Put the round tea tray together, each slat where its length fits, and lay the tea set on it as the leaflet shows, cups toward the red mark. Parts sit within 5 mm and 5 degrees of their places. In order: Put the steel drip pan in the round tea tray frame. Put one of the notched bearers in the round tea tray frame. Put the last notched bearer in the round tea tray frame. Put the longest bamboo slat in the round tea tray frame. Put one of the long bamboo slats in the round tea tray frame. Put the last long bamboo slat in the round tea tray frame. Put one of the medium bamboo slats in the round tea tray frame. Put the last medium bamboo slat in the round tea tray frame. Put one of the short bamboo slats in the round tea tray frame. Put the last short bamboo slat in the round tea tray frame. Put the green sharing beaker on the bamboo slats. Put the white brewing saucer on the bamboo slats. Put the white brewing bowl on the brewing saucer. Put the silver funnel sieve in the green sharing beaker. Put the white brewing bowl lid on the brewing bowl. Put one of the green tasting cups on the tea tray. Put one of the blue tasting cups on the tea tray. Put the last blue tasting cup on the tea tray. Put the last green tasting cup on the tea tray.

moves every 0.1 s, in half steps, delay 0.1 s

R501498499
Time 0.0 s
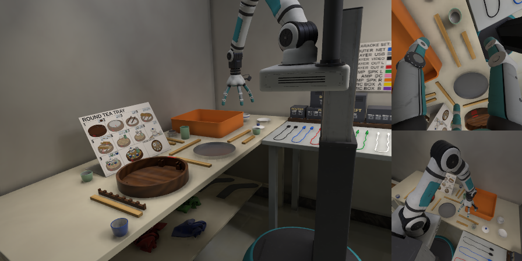C515 R551566625500600500458500409158t500410647i585472647m553573647r447573647l415472647e577419573

Rt500498499i502499499m501502499r499502499l498499499
Rt500490495i510497495m506508495r494508495l490497495
Rt500481488i519494489m512516489r488516489l481494489
Rt500477483i523493484m514520484r486520484l477493484
Rt500481485i518494486m512516486r488516486l481494486
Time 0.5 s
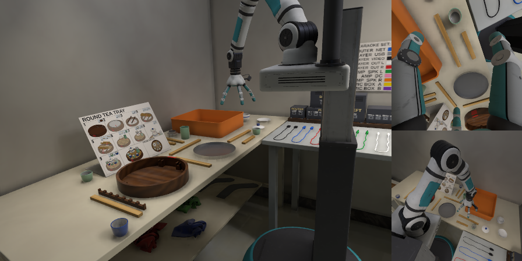C515 R551566625500600500458500409158t500389633i605466635m565589635r435589635l395466635e577419573

Rt500490491
Rl495498496
Rt500500499i502499498
Ri499500500
R495506490500502500500t500504503i496502503m497497503r503497503l505502503
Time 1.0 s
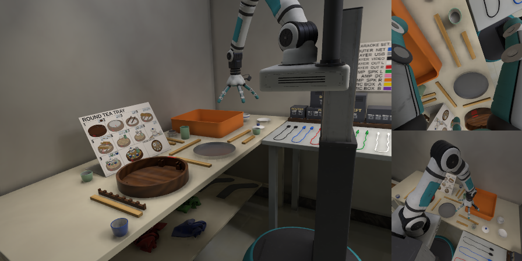C515 R551566625500600500458500409158t500383627i610464630m570596629r430596629l387463629e577419573

R486516479500506500500t500507506i492503504m495493505r505493505l508503505
R476528464500514500500t500510509i491503506m493491507r507491507l511504507
R467538453501524501500t500511509i489503507m493491507r507491507l511503507
R460544446500530503500t500511508i490503508m494491507r506491507l511503507
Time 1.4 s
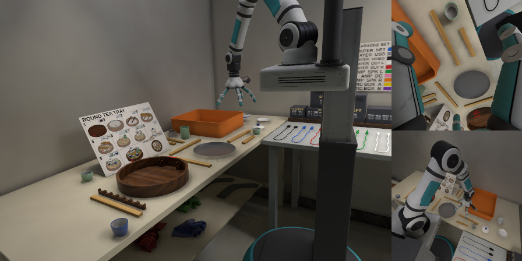C515 R547571619500600500451500413158t500391634i602467635m564588635r436588635l396466635e573421573

R458546442499532501500t500511508i491503507m496494505r504494505l507502505
R458546445499534501500t500504503i496501503m497495504r503495504l505502504
R459546444500536503500t500503502i496501502m497496503r503496503l504502503
R459548444500536503500t500500499i497501501m498498501r502498501l502501501
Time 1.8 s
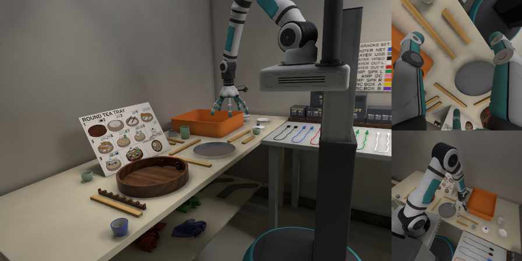C515 R537581607499600500430499428158t500402642i593470642m559581641r441581641l405469641e563427574

R458548442499534501500t500507502i488504505m493491504r507491504l510503504
R457546444499534501500t500501500i500500501m499499501r501499501l502500501
R458546445500534503500t500501501i498501501m498498502r502498502l504501502
R459546444500534503500t500498500i505499498m502502499r498502499l497499499
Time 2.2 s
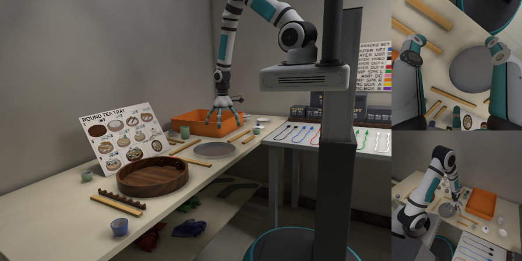C515 R528592595499600500414499450158t500405643i588471645m555576643r445576643l411471644e551434572

R459546444499534501500m501501500r499501500l498500500
R460548446499534501500
R463550449499530501500
R470546459499520501500
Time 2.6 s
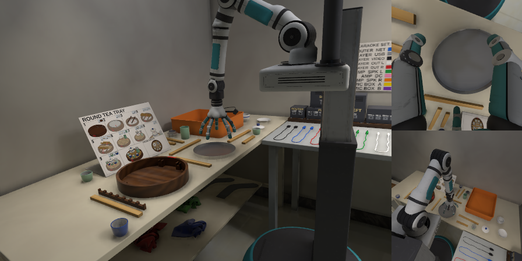C515 R518603582498600500404498474158t500404643i591471643m557578643r443578643l408470643e539443567

R482538475499510501500
R492524488
R498510496
hold
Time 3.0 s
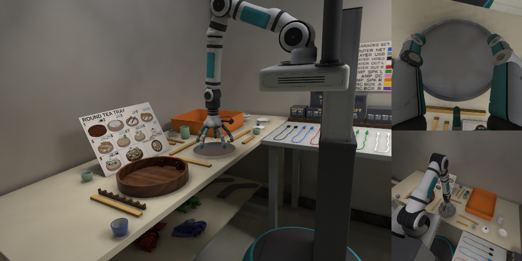C515 R515611577498600499402498481158t500404643i591471643m556578643r444578643l408471643e535449566

hold
hold
hold
hold
R504496501
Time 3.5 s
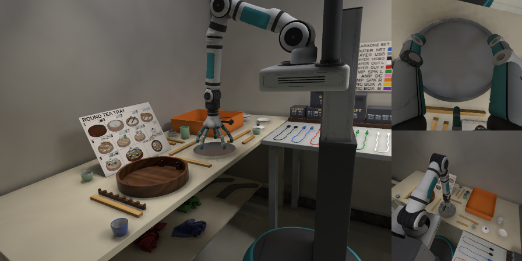C515 R515611577498600499402498480158t500404643i591471643m556578643r444578643l408471643e535449566

hold
hold
R501500501
R500510500
R501522499
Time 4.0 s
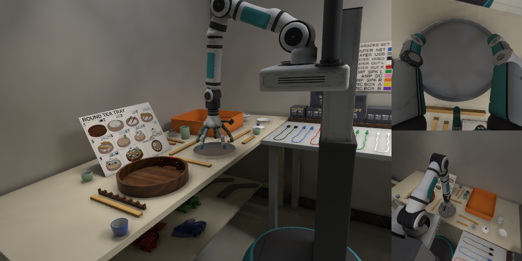C515 R515611578498600499402498480158t500404643i591471643m556578643r444578643l408471643e535450567

R501530501501500501500
R501530501
R503526500
R501518501t500499499i501499499m501501499r499501499l499499499
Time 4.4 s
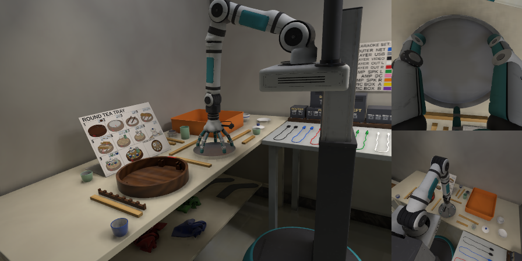C515 R515618578497600500402497480158t500404643i591471643m556578643r444578643l408471643e532456568

R501512501t500496497i505498497m503504497r497504497l496498497
R503506500t500492495i508497495m505506495r495506495l493497495
R501504499t500492495i508497494m505506494r495506494l492498494
R501504499
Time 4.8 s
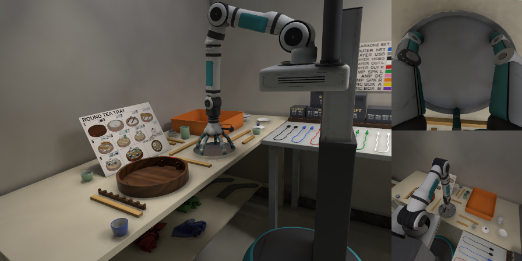C515 R514620578497600500402497480158t500399640i596469641m559581641r441581640l404469640e532458568

Rt500495497i505499496m503505496r497505496l495499496
R503504500t500494496i506499496m504506496r496506496l494499496
Ri507499495m504507495r496507495
Rt500493495i508498495m505508494l493498495
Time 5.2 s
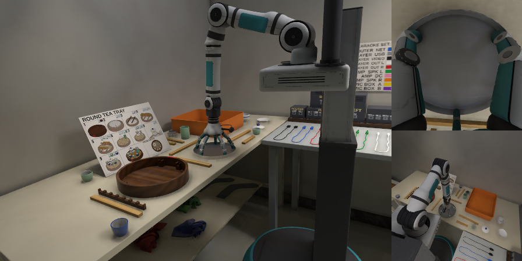C515 R514621578497600500402497480158t500399639i596469639m559581639r441581639l404469639e531458569

Rt500492495i509498495r495508494l492497495
Rt500491495i510498495m506509494r494509494l491497495
R503498500t500490494i510497494m506510493r494510493l490497494
R503488500t500489494i511497493m507511493r493510493
R500470500t500488493i512497492m507511492r493511492l489496493
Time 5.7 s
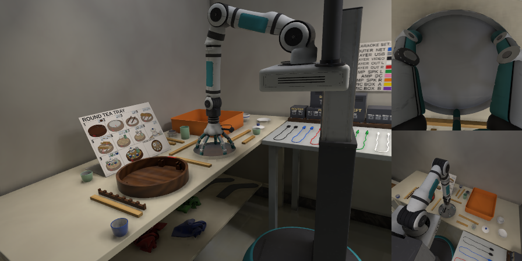C515 R515620578497600500402497480158t500399639i596469639m559581639r441581639l404469639e532457568

R494448492500504500500t500488492i513496491m508512491r492512491l488496492
R485434478500510500500t500487492i514496491m508513490l487496492
R466436460500516500500t500486491i515496490m509514489r491513490l486496491
R448448444499520499500m509515488r491514489l486496490
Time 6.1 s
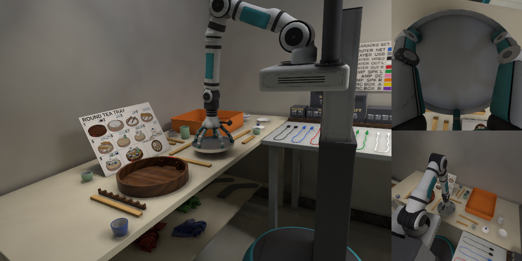C515 R510608573497600500401497488158t500398639i596469639m559581640r441581639l404469639e534446561

R439466433499522499500t500485490i516496489m510516487r490515488l485496489
R435478429500522500500i517496489r490516488l484495489
R433488428500522500500t500484489i518495488m511517486r490516487l484495488
R435494426499522499500t500483488i518495487m511518485r489517486l483495488
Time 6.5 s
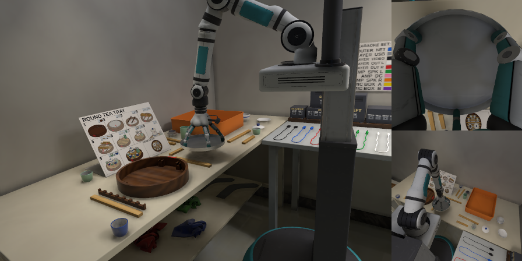C515 R494603555499600501400499507158t500398639i596468640m559581639r441581640l404469639e529444547

R435496426497520500500i519495486m512518485r488518485l482495487
R435496426499520501500i520495485m512519484r488518484l481494487
R433498428499522501500i521495484m513520483r487519483l481494486
R433498428499522501500i521494484m513520482r487520483l480494485
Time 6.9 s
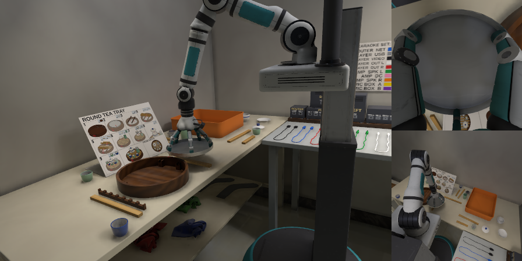C515 R481603540499600501402499521158t500399638i596469639m559581639r441581639l404469639e524448535

R435498426500522500500t500482488i522494483m514521481r487520482l479494484
R435496426500522500500i523494482r486521481l479493483
R436496428497520500500m514522480l478493483
R435498429497520500500i524493481m515523479r485522480l477492482
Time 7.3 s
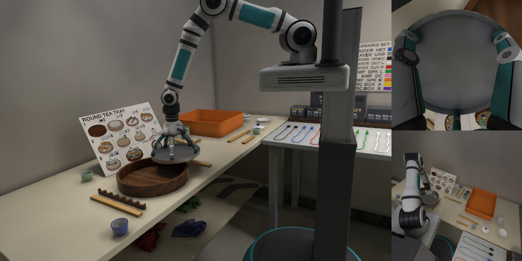C515 R466603524500600501407500538158t500399639i596469639m559581640r441582639l404469639e521454524

R433500428499522501500t500481487i525493480m515523477r484522479l476492481
R435504429499522501500i525492479m516524474r484522477
R442514436500518500500i526491477m516524472r483523474l475491479
R451526444500514500500t500479486i527491474m517524470r482523472l474490478
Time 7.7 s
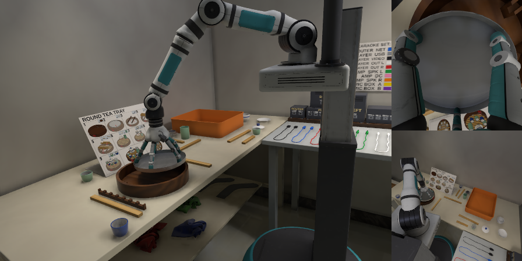C515 R451605508501600501415500552158t500400639i595470643m559582643r442582643l404470640e517465515

R469532463499508501500i528490472m516523472r482524470l473490477
R487530485i528490470m514520474r482522471l472489473
R497516497i525491473m512518476r484520474l471489471
R501502501500500503500t500479485i522492474m511516477r486517475l471489469
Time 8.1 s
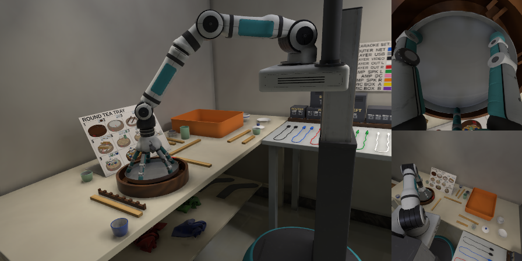C515 R446612503500600500417500555158t500399639i595470643m558581643r441581643l405469643e515474513

Ri520493476m510514478r488515477l473490471
R503496500i517494478m510514478r490514478l476492473
Ri516495479m511515478r490515478l479494476
Ri517495478m511516477r490516477l481495477
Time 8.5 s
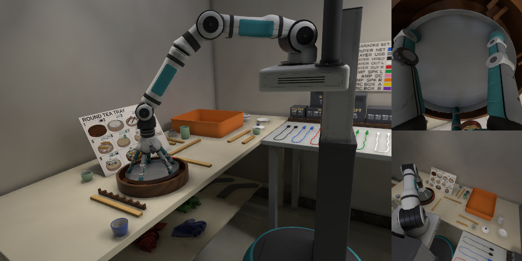C515 R446612503500600501417499555158t500397638i595468643m558579644r441579644l405467643e515474512

Ri517496478m511516477r490516477l484497479
Rt500482487i517496478m511516477r490516477l484497479
Ri517496478m511516477r490516477l484497478
Rt500482487i517496478m510516477r490516477l483497478
Ri517496478m510516477r490516477l483497478
Ri517496478m510516477r490515477l483497478
Rt500482488i517496478m510516477r490515477l483497478
Ri517496478m510516477r490515477l482497478
R503494500i517496478m510516477r490515477l482497478
R504490501502500504500t500483488i517496478m510516477r490515477l482497478
R504486501503500506500i517496478m510516477r490515477l482497478
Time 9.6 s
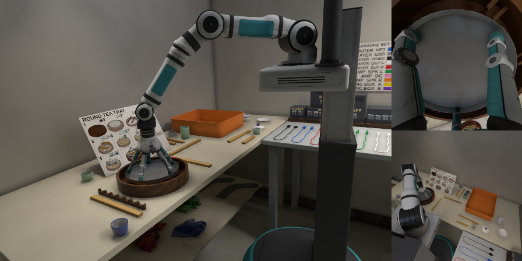C515 R446611503499600501417499555158t500398639i595469643m558580644r442580644l405469643e516472512

R504486501502500504500i517496478m510516477r489515477l482497478
R504488501502500504500i517496478m510516477r489515477l482496478
Ri517496478m510516478r489515478l482496478
Ri517495478m510516478r489515478l482496478
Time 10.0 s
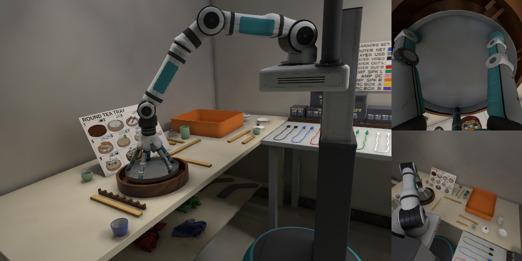C515 R447609503496600502417495555158t500399638i595469643m558580644r442580644l405469643e516470512

Ri517495478m510516478r489515478l482497478
R501496501i517495478m510516478r489515478l482497478
Ri517495478m510516478r489515478l482497478
Rt500482488i517495478m510516478r489515478l482497478
Ri517495478m510516478r489515478l482497478
Ri517495478m510516478r489515478l482497478
Ri517495478m510516478r489515478l482497478
Ri517495478m510516478r489515478l482497478
Ri517495478m510516478r489515478l482497478
Ri517495478m510516478r489515478l482497478
Ri517495478m510516478r489515478l482497478
R503504500i517495478m510516478r489515478l482497478
R503518500500500497500i517495478m510516478r489514478l482497478
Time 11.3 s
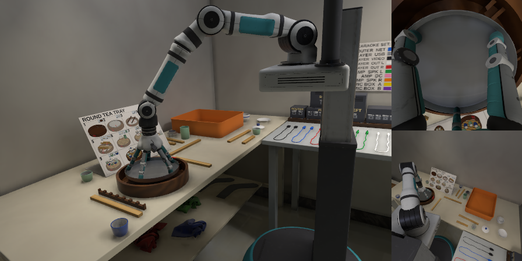C515 R446609503496600502417495555158t500399639i595469643m558580644r442580644l405469643e516470512

R503528500501500496500i517495478m510516478r489514478l482497478
R503530500i517495478m510516478r489514478l482497478
R503526500i517495478m510516478r489514478l482497478
R504518501i517495478m510516478r489514478l482497478
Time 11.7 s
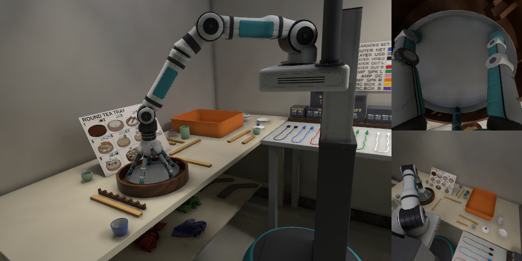C515 R447617503498600503417497555158t500399639i595469643m558580644r442580644l405469643e515477511

R501508501i517495477m510516477r488514477l482497477
R501500501t500481487i517495477m510516477r488514477l482497477
Ri517495477m510516477r488514477l482497477
Ri517495478m510516477r488514477l482497478
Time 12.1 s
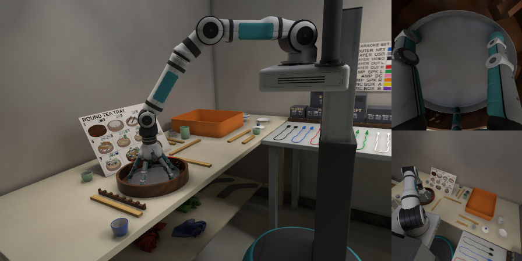C515 R447618503497600503417496555158t500398639i595469643m558580644r442580644l405469643e515479511

Rt500496499i500500496m500501496r499500496l499501496
Rt500501502i497501499m499498499r501498499l502501499
Rt500503503i496501500m498498499l503501500
Rt500503501i496501502m498497501r503497501l505501502
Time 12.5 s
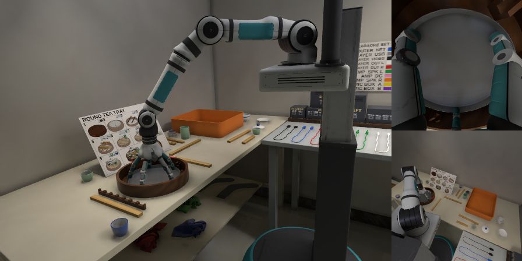C515 R447618503498600503417496555158t500399640i593470642m557579643r442579643l407470642e515478511

Rt500508503i487504505m492489505r508489505l514504505
Rt500502501i500500501m500500501r501500500l501500500
Rt500502501i497501501m499498501r501499501l503501501
Rt500500501i505499498m504505498r496505498l494498498
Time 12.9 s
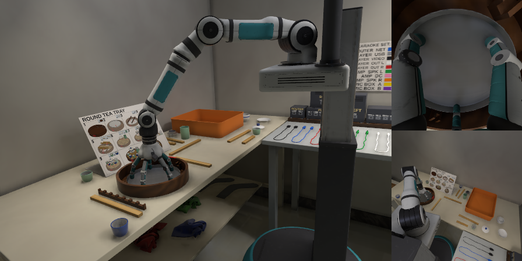C515 R447618503498600503417496555158t500403642i589471645m554575645r446575645l412471644e515478511

Ri504499498r498503499
hold
Ri502499499
Ri499500500
Ri499500500
hold
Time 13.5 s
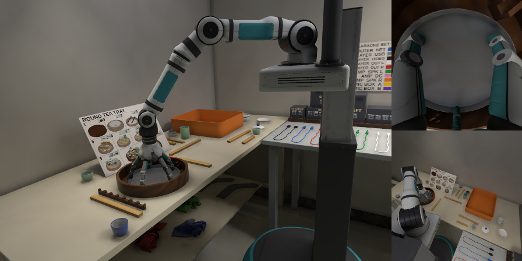C515 R447618503498600503417497555158t500404643i591470643m556578644r444577644l409470644e515479511

hold
R503486500
R503474500
R501466501
R501468501
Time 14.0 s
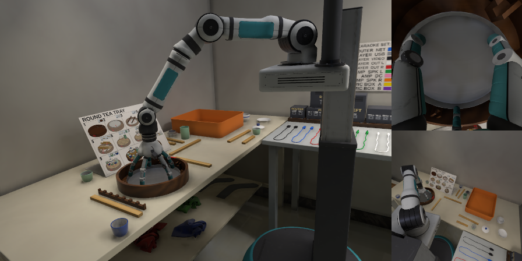C515 R447614503498600503417496555158t500404643i591470643m556578644r444577644l409470644e515475511

R503480500
R503492500
hold
hold
hold
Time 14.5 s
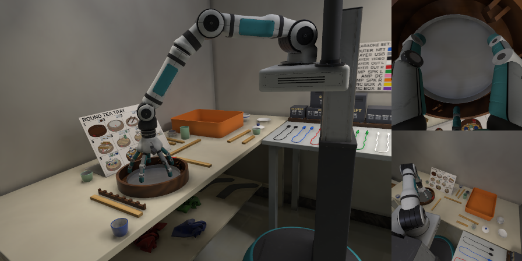C515 R447612503498600503417496555158t500404643i591470643m556578644r444577644l409470643e516473511

Rt500501501i504499499m499499500r500499500l496499498
Rt500503502i508498496m498498501r501498501l490497495
Rt500505503i514496492m497496502r502496502l483495490
Rt500505503i517494488m497496503r503496503l486496491
Rm498497502l488496491
Ri509497493
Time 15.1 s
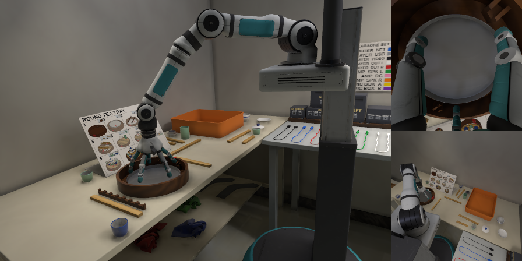C515 R447612503498600503417496555158t500409646i607465634m554574646r446574646l393466634e516473511

Rl495498496
hold
R503494500t500502500m499498500r501499500
R505480491t500505500m497495500r503496500
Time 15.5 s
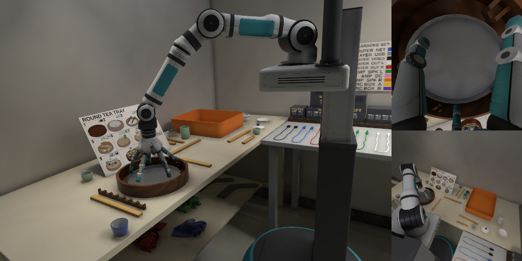C515 R447611503498600503417496555158t500410647i613463629m553573647r447572647l388464630e516473511

R505462477500496500500t500508500m495493500r505493500
R508450450500488500500t500510500m494492500r506492500
R514448426499484499500t500509500m494492500r506492500
R513450412499482499500t500508500m494492500r506492500
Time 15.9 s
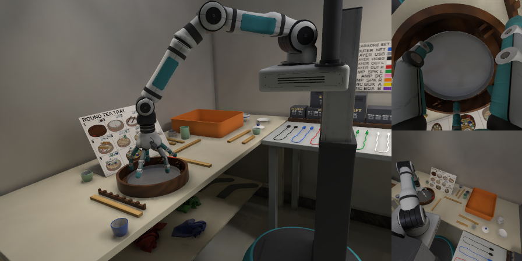C515 R448602492498600502413497549140t500422647i613463629m546563647r454563647l389464631e519465506

R513454406499480499500t500506500m494491500r506492500
R514454402500478497500t500505500m493491500r506492500
R514452402499478499500t500506499m493491500r506492499
R516454403499480499500t500507499m493491500r506492499
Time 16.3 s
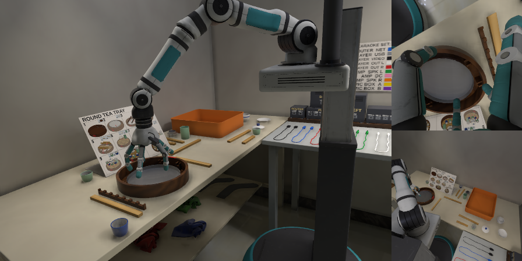C515 R451592470499600502406498534118t500430647i613463629m538553647r461553647l389464631e523461496

R513454403499480499500t500507500m493491500r506491500
R513454403499480499500t500508500m493490500r507491500
R516454403499480499500t500508500m493490500r507490500
R516454403499478499500t500509500m493490500r507490500
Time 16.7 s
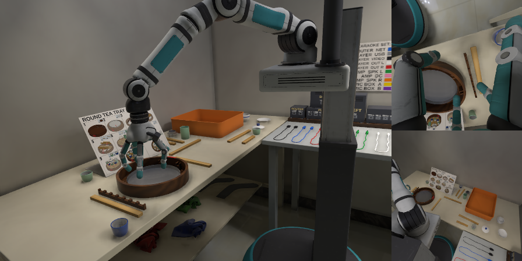C515 R454581445499600501401499517091t500441647i613463629m529540647r470542646l389464631e528459486

R516454403499478499500t500508500m493490500r507490500
R515456405499480499500t500509500m493490500r507491500
R515456405499480499500t500510500m493490500r507491500
R515456407499482499500t500511500m493491500r507491500
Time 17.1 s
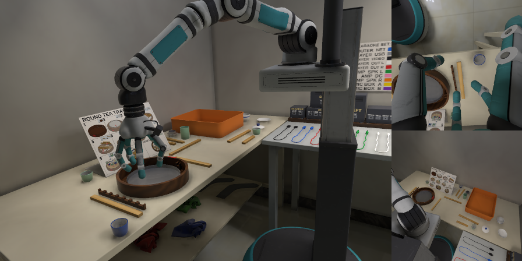C515 R457572424500600501400500501065t500452647i613463629m521529647r478531647l389464631e532463477

R514460415499484501500t500511500m493491500r507490500
R511468434499490501500t500511500r507490500
R510478457t500511500m497495500r503496500
R505486480t500511500m497496500r503496500
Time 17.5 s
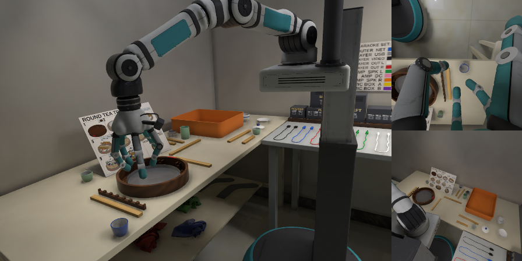C515 R459566411500600500400500495044t500464647i613463629m515522647r484522647l389464631e534468471

Rt500511500r502497500
Rt500502499m498497499r502498499
Rt500508496i498501502m495493496r506492496l501500500
Rt500503500i499500500m500500499r501499500l499500498
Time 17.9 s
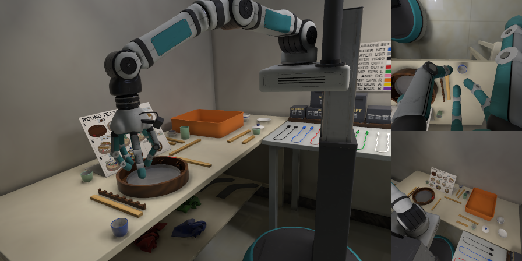C515 R459566410500600500400500495031t500473646i613463629m513517646r487518646l389464631e534469471

R504498501t500503499m499498499r501499499
Rt500508497i497501502m496494497r504495497l499500499
Rt500499501i502500499m502502501r499502501l496498496 B501503497
Rt500500501i501500499m500501501r499500501l496498496 B504509488
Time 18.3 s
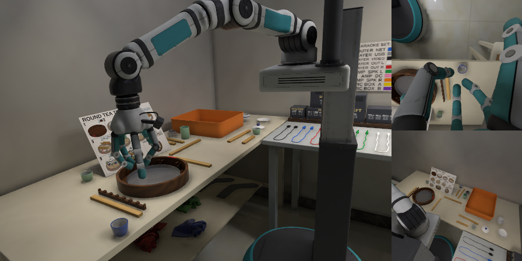C515 R458566411500600500400500496020t500480644i611464630m510513644r490515644l392465634e534469471

Rt500505498i497501503m498497498r503496498l498499498 B509518476
Rt500498501i499500500m502502501r498502501l496499496 B513528464
Rt500498502m502503502l497499498 B517536454
Ri505498495l497499498 B521543445
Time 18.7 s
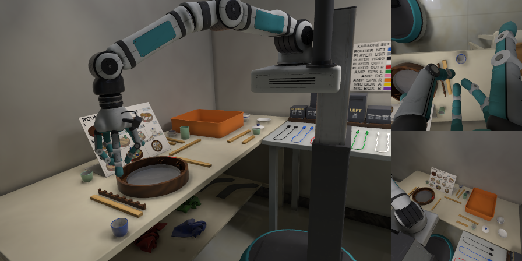C515 R438566419500600500400500506025t500478646i608465634m512516645r488516645l391464633e520470471

Rm502503501l496499496 B525549437
Rr499501501 B527553431
Ri502499498 B528555427
Ri502499498l497499497 B530556424
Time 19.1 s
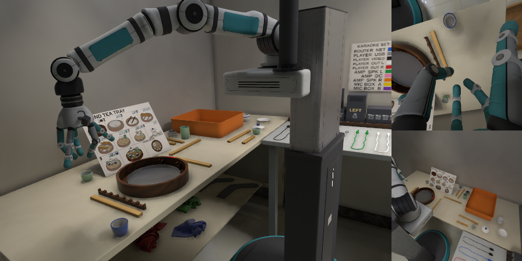C515 R400566443500600500404500527030t500477647i609464633m514519646r486519647l390464632e491469477

R503496503l497499497 B530556424
B529555427
Ri504499496l497499497 B527553431
B524548436
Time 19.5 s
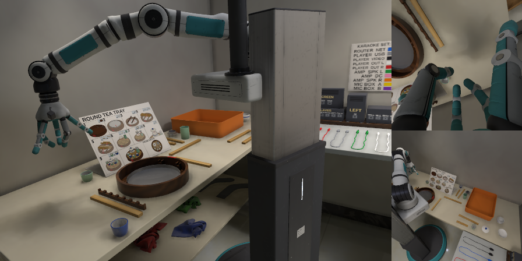C515 R363566482500600500413500550031t500477647i609464633m514519646r486519647l389464631e462469491

B521542444
Ri502499498 B518536453
B514528463
B509520474
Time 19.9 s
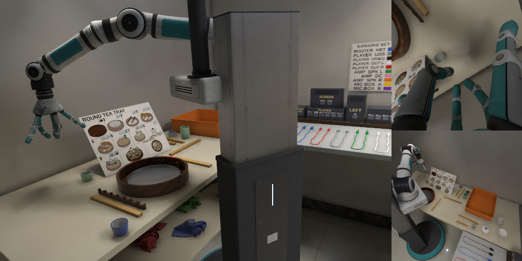C515 R348566505500600500420500560031t500477647i608464633m514519646r486519647l389464631e446468503

Ri504499496 B504510487
hold
hold
Ri502499498
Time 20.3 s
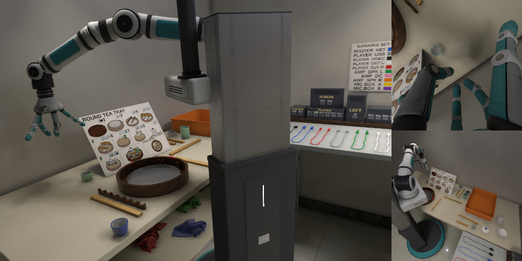C515 R347565509500600500422500562031t500477647i608465633m514519646r486519647l389464631e444468505

hold
hold
hold
Ri504499496
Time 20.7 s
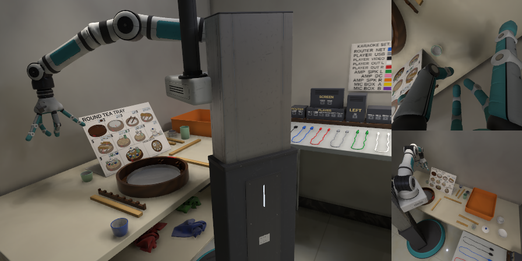C515 R346566509500600500422500562031t500477647i608464634m514519646r486519647l389464631e443469505

hold
hold
R504518498i506498494
R504542498
R504564498
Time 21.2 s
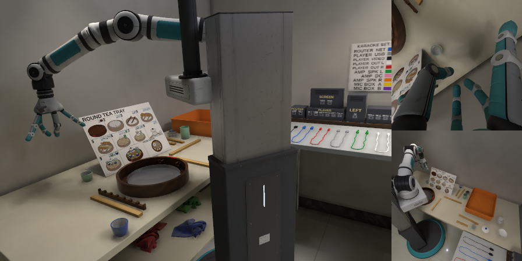C515 R347569509500600500422500562031t500477647i609464633m514519646r486519647l389464631e443472505

R504574498i504499496
R504566498
R504544498i504499496
R504520498499498501500
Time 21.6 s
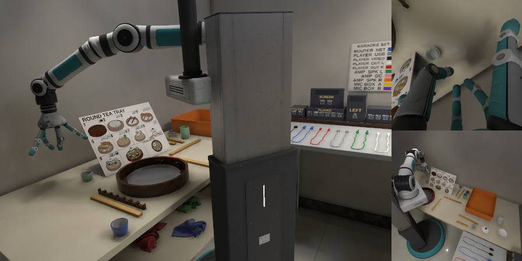C515 R347584509500600500422500562031t500477647i610464632m514519646r486519647l389464631e441482505

R504504498
hold
hold
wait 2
R506496500
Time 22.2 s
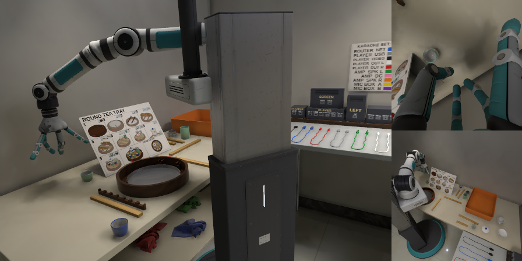C515 R347586508500600499421500561031t500477647i610464631m514519646r486519647l389464631e441483505

hold
hold
hold
R504500498
R504512498e500526497
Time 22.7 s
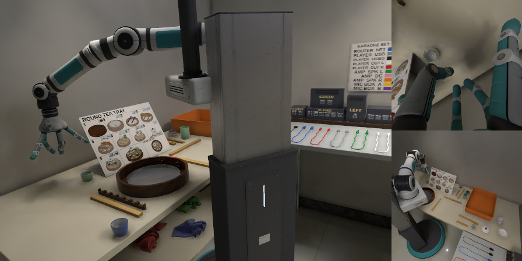C515 R347586509500600499421500561031t500477647i610464631m514519646r486519647l389464631e441482505

R504528498e500540497
R504542498e500554497
R503548500e499560499
R504550498e499562499
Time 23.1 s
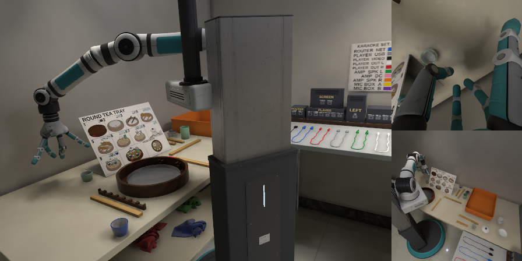C515 R347594508500600500421500561031t500477647i610464631m514519646r486519647l389464631e441492505

R503544500e500556497
R504542498e500554497
R504540498e500552497
R504530498e500544497
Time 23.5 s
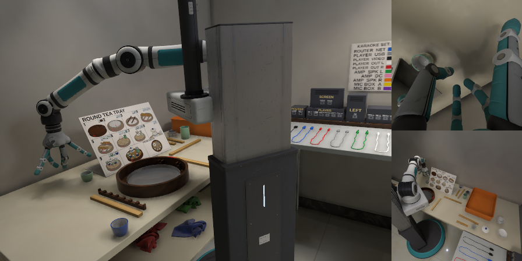C515 R347606508500600500421500561031t500477647i610464631m514519646r486519647l389464631e441502505

R503514500
hold
hold
hold
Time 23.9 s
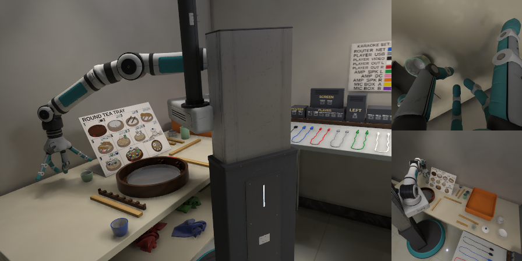C515 R347607508500600499421500561031t500477647i610464631m514519646r486519647l389464631e441504505

hold
R506498500
R516498509
R526496519501500501500
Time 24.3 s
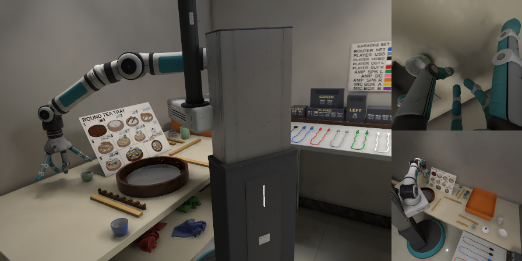C515 R348608509500600500421500561031t500477647i610464631m514519646r486519647l389464631e441502505

R531496523
R531498520
R526498507
R521496492501500499500
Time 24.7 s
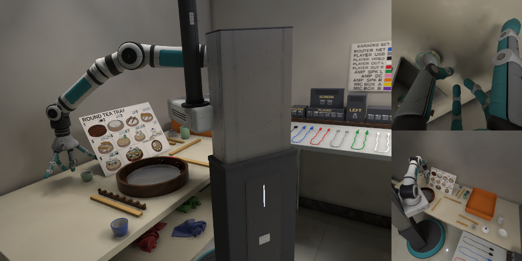C515 R354608513499600500421500561031t500477647i610464631m514519646r486519647l389464631e443494507

R521498484501498499500
R523498483500496500500
R526498483500494500500
R527496479500492500500l498500499
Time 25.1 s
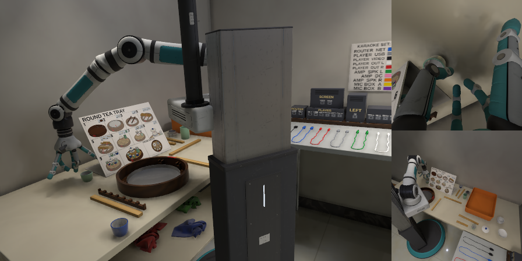C515 R358608510500600500419500559031t500477647i610464631m514519646r486519647l389464631e444488505

R530498479500492500500l498499498
R530498479500492500500
R532498480500494500500l498499498
R532496480500494500500l498499498
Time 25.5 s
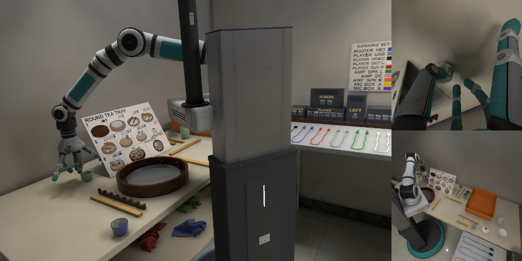C515 R364608505499600500416499554031t500477647i610464631m514519646r486519647l387464629e446482503

R530496482500492500500l498499497
R528498482500494500500
R525498485500496500500l498499497
R524498486501496499500l497499497
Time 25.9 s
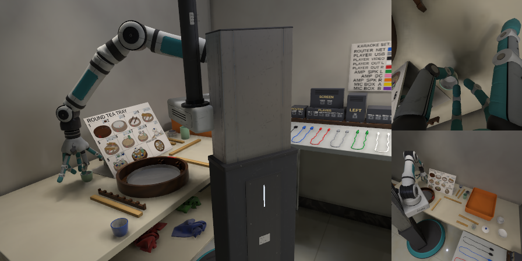C515 R371608501499600500413499549031t500477647i610464631m514519646r486519647l388464630e448477501

R515496492501496499500
R504498498500498500500
R494498503
R486498503l500499499
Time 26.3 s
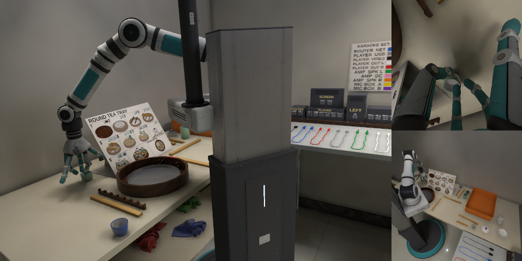C515 R371608501500600501412499548031t500477647i610464631m514519646r486519647l386463628e448477501

R480498489l501500500
R479498473
R482498467l497499497
R485498469l496499496
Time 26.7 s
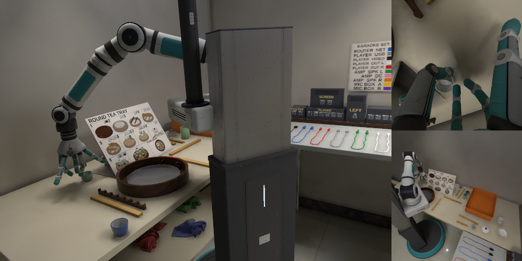C515 R366608496500600501412500548031t500477647i610464631m514519646r486519647l390464631e446481498

R491498483l496499496
hold
Rl498500498
hold
R501494499t500499500m501501500r499501500l498499498
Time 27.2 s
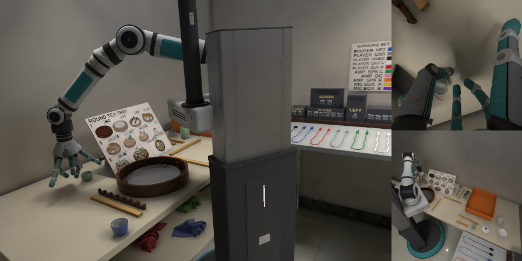C515 R365608494500600501412500548031t500477647i610464631m514519646r486519647l390465632e446482497

R501482499t500498500
R503466500l496498496
R503446500l497499497
R503430500r500501500
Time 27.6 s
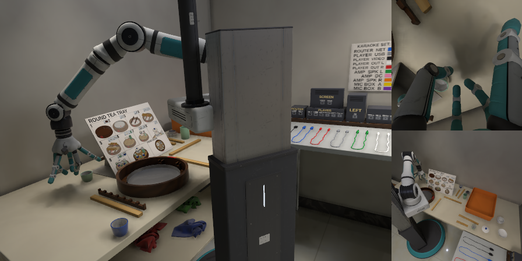C515 R365601494500600501412499548033t500475647i610464631m515520646r486520647l388463630e448477497

R504424498l499500499
R503422500t500503500i502499498m499499500r502498500
R501412501t500506500m497496500r503496500
R502402504499502499500
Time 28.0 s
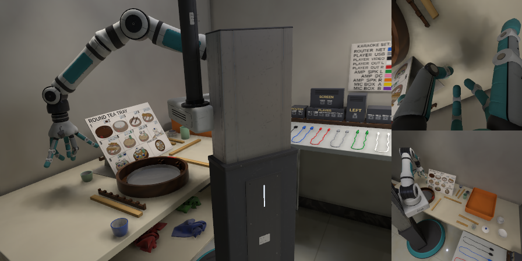C515 R365583494499600501412499548030t500477647i610464632m514519646r487519647l389464631e453467498

R503396511499504499500t500503499m499498500r502497499
R504394520t500509495i501500500m495494496r505493496l501500500
R503396530501502499500t500500499i503499497m499499500r500499500l498499498
R503402541501504499500t500498501i502500498l497499497
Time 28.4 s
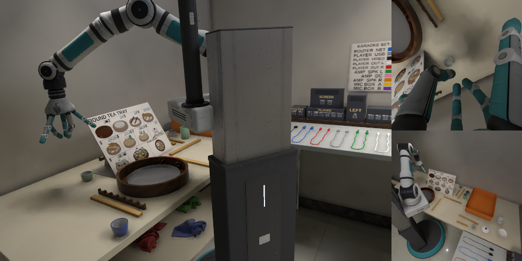C515 R365558500500600500414500551018t500484645i612463630m510514645r490514645l390464632e459457500

R504416561499504499500l496499496
R505432578
R505458592500502497500
R505482600501504499500l497499497
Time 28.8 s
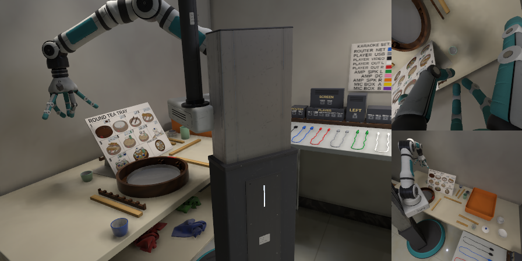C515 R365546515501600500415501552023t500480646i612464629m511515646r489515647l390464632e463453507

R504506605
R506522603500502500500
R505532600500504500500
R507536599
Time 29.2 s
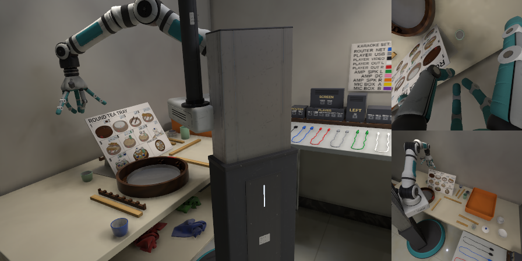C515 R366550538501600499416502554023t500480646i612464629m511515646r489515647l389464631e461457517

R507538599501502499500
R505538597501502499500
R505540597500504500500
R507544593
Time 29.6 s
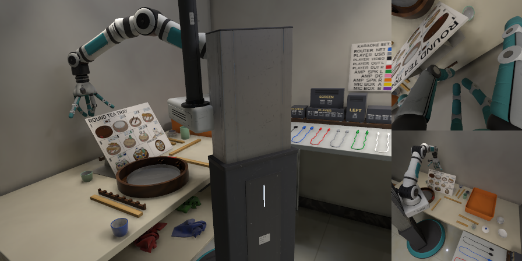C515 R367560563502600499417503556023t500480646i612464629m511515646r489515647l389464631e457467528

R506554585500502500500
R504568572
R505586545501502501500
R504598520
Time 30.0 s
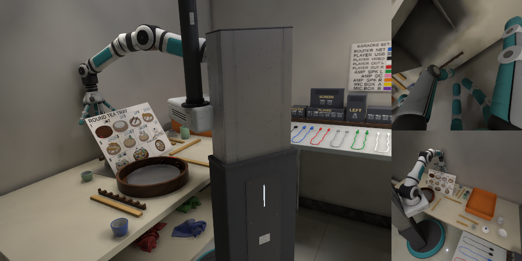C515 R367575576503600498418503557023t500480646i612464629m511515646r489515647l389464631e454481536

R502602504
R503602500
R504598498
R504590498
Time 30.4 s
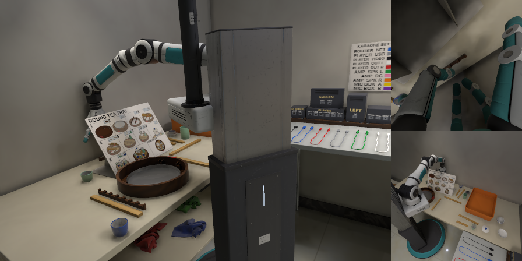C515 R367601577503600499418503557023t500480646i612464629m511515646r489515647l389464631e451495538

R501570499
R501548499
R501522499
hold
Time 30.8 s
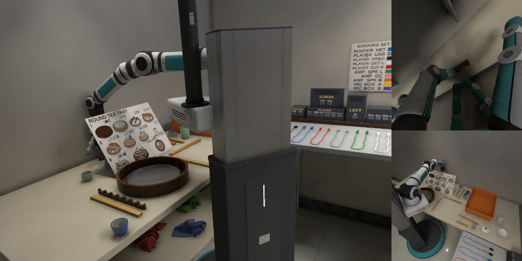C515 R367610577502600499418503557023t500480646i612464629m511515646r489515647l389464631e449504538

R504496498
hold
hold
R503510497
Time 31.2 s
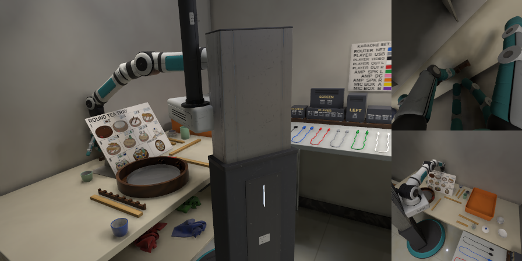C515 R367610577502600499418502557023t500480646i612464629m511515646r489515647l389464631e450503538

R503524497
R503534497
R501534499t500501500m499499500r501499500l498499498
R503528500t500503499m499498499r502498499l499500499
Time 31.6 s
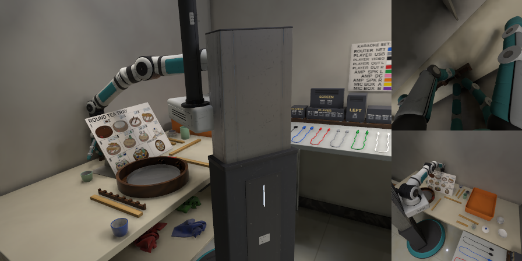C515 R367617577502600499418503557023t500480646i612464629m511515646r489515647l389464631e449510538

R503518500t500507497i496501503m496495497r505494497l501500501
R504508498500500500500t500501500i500499500m499499500r501499500l499500499
Ri501499499m501501501r499501501l497499497
Rt500497502l497499497
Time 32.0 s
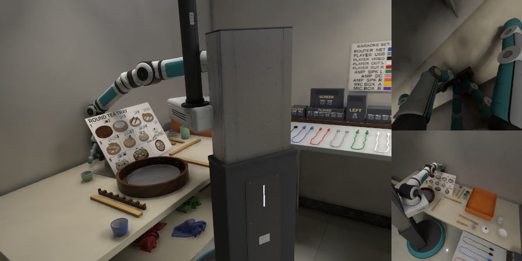C515 R367620577503600499418503557016t500484646i612463630m509513646r491513646l389464631e449513538

Rt500500501m500500501r500500501l498499498
Rt500504500m498497500r503496500
Rt500505500m497496500
Rt500505500m497496500r503495500
Rt500505500m497496500r503496500
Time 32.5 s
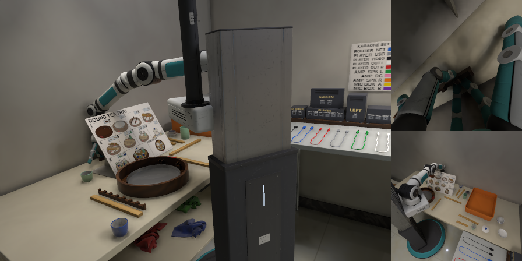C515 R367620577503600499418503557012t500486647i613463629m508512647r492511647l388463630e449513538

Rt500499500m497496500r500500499
Rt500503498m498498498r502497498
Rt500510494i496502503m495494495r506492494l501501501
Rt500516490i494502505m493490492r509488492l504502504
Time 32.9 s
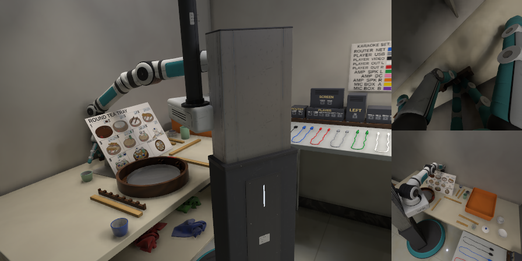C515 R367620577503600499418503557008t500487647i612463630m507510647r493510647l388464630e449513538

Rt500517489i494502505m492489491r509487491l507502506
Rt500516490i494502505l507502506
Ri494502505m492489492l507502505
Rt500515491i494502504l505502504
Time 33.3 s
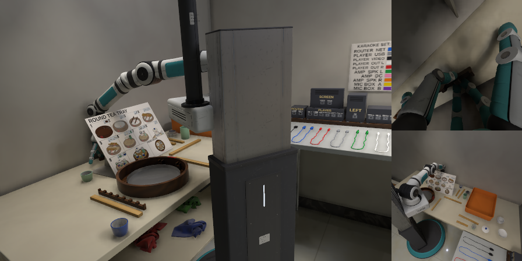C515 R367620577503600499418503557007t500489646i603466637m506509646r494509646l398467638e449513538

Ri494502504l504501503
Ri494502504l504501503
R501494499i494502504l502501501
R503482500i493502504m493489492
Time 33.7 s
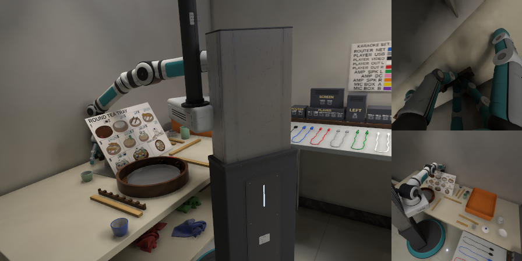C515 R367620577503600499418503557007t500488646i597468641m506509646r494509646l401468641e449513538

R504464498i493502504r508487491
R504438498
R503420497i496502502
R501404499
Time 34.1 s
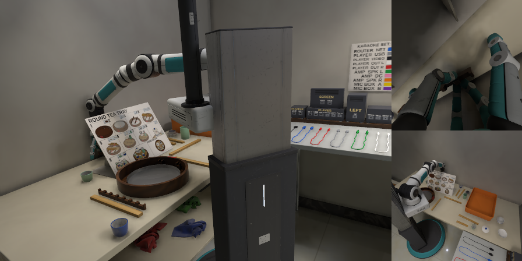C515 R367608577502600499418502557007t500488646i591470645m507509646r494509646l405469643e450502538

R504394498
R504390498
R504390498
R503392500
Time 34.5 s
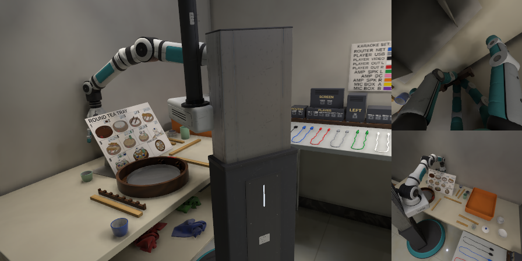C515 R367584577502600499418502557006t500488646i589471645m507509646r494509646l405470643e453486537

R503392500
R504392498
R507392495
R522398488497504497500
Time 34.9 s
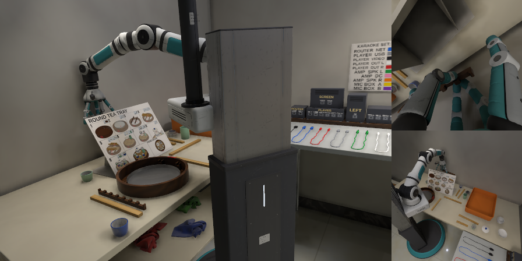C515 R367561576502600499418502557006t500488646i589471645m507509646r494509646l405470643e456475535

R543408477496508496500m493489493r507486491
R564426466497510494500
R580444457495510493500
R589462451495508493500
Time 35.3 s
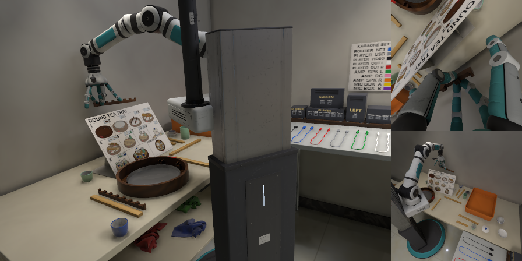C515 R380545569505600496422507563006t500488646i589471645m506509646r494509646l405470643e466456530

R591474451495508493500
R593486450494510495500
R594492448494510495500
R595500447495512493500
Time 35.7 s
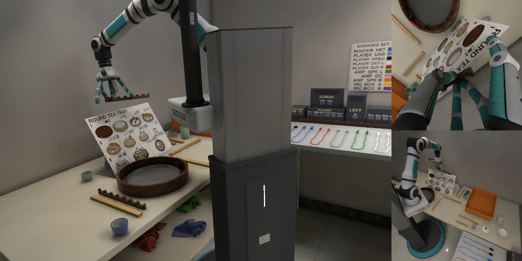C515 R400541558508599492427512568006t500488646i589471645m506509646r494509646l405470643e481441524

R593508447495512490500
R590522447494512489500
R581538450493514490500
R566560458493516490500
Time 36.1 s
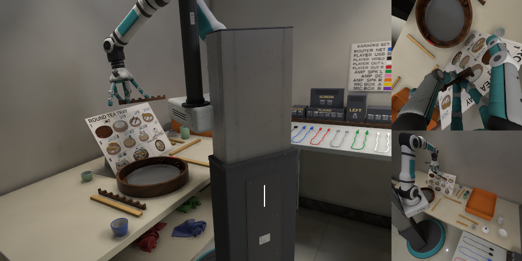C515 R419546547514598486436519574006t500488646i589471645m506509646r494509646l405470643e491433519

R550580467494516489500
R530596476494514489500
R516600485495514490500
R510598493497512492500
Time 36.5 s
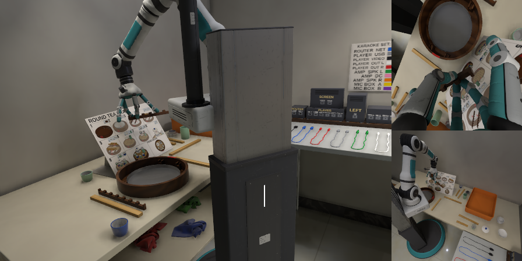C515 R427567541520596480447527580006t500488646i589471645m506509646r494509646l405470643e484438522

R506590497497510494500
R504568498497506497500
R504544498
R504522498
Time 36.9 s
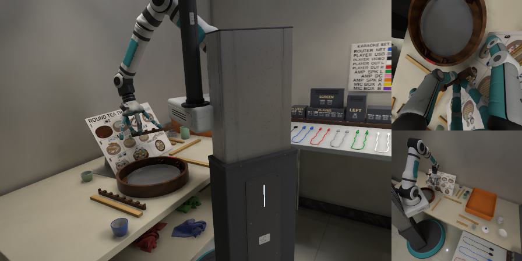C515 R427583541522595477452531582006t500488646i589471645m506509646r494509646l405470643e475446527

hold
hold
Rm494489493r507485490
B500499501
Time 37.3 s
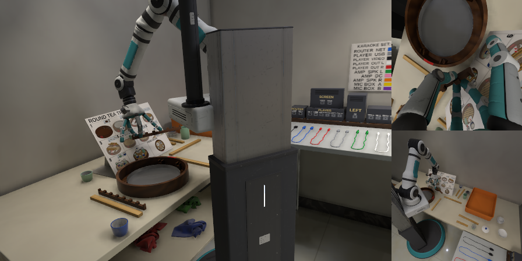C515 R427584541522595477451531582006t500488646i589471645m506509646r493509646l405470643e474447527

B498495507
B496487520
B493477534
B490467546
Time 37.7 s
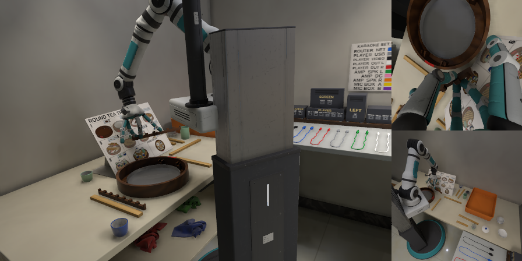C515 R431584533523595479445531578006t500488646i589471645m506509646r493509646l405470643e478446524

B488460556
B487455564
B487452569
B487450572
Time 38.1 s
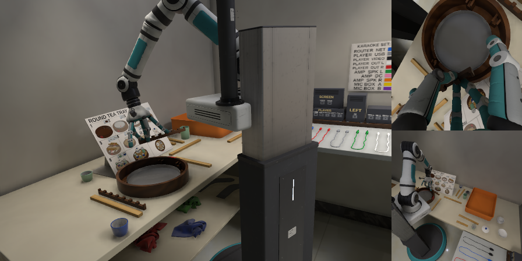C515 R443583518526595484433530567006t500488646i589471645m506509646r493509646l405470643e492446516

B487450571
B487453567
B488458561
B490464552
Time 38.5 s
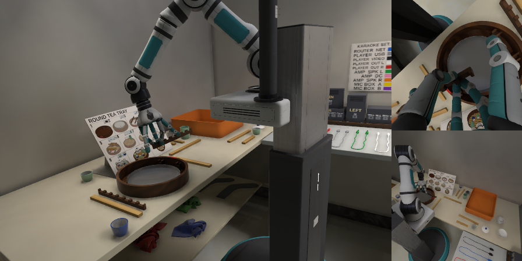C515 R460583502529595489420530552006t500488646i589471645m506509646r493509646l405470643e508447510

B492472541
B494482528
B497492513
hold
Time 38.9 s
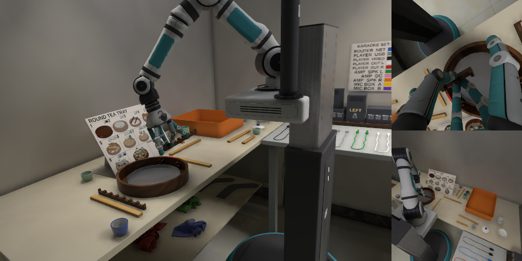C515 R468583496530595492416530544006t500488646i589471645m506509646r493509646l405470643e515447509

hold
hold
hold
hold
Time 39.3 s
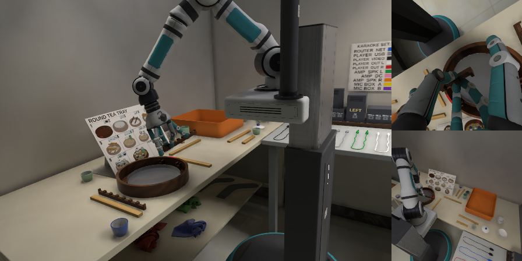C515 R468584496530595492416531545006t500488646i589471645m506509646r493509646l405470643e515447509

hold
hold
R481500497
R457502493
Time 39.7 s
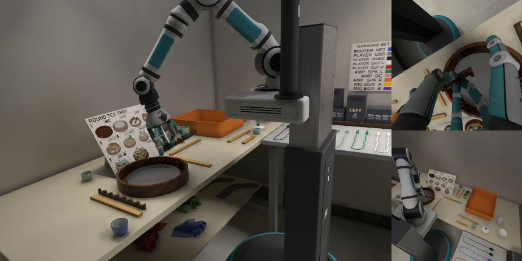C515 R464584496530595492416530545006t500488646i589471645m506509646r493508646l405470643e514448509

R433504490
R415506486
R402506486
R397506484
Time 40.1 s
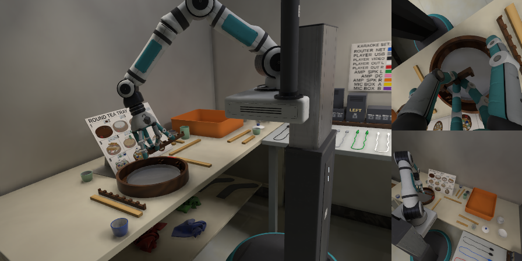C515 R447585493531595492416531545006t500488646i589471645m506509646r493508646l405470643e505459507

R403506484
R412506484m495489494r506484490
R432504489
R454502493
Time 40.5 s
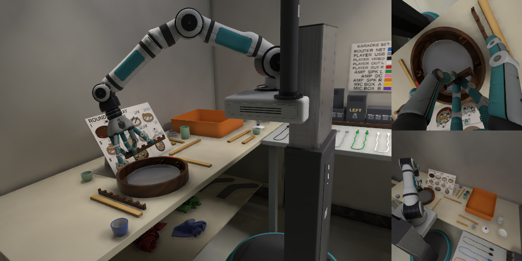C515 R427587490531595492416531545006t500488646i589471645m506508646r493508646l405470643e495475506

R479500497
R496498499
hold
hold
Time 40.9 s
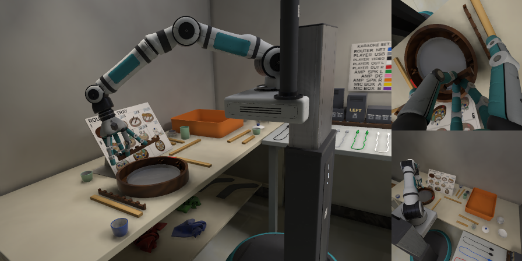C515 R424587489530595492416531545006t500488646i589471645m506508646r493508646l405470643e494478506

hold
hold
hold
R503498500
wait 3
R501502501
R501514501e499524499
R503530500e499540499
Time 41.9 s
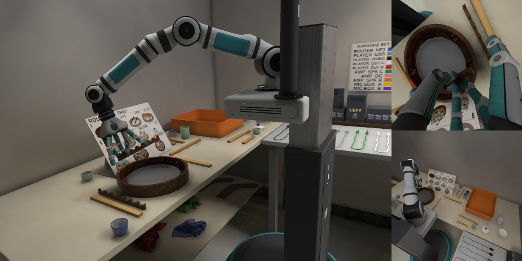C515 R424588489530595492416530545006t500488646i589471645m506508646r493508646l405470643e494480506

R503544500e499550499
R503548500e496552499
R504548501e496552499
R503542500e499548499
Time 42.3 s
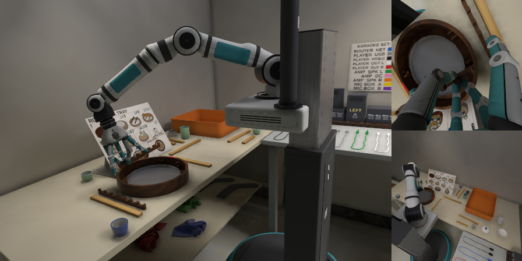C515 R424599489530595492416531545006t500488646i589471645m506508646r493508646l405470643e494490506

R503534500e499544499
R503520500e501532499
hold
hold
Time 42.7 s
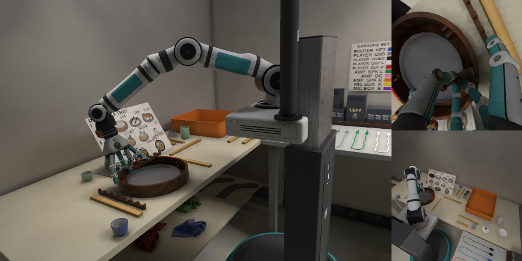C515 R424606489530595492416531545006t500488646i589471645m506508646r493508646l405470643e494496506

hold
hold
R501498501
R503498500503500503500
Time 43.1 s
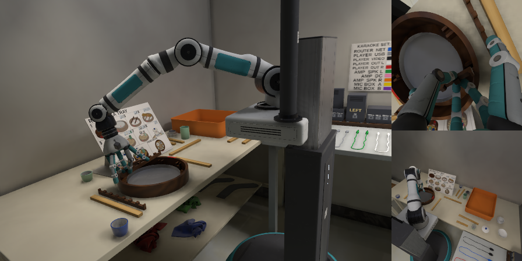C515 R424605489530595492416531545006t500488646i589471645m506508646r493508646l405470643e494496506

R504496501506500508500
R506496500508500515500
R507496498509500522500
R508496500512500528500
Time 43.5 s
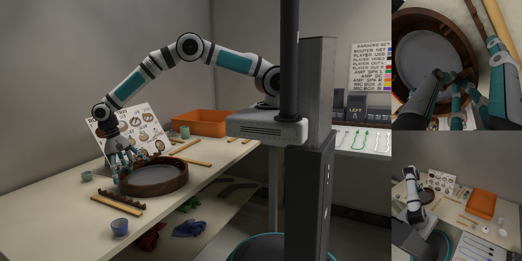C515 R424605489517599498413516546006t500488646i589471645m506508646r493508646l405470643e497489504

R508496500515500531500
R508496497515498531500
R508496497517498532500
R508496500515500531500m496489493
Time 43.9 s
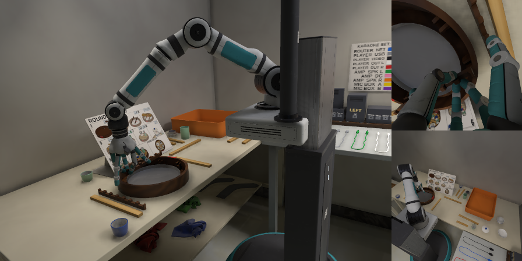C515 R425605489496600509411492546006t500488646i589471645m506508646r493508646l405470643e505478500

R508496500514500529500
R507498498512500525500
R506498497509498519500
R504498498505498513500
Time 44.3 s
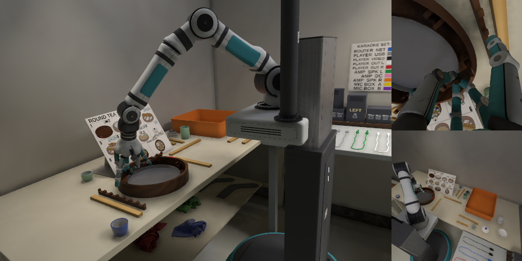C515 R425605489478596518415472544006t500488647i589471645m506508646r493508646l405470643e509473498

hold
hold
R503506500503500497500
R504514501503498497500
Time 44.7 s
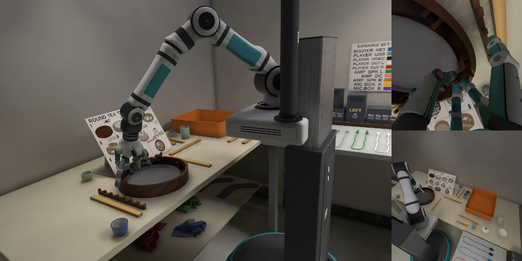C515 R425606489477595519415471543006t500488647i589471645m506508646r493508646l405470643e509473497

R503518500
R503516500
R503512500
R503508500
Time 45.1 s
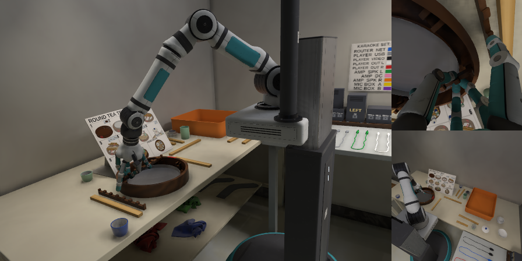C515 R425610489476595519414471542006t500488647i589471645m506508646r493508646l405470643e508475497

R506504500
R507502498500500497500
R504500501495500487500
R499500504489500479500
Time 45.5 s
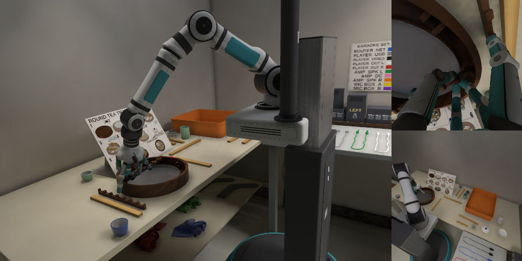C515 R426611489480596517413475543006t500488646i589471645m506508646r493508646l405470643e507477497

R496502504486500474500
R496502504485500472500
R496502504485500475500t499516490m497489494r507486490
R497502503486500476500
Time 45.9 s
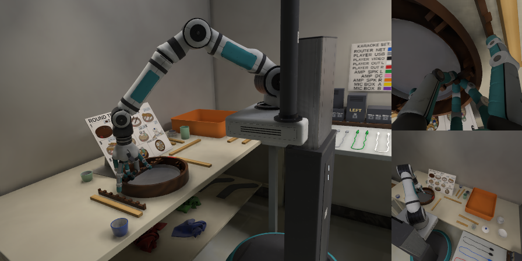C515 R425612489500600507410497544006t500488647i589471645m506508646r493508646l405470643e501483501

R499504501492500485500
R499508501497500494500t499512493m498492495r505489493l496498497
R501504501t500504498m499497499r502496498l499499499
Rt500499500m500501500r499500500l499500500
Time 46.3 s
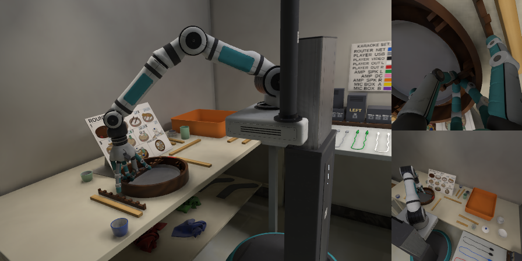C515 R425614489507600503410505544007t500487647i589471645m507508646r493508646l406469644e499487502

Rr499501500
Rm501501500l498500499
Rt500500499r499501499
Rt500498499i504499498m503503500r498503500l497499498
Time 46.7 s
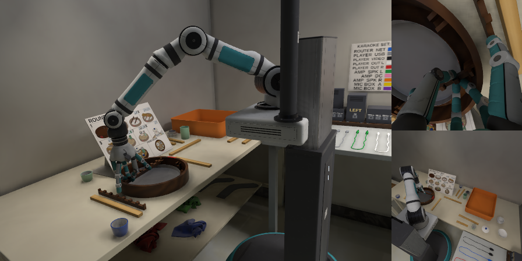C515 R425613490507600503410505544010t500485647i589471645m507509646r492509646l405470643e499487502

Rt500496499m504505500r497504500l497499498
Rm505506500
Rt500498500i502499499m506507501r499502500
Rm506507502
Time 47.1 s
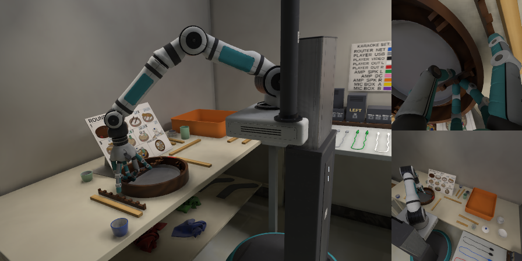C515 R425613490507600503410505544016t500481646i593470643m507510644r489513646l404469643e499487502

Rt500501500m506507503
Rm506507503
Rm506507504
Rm507507504
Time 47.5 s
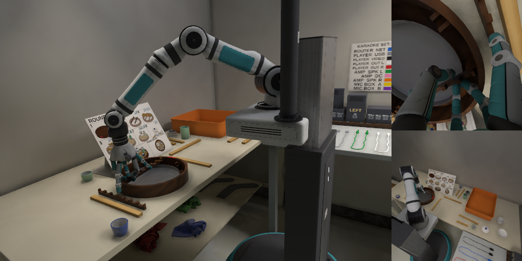C515 R425613490507600503410505544017t500482646i593470643m509512644r489513646l404469643e499487502

Rm507507504
Rm506507504
R499498499t500498500i506498497m508509504r499502500l494498496
R499484499i512496492m508509504
R499470499t500501501i518494486m504504503r501500501l484494487
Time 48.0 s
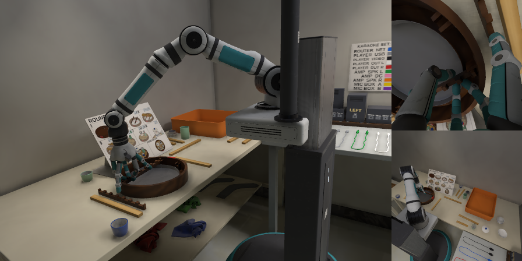C515 R425613490507600503410505544021t500482646i596469642m512516646r489514646l402468641e499486502

R497456494500492500500t500502499i514495489m499499499r501499499
R492452488500484500500t500508496i506498496m492491495r505494497l492497493
R488466484499474499500t500515491i497501503m488485491r509488492l501500501
R484482482499468499500t500499501i501500499m498498500r500501501l498500498
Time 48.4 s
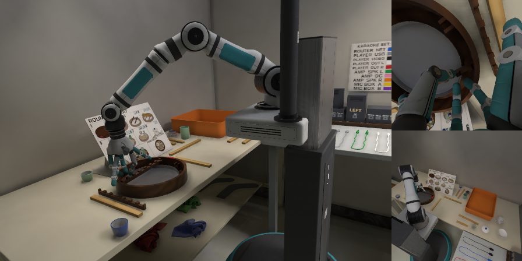C515 R423604488507600503407505536014t500486644i611464631m510514645r492511645l389464631e501483501

R485490484499466499500t500498501i501500499m500500501r500501500l499500499
R489494485497464500500t500503499i498501501m497497498r503497498l501500501
R491494486499464501500t500497502i502499498m501501501r499502502l498499498
R490494488500466500500t500502499i499500501m498497498r502498499l499500499
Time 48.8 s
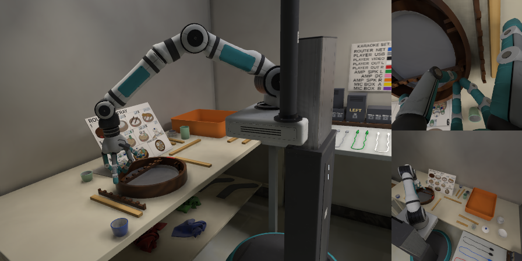C515 R419603484506600504400506506005t500491642i609465632m508509644r494508643l391464632e500485500

R490494488499466499500t500493504i504498497m502504503r497506503l497499497
R490496488499464499500l497499497
R490496488497464500500
R491496486499466501500i501500499
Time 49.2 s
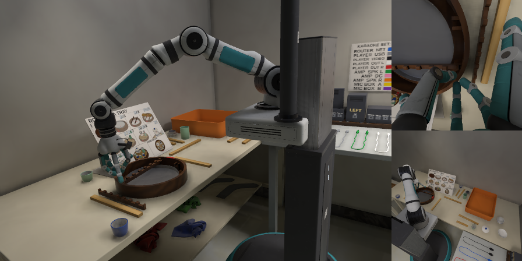C515 R416602481506600504402507479015t500484646i612463629m509513646r491513646l390464632e499488498

R490496488500466500500l497499497
R490498488499464499500l497499497
R490500488499464499500
R491500486500466500500
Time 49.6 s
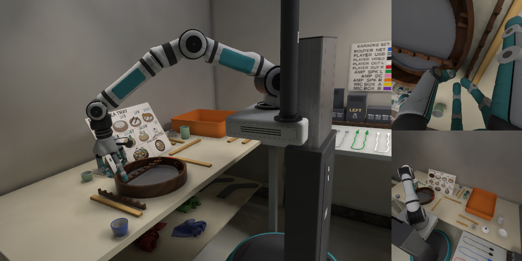C515 R414602478506600505410507456016t500484646i613463629m509513647r491513646l389464631e498491496

R491500486500466500500
R490500488499464499500
R490504488499464499500
R488508486499466499500
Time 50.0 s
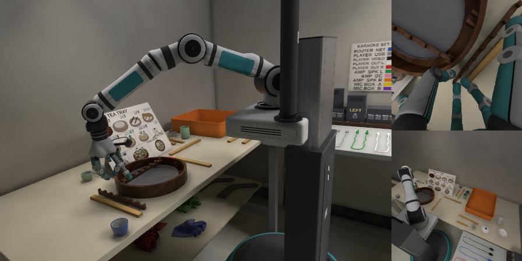C515 R411603475505600506428508431016t500484646i613463629m509513647r491513646l389464631e496495495

R488512486500468500500
R491518489500470500500
R494524492500478500500
R497526494500488500500
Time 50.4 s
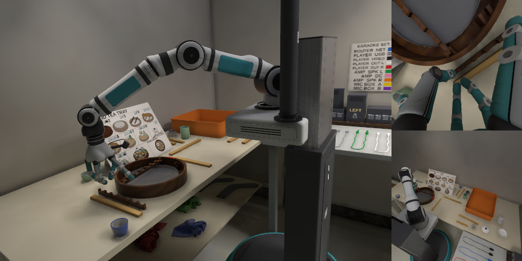C515 R408608472504600507445508417017t500484646i613463629m509513647r491513646l389464631e494501493

R500516497
hold
hold
hold
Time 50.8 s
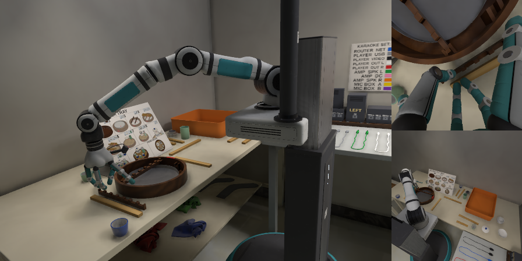C515 R407610472504600507446508416017t500484646i613463629m509513647r491513646l389464631e494503493

R503498500
R503504500
R503516500497498500500
R503528500
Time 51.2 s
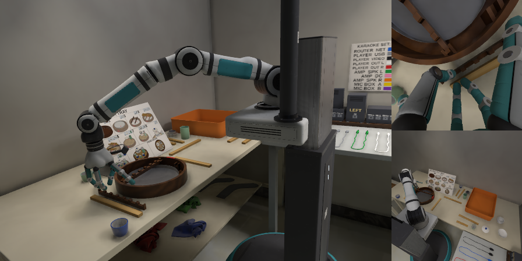C515 R408612472504600506447508416017t500484646i613463629m509513647r491513646l389464631e494504493

R503536500
R503532500
R504524501
R503512503i498499501
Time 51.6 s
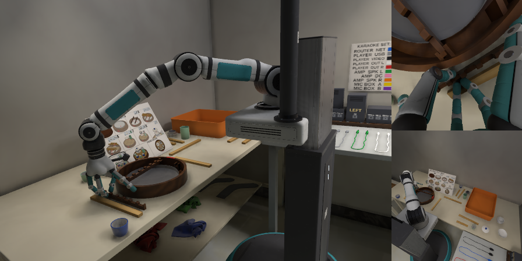C515 R407619471504600506447508416016t500485646i614464628m509513647r491513646l389464631e492509492

R504508501i498499502
Rt500498501
Rt500502501i499500501m498497500r501498501l498500498
R506504503t500503501m497496500r502497501
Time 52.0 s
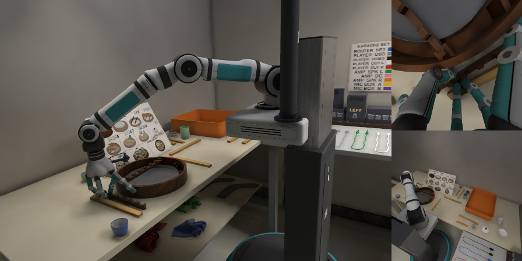C515 R407619471505600507447508416015t500485646i613463629m509512647r491513646l389464631e492510492

Rt500504500
Rt500501500r503496500l498499498
Rt500504498m498497498r502497498
Rt500510494i495501504m495492494r505493494l501500500
Rt500516490i494501505m492488491r508489491l504501503
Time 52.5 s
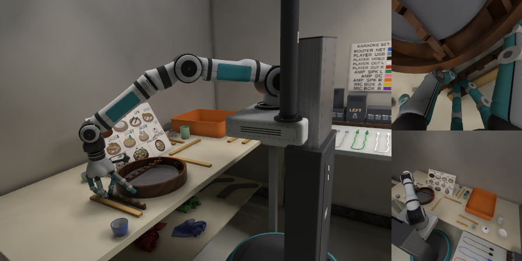C515 R407620471504600506447508416009t500487647i613464629m507510647r493510647l389464631e492510492

Ri494501505l506502505
Ri494501505r507489492l505502504
Ri494501505l503501502
Ri494501505l502500501
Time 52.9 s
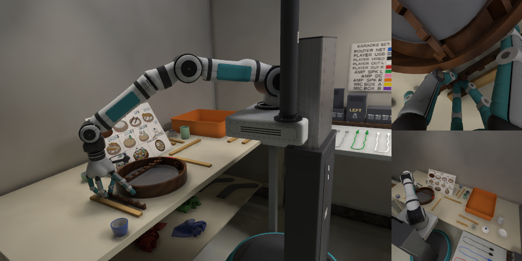C515 R408620471505600506447508416007t500489646i607466634m506510646r493510646l399467639e492510492

Ri493501505m493488492
hold
R504492501
R503478503i496501503l497499498
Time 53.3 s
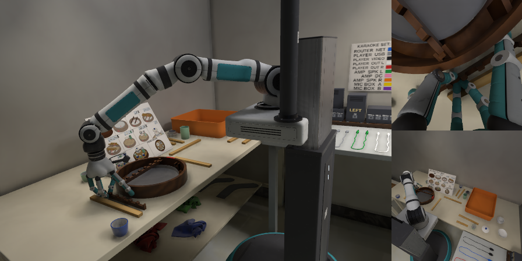C515 R408619471505600506447508416007t500489646i600468640m506509646r493510646l404468642e492509492

R501456501i495501503
R503436500i497500502r507489493
R510432504500504500500i500499500
R522438515499510499500i500499500
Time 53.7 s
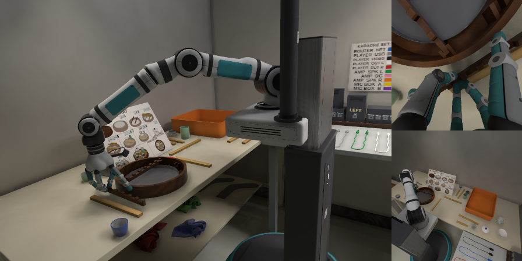C515 R408608472504600506446507416007t500489646i597469642m506509646r493510646l403468642e495501493

R532454524499518499500i501499499
R541474529497528497500i502499499
R542490531496534496500
R542496531496534496500
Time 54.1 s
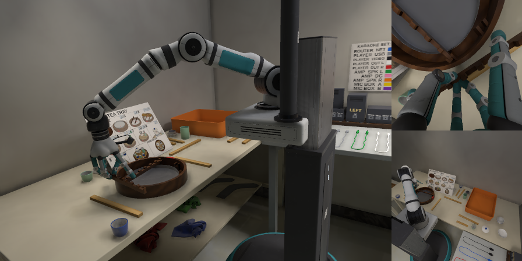C515 R415602477506600503433507426007t500489646i599468641m506509646r493510646l403468642e499489497

R542496531497534494500
R542496531497534494500
R542496531497534494500
R541496529497534494500
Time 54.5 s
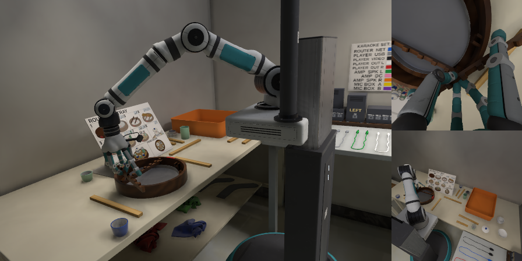C515 R424602483510599499416508446007t500489646i598468641m506509646r493510646l403468642e502482502

R541496529498534493500
R544498529498532493500
R542498531498532493500m494488492r506489492
R541496529498534493500
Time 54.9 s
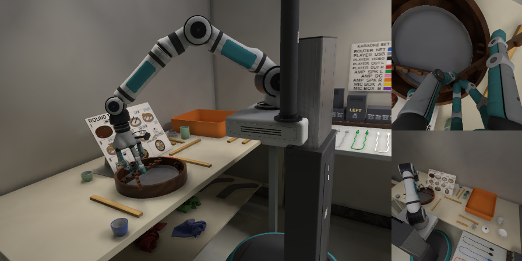C515 R433602490513599494405511469007t500489646i598468641m506509646r493510646l403468642e505476506

R542498531500534492500
R542498531500534492500
R541498529500534492500
R541496529500532492500
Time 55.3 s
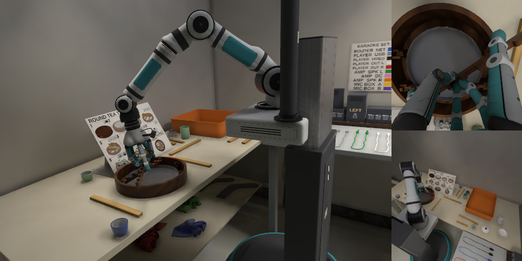C515 R442602497517598489402517495007t500489646i598468641m507509646r493509645l403468642e508472510

R542496531500532492500
R542496531501532490500
R544498529501532490500
R541498529501534490500
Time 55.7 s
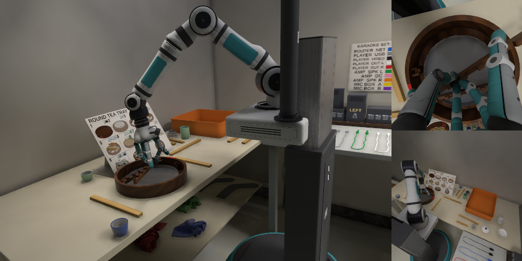C515 R451601503521597485405524520007t500489646i598468641m507509646r493509645l403468642e511468515

R542500531502532489500
R545504534502530489500
R542508531501522493500
R533516523500512497500
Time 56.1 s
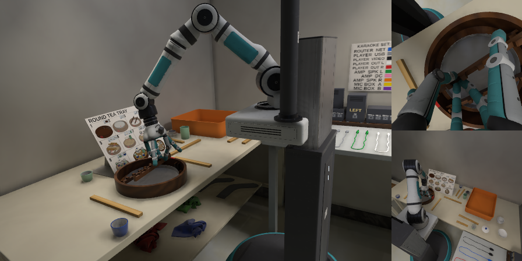C515 R460602510524595481415530542007t500489646i598468641m507509646r493509645l403468642e513466519

R522516515501504499500
R512508505t500515490m495487492r505489493
R504500501
hold
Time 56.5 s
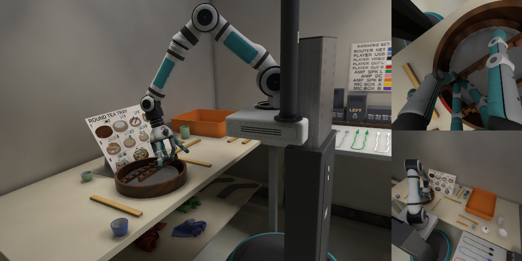C515 R464605512524595480416531545007t500489646i598468641m507509646r493509645l403468642e513466520

hold
R503498500502500507500
R504496498505500513500
R507496498509500519500
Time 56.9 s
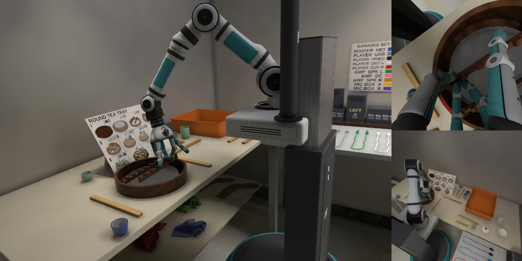C515 R464605512521596482415528545007t500489646i598468641m507509646r493509645l403468642e515465520

R507496498514500524500
R507496498515502528500
R507498498517500529500
R508498497517500529500
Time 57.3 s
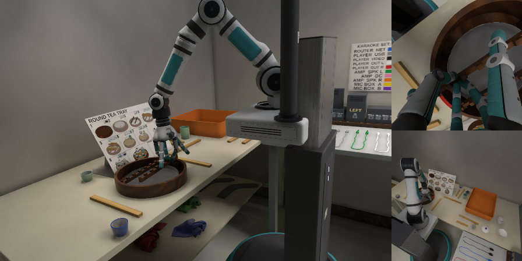C515 R464605512503600492412507548007t500489646i598468641m507509646r493509645l403468642e522458516

R508498497514500529500
R507496498512500525500
R506496500512500522500
R506498500509500519500
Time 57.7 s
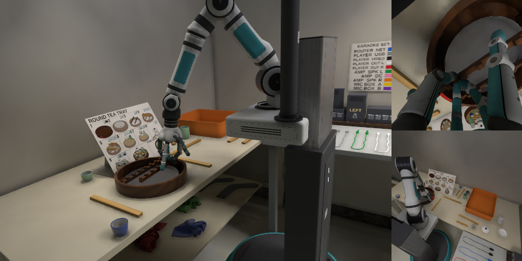C515 R465605512483599503413484547007t500489646i598468641m507509646r493509645l403468642e527455513

R506498497508500515500
R504498498505500510500
hold
hold
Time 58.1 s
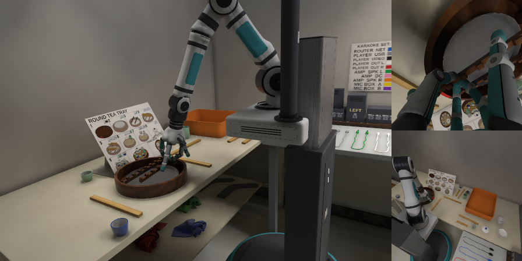C515 R465605512474596507415473546007t500489646i598468641m507509646r493509645l403468642e529454512

hold
R501508501501502501500
R503518500500504503500
R503520500
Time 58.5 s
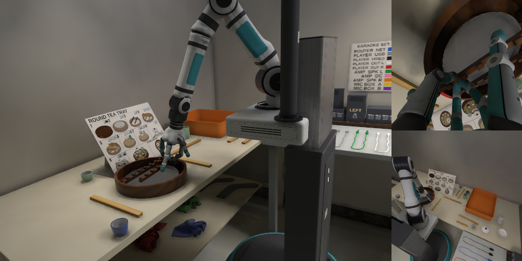C515 R465607512473596508416473547007t500489646i598468641m507509646r493509645l403468642e527455511

R503516500
R503512500
R503508500
R506504500
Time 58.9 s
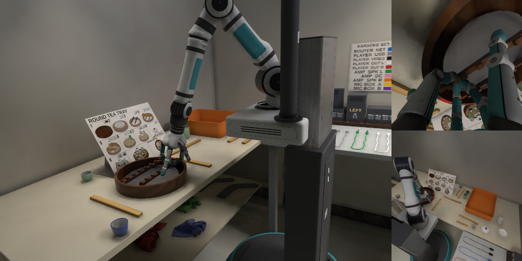C515 R465610512473596508416472547007t500489646i598468641m507509646r493509645l403468642e524457511

R507502498
R506500500500500497500
R503500500498500496500r504489494
hold
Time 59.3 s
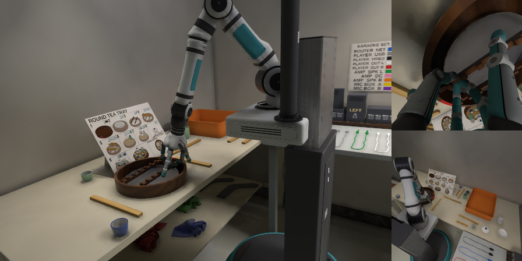C515 R465611511474596508416474547007t500489646i598468641m507509646r493509645l403468642e523457511

hold
hold
R503500503498500496500
R503500503497500494500
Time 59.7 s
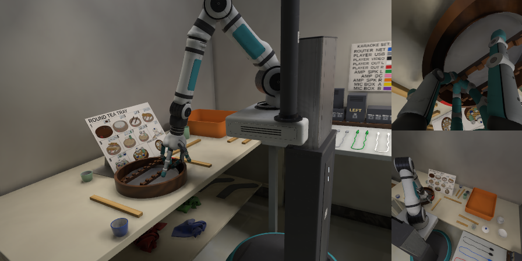C515 R465611511475597507416475547007t500489646i598468641m507509646r493510646l403468642e523458511

R503500503495500493500
R500500503494500489500
R500500503494500486500
R499500501491500486500
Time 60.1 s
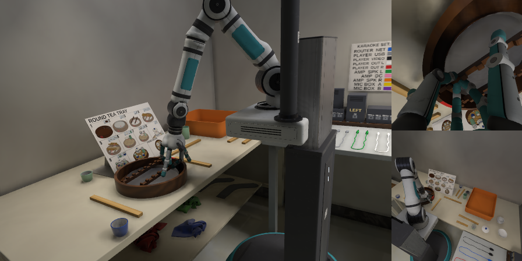C515 R465611512483599503414484549007t500489646i598468641m507509646r493510646l403468642e522459513

R500500500489500485500
R499500501489500482500
R499502501489500479500
R497504503489500479500
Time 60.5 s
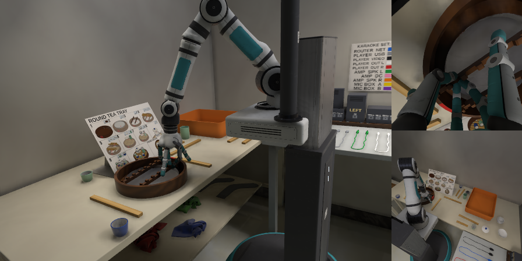C515 R465612512495600496413498549007t500489646i598468641m507509646r493510646l403468642e518461515

R499506501491500486500
R500508500t500511493m496490494r503491495
R501504501t500504498i501500500m499496498r501497498l499500500
Rt500499500m500501500r500501500
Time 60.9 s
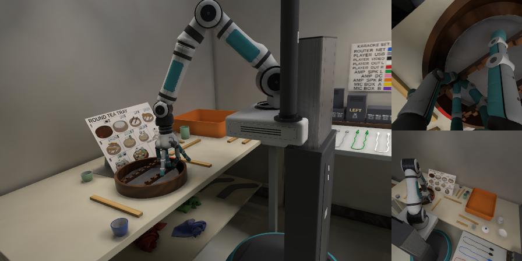C515 R464614512504600491413507549007t500488646i598468641m507509646r493510646l403468642e515464517

hold
Rm501501500r499501500
Rt500500499i499500501l501500501
Rt500497500i500500501m502503500r498502500l500500501
Rt500497500m503503500r497503500
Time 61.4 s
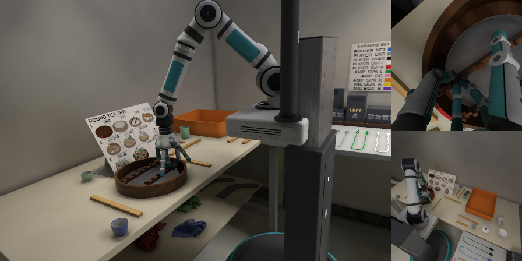C515 R464614512503600491413507549011t500486646i598468641m508511646r492512646l402468642e515464517

Rt500497500i501500500r498502500l499500500
Ri507498495l493498495
Rt500499500i506498496l488496491
Ri507497494l491497493
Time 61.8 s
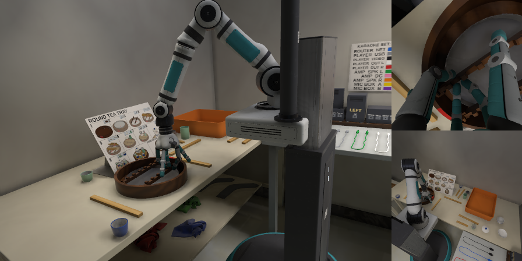C515 R464614512503600491413507549018t500483646i601468639m510514646r490514646l400467640e515464517

Rt500499501i506498495r499501501l494498495
Ri507498494l495498495
Ri508498493l494498495
R503496500t500498500m501502500r499502500
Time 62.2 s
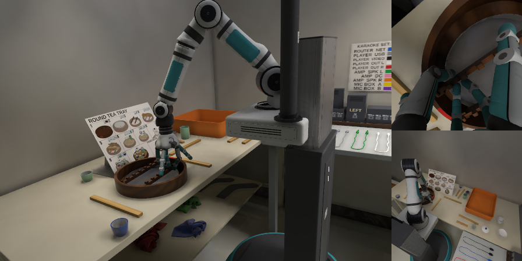C515 R464614512503600491413507549019t500482647i608465633m511514646r490514647l391464633e515464517

R503482500
R502466504i501499499r499501500
R504454522t500496500m502503500r498503500
R509452546501500501500t500495500m503505500r497504500
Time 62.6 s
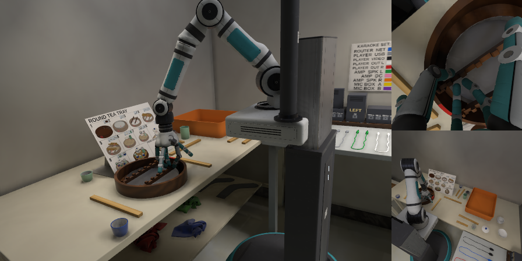C515 R464609513503600491413507549023t500480647i613464629m511516646r489516647l388463629e520460518

R513466574503502500500r497504500
R514484597503504500500
R514496608t500499500
R514498608504502501500
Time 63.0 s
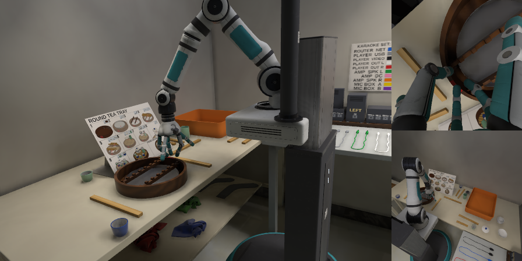C515 R467603531502600492414506551033t500476647i613463629m514520646r486520647l388463629e524458527

R516498607506502503500
R516498607504504501500
R516498607504504501500
R516498607506502500500
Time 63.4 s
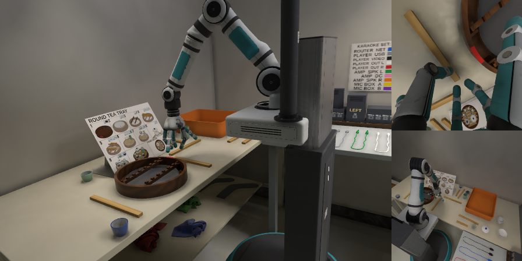C515 R470603558501600495415504553034t500475647i613463629m514520646r486520647l388463629e526459537

R516498607506502500500
R514498608504504501500
R516500607504504501500
R517504605504502501500
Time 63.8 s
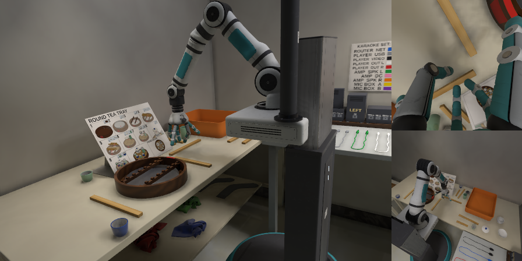C515 R472603579501600497416502555034t500475647i613463629m514520646r486520647l388463629e527462548

R514516597504502501500
R513528586504502501500
R509534558
R504534528
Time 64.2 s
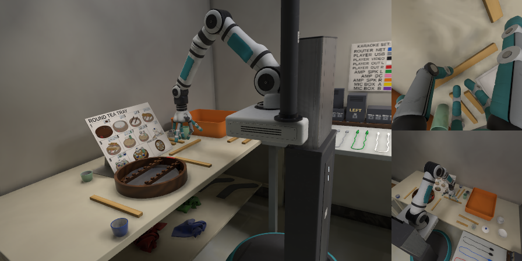C515 R475607600500600499417500556034t500475647i612463629m514520646r486520647l388463629e526469558

R503520508
R501504501
hold
hold
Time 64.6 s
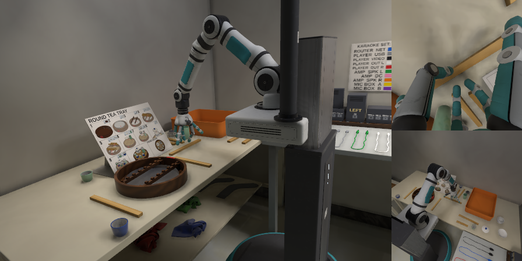C515 R475611602500600500417500556034t500475647i612463629m514520646r486520647l388463629e525471559

hold
hold
R501518499
R500536500m500499500
R500538500
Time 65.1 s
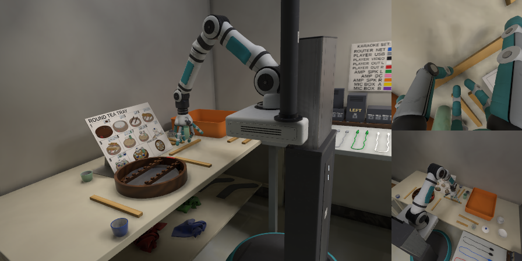C515 R475614601500600500417500556034t500475647i612463629m514520646r486520647l388463629e523473560

R501528499
R501514499
hold
hold
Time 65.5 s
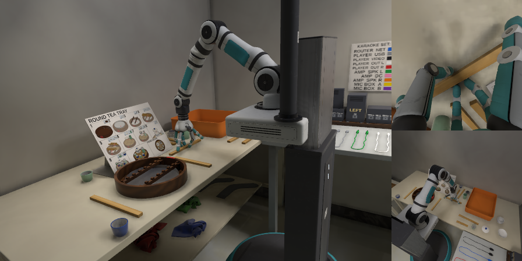C515 R475620601500600500417500556033t500475647i612463629m514520646r486520647l388463629e522476562

Rt500502500m499499500r501499500
Rt500505500m497497500r503496500
Rt500505500
Rt500505500m497496500r503496500
Rt500505500m498496500r503496500
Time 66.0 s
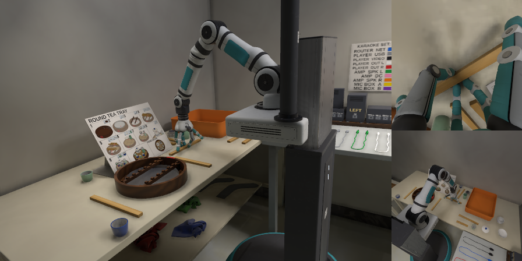C515 R475620601500600500417500556025t500480647i612463629m512517646r488517647l388463629e522476562

Rt500501500m498496500r502497500
Rt500504498m498497499r502497498
Rt500510494i496502504m495493495r505492495l503501503
Rt500516490i494502505m493489492r508489492l506502505
Rt500516490i494502505m493489492r507488492l506502505
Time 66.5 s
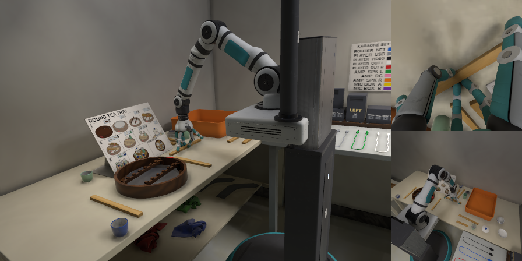C515 R475620601500600500417500556020t500482646i610465632m510515646r490515646l390464632e522476562

Rt500516491i494502505r507488493l506502505
Ri494502505r506488493l506502505
Ri494502505m495489494l506502505
Ri494502504l506502504
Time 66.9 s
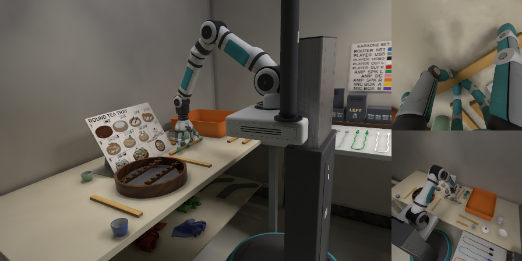C515 R475620601500600500417500556019t500482646i604466637m509515645r491515646l396466637e522476562

hold
R503496500
R501484499500502500500i496501503m496488494r505487493l505502503
R500468492500504500500i494502503l506502503
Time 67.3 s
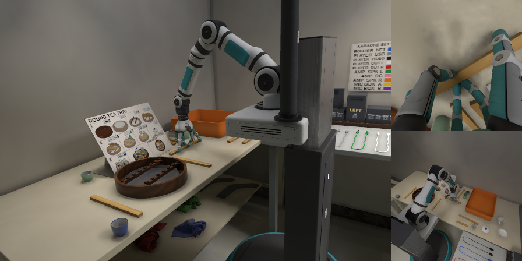C515 R475619601500600500417500556019t500482646i598468640m509515645r491515646l401468640e522475561

R493462469500510500500i496501502l506502503
R485464445497520500500i500500499r504487494l504502502
R480472430496530502500i498501501l504502502
R478480423496534502500
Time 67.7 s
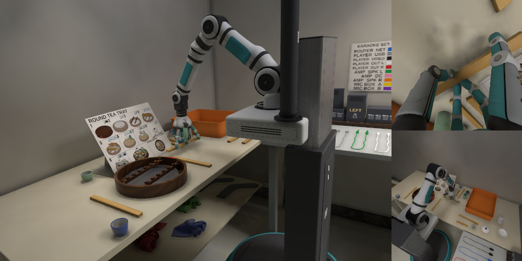C515 R471611591499600499427500568019t500482646i595469643m509515645r490515646l408470644e523469554

R478484420496534502500i495502502r504487493
R478484420496536502500
R480484422493536502500
R480484422493536502500
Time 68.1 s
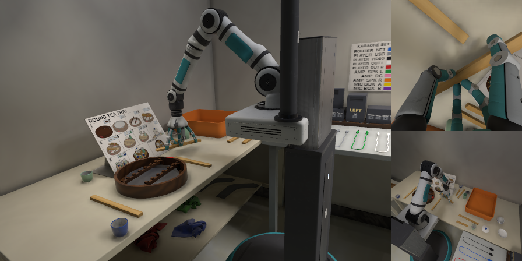C515 R467608575498600497445502584019t500482646i590471645m509515645r490514646l410471645e522465545

R480484422494536500500
R478484420494534500500m497488494
R478484420494534500500
R478484423494536500500
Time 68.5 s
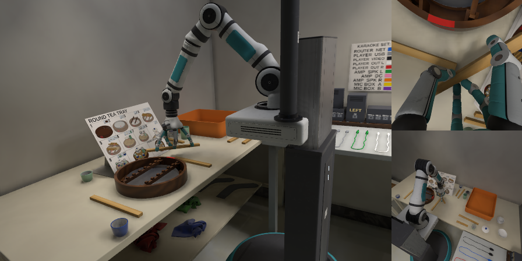C515 R462605557496600494470505595019t500482646i589471645m509514645r490514646l410471645e522462537

R478484423493536499500
R480484422492536500500
R480484422492536500500m497488494r503487493
R480484422493534499500
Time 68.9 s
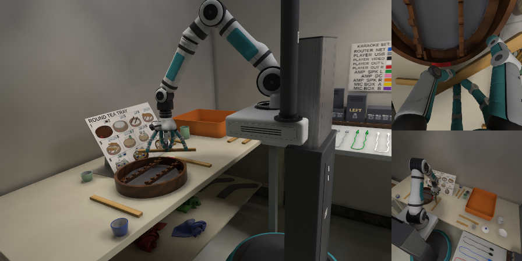C515 R456602539495599490498510600019t500482646i589471645m510514645r490514646l410471645e521460529

R477484422493534499500
R477484422493536499500
R480486422493536499500
R480490422493534499500
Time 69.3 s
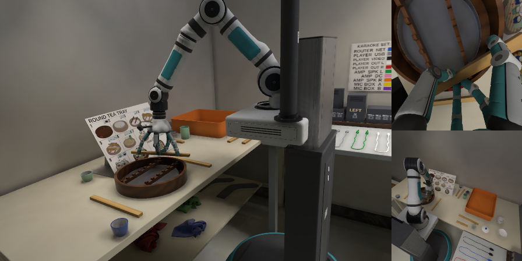C515 R451599521493599487525514596019t500482646i589471645m510514645r490514646l410471645e521459521

R478500423494532497500m498488495r502487494
R480512427494528497500
R488524451496518499500
R495530476497508500500
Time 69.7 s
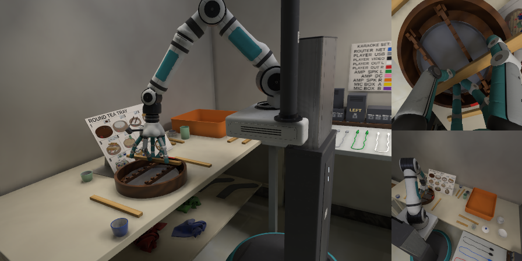C515 R446602504492599485547517587019t500482646i589471645m510514646r490514646l410471645e517462515

R500518492
R503504497m499487494
hold
hold
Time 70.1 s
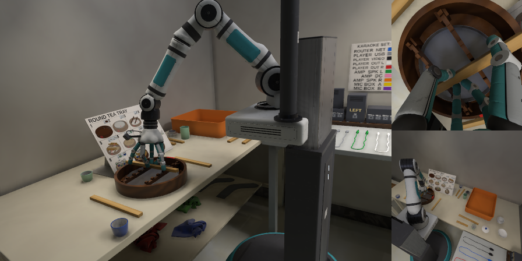C515 R446605503492598485548517586019t500482646i589471645m510514646r490514646l410471645e516464514

R503508503493498505500
R504516504488498508500
R504516504492500506500
R503512503
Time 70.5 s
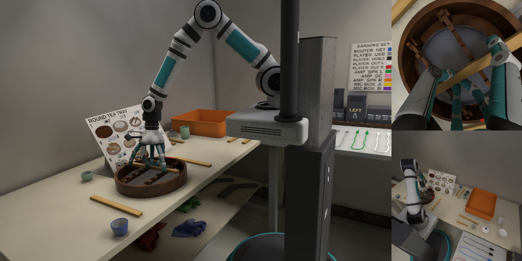C515 R446608503488597479547524585019t500482646i589471645m510514646r490514646l410471645e514465516

R501506501503500500500t500517490r501486494
R501502501507500495500
R503500497514500491500
R501502496521500489500
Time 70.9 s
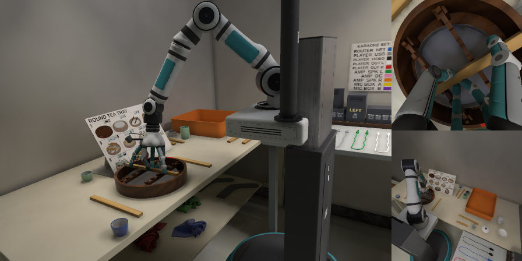C515 R446609503491598483547519586019t500482646i589471645m510514646r490514646l410471645e513466514

R500502494521500489500
R497502494519498491500t500513493m498491496r503491496
Rt500505498m500497499r500496499
Rt500499500m501500500r499500500
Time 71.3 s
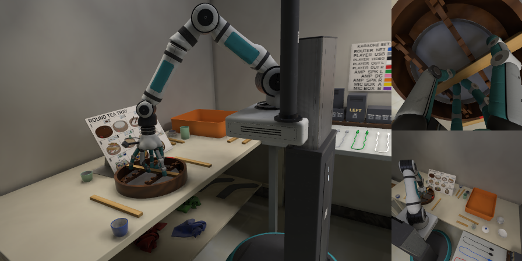C515 R445610503498600497547503588019t500481646i589471645m510514646r490514646l410471645e511468510

R503498500500500500500m501500500r499500500
Rm501501500r499501500
Rt500500499
Rt500498500i502499499m502502500r498502500l498499499
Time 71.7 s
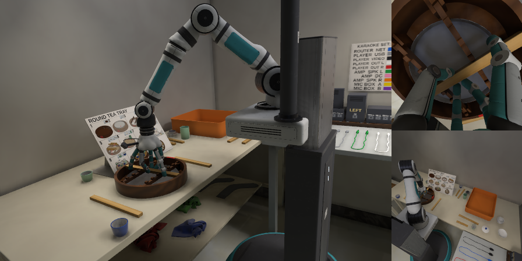C515 R445610503499600498547503588024t500479647i589471645m511516646r489516647l410471645e511468510

Rt500498499r498502499
Rt500499500
Ri507498497r499501500l493498496
Ri512496493l487496492
Ri513496492l485495490
Ri512496491m501501500l486495490
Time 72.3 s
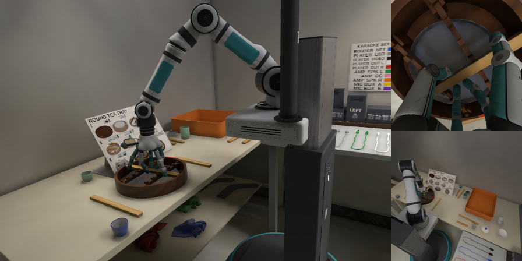C515 R445610502499600498547503588028t500478647i599468640m512517646r487518646l401468640e511468510

Ri510497492
Ri508497494l494498495
R503496500t500498500m501502500r499502500
R503484500i503499498l497499498
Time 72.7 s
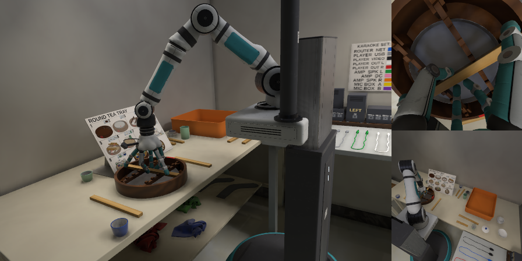C515 R445610502498600498547503588028t500478647i611464631m513518646r487518646l389464631e511468510

R506468505
R519460523500496500500t500499500m501501500r499501500
R537462542500490500500t500499500
R554474563500484500500
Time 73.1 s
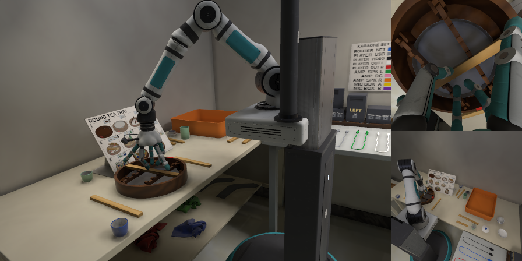C515 R449603507498600498544503590033t500475647i612464630m514520646r486520646l389464631e517463513

R564486575501478499500l498499498
R567494581503476500500
R567496581501476501500
R568494579500476500500l500500499
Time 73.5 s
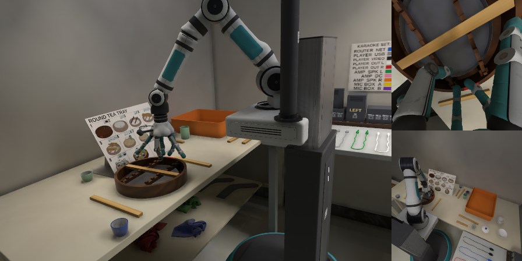C515 R461601522498600498530502595033t500475647i612464630m514520646r486520646l387463629e525456521

R568494579501476499500
R568496579503476500500
R570496581503476500500
R568494579501476499500l500500501
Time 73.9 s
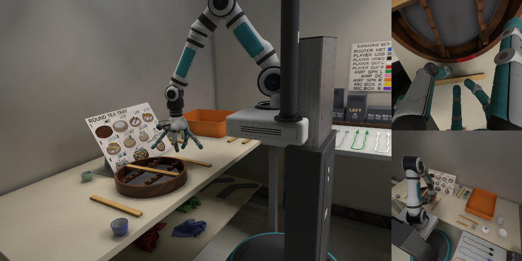C515 R476600540498600498511502599033t500475647i612464630m514520646r486520646l388463629e533452528

R567496581501476499500
R567496581503476500500l500500501
R568496579503478500500
R568494579501478499500
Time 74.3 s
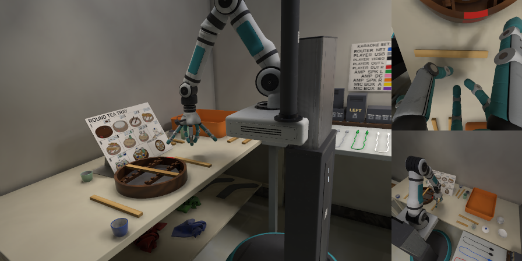C515 R491599558499600498493502600033t500475647i612464630m514520646r486520646l388463630e541450535

R568496582501476499500l499500499
R568496582501476499500
R567496581503476500500
R567494581503476500500
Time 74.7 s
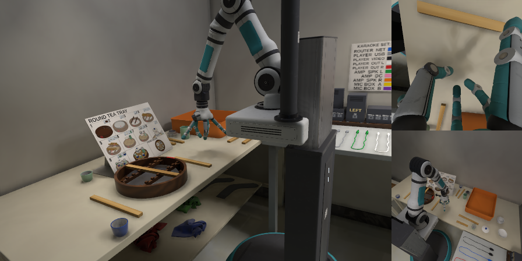C515 R506599576499600498475502597033t500475647i612464630m514520646r486520646l389464631e547449543

R567494581501476499500l498499498
R567496581501476499500
R568496582501476499500
R568496582503476500500
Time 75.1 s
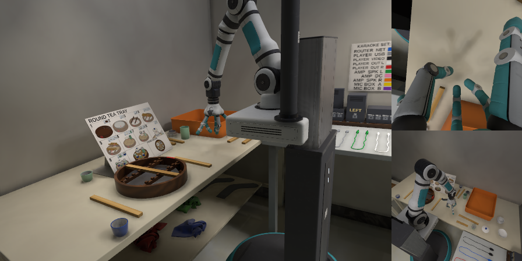C515 R520598594499600498457501590033t500475647i612464630m514520646r486520646l388463630e554450550

R567496581503476500500
R567496581501476499500
R566496582503478497500
R566498582503478497500
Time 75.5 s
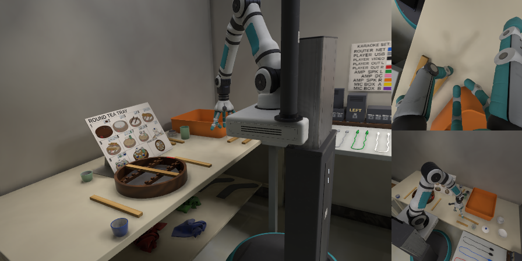C515 R535597612499600499441500581033t500475647i612464630m514520646r486520646l387463629e559453558

R567502581501476499500
R566510579501476499500
R563520577501476499500
R555538564501478499500
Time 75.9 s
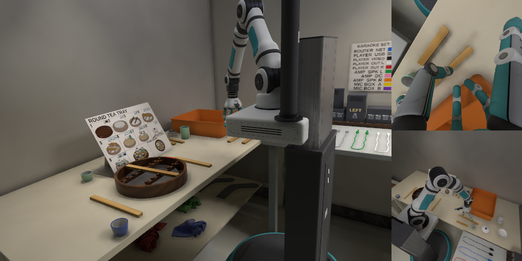C515 R550599630499600499427500569033t500475647i612464630m514520646r486520646l387463629e565459569

R543550551503484500500
R525550529503490500500
R512540511
R503520503
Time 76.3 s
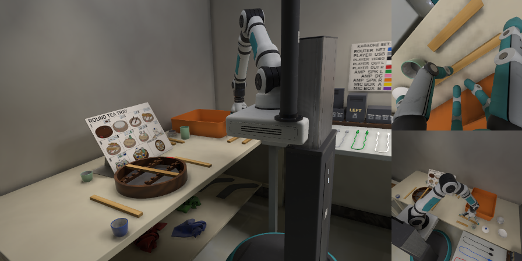C515 R558610640499600499420500560033t500475647i612464630m514520646r486520646l387463629e567467579

hold
hold
hold
R500498497
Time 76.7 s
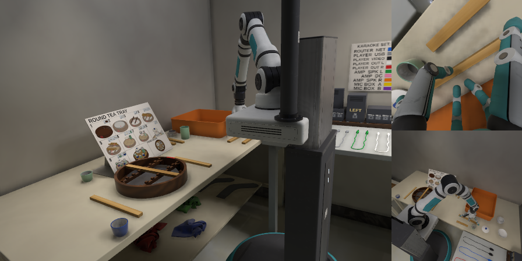C515 R558611640500600500420500560033t500475647i612464630m514520646r486520646l387463629e567468579

hold
R498498496
hold
hold
hold
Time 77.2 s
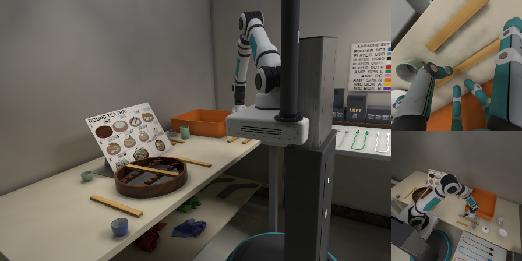C515 R557611640500600500420500560033t500475647i612464630m514520646r486520646l387463629e566467579

R500518497
R500536497
R499538499t500501500
R499528499
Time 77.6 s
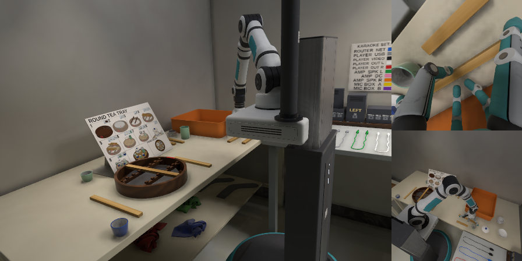C515 R557618639500600500420500560033t500475647i612464630m514520646r486520646l387463629e566471582

R500516497
hold
hold
Rt500502500m500499500r500499500
Rt500505500m498497500r502496500
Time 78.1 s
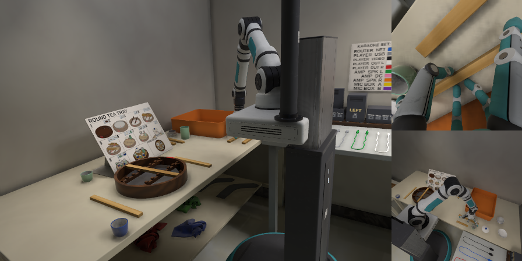C515 R557620639500600500420500560032t500476647i612464630m514520646r486520646l387463629e566473583

Rt500505500
Rt500505500m497497500r503497500
R501498499t500505500m497497500r503496500
Rt500500499m497496500r501500500
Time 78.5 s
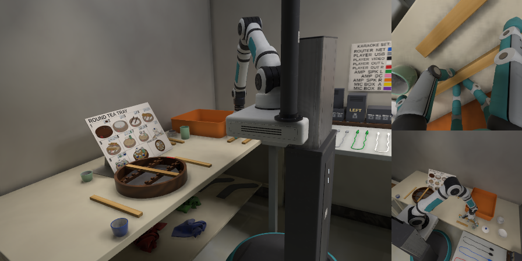C515 R557620639500600500420500560024t500481647i612464630m512517647r488517647l387463629e566473583

Rt500502499m500499500r501499500
Rt500508496i499500500m497495497r503495497l502501502
Rt500515492i497501503m495492494r506490494l505502504
Rt500517490i494502505m493489492r508487492l507503506
Rt500516491i494502505l506502505
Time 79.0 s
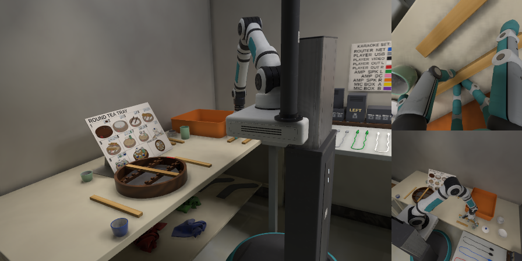C515 R557620639500600500420500560021t500483646i608465634m510516646r490516646l392465633e566473583

Ri494502505m494489494l506502505
Ri494502505m495489494r506488493l506502505
Rl506502504
Rl506502504
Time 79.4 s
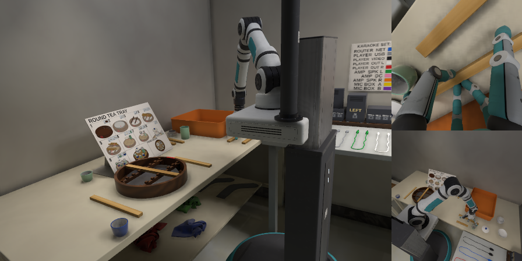C515 R557620639500600500420500560020t500483646i601467639m510516645r490516646l398467639e566473583

R501494499l506502504
R501480499m495488494l506502504
R500464497
R497444492
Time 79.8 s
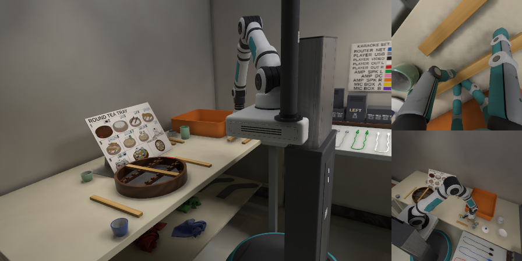C515 R557616640500600500420500560020t500483646i600468640m510516645r490516646l405469643e566470581

R492432482500496500500
R476436456499486501500m496488494r505487493
R459452427496478502500
R451470411496474502500
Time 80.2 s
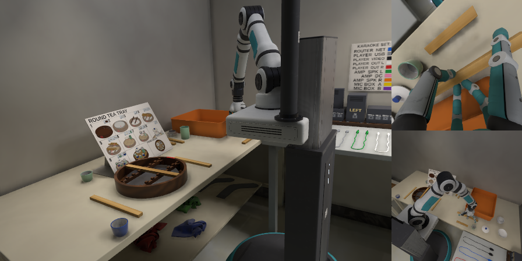C515 R552603630499600499415500553020t500483646i600468640m510515646r490515646l406470644e565460570

R448482406496472502500
R447490405494470503500
R447494405496470504500
R447494405496470504500
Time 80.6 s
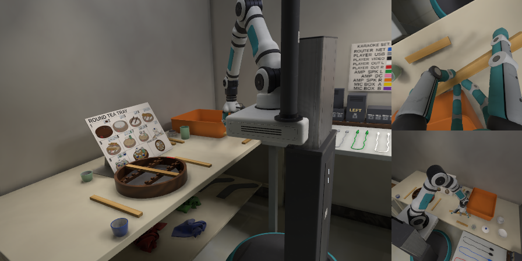C515 R540601609498600496405500532020t500483646i600468640m510515645r490515646l406470644e560453559

R447494405496468504500
R445494406495466506500
R444494407495466506500m496488494r504486493
R441494410496466507500
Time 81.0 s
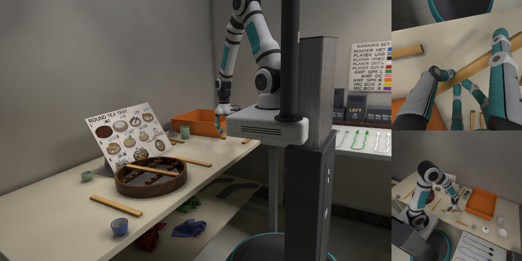C515 R527600588497600493400497507020t500483646i600468640m510515645r490515646l406470644e556449549

R438494411496464507500
R437494412495464506500
R433494416496464507500
R430494419495464509500
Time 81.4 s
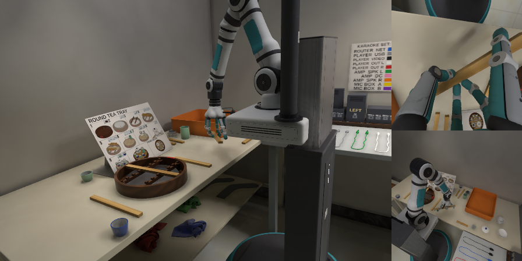C515 R511599566495599489403492476020t500483646i600468640m510515645r489515646l406470644e551447540

R427494422495464509500
R423494424496464510500
R421494427496464510500m498488494r504487493
R419494428495466509500
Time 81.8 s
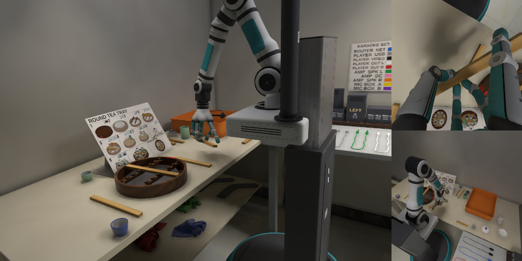C515 R496598551493599486412487454020t500482646i600468640m510515645r489515646l406470644e545448534

R418494430495468509500
R417494431496468510500
R415494433498468511500
R412494433498470509500
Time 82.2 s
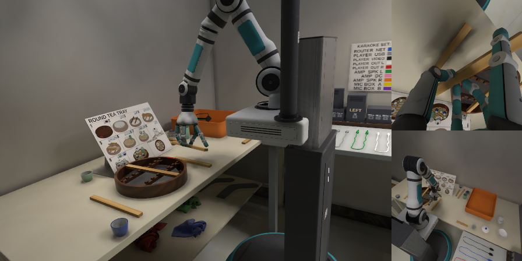C515 R478597535491598482427481434020t500482647i600468640m510515645r490515646l406470644e537450529

R415494433498472509500
R415496433496472510500
R415500436496472510500r503486493
R420512440498476509500
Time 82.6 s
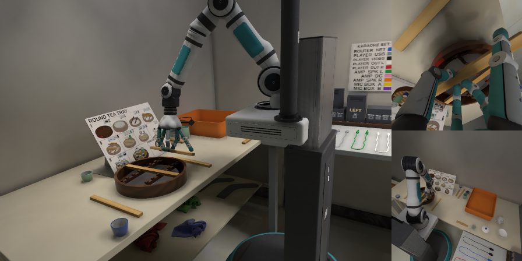C515 R459597520490597479445477420020t500482647i600468640m510515645r490515646l406470644e527455524

R428524445499480507500
R450532462500488506500
R475532483499496504500
R491518495
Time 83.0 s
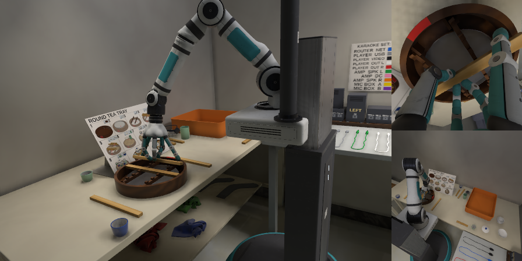C515 R448604511489597477454475415020t500482647i600468640m510515645r489515646l406470644e517462520

R500504500
hold
R501498501
hold
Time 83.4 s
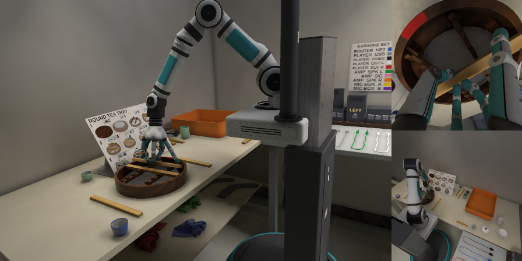C515 R447604511489597477454474415020t500482647i600468640m510515645r489514646l406470644e517463520

hold
R503498503
hold
Rt500517490m499488494r502486493
R504496501
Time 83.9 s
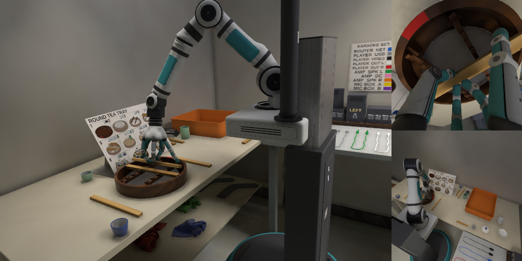C515 R447604511489597477454474415020t500482647i600468640m510515645r489514646l406470644e517463521

hold
hold
R501508499507498498500
R501516499514496497500
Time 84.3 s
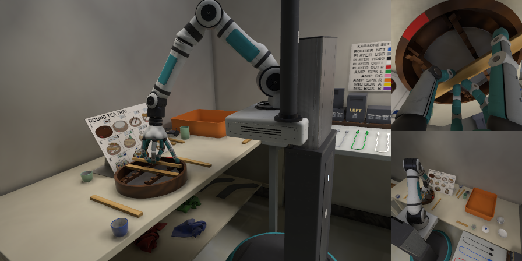C515 R447606511490598480454478414020t500482647i600468640m510515645r489514646l406470644e516463520

R501518499511498497500
R503514500
R504508501504500498500
R503502503506500497500
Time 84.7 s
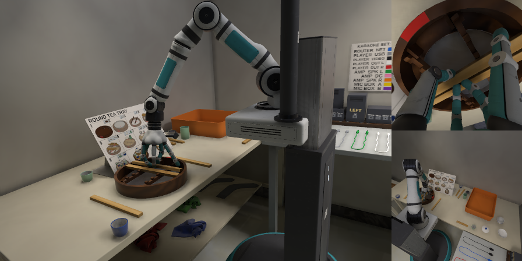C515 R448609511492598485454483413020t500482647i600468640m510515645r489514646l406470644e514465518

R503500500508500497500
R503502500508500497500t500513493m498492497r503491496
Rt500505498m500497499r501496499
Rt500499500m501500500r499500500
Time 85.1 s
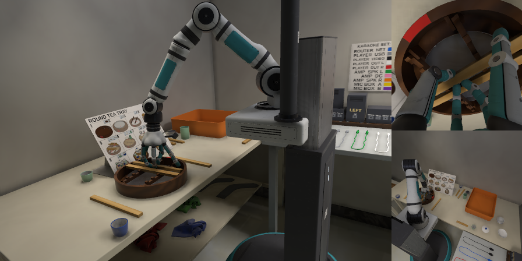C515 R448609511494599489454488412021t500482647i600468640m510515646r489515646l406470644e513466517

R503498500m501500500r499500500
R503498500t500499499m501500499r499500499
Rm501501499r499501499
Rt500499499
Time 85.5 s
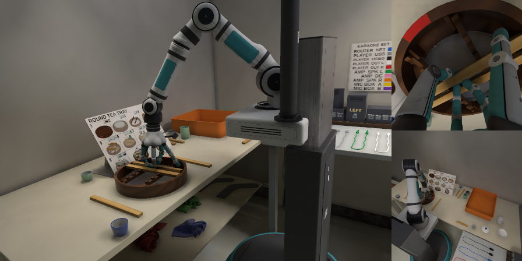C515 R448609511494599489454488412024t500479647i600468640m511516645r488516646l406470644e513466517

Rm502501500r498501500
Rm501500500r499500500
hold
Rm499499500
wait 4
R503498500
R504498498
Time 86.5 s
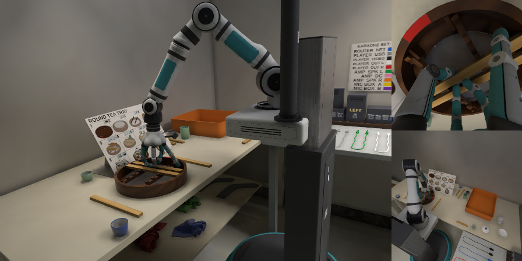C515 R448609511494599489454488412026t500479646i600468640m512516645r487517646l406470644e513466517

hold
hold
hold
R501482501t500498500m501502500r499502500
R500468497
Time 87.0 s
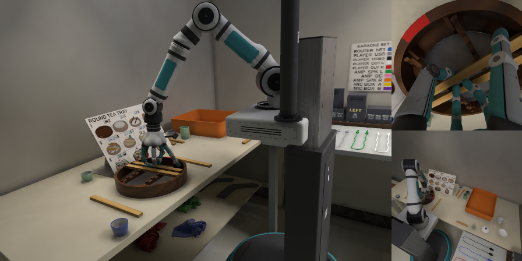C515 R448608511494599489454488412026t500478646i600468640m512516645r487517645l406470644e514465517

R490462475501502499500t500497501i505498496m502502501r499502501l493498495
R480466448i507498495m502502501r499502501l489496493
R467478426503502497500i510497492m502502501l489496492
R458490413506504497500t500499500l490496492
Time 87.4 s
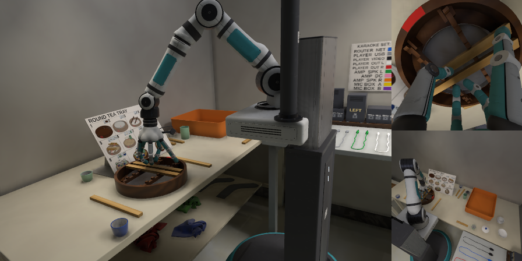C515 R443602501495599491453490413031t500476647i606466635m513519646r486519646l396466637e515464512

R457498406506504497500i506498495m501501501l492497493
R459500405504504498500i504499496l490497492
R458500407504504498500
R458500407504502498500i503499497r500501500l496499496
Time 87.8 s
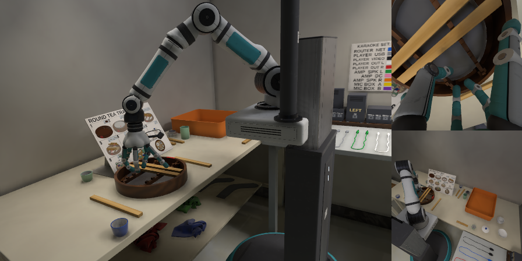C515 R434602482497600495450494414033t500475647i610464632m514520647r485519646l390464632e510472500

R458502407503504497500
R458506407503504497500l498499498
R461518415504504498500l497499497
R469530428
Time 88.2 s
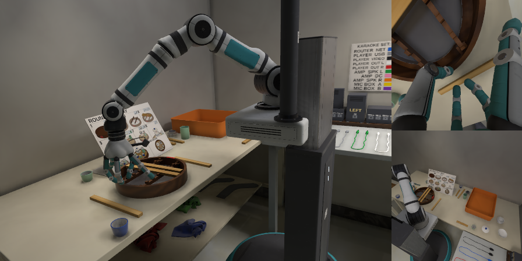C515 R424604460500600499447500415034t500475647i611464631m514520647r485520646l389464631e503485489

R481534453501500501500
R491532478500500500500
R498518493
hold
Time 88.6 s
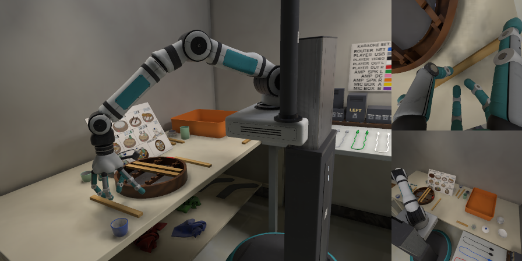C515 R420611453501600500447501415034t500475647i611464631m514520647r485520646l389464630e500494485

hold
hold
hold
R501518501
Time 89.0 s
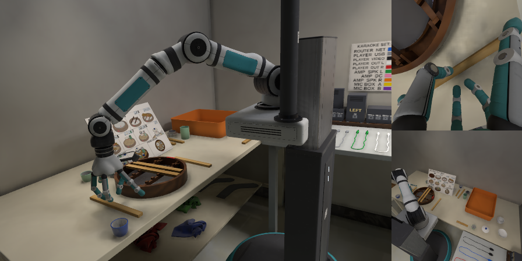C515 R420611453500600500447500415034t500475647i611464631m514520647r485520646l389464631e500493485

R501536501
R503538500
R503528500
R503516500
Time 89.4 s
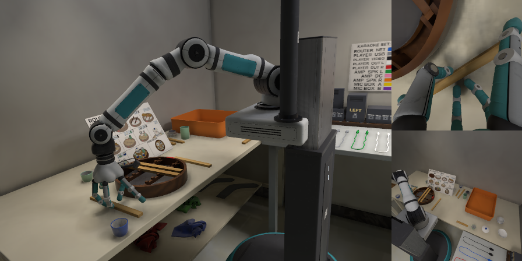C515 R420619453501600500447500415034t500475647i611464631m514520647r485520646l389464631e498498485

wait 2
Rt500502500i501499499m499498500r501499500l499500499
Rt500505500m497496500r503496500
Rt500505500m497496500
Rt500505500i501500499m497496500r503496500l498499498
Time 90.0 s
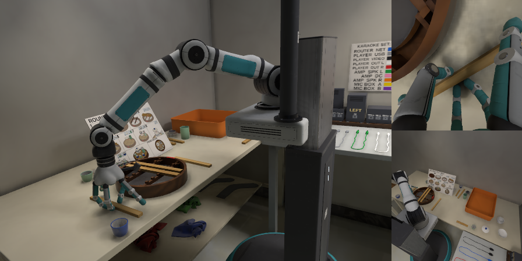C515 R420620453500600500447500415028t500478647i612463630m513518647r487518647l390464632e498499484

Rt500505500m497495500r503496500
Rt500501500m499499500r503496500
Rt500504497m498496497r502497498
Rt500511494i499500501m494492494r504493495l501501501
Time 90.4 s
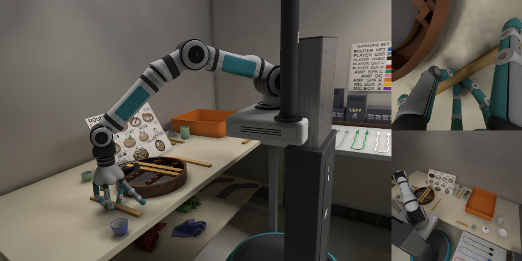C515 R420620453500600500447500415023t500480647i611464631m511516647r489515647l389464631e498499485

Rt500517490i496501504m492488492r507490492l505502504
Ri493502506r507489493l507502506
Rt500516491i493503506l507502505
Ri494502505m494488493r505489494l504501503
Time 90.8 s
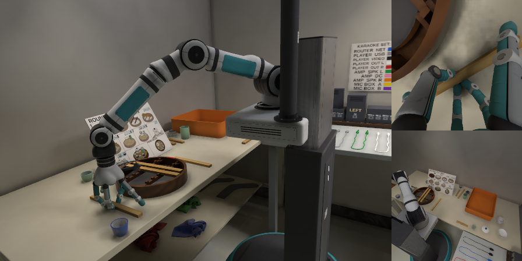C515 R420620453500600500447500415019t500482646i605466636m509515646r491515645l397466638e498499484

Ri495502504l503501502
hold
hold
R501482501
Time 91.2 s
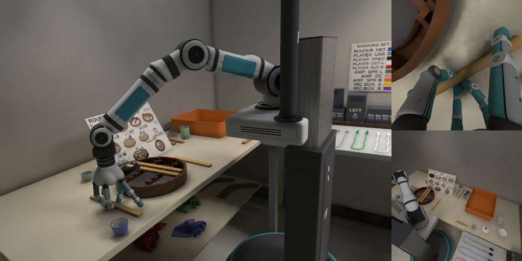C515 R420620453500600500447500415019t500482646i600468640m509515646r491515645l403468642e498499485

R503466503
R507448510503500500500i499500500m495487493r504488494l497499498
R514436521504498498500
R523436540506496497500
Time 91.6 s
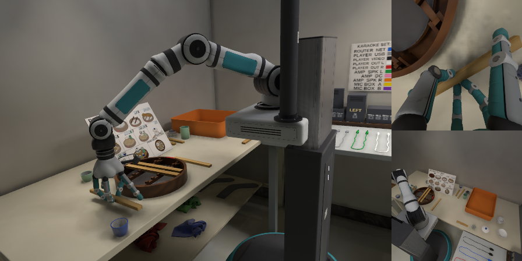C515 R422608456501600502448502415019t500482646i599468640m509515646r490515645l402468641e501491486

R534446564510496495500i496501502m496487494
R540462578511496494500i494502503
R544478585511496494500
R546490586510496493500i495502503m496487493r503488494
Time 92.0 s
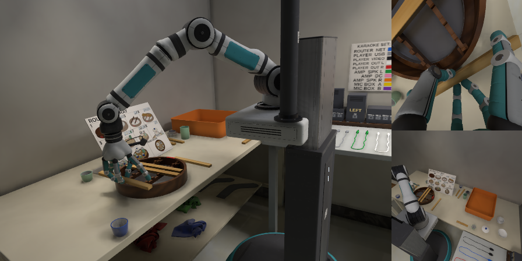C515 R431601474505599510451511414019t500482646i594470643m510514646r490514645l401468641e506479492

R546494586508496494500i495502502
R543500580510498495500
R538504571510498495500
R529512551
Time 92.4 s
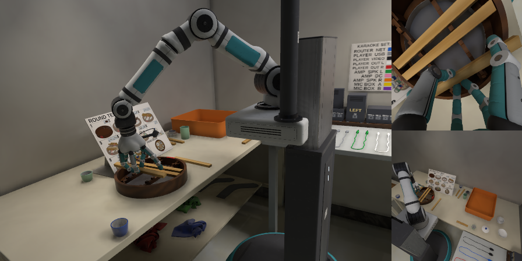C515 R439602491508599515453517413019t500482646i589471645m510514646r490514645l401468641e509473499

R517516532
R509512514
R504502504
Rm497487493r503488494
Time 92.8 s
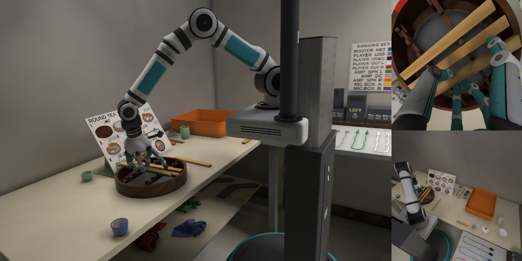C515 R440605493508598516453518413019t500482646i589471645m510514646r490514645l401468641e508473500

hold
R503500500501500499500
R503508500507500493500
R501516499512500490500
R501518499510500493500
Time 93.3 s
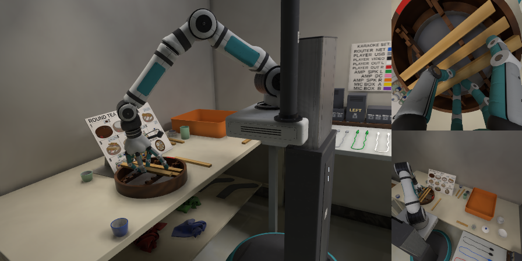C515 R441607493513597521454524415019t500482646i589471645m510514646r490514645l401468641e506477499

R501514499m498487493r502488494
R501506499496500502500
R501500496493500505500
R501500499493500505500
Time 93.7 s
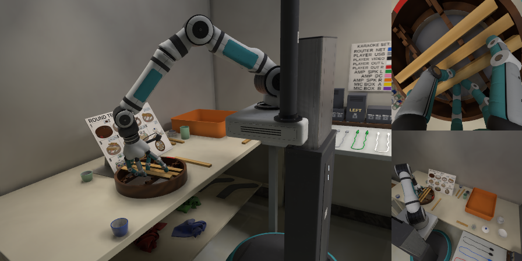C515 R440609493513597520454524414019t500482646i589471645m510514646r490514645l401468641e505478498

R503502500493500505500t500513493m497491496r502492496
Rt500504498m500497499r500497499l499500500
Rt500499500m501500500r500501500
R501498501m501500500r499500500
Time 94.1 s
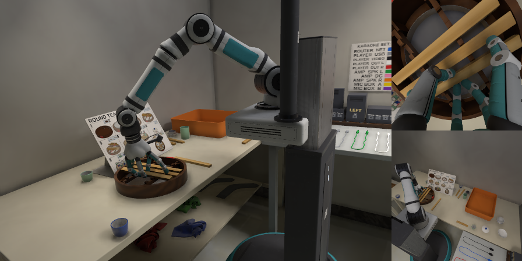C515 R440610493511598517454520414021t500481647i589471645m510514646r490514646l401468641e505477499

Rm501501500r499501500
Rt500500499l501500501
Rt500499499i503499499m501501500r498501500l499500500
Rr498501500l499499499
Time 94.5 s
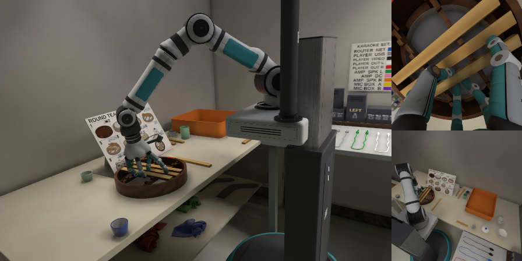C515 R440610493511598517454520414024t500479647i589471645m511516646r489516646l401468640e505477499

Rr499501500
Ri505498497m501501500l496499497
Ri512496493
Ri513496492m501501500r499501500l489497491
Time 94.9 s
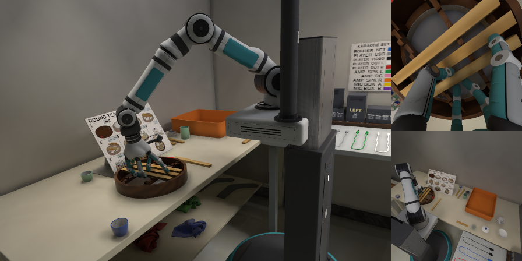C515 R440610493511598517454520414026t500478646i594470643m512517646r488517646l402468641e505477499

Ri512496491r499501501l491497493
R503494500t500498501i510497492m502503501r498503501
R503482500i508497493r498502501l489496491
R504464504t500498500i505498496
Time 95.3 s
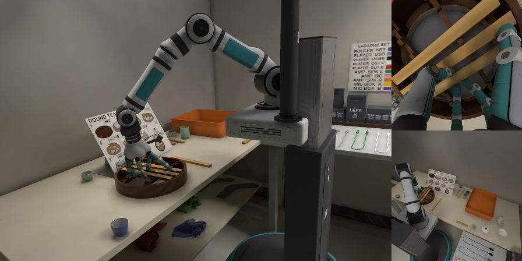C515 R440609493511598517454520414029t500477647i608465633m513518646r487518646l395466636e506477499

R509444519t500498500i503499498m501501500r499501500l493498494
R517430538499500501500m501501500
R525432561499502501500
R532440581497504500500
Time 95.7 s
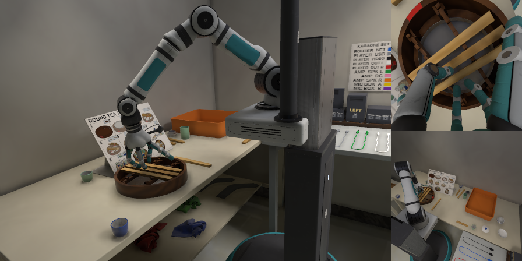C515 R443597498510598516453519414033t500475647i613463629m514520647r486520647l388464630e514467505

R532448592497504500500
R532454595497504503500
R531456596
R529456598499504501500
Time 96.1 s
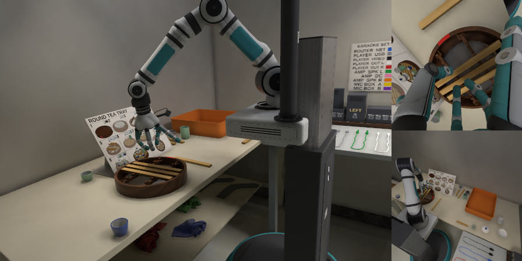C515 R449586519509599513451516415034t500475647i613463629m515520647r486520647l387464629e523458515

R527456598499504501500
R524454598499504501500
R518454598499504501500
R515454598499504501500
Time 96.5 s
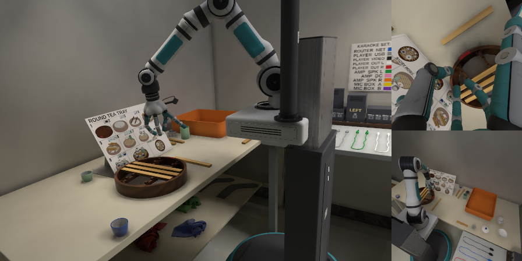C515 R454575544508599511448513416034t500475647i613463629m515520647r486520647l387464629e531453523

R512454599499504501500
R508454600499504504500
R507456602
R504460602499504501500
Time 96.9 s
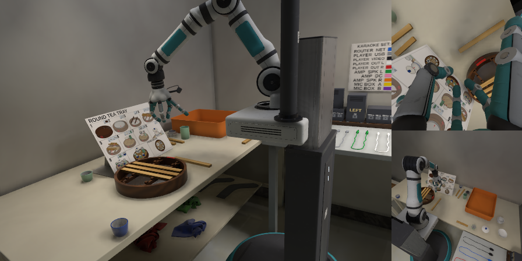C515 R456566563506599509445511417034t500475647i613463629m515520647r486520647l387464629e535451530

R500468603499504501500
R497472606499504501500
R496480608497504503500
R495488609
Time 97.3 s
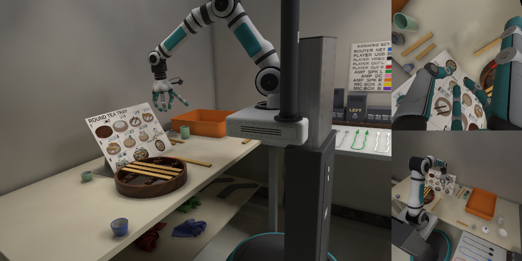C515 R455560586505600506443508418034t500475647i613463629m515520647r486520647l387464629e533455540

R493498608499504501500
R492510606499504501500
R489524604500502503500
R490538599499504504500
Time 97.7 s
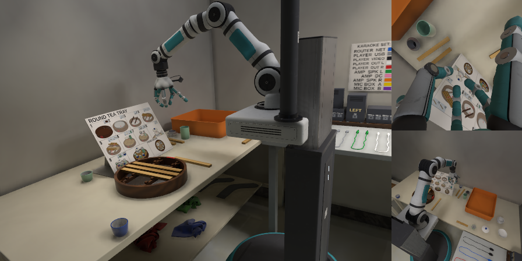C515 R453561610504600504441506420034t500475647i613463629m515520647r486520647l387464629e527465553

R491554590
R492568580500502503500
R493582567500504503500
R492592556499504504500
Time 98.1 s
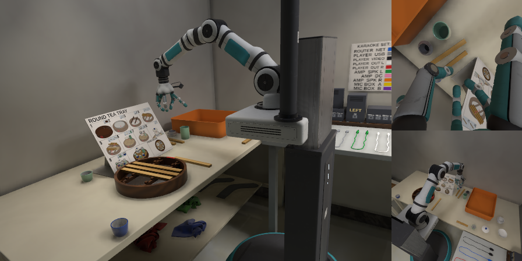C515 R450574630503600503439504421034t500475647i613463629m515520647r486520647l387464629e520481565

R495598541499504504500
R497602530499504501500
R499600518499502501500
R499594510500502503500
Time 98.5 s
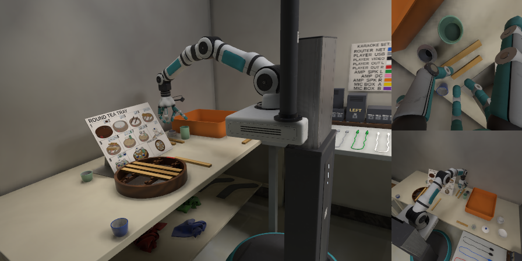C515 R449599639501600500437501423034t500475647i613463629m515520647r486520647l387464629e516497573

R500572506500502503500
R501548501
R503522500
R501506499
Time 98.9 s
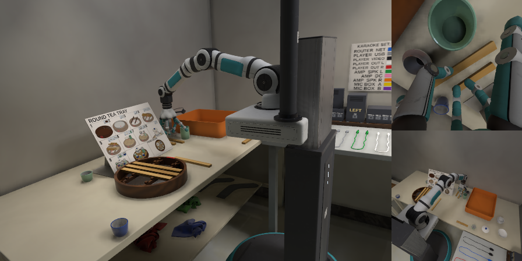C515 R448611640501600500436500423034t500475647i613463629m515520647r486520647l387464629e515505575

hold
hold
hold
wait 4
R501516499
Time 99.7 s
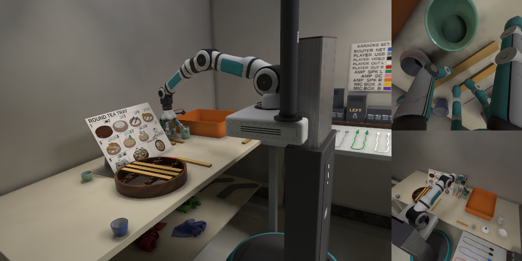C515 R448611640500600500436500423034t500475647i613463629m515520647r486520647l387464629e514505575

R501536499
R501540499
R501530499
R501514499
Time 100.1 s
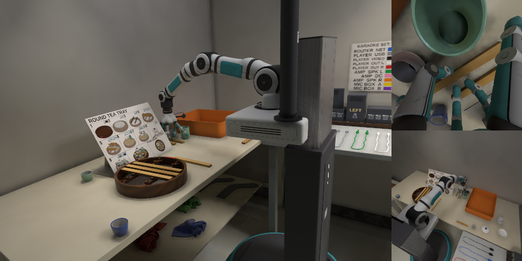C515 R448618639501600500436500423034t500475647i613463629m515520647r486520647l387464629e513510576

hold
hold
Rt500502500m499498500r501499500
Rt500505500m497495500r503496500
Rt500505500
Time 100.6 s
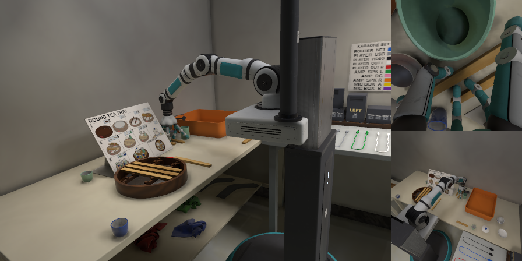C515 R448620639500600500436500423032t500476647i613463629m514520647r486519647l387464629e513510576

Rt500505500m496495500r503496500
Rt500505500m496495500r503496500
Rt500501500m499499500r503496500
Rt500504497m498496497r502497498
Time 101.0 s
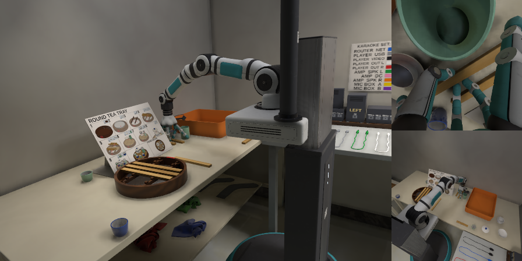C515 R448619639500600500436500423023t500480648i613463629m511516648r489516648l387464629e513510576

Rt500511494i498501502m495492494r505493495l503501502
Rt500517490i494502505m492488492r507489492l506502505
Rt500517490i493502506m492488492r507489492l506502505
Ri494502505m493488493r506489493l506502505
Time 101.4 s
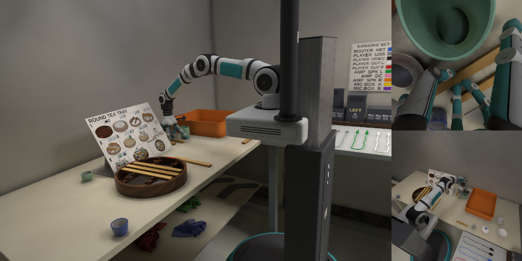C515 R448620639500600500436500423019t500482646i608465634m509515646r491515646l392465633e513510576

Rt500516491i494502505l506502505
Ri494502505m494487493l506502505
Ri494502504m495487493l506502504
Rr505488493l507502504
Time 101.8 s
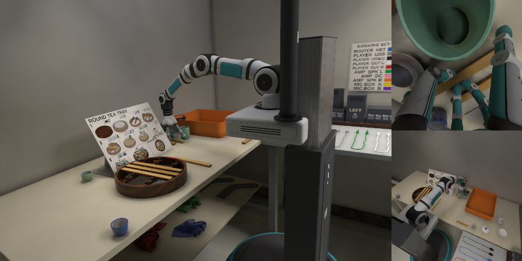C515 R448620639500600500436500423019t500482646i601467639m509514646r491515646l399467639e513510576

R501494499
R501482499i496501503r504488494l507502504
R503464497i494502503l507502504
R508440491499500501500i496501502m495487493
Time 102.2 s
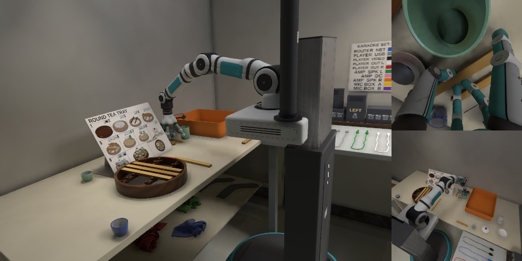C515 R448616639500600500436500423019t500482646i597469642m509514646r491514646l407470643e514507576

R513422480497498503500i499500500
R524416462497498503500i498501501m496487493
R533418443496496502500
R540428430496496502500
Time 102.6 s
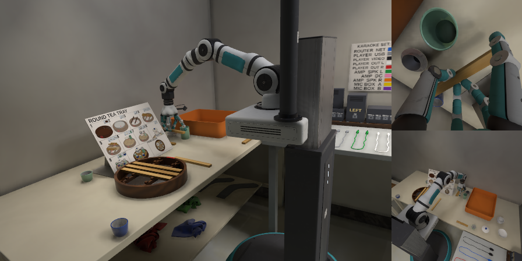C515 R453599631498600498437497422019t500482646i593470644m509514646r491514646l410471645e519487570

R543442420496496502500i497501501m496486493r503487493l501500500
R549454415
R552460412494498500500
R553468410494498500500
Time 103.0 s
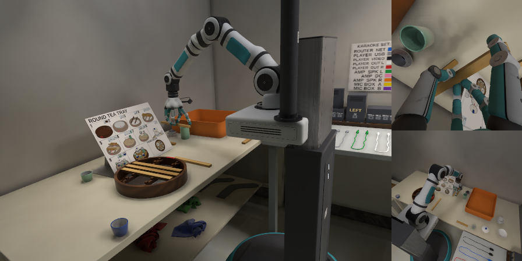C515 R463588613497600496439495421019t500482646i590471645m509514646r490514645l411471645e528468559

R554474409496496502500
R554480406496496502500
R554484406496498502500
R553488407494496500500
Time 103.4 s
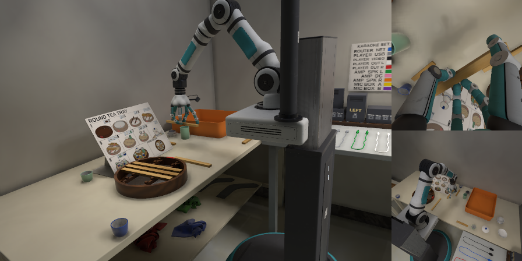C515 R475584592495600494441492420019t500482646i590471645m509514646r490514645l411471645e538455547

R553492407494496500500i499500501m497486494r503488494
R553496407496496502500
R551500406494496503500
R546506403493496502500
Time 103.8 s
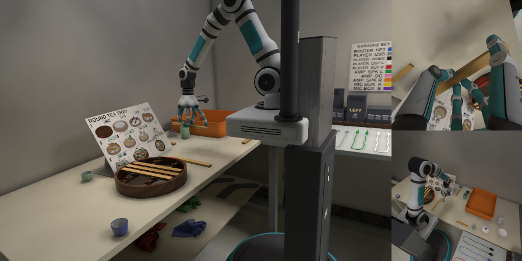C515 R486583571494599490443488418019t500482646i589471645m510514647r490514645l411471645e548447536

R537514401493496502500
R519520400493494505500m498486492r502487494
R499524401492492506500
R471524411492494506500
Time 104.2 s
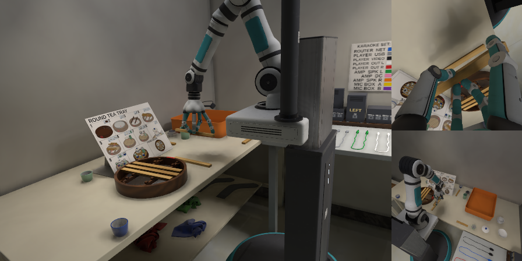C515 R490587548492599485447483417019t500481647i589471646m510513646r490514645l411471645e551445529

R446524420493494505500
R426520429493494505500
R417518437493496505500
R413520441493496505500
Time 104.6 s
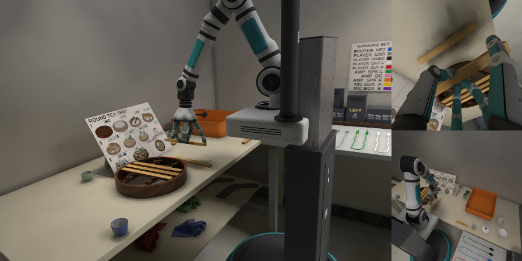C515 R475593532490598481451478415019t500481647i589471646m510513646r490514645l411471645e539449527

R413522444494496503500t500517490m499486494r501487494
R417528448496498504500
R427534455496498504500
R452536469
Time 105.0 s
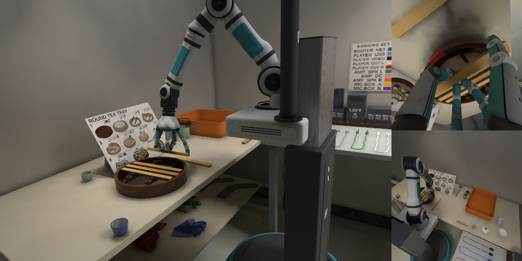C515 R457599520489597478454475415019t500481647i589471646m510513646r490513645l411471645e525457524

R474534484
R488520495
hold
hold
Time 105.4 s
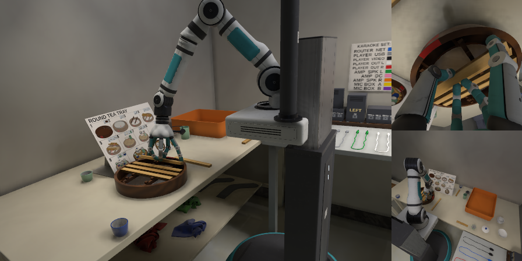C515 R454604518488597477454474415019t500481647i589471646m510513646r490513645l411471645e520461524

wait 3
Rt500518490r500487495
R503498503
hold
hold
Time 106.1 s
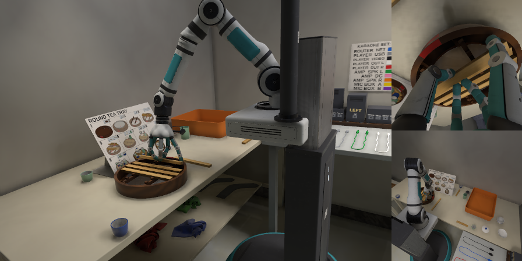C515 R454604518488597477454474415019t500481647i589471646m510513646r490513646l411471645e520461524

hold
R501506499507500495500
R500514497512500492500
R500516497510500495500t500518489m500487494
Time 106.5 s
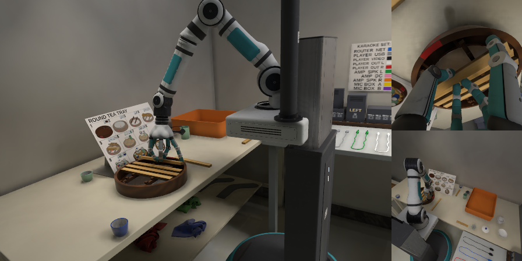C515 R454606518491598482453480414019t500481647i589471646m510513646r490513646l411471645e518462522

R501512499504500498500
R504508501504500498500
R506506503507500495500
R504506501505500494500
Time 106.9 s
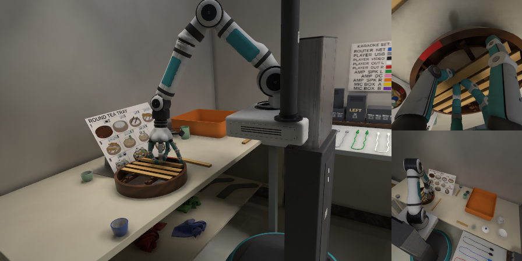C515 R453608518492599487453485413019t500481646i589472646m510513646r490513646l409472645e517463521

R503506500504500496500t500514493m500490496r500491496
R503506500501500496500t500505498m500496499r500497499l501500500
Rt500499500i501500500m501500500r499500500l501500500
Ri501500500m501500500r499500500l501500500
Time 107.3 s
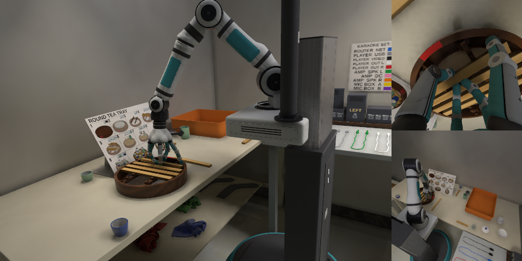C515 R453609518493599490453488413021t500480647i588472646m510514647r490514646l409472644e516463520

Rt500500499i501500500m501500500r499500500
Rt500500499m501501499r499501499l501500501
Rt500499499i501499499m502501499r498502499
Rt500498500
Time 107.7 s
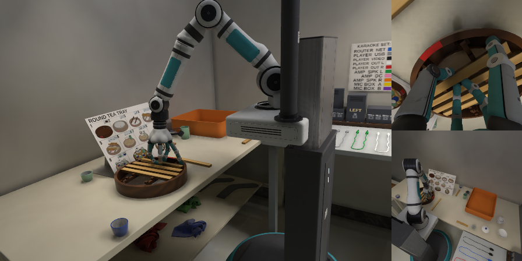C515 R453609518493599490453488413024t500478647i589472646m511515646r489516646l408472644e516463520

Rt500499500m501501500r499501500
Rt500501500i500499499l503500501
Rt500501500
Rl503500502
Ri501500500
R504500501t500498500m501501500r499501500
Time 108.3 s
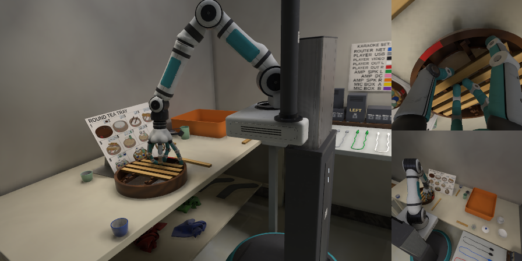C515 R453609518493599491453488413026t500478646i588472646m512516646r488517646l408472644e516463520

R504488501i499500501m501502500l504500502
R507474504i500499500m501501500l503500501
R526466519500502497500t500498500i511496494m502503501r498502501l491496495
R548468536503504497500i515495492r498502501l484494490
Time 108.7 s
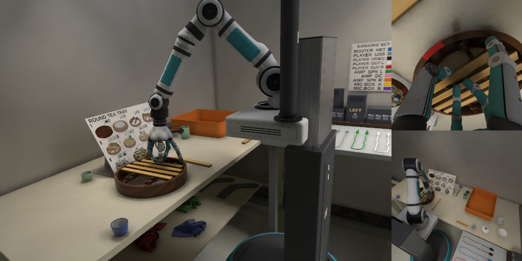C515 R456604520495599490452489413029t500476646i590471645m513518646r487518646l410471645e520460521

R566480553506506497500i515495491l483494489
R576494562507508495500i511496492r499502500l486495489
R582502565508510494500i506498495l490497492
R580506563508510494500i505498495r500501500
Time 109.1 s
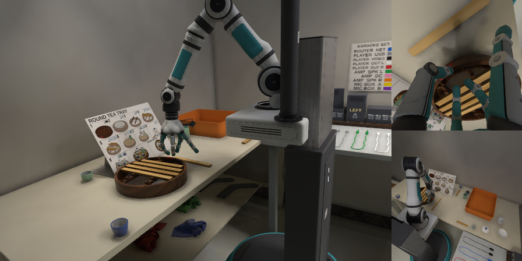C515 R474603534498600496446495416033t500475646i604466637m514519647r485520646l390464631e528455525

R572518558508508494500m500501500l497499497
R563530550507508495500i504499497
R541536532i505498496l499500499
R522534515503502500500
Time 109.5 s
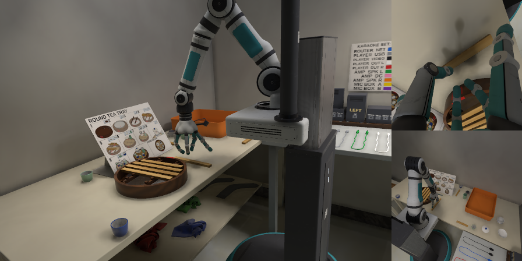C515 R484608543500600499442499419034t500475646i606465635m514520647r485520646l388464630e529455530

R509520505i504499496
Ri504499496
hold
Ri506498494
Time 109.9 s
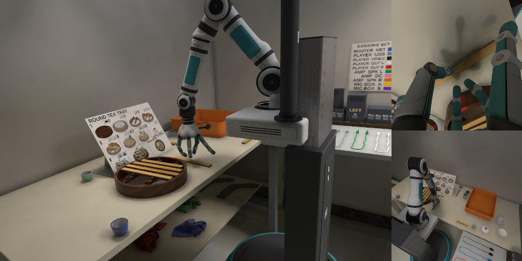C515 R485611544500600500442500419034t500475646i608465634m514520647r485520646l387464629e527456531

R503502500
R503518500i504499496
R503534500
R501538501t500501500i504499496
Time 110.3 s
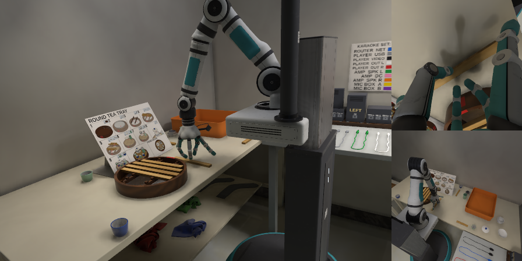C515 R485615544500600500442500419034t500475646i609465633m514520647r485520646l387464629e524459532

R501530501i504499496
R501514501500500500500
R503502500
hold
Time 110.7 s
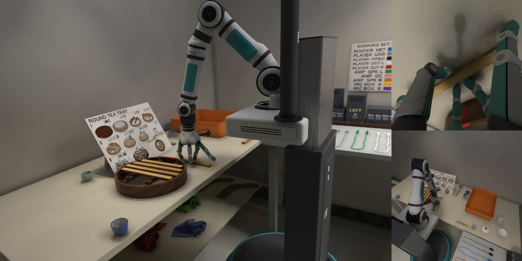C515 R485620544500600500442500419033t500476646i609465633m514520647r485520646l387464629e520462533

Rt500501500m499499500r501499500
Rt500505500m497496500r503496500
hold
Rt500505500m497496500r503496500
Rt500505500m497496500r503496500
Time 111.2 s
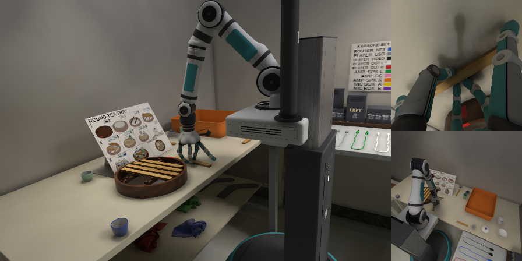C515 R485620544500600500442500419025t500480647i609465633m512517647r488517647l387464629e520462533

Rt500499500m498497500r503496500
Rt500504498i503499497m498497498r502497498l501500501
Rt500510494i501499499m495492495r504493495l505501504
Rt500517490i498500502m493489492r506490492l506502505
Ri495501504m493489493r506490493l506502505
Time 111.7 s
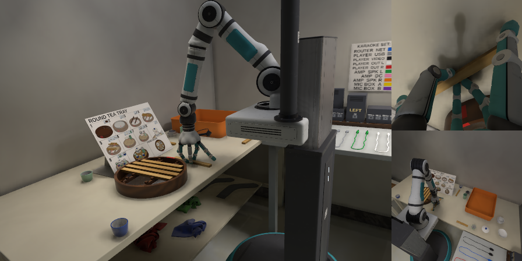C515 R485620544500600500442500419021t500481646i609465633m510515646r490515646l390464631e520462533

Rt500516491i494502505m494489493r506489494l506502505
Ri494502505l506502505
Rm495488494l506502504
Ri497501502r505489494l506502504
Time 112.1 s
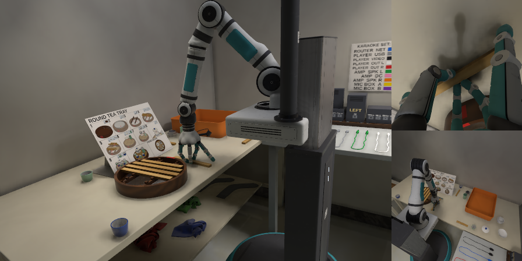C515 R485620544500600500442500419019t500482646i603467638m509515646r490515646l397467637e520462533

Rl507502504
R503496500i499501501l507502504
R503482500i497501502m496488493l507502504
R500466497l506502503
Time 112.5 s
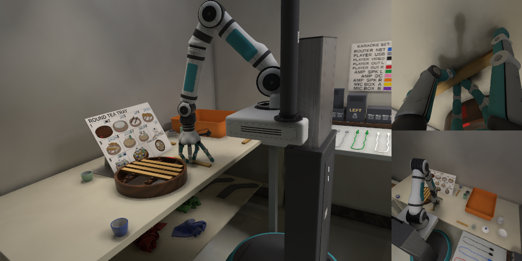C515 R485619544500600500442500419019t500482646i601467640m509515646r490515646l405469642e522461533

R491446489503498500500i499500501r504489494l505502503
R478434474504496498500i499500500
R461440451506496497500
R445454433506496497500
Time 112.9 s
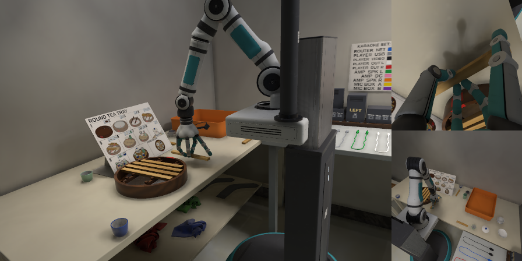C515 R482607539501600502443502418019t500482646i598468641m509515646r490515645l410471645e529455526

R436470422504494496500i497501502m496488494r504488494l501500500
R434482421504494496500i495502503
R434490421506496497500
R433494419506496497500i498501501m497487494r503488494
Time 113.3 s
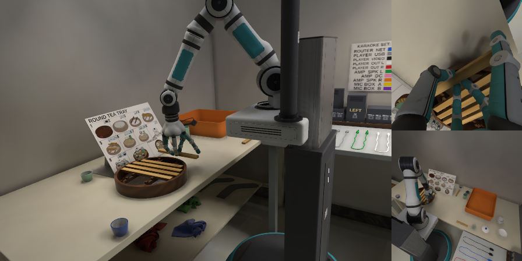C515 R465601520504600508447509416019t500482646i593470644m510515646r490515645l411471645e524457516

R433496419506494497500
R433498419506494497500i499500500
R434498418504496496500
R434498418503496497500i498501501
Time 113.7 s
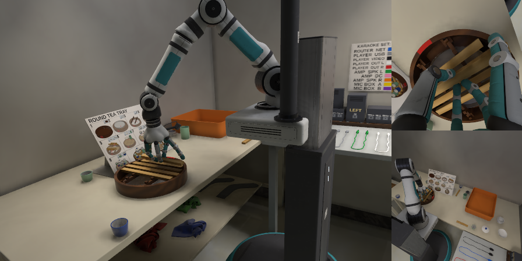C515 R452601504507599512450514414019t500482646i592470644m510514646r490514645l411471645e515465506

R437500423504494498500i497501501
R443504432504496498500
R460512449
R476518470500498500500
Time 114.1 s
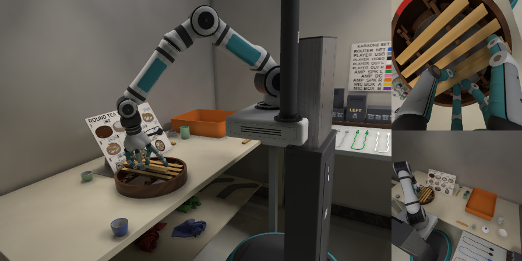C515 R438602488509598516453518414019t500482646i589471645m510514646r490514645l411471645e508475497

R490512488
hold
hold
Rm498487493r502488494
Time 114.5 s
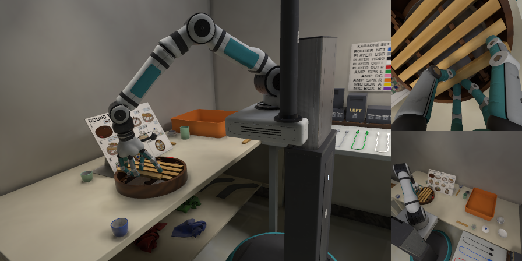C515 R436605485509598516454519413019t500482646i589471645m510514646r490514645l411471645e506478496

R503500500
R501506499508502497500
R501514499515502492500
R501516499511500494500
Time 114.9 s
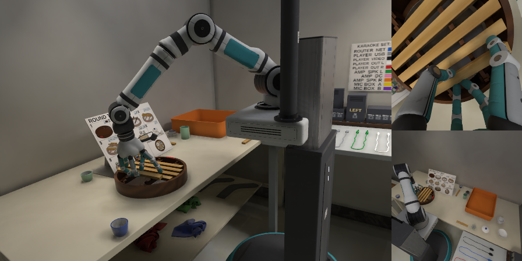C515 R436606485511597520453523414019t500482646i589471645m510514645r490514645l411471645e504481494

R503514500
R503508500496500502500
R503502500493500505500
R501500501493500505500r501488495
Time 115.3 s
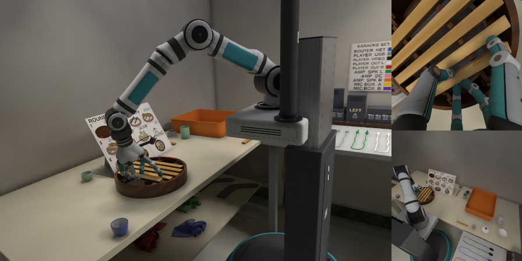C515 R436609485512597521454524415019t500482646i589471645m510514645r490514645l411471645e504482494

R501500501494500503500t500513493m498491496r502492496
R503500500496500502500t500504498m500497499r500497499
Rt500499500m501500500r500501500
R503498500m501501500
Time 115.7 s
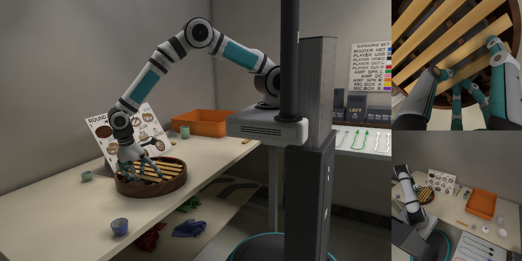C515 R436609485510598518453520414020t500480647i589471645m510514646r490514645l411471645e504481495

Rr499501500
Rt500500499m501501500
Rr498501500
Rt500499500r499501500
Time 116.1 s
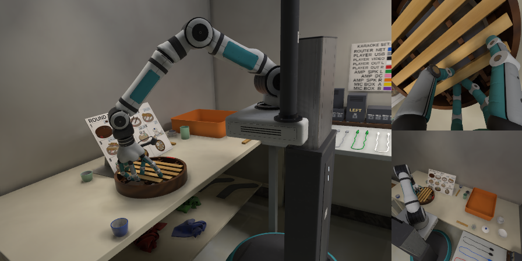C515 R436609485510598518453520414024t500479647i589471645m511516646r489516646l411471645e504481495

Rt500499500
hold
hold
Rt500501500
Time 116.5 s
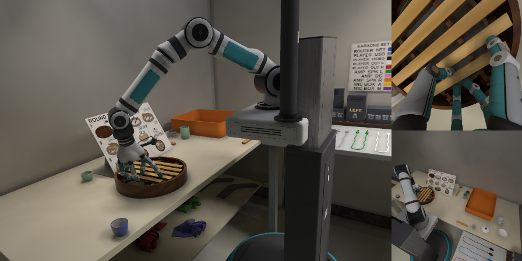C515 R436609485510598518453520414025t500478646i589471645m511516646r488517646l411471645e504481495

R501490501t500499500m502502500r499501500
R501474501
R513464512499504501500t500498500i509497495m502503500r498502500l491497496
R531462534500510503500t500498500i516495491l484495491
R549470559500518503500i516495491m501502501r498502501l485495490
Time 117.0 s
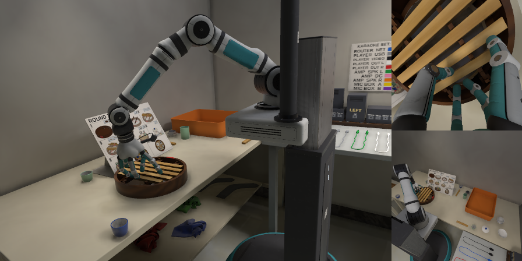C515 R437604487510598517451520415029t500477646i593470643m513518646r487518646l406469643e508475498

R562484574500526506500i515495490l489496492
R570494581499530507500i509497492l490497492
R571498582499530507500
R570498583500530506500i504499496r500501500l495499496
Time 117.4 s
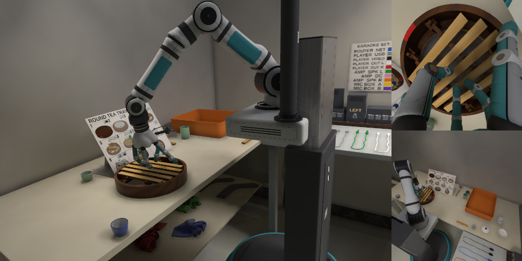C515 R453601505508599514432516428033t500475646i608465633m514520647r486519646l390464632e516464507

R570498583500528506500i504499496
R571498582500528506500i504499496
R573498581502528504500
R571498582500528503500
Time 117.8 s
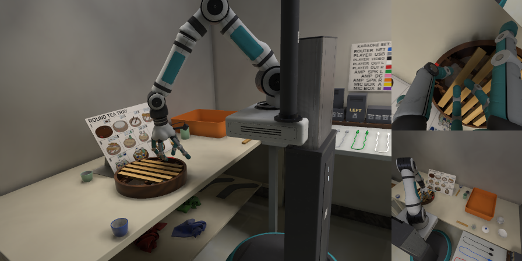C515 R466602522507599512419513443033t500475646i608465634m514520647r486520646l387464629e524457516

R570500581499528504500
R573500581499528504500
R574498579499526504500i504498497
R574498579502526504500
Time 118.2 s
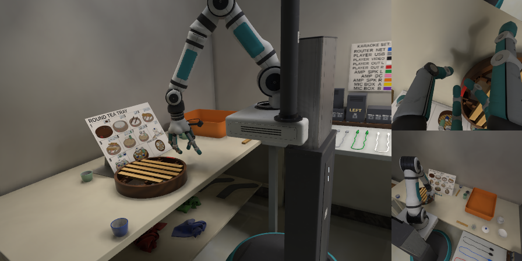C515 R482602540506599509408509461033t500475646i608465634m514520647r486520646l387464630e532452525

R574498579502526504500
R575498578500526503500i503499497
R575498578500526503500
R577500576500526503500
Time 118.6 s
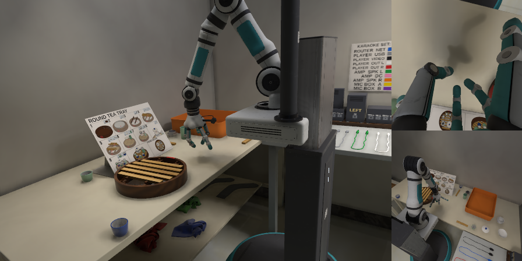C515 R498602557505600508402506480033t500475646i612464630m514520647r486520646l387464630e540450533

R578500575500526503500
R578498575500526503500
R581498575499526501500
R582500573499526501500
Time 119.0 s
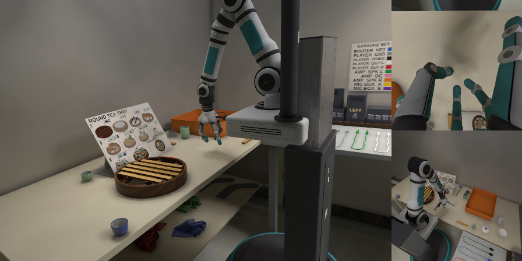C515 R515602574503600506400503500033t500475646i612463629m514520647r486520646l387464630e549448541

R581500572499526501500
R582498570499526501500
R582498570499526501500
R583500569499528501500
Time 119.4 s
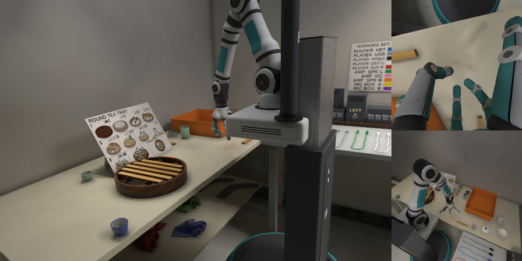C515 R533602589502600503402501521033t500475646i612463629m514520647r486520646l387464630e557449549

R583500569499528501500
R585500567499528501500
R585502567500528500500
R582512565500528500500
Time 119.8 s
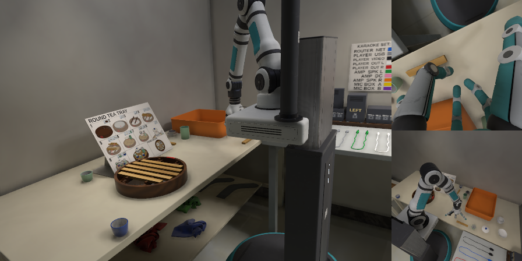C515 R551602604500600501409499541033t500475646i612463629m514520647r486520646l387464630e566451557

R575524558497526500500
R556532546497518500500
R531536526500508500500
R513530509501502499500
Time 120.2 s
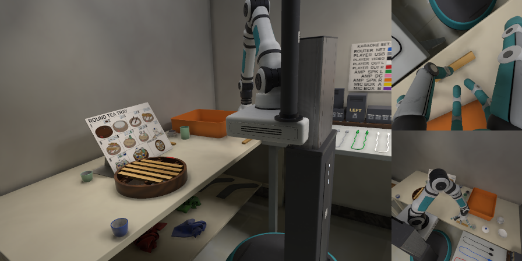C515 R566609616499600499417500556033t500475646i612463629m514520647r486520646l387464630e571457568

hold
hold
hold
hold
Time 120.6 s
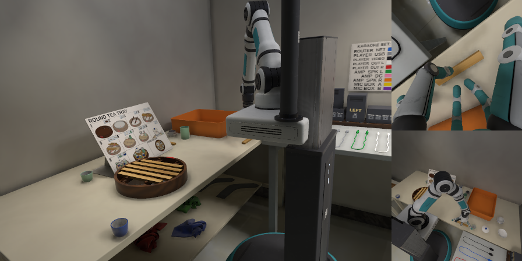C515 R566611616499600499417500556033t500475646i612463629m514520647r486520646l387464630e571458569

hold
hold
R499500499
hold
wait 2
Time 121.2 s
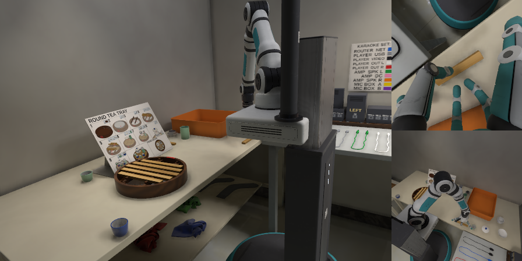C515 R566611616500600500417500556033t500475646i612463629m514520647r486520646l387464630e571458569

R500518497
R500536497
R500538497
R501530499
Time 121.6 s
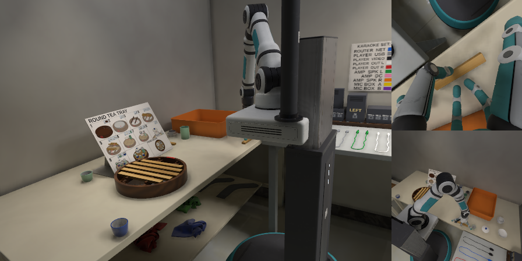C515 R566617616500600499417500556033t500475646i612463629m514520647r486520646l387464630e570462574

R501516499
R501504499
hold
Rt500501500m499498500r501499500
Rt500505500m497496500r502496500
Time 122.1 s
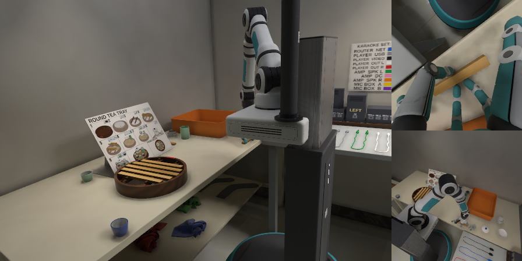C515 R566620616500600500417500556032t500476646i612463629m514519647r486520646l387464630e570464576

Rm497496500
Rt500505500m497495500r503496500
Rt500505500m497495500r503496500
Rt500499500m499499499r503496500
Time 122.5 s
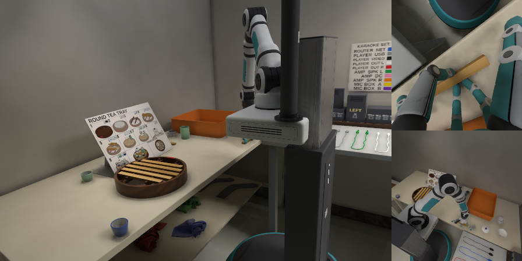C515 R566620616500600500417500556023t500481647i612463629m511516648r489516647l387464630e570464575

Rt500503499m498497498r501498499
Rt500509495i497501503m495492495r504494496l502500502
Rt500516491i494502505m492489493r506491493l505501504
Rt500517490m492487492r507489492l507502506
Ri494502505r506489493l506502505
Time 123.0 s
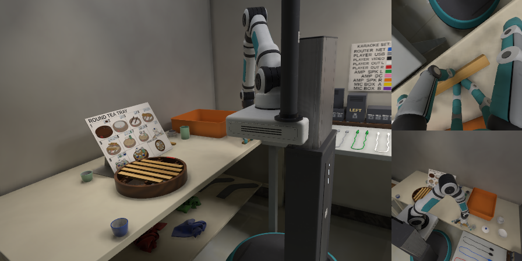C515 R566620616500600500417500556019t500482646i609465633m508515646r491515645l391464632e570464575

Ri494502505m496487494r503489495l506502505
Ri494502505m497487494l506502505
Ri494502504r502489495l506502504
Rt500516491i494502504m498487494
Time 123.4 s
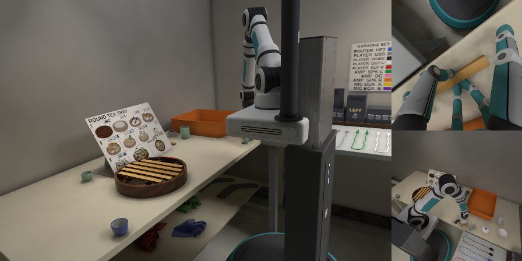C515 R566620616500600500417500556018t500482646i602467638m507514646r492514645l397467638e570464575

R500496497i494502504
R500484497501502499500i494502504m498486494l504502503
R494470495r501488495l506502503
R472464477499508501500
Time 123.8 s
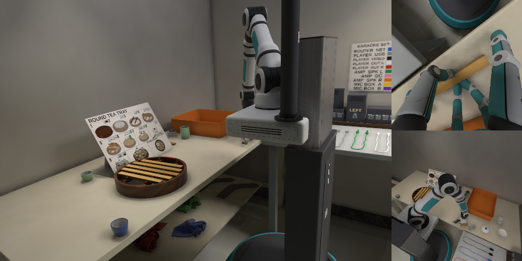C515 R565616616500600500418500557018t500482646i594469643m508514646r492514645l404469642e570461573

R452468458499518501500m499486493l502501501
R434476445497526500500r501488495l503501502
R422484437496530502500r500488495l504501502
R417490434494532503500m500486494l503501501
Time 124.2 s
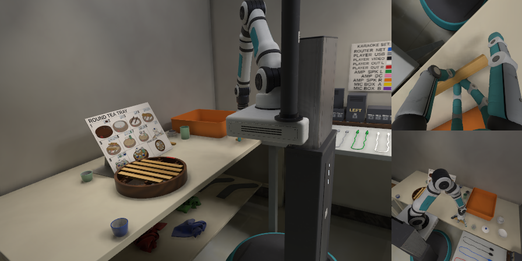C515 R554611606500600499427501568018t500481646i593469644m508513646r492514645l407470644e563456564

R418490433494534503500
R421490432496534502500m501486494r499488495l501500500
R419490434496534502500
R418490433494532503500
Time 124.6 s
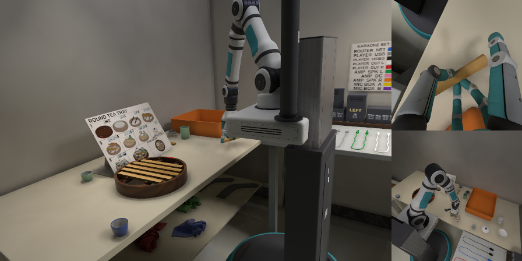C515 R535610591499600496447502585018t500481646i593469644m508513646r492513645l410471645e554453556

R419488434494532503500
R419490434494534503500
R419490434493534502500t500517490m502485494r498488495
R419490434493532502500
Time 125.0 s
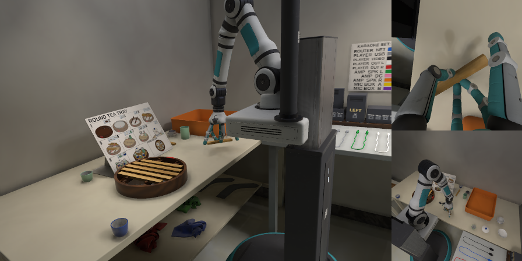C515 R517608576497600494470505595018t500481646i593469644m508513646r491513645l411471645e546452548

R419488434493532502500
R421488432494534500500
R421490432494534500500t500518490m502486494r496488496
R418490433493532502500
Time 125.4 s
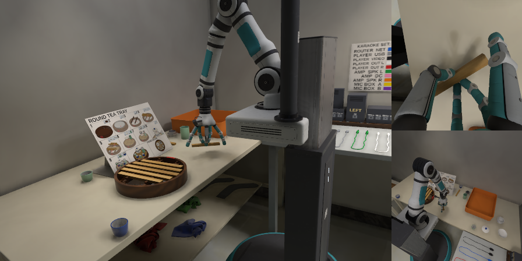C515 R499605561496600491495509600018t500481647i593469644m509513646r492513645l411471645e539452540

R419488434493532502500
R419488434492534500500
R421490432493534499500m503486495r496488496
R421490432493532499500
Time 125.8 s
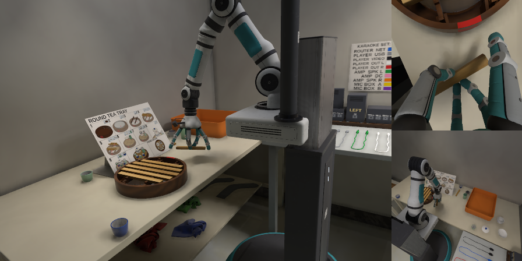C515 R481603546494599488521513597018t500481647i593469644m509513646r491513645l411471645e532454533

R421488432492532500500
R425492437493530499500
R433498443494526500500t500519489m504486494r495488496
R450508457496516502500
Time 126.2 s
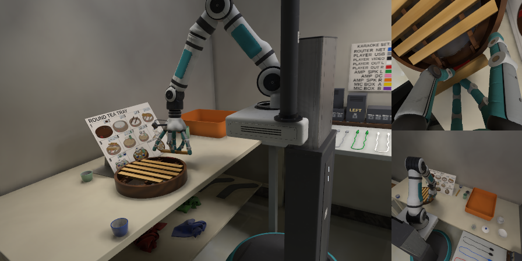C515 R464602531493599486543516589018t500481647i593469644m509513646r491513645l411471645e525457527

R469514474
R487510491
R499502499
hold
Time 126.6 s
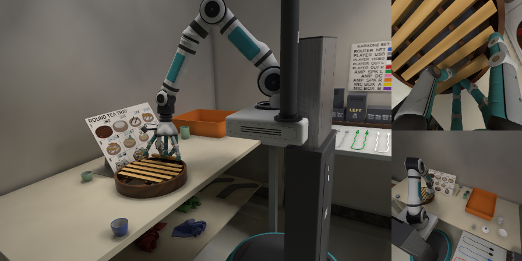C515 R458605526492598485547518587018t500481647i593469644m509513646r490513645l411471645e522459526

hold
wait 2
R504498501m505486495r495488496
hold
hold
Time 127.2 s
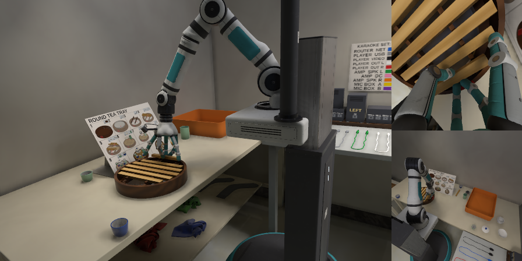C515 R458604526491598485547518587018t500481647i593469644m509513646r490513645l411471645e522459526

hold
R504508504492502503500
R506518505486502506500
R506518505490500505500
R504512501
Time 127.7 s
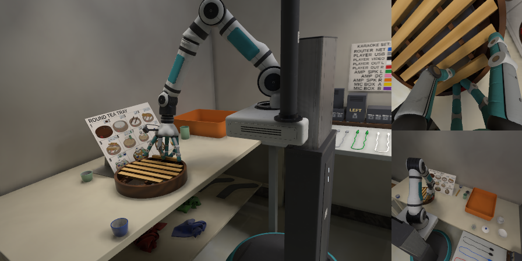C515 R459607527489597479547524585018t500481647i593469644m509513646r490513645l411471645e520461528

R503506500504500498500
R503502500510500495500
R503502500510500495500
R501502501506500497500t500515491m500493497r500494497
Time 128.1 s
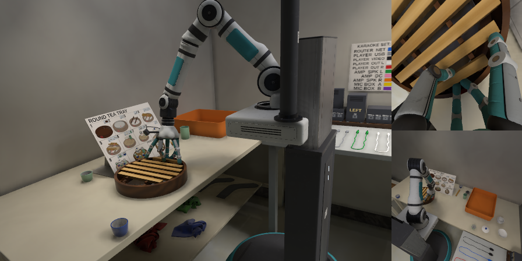C515 R459609527491598482547520586018t500480647i593469644m509512646r490513645l411471645e519462527

Rt500505497m501497499r499497499
Rt500499500m501500500r499500500
Rm501500500r499500500
Rm501501500r499501500
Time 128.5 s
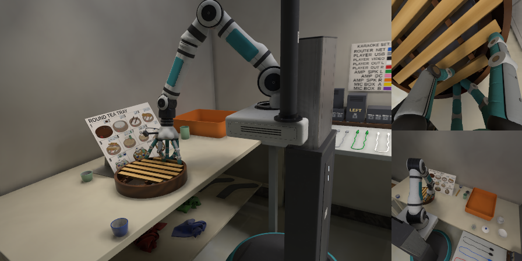C515 R459609527492598484547518586020t500478647i593469644m509513646r491514645l411471645e519462527

Rt500500499m502501500
Rt500499499m503502500r498502500
Rm503502500r497502500
Rm503503501r497503501
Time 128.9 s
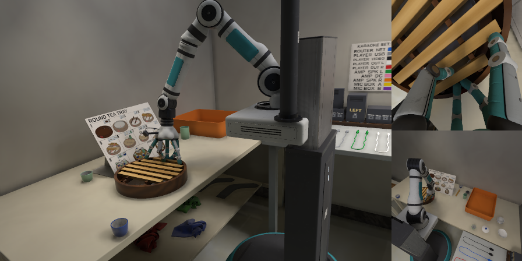C515 R459609527492598484547518586023t500477647i593469644m510514645r490514645l411471645e519462527

hold
Rt500501500r498503501
Rm502503501
R503500500
R503498500t500498500m503505501r497504501
R503484500r497505502
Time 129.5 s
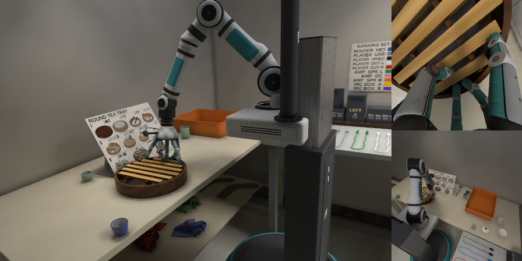C515 R459609527492598484547518586025t500477646i593469644m512515645r488516645l411471645e519462527

R503468503t500501500i519494485m502504502r498504502l477493484
R503448506501490501500t500505499i518494486m498498500r501499500l478493485
R506438508503480503500t500511495i511496492m494492496r506493496l485495491
R509442514504472504500t500499500i507498494m500499500r500499500l492497494
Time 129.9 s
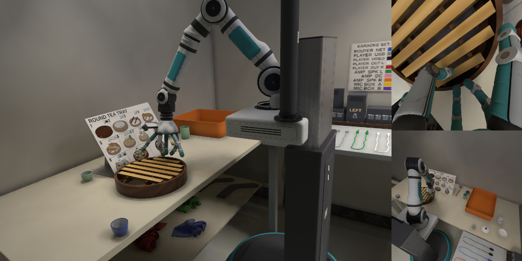C515 R459599528492598484540518590024t500482645i609464632m512516646r488517645l391464632e526457526

R509452519504466504500t500496502r499501501l496499497
R510458525503464506500m503504502
R511460529503466506500t500498501
R511464532504466504500
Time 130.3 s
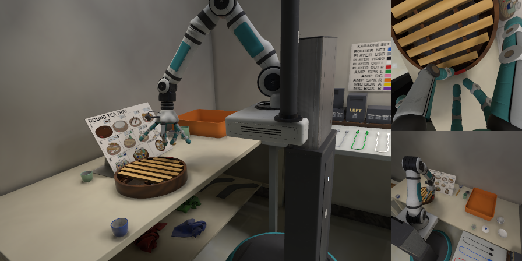C515 R461589534492599485511516598028t500478647i612464629m513518646r487518646l387463629e533452526

R511468535504464504500
R511470538504464504500
R511474538504464504500
R511476538504466504500
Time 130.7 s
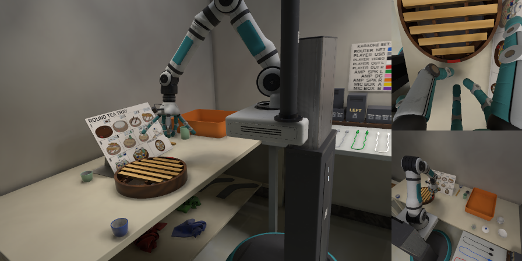C515 R463583541492599486486513598028t500478646i612464629m513518646r487518646l387463629e537450528

R510480539504466504500
R509482541503464503500
R507482542504464504500
R506484541504466504500
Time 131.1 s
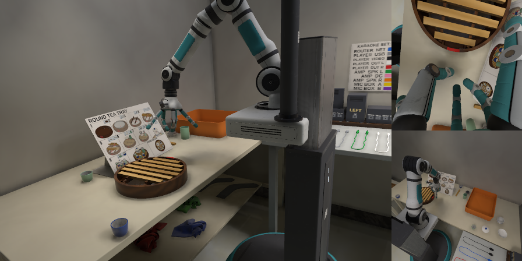C515 R464579550493599487460509591028t500478646i612464629m513518646r487518646l387463629e540449530

R506486541504466504500
R505488542504464504500
R502488542503464506500
R502490542503466503500
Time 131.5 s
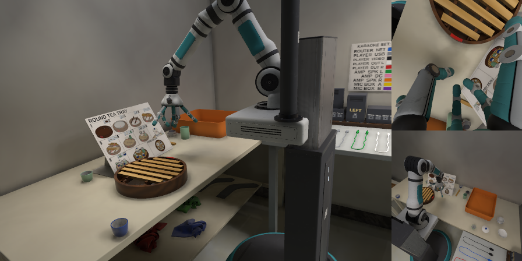C515 R465577560493599487436505577028t500478646i612464629m513518646r487518646l387463629e540450533

R500490544503466503500
R498490544504464504500
R498490544504464504500
R498492544504466504500
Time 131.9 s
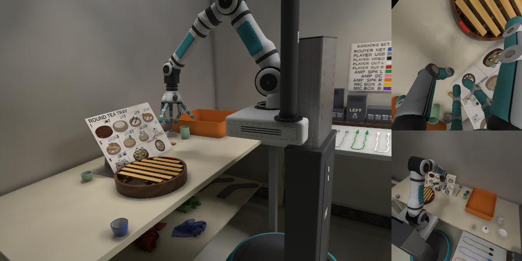C515 R464575569494599488418502557028t500478646i612464629m513518646r487518646l387463629e539451537

R496492545504466504500
R493490546504464504500
R493490546504464504500
R493492548503466503500
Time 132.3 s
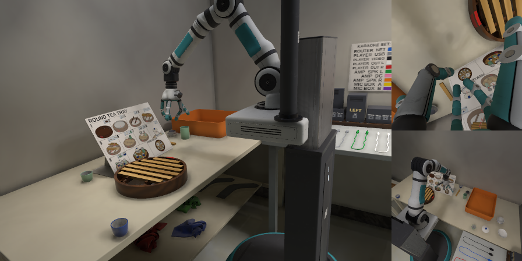C515 R462573579494599489405498532028t500478646i612464629m513518646r487518646l387463629e537453541

R491492549503466503500
R491490549504464504500
R489490550504464504500
R489492550503466503500
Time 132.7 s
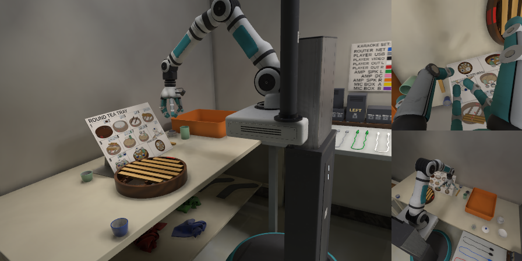C515 R459572590494599490400495505028t500478646i612464629m513518646r487518646l387463629e534457546

R488496551503466503500
R487496553504464504500
R485496554504464504500
R485498554503466503500
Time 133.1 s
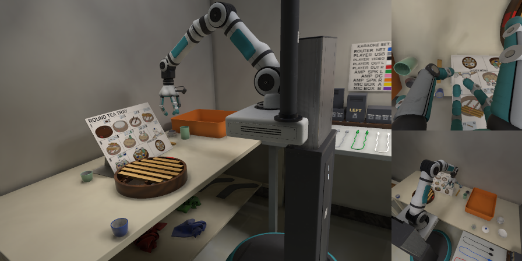C515 R456571602495599491403493477028t500478646i612464629m513518646r487518646l387463629e530462552

R484502556503466503500
R484506556504464504500
R483508557504464504500
R483512557503464503500
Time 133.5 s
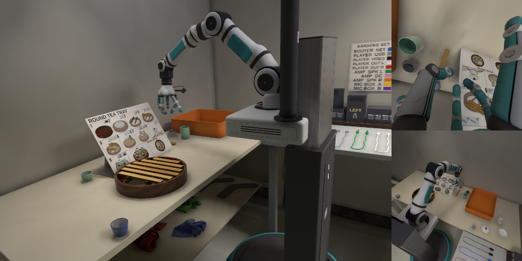C515 R452572615495600492413492451028t500478646i612464629m513518646r487518646l387463629e526470559

R484516556503466503500
R485522552504466504500
R486528547504464504500
R486542542503466503500
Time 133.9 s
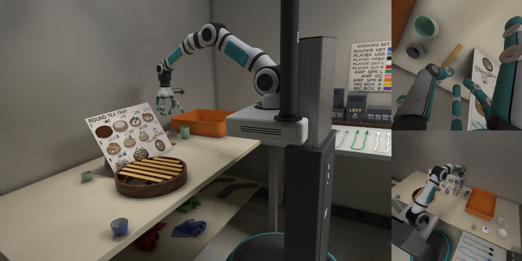C515 R448578627495600492430491429028t500478646i612464629m513518646r487518646l387463629e521481566

R489558533503468503500
R491578513503480503500
R491592495501492501500
R491594481
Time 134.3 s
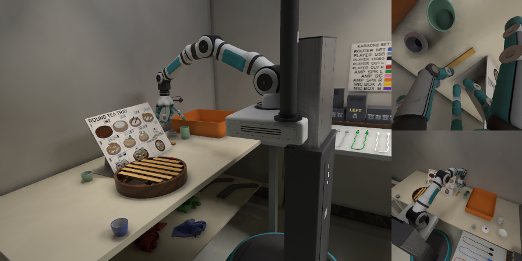C515 R445595630496600492443491419028t500478646i612464629m513518646r487518646l387463629e516493571

R492586479
R495566482
R497546486
R498522493
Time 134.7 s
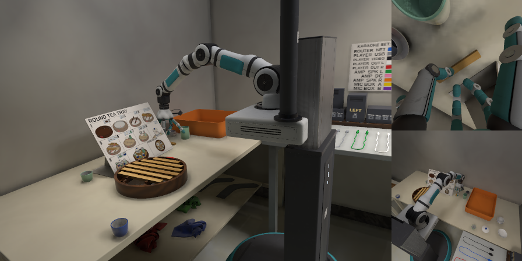C515 R443610627496600493443492419028t500478646i612464629m513518646r487518646l387463629e513499571

hold
hold
hold
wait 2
R501518499501500501500
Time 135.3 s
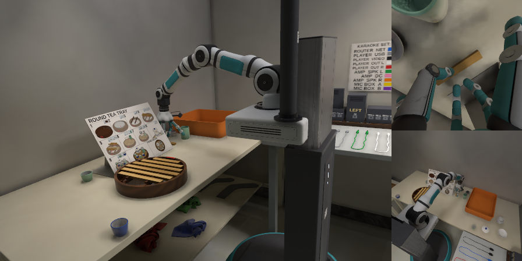C515 R443611626496600493442492419028t500478646i612464629m513518646r487518646l387463629e513500571

R501538499
R501540499
R503528500
R503514500
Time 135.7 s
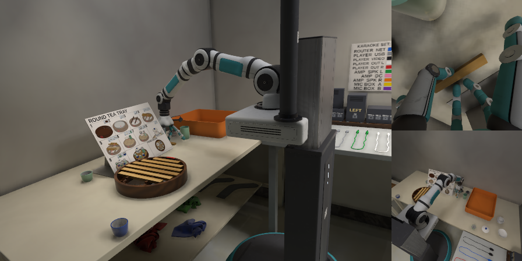C515 R443619626495600493442492419028t500478646i612464629m513518646r487518646l387463629e512504572

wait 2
Rt500501500m499499500r501499500
Rt500504500m497496500r503497500
hold
Rt500504500m497496500r503496500
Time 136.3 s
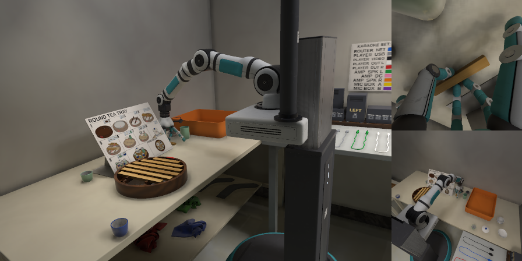C515 R443620626495600493442492419024t500480647i612464629m512516647r489516647l387463629e512505572

Rt500502499m499498499r501498499
Rt500508495i497501503m496493495r504494496l502501502
Rt500514492i495502504m493489493r507490493l505502505
Rt500516491i494502505m492488492r507489493l507502506
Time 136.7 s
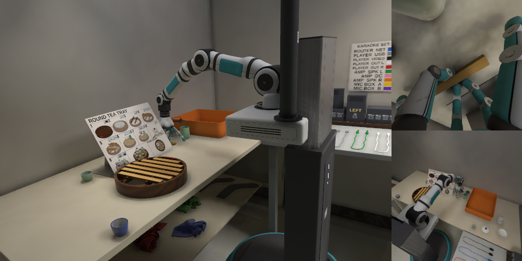C515 R443620626495600493442492419021t500481646i611464630m510515646r490515646l388464630e512505572

Ri494502505l507502506
Ri494502505m494489493r504490494l506502505
Ri494502504m497489495l506502505
Ri494502504m498489495r502490495
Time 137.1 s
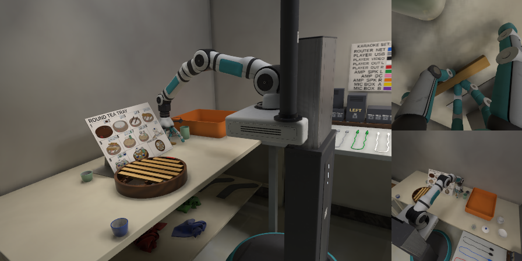C515 R443620626495600493442492419018t500482646i604466636m507514645r493514645l395466637e512505572

Ri494502504m499489495r501490496l504501503
Ri493502504
Ri493502504r501489496
R501498499t500516491i494502504m499489495r501489495
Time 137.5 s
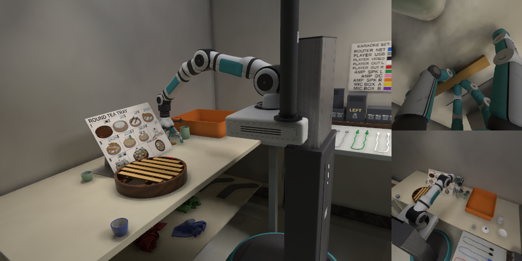C515 R443620626495600493442492419018t500482646i595469642m508514645r492514645l400468640e512505572

hold
Ri495501503m500488495r500489495
hold
hold
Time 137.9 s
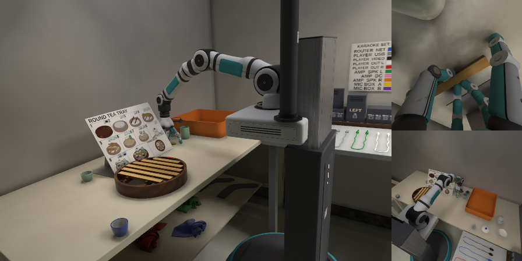C515 R443620626495600493442492419018t500482646i591470645m508513645r492514645l400468640e512505572

R501480499
R501462499
R503442500m501488495r499488495
R503430500
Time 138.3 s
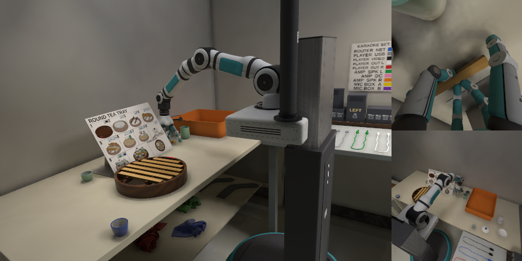C515 R443613626495600494442492419017t500481646i589471645m508513645r492514645l400468640e513500571

R503424500
R503422500
R510422504
R517420511m501488495r498488495
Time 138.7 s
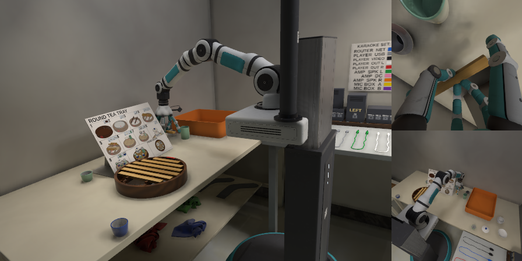C515 R443598626495600494442492419017t500481646i589471645m509513645r492513645l400468640e516490569

R523414513500504500500
R527408509499510499500
R522416488500520497500
R511432464501532496500
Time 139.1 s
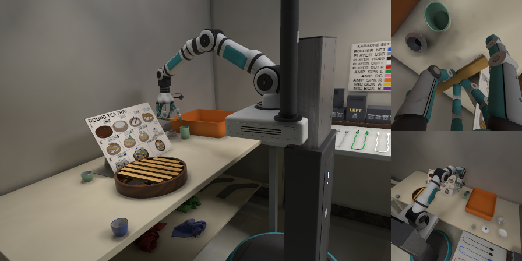C515 R448577627495600494436492424018t500481646i589471645m509513645r491513645l400468640e522479566

R508450444501536496500
R509464435501536496500
R508476426501536496500t500517490m502488496r498489496
R508486423503536497500
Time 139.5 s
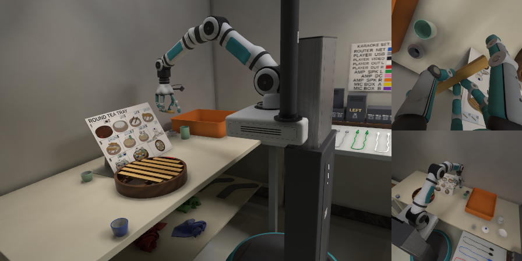C515 R450569616496600497419495442018t500481646i589471645m509513645r491513645l400468640e526468556

R510494425503536497500
R510498425501536496500
R508502426501538496500
R507506428503538497500
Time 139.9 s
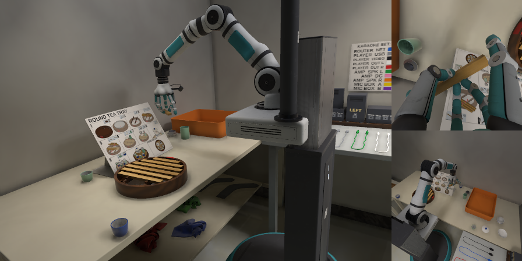C515 R451569599499600499406498467018t500481646i589471645m510513646r491513645l400468640e529460547

R507510430503536500500r497489496
R506510432503536500500
R506512432501536499500
R506512432503536497500
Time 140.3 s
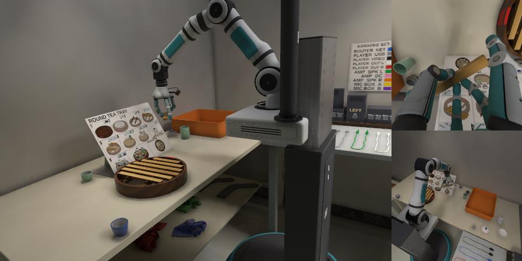C515 R452571583500600503400500495019t500481646i589471645m510513646r491513645l400468640e530457539

R504512436504536498500
R503512438503536500500t500518489m503487495r496489496
R503514438503536500500
R502512436504538501500
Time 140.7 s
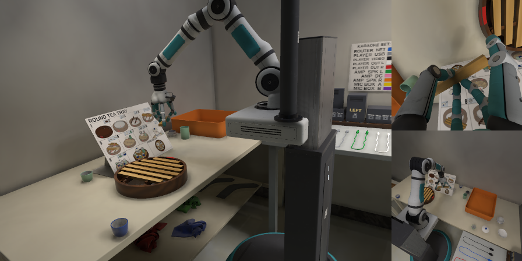C515 R453574568502600505403501523019t500481646i589471645m510513646r490513645l400468640e530455533

R502512436504538501500
R500512438503536500500
R499512439503536500500
R498512441504536501500
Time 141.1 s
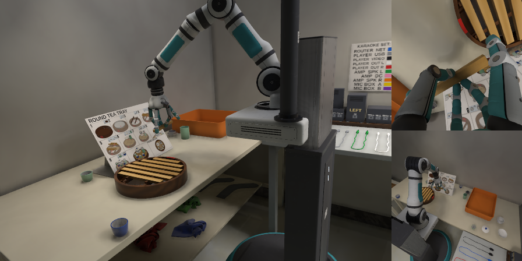C515 R452578554504600508413499550019t500481646i589471645m510513646r490513645l400468640e529454528

R496514442503536503500
R495514441503536503500
R495512441506536503500m504487495r495489497
R493512439506536503500
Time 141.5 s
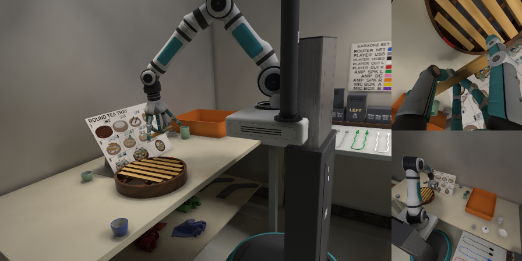C515 R451581539505599511433495574019t500481646i589471645m510513646r490513645l400468640e527455522

R492512441504536501500
R491512442504536501500
R489512441504536504500
R488512440506536505500
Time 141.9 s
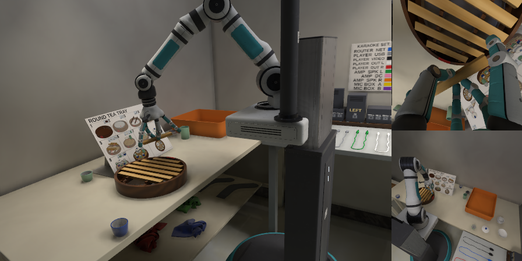C515 R448584528507599513453492588019t500481646i589471645m510513646r490513646l400468640e523458517

R488514440507536504500
R485512440504536504500
R485512440504536504500
R483512438506536505500
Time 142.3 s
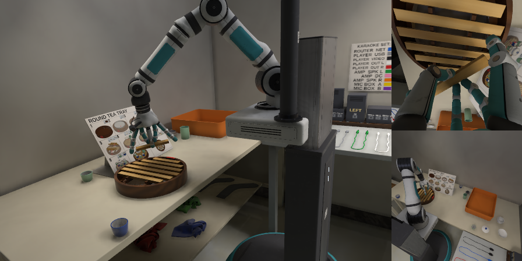C515 R445587514508598516480486597019t500481646i589471645m510513646r489513646l400468640e518462510

R482514437506536505500
R482514437507536504500
R480512436506536505500
R479514434506536505500
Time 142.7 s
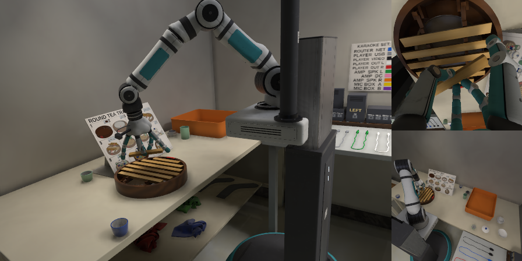C515 R440591498510598519511480597019t500481646i589471645m510513646r489513646l400468640e513468503

R478516436507536507500
R478522436507534507500
R481530439506532505500
R481536444506530505500
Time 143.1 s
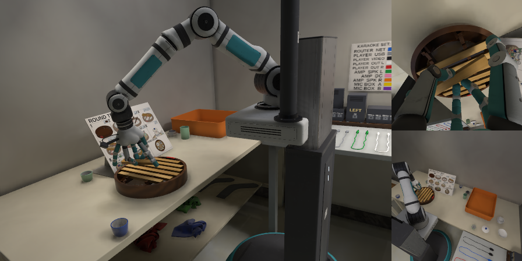C515 R435596485511597522534476591019t500481646i589471645m510513646r489513646l400468640e507477495

R487538461504520504500
R495536479
R500520492499502501500
R501504499
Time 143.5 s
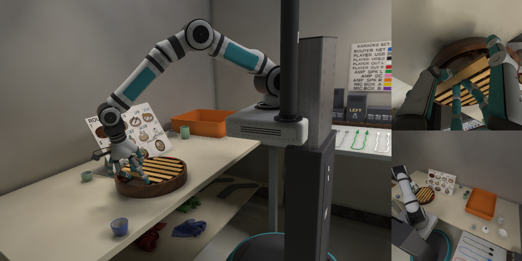C515 R432604478512597523546474585019t500481646i589471645m510513646r489513646l400468640e503484491

hold
hold
R503506503
R502514504499502499500
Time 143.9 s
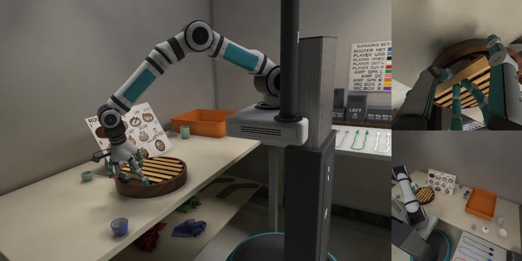C515 R432605478512597522546475585019t500481646i589471645m510513646r489513646l400468640e503484491

R503516503
R501512501499500501500
R503506500494500503500t500519488
R504502501490500505500
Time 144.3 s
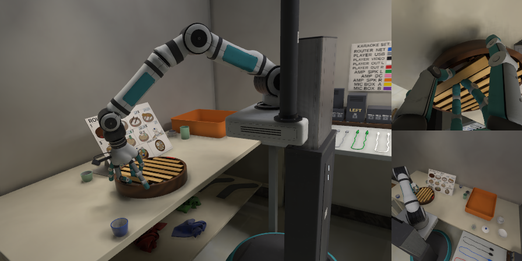C515 R432608478512597521547476585019t500481646i589471645m510513646r489513646l400468640e502486491

R503502503492500506500
R501502501493500505500t500514492m499493497r500494498
Rt500505498m501497499r499497499
R503498500t500499500m501500500r499500500
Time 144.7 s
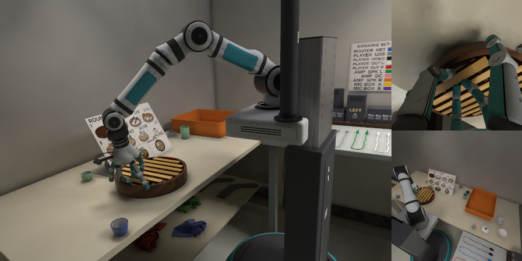C515 R432609478509598515547482586020t500481646i589471645m510515646r490515646l400468640e503484493

hold
Rt500499500m501500500r499500500
Rt500499500m501500500r499500500
Rm502501499r498501499
Rt500499499
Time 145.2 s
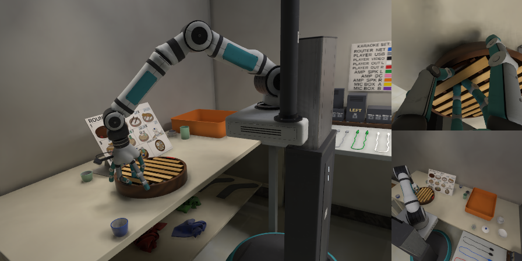C515 R432609478509598515547482586024t500479646i589471645m511516646r489516646l400468640e503484493

Rr498500499
Rm501500500r499500500
Rt500501500
hold
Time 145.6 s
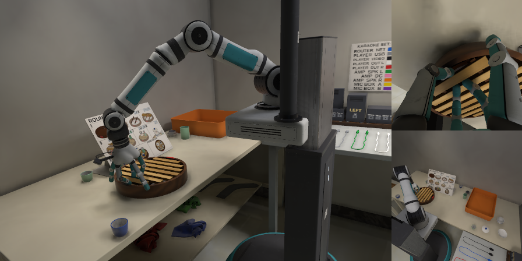C515 R432609478509598515547482586026t500478645i589471645m512516646r487516645l400468640e503484493

hold
hold
R503486500
R503474500
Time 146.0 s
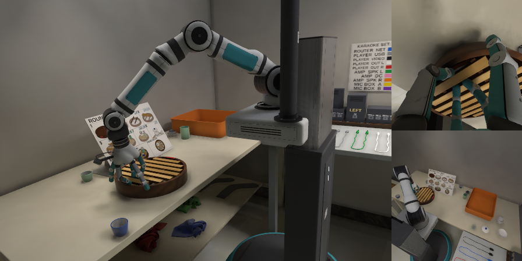C515 R432609478509598515547482586026t500479646i589471645m512516646r487517646l400468640e503483493

R503466500t500499500i507498496m501501500l496499497
R501466501t500499501i513496492m501501501r500501501l494498495
R501480501i518494488m501502501l495498496
R503492500t500499501i515496490l490497492
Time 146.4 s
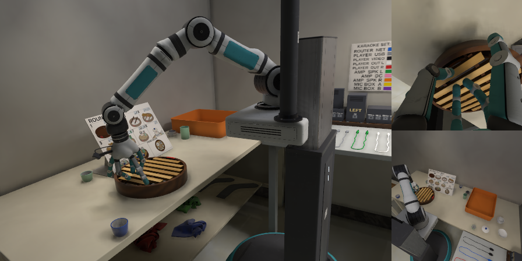C515 R432603478509598515547482586028t500478646i600467639m513517646r487517646l398467639e505480494

Ri511497491r500501500
Ri507498495l494498495
Rt500499500r499501500l496498496
Rt500490503i499500501m506508503r494508503l501500500
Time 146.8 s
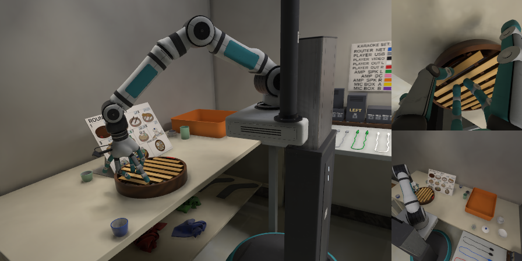C515 R432603478509598515547482586029t500478647i611464631m513518647r487518646l390464632e505480494

R501498501t500468507i489504509m518526507r481525507l509503507
Rt500450504i479507514m531543503r469543503l519506512
Rt500448497i477507514m533546497r467546497l522507513
Rt500463494i483505509r476533494
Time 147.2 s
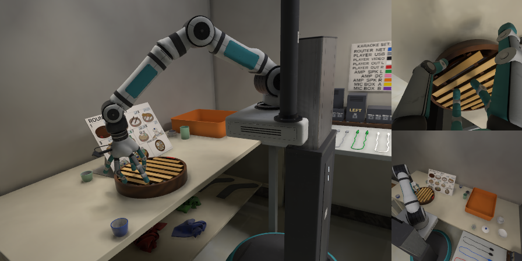C515 R432603478509598515547482586105t500438653i598468640m535548653r465548653l402468640e505480494

Rt500478494m512517494
hold
Rr499502499
R504496501t500506500i498501500m500499499r501499499l502501500
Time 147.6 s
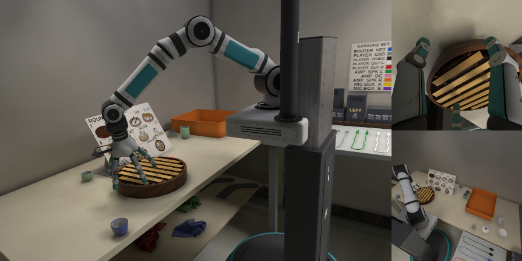C515 R432603478509598515547482586158t500409647i586472646m552572647r447572647l414472646e505480494

R512484511t500512500i495502500m497496500r503496499l505502500
R522472526t500513500i492503500m495493500r505494499l508503500
R540472551t500510500i491503500m494492500r505492500l510503500
R554478571t500507500i490503500m494492500r506492500l510503500
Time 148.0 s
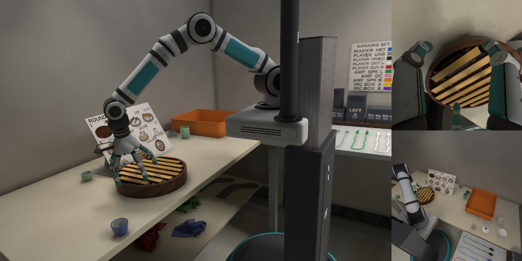C515 R437599484509598515547482586144t500422647i577475647m547565647r452566647l423475647e509474497

R561484581500502500500t500505500i490503500m494492500r506491500l510503500
R566488585t500504500i490503500m494491500r507491500l510503500
R567492586t500504500i489504500m493491500r507491500l511504500
R567492586500502500500t500505500i489504500m493491500r507491500l511504500
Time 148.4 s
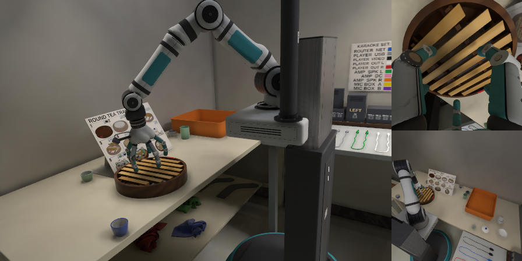C515 R449596501509599515548483586125t500428647i567478647m541556647r459556647l433478647e517463506

R566492588t500507500i489504500m493491500r507491500l511504500
R564492587t500508500i489503500m493491500r507491500l511504500
R562492589500502500500t500508500i489503500m493490500r507490500l511504500
R559490592t500508500i489503500m493490500r507490500l511504500
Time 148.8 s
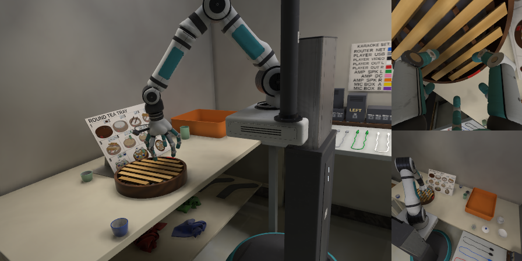C515 R464595523509599514549484585098t500438647i552483647m532544647r468544647l448483647e526456515

R555490594t500508500i495502500m497496500r503496500l505501500
R551490596501502501500t500509500i495502500m497496500r503496500l505501500
R542490599t500510500i496502500m498497500r502497500l504501500
R534490602500502500500t500503500i498501500m499499500r501498500l501501500
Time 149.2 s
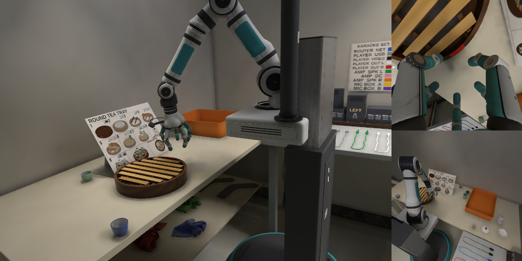C515 R474593541508599513551484585083t500447647i546485647m528539647r472539647l454485647e533452524

R526490605t500506499i490503498m494491498r506491498l510503498
R518492607t500502500i499500500m499499500r501499500l501500500
R510492607503502500500t500502500i499500500m500499500r500499500l501500500
R504490607t500503500i503499501m502503501r498503501l497499501
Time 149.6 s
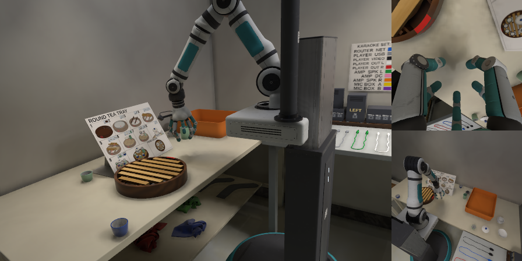C515 R479592565508599513551485584072t500453647i540487646m525534646r475534646l459487646e535452533

R499490608500502500500
R496492608t500502500m501501500r499501500
R493492608501502501500
R492492606
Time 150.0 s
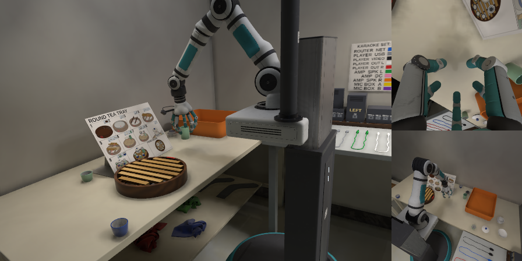C515 R478590589509599512553485584074t500455647i542486647m526536647r474536647l457486647e533457544

R492492606
R490494608500502500500
R490494608
R489494607
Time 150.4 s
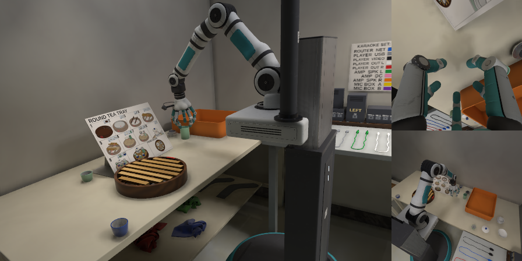C515 R475589613509599511554486583074t500455647i542486647m526536647r474536647l457486647e530464556

R490496605501502501500
R490502605
R491514598
R492524585
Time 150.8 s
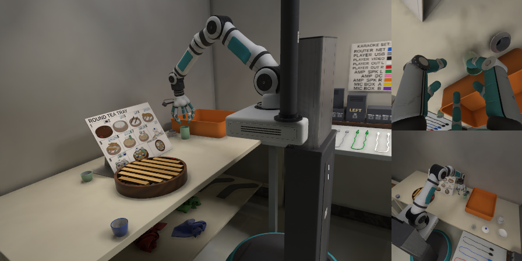C515 R472589637508599511555486582074t500455647i542486647m526536647r474536647l457486647e527476568

R497532554
R499534521
R500520506
hold
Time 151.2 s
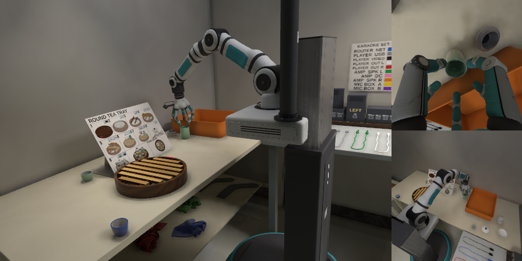C515 R471596647508599511555486583074t500455647i542486647m526536647r474536647l457486647e525484573

hold
hold
R500514497
R500532497
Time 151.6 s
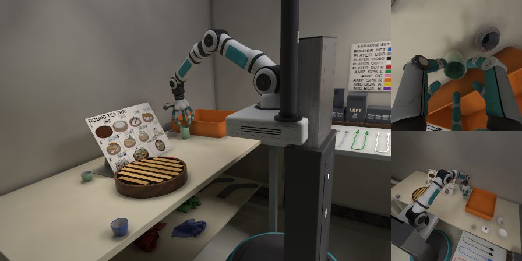C515 R471598647508599512555486582074t500455647i542486647m526536647r474536647l457486647e525485573

R500542497
R501540499t500502500i498501500m499499500r501499500l502501500
R503534500i499500500l501500500
R503522500t500504499i493502499m496495499r504495499l506502499
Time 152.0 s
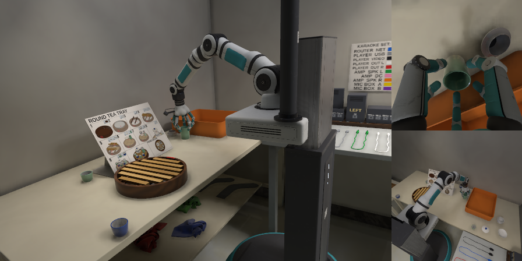C515 R471607647508599512555485582072t500456647i541487647m526536647r474536647l458486647e523489575

R501510499t500501500i498501500m499499500r501499500l502501500
Rt500501500m499499500r501499500
R501498499t500506499i493502498m496494498r505494498l507502498
Rt500501500i498500500m500499500r501499500l501500500
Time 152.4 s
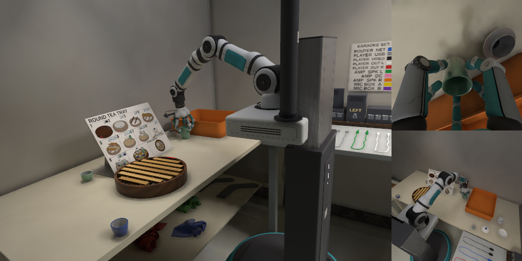C515 R471608646508599512555485582065t500459646i538488646m524533646r476533646l462488646e523490575

Rt500503500i496501500m498497500r502497500l504501500
Rt500503501i497501501m499498501r501498501l503501501
Rm498497501
Rt500505500i495502500m498497500r502497500l504501500
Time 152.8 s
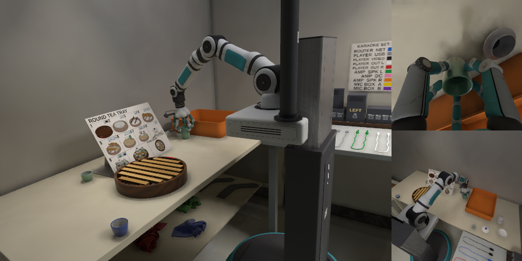C515 R471608646508599512555485582057t500463647i534489647m522530646r479529646l466489647e523490575

Rt500505500i500500499m497497500r503496500l505502500
Rt500501500i498501500m499499500r501499500l501501500
Rt500506498i491503497m495493497r505494497l508503497
Rt500511496i483505494m491487494r509488494l514505494
Rt500514494i480506491m488484492r511484492l519506491
Rl518506492
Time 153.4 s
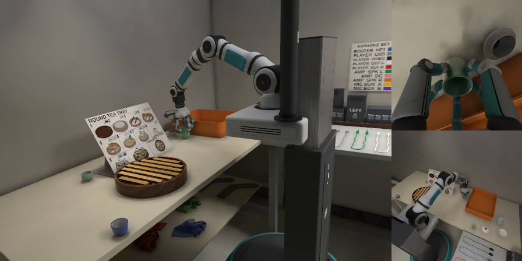C515 R471609646508599512555486582053t500466647i532489647m520528646r480528646l468490646e523490575

hold
Ri482506492
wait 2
R501482499
R501464496
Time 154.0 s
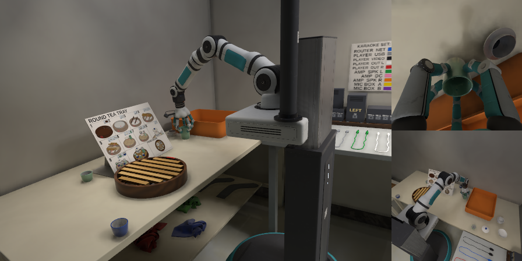C515 R471607646508599512555485582052t500466646i532490646m520528646r480528646l468490646e523489575

R499450477
R498444452
R496452425
R492466405
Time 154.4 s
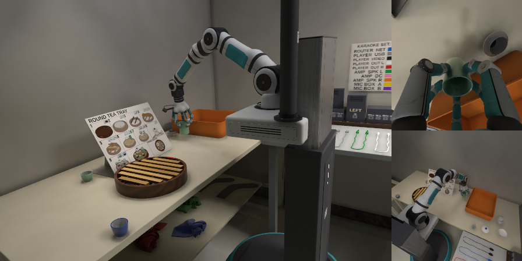C515 R470597637508599512555485582052t500466646i532490646m520528646r480528646l468490646e525478568

R490478396
R491486394
R490490396
R489490397
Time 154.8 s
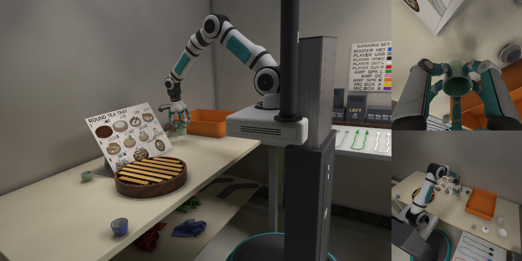C515 R468594613508599513555485582052t500466646i532490646m520528646r480528646l468490646e525468556

R487490396499500501500
R487490396
R484488396
R482488396
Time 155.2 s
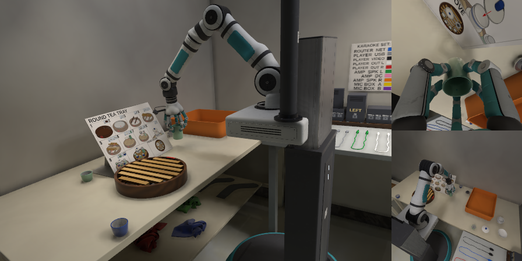C515 R464592590507599513555485582052t500466646i532490646m520528646r480528646l468490646e526462544

R480488397
R478488400
R475488401
R472490401497500500500
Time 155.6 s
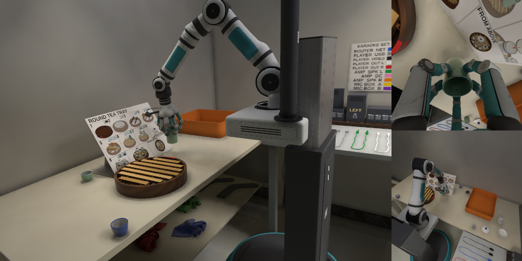C515 R459590567508599513555485582052t500466646i532490646m520528646r480528646l468490646e525459534

R468490402t500512495m490484492r512485492
R464488404
R461488404
R459488405
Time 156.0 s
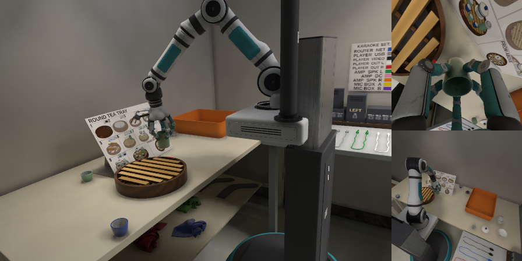C515 R450588545508599512555486583052t500466646i532489646m520527646r480528646l468490646e522459525

R458490407
R455490407
R451488409
R450490410
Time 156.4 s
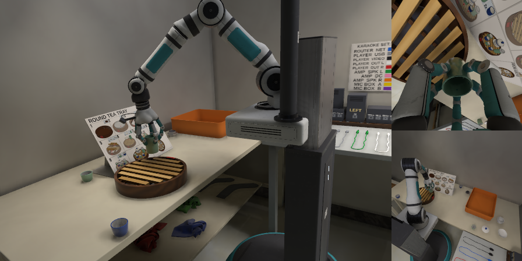C515 R440586524508599512555486583052t500466646i532489646m520527646r480528646l468490646e517463516

R450492410499502501500
R451496411
R453508418499500501500
R457520428
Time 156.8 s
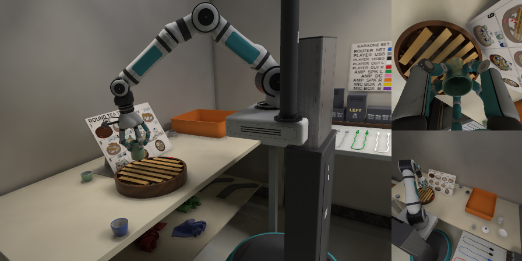C515 R428586505508599512555486582052t500466646i532489646m521527646r480528646l468490646e510470508

R471528452
R486530476
R498518493
hold
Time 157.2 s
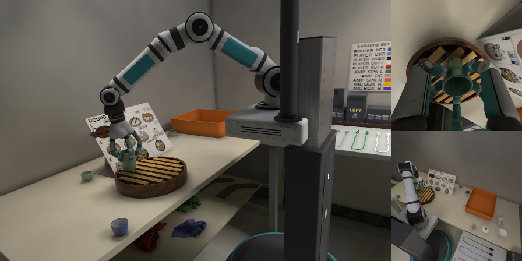C515 R424592497508599511555486582052t500466646i532489646m521527646r480528646l468490646e505476504

Ri482507492m489485493r511486493
hold
hold
hold
R501506501
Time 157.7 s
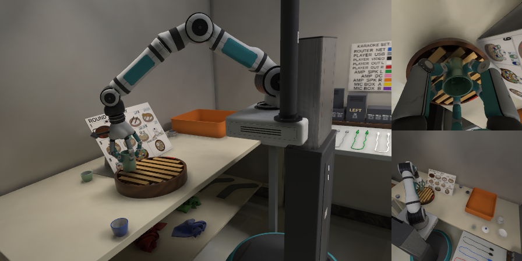C515 R424592497507599511555487582052t500466646i532490646m520528646r480528646l468490646e505476504

R503514503
R504514501
R504510501t500509497i486505495m492489495r508489495l513504495
R503506500t500503499i495502499m497496499r503496499l505502499
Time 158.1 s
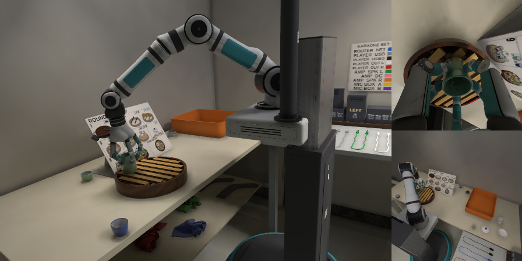C515 R424596498507599511555487582053t500466646i532489646m520528646r480528646l468490646e504478504

Rt500499500i501500500m500501500r500501500l499500500
hold
Rt500499500m500500499r499500500
Rt500499500i501500500m501500500r499500500l499500500
Rt500497500i503499500m502502500r498502500l497499500
Rt500495500i506498500m503504500r497504500l494498500
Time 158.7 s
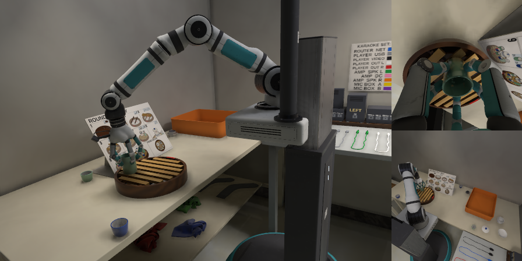C515 R424596498507599511555487582057t500464647i534489647m522530646r478530646l466489646e504478504

Rt500496500i505498500l495498500
Ri503499500m501502500r499502500l497499500
hold
hold
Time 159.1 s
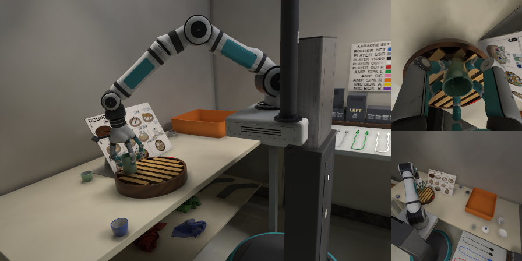C515 R424596498507599511555487582066t500459647i539487647m524533646r476533646l461488647e504478504

R501480501
R503462503
R506444508
R511438518497498500500t500498500i502499500m501502500r499501500l498499500
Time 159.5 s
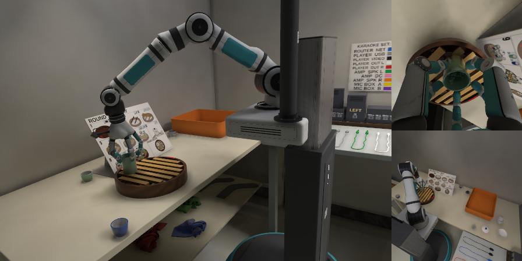C515 R424589498507599511555487582066t500459647i539487647m524533646r476533646l461488647e507474505

R523450551494494503500t500494500i505498500m503504500r497504500l495498500
R536472585492492503500t500491500i508497500m505507500r495507500l492497500
R542486602490492505500t500490500i510497500m506509500r493509500l490497500
R544494603490490505500t500489500i511497500m507510500r493510500l489496500
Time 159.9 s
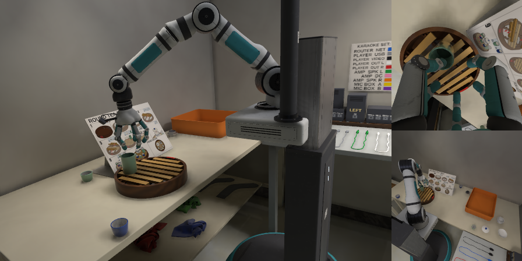C515 R430582514504600506551493586081t500451647i546485647m528539646r472539646l454485647e515465514

R542500596492490506500t500489500i511497500m507510500r493510500l489496500
R537506586492492506500t500489500i511496500m507510500r493510500l489496500
R527516563t500490500i510497500m506508500r494508500l490497500
R517522538
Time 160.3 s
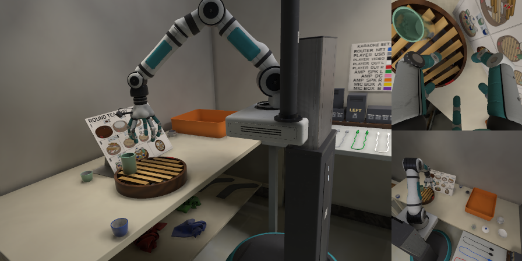C515 R438585534500600499546500589111t500436647i560481647m537551646r463551647l440480647e520461523

R509516517
hold
R503498500r499501500
hold
B500499499
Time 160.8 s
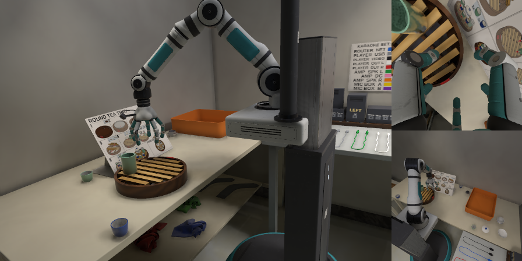C515 R438586535500600500546500589115t500434647i562480647m538553646r462553647l438480647e519461524

B497494491
B493484477
B488473461
B483465448
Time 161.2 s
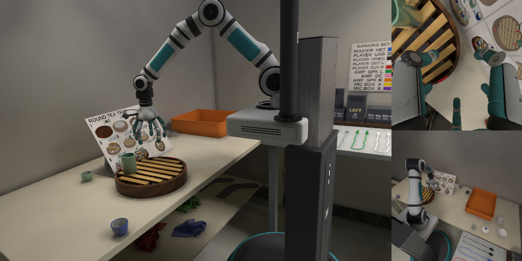C515 R444586544501600500550499586115t500434647i562480647m538553646r461553647l438480647e527461532

B480459439
B478456434
B478456434
B479459438
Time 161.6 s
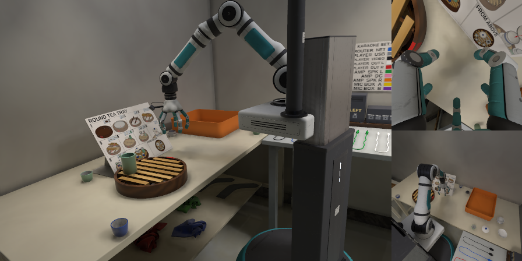C515 R477586585500600500568500573115t500434647i562480647m538553646r461553647l438480647e551461553

B483464446
B487472458
B492483474
hold
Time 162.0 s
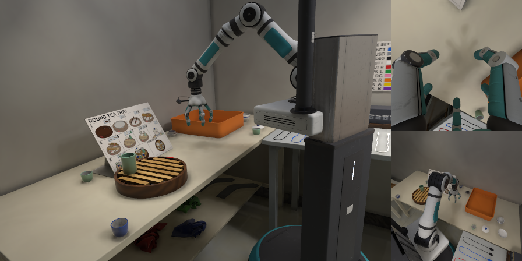C515 R500586606500600499577500564115t500434647i562480647m538553646r461553647l438480647e570462564

hold
hold
hold
hold
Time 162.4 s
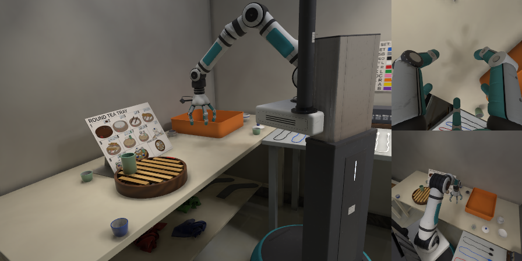C515 R499586605500600500577500564115t500434647i562480647m538553646r461553647l438480647e569461564

R519498515
R532500530500498500500
R550500549500496500500
R563498561500494500500
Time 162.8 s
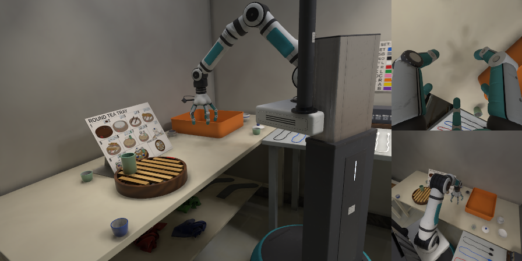C515 R504586610500600500576500565115t500434647i562480647m538553646r461553647l438480647e572461567

R572498569500492500500
R577500573500492500500
R578500575500492500500
R575500575500492500500
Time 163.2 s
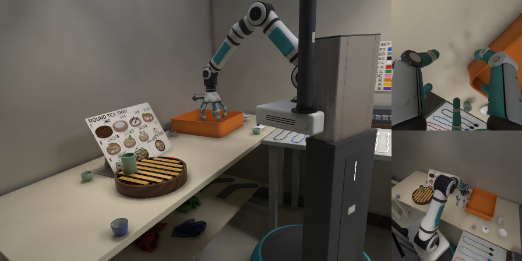C515 R520587626500600499572501569115t500434647i562480647m538553646r461553647l438480647e579460574

R575500575503492500500
R575500575503492500500
R577498573500492500500
R577498573500492500500
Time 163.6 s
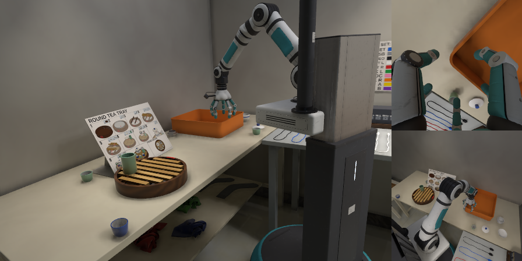C515 R536587643500600500568501574115t500434647i562480647m538553646r461553647l438480647e586461581

R577500573501492499500
R575500575501492499500
R575500575501492499500
R577502573500492500500
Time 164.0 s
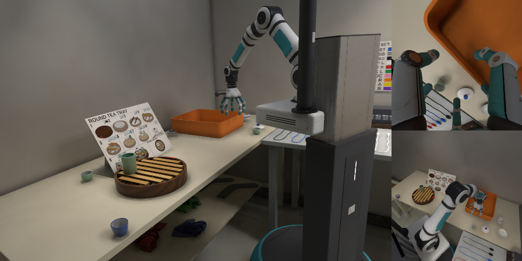C515 R553587660500600499563501578115t500434647i562480647m538553646r461553647l438480647e592464589

R575500572500492500500
R577500573501492499500
R577500573503492500500
R574500573501492501500
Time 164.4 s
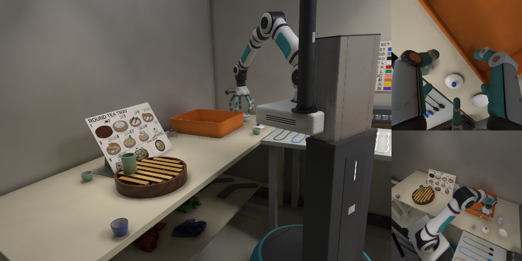C515 R571588679500600500557501582115t500434647i562480647m538553646r461553647l438480647e598470598

R574500573500492500500
R575502575501492499500
R577504573501492499500
R575506572501492499500
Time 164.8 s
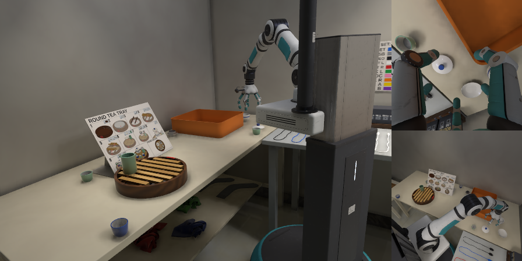C515 R586588694500600499552501585115t500434647i562480647m538553646r461553647l438480647e605479607

R572514572503492500500
R571522571501492501500
R569534567500492500500
R563548561501492499500
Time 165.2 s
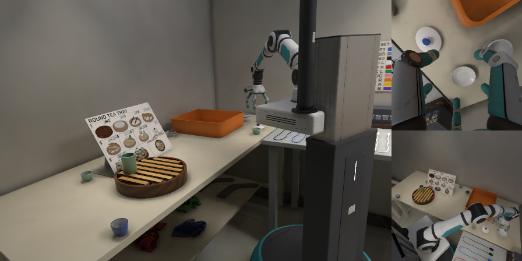C515 R604594712499600499546501589115t500434647i562480647m538553646r461553647l438480647e612496617

R549564548503492500500
R534570534503494500500
R519560518501496499500
R506544505
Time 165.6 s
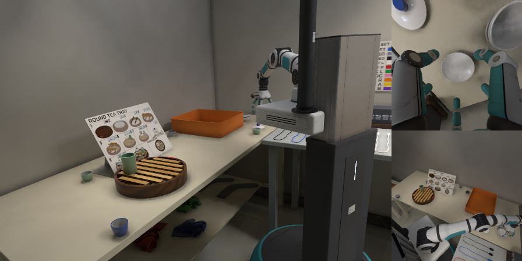C515 R612607720499600499542501591115t500434647i562480647m538553646r461553647l438480647e616516623

R500520500
R500504497
hold
hold
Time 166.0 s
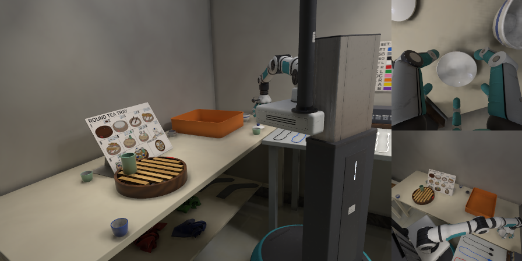C515 R612611720500600499542501591115t500434647i562480647m538553646r461553647l438480647e616518623

hold
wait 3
R498498496
hold
hold
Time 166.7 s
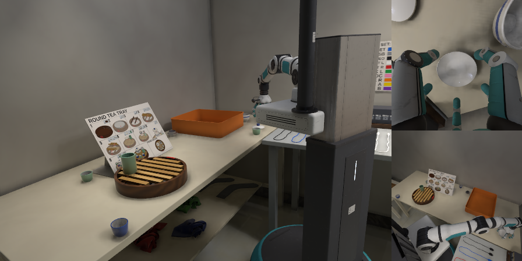C515 R612611720500600500542500591115t500434647i562480647m538553646r461553647l438480647e616518623

hold
R497508497501500501500
R497520497
R498530496
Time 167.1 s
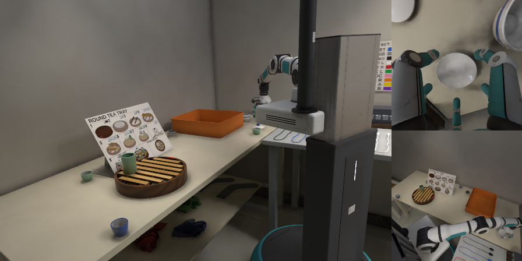C515 R611614720499600500542500591115t500434647i562480647m538553646r461553647l438480647e616519623

R500530497t500502500i499500500m499498500r501498500l501500500
R500524497t500506500i496501500m497496500r503496500l505501500
R500516497t500505500
R500506497i496501500r502497500l504502500
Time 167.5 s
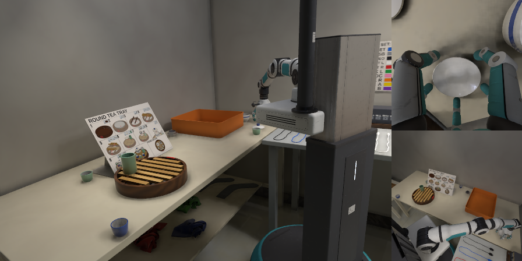C515 R611620720499600500542500591108t500438647i560481647m536550646r463550647l441480647e616523624

Rt500497500i499500500r501499500l501501500
Rt500499500i497501500m498497500r502497500l503501500
Rt500499500i499500500m499499500r501499500l501500500
Rt500503500i496501500m497496500r503496500l504501500
Rt500505500i496501500m497496500r503496500l505502500
Ri496501500
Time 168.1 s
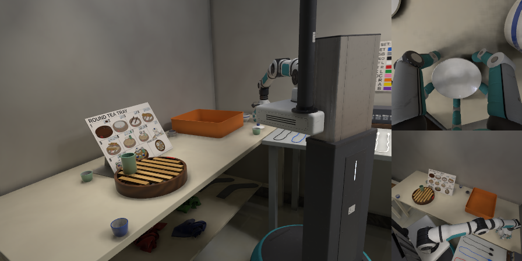C515 R611620720499600500542500591102t500439647i556482647m534547646r466547647l444482647e616523624

Rt500505500i496501500
Rt500501500i499501500
Rt500502500i496501500m498497500r502497500l504501500
Ri499501500m500499500r500499500l501500500
Rt500502500i497501500m498498500r502498500l503501500
Rt500502500m498498500
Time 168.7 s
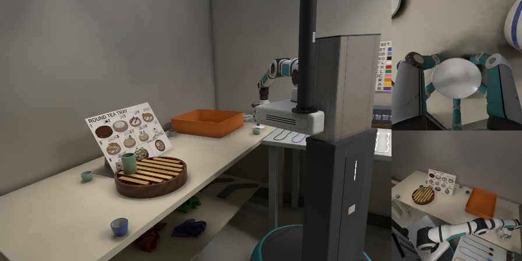C515 R611620720499600500542500591092t500444647i551483647m531543647r469543647l449484647e616523624

hold
Rr501498500
Rm499498500
Rr500499500
Rl501500500
R500494497t500501500i499500500m500499500
R500482497r500501500
R497464494
R488450478r501500500
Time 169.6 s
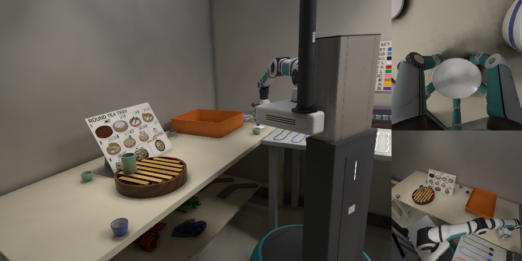C515 R611617720499600500542500591092t500444647i551483647m532543647r469543647l449483647e615520623

R477444457i498501500m499498500r501498500l502501500
R466454436m498498500
R459470421
R453482413m499498500r501499500
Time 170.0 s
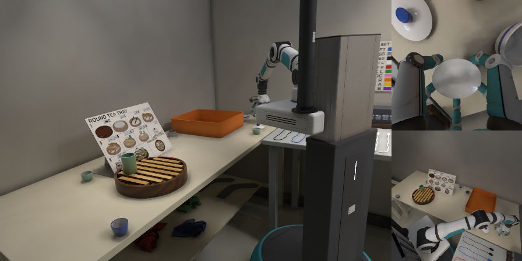C515 R604608707499600501542500591092t500444647i551483647m531543647r469543647l449484647e612496617

R450488407i499500500m500499500
R448492403r500501500l501500500
R448492403
R448492403t500500499
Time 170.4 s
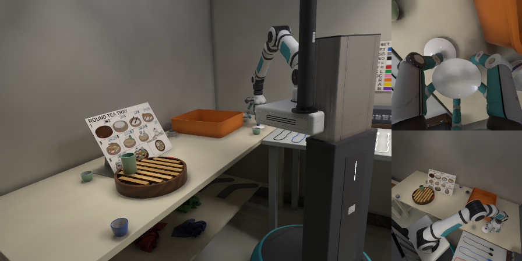C515 R593606686500600501542499591092t500444647i551483647m532543647r469543647l449484647e607479607

R448494403i500500499
R449494402r500499500
R449492402t500502500i498501499m499498499r501498499l502501499
R449492404m498498500
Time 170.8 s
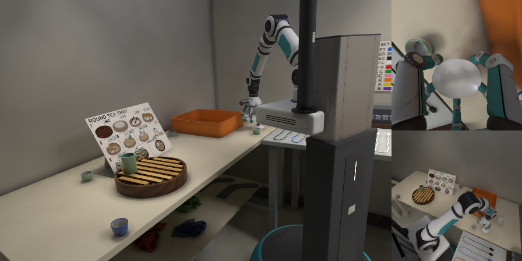C515 R580605662500600501542499591092t500444646i551483646m531543646r469543646l450484647e601468597

R449494404r501498500
R449494404
R449494404t500501500m499499500r500499500l501500500
R449494404i499500500m500499500
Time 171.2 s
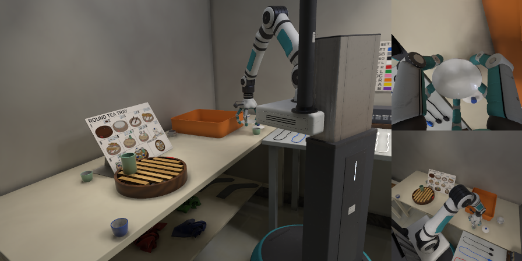C515 R569604644500600501542499591091t500445646i551484646m531543647r469542647l450484646e596460586

R448492403t500500501r500501500
R447492405l500500501
R448494406m500500499
R448494406i500500501
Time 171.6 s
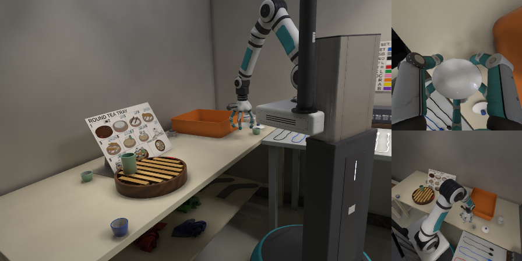C515 R557603622500600501542499591092t500444647i551484646m531542647r469543646l449483647e590455575

R447492407t500500499m500501500l501500499
R445492409
R444492407i499500499m500500501
R443492409t500502500i497501499m498497500r501498500l503501500
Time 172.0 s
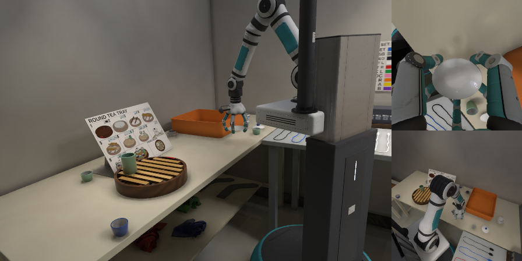C515 R545601601500600501542499591092t500444646i551483647m531544647r469543646l450484646e586452565

R441494410t500503500i496501499r502497500
R440494412
R437492412i498501500r501498500
R436492413t500501500i499500500r500499500l502500500
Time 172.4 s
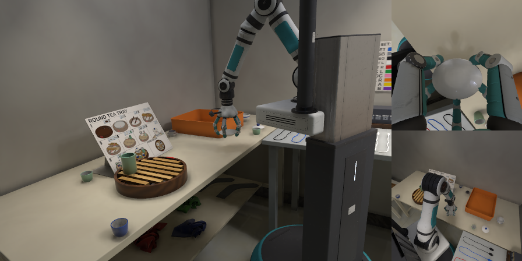C515 R531600581500600501542499591090t500446646i550484646m531542647r470542647l450484647e580452555

R436492413m499499500l501500500
R433492416r500500499
R433492416m500499500
R430492417
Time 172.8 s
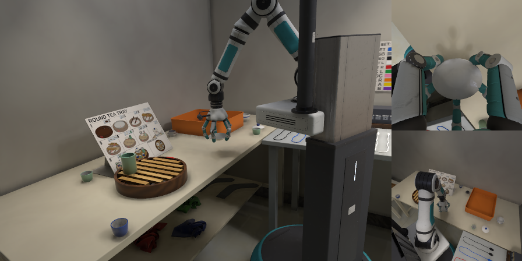C515 R516599562500600501542499591090t500445646i550484646m531542647r469542646l450484647e574454547

R430492417t500500501r500500501
R432494418
R432492418
R432492418t500500499i499500500
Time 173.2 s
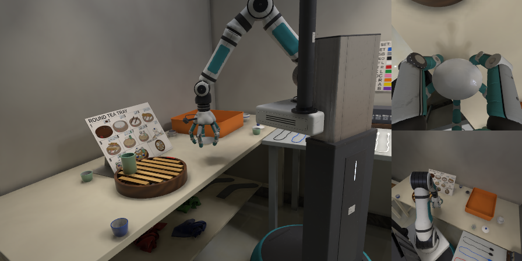C515 R500598544500600501542499591091t500445647i550484646m531542647r469543647l450484647e567457539

R430494419
R430494419
R432492418
R432492418
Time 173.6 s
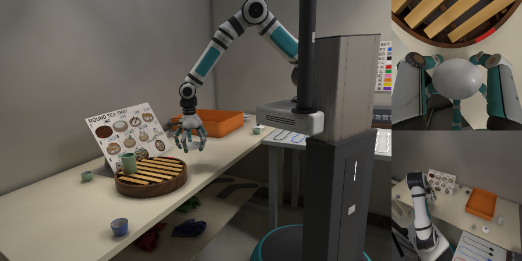C515 R485597525500600501542499591091t500445646i550484646m531542647r469542647l450484647e559464531

R432494418
R432494418
R432492418
R432494418
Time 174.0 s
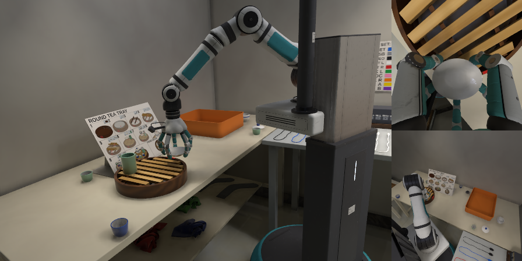C515 R469596507500600501542499591091t500445646i550484646m531542647r469542647l450484647e551474522

R432498418
R434508421
R439518427
R457528447
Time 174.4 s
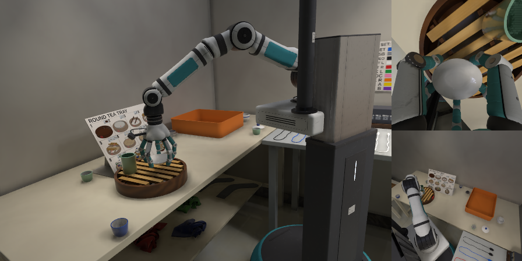C515 R452599488500600501542499591091t500445646i550484646m531542647r469542647l450484647e542490514

R476534470
R491524489
R498508496
hold
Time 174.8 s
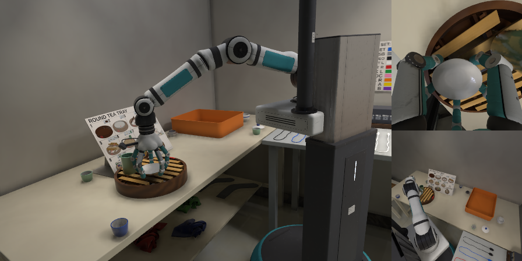C515 R450604485500600500542500591091t500445646i550484646m531542647r469542647l450484647e539497511

hold
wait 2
R503498503
R504498504
R504498504
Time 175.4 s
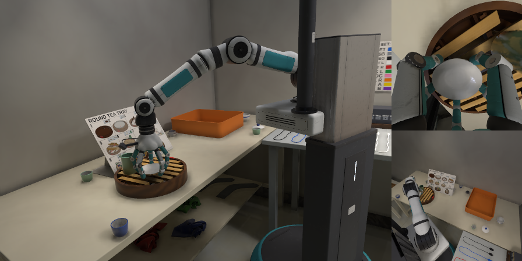C515 R450604485499600500542500591091t500445646i550484646m531542647r469542647l450484647e540497512

hold
hold
hold
R503506500
R503516497
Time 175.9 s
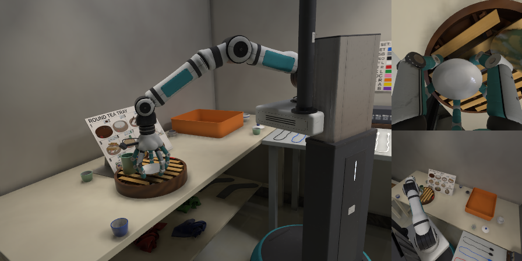C515 R450604485499600500542500591091t500445646i550484646m531542647r469542647l450484647e539497512

R503518497
R501512499i500500501m499500500l500501500
Rt500499500i502499500m501502500r499502500l498500500
Rt500496500i506498500m504505500r496505500l494498500
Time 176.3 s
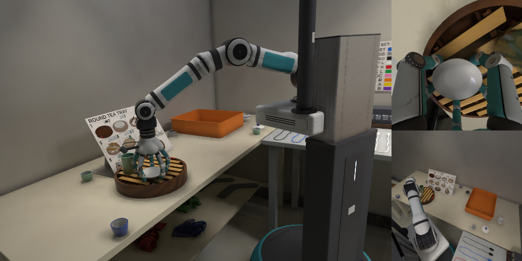C515 R450607485500600500542500591091t500445646i551484647m531542647r469543647l450484647e539499511

R503502503500500500500t500494501i508497500m505507500r495507500l491497500
Rm505506500r495507500l491497500
Rt500497500i504499500m503504500r495507500l492497500
Ri503499500l494498500
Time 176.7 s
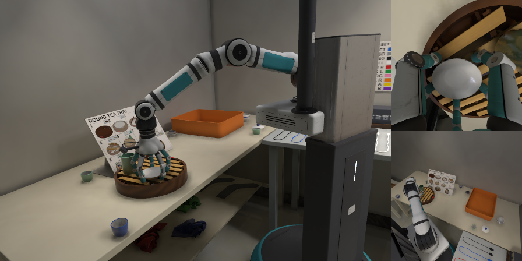C515 R450607485500600500542500591104t500439647i557481647m535549647r465548647l443482647e539500511

Rm501502500r497504500l495498500
Rt500499500l498499500
R503500500l501501500
Rl502501500
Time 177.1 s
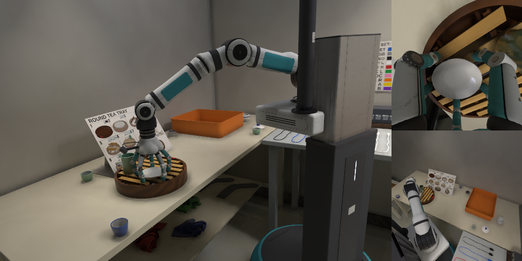C515 R450607485500600500542500591110t500438647i559481647m537550647r462552647l440481647e539499511

Ri502500500l502501500
Rr500501499
R503498500r500500499l501500500
R503484500
R503466503t500501500i499500500m499499500r501499500l502500500
R509444514t500505500i496501500m497496500r503496501l505502500
R518432528500498500500r504495501
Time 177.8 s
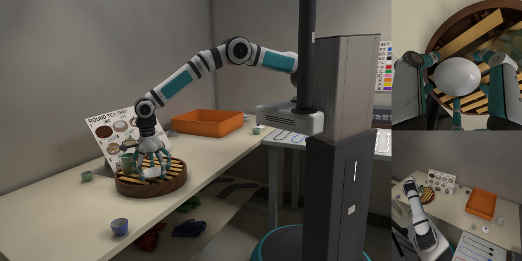C515 R451603485500600500542500591109t500438647i560481647m536550647r463552646l441481647e541494512

R530436553t500505500i495501500m497496500r503495500l505502500
R543452578503498500500t500501500i498500500m499499500r501499500l502500500
R548466590503496500500t500507499i490503499m494492499r506492499l510503499
R550474593t500501500i499501500m499499500r501499500l501500500
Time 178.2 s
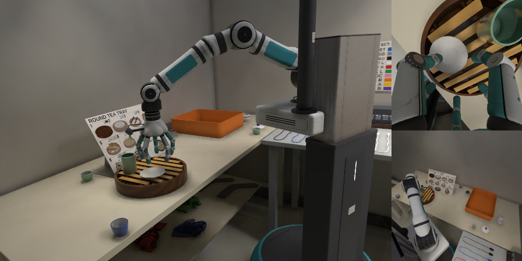C515 R459590501499600501540499592097t500444647i554482647m533545647r467546646l447483646e548478520

R550478593503498500500t500504500i494502500m497495500r504495500l505502500
R550480593504496498500t500497500i502499500m502502500r498502500l497499500
R550480593t500498500l497499500
R550480593503498500500m502503500r498502500
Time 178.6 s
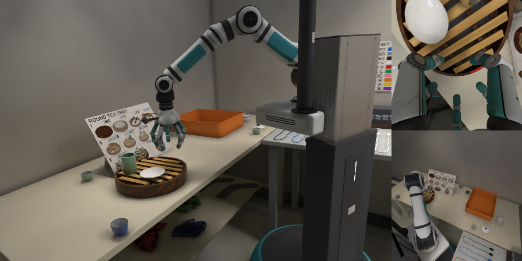C515 R470586522499600503538498593093t500445646i552483646m532544646r468544646l449483646e556467529

R550480593503496500500
R552480591503496500500i501500500
R550480593503498500500
R550480593504498498500
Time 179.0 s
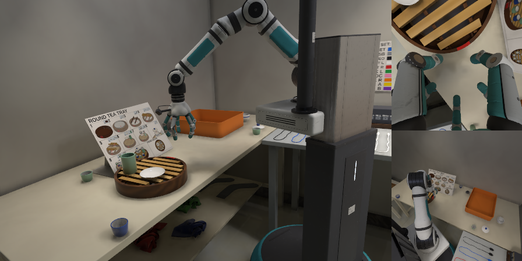C515 R481582543498600504535497593096t500444646i553483646m533545647r467545646l447483646e564459537

R550480590504496498500
R550480590503496500500
R550480593503498500500
R553480593503498500500
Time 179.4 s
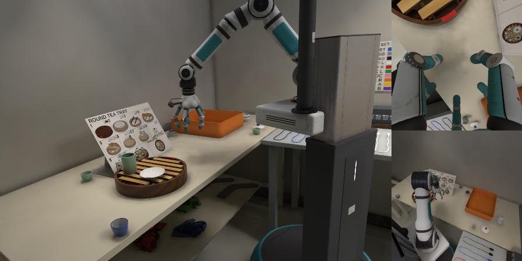C515 R490578561498600506533495594096t500444646i553483646m533545647r467545646l447483646e573454544

R552480591503496500500
R550480593503496500500
R550480593
R552480591504498498500
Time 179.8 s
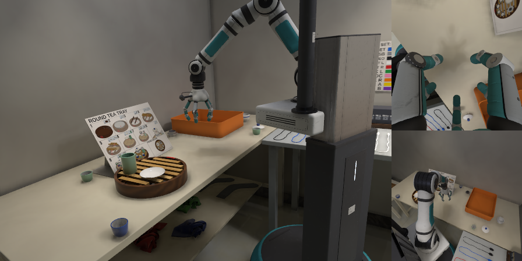C515 R501574582498600507531494595096t500444646i553483646m533545647r467545646l447483646e580451551

R550480590504496498500
R550480590503496500500
R550480593503498500500
R550480593503498500500
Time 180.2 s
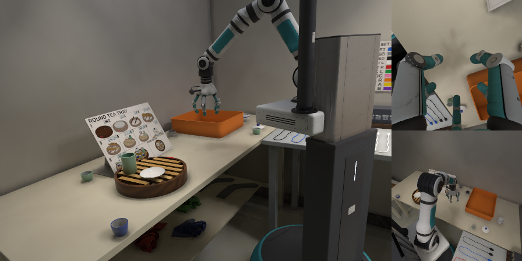C515 R512570603498600508528493596096t500444646i553483646m533545647r467545646l447483646e586449556

R552480591504496498500
R552480591506496500500
R550478593
R552480591503498500500
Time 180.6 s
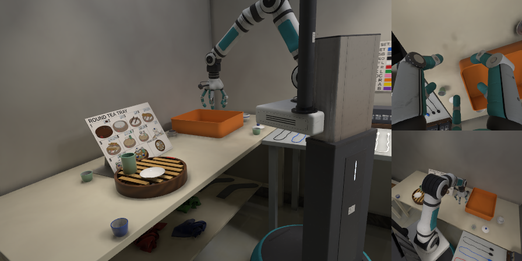C515 R522566624497599510526491596096t500444646i553483646m533545647r467545646l447483646e590450562

R552480591503496500500
R552480591
R552482591503498500500
R550482593504498498500
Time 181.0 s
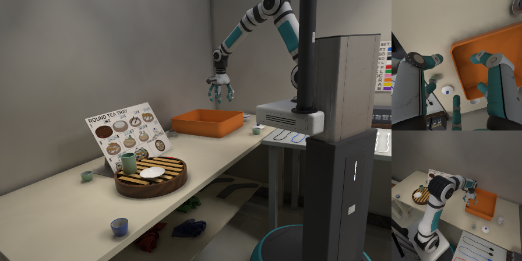C515 R533562645497599511524490597096t500444646i553483646m533545647r467545646l447483646e592452569

R552484591504496498500
R552484591
R552488591503498500500
R550490593504498501500
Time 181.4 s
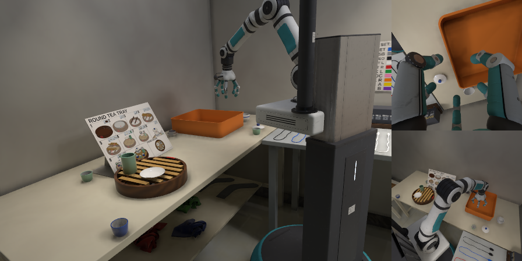C515 R544559665497599513521488597096t500444646i553483646m533545647r467545646l447483646e594456579

R552494594504496501500
R552498594
R552504591504498498500
R552510591504496498500
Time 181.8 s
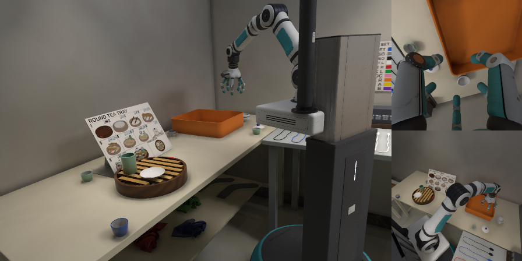C515 R555558687496599514519487597096t500444646i553483646m533545647r467545646l447483646e596464591

R550516590503496500500
R549524589503498500500
R549534586504498501500
R544544582506496500500
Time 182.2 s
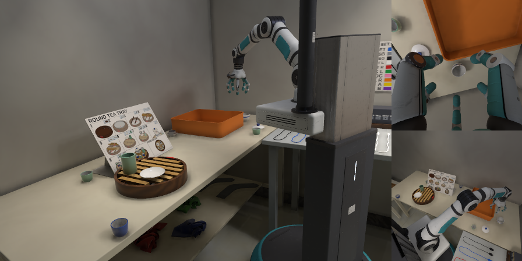C515 R566563707496599516517485597096t500444646i553483646m533545647r467545646l447483646e598478604

R541558573
R535570565503498500500
R529582554504496501500
R523590543
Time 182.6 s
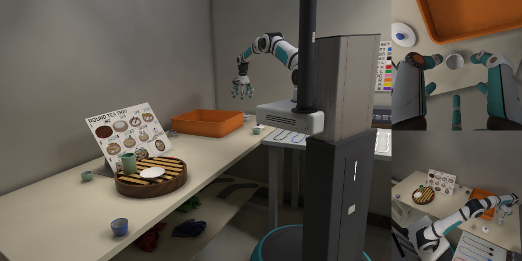C515 R574577723496598517514484598096t500444646i553483646m533545647r467545646l447483646e600498616

R515592528504498498500
R509590514504498498500
R503570506
R501546501
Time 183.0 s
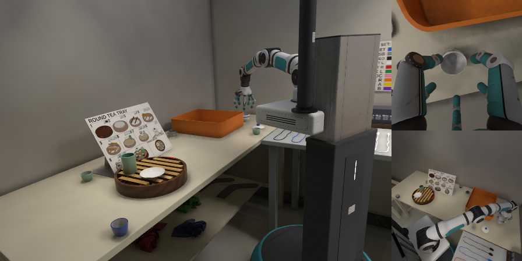C515 R578598729496598519512482598096t500444646i553483646m533545647r467545646l447483646e601513620

R500520500
R501504499
hold
hold
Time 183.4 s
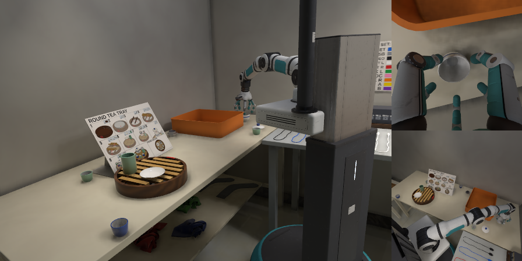C515 R578602730496598519512481597096t500444646i553483646m533545647r467545646l447483646e601515621

hold
R500498497
R500498494
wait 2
R501498496
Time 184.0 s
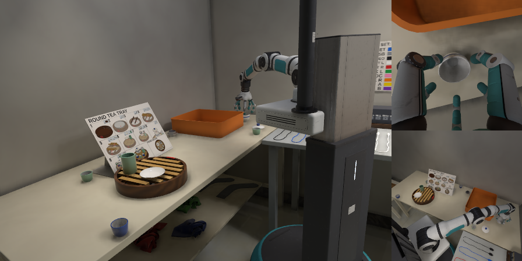C515 R577602729496598519512481597096t500444646i553483646m533545647r467545646l447483646e601514621

hold
R500498497
R500510497
R500526497500498500500
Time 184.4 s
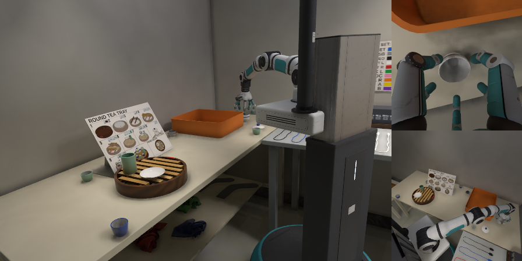C515 R577602729496598519512481597096t500444646i553483646m533545647r467545646l447483646e601514621

R500534497
R500536497t500502500i498501500m499499500r501499500l502501500
R500530497501500501500t500505500i495502500m497496500r503496500l505502500
R500520497t500504500m497495500r504495500l506502500
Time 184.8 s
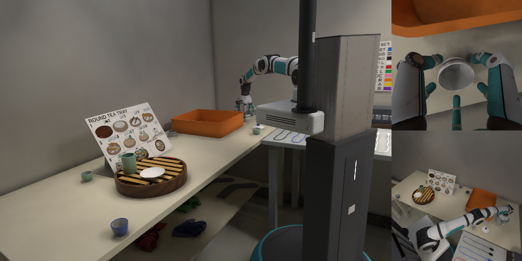C515 R577610729496598519512481598095t500445647i552483646m533545647r467545646l447483646e600519621

R501508499t500501500i499500500m500499500r501499500l501500500
Rt500501500i499500500m500499500r500499500l501500500
Rm499500500r500499500
Ri498501500m499499500r501499500l501501500
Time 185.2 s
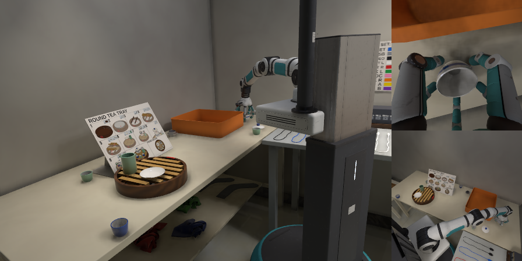C515 R577612729496598520512481597087t500449647i548484646m530542647r470541646l451484646e600520621

Rt500505500i495502500m497496500r503496500l504502500
Rm497496500l504501500
Rt500505500i495501500m497496500r503496500l505501500
Rt500505500i495501500m497496500r503496500l505501500
Rt500505500i495501500m497496500r503496500
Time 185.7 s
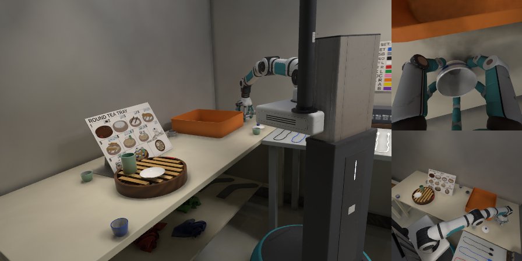C515 R577612729496598520512481597077t500454647i544485647m528538647r473537646l456486646e600520621

Rt500499500i501500500m500500499r500501500l504502500
Rt500503499i495502499m497496499r503496499l504502499
Rt500509498i488504497m492489497r508490497l511504497
Rt500515496i481506494m488483494r512484494l518505494
Ri481506494r511484494
Rl518505495
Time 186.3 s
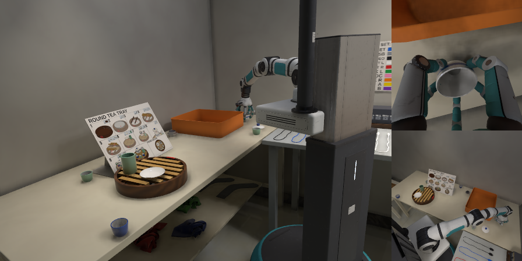C515 R577612729496598520512481597073t500456647i542486646m526536646r474536646l458486646e600520621

Rm489485495
Rr511485495l517506495
hold
R500494497
R500482497
R501464499
R500440506
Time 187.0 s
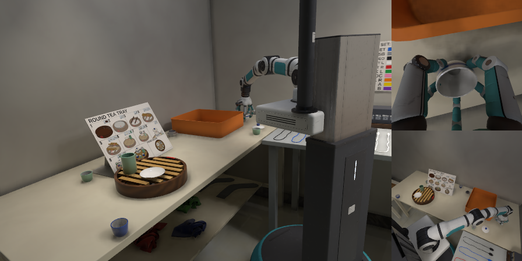C515 R577609729496598520512481597073t500456647i542486646m526536646r474536646l458486646e601517621

R499422510
R496404513
R498398509
R502402491
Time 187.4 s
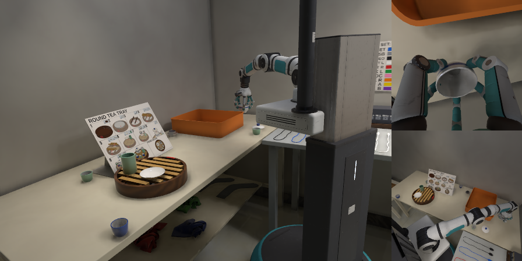C515 R576589732496598520512481597073t500456647i542486646m526536646r474536646l458486646e601514621

R507408471
R511416456t500514496m490484495r510485495
R513428441
R514436431
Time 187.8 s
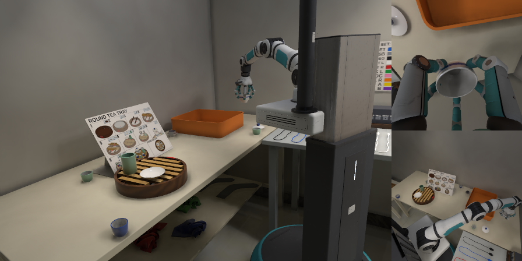C515 R578572724495598520512480597073t500456646i542486646m526536646r474536646l458486646e602490613

R515444424
R515460427
R513484441
R507500463
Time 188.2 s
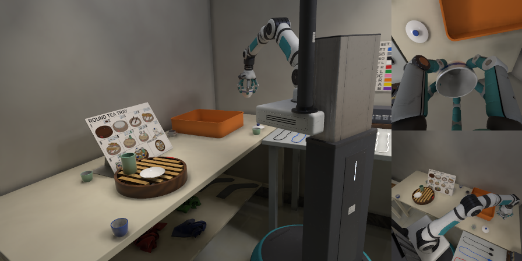C515 R582563709495598521512480597073t500456646i542486646m526536646r474536646l458486646e605471601

R504502484
hold
hold
Rl518505495
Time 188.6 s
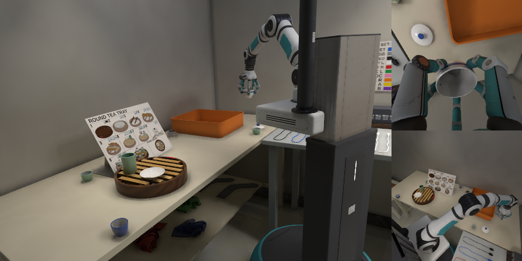C515 R582564707496598520512481597073t500456646i542486646m526536646r474536646l458486646e605470600

B504505509
B511515525
R494498497 B518525541
B523532554
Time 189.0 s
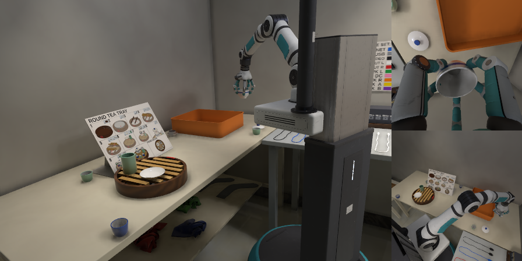C515 R562564704494598519505481598073t500456646i542486646m526536646r474536646l458486646e592470599

B525535560
B524535559
B521530551
B515522538
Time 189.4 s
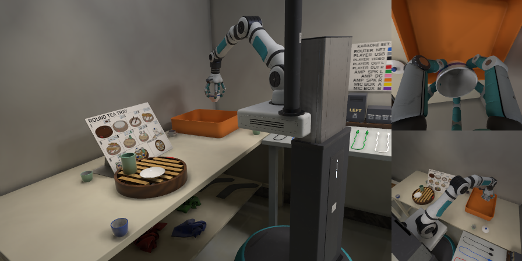C515 R512564689491598518488481597073t500456646i542486646m526536646r474536646l458486646e562470591

B508511521
B505505512
B511508520
B521516536
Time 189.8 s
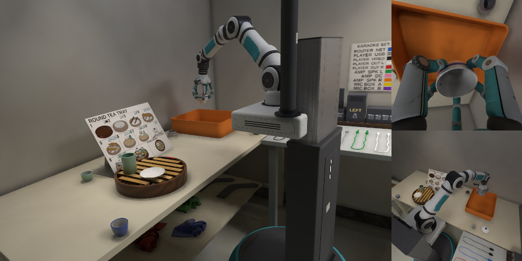C515 R498563683489598517482481596073t500456646i542486646m526536646r474536646l458486646e551470588

B530523550
B534527557
Rm491484496 B534528558
B530524552
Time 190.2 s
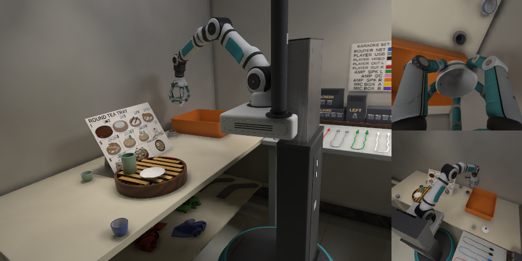C515 R452564664487598515466481592073t500456646i542486646m526536646r474536646l458486646e523470579

B522518540
B512510523
hold
hold
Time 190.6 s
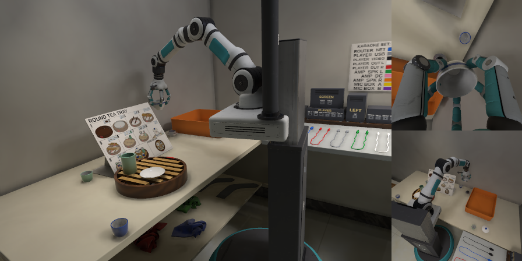C515 R434564652486598515459481589073t500456646i542486646m527536646r474536646l458486646e510469573

hold
hold
R497500497m491484495r509484496l518504495
hold
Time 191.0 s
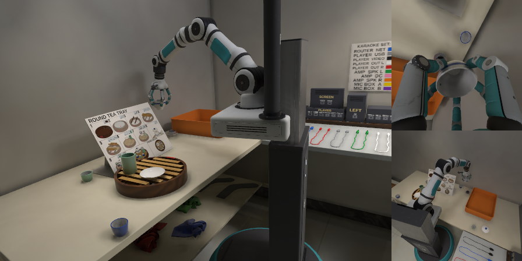C515 R434564652486598514459481589073t500456646i542486646m527536646r474536646l458486646e510470574

hold
hold
R503478494500502500500
R505458486500504500500
R511444461500508500500
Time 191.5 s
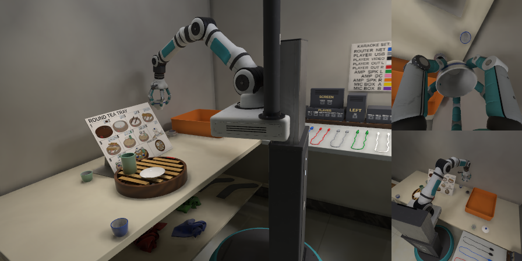C515 R434561652486598515460481589073t500455647i542486646m527536646r474535646l458486646e512468572

R517444434499512499500
R521458413499514499500
R524480403497514500500
R527496397497514500500
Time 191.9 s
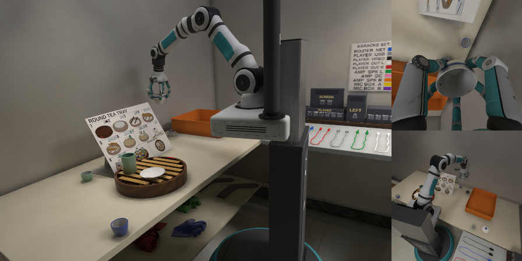C515 R439551633488598515469482593073t500455647i542486646m527536646r474535646l458486646e519456560

R527504397499516499500
R524512397499516499500
R524518397497516500500
R526520398496516499500
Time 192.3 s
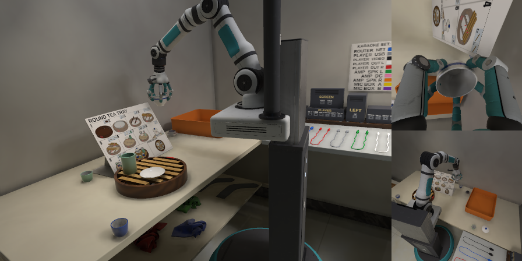C515 R444554611490598516481482597073t500455647i542486646m527536646r474535646l458486646e526449547

R526522398497516497500
R524522400499516499500
R524522400497518500500
R523524399497518500500
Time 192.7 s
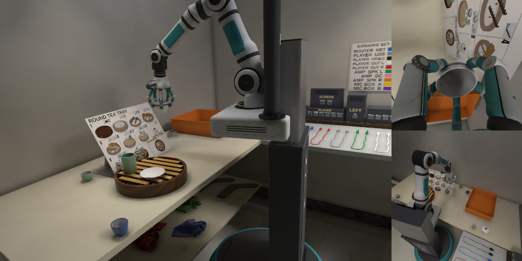C515 R449559591492598516492483598073t500455647i542486646m527536646r474535646l458486646e532445538

R520524399499518499500
R520524399499518499500i481505495r509485495
R519524400497518500500
R516524400497518500500
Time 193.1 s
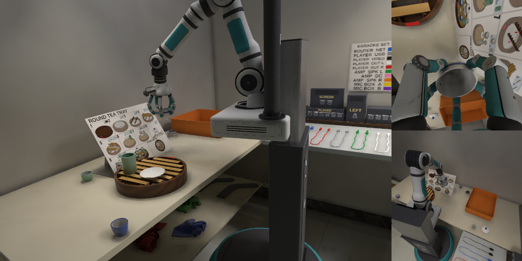C515 R453565568495598517506484598073t500455647i542486646m527536646r474535646l458486646e535443532

R514526399497520500500
R510526398500520500500
R507526398500520500500
R504528398497520500500
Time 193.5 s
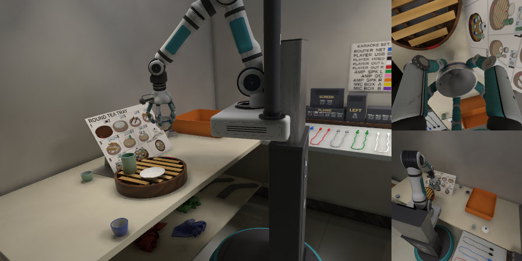C515 R455571545498598518520483596073t500455647i542486646m527536646r474535646l458486646e534443527

R500528400497520500500
R497526400497520500500
R495526400499520499500
R490524398500518500500
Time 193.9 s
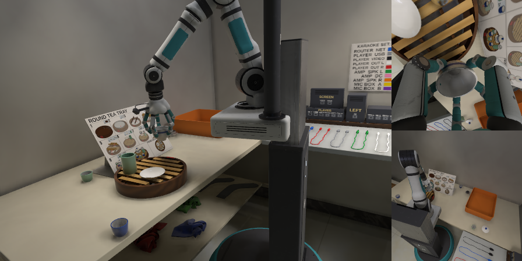C515 R455578519501598518537483591073t500455647i542486646m527536646r474535646l458486646e527446521

R489524397499518501500
R487526399499518501500
R486530403499518499500
R486538411499516499500
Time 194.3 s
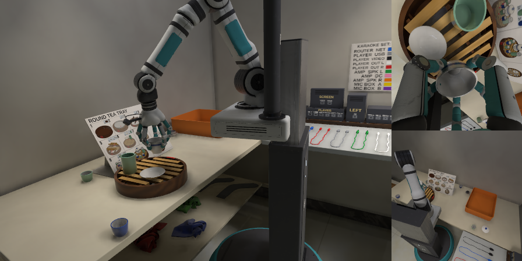C515 R453584499503598518548483586073t500455647i542486646m527536646r474535646l458486646e517451511

R488546424499512501500
R492544452499506501500
R496536478
R501520493
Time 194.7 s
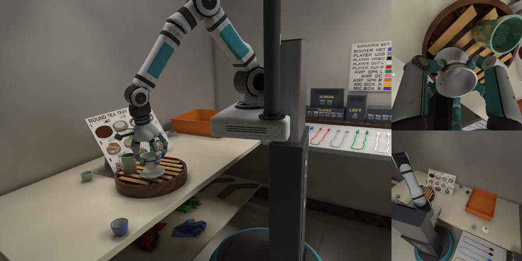C515 R450594485505598518554482582073t500455647i542486646m527536646r474535646l458486646e509457503

R503504500499502501500
hold
hold
hold
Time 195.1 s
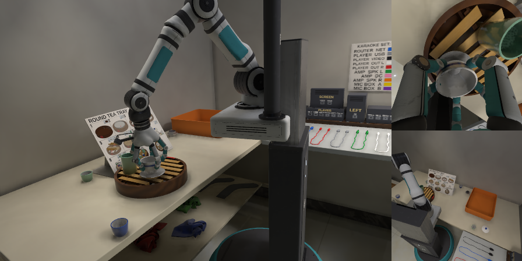C515 R450595485504598518555483582073t500455647i542486646m527536646r474535646l458486646e509458503

hold
hold
R502498504
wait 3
R504506501501498501500
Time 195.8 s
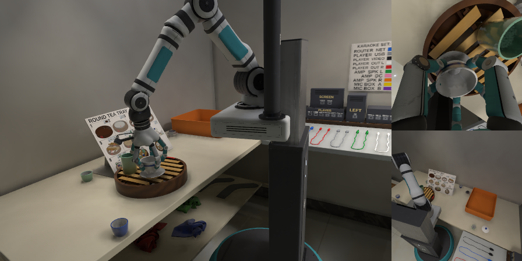C515 R450595485504598517555483582073t500455647i542486646m527536646r474535646l458486646e509458503

R506512500503498503500
R506512500
R503510500t500511497i485504496m493488497r507488497l513504497
R501506501500500500500t500504499i495501499m498496499r502496499l505501499
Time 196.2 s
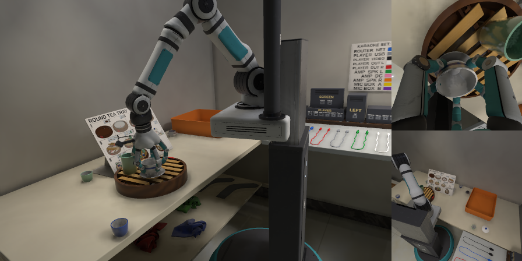C515 R451598485503598519554482582073t500455647i542485646m527536646r474535646l458486646e508459502

Rt500499500i501500500m500501500r500501500l499500500
hold
Rt500499500m501500500r499500500
Ri501500500m501500500r499500500l499500500
Rt500497500i503499500m502502500r498502500l497499500
Rt500494500i506498500m504505500r496506500l494498500
Ri505499500m503504500r497505500
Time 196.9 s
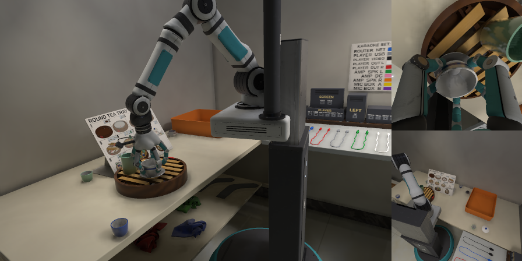C515 R450599485503598519554482582080t500452647i546485647m528538647r472538646l455485646e507459502

Rt500497500i503499500
Ri501500500m500501500
hold
hold
R501482501
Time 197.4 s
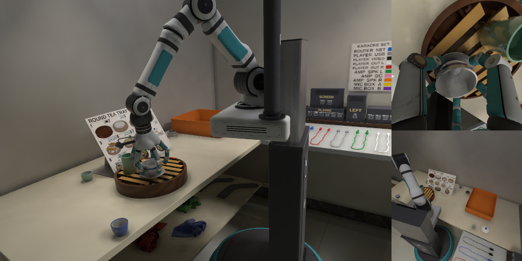C515 R450599485503598519554482582088t500448647i549484646m530542646r469542646l451484646e507459502

R501462501
R504444504
R506432511t500502500i498501500m499499500r501499500l501501500
R510432539t500505500i495502500m497496500r503496500l505502500
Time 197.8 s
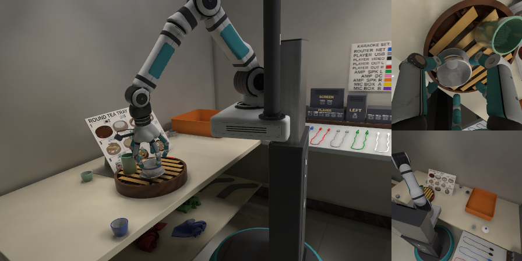C515 R451588486503598519554482582088t500448647i549484646m530542646r470542646l451484646e514454506

R518440571t500509500i492503500m495493500r505493500l508503500
R524458592499500499500t500510500i490503500m494491500r506491500l510503500
R524472601t500503500i497501500m498497500r502497500l503501500
R523480605t500509498i487504497m492489497r508489497l513504497
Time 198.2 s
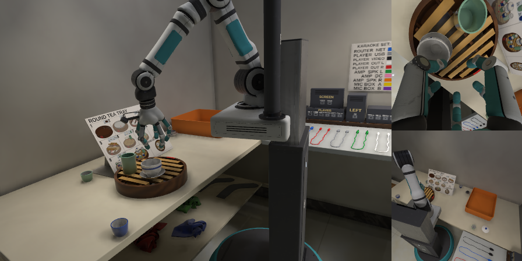C515 R455578505504598518554483582069t500458647i541487647m525534647r475534647l459487646e524447516

R521484604500500500500t500502500i498501500m499499500r501499500l501500500
R521486604t500503500i497501500m498498500r502498500l503501500
R520484605499500499500t500507498i492503498m495493498r505493498l508503498
R516484607t500500501i500500501m500500501r500500501l499500501
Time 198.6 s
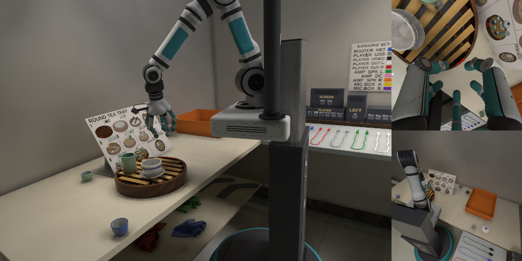C515 R459575528504599516554484583059t500462646i535489646m522530646r478530646l464488645e532444524

R514484608t500502500i497501500m498497500r502497500l503501500
R510484607501500499500t500497502i504498502m503504502r497504502l496499502
R507484607
R504484607500500500500
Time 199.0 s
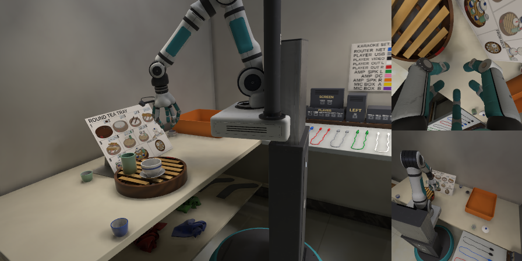C515 R461571552505599515554485583059t500462647i535488647m522530647r478530647l464489646e535443530

R502484608t500499500i502500500m501501500
R496486608500500500500
R493486608
R493484608501500499500
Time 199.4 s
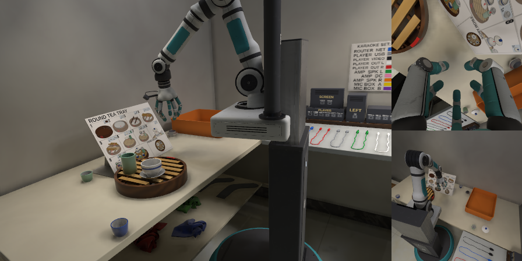C515 R460568578505599514554486583061t500461647i537488647m523531647r477531647l464488647e532444536

R493484608
R490486608500502500500
R489490607
R489494607500500500500
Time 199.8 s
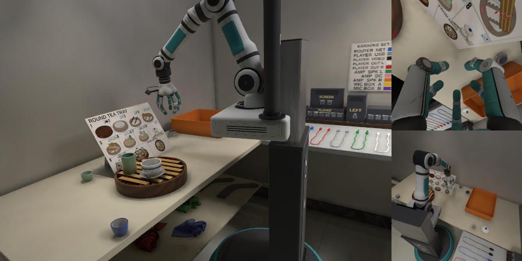C515 R458566599505599513555486582061t500461647i537488647m523531647r477531647l463488647e526448545

R489496607
R489500607500500500500
R487504605
R487510605500500500500
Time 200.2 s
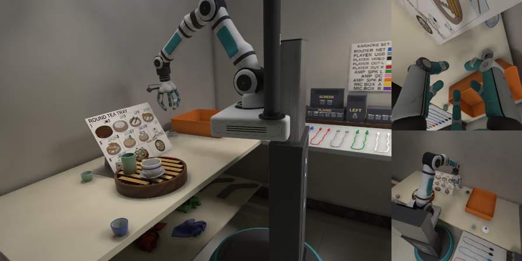C515 R455566623506599512555487583061t500461647i537488647m523531647r477531647l463488647e519455558

R487518602
R486526601500500500500
R487536600500500500500
R490548591
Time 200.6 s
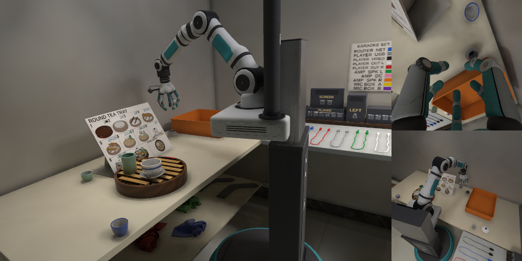C515 R451574649507599510555488583061t500461647i537488647m523531647r477531647l463488647e512468572

R489560583500500500500
R491576568
R494588551
R497592530
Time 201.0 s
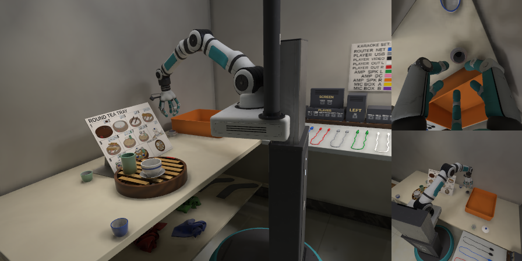C515 R449589662507599509555488583061t500461647i537488647m523531647r477531647l463488647e506486585

R498590514501500501500
R500572503
R501548499
R503522497
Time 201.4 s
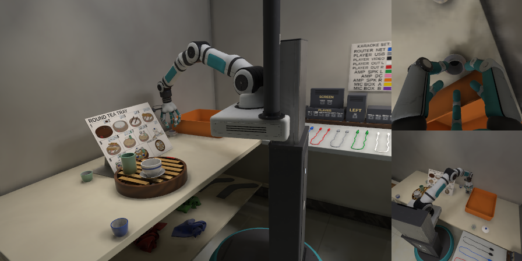C515 R449605664507599510555488583061t500461647i537488647m523531647r477531647l463488647e503496589

hold
hold
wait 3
R500498497
hold
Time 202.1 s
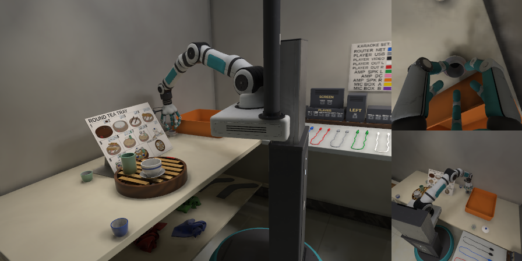C515 R449606664507599510555488583061t500461647i537488647m523531647r477531647l463488647e503496589

R500498497
hold
hold
hold
R501516499
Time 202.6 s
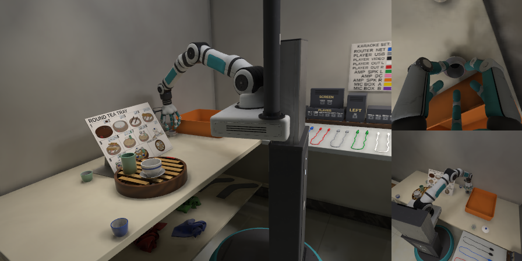C515 R449606663507599510555488583061t500461647i537488647m523531647r477531647l463488647e503496589

R501534499t500503500i498500500m499498500r501498500l502500500
R503538497t500503499i496501499m498497499r503496499l504501499
R501528499t500507498i491503497m494493497r506492497l509503497
R501514499t500501500i499500500m499499500r501499500l501500500
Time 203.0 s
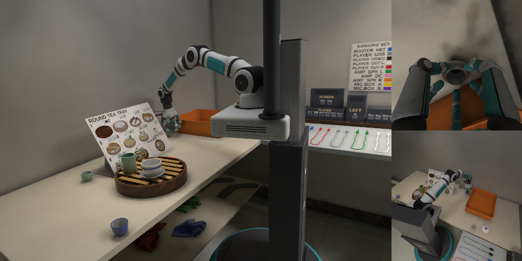C515 R449613663507599510555488583053t500465646i533489646m520528646r480528646l467489646e502500590

R501502499
Rt500497501
R501498499t500502501i498501501m499499501r501498501l502501501
Rt500505500i496502500m498496500r503496500l504502500
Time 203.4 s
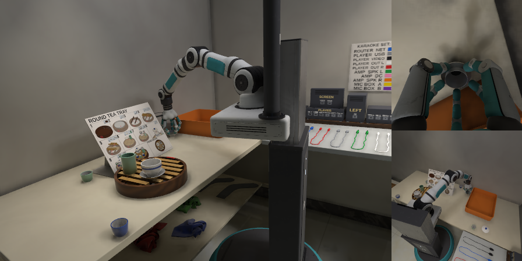C515 R449614663507599510555488583054t500465647i534489647m520528647r480528647l467489647e502500590

Ri495502500m497496500l505502500
Rt500506500i495502500m497496500r504495500l505502500
Rt500501500i495501500m499500500r503496500l501500500
Rt500502499i499500499m499498499r501499499l501500499
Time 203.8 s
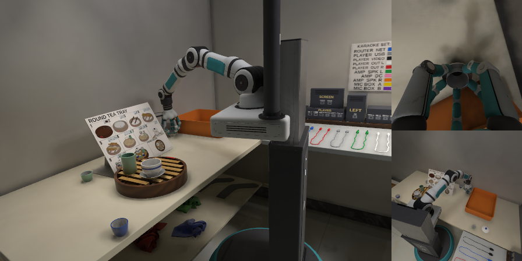C515 R449614663506599510555488583046t500469648i529491647m518526647r482524647l471491647e502500590

Rt500506497i494502497m496493497r504494497l506502497
Rt500510496i488504495m493488495r508490494l512504495
Rt500513495i485505494m491486494r510487493l514504494
Ri486504494
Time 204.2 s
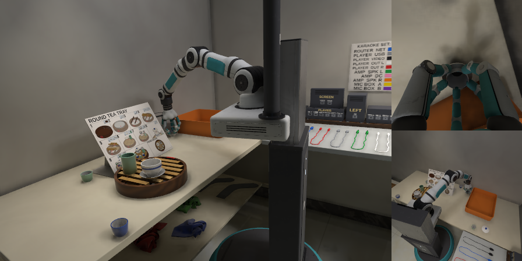C515 R449614663507599510555488583044t500469647i528491646m517524646r483523646l474491645e502500590

Rm492488494l512504495
hold
Rr510489494
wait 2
R501482499
R501464499
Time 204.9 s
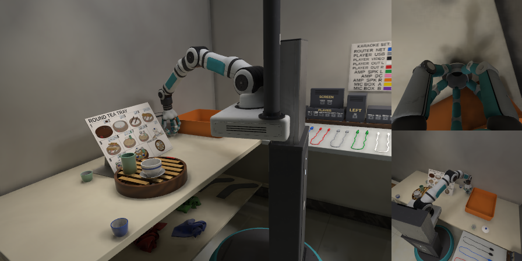C515 R449612663506599510555488583043t500469647i528491646m517524646r483523646l474491645e502500590

R501444499
R501432496
R502414489
R502404477
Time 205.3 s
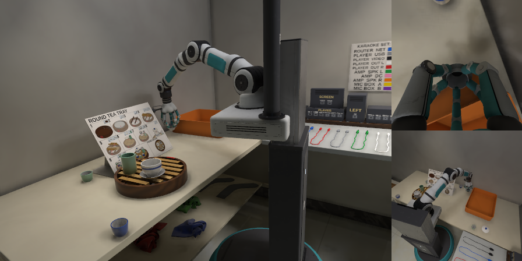C515 R449598662506599510555488583043t500469647i528491646m517524646r483523646l474491645e504490587

R503404459497500500500
R503412443
R503422429497500500500
R502434418
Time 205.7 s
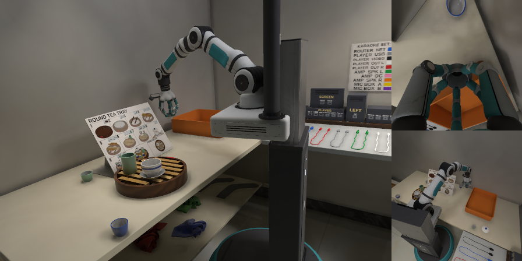C515 R449577648506599509555489583043t500469647i528491646m517524646r483523646l474491645e509474577

R503446408497500500500
R503456402
R503466399497500500500
R503472399496500502500
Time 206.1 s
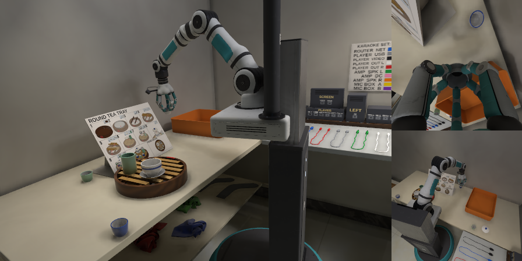C515 R449569630505600508555490583043t500469647i528491646m517524646r483523646l474491645e514461564

R503478397
R501484395t500514494m493487494
R501490395497502500500
R500494397
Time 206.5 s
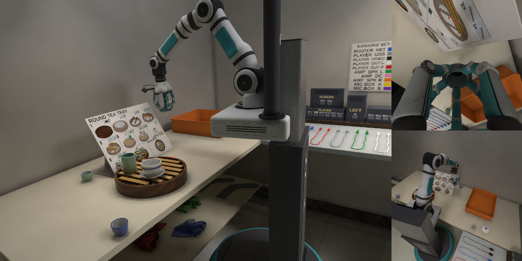C515 R450566604505600507555492583043t500469647i528491646m517524646r483523646l474491645e520453552

R499496395496500502500
R497498394
R496502395
R492504397497500503500
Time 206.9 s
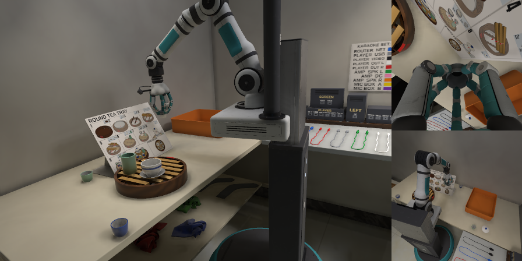C515 R449566583504600506555493583043t500469647i528491646m517524646r483523646l474491645e523448542

R489504397
R487504399496500502500
R485504399
R482504399496500502500
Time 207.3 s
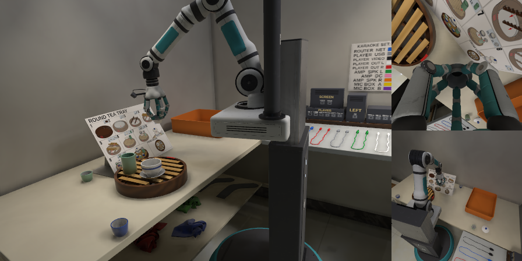C515 R445567560503600504555495583043t500469647i528491646m517524646r483523646l474491645e525447535

R478504400
R475504401
R472504401496500502500
R471504402
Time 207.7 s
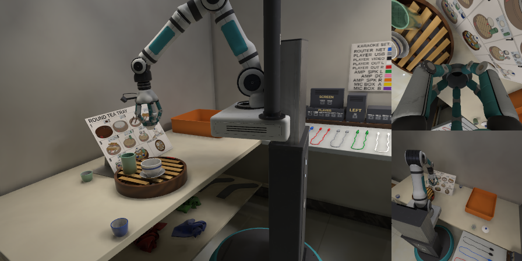C515 R439568537502600503555496583043t500469647i528491646m517524646r483523646l474491645e521448529

R469504404497500503500
R466504404497500503500
R466506404496500502500
R465512405
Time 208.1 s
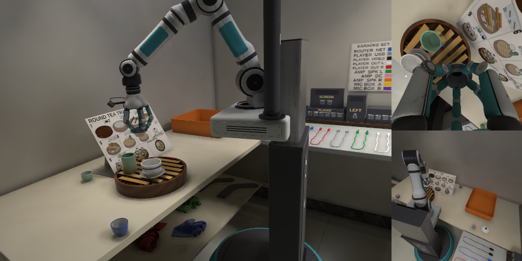C515 R431570515501600501555498583043t500469647i528491646m517524646r483523646l474491645e515451522

R465522414497500503500
R471532425
R484534453
R493532478
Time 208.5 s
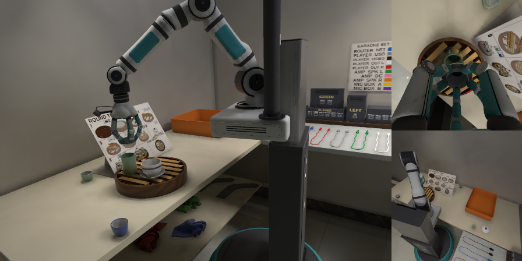C515 R425577499500600501555499583043t500469647i528491646m517524646r483523646l474491645e507456516

R500518494
R501504499
hold
Ri487503494m493488494r509489494l512503495
hold
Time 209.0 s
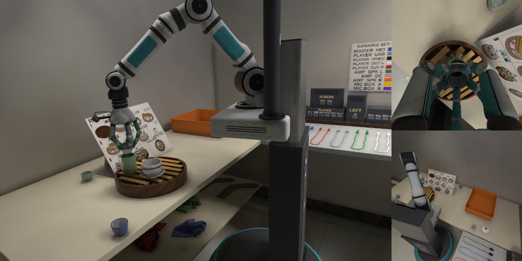C515 R424580498500600500555500583043t500469647i527491646m517524646r483523646l474491645e506457515

hold
R504498504
hold
hold
hold
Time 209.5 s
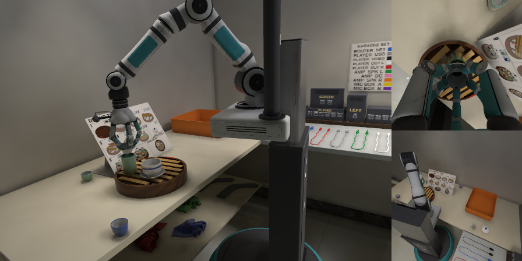C515 R425580498500600500555500583043t500469647i527491646m517524646r483523646l474491645e506457515

R501504501504500498500
R500512500507500498500
R501524499507500498500
R503532500
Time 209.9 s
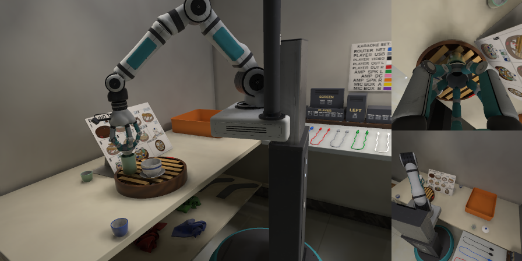C515 R424583498501600504556496583043t500469647i527491646m517524646r483523646l474491645e503459514

R501528501
R503518503t500511495i490502496m495491496r507492495l509502496
R504508501t500504499i497501499m498497499r502497499l503501499
Rt500499500i501500500m500501500r500501500l499500500
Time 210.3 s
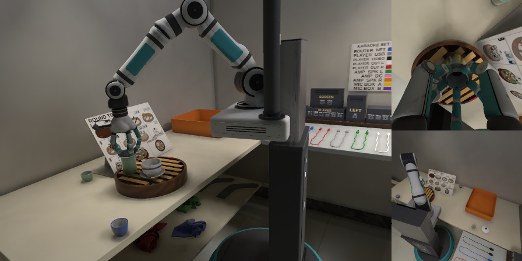C515 R424588498501600505556495583044t500469647i528491646m518524646r483523646l474491645e501461513

R503498500
Rt500499500m500501500r499501500l499500500
Rt500498500i500500499l499500500
Rt500496500i502499500m502502500r498502500l497499500
Rt500495500i503499500r498502500l497499500
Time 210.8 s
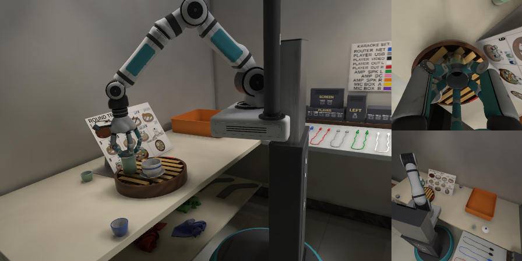C515 R424588498501600505556495583047t500467647i530490646m518526647r482524646l472491646e501461513

Rt500495500
Rt500499500r499502500
Rt500501500l498500500
Ri501500500m500501500r500502500l498500501
hold
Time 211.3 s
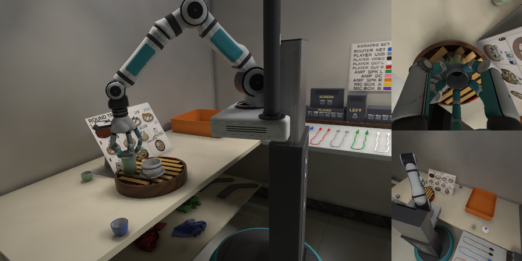C515 R424588498501600505556495583054t500464647i533489646m520528647r480528646l468490646e501461513

Rt500501500
hold
R501496501l498499500
R501484501
R504466504t500503500i499500500m499498500r501499500l501500500
R516450515t500506500i496501500m497496500r503496500l504501500
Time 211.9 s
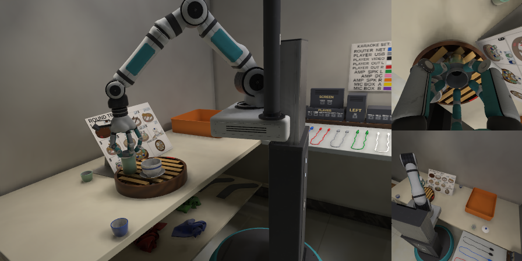C515 R424585498501600505556495583054t500465647i533489646m520528647r480528646l467489646e503459514

R531444534m497496500l508503500
R548458558t500506500i496502500m497496500r503496500l504502500
R562480574t500505500i496502500m497496500r503496500l504502500
R567496581i496502500m498496500r503496500l503501500
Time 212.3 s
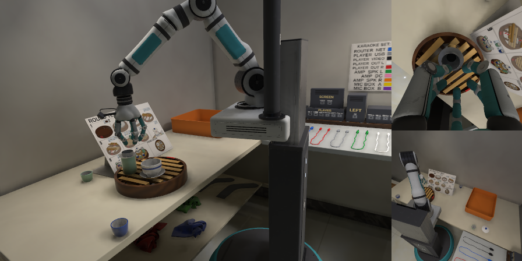C515 R432576507501600504556496583042t500472647i529491646m517524647r483524647l472491646e514452519

R568504582t500501500i498500500m500499500r500499500l501500500
R568506582500500500500t500505498i494502498m496494498r503495498l506502498
R568506582t500500499i498500500m499499500r500499500l502500500
R568506582t500499500
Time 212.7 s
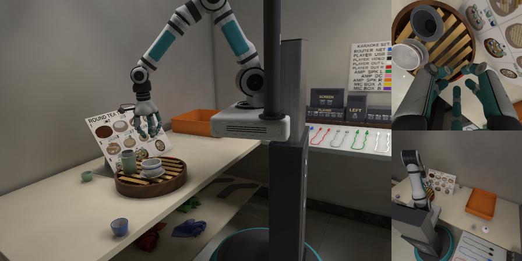C515 R447577526501600504556496583033t500476646i524492646m514520646r485520646l476492646e524446526

R568506582
R568504582500500500500
R568504582
R568506582
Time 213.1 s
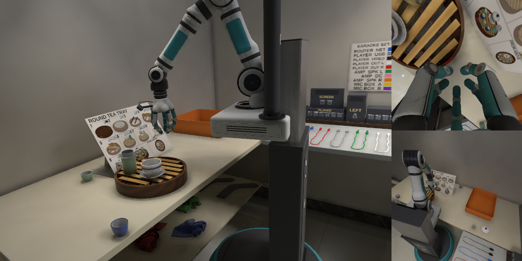C515 R461579544500600503556497583035t500474647i524492646m515520647r485520646l476492646e533444530

R568506582
R570506581
R571506582
R571506582500500500500
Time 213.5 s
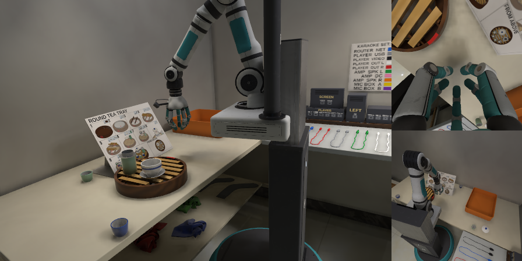C515 R477580562500600503556497583035t500474647i524492646m515520647r485520646l476492646e540442534

R570504581
R570506581
R571506579
R574506579
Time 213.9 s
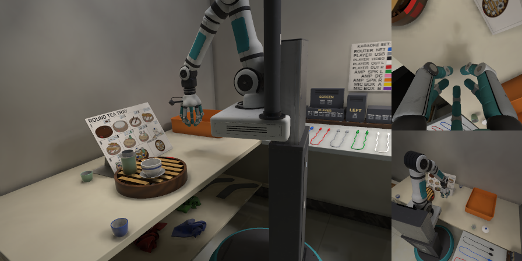C515 R492582580500600502556498583035t500474647i524492646m515520647r485520646l476492646e544442537

R574506579
R573506578500500497500
R574506576
R575506578
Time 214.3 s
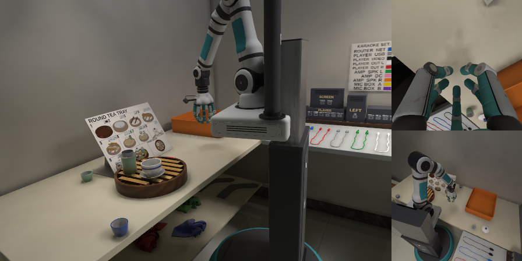C515 R508583597500600501556499583035t500474647i524492646m515520647r485520646l476492646e545443543

R577506576
R577506576
R575506575
R575506575500500500500
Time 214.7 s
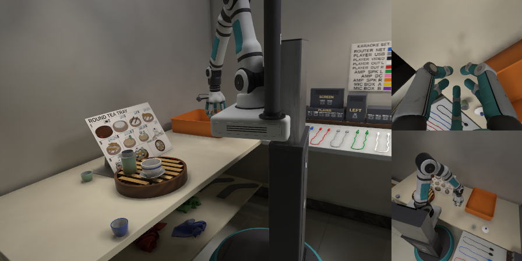C515 R525585613500600501556499583035t500474647i524492646m515520647r485520646l476492646e548445552

R578506575
R578506575
R577508573
R577508573
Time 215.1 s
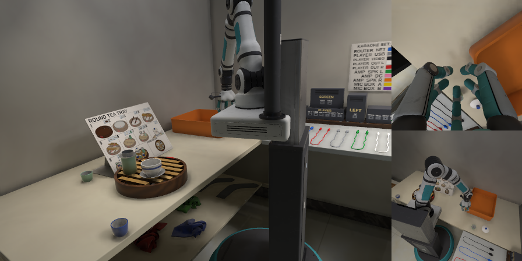C515 R542587630499600501556500583035t500474647i524492646m515520647r485520646l476492646e552449563

R577506573
R577506573
R576506570
R576506570499500499500
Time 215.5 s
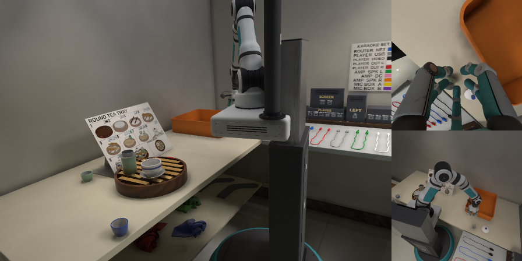C515 R559589646500600501556500583035t500474647i524492646m515520647r485520646l476492646e558455575

R576508570
R576510570
R576512570
R574518568
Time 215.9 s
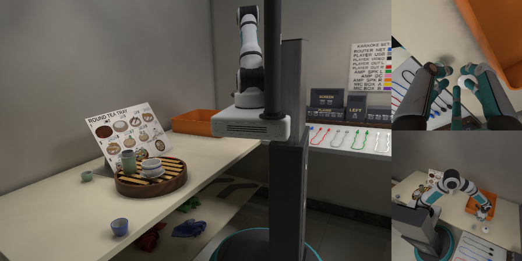C515 R576591662500600500555501583035t500474647i524492646m515520647r485520646l476492646e566465586

R571530565
R559546554
R544558541
R526554524
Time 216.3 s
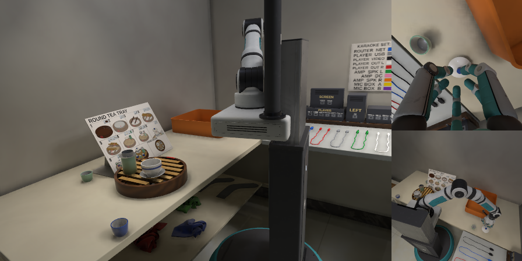C515 R591599676500600499555501583035t500474647i524492646m515520647r485520646l476492646e573479597

R510542509
R501522501
hold
hold
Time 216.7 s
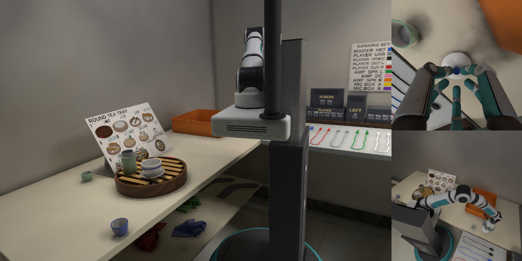C515 R593607679500600500556500583035t500474647i524492646m515520647r485520646l476492646e574483599

hold
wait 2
R497498497
R496498496
hold
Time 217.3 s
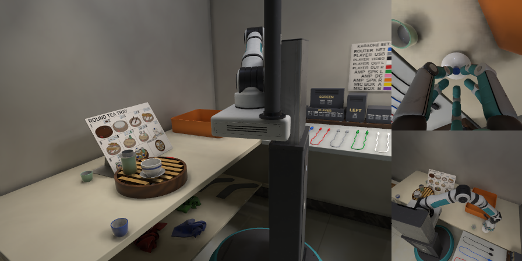C515 R593607678500600500556500583035t500474647i524492646m515520647r485520646l476492646e574483599

hold
R500518497
R498536496t500502500i499501500m499499500r501499500l501501500
R498538496t500504500i496502500m498497500r503497500l503501500
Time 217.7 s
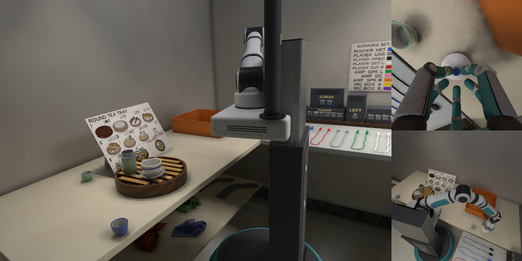C515 R593610678500600500556500583035t500474647i524492646m515520647r485520646l476492646e574485601

R499530499t500503499i496502498m497496498r503496498l504502498
R499516499t500501500i499500500m499499500r501499500l501500500
Ri499500500m500499500
Rt500504498i495501498m497496498r503496498l505502498
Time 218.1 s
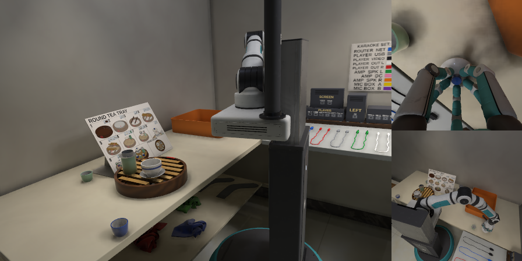C515 R593616678500600500556500583029t500477646i522493646m513517646r487518646l478493646e574487602

Rt500507497i491503496m494492496r506492496l509503496
Rt500509496i488504494m492490494r508489494l513504494
Rt500497502i504499502m502503502r498503502l496499502
Rt500497501i502500501m501501501r499502501l498500501
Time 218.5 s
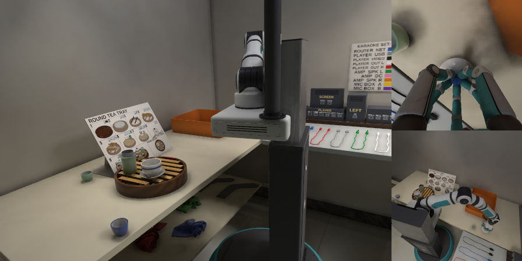C515 R593616678500600500556500583017t500482644i516495644m510513644r491513644l484495644e574487602

Rt500502499i496501498m497496498r502497498l504502498
Rt500509496i488504494m492490493r507490494l512504494
Rr507490494
hold
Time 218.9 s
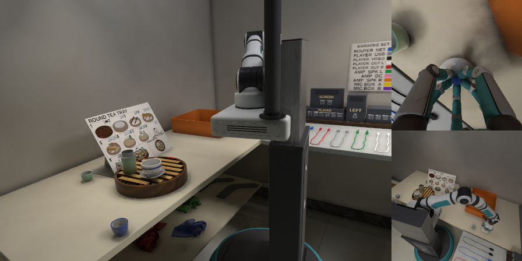C515 R593616678500600500556500583017t500483644i516495644m509512644r491513644l484495644e574487602

Rm494492495
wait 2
R501482499
R500462497
R496438496
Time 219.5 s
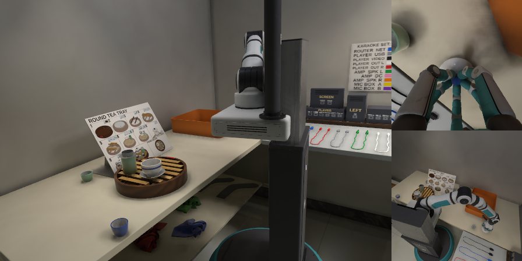C515 R593613678500600500556500583016t500483645i516495644m509512644r491513644l484495644e574485601

R490420491
R478410480
R465408470
R449420458
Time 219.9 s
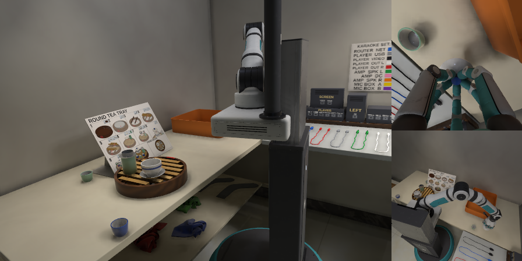C515 R589596675500600501555499583016t500483645i516495644m509512644r491513644l484495644e570472592

R437436445
R427454438
R422468434
R419480431
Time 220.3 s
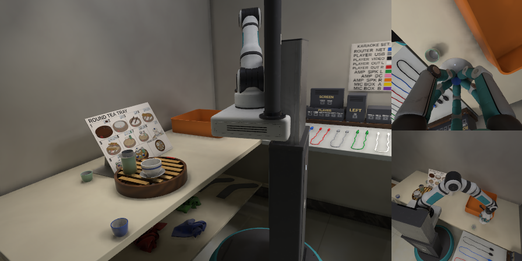C515 R575583663500600501555499583016t500483645i516495644m509512644r491513644l484495644e563459580

R418488430
R419496428
R419498428
R419498428
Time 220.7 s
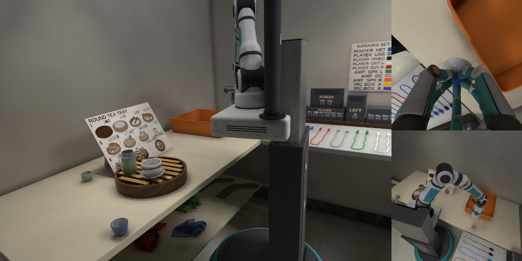C515 R557582647501600501556499583016t500483645i516495644m509512644r491513644l484495644e555451569

R419498428
R419498428
R421498427
R422498428
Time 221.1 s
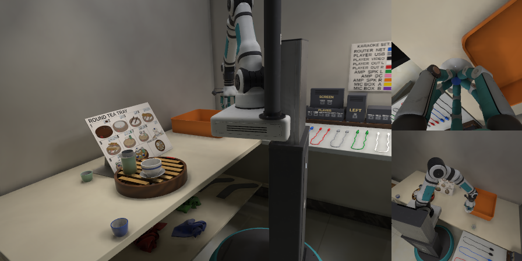C515 R538581631501600501556499583016t500483645i516495644m509512644r491513644l484495644e550447558

R423498427
R425498425
R423498424
R423498424
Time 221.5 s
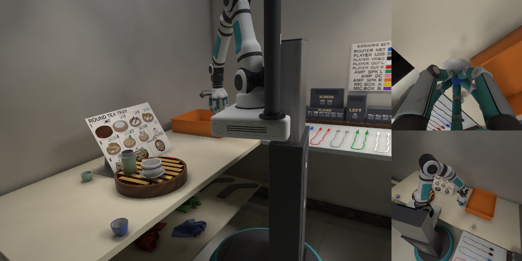C515 R521581615501600501556499583016t500483645i516495644m509512644r491513644l484495644e546444549

R426500424
R430500422
R430498419
R432498418
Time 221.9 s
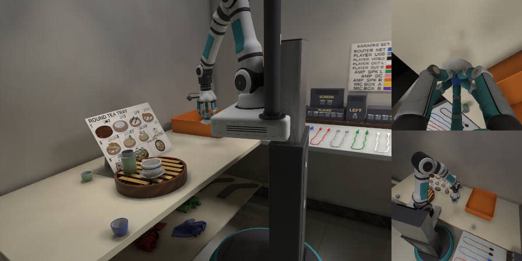C515 R505582597501600501556499583016t500483645i516495644m509512644r491513644l484495644e544443541

R436498416t500507496r505493496l511503494
R437498415
R438498413
R441498410
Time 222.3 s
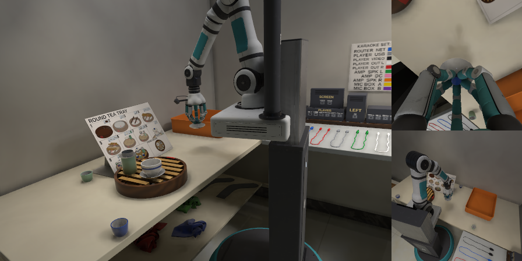C515 R490581578501600501556499583016t500483644i516495644m509512644r491513644l484495644e542442536

R444498410
R448500409
R450500407
R451498406
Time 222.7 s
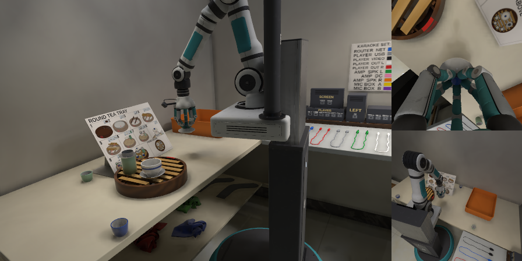C515 R478582558501600501555499583016t500483644i516495644m509512644r491513644l484495644e540442532

R455498404
R456498403
R458498401
R461498401
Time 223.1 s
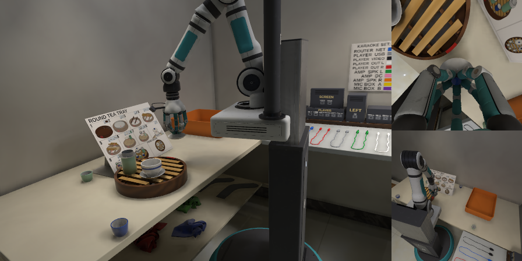C515 R468582536501600501555499583016t500483644i516495644m509512644r491513644l484495644e535443528

R461498401
R463498401
R463498401
R465498400
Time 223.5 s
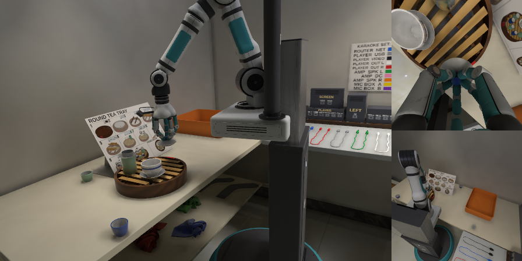C515 R460582514500600501556499583016t500483644i516495644m509512644r491513644l484495644e528445521

R465498400
R466500404
R470504415
R479514440
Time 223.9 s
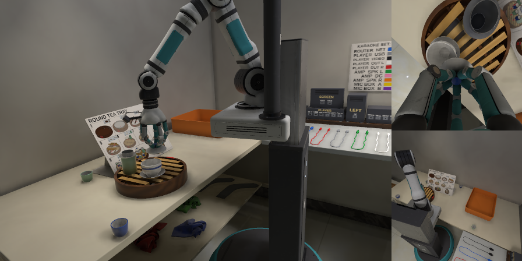C515 R453582492500600501556499583016t500483644i516495644m509512644r491513644l484495644e521449514

R489520465
R495512485
hold
R501498501
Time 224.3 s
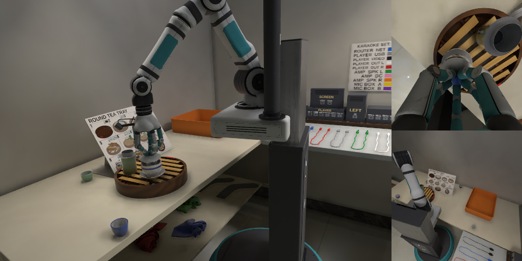C515 R450585485500600501555499583016t500483644i516495644m509512644r491513644l484495644e518451511

R501498501499500501500
hold
Rt500506497i491504495m494493495r506492495l510504494
R504506504494500500500
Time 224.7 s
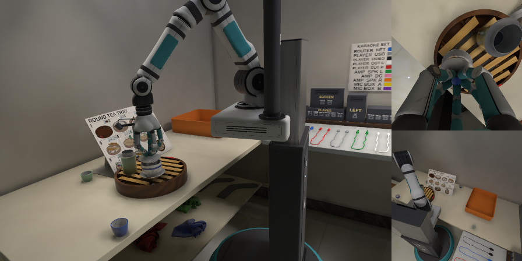C515 R450585485500600500556500583016t500483644i516495644m509512644r491513644l484495644e518451511

R503512506489500500500
R503516506492500500500
R503518503t500505498i493503496m496494497r504494496l508502496
Rt500502499i498501499m499498499r501498499l503501499
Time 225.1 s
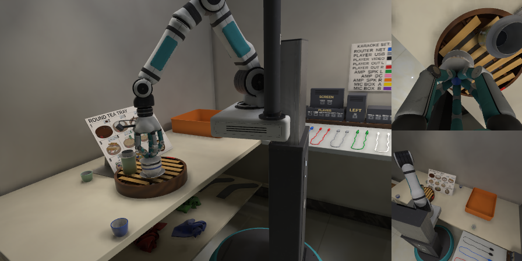C515 R450589485500600495556504583016t500483644i516495644m509512644r491513644l484496644e516452512

R501502501t500499500i501500500m500501500r500501500l499500500
hold
hold
hold
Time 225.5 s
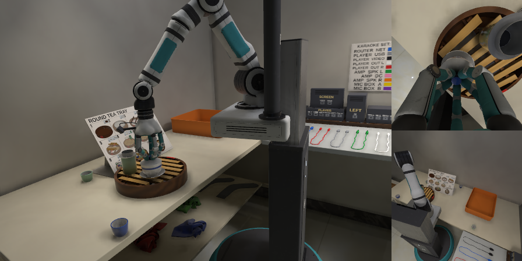C515 R450590485500600495556504583020t500481645i517495644m510514645r490514644l482495645e515452512

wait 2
R504498501
R506498503m500499499l501500499
Rt500501499r500499499
Ri499500499
hold
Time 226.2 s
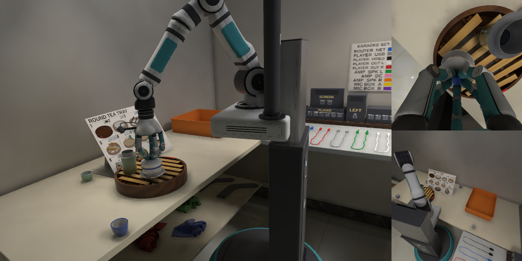C515 R451590486500600495555505583019t500481645i517495644m510514644r490514644l482495644e516452512

Rl501500499
Rt500499500i501500500m500501500r499500500l500500499
hold
Rr499501500
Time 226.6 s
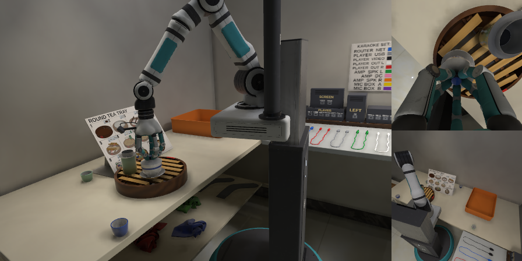C515 R451590486500600495555504583021t500481644i518494644m510514644r489514644l482495644e515452512

Rr500501500l499500500
Rl499500501
hold
Rt500498501i502499501m502503501r499502501l498499502
R501488501t500497502i503499502m503504502r498503502l498499502
R501474501t500497502i504499502m503504502r497503502l497498502
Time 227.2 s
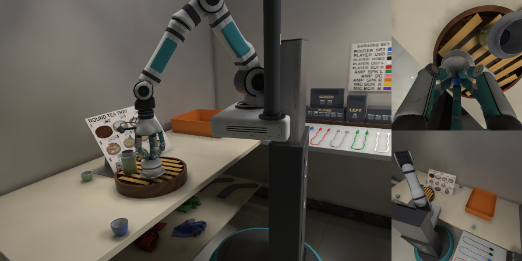C515 R451589486500600495555504583025t500479645i519494645m512516645r489516645l480494645e516451512

R505460513500498500500t500494501i506498502m504505501r496505502l495498501
R511446532t500491501i509497501m505507501r494507501l492497501
R518456560500498500500t500489500i511496500m507509500r493509500l489496500
R525482585t500489500i512496500m507510500r493510500l488496500
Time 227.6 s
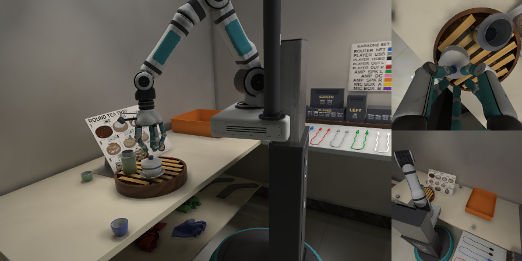C515 R452580493500600495554505584042t500470647i528491646m517523646r483523646l473491647e524447517

R528502599501498499500t500490500i511496500m507509500r493510500l489496500
R531508602503496500500
R534510602
R537510602501498501500
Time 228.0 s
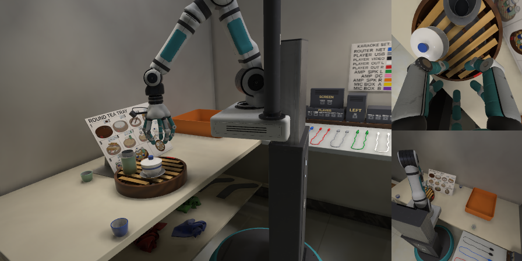C515 R459581515500600495553504585064t500460647i538488646m523532646r476532646l462488647e529445524

R538510600503498500500
R539508599503498500500
R542508599503498500500
R545508599503498500500
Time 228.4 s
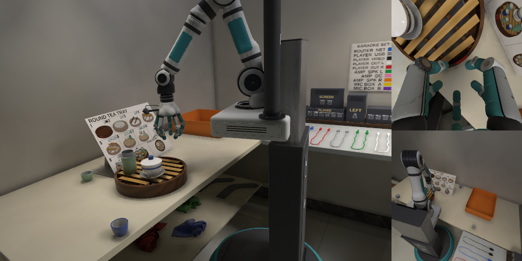C515 R468584540500600495551504586065t500460647i538487646m524532646r476533646l462487647e533444530

R548508599
R549506597503498500500
R552506594
R555508594503498500500
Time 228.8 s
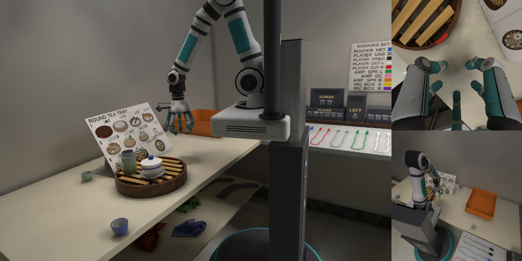C515 R479585561499600496550504586065t500460647i538487646m524532646r476533646l462487647e536443535

R559508592
R562506589501498499500
R564506587
R569506585504498498500
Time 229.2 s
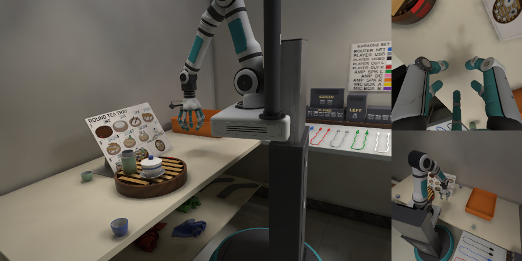C515 R491587578499600496549504587065t500460647i539487646m524532646r476533646l462487647e539443541

R571506582
R574506579503498500500
R577508576
R579508573501498499500
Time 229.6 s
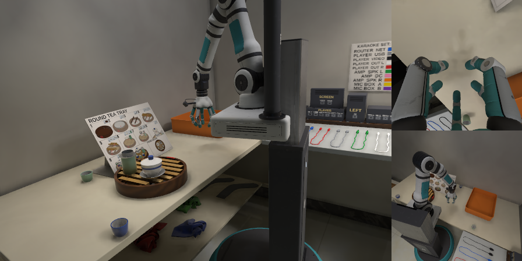C515 R509589597499600497548504588065t500460647i539487646m524532646r476533646l462487647e542444547

R581506572
R583506569503498497500
R586508566
R586508566503498500500
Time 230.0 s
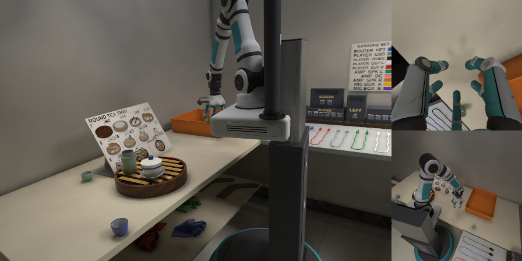C515 R525590611499600497547503588065t500460647i539487646m524532646r476533646l462487647e546446555

R587510562
R589508560503498497500
R590508559503498497500
R591510557501498499500
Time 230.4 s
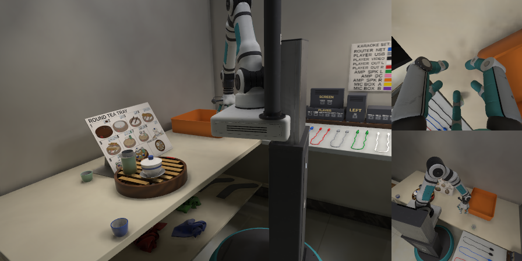C515 R545592624499600498545502589065t500460647i539487646m524532646r476533646l462487647e552449563

R593512556501498499500
R593512553501498499500
R594512551503496497500
R595514550
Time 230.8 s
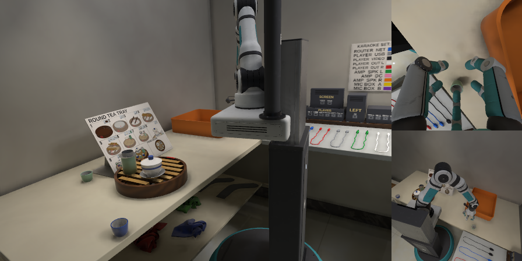C515 R568595637499600499543502590065t500460647i539487646m524532646r476533646l462487647e560454572

R588522546503498500500
R577536538503498500500
R556544527501498499500
R529544513
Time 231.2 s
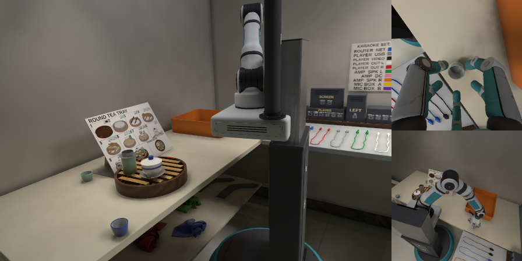C515 R582602644499600499542501591065t500460647i539487646m524532646r476533646l462487647e569461582

R510530504
R500512500
hold
hold
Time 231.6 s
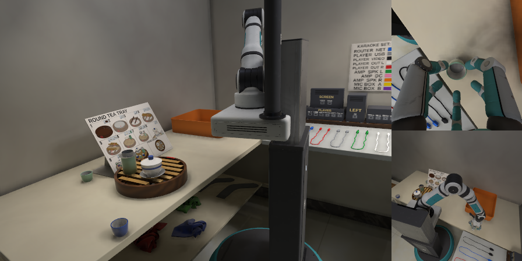C515 R584607645499600499542501591065t500460647i539487646m524532646r476533646l462487647e570464584

hold
hold
hold
R497498497
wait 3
R498512496
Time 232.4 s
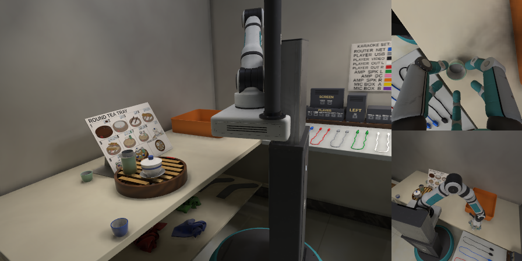C515 R583607645500600499542501591065t500460647i539487646m524532646r476533646l462487647e570464584

R497524494501500499500
R497532494
R499534499t500502500i499500500m499499500r501499500l502501500
R500528500t500501500i500500501l501501500
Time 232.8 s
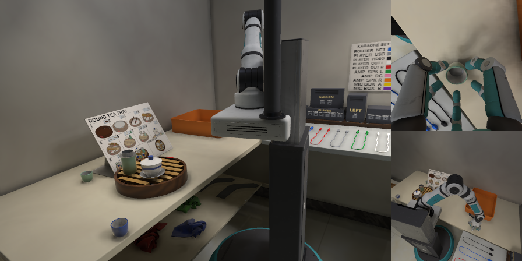C515 R583612645500600500542500591065t500460647i539487646m524532646r476533646l462487647e570467588

R499520499t500505499i495502499m496495499r503495499l506502499
Rt500502500i499500500m499499500r500499500l501500500
R500500497t500501500i499501500l501500500
Rt500504499i494502499m497496499r504496499l506502499
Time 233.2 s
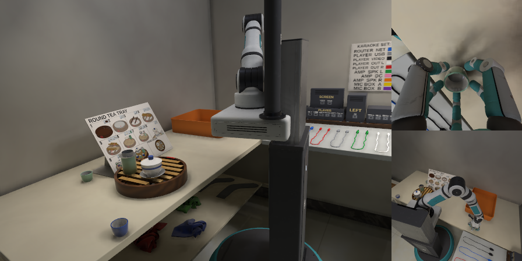C515 R583616645500600500542500591058t500463646i536488646m522530646r478530646l465489646e570469589

Rt500501500i499500500m500499500r501500500l501500500
Rt500504500i497501500m498497500r502497500l504501500
Rt500503501i497501501m498498501r502498501l503501501
Rt500504501m498497501r502497501
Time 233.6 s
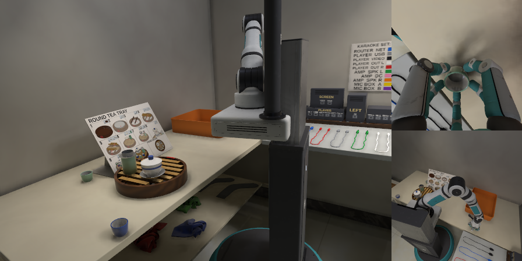C515 R583616645500600500542500591053t500466646i534489646m520528646r479529646l468489646e571469589

Rt500505500i496501500m497497500r502497500l504502500
Rt500506500i495502500m497496500r503496500l505502500
Rt500506500i495502500m497496500r503496500l505502500
Rt500500499i495502500m500499500r500499500l501500500
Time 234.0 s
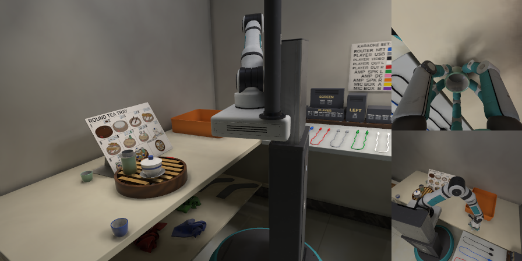C515 R583616645500600500542500591045t500471648i529491647m518525648r482525647l472491648e571469589

Rt500504498i496501498m497496498r502496498l505501498
Rt500509496i491503496m493491495r506491496l511503495
Rt500513495i486504493m490486492r510487493l516505492
Ri485505493r510487493l516506492
Rm490486493
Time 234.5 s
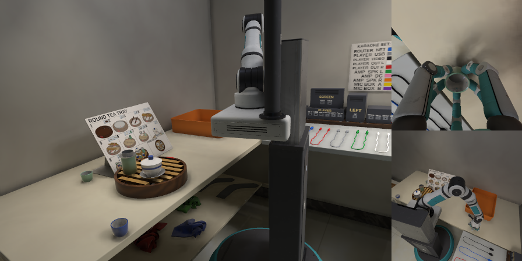C515 R583616645500600500542500591043t500472647i527491646m518525646r482524646l473491646e571469589

Rl515505493
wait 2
R499482499
R496464496
R484444488500498500500
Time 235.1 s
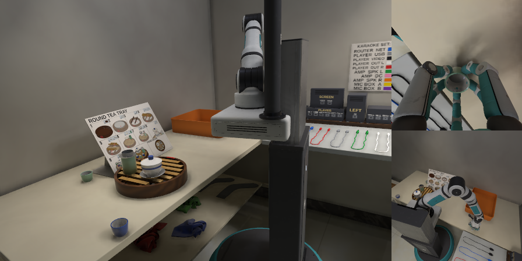C515 R583614645500600500542500591043t500472647i527491646m518525646r482524646l473491646e570466587

R467434477
R445436463500498500500
R429448451500496500500
R420458442
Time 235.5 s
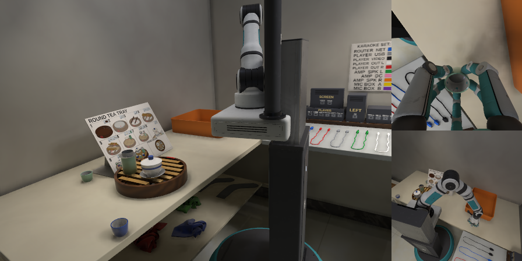C515 R574600638500600500540499592043t500472647i527491646m518525646r482524646l473491646e563456575

R417464440499498501500
R415468438499496501500
R417470437
R417470437
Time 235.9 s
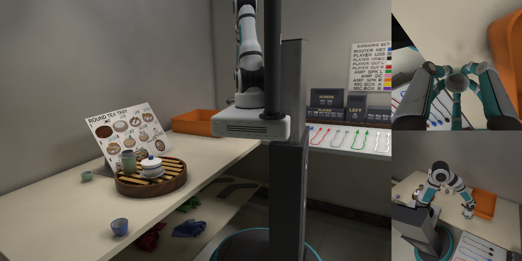C515 R555593625500600500538500593043t500472647i527491646m518525646r482524646l473491646e555448562

R417472437499498501500
R418474435
R418474433499498501500i486504493l514506493
R419476431499496501500
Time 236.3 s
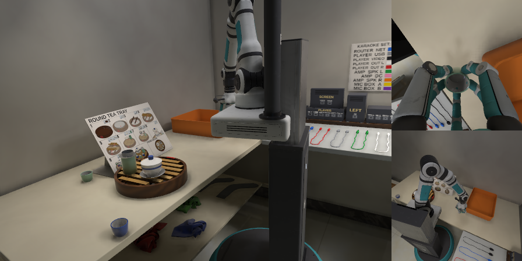C515 R537587611501600500537499593043t500472647i527491646m518525646r482524646l473491646e550443548

R421476430
R424476430
R425478428499498501500
R426480424
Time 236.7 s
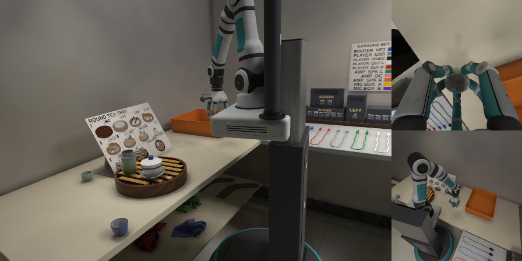C515 R520582595501600501535499594043t500472647i527491646m518524646r483524646l473492646e550441536

R427480422499498501500
R430480419
R434478418499498501500
R437478415497498503500
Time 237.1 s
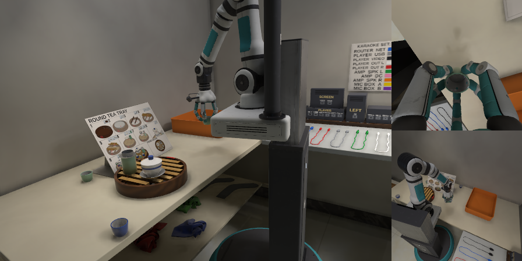C515 R502577575501600501534498594043t500472647i527491646m518524646r483524646l473492646e554440528

R441480413497498503500
R444480410
R445482409499498501500
R450482407
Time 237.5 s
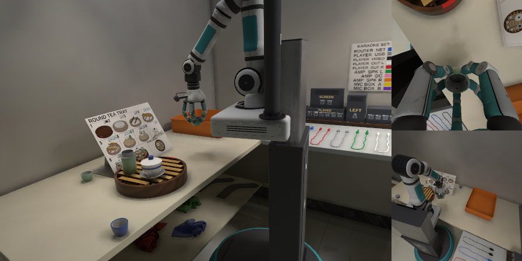C515 R491573557501600501533499595043t500472647i527491646m518524646r483524646l473492646e558440525

R454484406496498502500
R456486403496498502500
R458490401497498500500
R461496401499498501500
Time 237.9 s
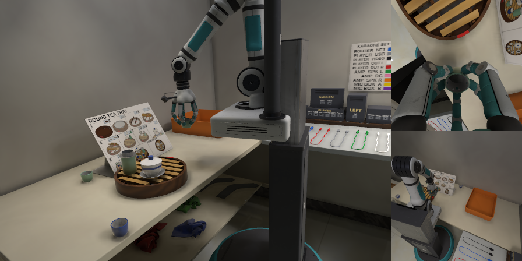C515 R481570536501600501531499595043t500472647i527491646m518524646r483524646l473492646e556440526

R462504400499498501500
R466518401497496500500
R469534406
R474558422496498502500
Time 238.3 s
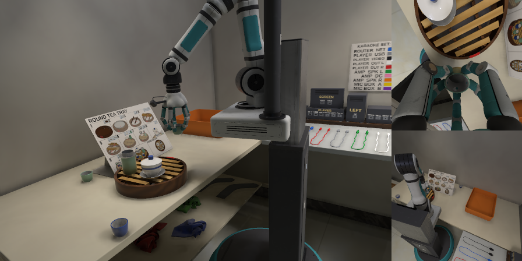C515 R473573514501600502529498596043t500472647i527491646m518524646r483524646l473492646e545441524

R481578439
R487588461499498501500
R493588478
R497572489497498500500
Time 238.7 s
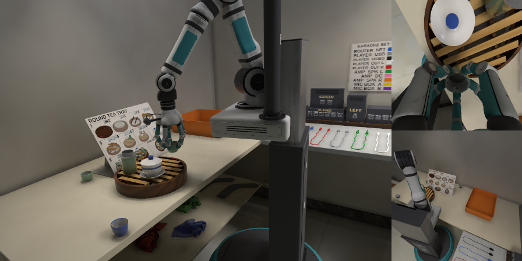C515 R470590502500600501527499596043t500472647i527491646m518524646r483524646l473492646e525446517

R500550497
R501526501
Rt500512495i487505494l514505494
hold
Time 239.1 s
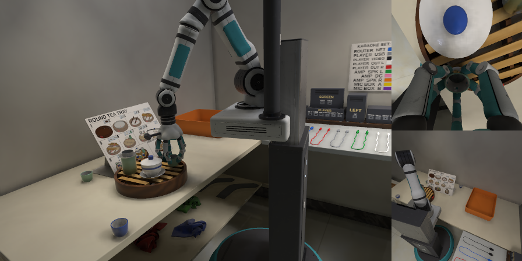C515 R469600501501600500527500596043t500472647i527491646m518525646r483524646l473492646e519449515

hold
hold
R501498501
R503498503
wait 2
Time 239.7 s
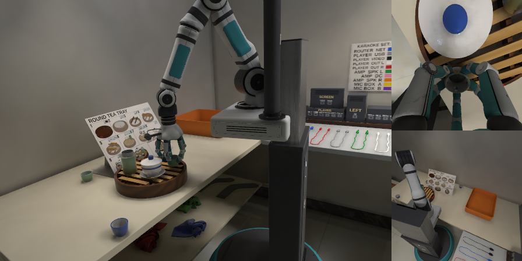C515 R469600501501600500527500596043t500472647i527491646m518525646r482524646l473492646e519449515

hold
R503508503
R506516503500500503500
R504516501
R501512501t500509496i490504495m492490495r507490495l511504495
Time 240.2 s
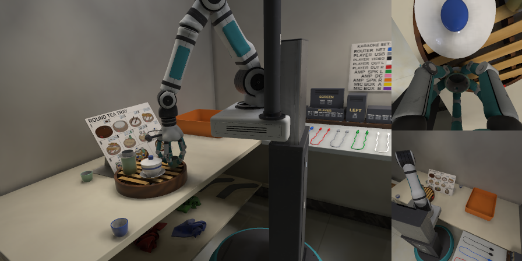C515 R470602501500600500527500596043t500472647i527491646m518525646r482524646l473492646e517450515

R501506501t500503499i496501499m497497499r502497499l504501499
Rt500499500i501500500m501500500r500501500l499500500
Rm501500500
R501500501t500499500i501500500m501500500r500501500
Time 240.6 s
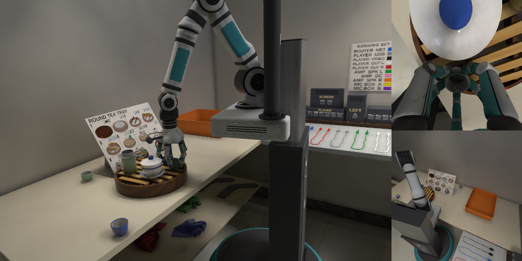C515 R470603501499600500527500596046t500471647i529491646m519526647r482526647l471491647e516451514

Rm500501500l499500500
Rt500497500i503499500m501502500r498502500l497499500
Rt500493500i506498500m503505500r496504500l494498500
Rt500494500r497504500l495498500
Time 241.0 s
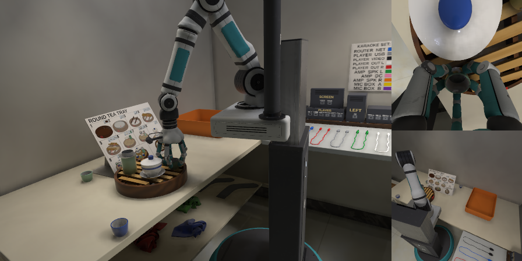C515 R470604501499600500527500596051t500467647i531490646m520528647r480528647l469490647e516451514

Ri503499500m502502500r498502500
Rm500499500r501500500
Rr501499500
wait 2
R501482501
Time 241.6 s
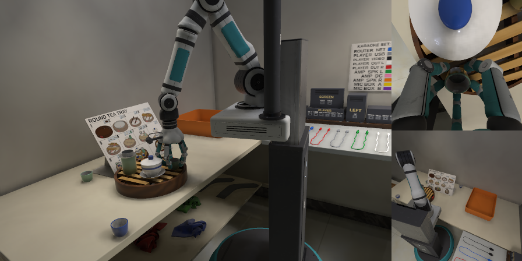C515 R470604501499600500527500596056t500464647i534489646m521529647r479529647l466489647e516451514

R501464501t500499500i501499500m501501500r499501500l499500500
R499442507t500496500i504498500m503504500r497504500l496499500
R489428517
R473426541i503499500l497499500
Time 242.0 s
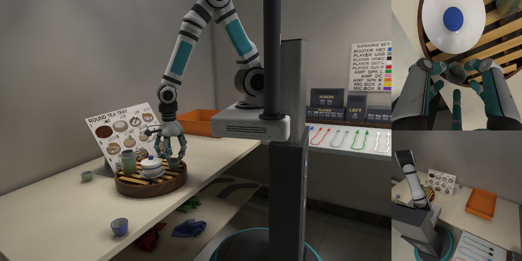C515 R469592503499600500527500596062t500461647i537488646m523531647r477532647l463488647e526446518

R459434563
R452446576
R448454583
R450458587
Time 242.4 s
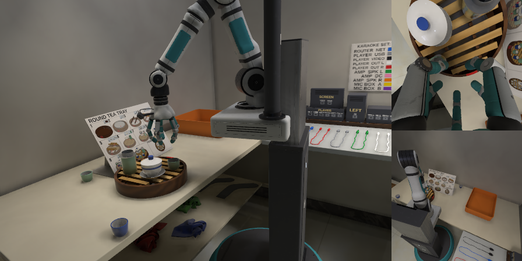C515 R458579518499600499527501596065t500460647i538487647m524533647r476533647l462488647e530444524

R451460588
R454462591
R456462592
R458462592
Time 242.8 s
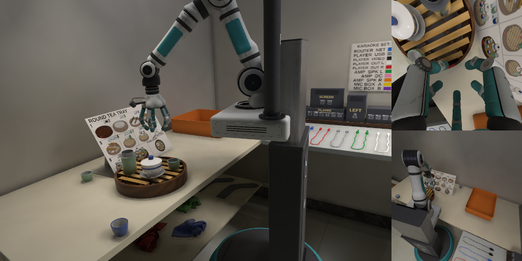C515 R446570541499600499527501596065t500460647i538487647m524533647r476533647l462488647e527445529

R460462594
R464462595
R467460595
R467460595
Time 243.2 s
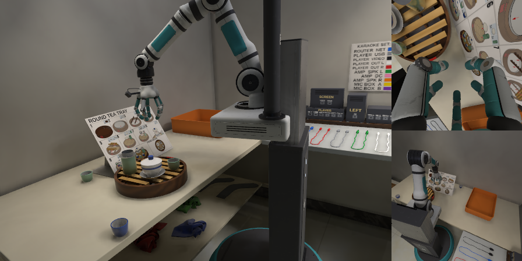C515 R438563559500600499527501596065t500460647i538487647m524533647r476533647l462488647e523447536

R469460596
R471460596
R471460596
R473460597
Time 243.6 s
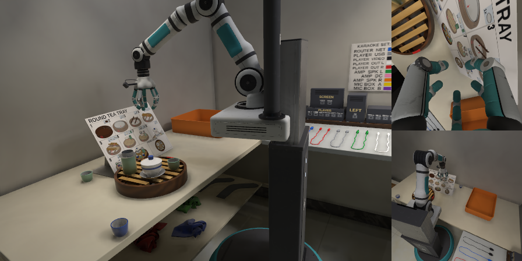C515 R430553583500600500527501596065t500460647i538487647m524533647r476533647l462488647e517451543

R474464599
R477468601
R477472601
R479480603
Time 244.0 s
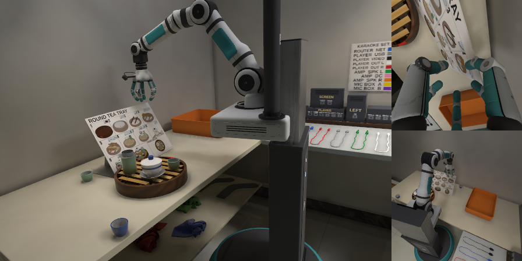C515 R425547603500600500527501596065t500460647i538487647m524533647r476533647l462488647e510458553

R480488604
R482504605
R483522601
R485546590
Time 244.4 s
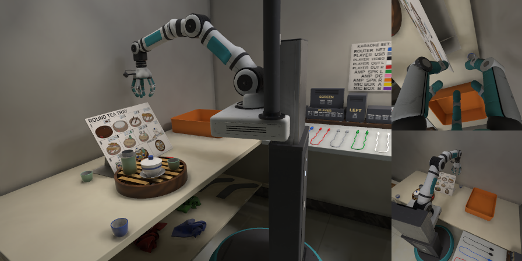C515 R420548626500600499527501596065t500460647i538487647m524533647r476533647l462488647e502472566

R489564577
R493582561
R495594547
R497600533
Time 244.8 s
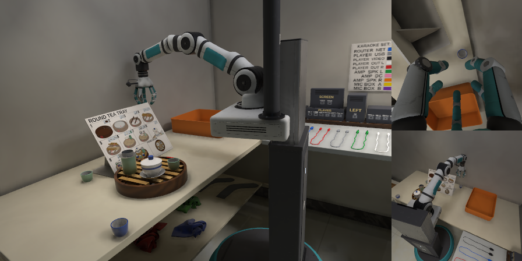C515 R418566640500600499527501596065t500460647i538487647m524533647r476533647l462488647e496488576

R499604521
R499604513
R499604507
R494600503
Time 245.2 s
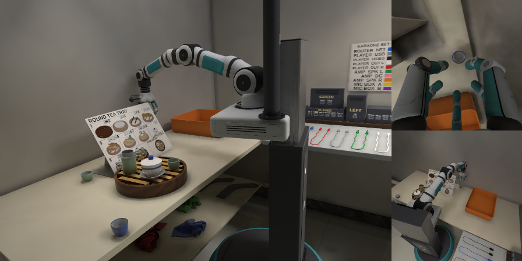C515 R417589644500600500527500596065t500460647i538487647m524533647r476533647l462488647e492500580

R492592500
R489570498
R490546496
R494520497
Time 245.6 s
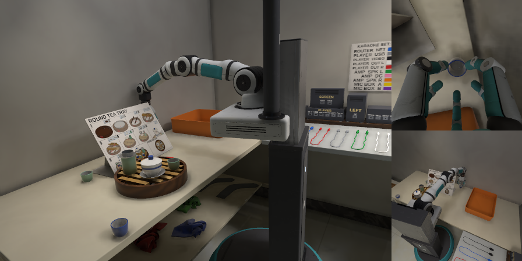C515 R414606644500600500527500596065t500460647i538487647m524533647r476533647l462488647e489512582

hold
hold
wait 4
R503498497
hold
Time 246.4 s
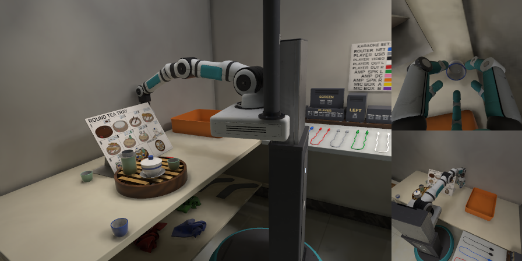C515 R414606644499600500527500596065t500460647i538487647m524533647r476533647l462488647e489512582

hold
hold
R501510499
R501524499500500497500
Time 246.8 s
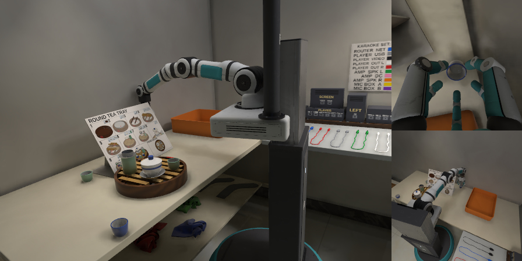C515 R414607644499600500527500596065t500460647i538487647m524533647r476533647l462488647e489513582

R501532499
R501532499t500503500i499501500m498498500r501498500l502501500
R503526500t500503499m498498499l503501499
R503520500t500506498i493502498m495493498r504494498l508502498
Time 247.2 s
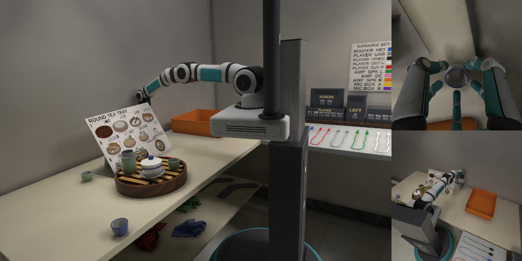C515 R414615644501600500527500596061t500463647i538488646m523531646r477531647l464488646e488519582

Rt500501500i498501500m499498500r501498500l502500500
Rt500503499i497501499m498497499r502497499l503501499
Rt500506499i493502498m496494498r505494498l507502498
Rt500502501i499500501m499499501r501499501l502501501
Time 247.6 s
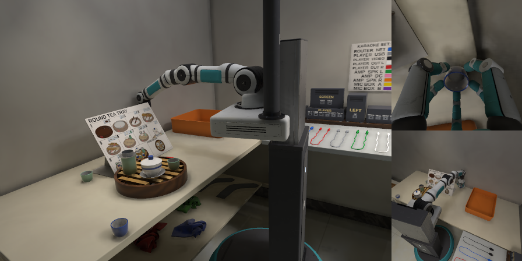C515 R414616644501600500527500596052t500466646i533489645m520527645r480528645l468490645e488520582

Rt500502501i498500501m499498501r501498501l502501501
Rt500503501i499500502m499499502r501499502l502501502
Rt500505500i496501500m497497500r502497500l504501500
Rt500505500i496502500m497496500r503496500l505501500
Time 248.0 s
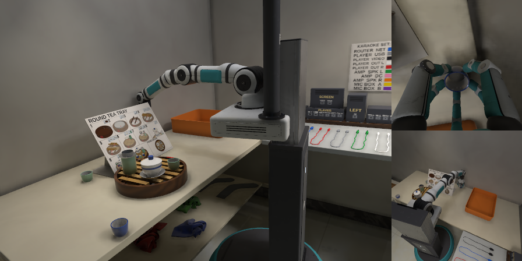C515 R414616644501600500527500596046t500470647i531490647m518525647r482526647l471491647e488520582

Rt500499500i495502500m500499500r503496500l501500500
Rt500503499i498501499m498497499r502498499l503501499
Rt500507497i493502497m494492496r505493496l509503496
R503500497t500512495i487504494m491488493r508489493l515505493
Rt500512495i485505493m490486492r509487493l516505493
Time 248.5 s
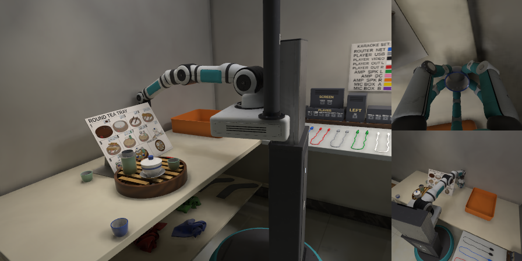C515 R414616644501600500527500596043t500471647i529490646m518524647r483524646l472491646e488520582

Rm490487493
hold
Rr509489494
hold
R503494500
R503482500
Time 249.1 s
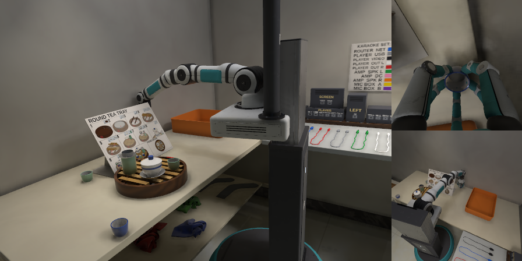C515 R414616644501600500527500596042t500471646i528491646m517524646r483524646l473491646e488520582

R503466500
R501442499
R503422497
R503406494
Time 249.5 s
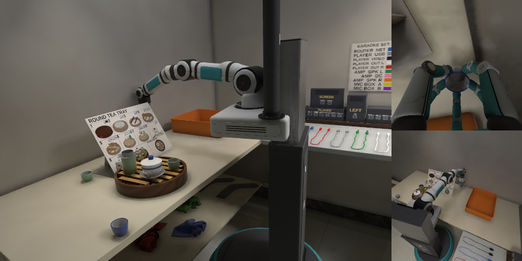C515 R414604644500600500527500596042t500471646i528491646m517524646r483524646l473491646e489512581

R503398494
R504394490
R505394486
R505392480
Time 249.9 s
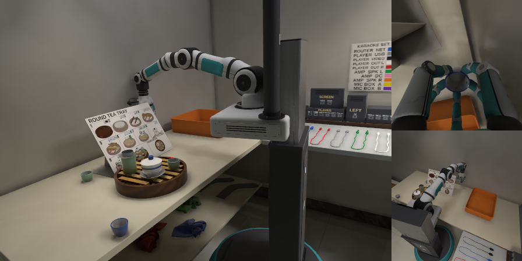C515 R414579641500600500527500596042t500471646i528491646m517524646r483524646l473491646e492498578

R505394474
R507398469i486504494l515503494
R508402461
R509404451
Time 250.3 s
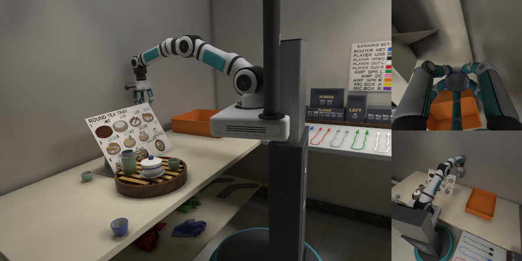C515 R415559635500600500527500596042t500471646i528491646m517524646r483524646l473491646e496484573

R512410443
R516418433
R517428423
R521438416
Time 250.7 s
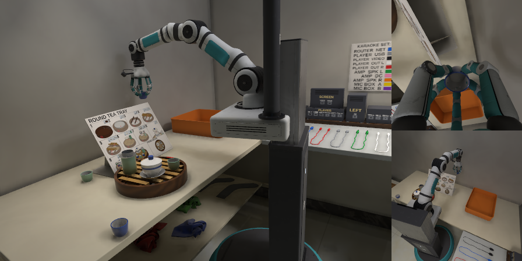C515 R418541620500600500527500596042t500471646i528491646m517524646r483524646l473491646e502469563

R523450410
R527460405
R529468404
R531476401
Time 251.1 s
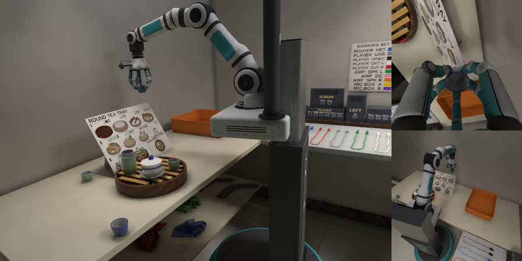C515 R423532599500600501527499596042t500471646i528491646m517524646r483524646l473491646e512456550

R534484401
R536490402
R537494401
R538500402
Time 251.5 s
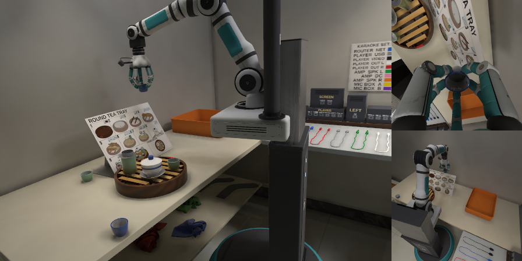C515 R432530574500600501527499596042t500471646i528491646m517524646r483524646l473491646e524448539

R541506405
R544512408
R547518407
R547526410
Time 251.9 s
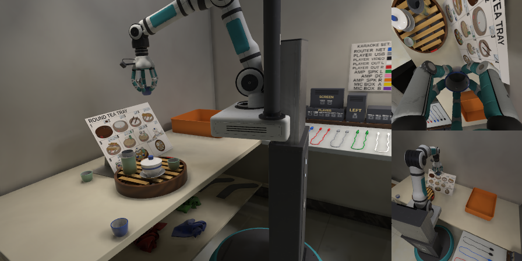C515 R440533556500600501527499596042t500471646i528490646m517524646r483523646l473491646e535443531

R547534413
R548542419
R548550424
R545560430
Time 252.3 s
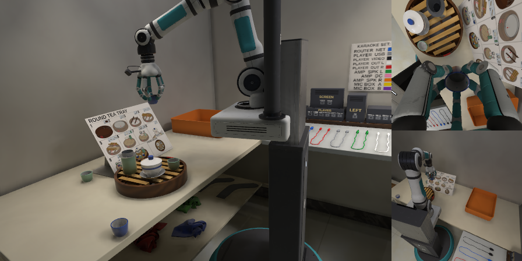C515 R450543537501600501527499596042t500471646i528490646m517524646r483523646l473491646e544441527

R544568437
R539578446499500501500t500512495m492487494
R535584453
R530590462
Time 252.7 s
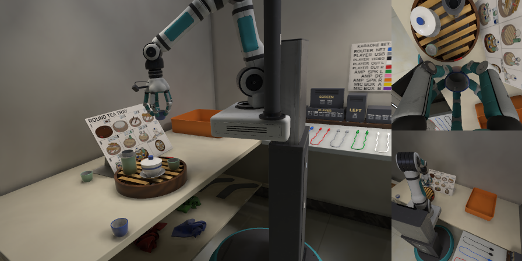C515 R459561524500600501527499596042t500471646i528490646m518524646r483524646l473491646e543441526

R526596472
R520600478
R516598482
R512596490
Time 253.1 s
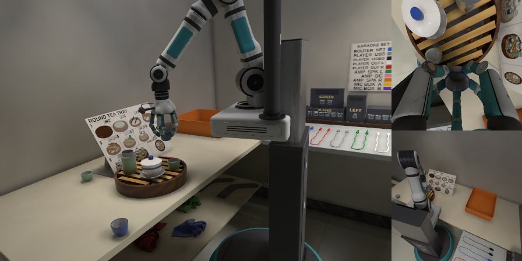C515 R463586518501600500527499596042t500471646i528490646m518524646r483524646l473491646e530444524

R507588495
R507568498
R506546500
R503522500
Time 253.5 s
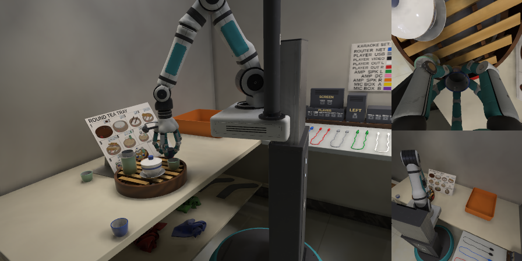C515 R464599518500600500527500596042t500471646i528490646m518524646r483524646l473491646e517450522

hold
hold
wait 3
R503498503
hold
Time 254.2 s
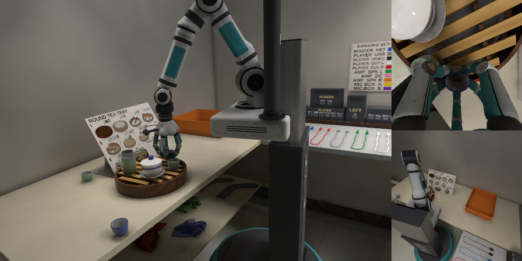C515 R464600518500600500527500596042t500471646i528490646m518524646r483524646l473491646e516450522

hold
hold
R501506501i485504494m490488494r508489495
R504514501
R504516501
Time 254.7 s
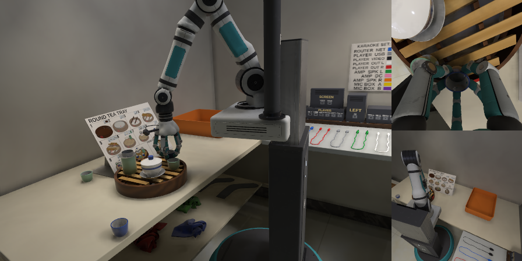C515 R464601518500600500527500596042t500471646i528490646m517524646r483524646l473491646e515451522

R503512500t500509496i489503495m493491495r506492496l512502495
Rt500503499i496501499m498497499r502497499l504501499
Rt500499500i501500500m501500500r500501500l499500500
hold
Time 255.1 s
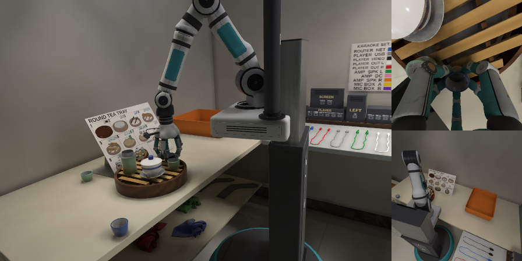C515 R464603518500600500527500596044t500471647i529490646m518525647r482524646l472491647e514451522

Rt500499500m501500500
Rt500499500i501499500m500501500r500501500l499499500
Rt500497500i503499500m501502500r498502500l497499500
Rt500495500i505498500m503504500r496504500l494498500
Rr497504500l495498500
Ri502500500m501502500r499502500l497499500
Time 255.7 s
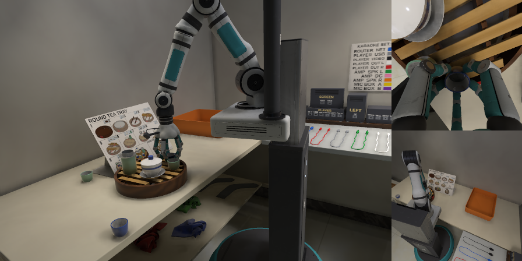C515 R464603518500600500527500596053t500466647i533489646m520528647r480527646l468490647e513452522

Rr500501500
hold
hold
R501484501
R501466501t500498500i501499500m501501500r499501500l499499500
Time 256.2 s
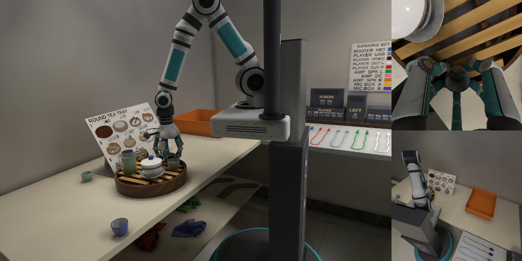C515 R464602518500600500527500596056t500464647i535489646m521529647r479529647l466489647e515451522

R501444499t500495500i504498500m503503500r497504500l496498500
R501428490500502500500
R494422468i503499500l497499500
R486426444500504500500r499501500
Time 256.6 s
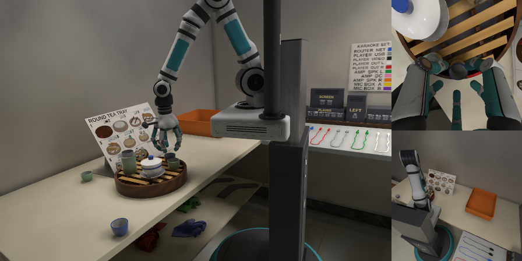C515 R463588514500600500528500596064t500460647i538487646m524532647r476533647l462487647e527446522

R481444423
R477466410499504499500
R475486403499504499500
R475498401500504500500
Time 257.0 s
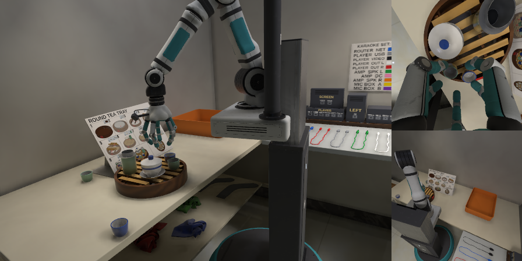C515 R458579495500600501531499595065t500459647i538487646m524532647r476533647l462487647e528446517

R476506402499504501500
R476510402497504500500
R475512403497504500500
R475514403499504501500
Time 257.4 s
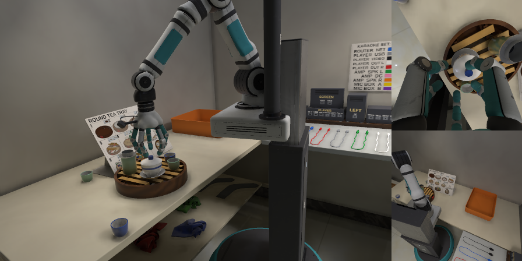C515 R452582473500600501534499594065t500459647i538487646m524532647r476533647l462487647e520450507

R476516402499504501500
R476516402497504500500
R476516402497504500500
R478516403499504501500
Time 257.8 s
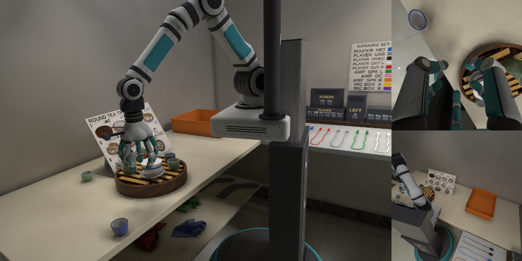C515 R447586450500600500537499593065t500459647i538487646m524532647r476533647l462487647e512459495

R476518405499504501500
R476520405499504501500
R476530408499504501500
R478540412499504501500
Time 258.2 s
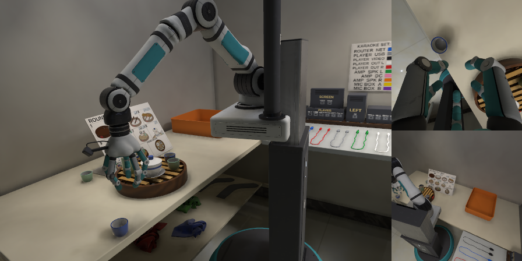C515 R441591429500600501540499592065t500459647i538487646m524532647r476533647l462487647e506470483

R483552427497504500500
R486560444
R493554469499502501500
R498540487
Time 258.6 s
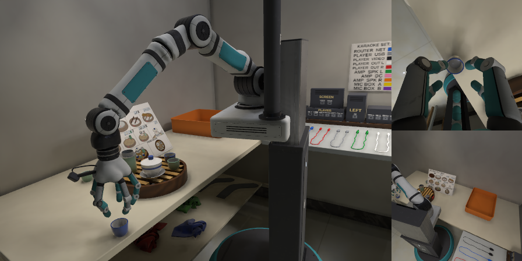C515 R438605416500600501542499591065t500459647i538487646m524532647r476533647l462487647e500484474

R501520499
hold
R501498501
R501498501
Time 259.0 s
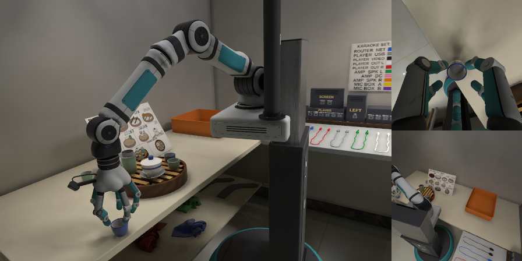C515 R438606415500600500542500591065t500459647i538487646m524532647r476533647l462487647e500486473

R501500501
R501510501
R501522501
R501532501
R501534501t500502500i499501500m498498500r501499500l502501500
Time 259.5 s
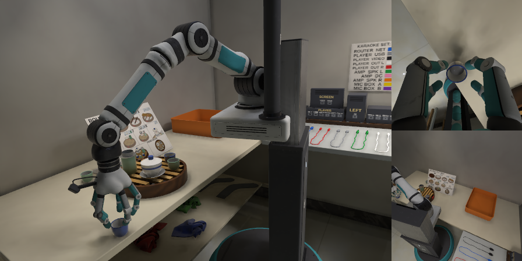C515 R438610415500600500542500591065t500459647i538487646m524532647r476533647l462487647e498489472

R501528501
R501518501t500505498i494502498m496494498r504494498l507502498
R501508501t500502500i499500500m499499500r501499500l501501500
Rt500501500i499500500m499498500r501499500l502501500
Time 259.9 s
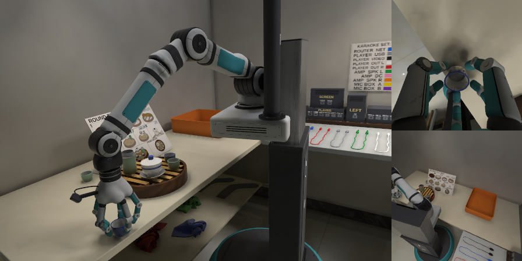C515 R437616415500600500542500591057t500463646i535489646m521529646r478530646l466489646e497492471

Rt500504499i495502499m496495498r503495499l506502498
Rt500502500i499500500m499499500r501499500l501500500
Rt500504501i497501501m498498501r502497501l503501501
Ri498501501m499498501r502498501l502501501
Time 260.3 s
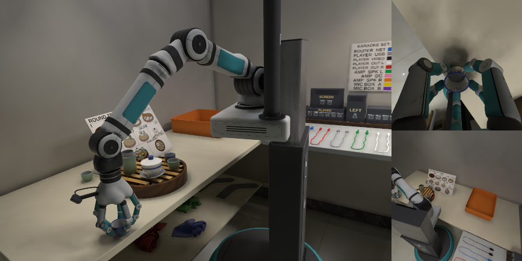C515 R437616415500600500542500591052t500465646i533489645m519526646r480528646l468490645e497492471

Rt500504501i497501501m498497501
Rt500506500i496501500m497496500r503496500l505502500
Rt500506499i495501500m497496500r503496500
Rt500502499i495502500m500500499r500499500l499500500
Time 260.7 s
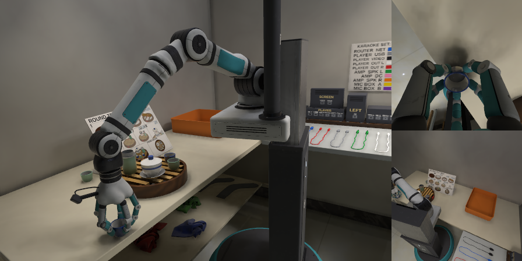C515 R437616415500600500542500591045t500470647i530490647m518525647r482525647l471491647e497491471

Ri495502500m500500499
Rt500506498i495502498m495494497r504494497l507502497
Rt500510497i491503496m491488495r509489495l514504495
Rt500513495i486504493m489484493r512485492l518506493
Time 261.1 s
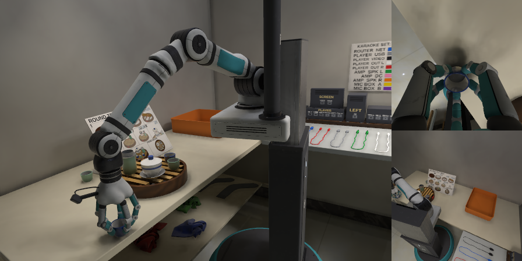C515 R437616415500600500542500591044t500471647i528491647m517525647r482525647l471491646e497492471

Ri486504493l516505494
Rr510486493
Rm489486493
hold
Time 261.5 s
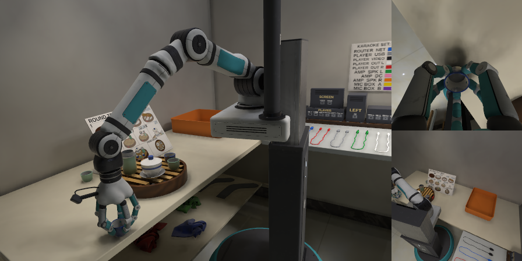C515 R437616415500600500542500591042t500471647i527491646m517523647r483524647l472491647e497492471

R503494503
R503480503
R502466507
R500452530500502500500
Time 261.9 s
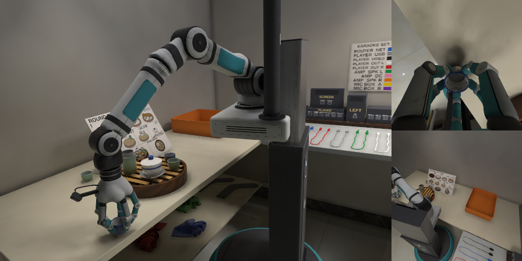C515 R438613416500600500542500591042t500471647i527491646m517523647r483524647l472491647e498489472

R498444558500506500500
R496444581500510500500
R497448592500510500500
R495450596501510499500
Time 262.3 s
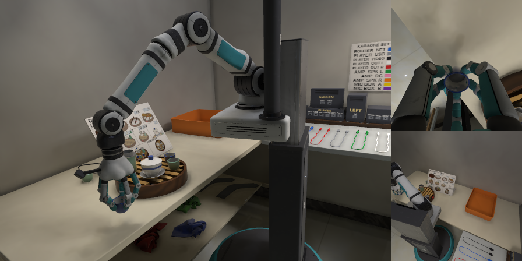C515 R436600435500600500548501588042t500471647i527491646m517523647r483524647l472491647e501475482

R497452598501512499500
R497452598500512500500
R497450598500512500500
R495450596501512499500
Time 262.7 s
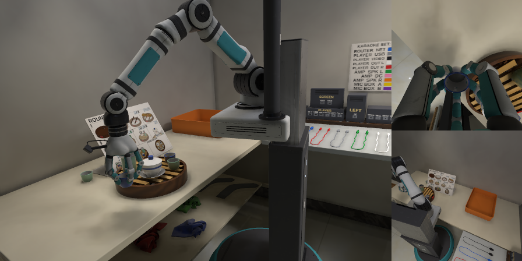C515 R435591454500600499555501583042t500471647i527491646m517523647r483524647l472491647e504464495

R495452596503512500500
R497452598503512500500
R497452598501512499500
R497456601500510500500
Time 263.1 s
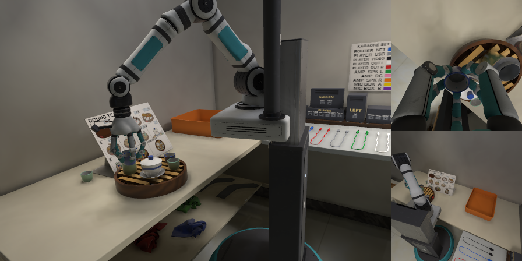C515 R434580475500600500563500578042t500471647i527491646m517523647r483524647l472491647e510456507

R496462602500510500500
R496470605501512499500
R496480605503512500500
R496496605503512500500
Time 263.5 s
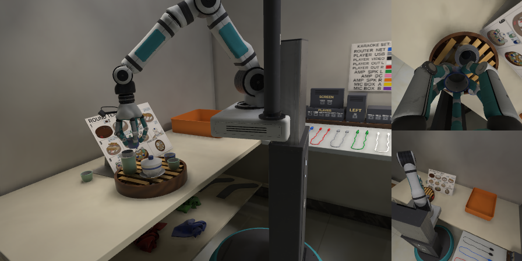C515 R433574499500600499569500572042t500471647i527491646m517523647r483524647l472491647e514452517

R496514602501512501500
R498544591500512500500
R499568572500510500500
R499582548503510500500
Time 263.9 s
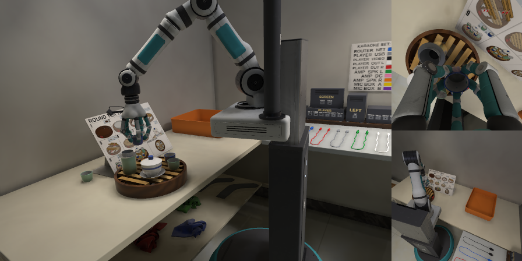C515 R431583518500600499575500566042t500471647i527491646m517523647r483524647l472491647e509454523

R501584528501510501500
R503568514
R503546506
R501522501501500501500i486505493m490487493r511488493l515506493
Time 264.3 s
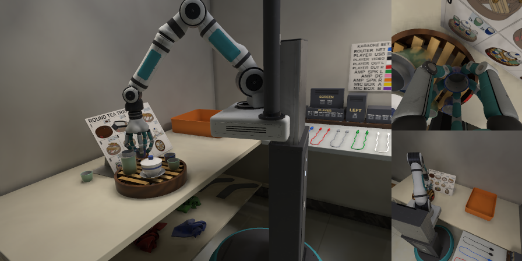C515 R431599522500600499578500562042t500471647i527491646m517523647r483524647l472491647e500461525

R503506500
hold
hold
R503506500
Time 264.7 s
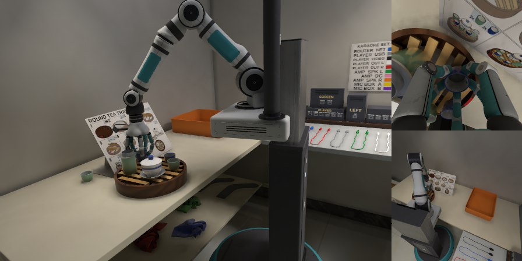C515 R431600522500600500578500562042t500472647i527491646m517523647r483524647l472492646e499461524

R503514500
R501514499
R500508500t500509496i490504495m492490495r507490495l512504495
R501504501t500503499i496501499m497496499r503496499l504501499
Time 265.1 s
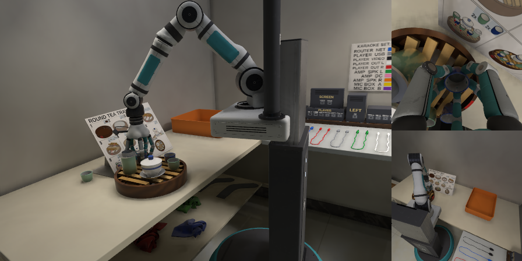C515 R431603522500600500578500562043t500471647i528491646m518524647r483525647l472492646e498463524

Rt500499500i500499500m500501500r500501500l499500500
Ri501500500
Rt500499500m500501500r500501500
Ri501500500l499500500
Rt500497500i502499500m502502500r498502500l497499500
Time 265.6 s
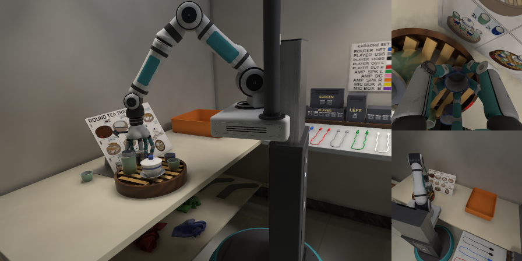C515 R431603522500600500578500562046t500469647i529490647m519525647r482526647l470491647e497463524

Rt500494499i506498499m504505499r496505499l494498499
Ri505498499m503504499r496504499l496498499
Rt500497500i503499500r498502500l498499500
Rm500501500
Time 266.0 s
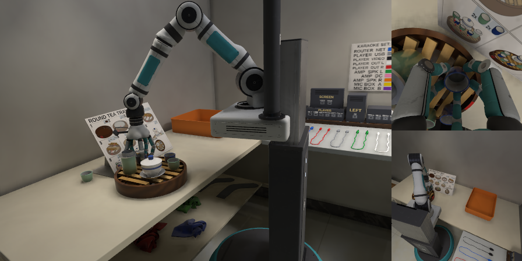C515 R431603522500600500578500562056t500464646i534489646m521529647r479530646l466490646e497463524

Rr500499500
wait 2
R503484500
R501468501t500499500i501500500m501501500r499501500l498499500
R497452503500498500500t500496500i504499500m502503500r498503500l496498500
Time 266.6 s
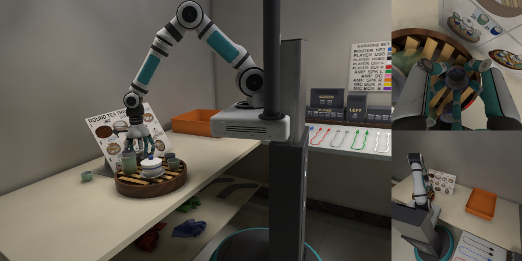C515 R431600522500600500578500562057t500464647i534489646m521530647r479529646l466489647e499461524

R489438506500494500500l496498500
R472432512500482500500
R457434517500472500500m501501500
R451440520500472500500
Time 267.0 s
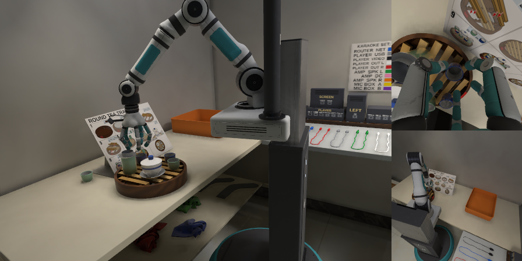C515 R423585525500600500568500574064t500460647i538488646m523532647r477532647l462488647e503458525

R451446520500478500500
R461456516500488500500
R474470511500494500500
R489484506500498500500
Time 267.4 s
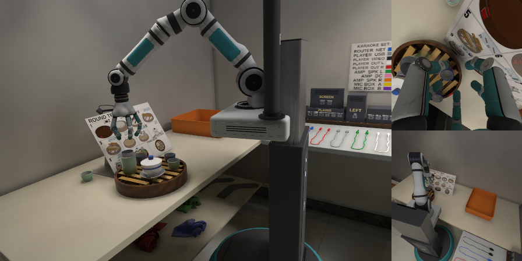C515 R415577528500600500561500579064t500460647i538488646m524532647r477532647l462487647e502459527

hold
hold
hold
B501504500
B503516501
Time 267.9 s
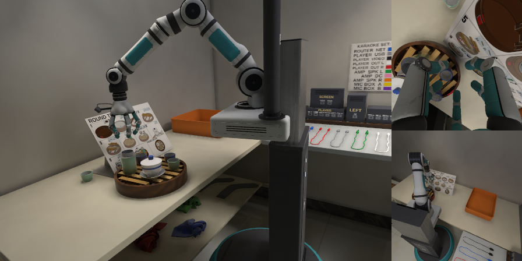C515 R415576528500600500561500579064t500460647i538488646m524533647r477532647l462487647e501459526

B505531502
B507541502
B508542502
B506534502
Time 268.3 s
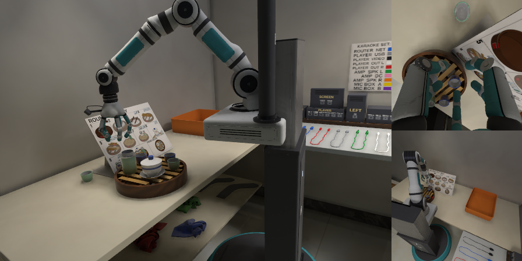C515 R404577511500600500561500580064t500460647i538488646m524533647r477532647l462487647e492459513

B503519501
hold
hold
hold
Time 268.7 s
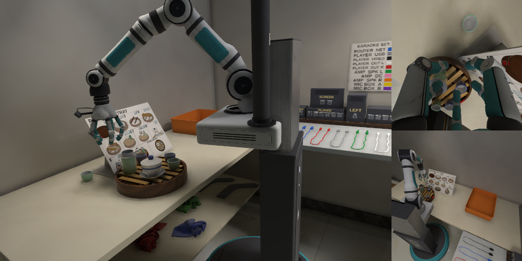C515 R403576510500600500561500580064t500460647i538488646m524533647r477532647l462487647e490459509

hold
hold
hold
hold
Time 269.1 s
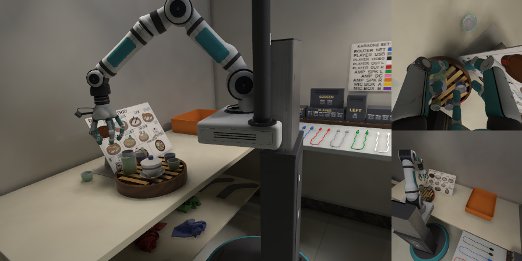C515 R403577509500600500561500580064t500460647i538488646m524533647r477532647l462487647e489459509

R501496501
R487484499
R470468497503500500500
R450448498508498500500
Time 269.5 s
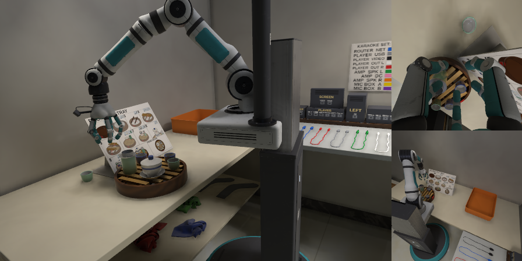C515 R399573509500600501561499580064t500460647i538488646m524533647r477532647l462487647e488460508

R436434498511498500500
R428428496513498498500
R423432495513498498500
R421460495513496498500
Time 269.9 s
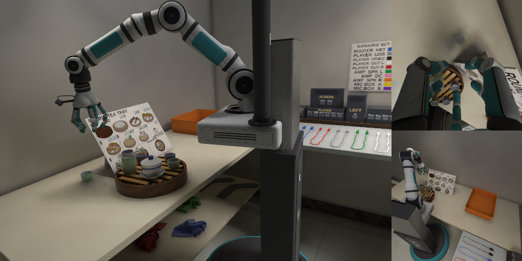C515 R383558508501599510559491580064t500460647i538488646m524533647r477532647l462487647e480467506

R419492496513496498500
R435538497514498499500
R456580498514498499500
R474602498514496499500
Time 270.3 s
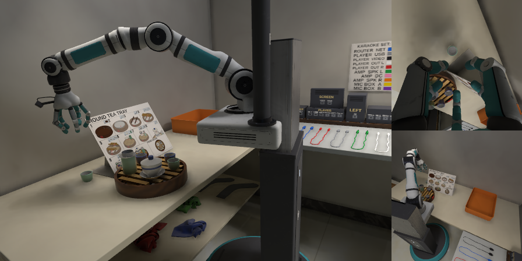C515 R367569507503598521557481580064t500460647i538488646m524533647r477532647l462487647e467485502

R486608498514496499500
R493608499513498498500
R497608500511498500500
R510600507507498501500
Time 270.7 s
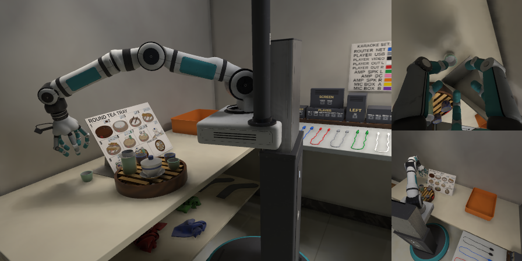C515 R365590507504595530555473579064t500460647i538488646m524533647r477532647l462487647e460501499

R523588513
R526568519
R523546516
R516522509
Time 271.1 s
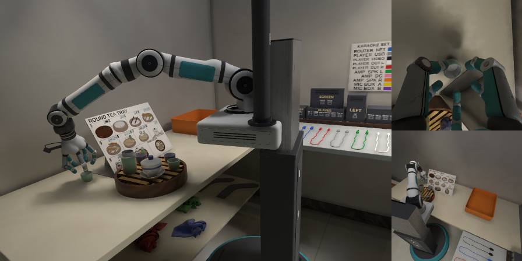C515 R370606510504595531555472579064t500460647i538488646m524533647r477532647l462487647e460503500

hold
hold
R501510501
R501524501
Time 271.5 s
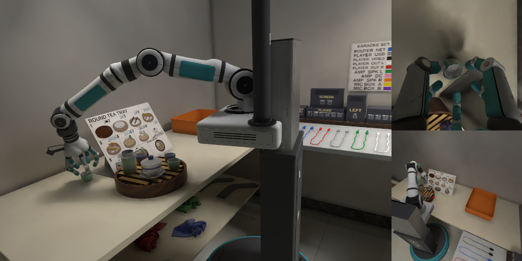C515 R371608511504595531555472579064t500460647i538488646m524533647r477532647l462487647e459503500

R503532500501500499500
R503532500t500503500i499500500m499498500r501499500l502501500
R503526500i498500500
R501518501t500506498i493502498m495494498r504494498l507502498
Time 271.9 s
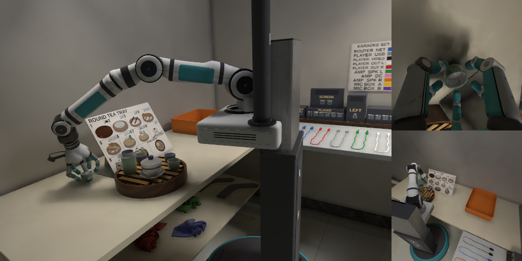C515 R370615511505595531555471579061t500462647i538488646m523531647r477532646l463488647e458509500

Rt500501500i498501500m499499500r501498500l502501500
hold
R503498500t500500501i501500501m500500501l499500501
Rt500505500i497501500m498497500r502497500l503501500
Ri496501500m497496500l505501500
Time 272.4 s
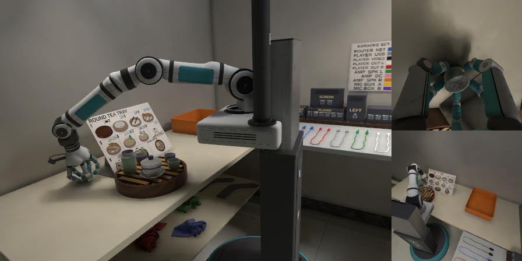C515 R370617511505595531555471579057t500464647i535489646m521530647r478529646l465489647e458510500

Rt500506500i496501500m497496500r503496500
Rt500505500i496501500m497496500r503497500l504501500
Rt500505500i496501500m497496500r503497500l504502500
Rt500500499i496501500m500500499r500501500l505502500
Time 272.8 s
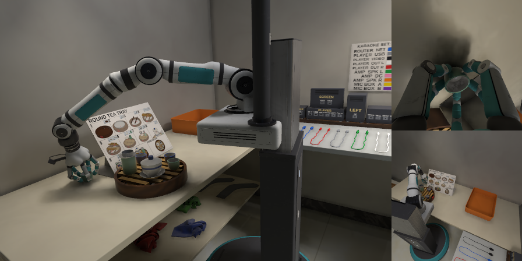C515 R370617511505595531555471579047t500470647i530490646m519526647r481526647l470490647e458510500

Ri496501500m500500499l500500499
Ri496502500l499500499
Rt500503499i498501499m497497499r502497499l504501498
Rt500507498i493503497m494492497r506492497l511503497
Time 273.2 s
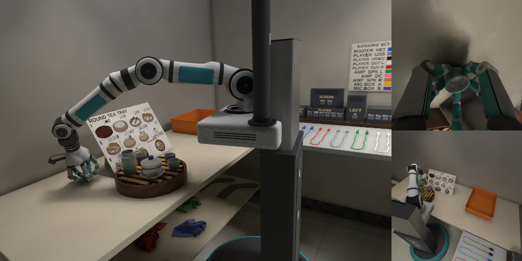C515 R370617511505595531555471579049t500469646i527491647m519527647r481527647l469490646e458510500

Rt500511496i488504494m491487494r509487494l517505494
Rt500511495i486505493m490486493r509487493l517505493
Rt500510496r508487494
Rt500510496m491488494
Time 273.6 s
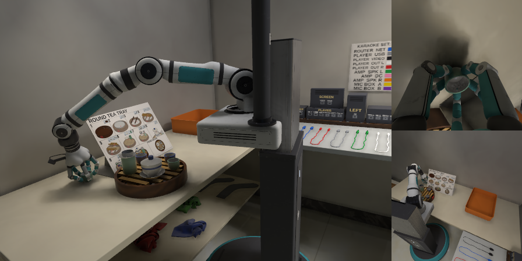C515 R370617511505595531555471579044t500471646i526491646m518524646r482525646l472491646e458510500

hold
Ri487505494
R503494500
R500482500
R497466497
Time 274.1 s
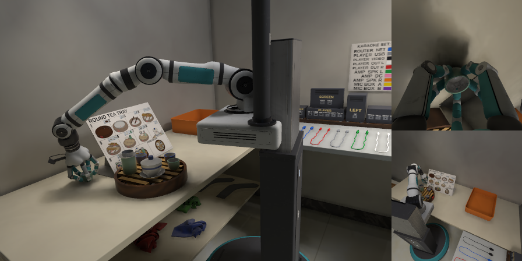C515 R370615510505595531555471579044t500471646i526491646m518524646r482525646l472491646e458509500

R485446489
R475428480
R480412484
R494400495
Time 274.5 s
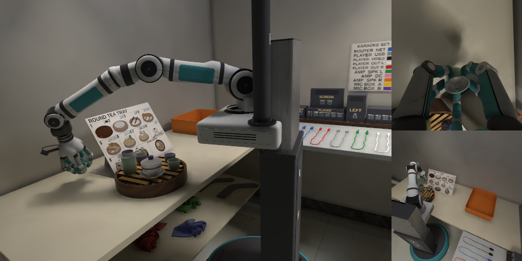C515 R366601507504595531555471579044t500471646i526491646m518524646r482525646l472491646e459506499

R506392503499502501500
R511390502499504501500
R516392504
R523396505499504499500
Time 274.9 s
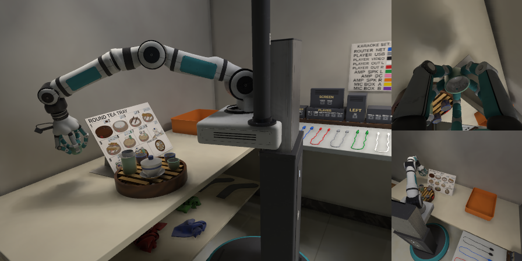C515 R368575507504595530557473578044t500471646i526491646m518524646r482525646l472491646e463493499

R533396509
R544402511500504500500
R563416514500504500500
R579436518499504499500
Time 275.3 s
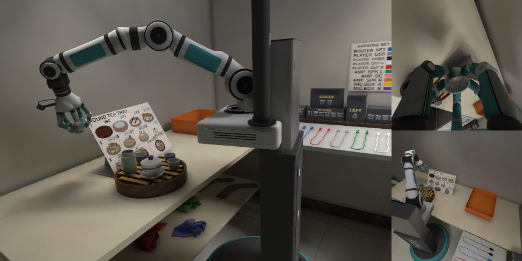C515 R377557510505595530559473576044t500471646i526491646m518524646r482525646l472491646e474475501

R591466522497504500500
R599498523i488505495r508489495l517505493
R599524523499504499500
R594542522
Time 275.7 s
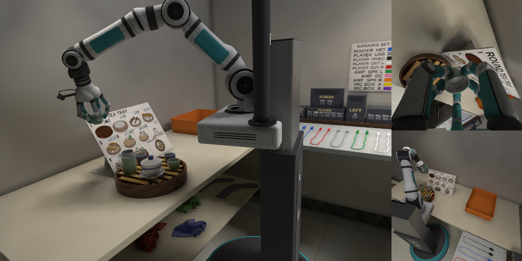C515 R397555514505596528561475575044t500471646i526491646m518524646r482525646l472491646e490459504

R590554520499504499500
R587556521500504500500
R586558519500504500500
R586560519499504499500
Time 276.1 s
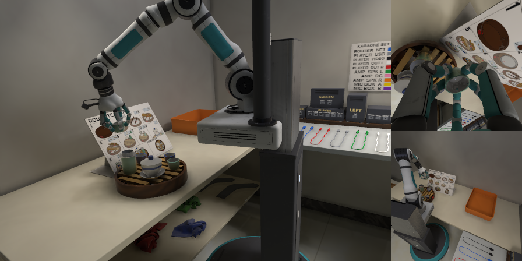C515 R417568519506596528563475574044t500471646i526491646m518524646r483525646l472491647e499453506

R587560521497504500500
R586560519
R583562519500504500500t500511496m491489495l517504492
R580564519500504500500
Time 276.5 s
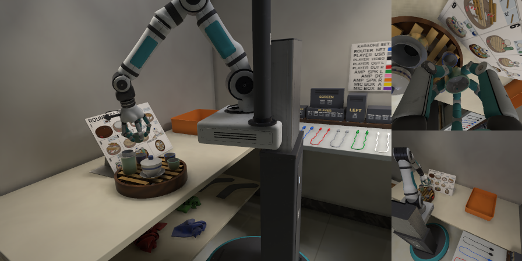C515 R437585523507596527565475572044t500472646i526491646m518525646r483525646l472491646e503450508

R570568516
R557568512499502499500
R536558508
R520542505
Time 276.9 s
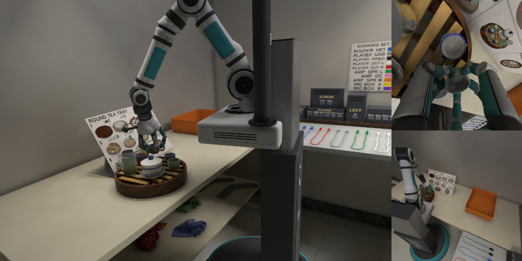C515 R447598526508596526566476571044t500472646i526491646m518525646r483525646l472491646e499453509

R509520502
R504504501
hold
hold
R501508501499500501500
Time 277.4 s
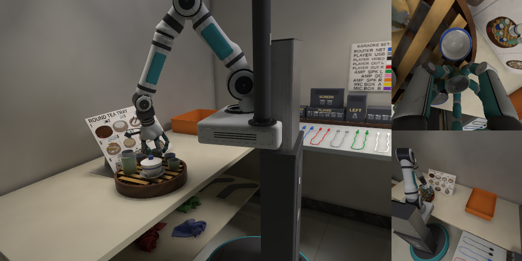C515 R448600526508596526566476571044t500472646i526491646m518525646r483525646l472491646e497454509

R501516501497502500500
R503516503
R501512501499500501500t500508496i491504496m493491496r506491496l514503494
Rt500503499i497501499m498497499r502497499l505501498
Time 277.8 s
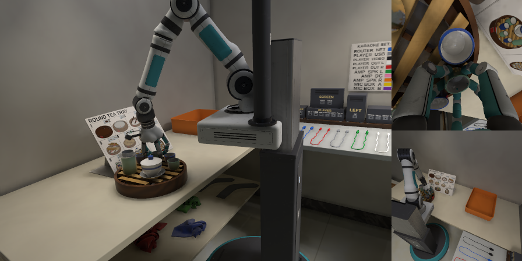C515 R448604526507597525566477571044t500472646i527491646m518525646r483525646l472491646e495455509

Rt500499500i501500500m500501500r500501500l499500500
hold
Rt500499500i501500500m500501500r499500500
Rm500501500r499500500l500499500
Rt500497500i503499500m502502500r498502500l497499500
Rt500494500i505498500m503504500r497504500l495498500
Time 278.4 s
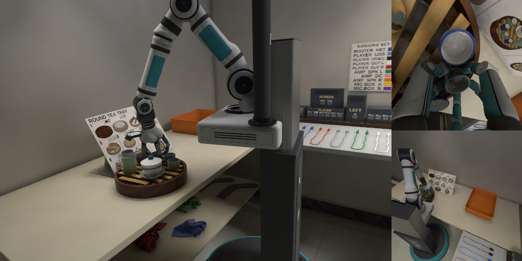C515 R448604526507597525566477571049t500469647i529491646m519527647r481527646l470490647e495455509

Rt500495500m502503500
Rm501501500r498501500l498499500
Ri502500500r500499500
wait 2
R503484500
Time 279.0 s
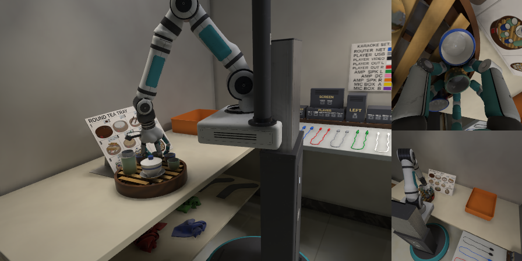C515 R448604526507597525566477571056t500464647i534489646m521529647r479529646l466489647e495455509

R504466501
R504448504
R509436511497500500500t500498500i502499500m501501500r499502500l498500500
R525434532490500502500t500495500i505498500m503504500r497504500l495499500
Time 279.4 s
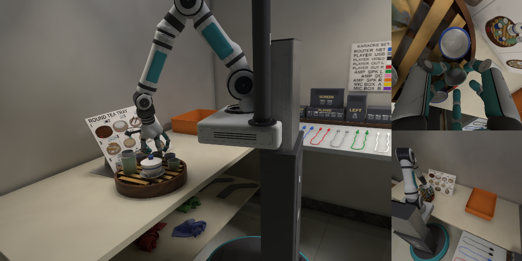C515 R448596526507597524566477571056t500464647i534489646m521529647r479529646l466489647e504450510

R543438556485500505500t500491500i508497500m505507500r495507500l492497500
R555444570479500508500t500490500i510497500m506509500r494509500l490497500
R558450573478500507500
R557456571479500505500r497504500
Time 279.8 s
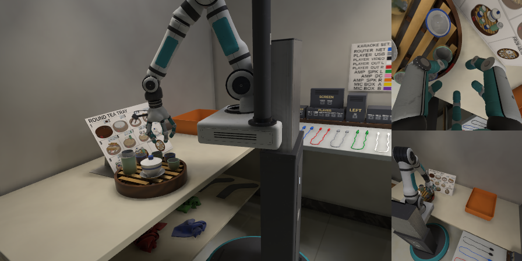C515 R458583538502599511567490574075t500454647i542486646m527537647r474536646l457486647e523443515

R551460566482500505500m501501500
R540468551490500502500
R528480534
R515490516
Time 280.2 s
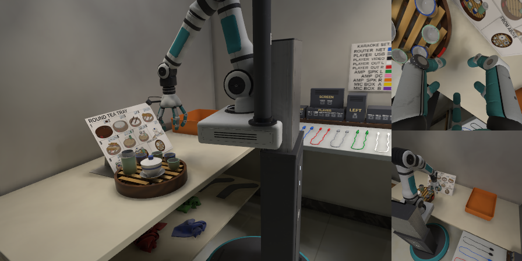C515 R467575551499600500567501574080t500452647i545485646m528539647r472539646l454486647e532441515

R503496506500500500500
hold
hold
hold
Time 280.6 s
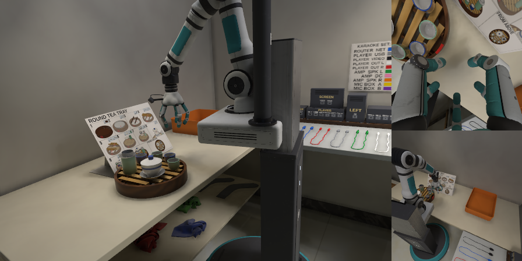C515 R468574552499600500567501574080t500452647i545485646m528539647r472539646l454485647e532441515

hold
hold
hold
hold
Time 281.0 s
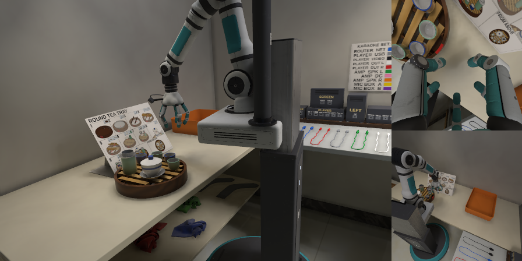C515 R468574552499600500567500574080t500452647i545485646m528539647r472539646l454485647e532441515

hold
hold
hold
hold
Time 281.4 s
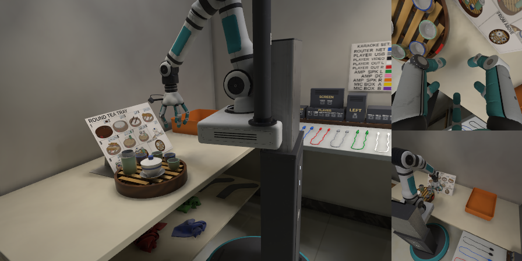C515 R468574552499600500567500574080t500452647i545485646m528539647r472539646l454485647e532441515

done
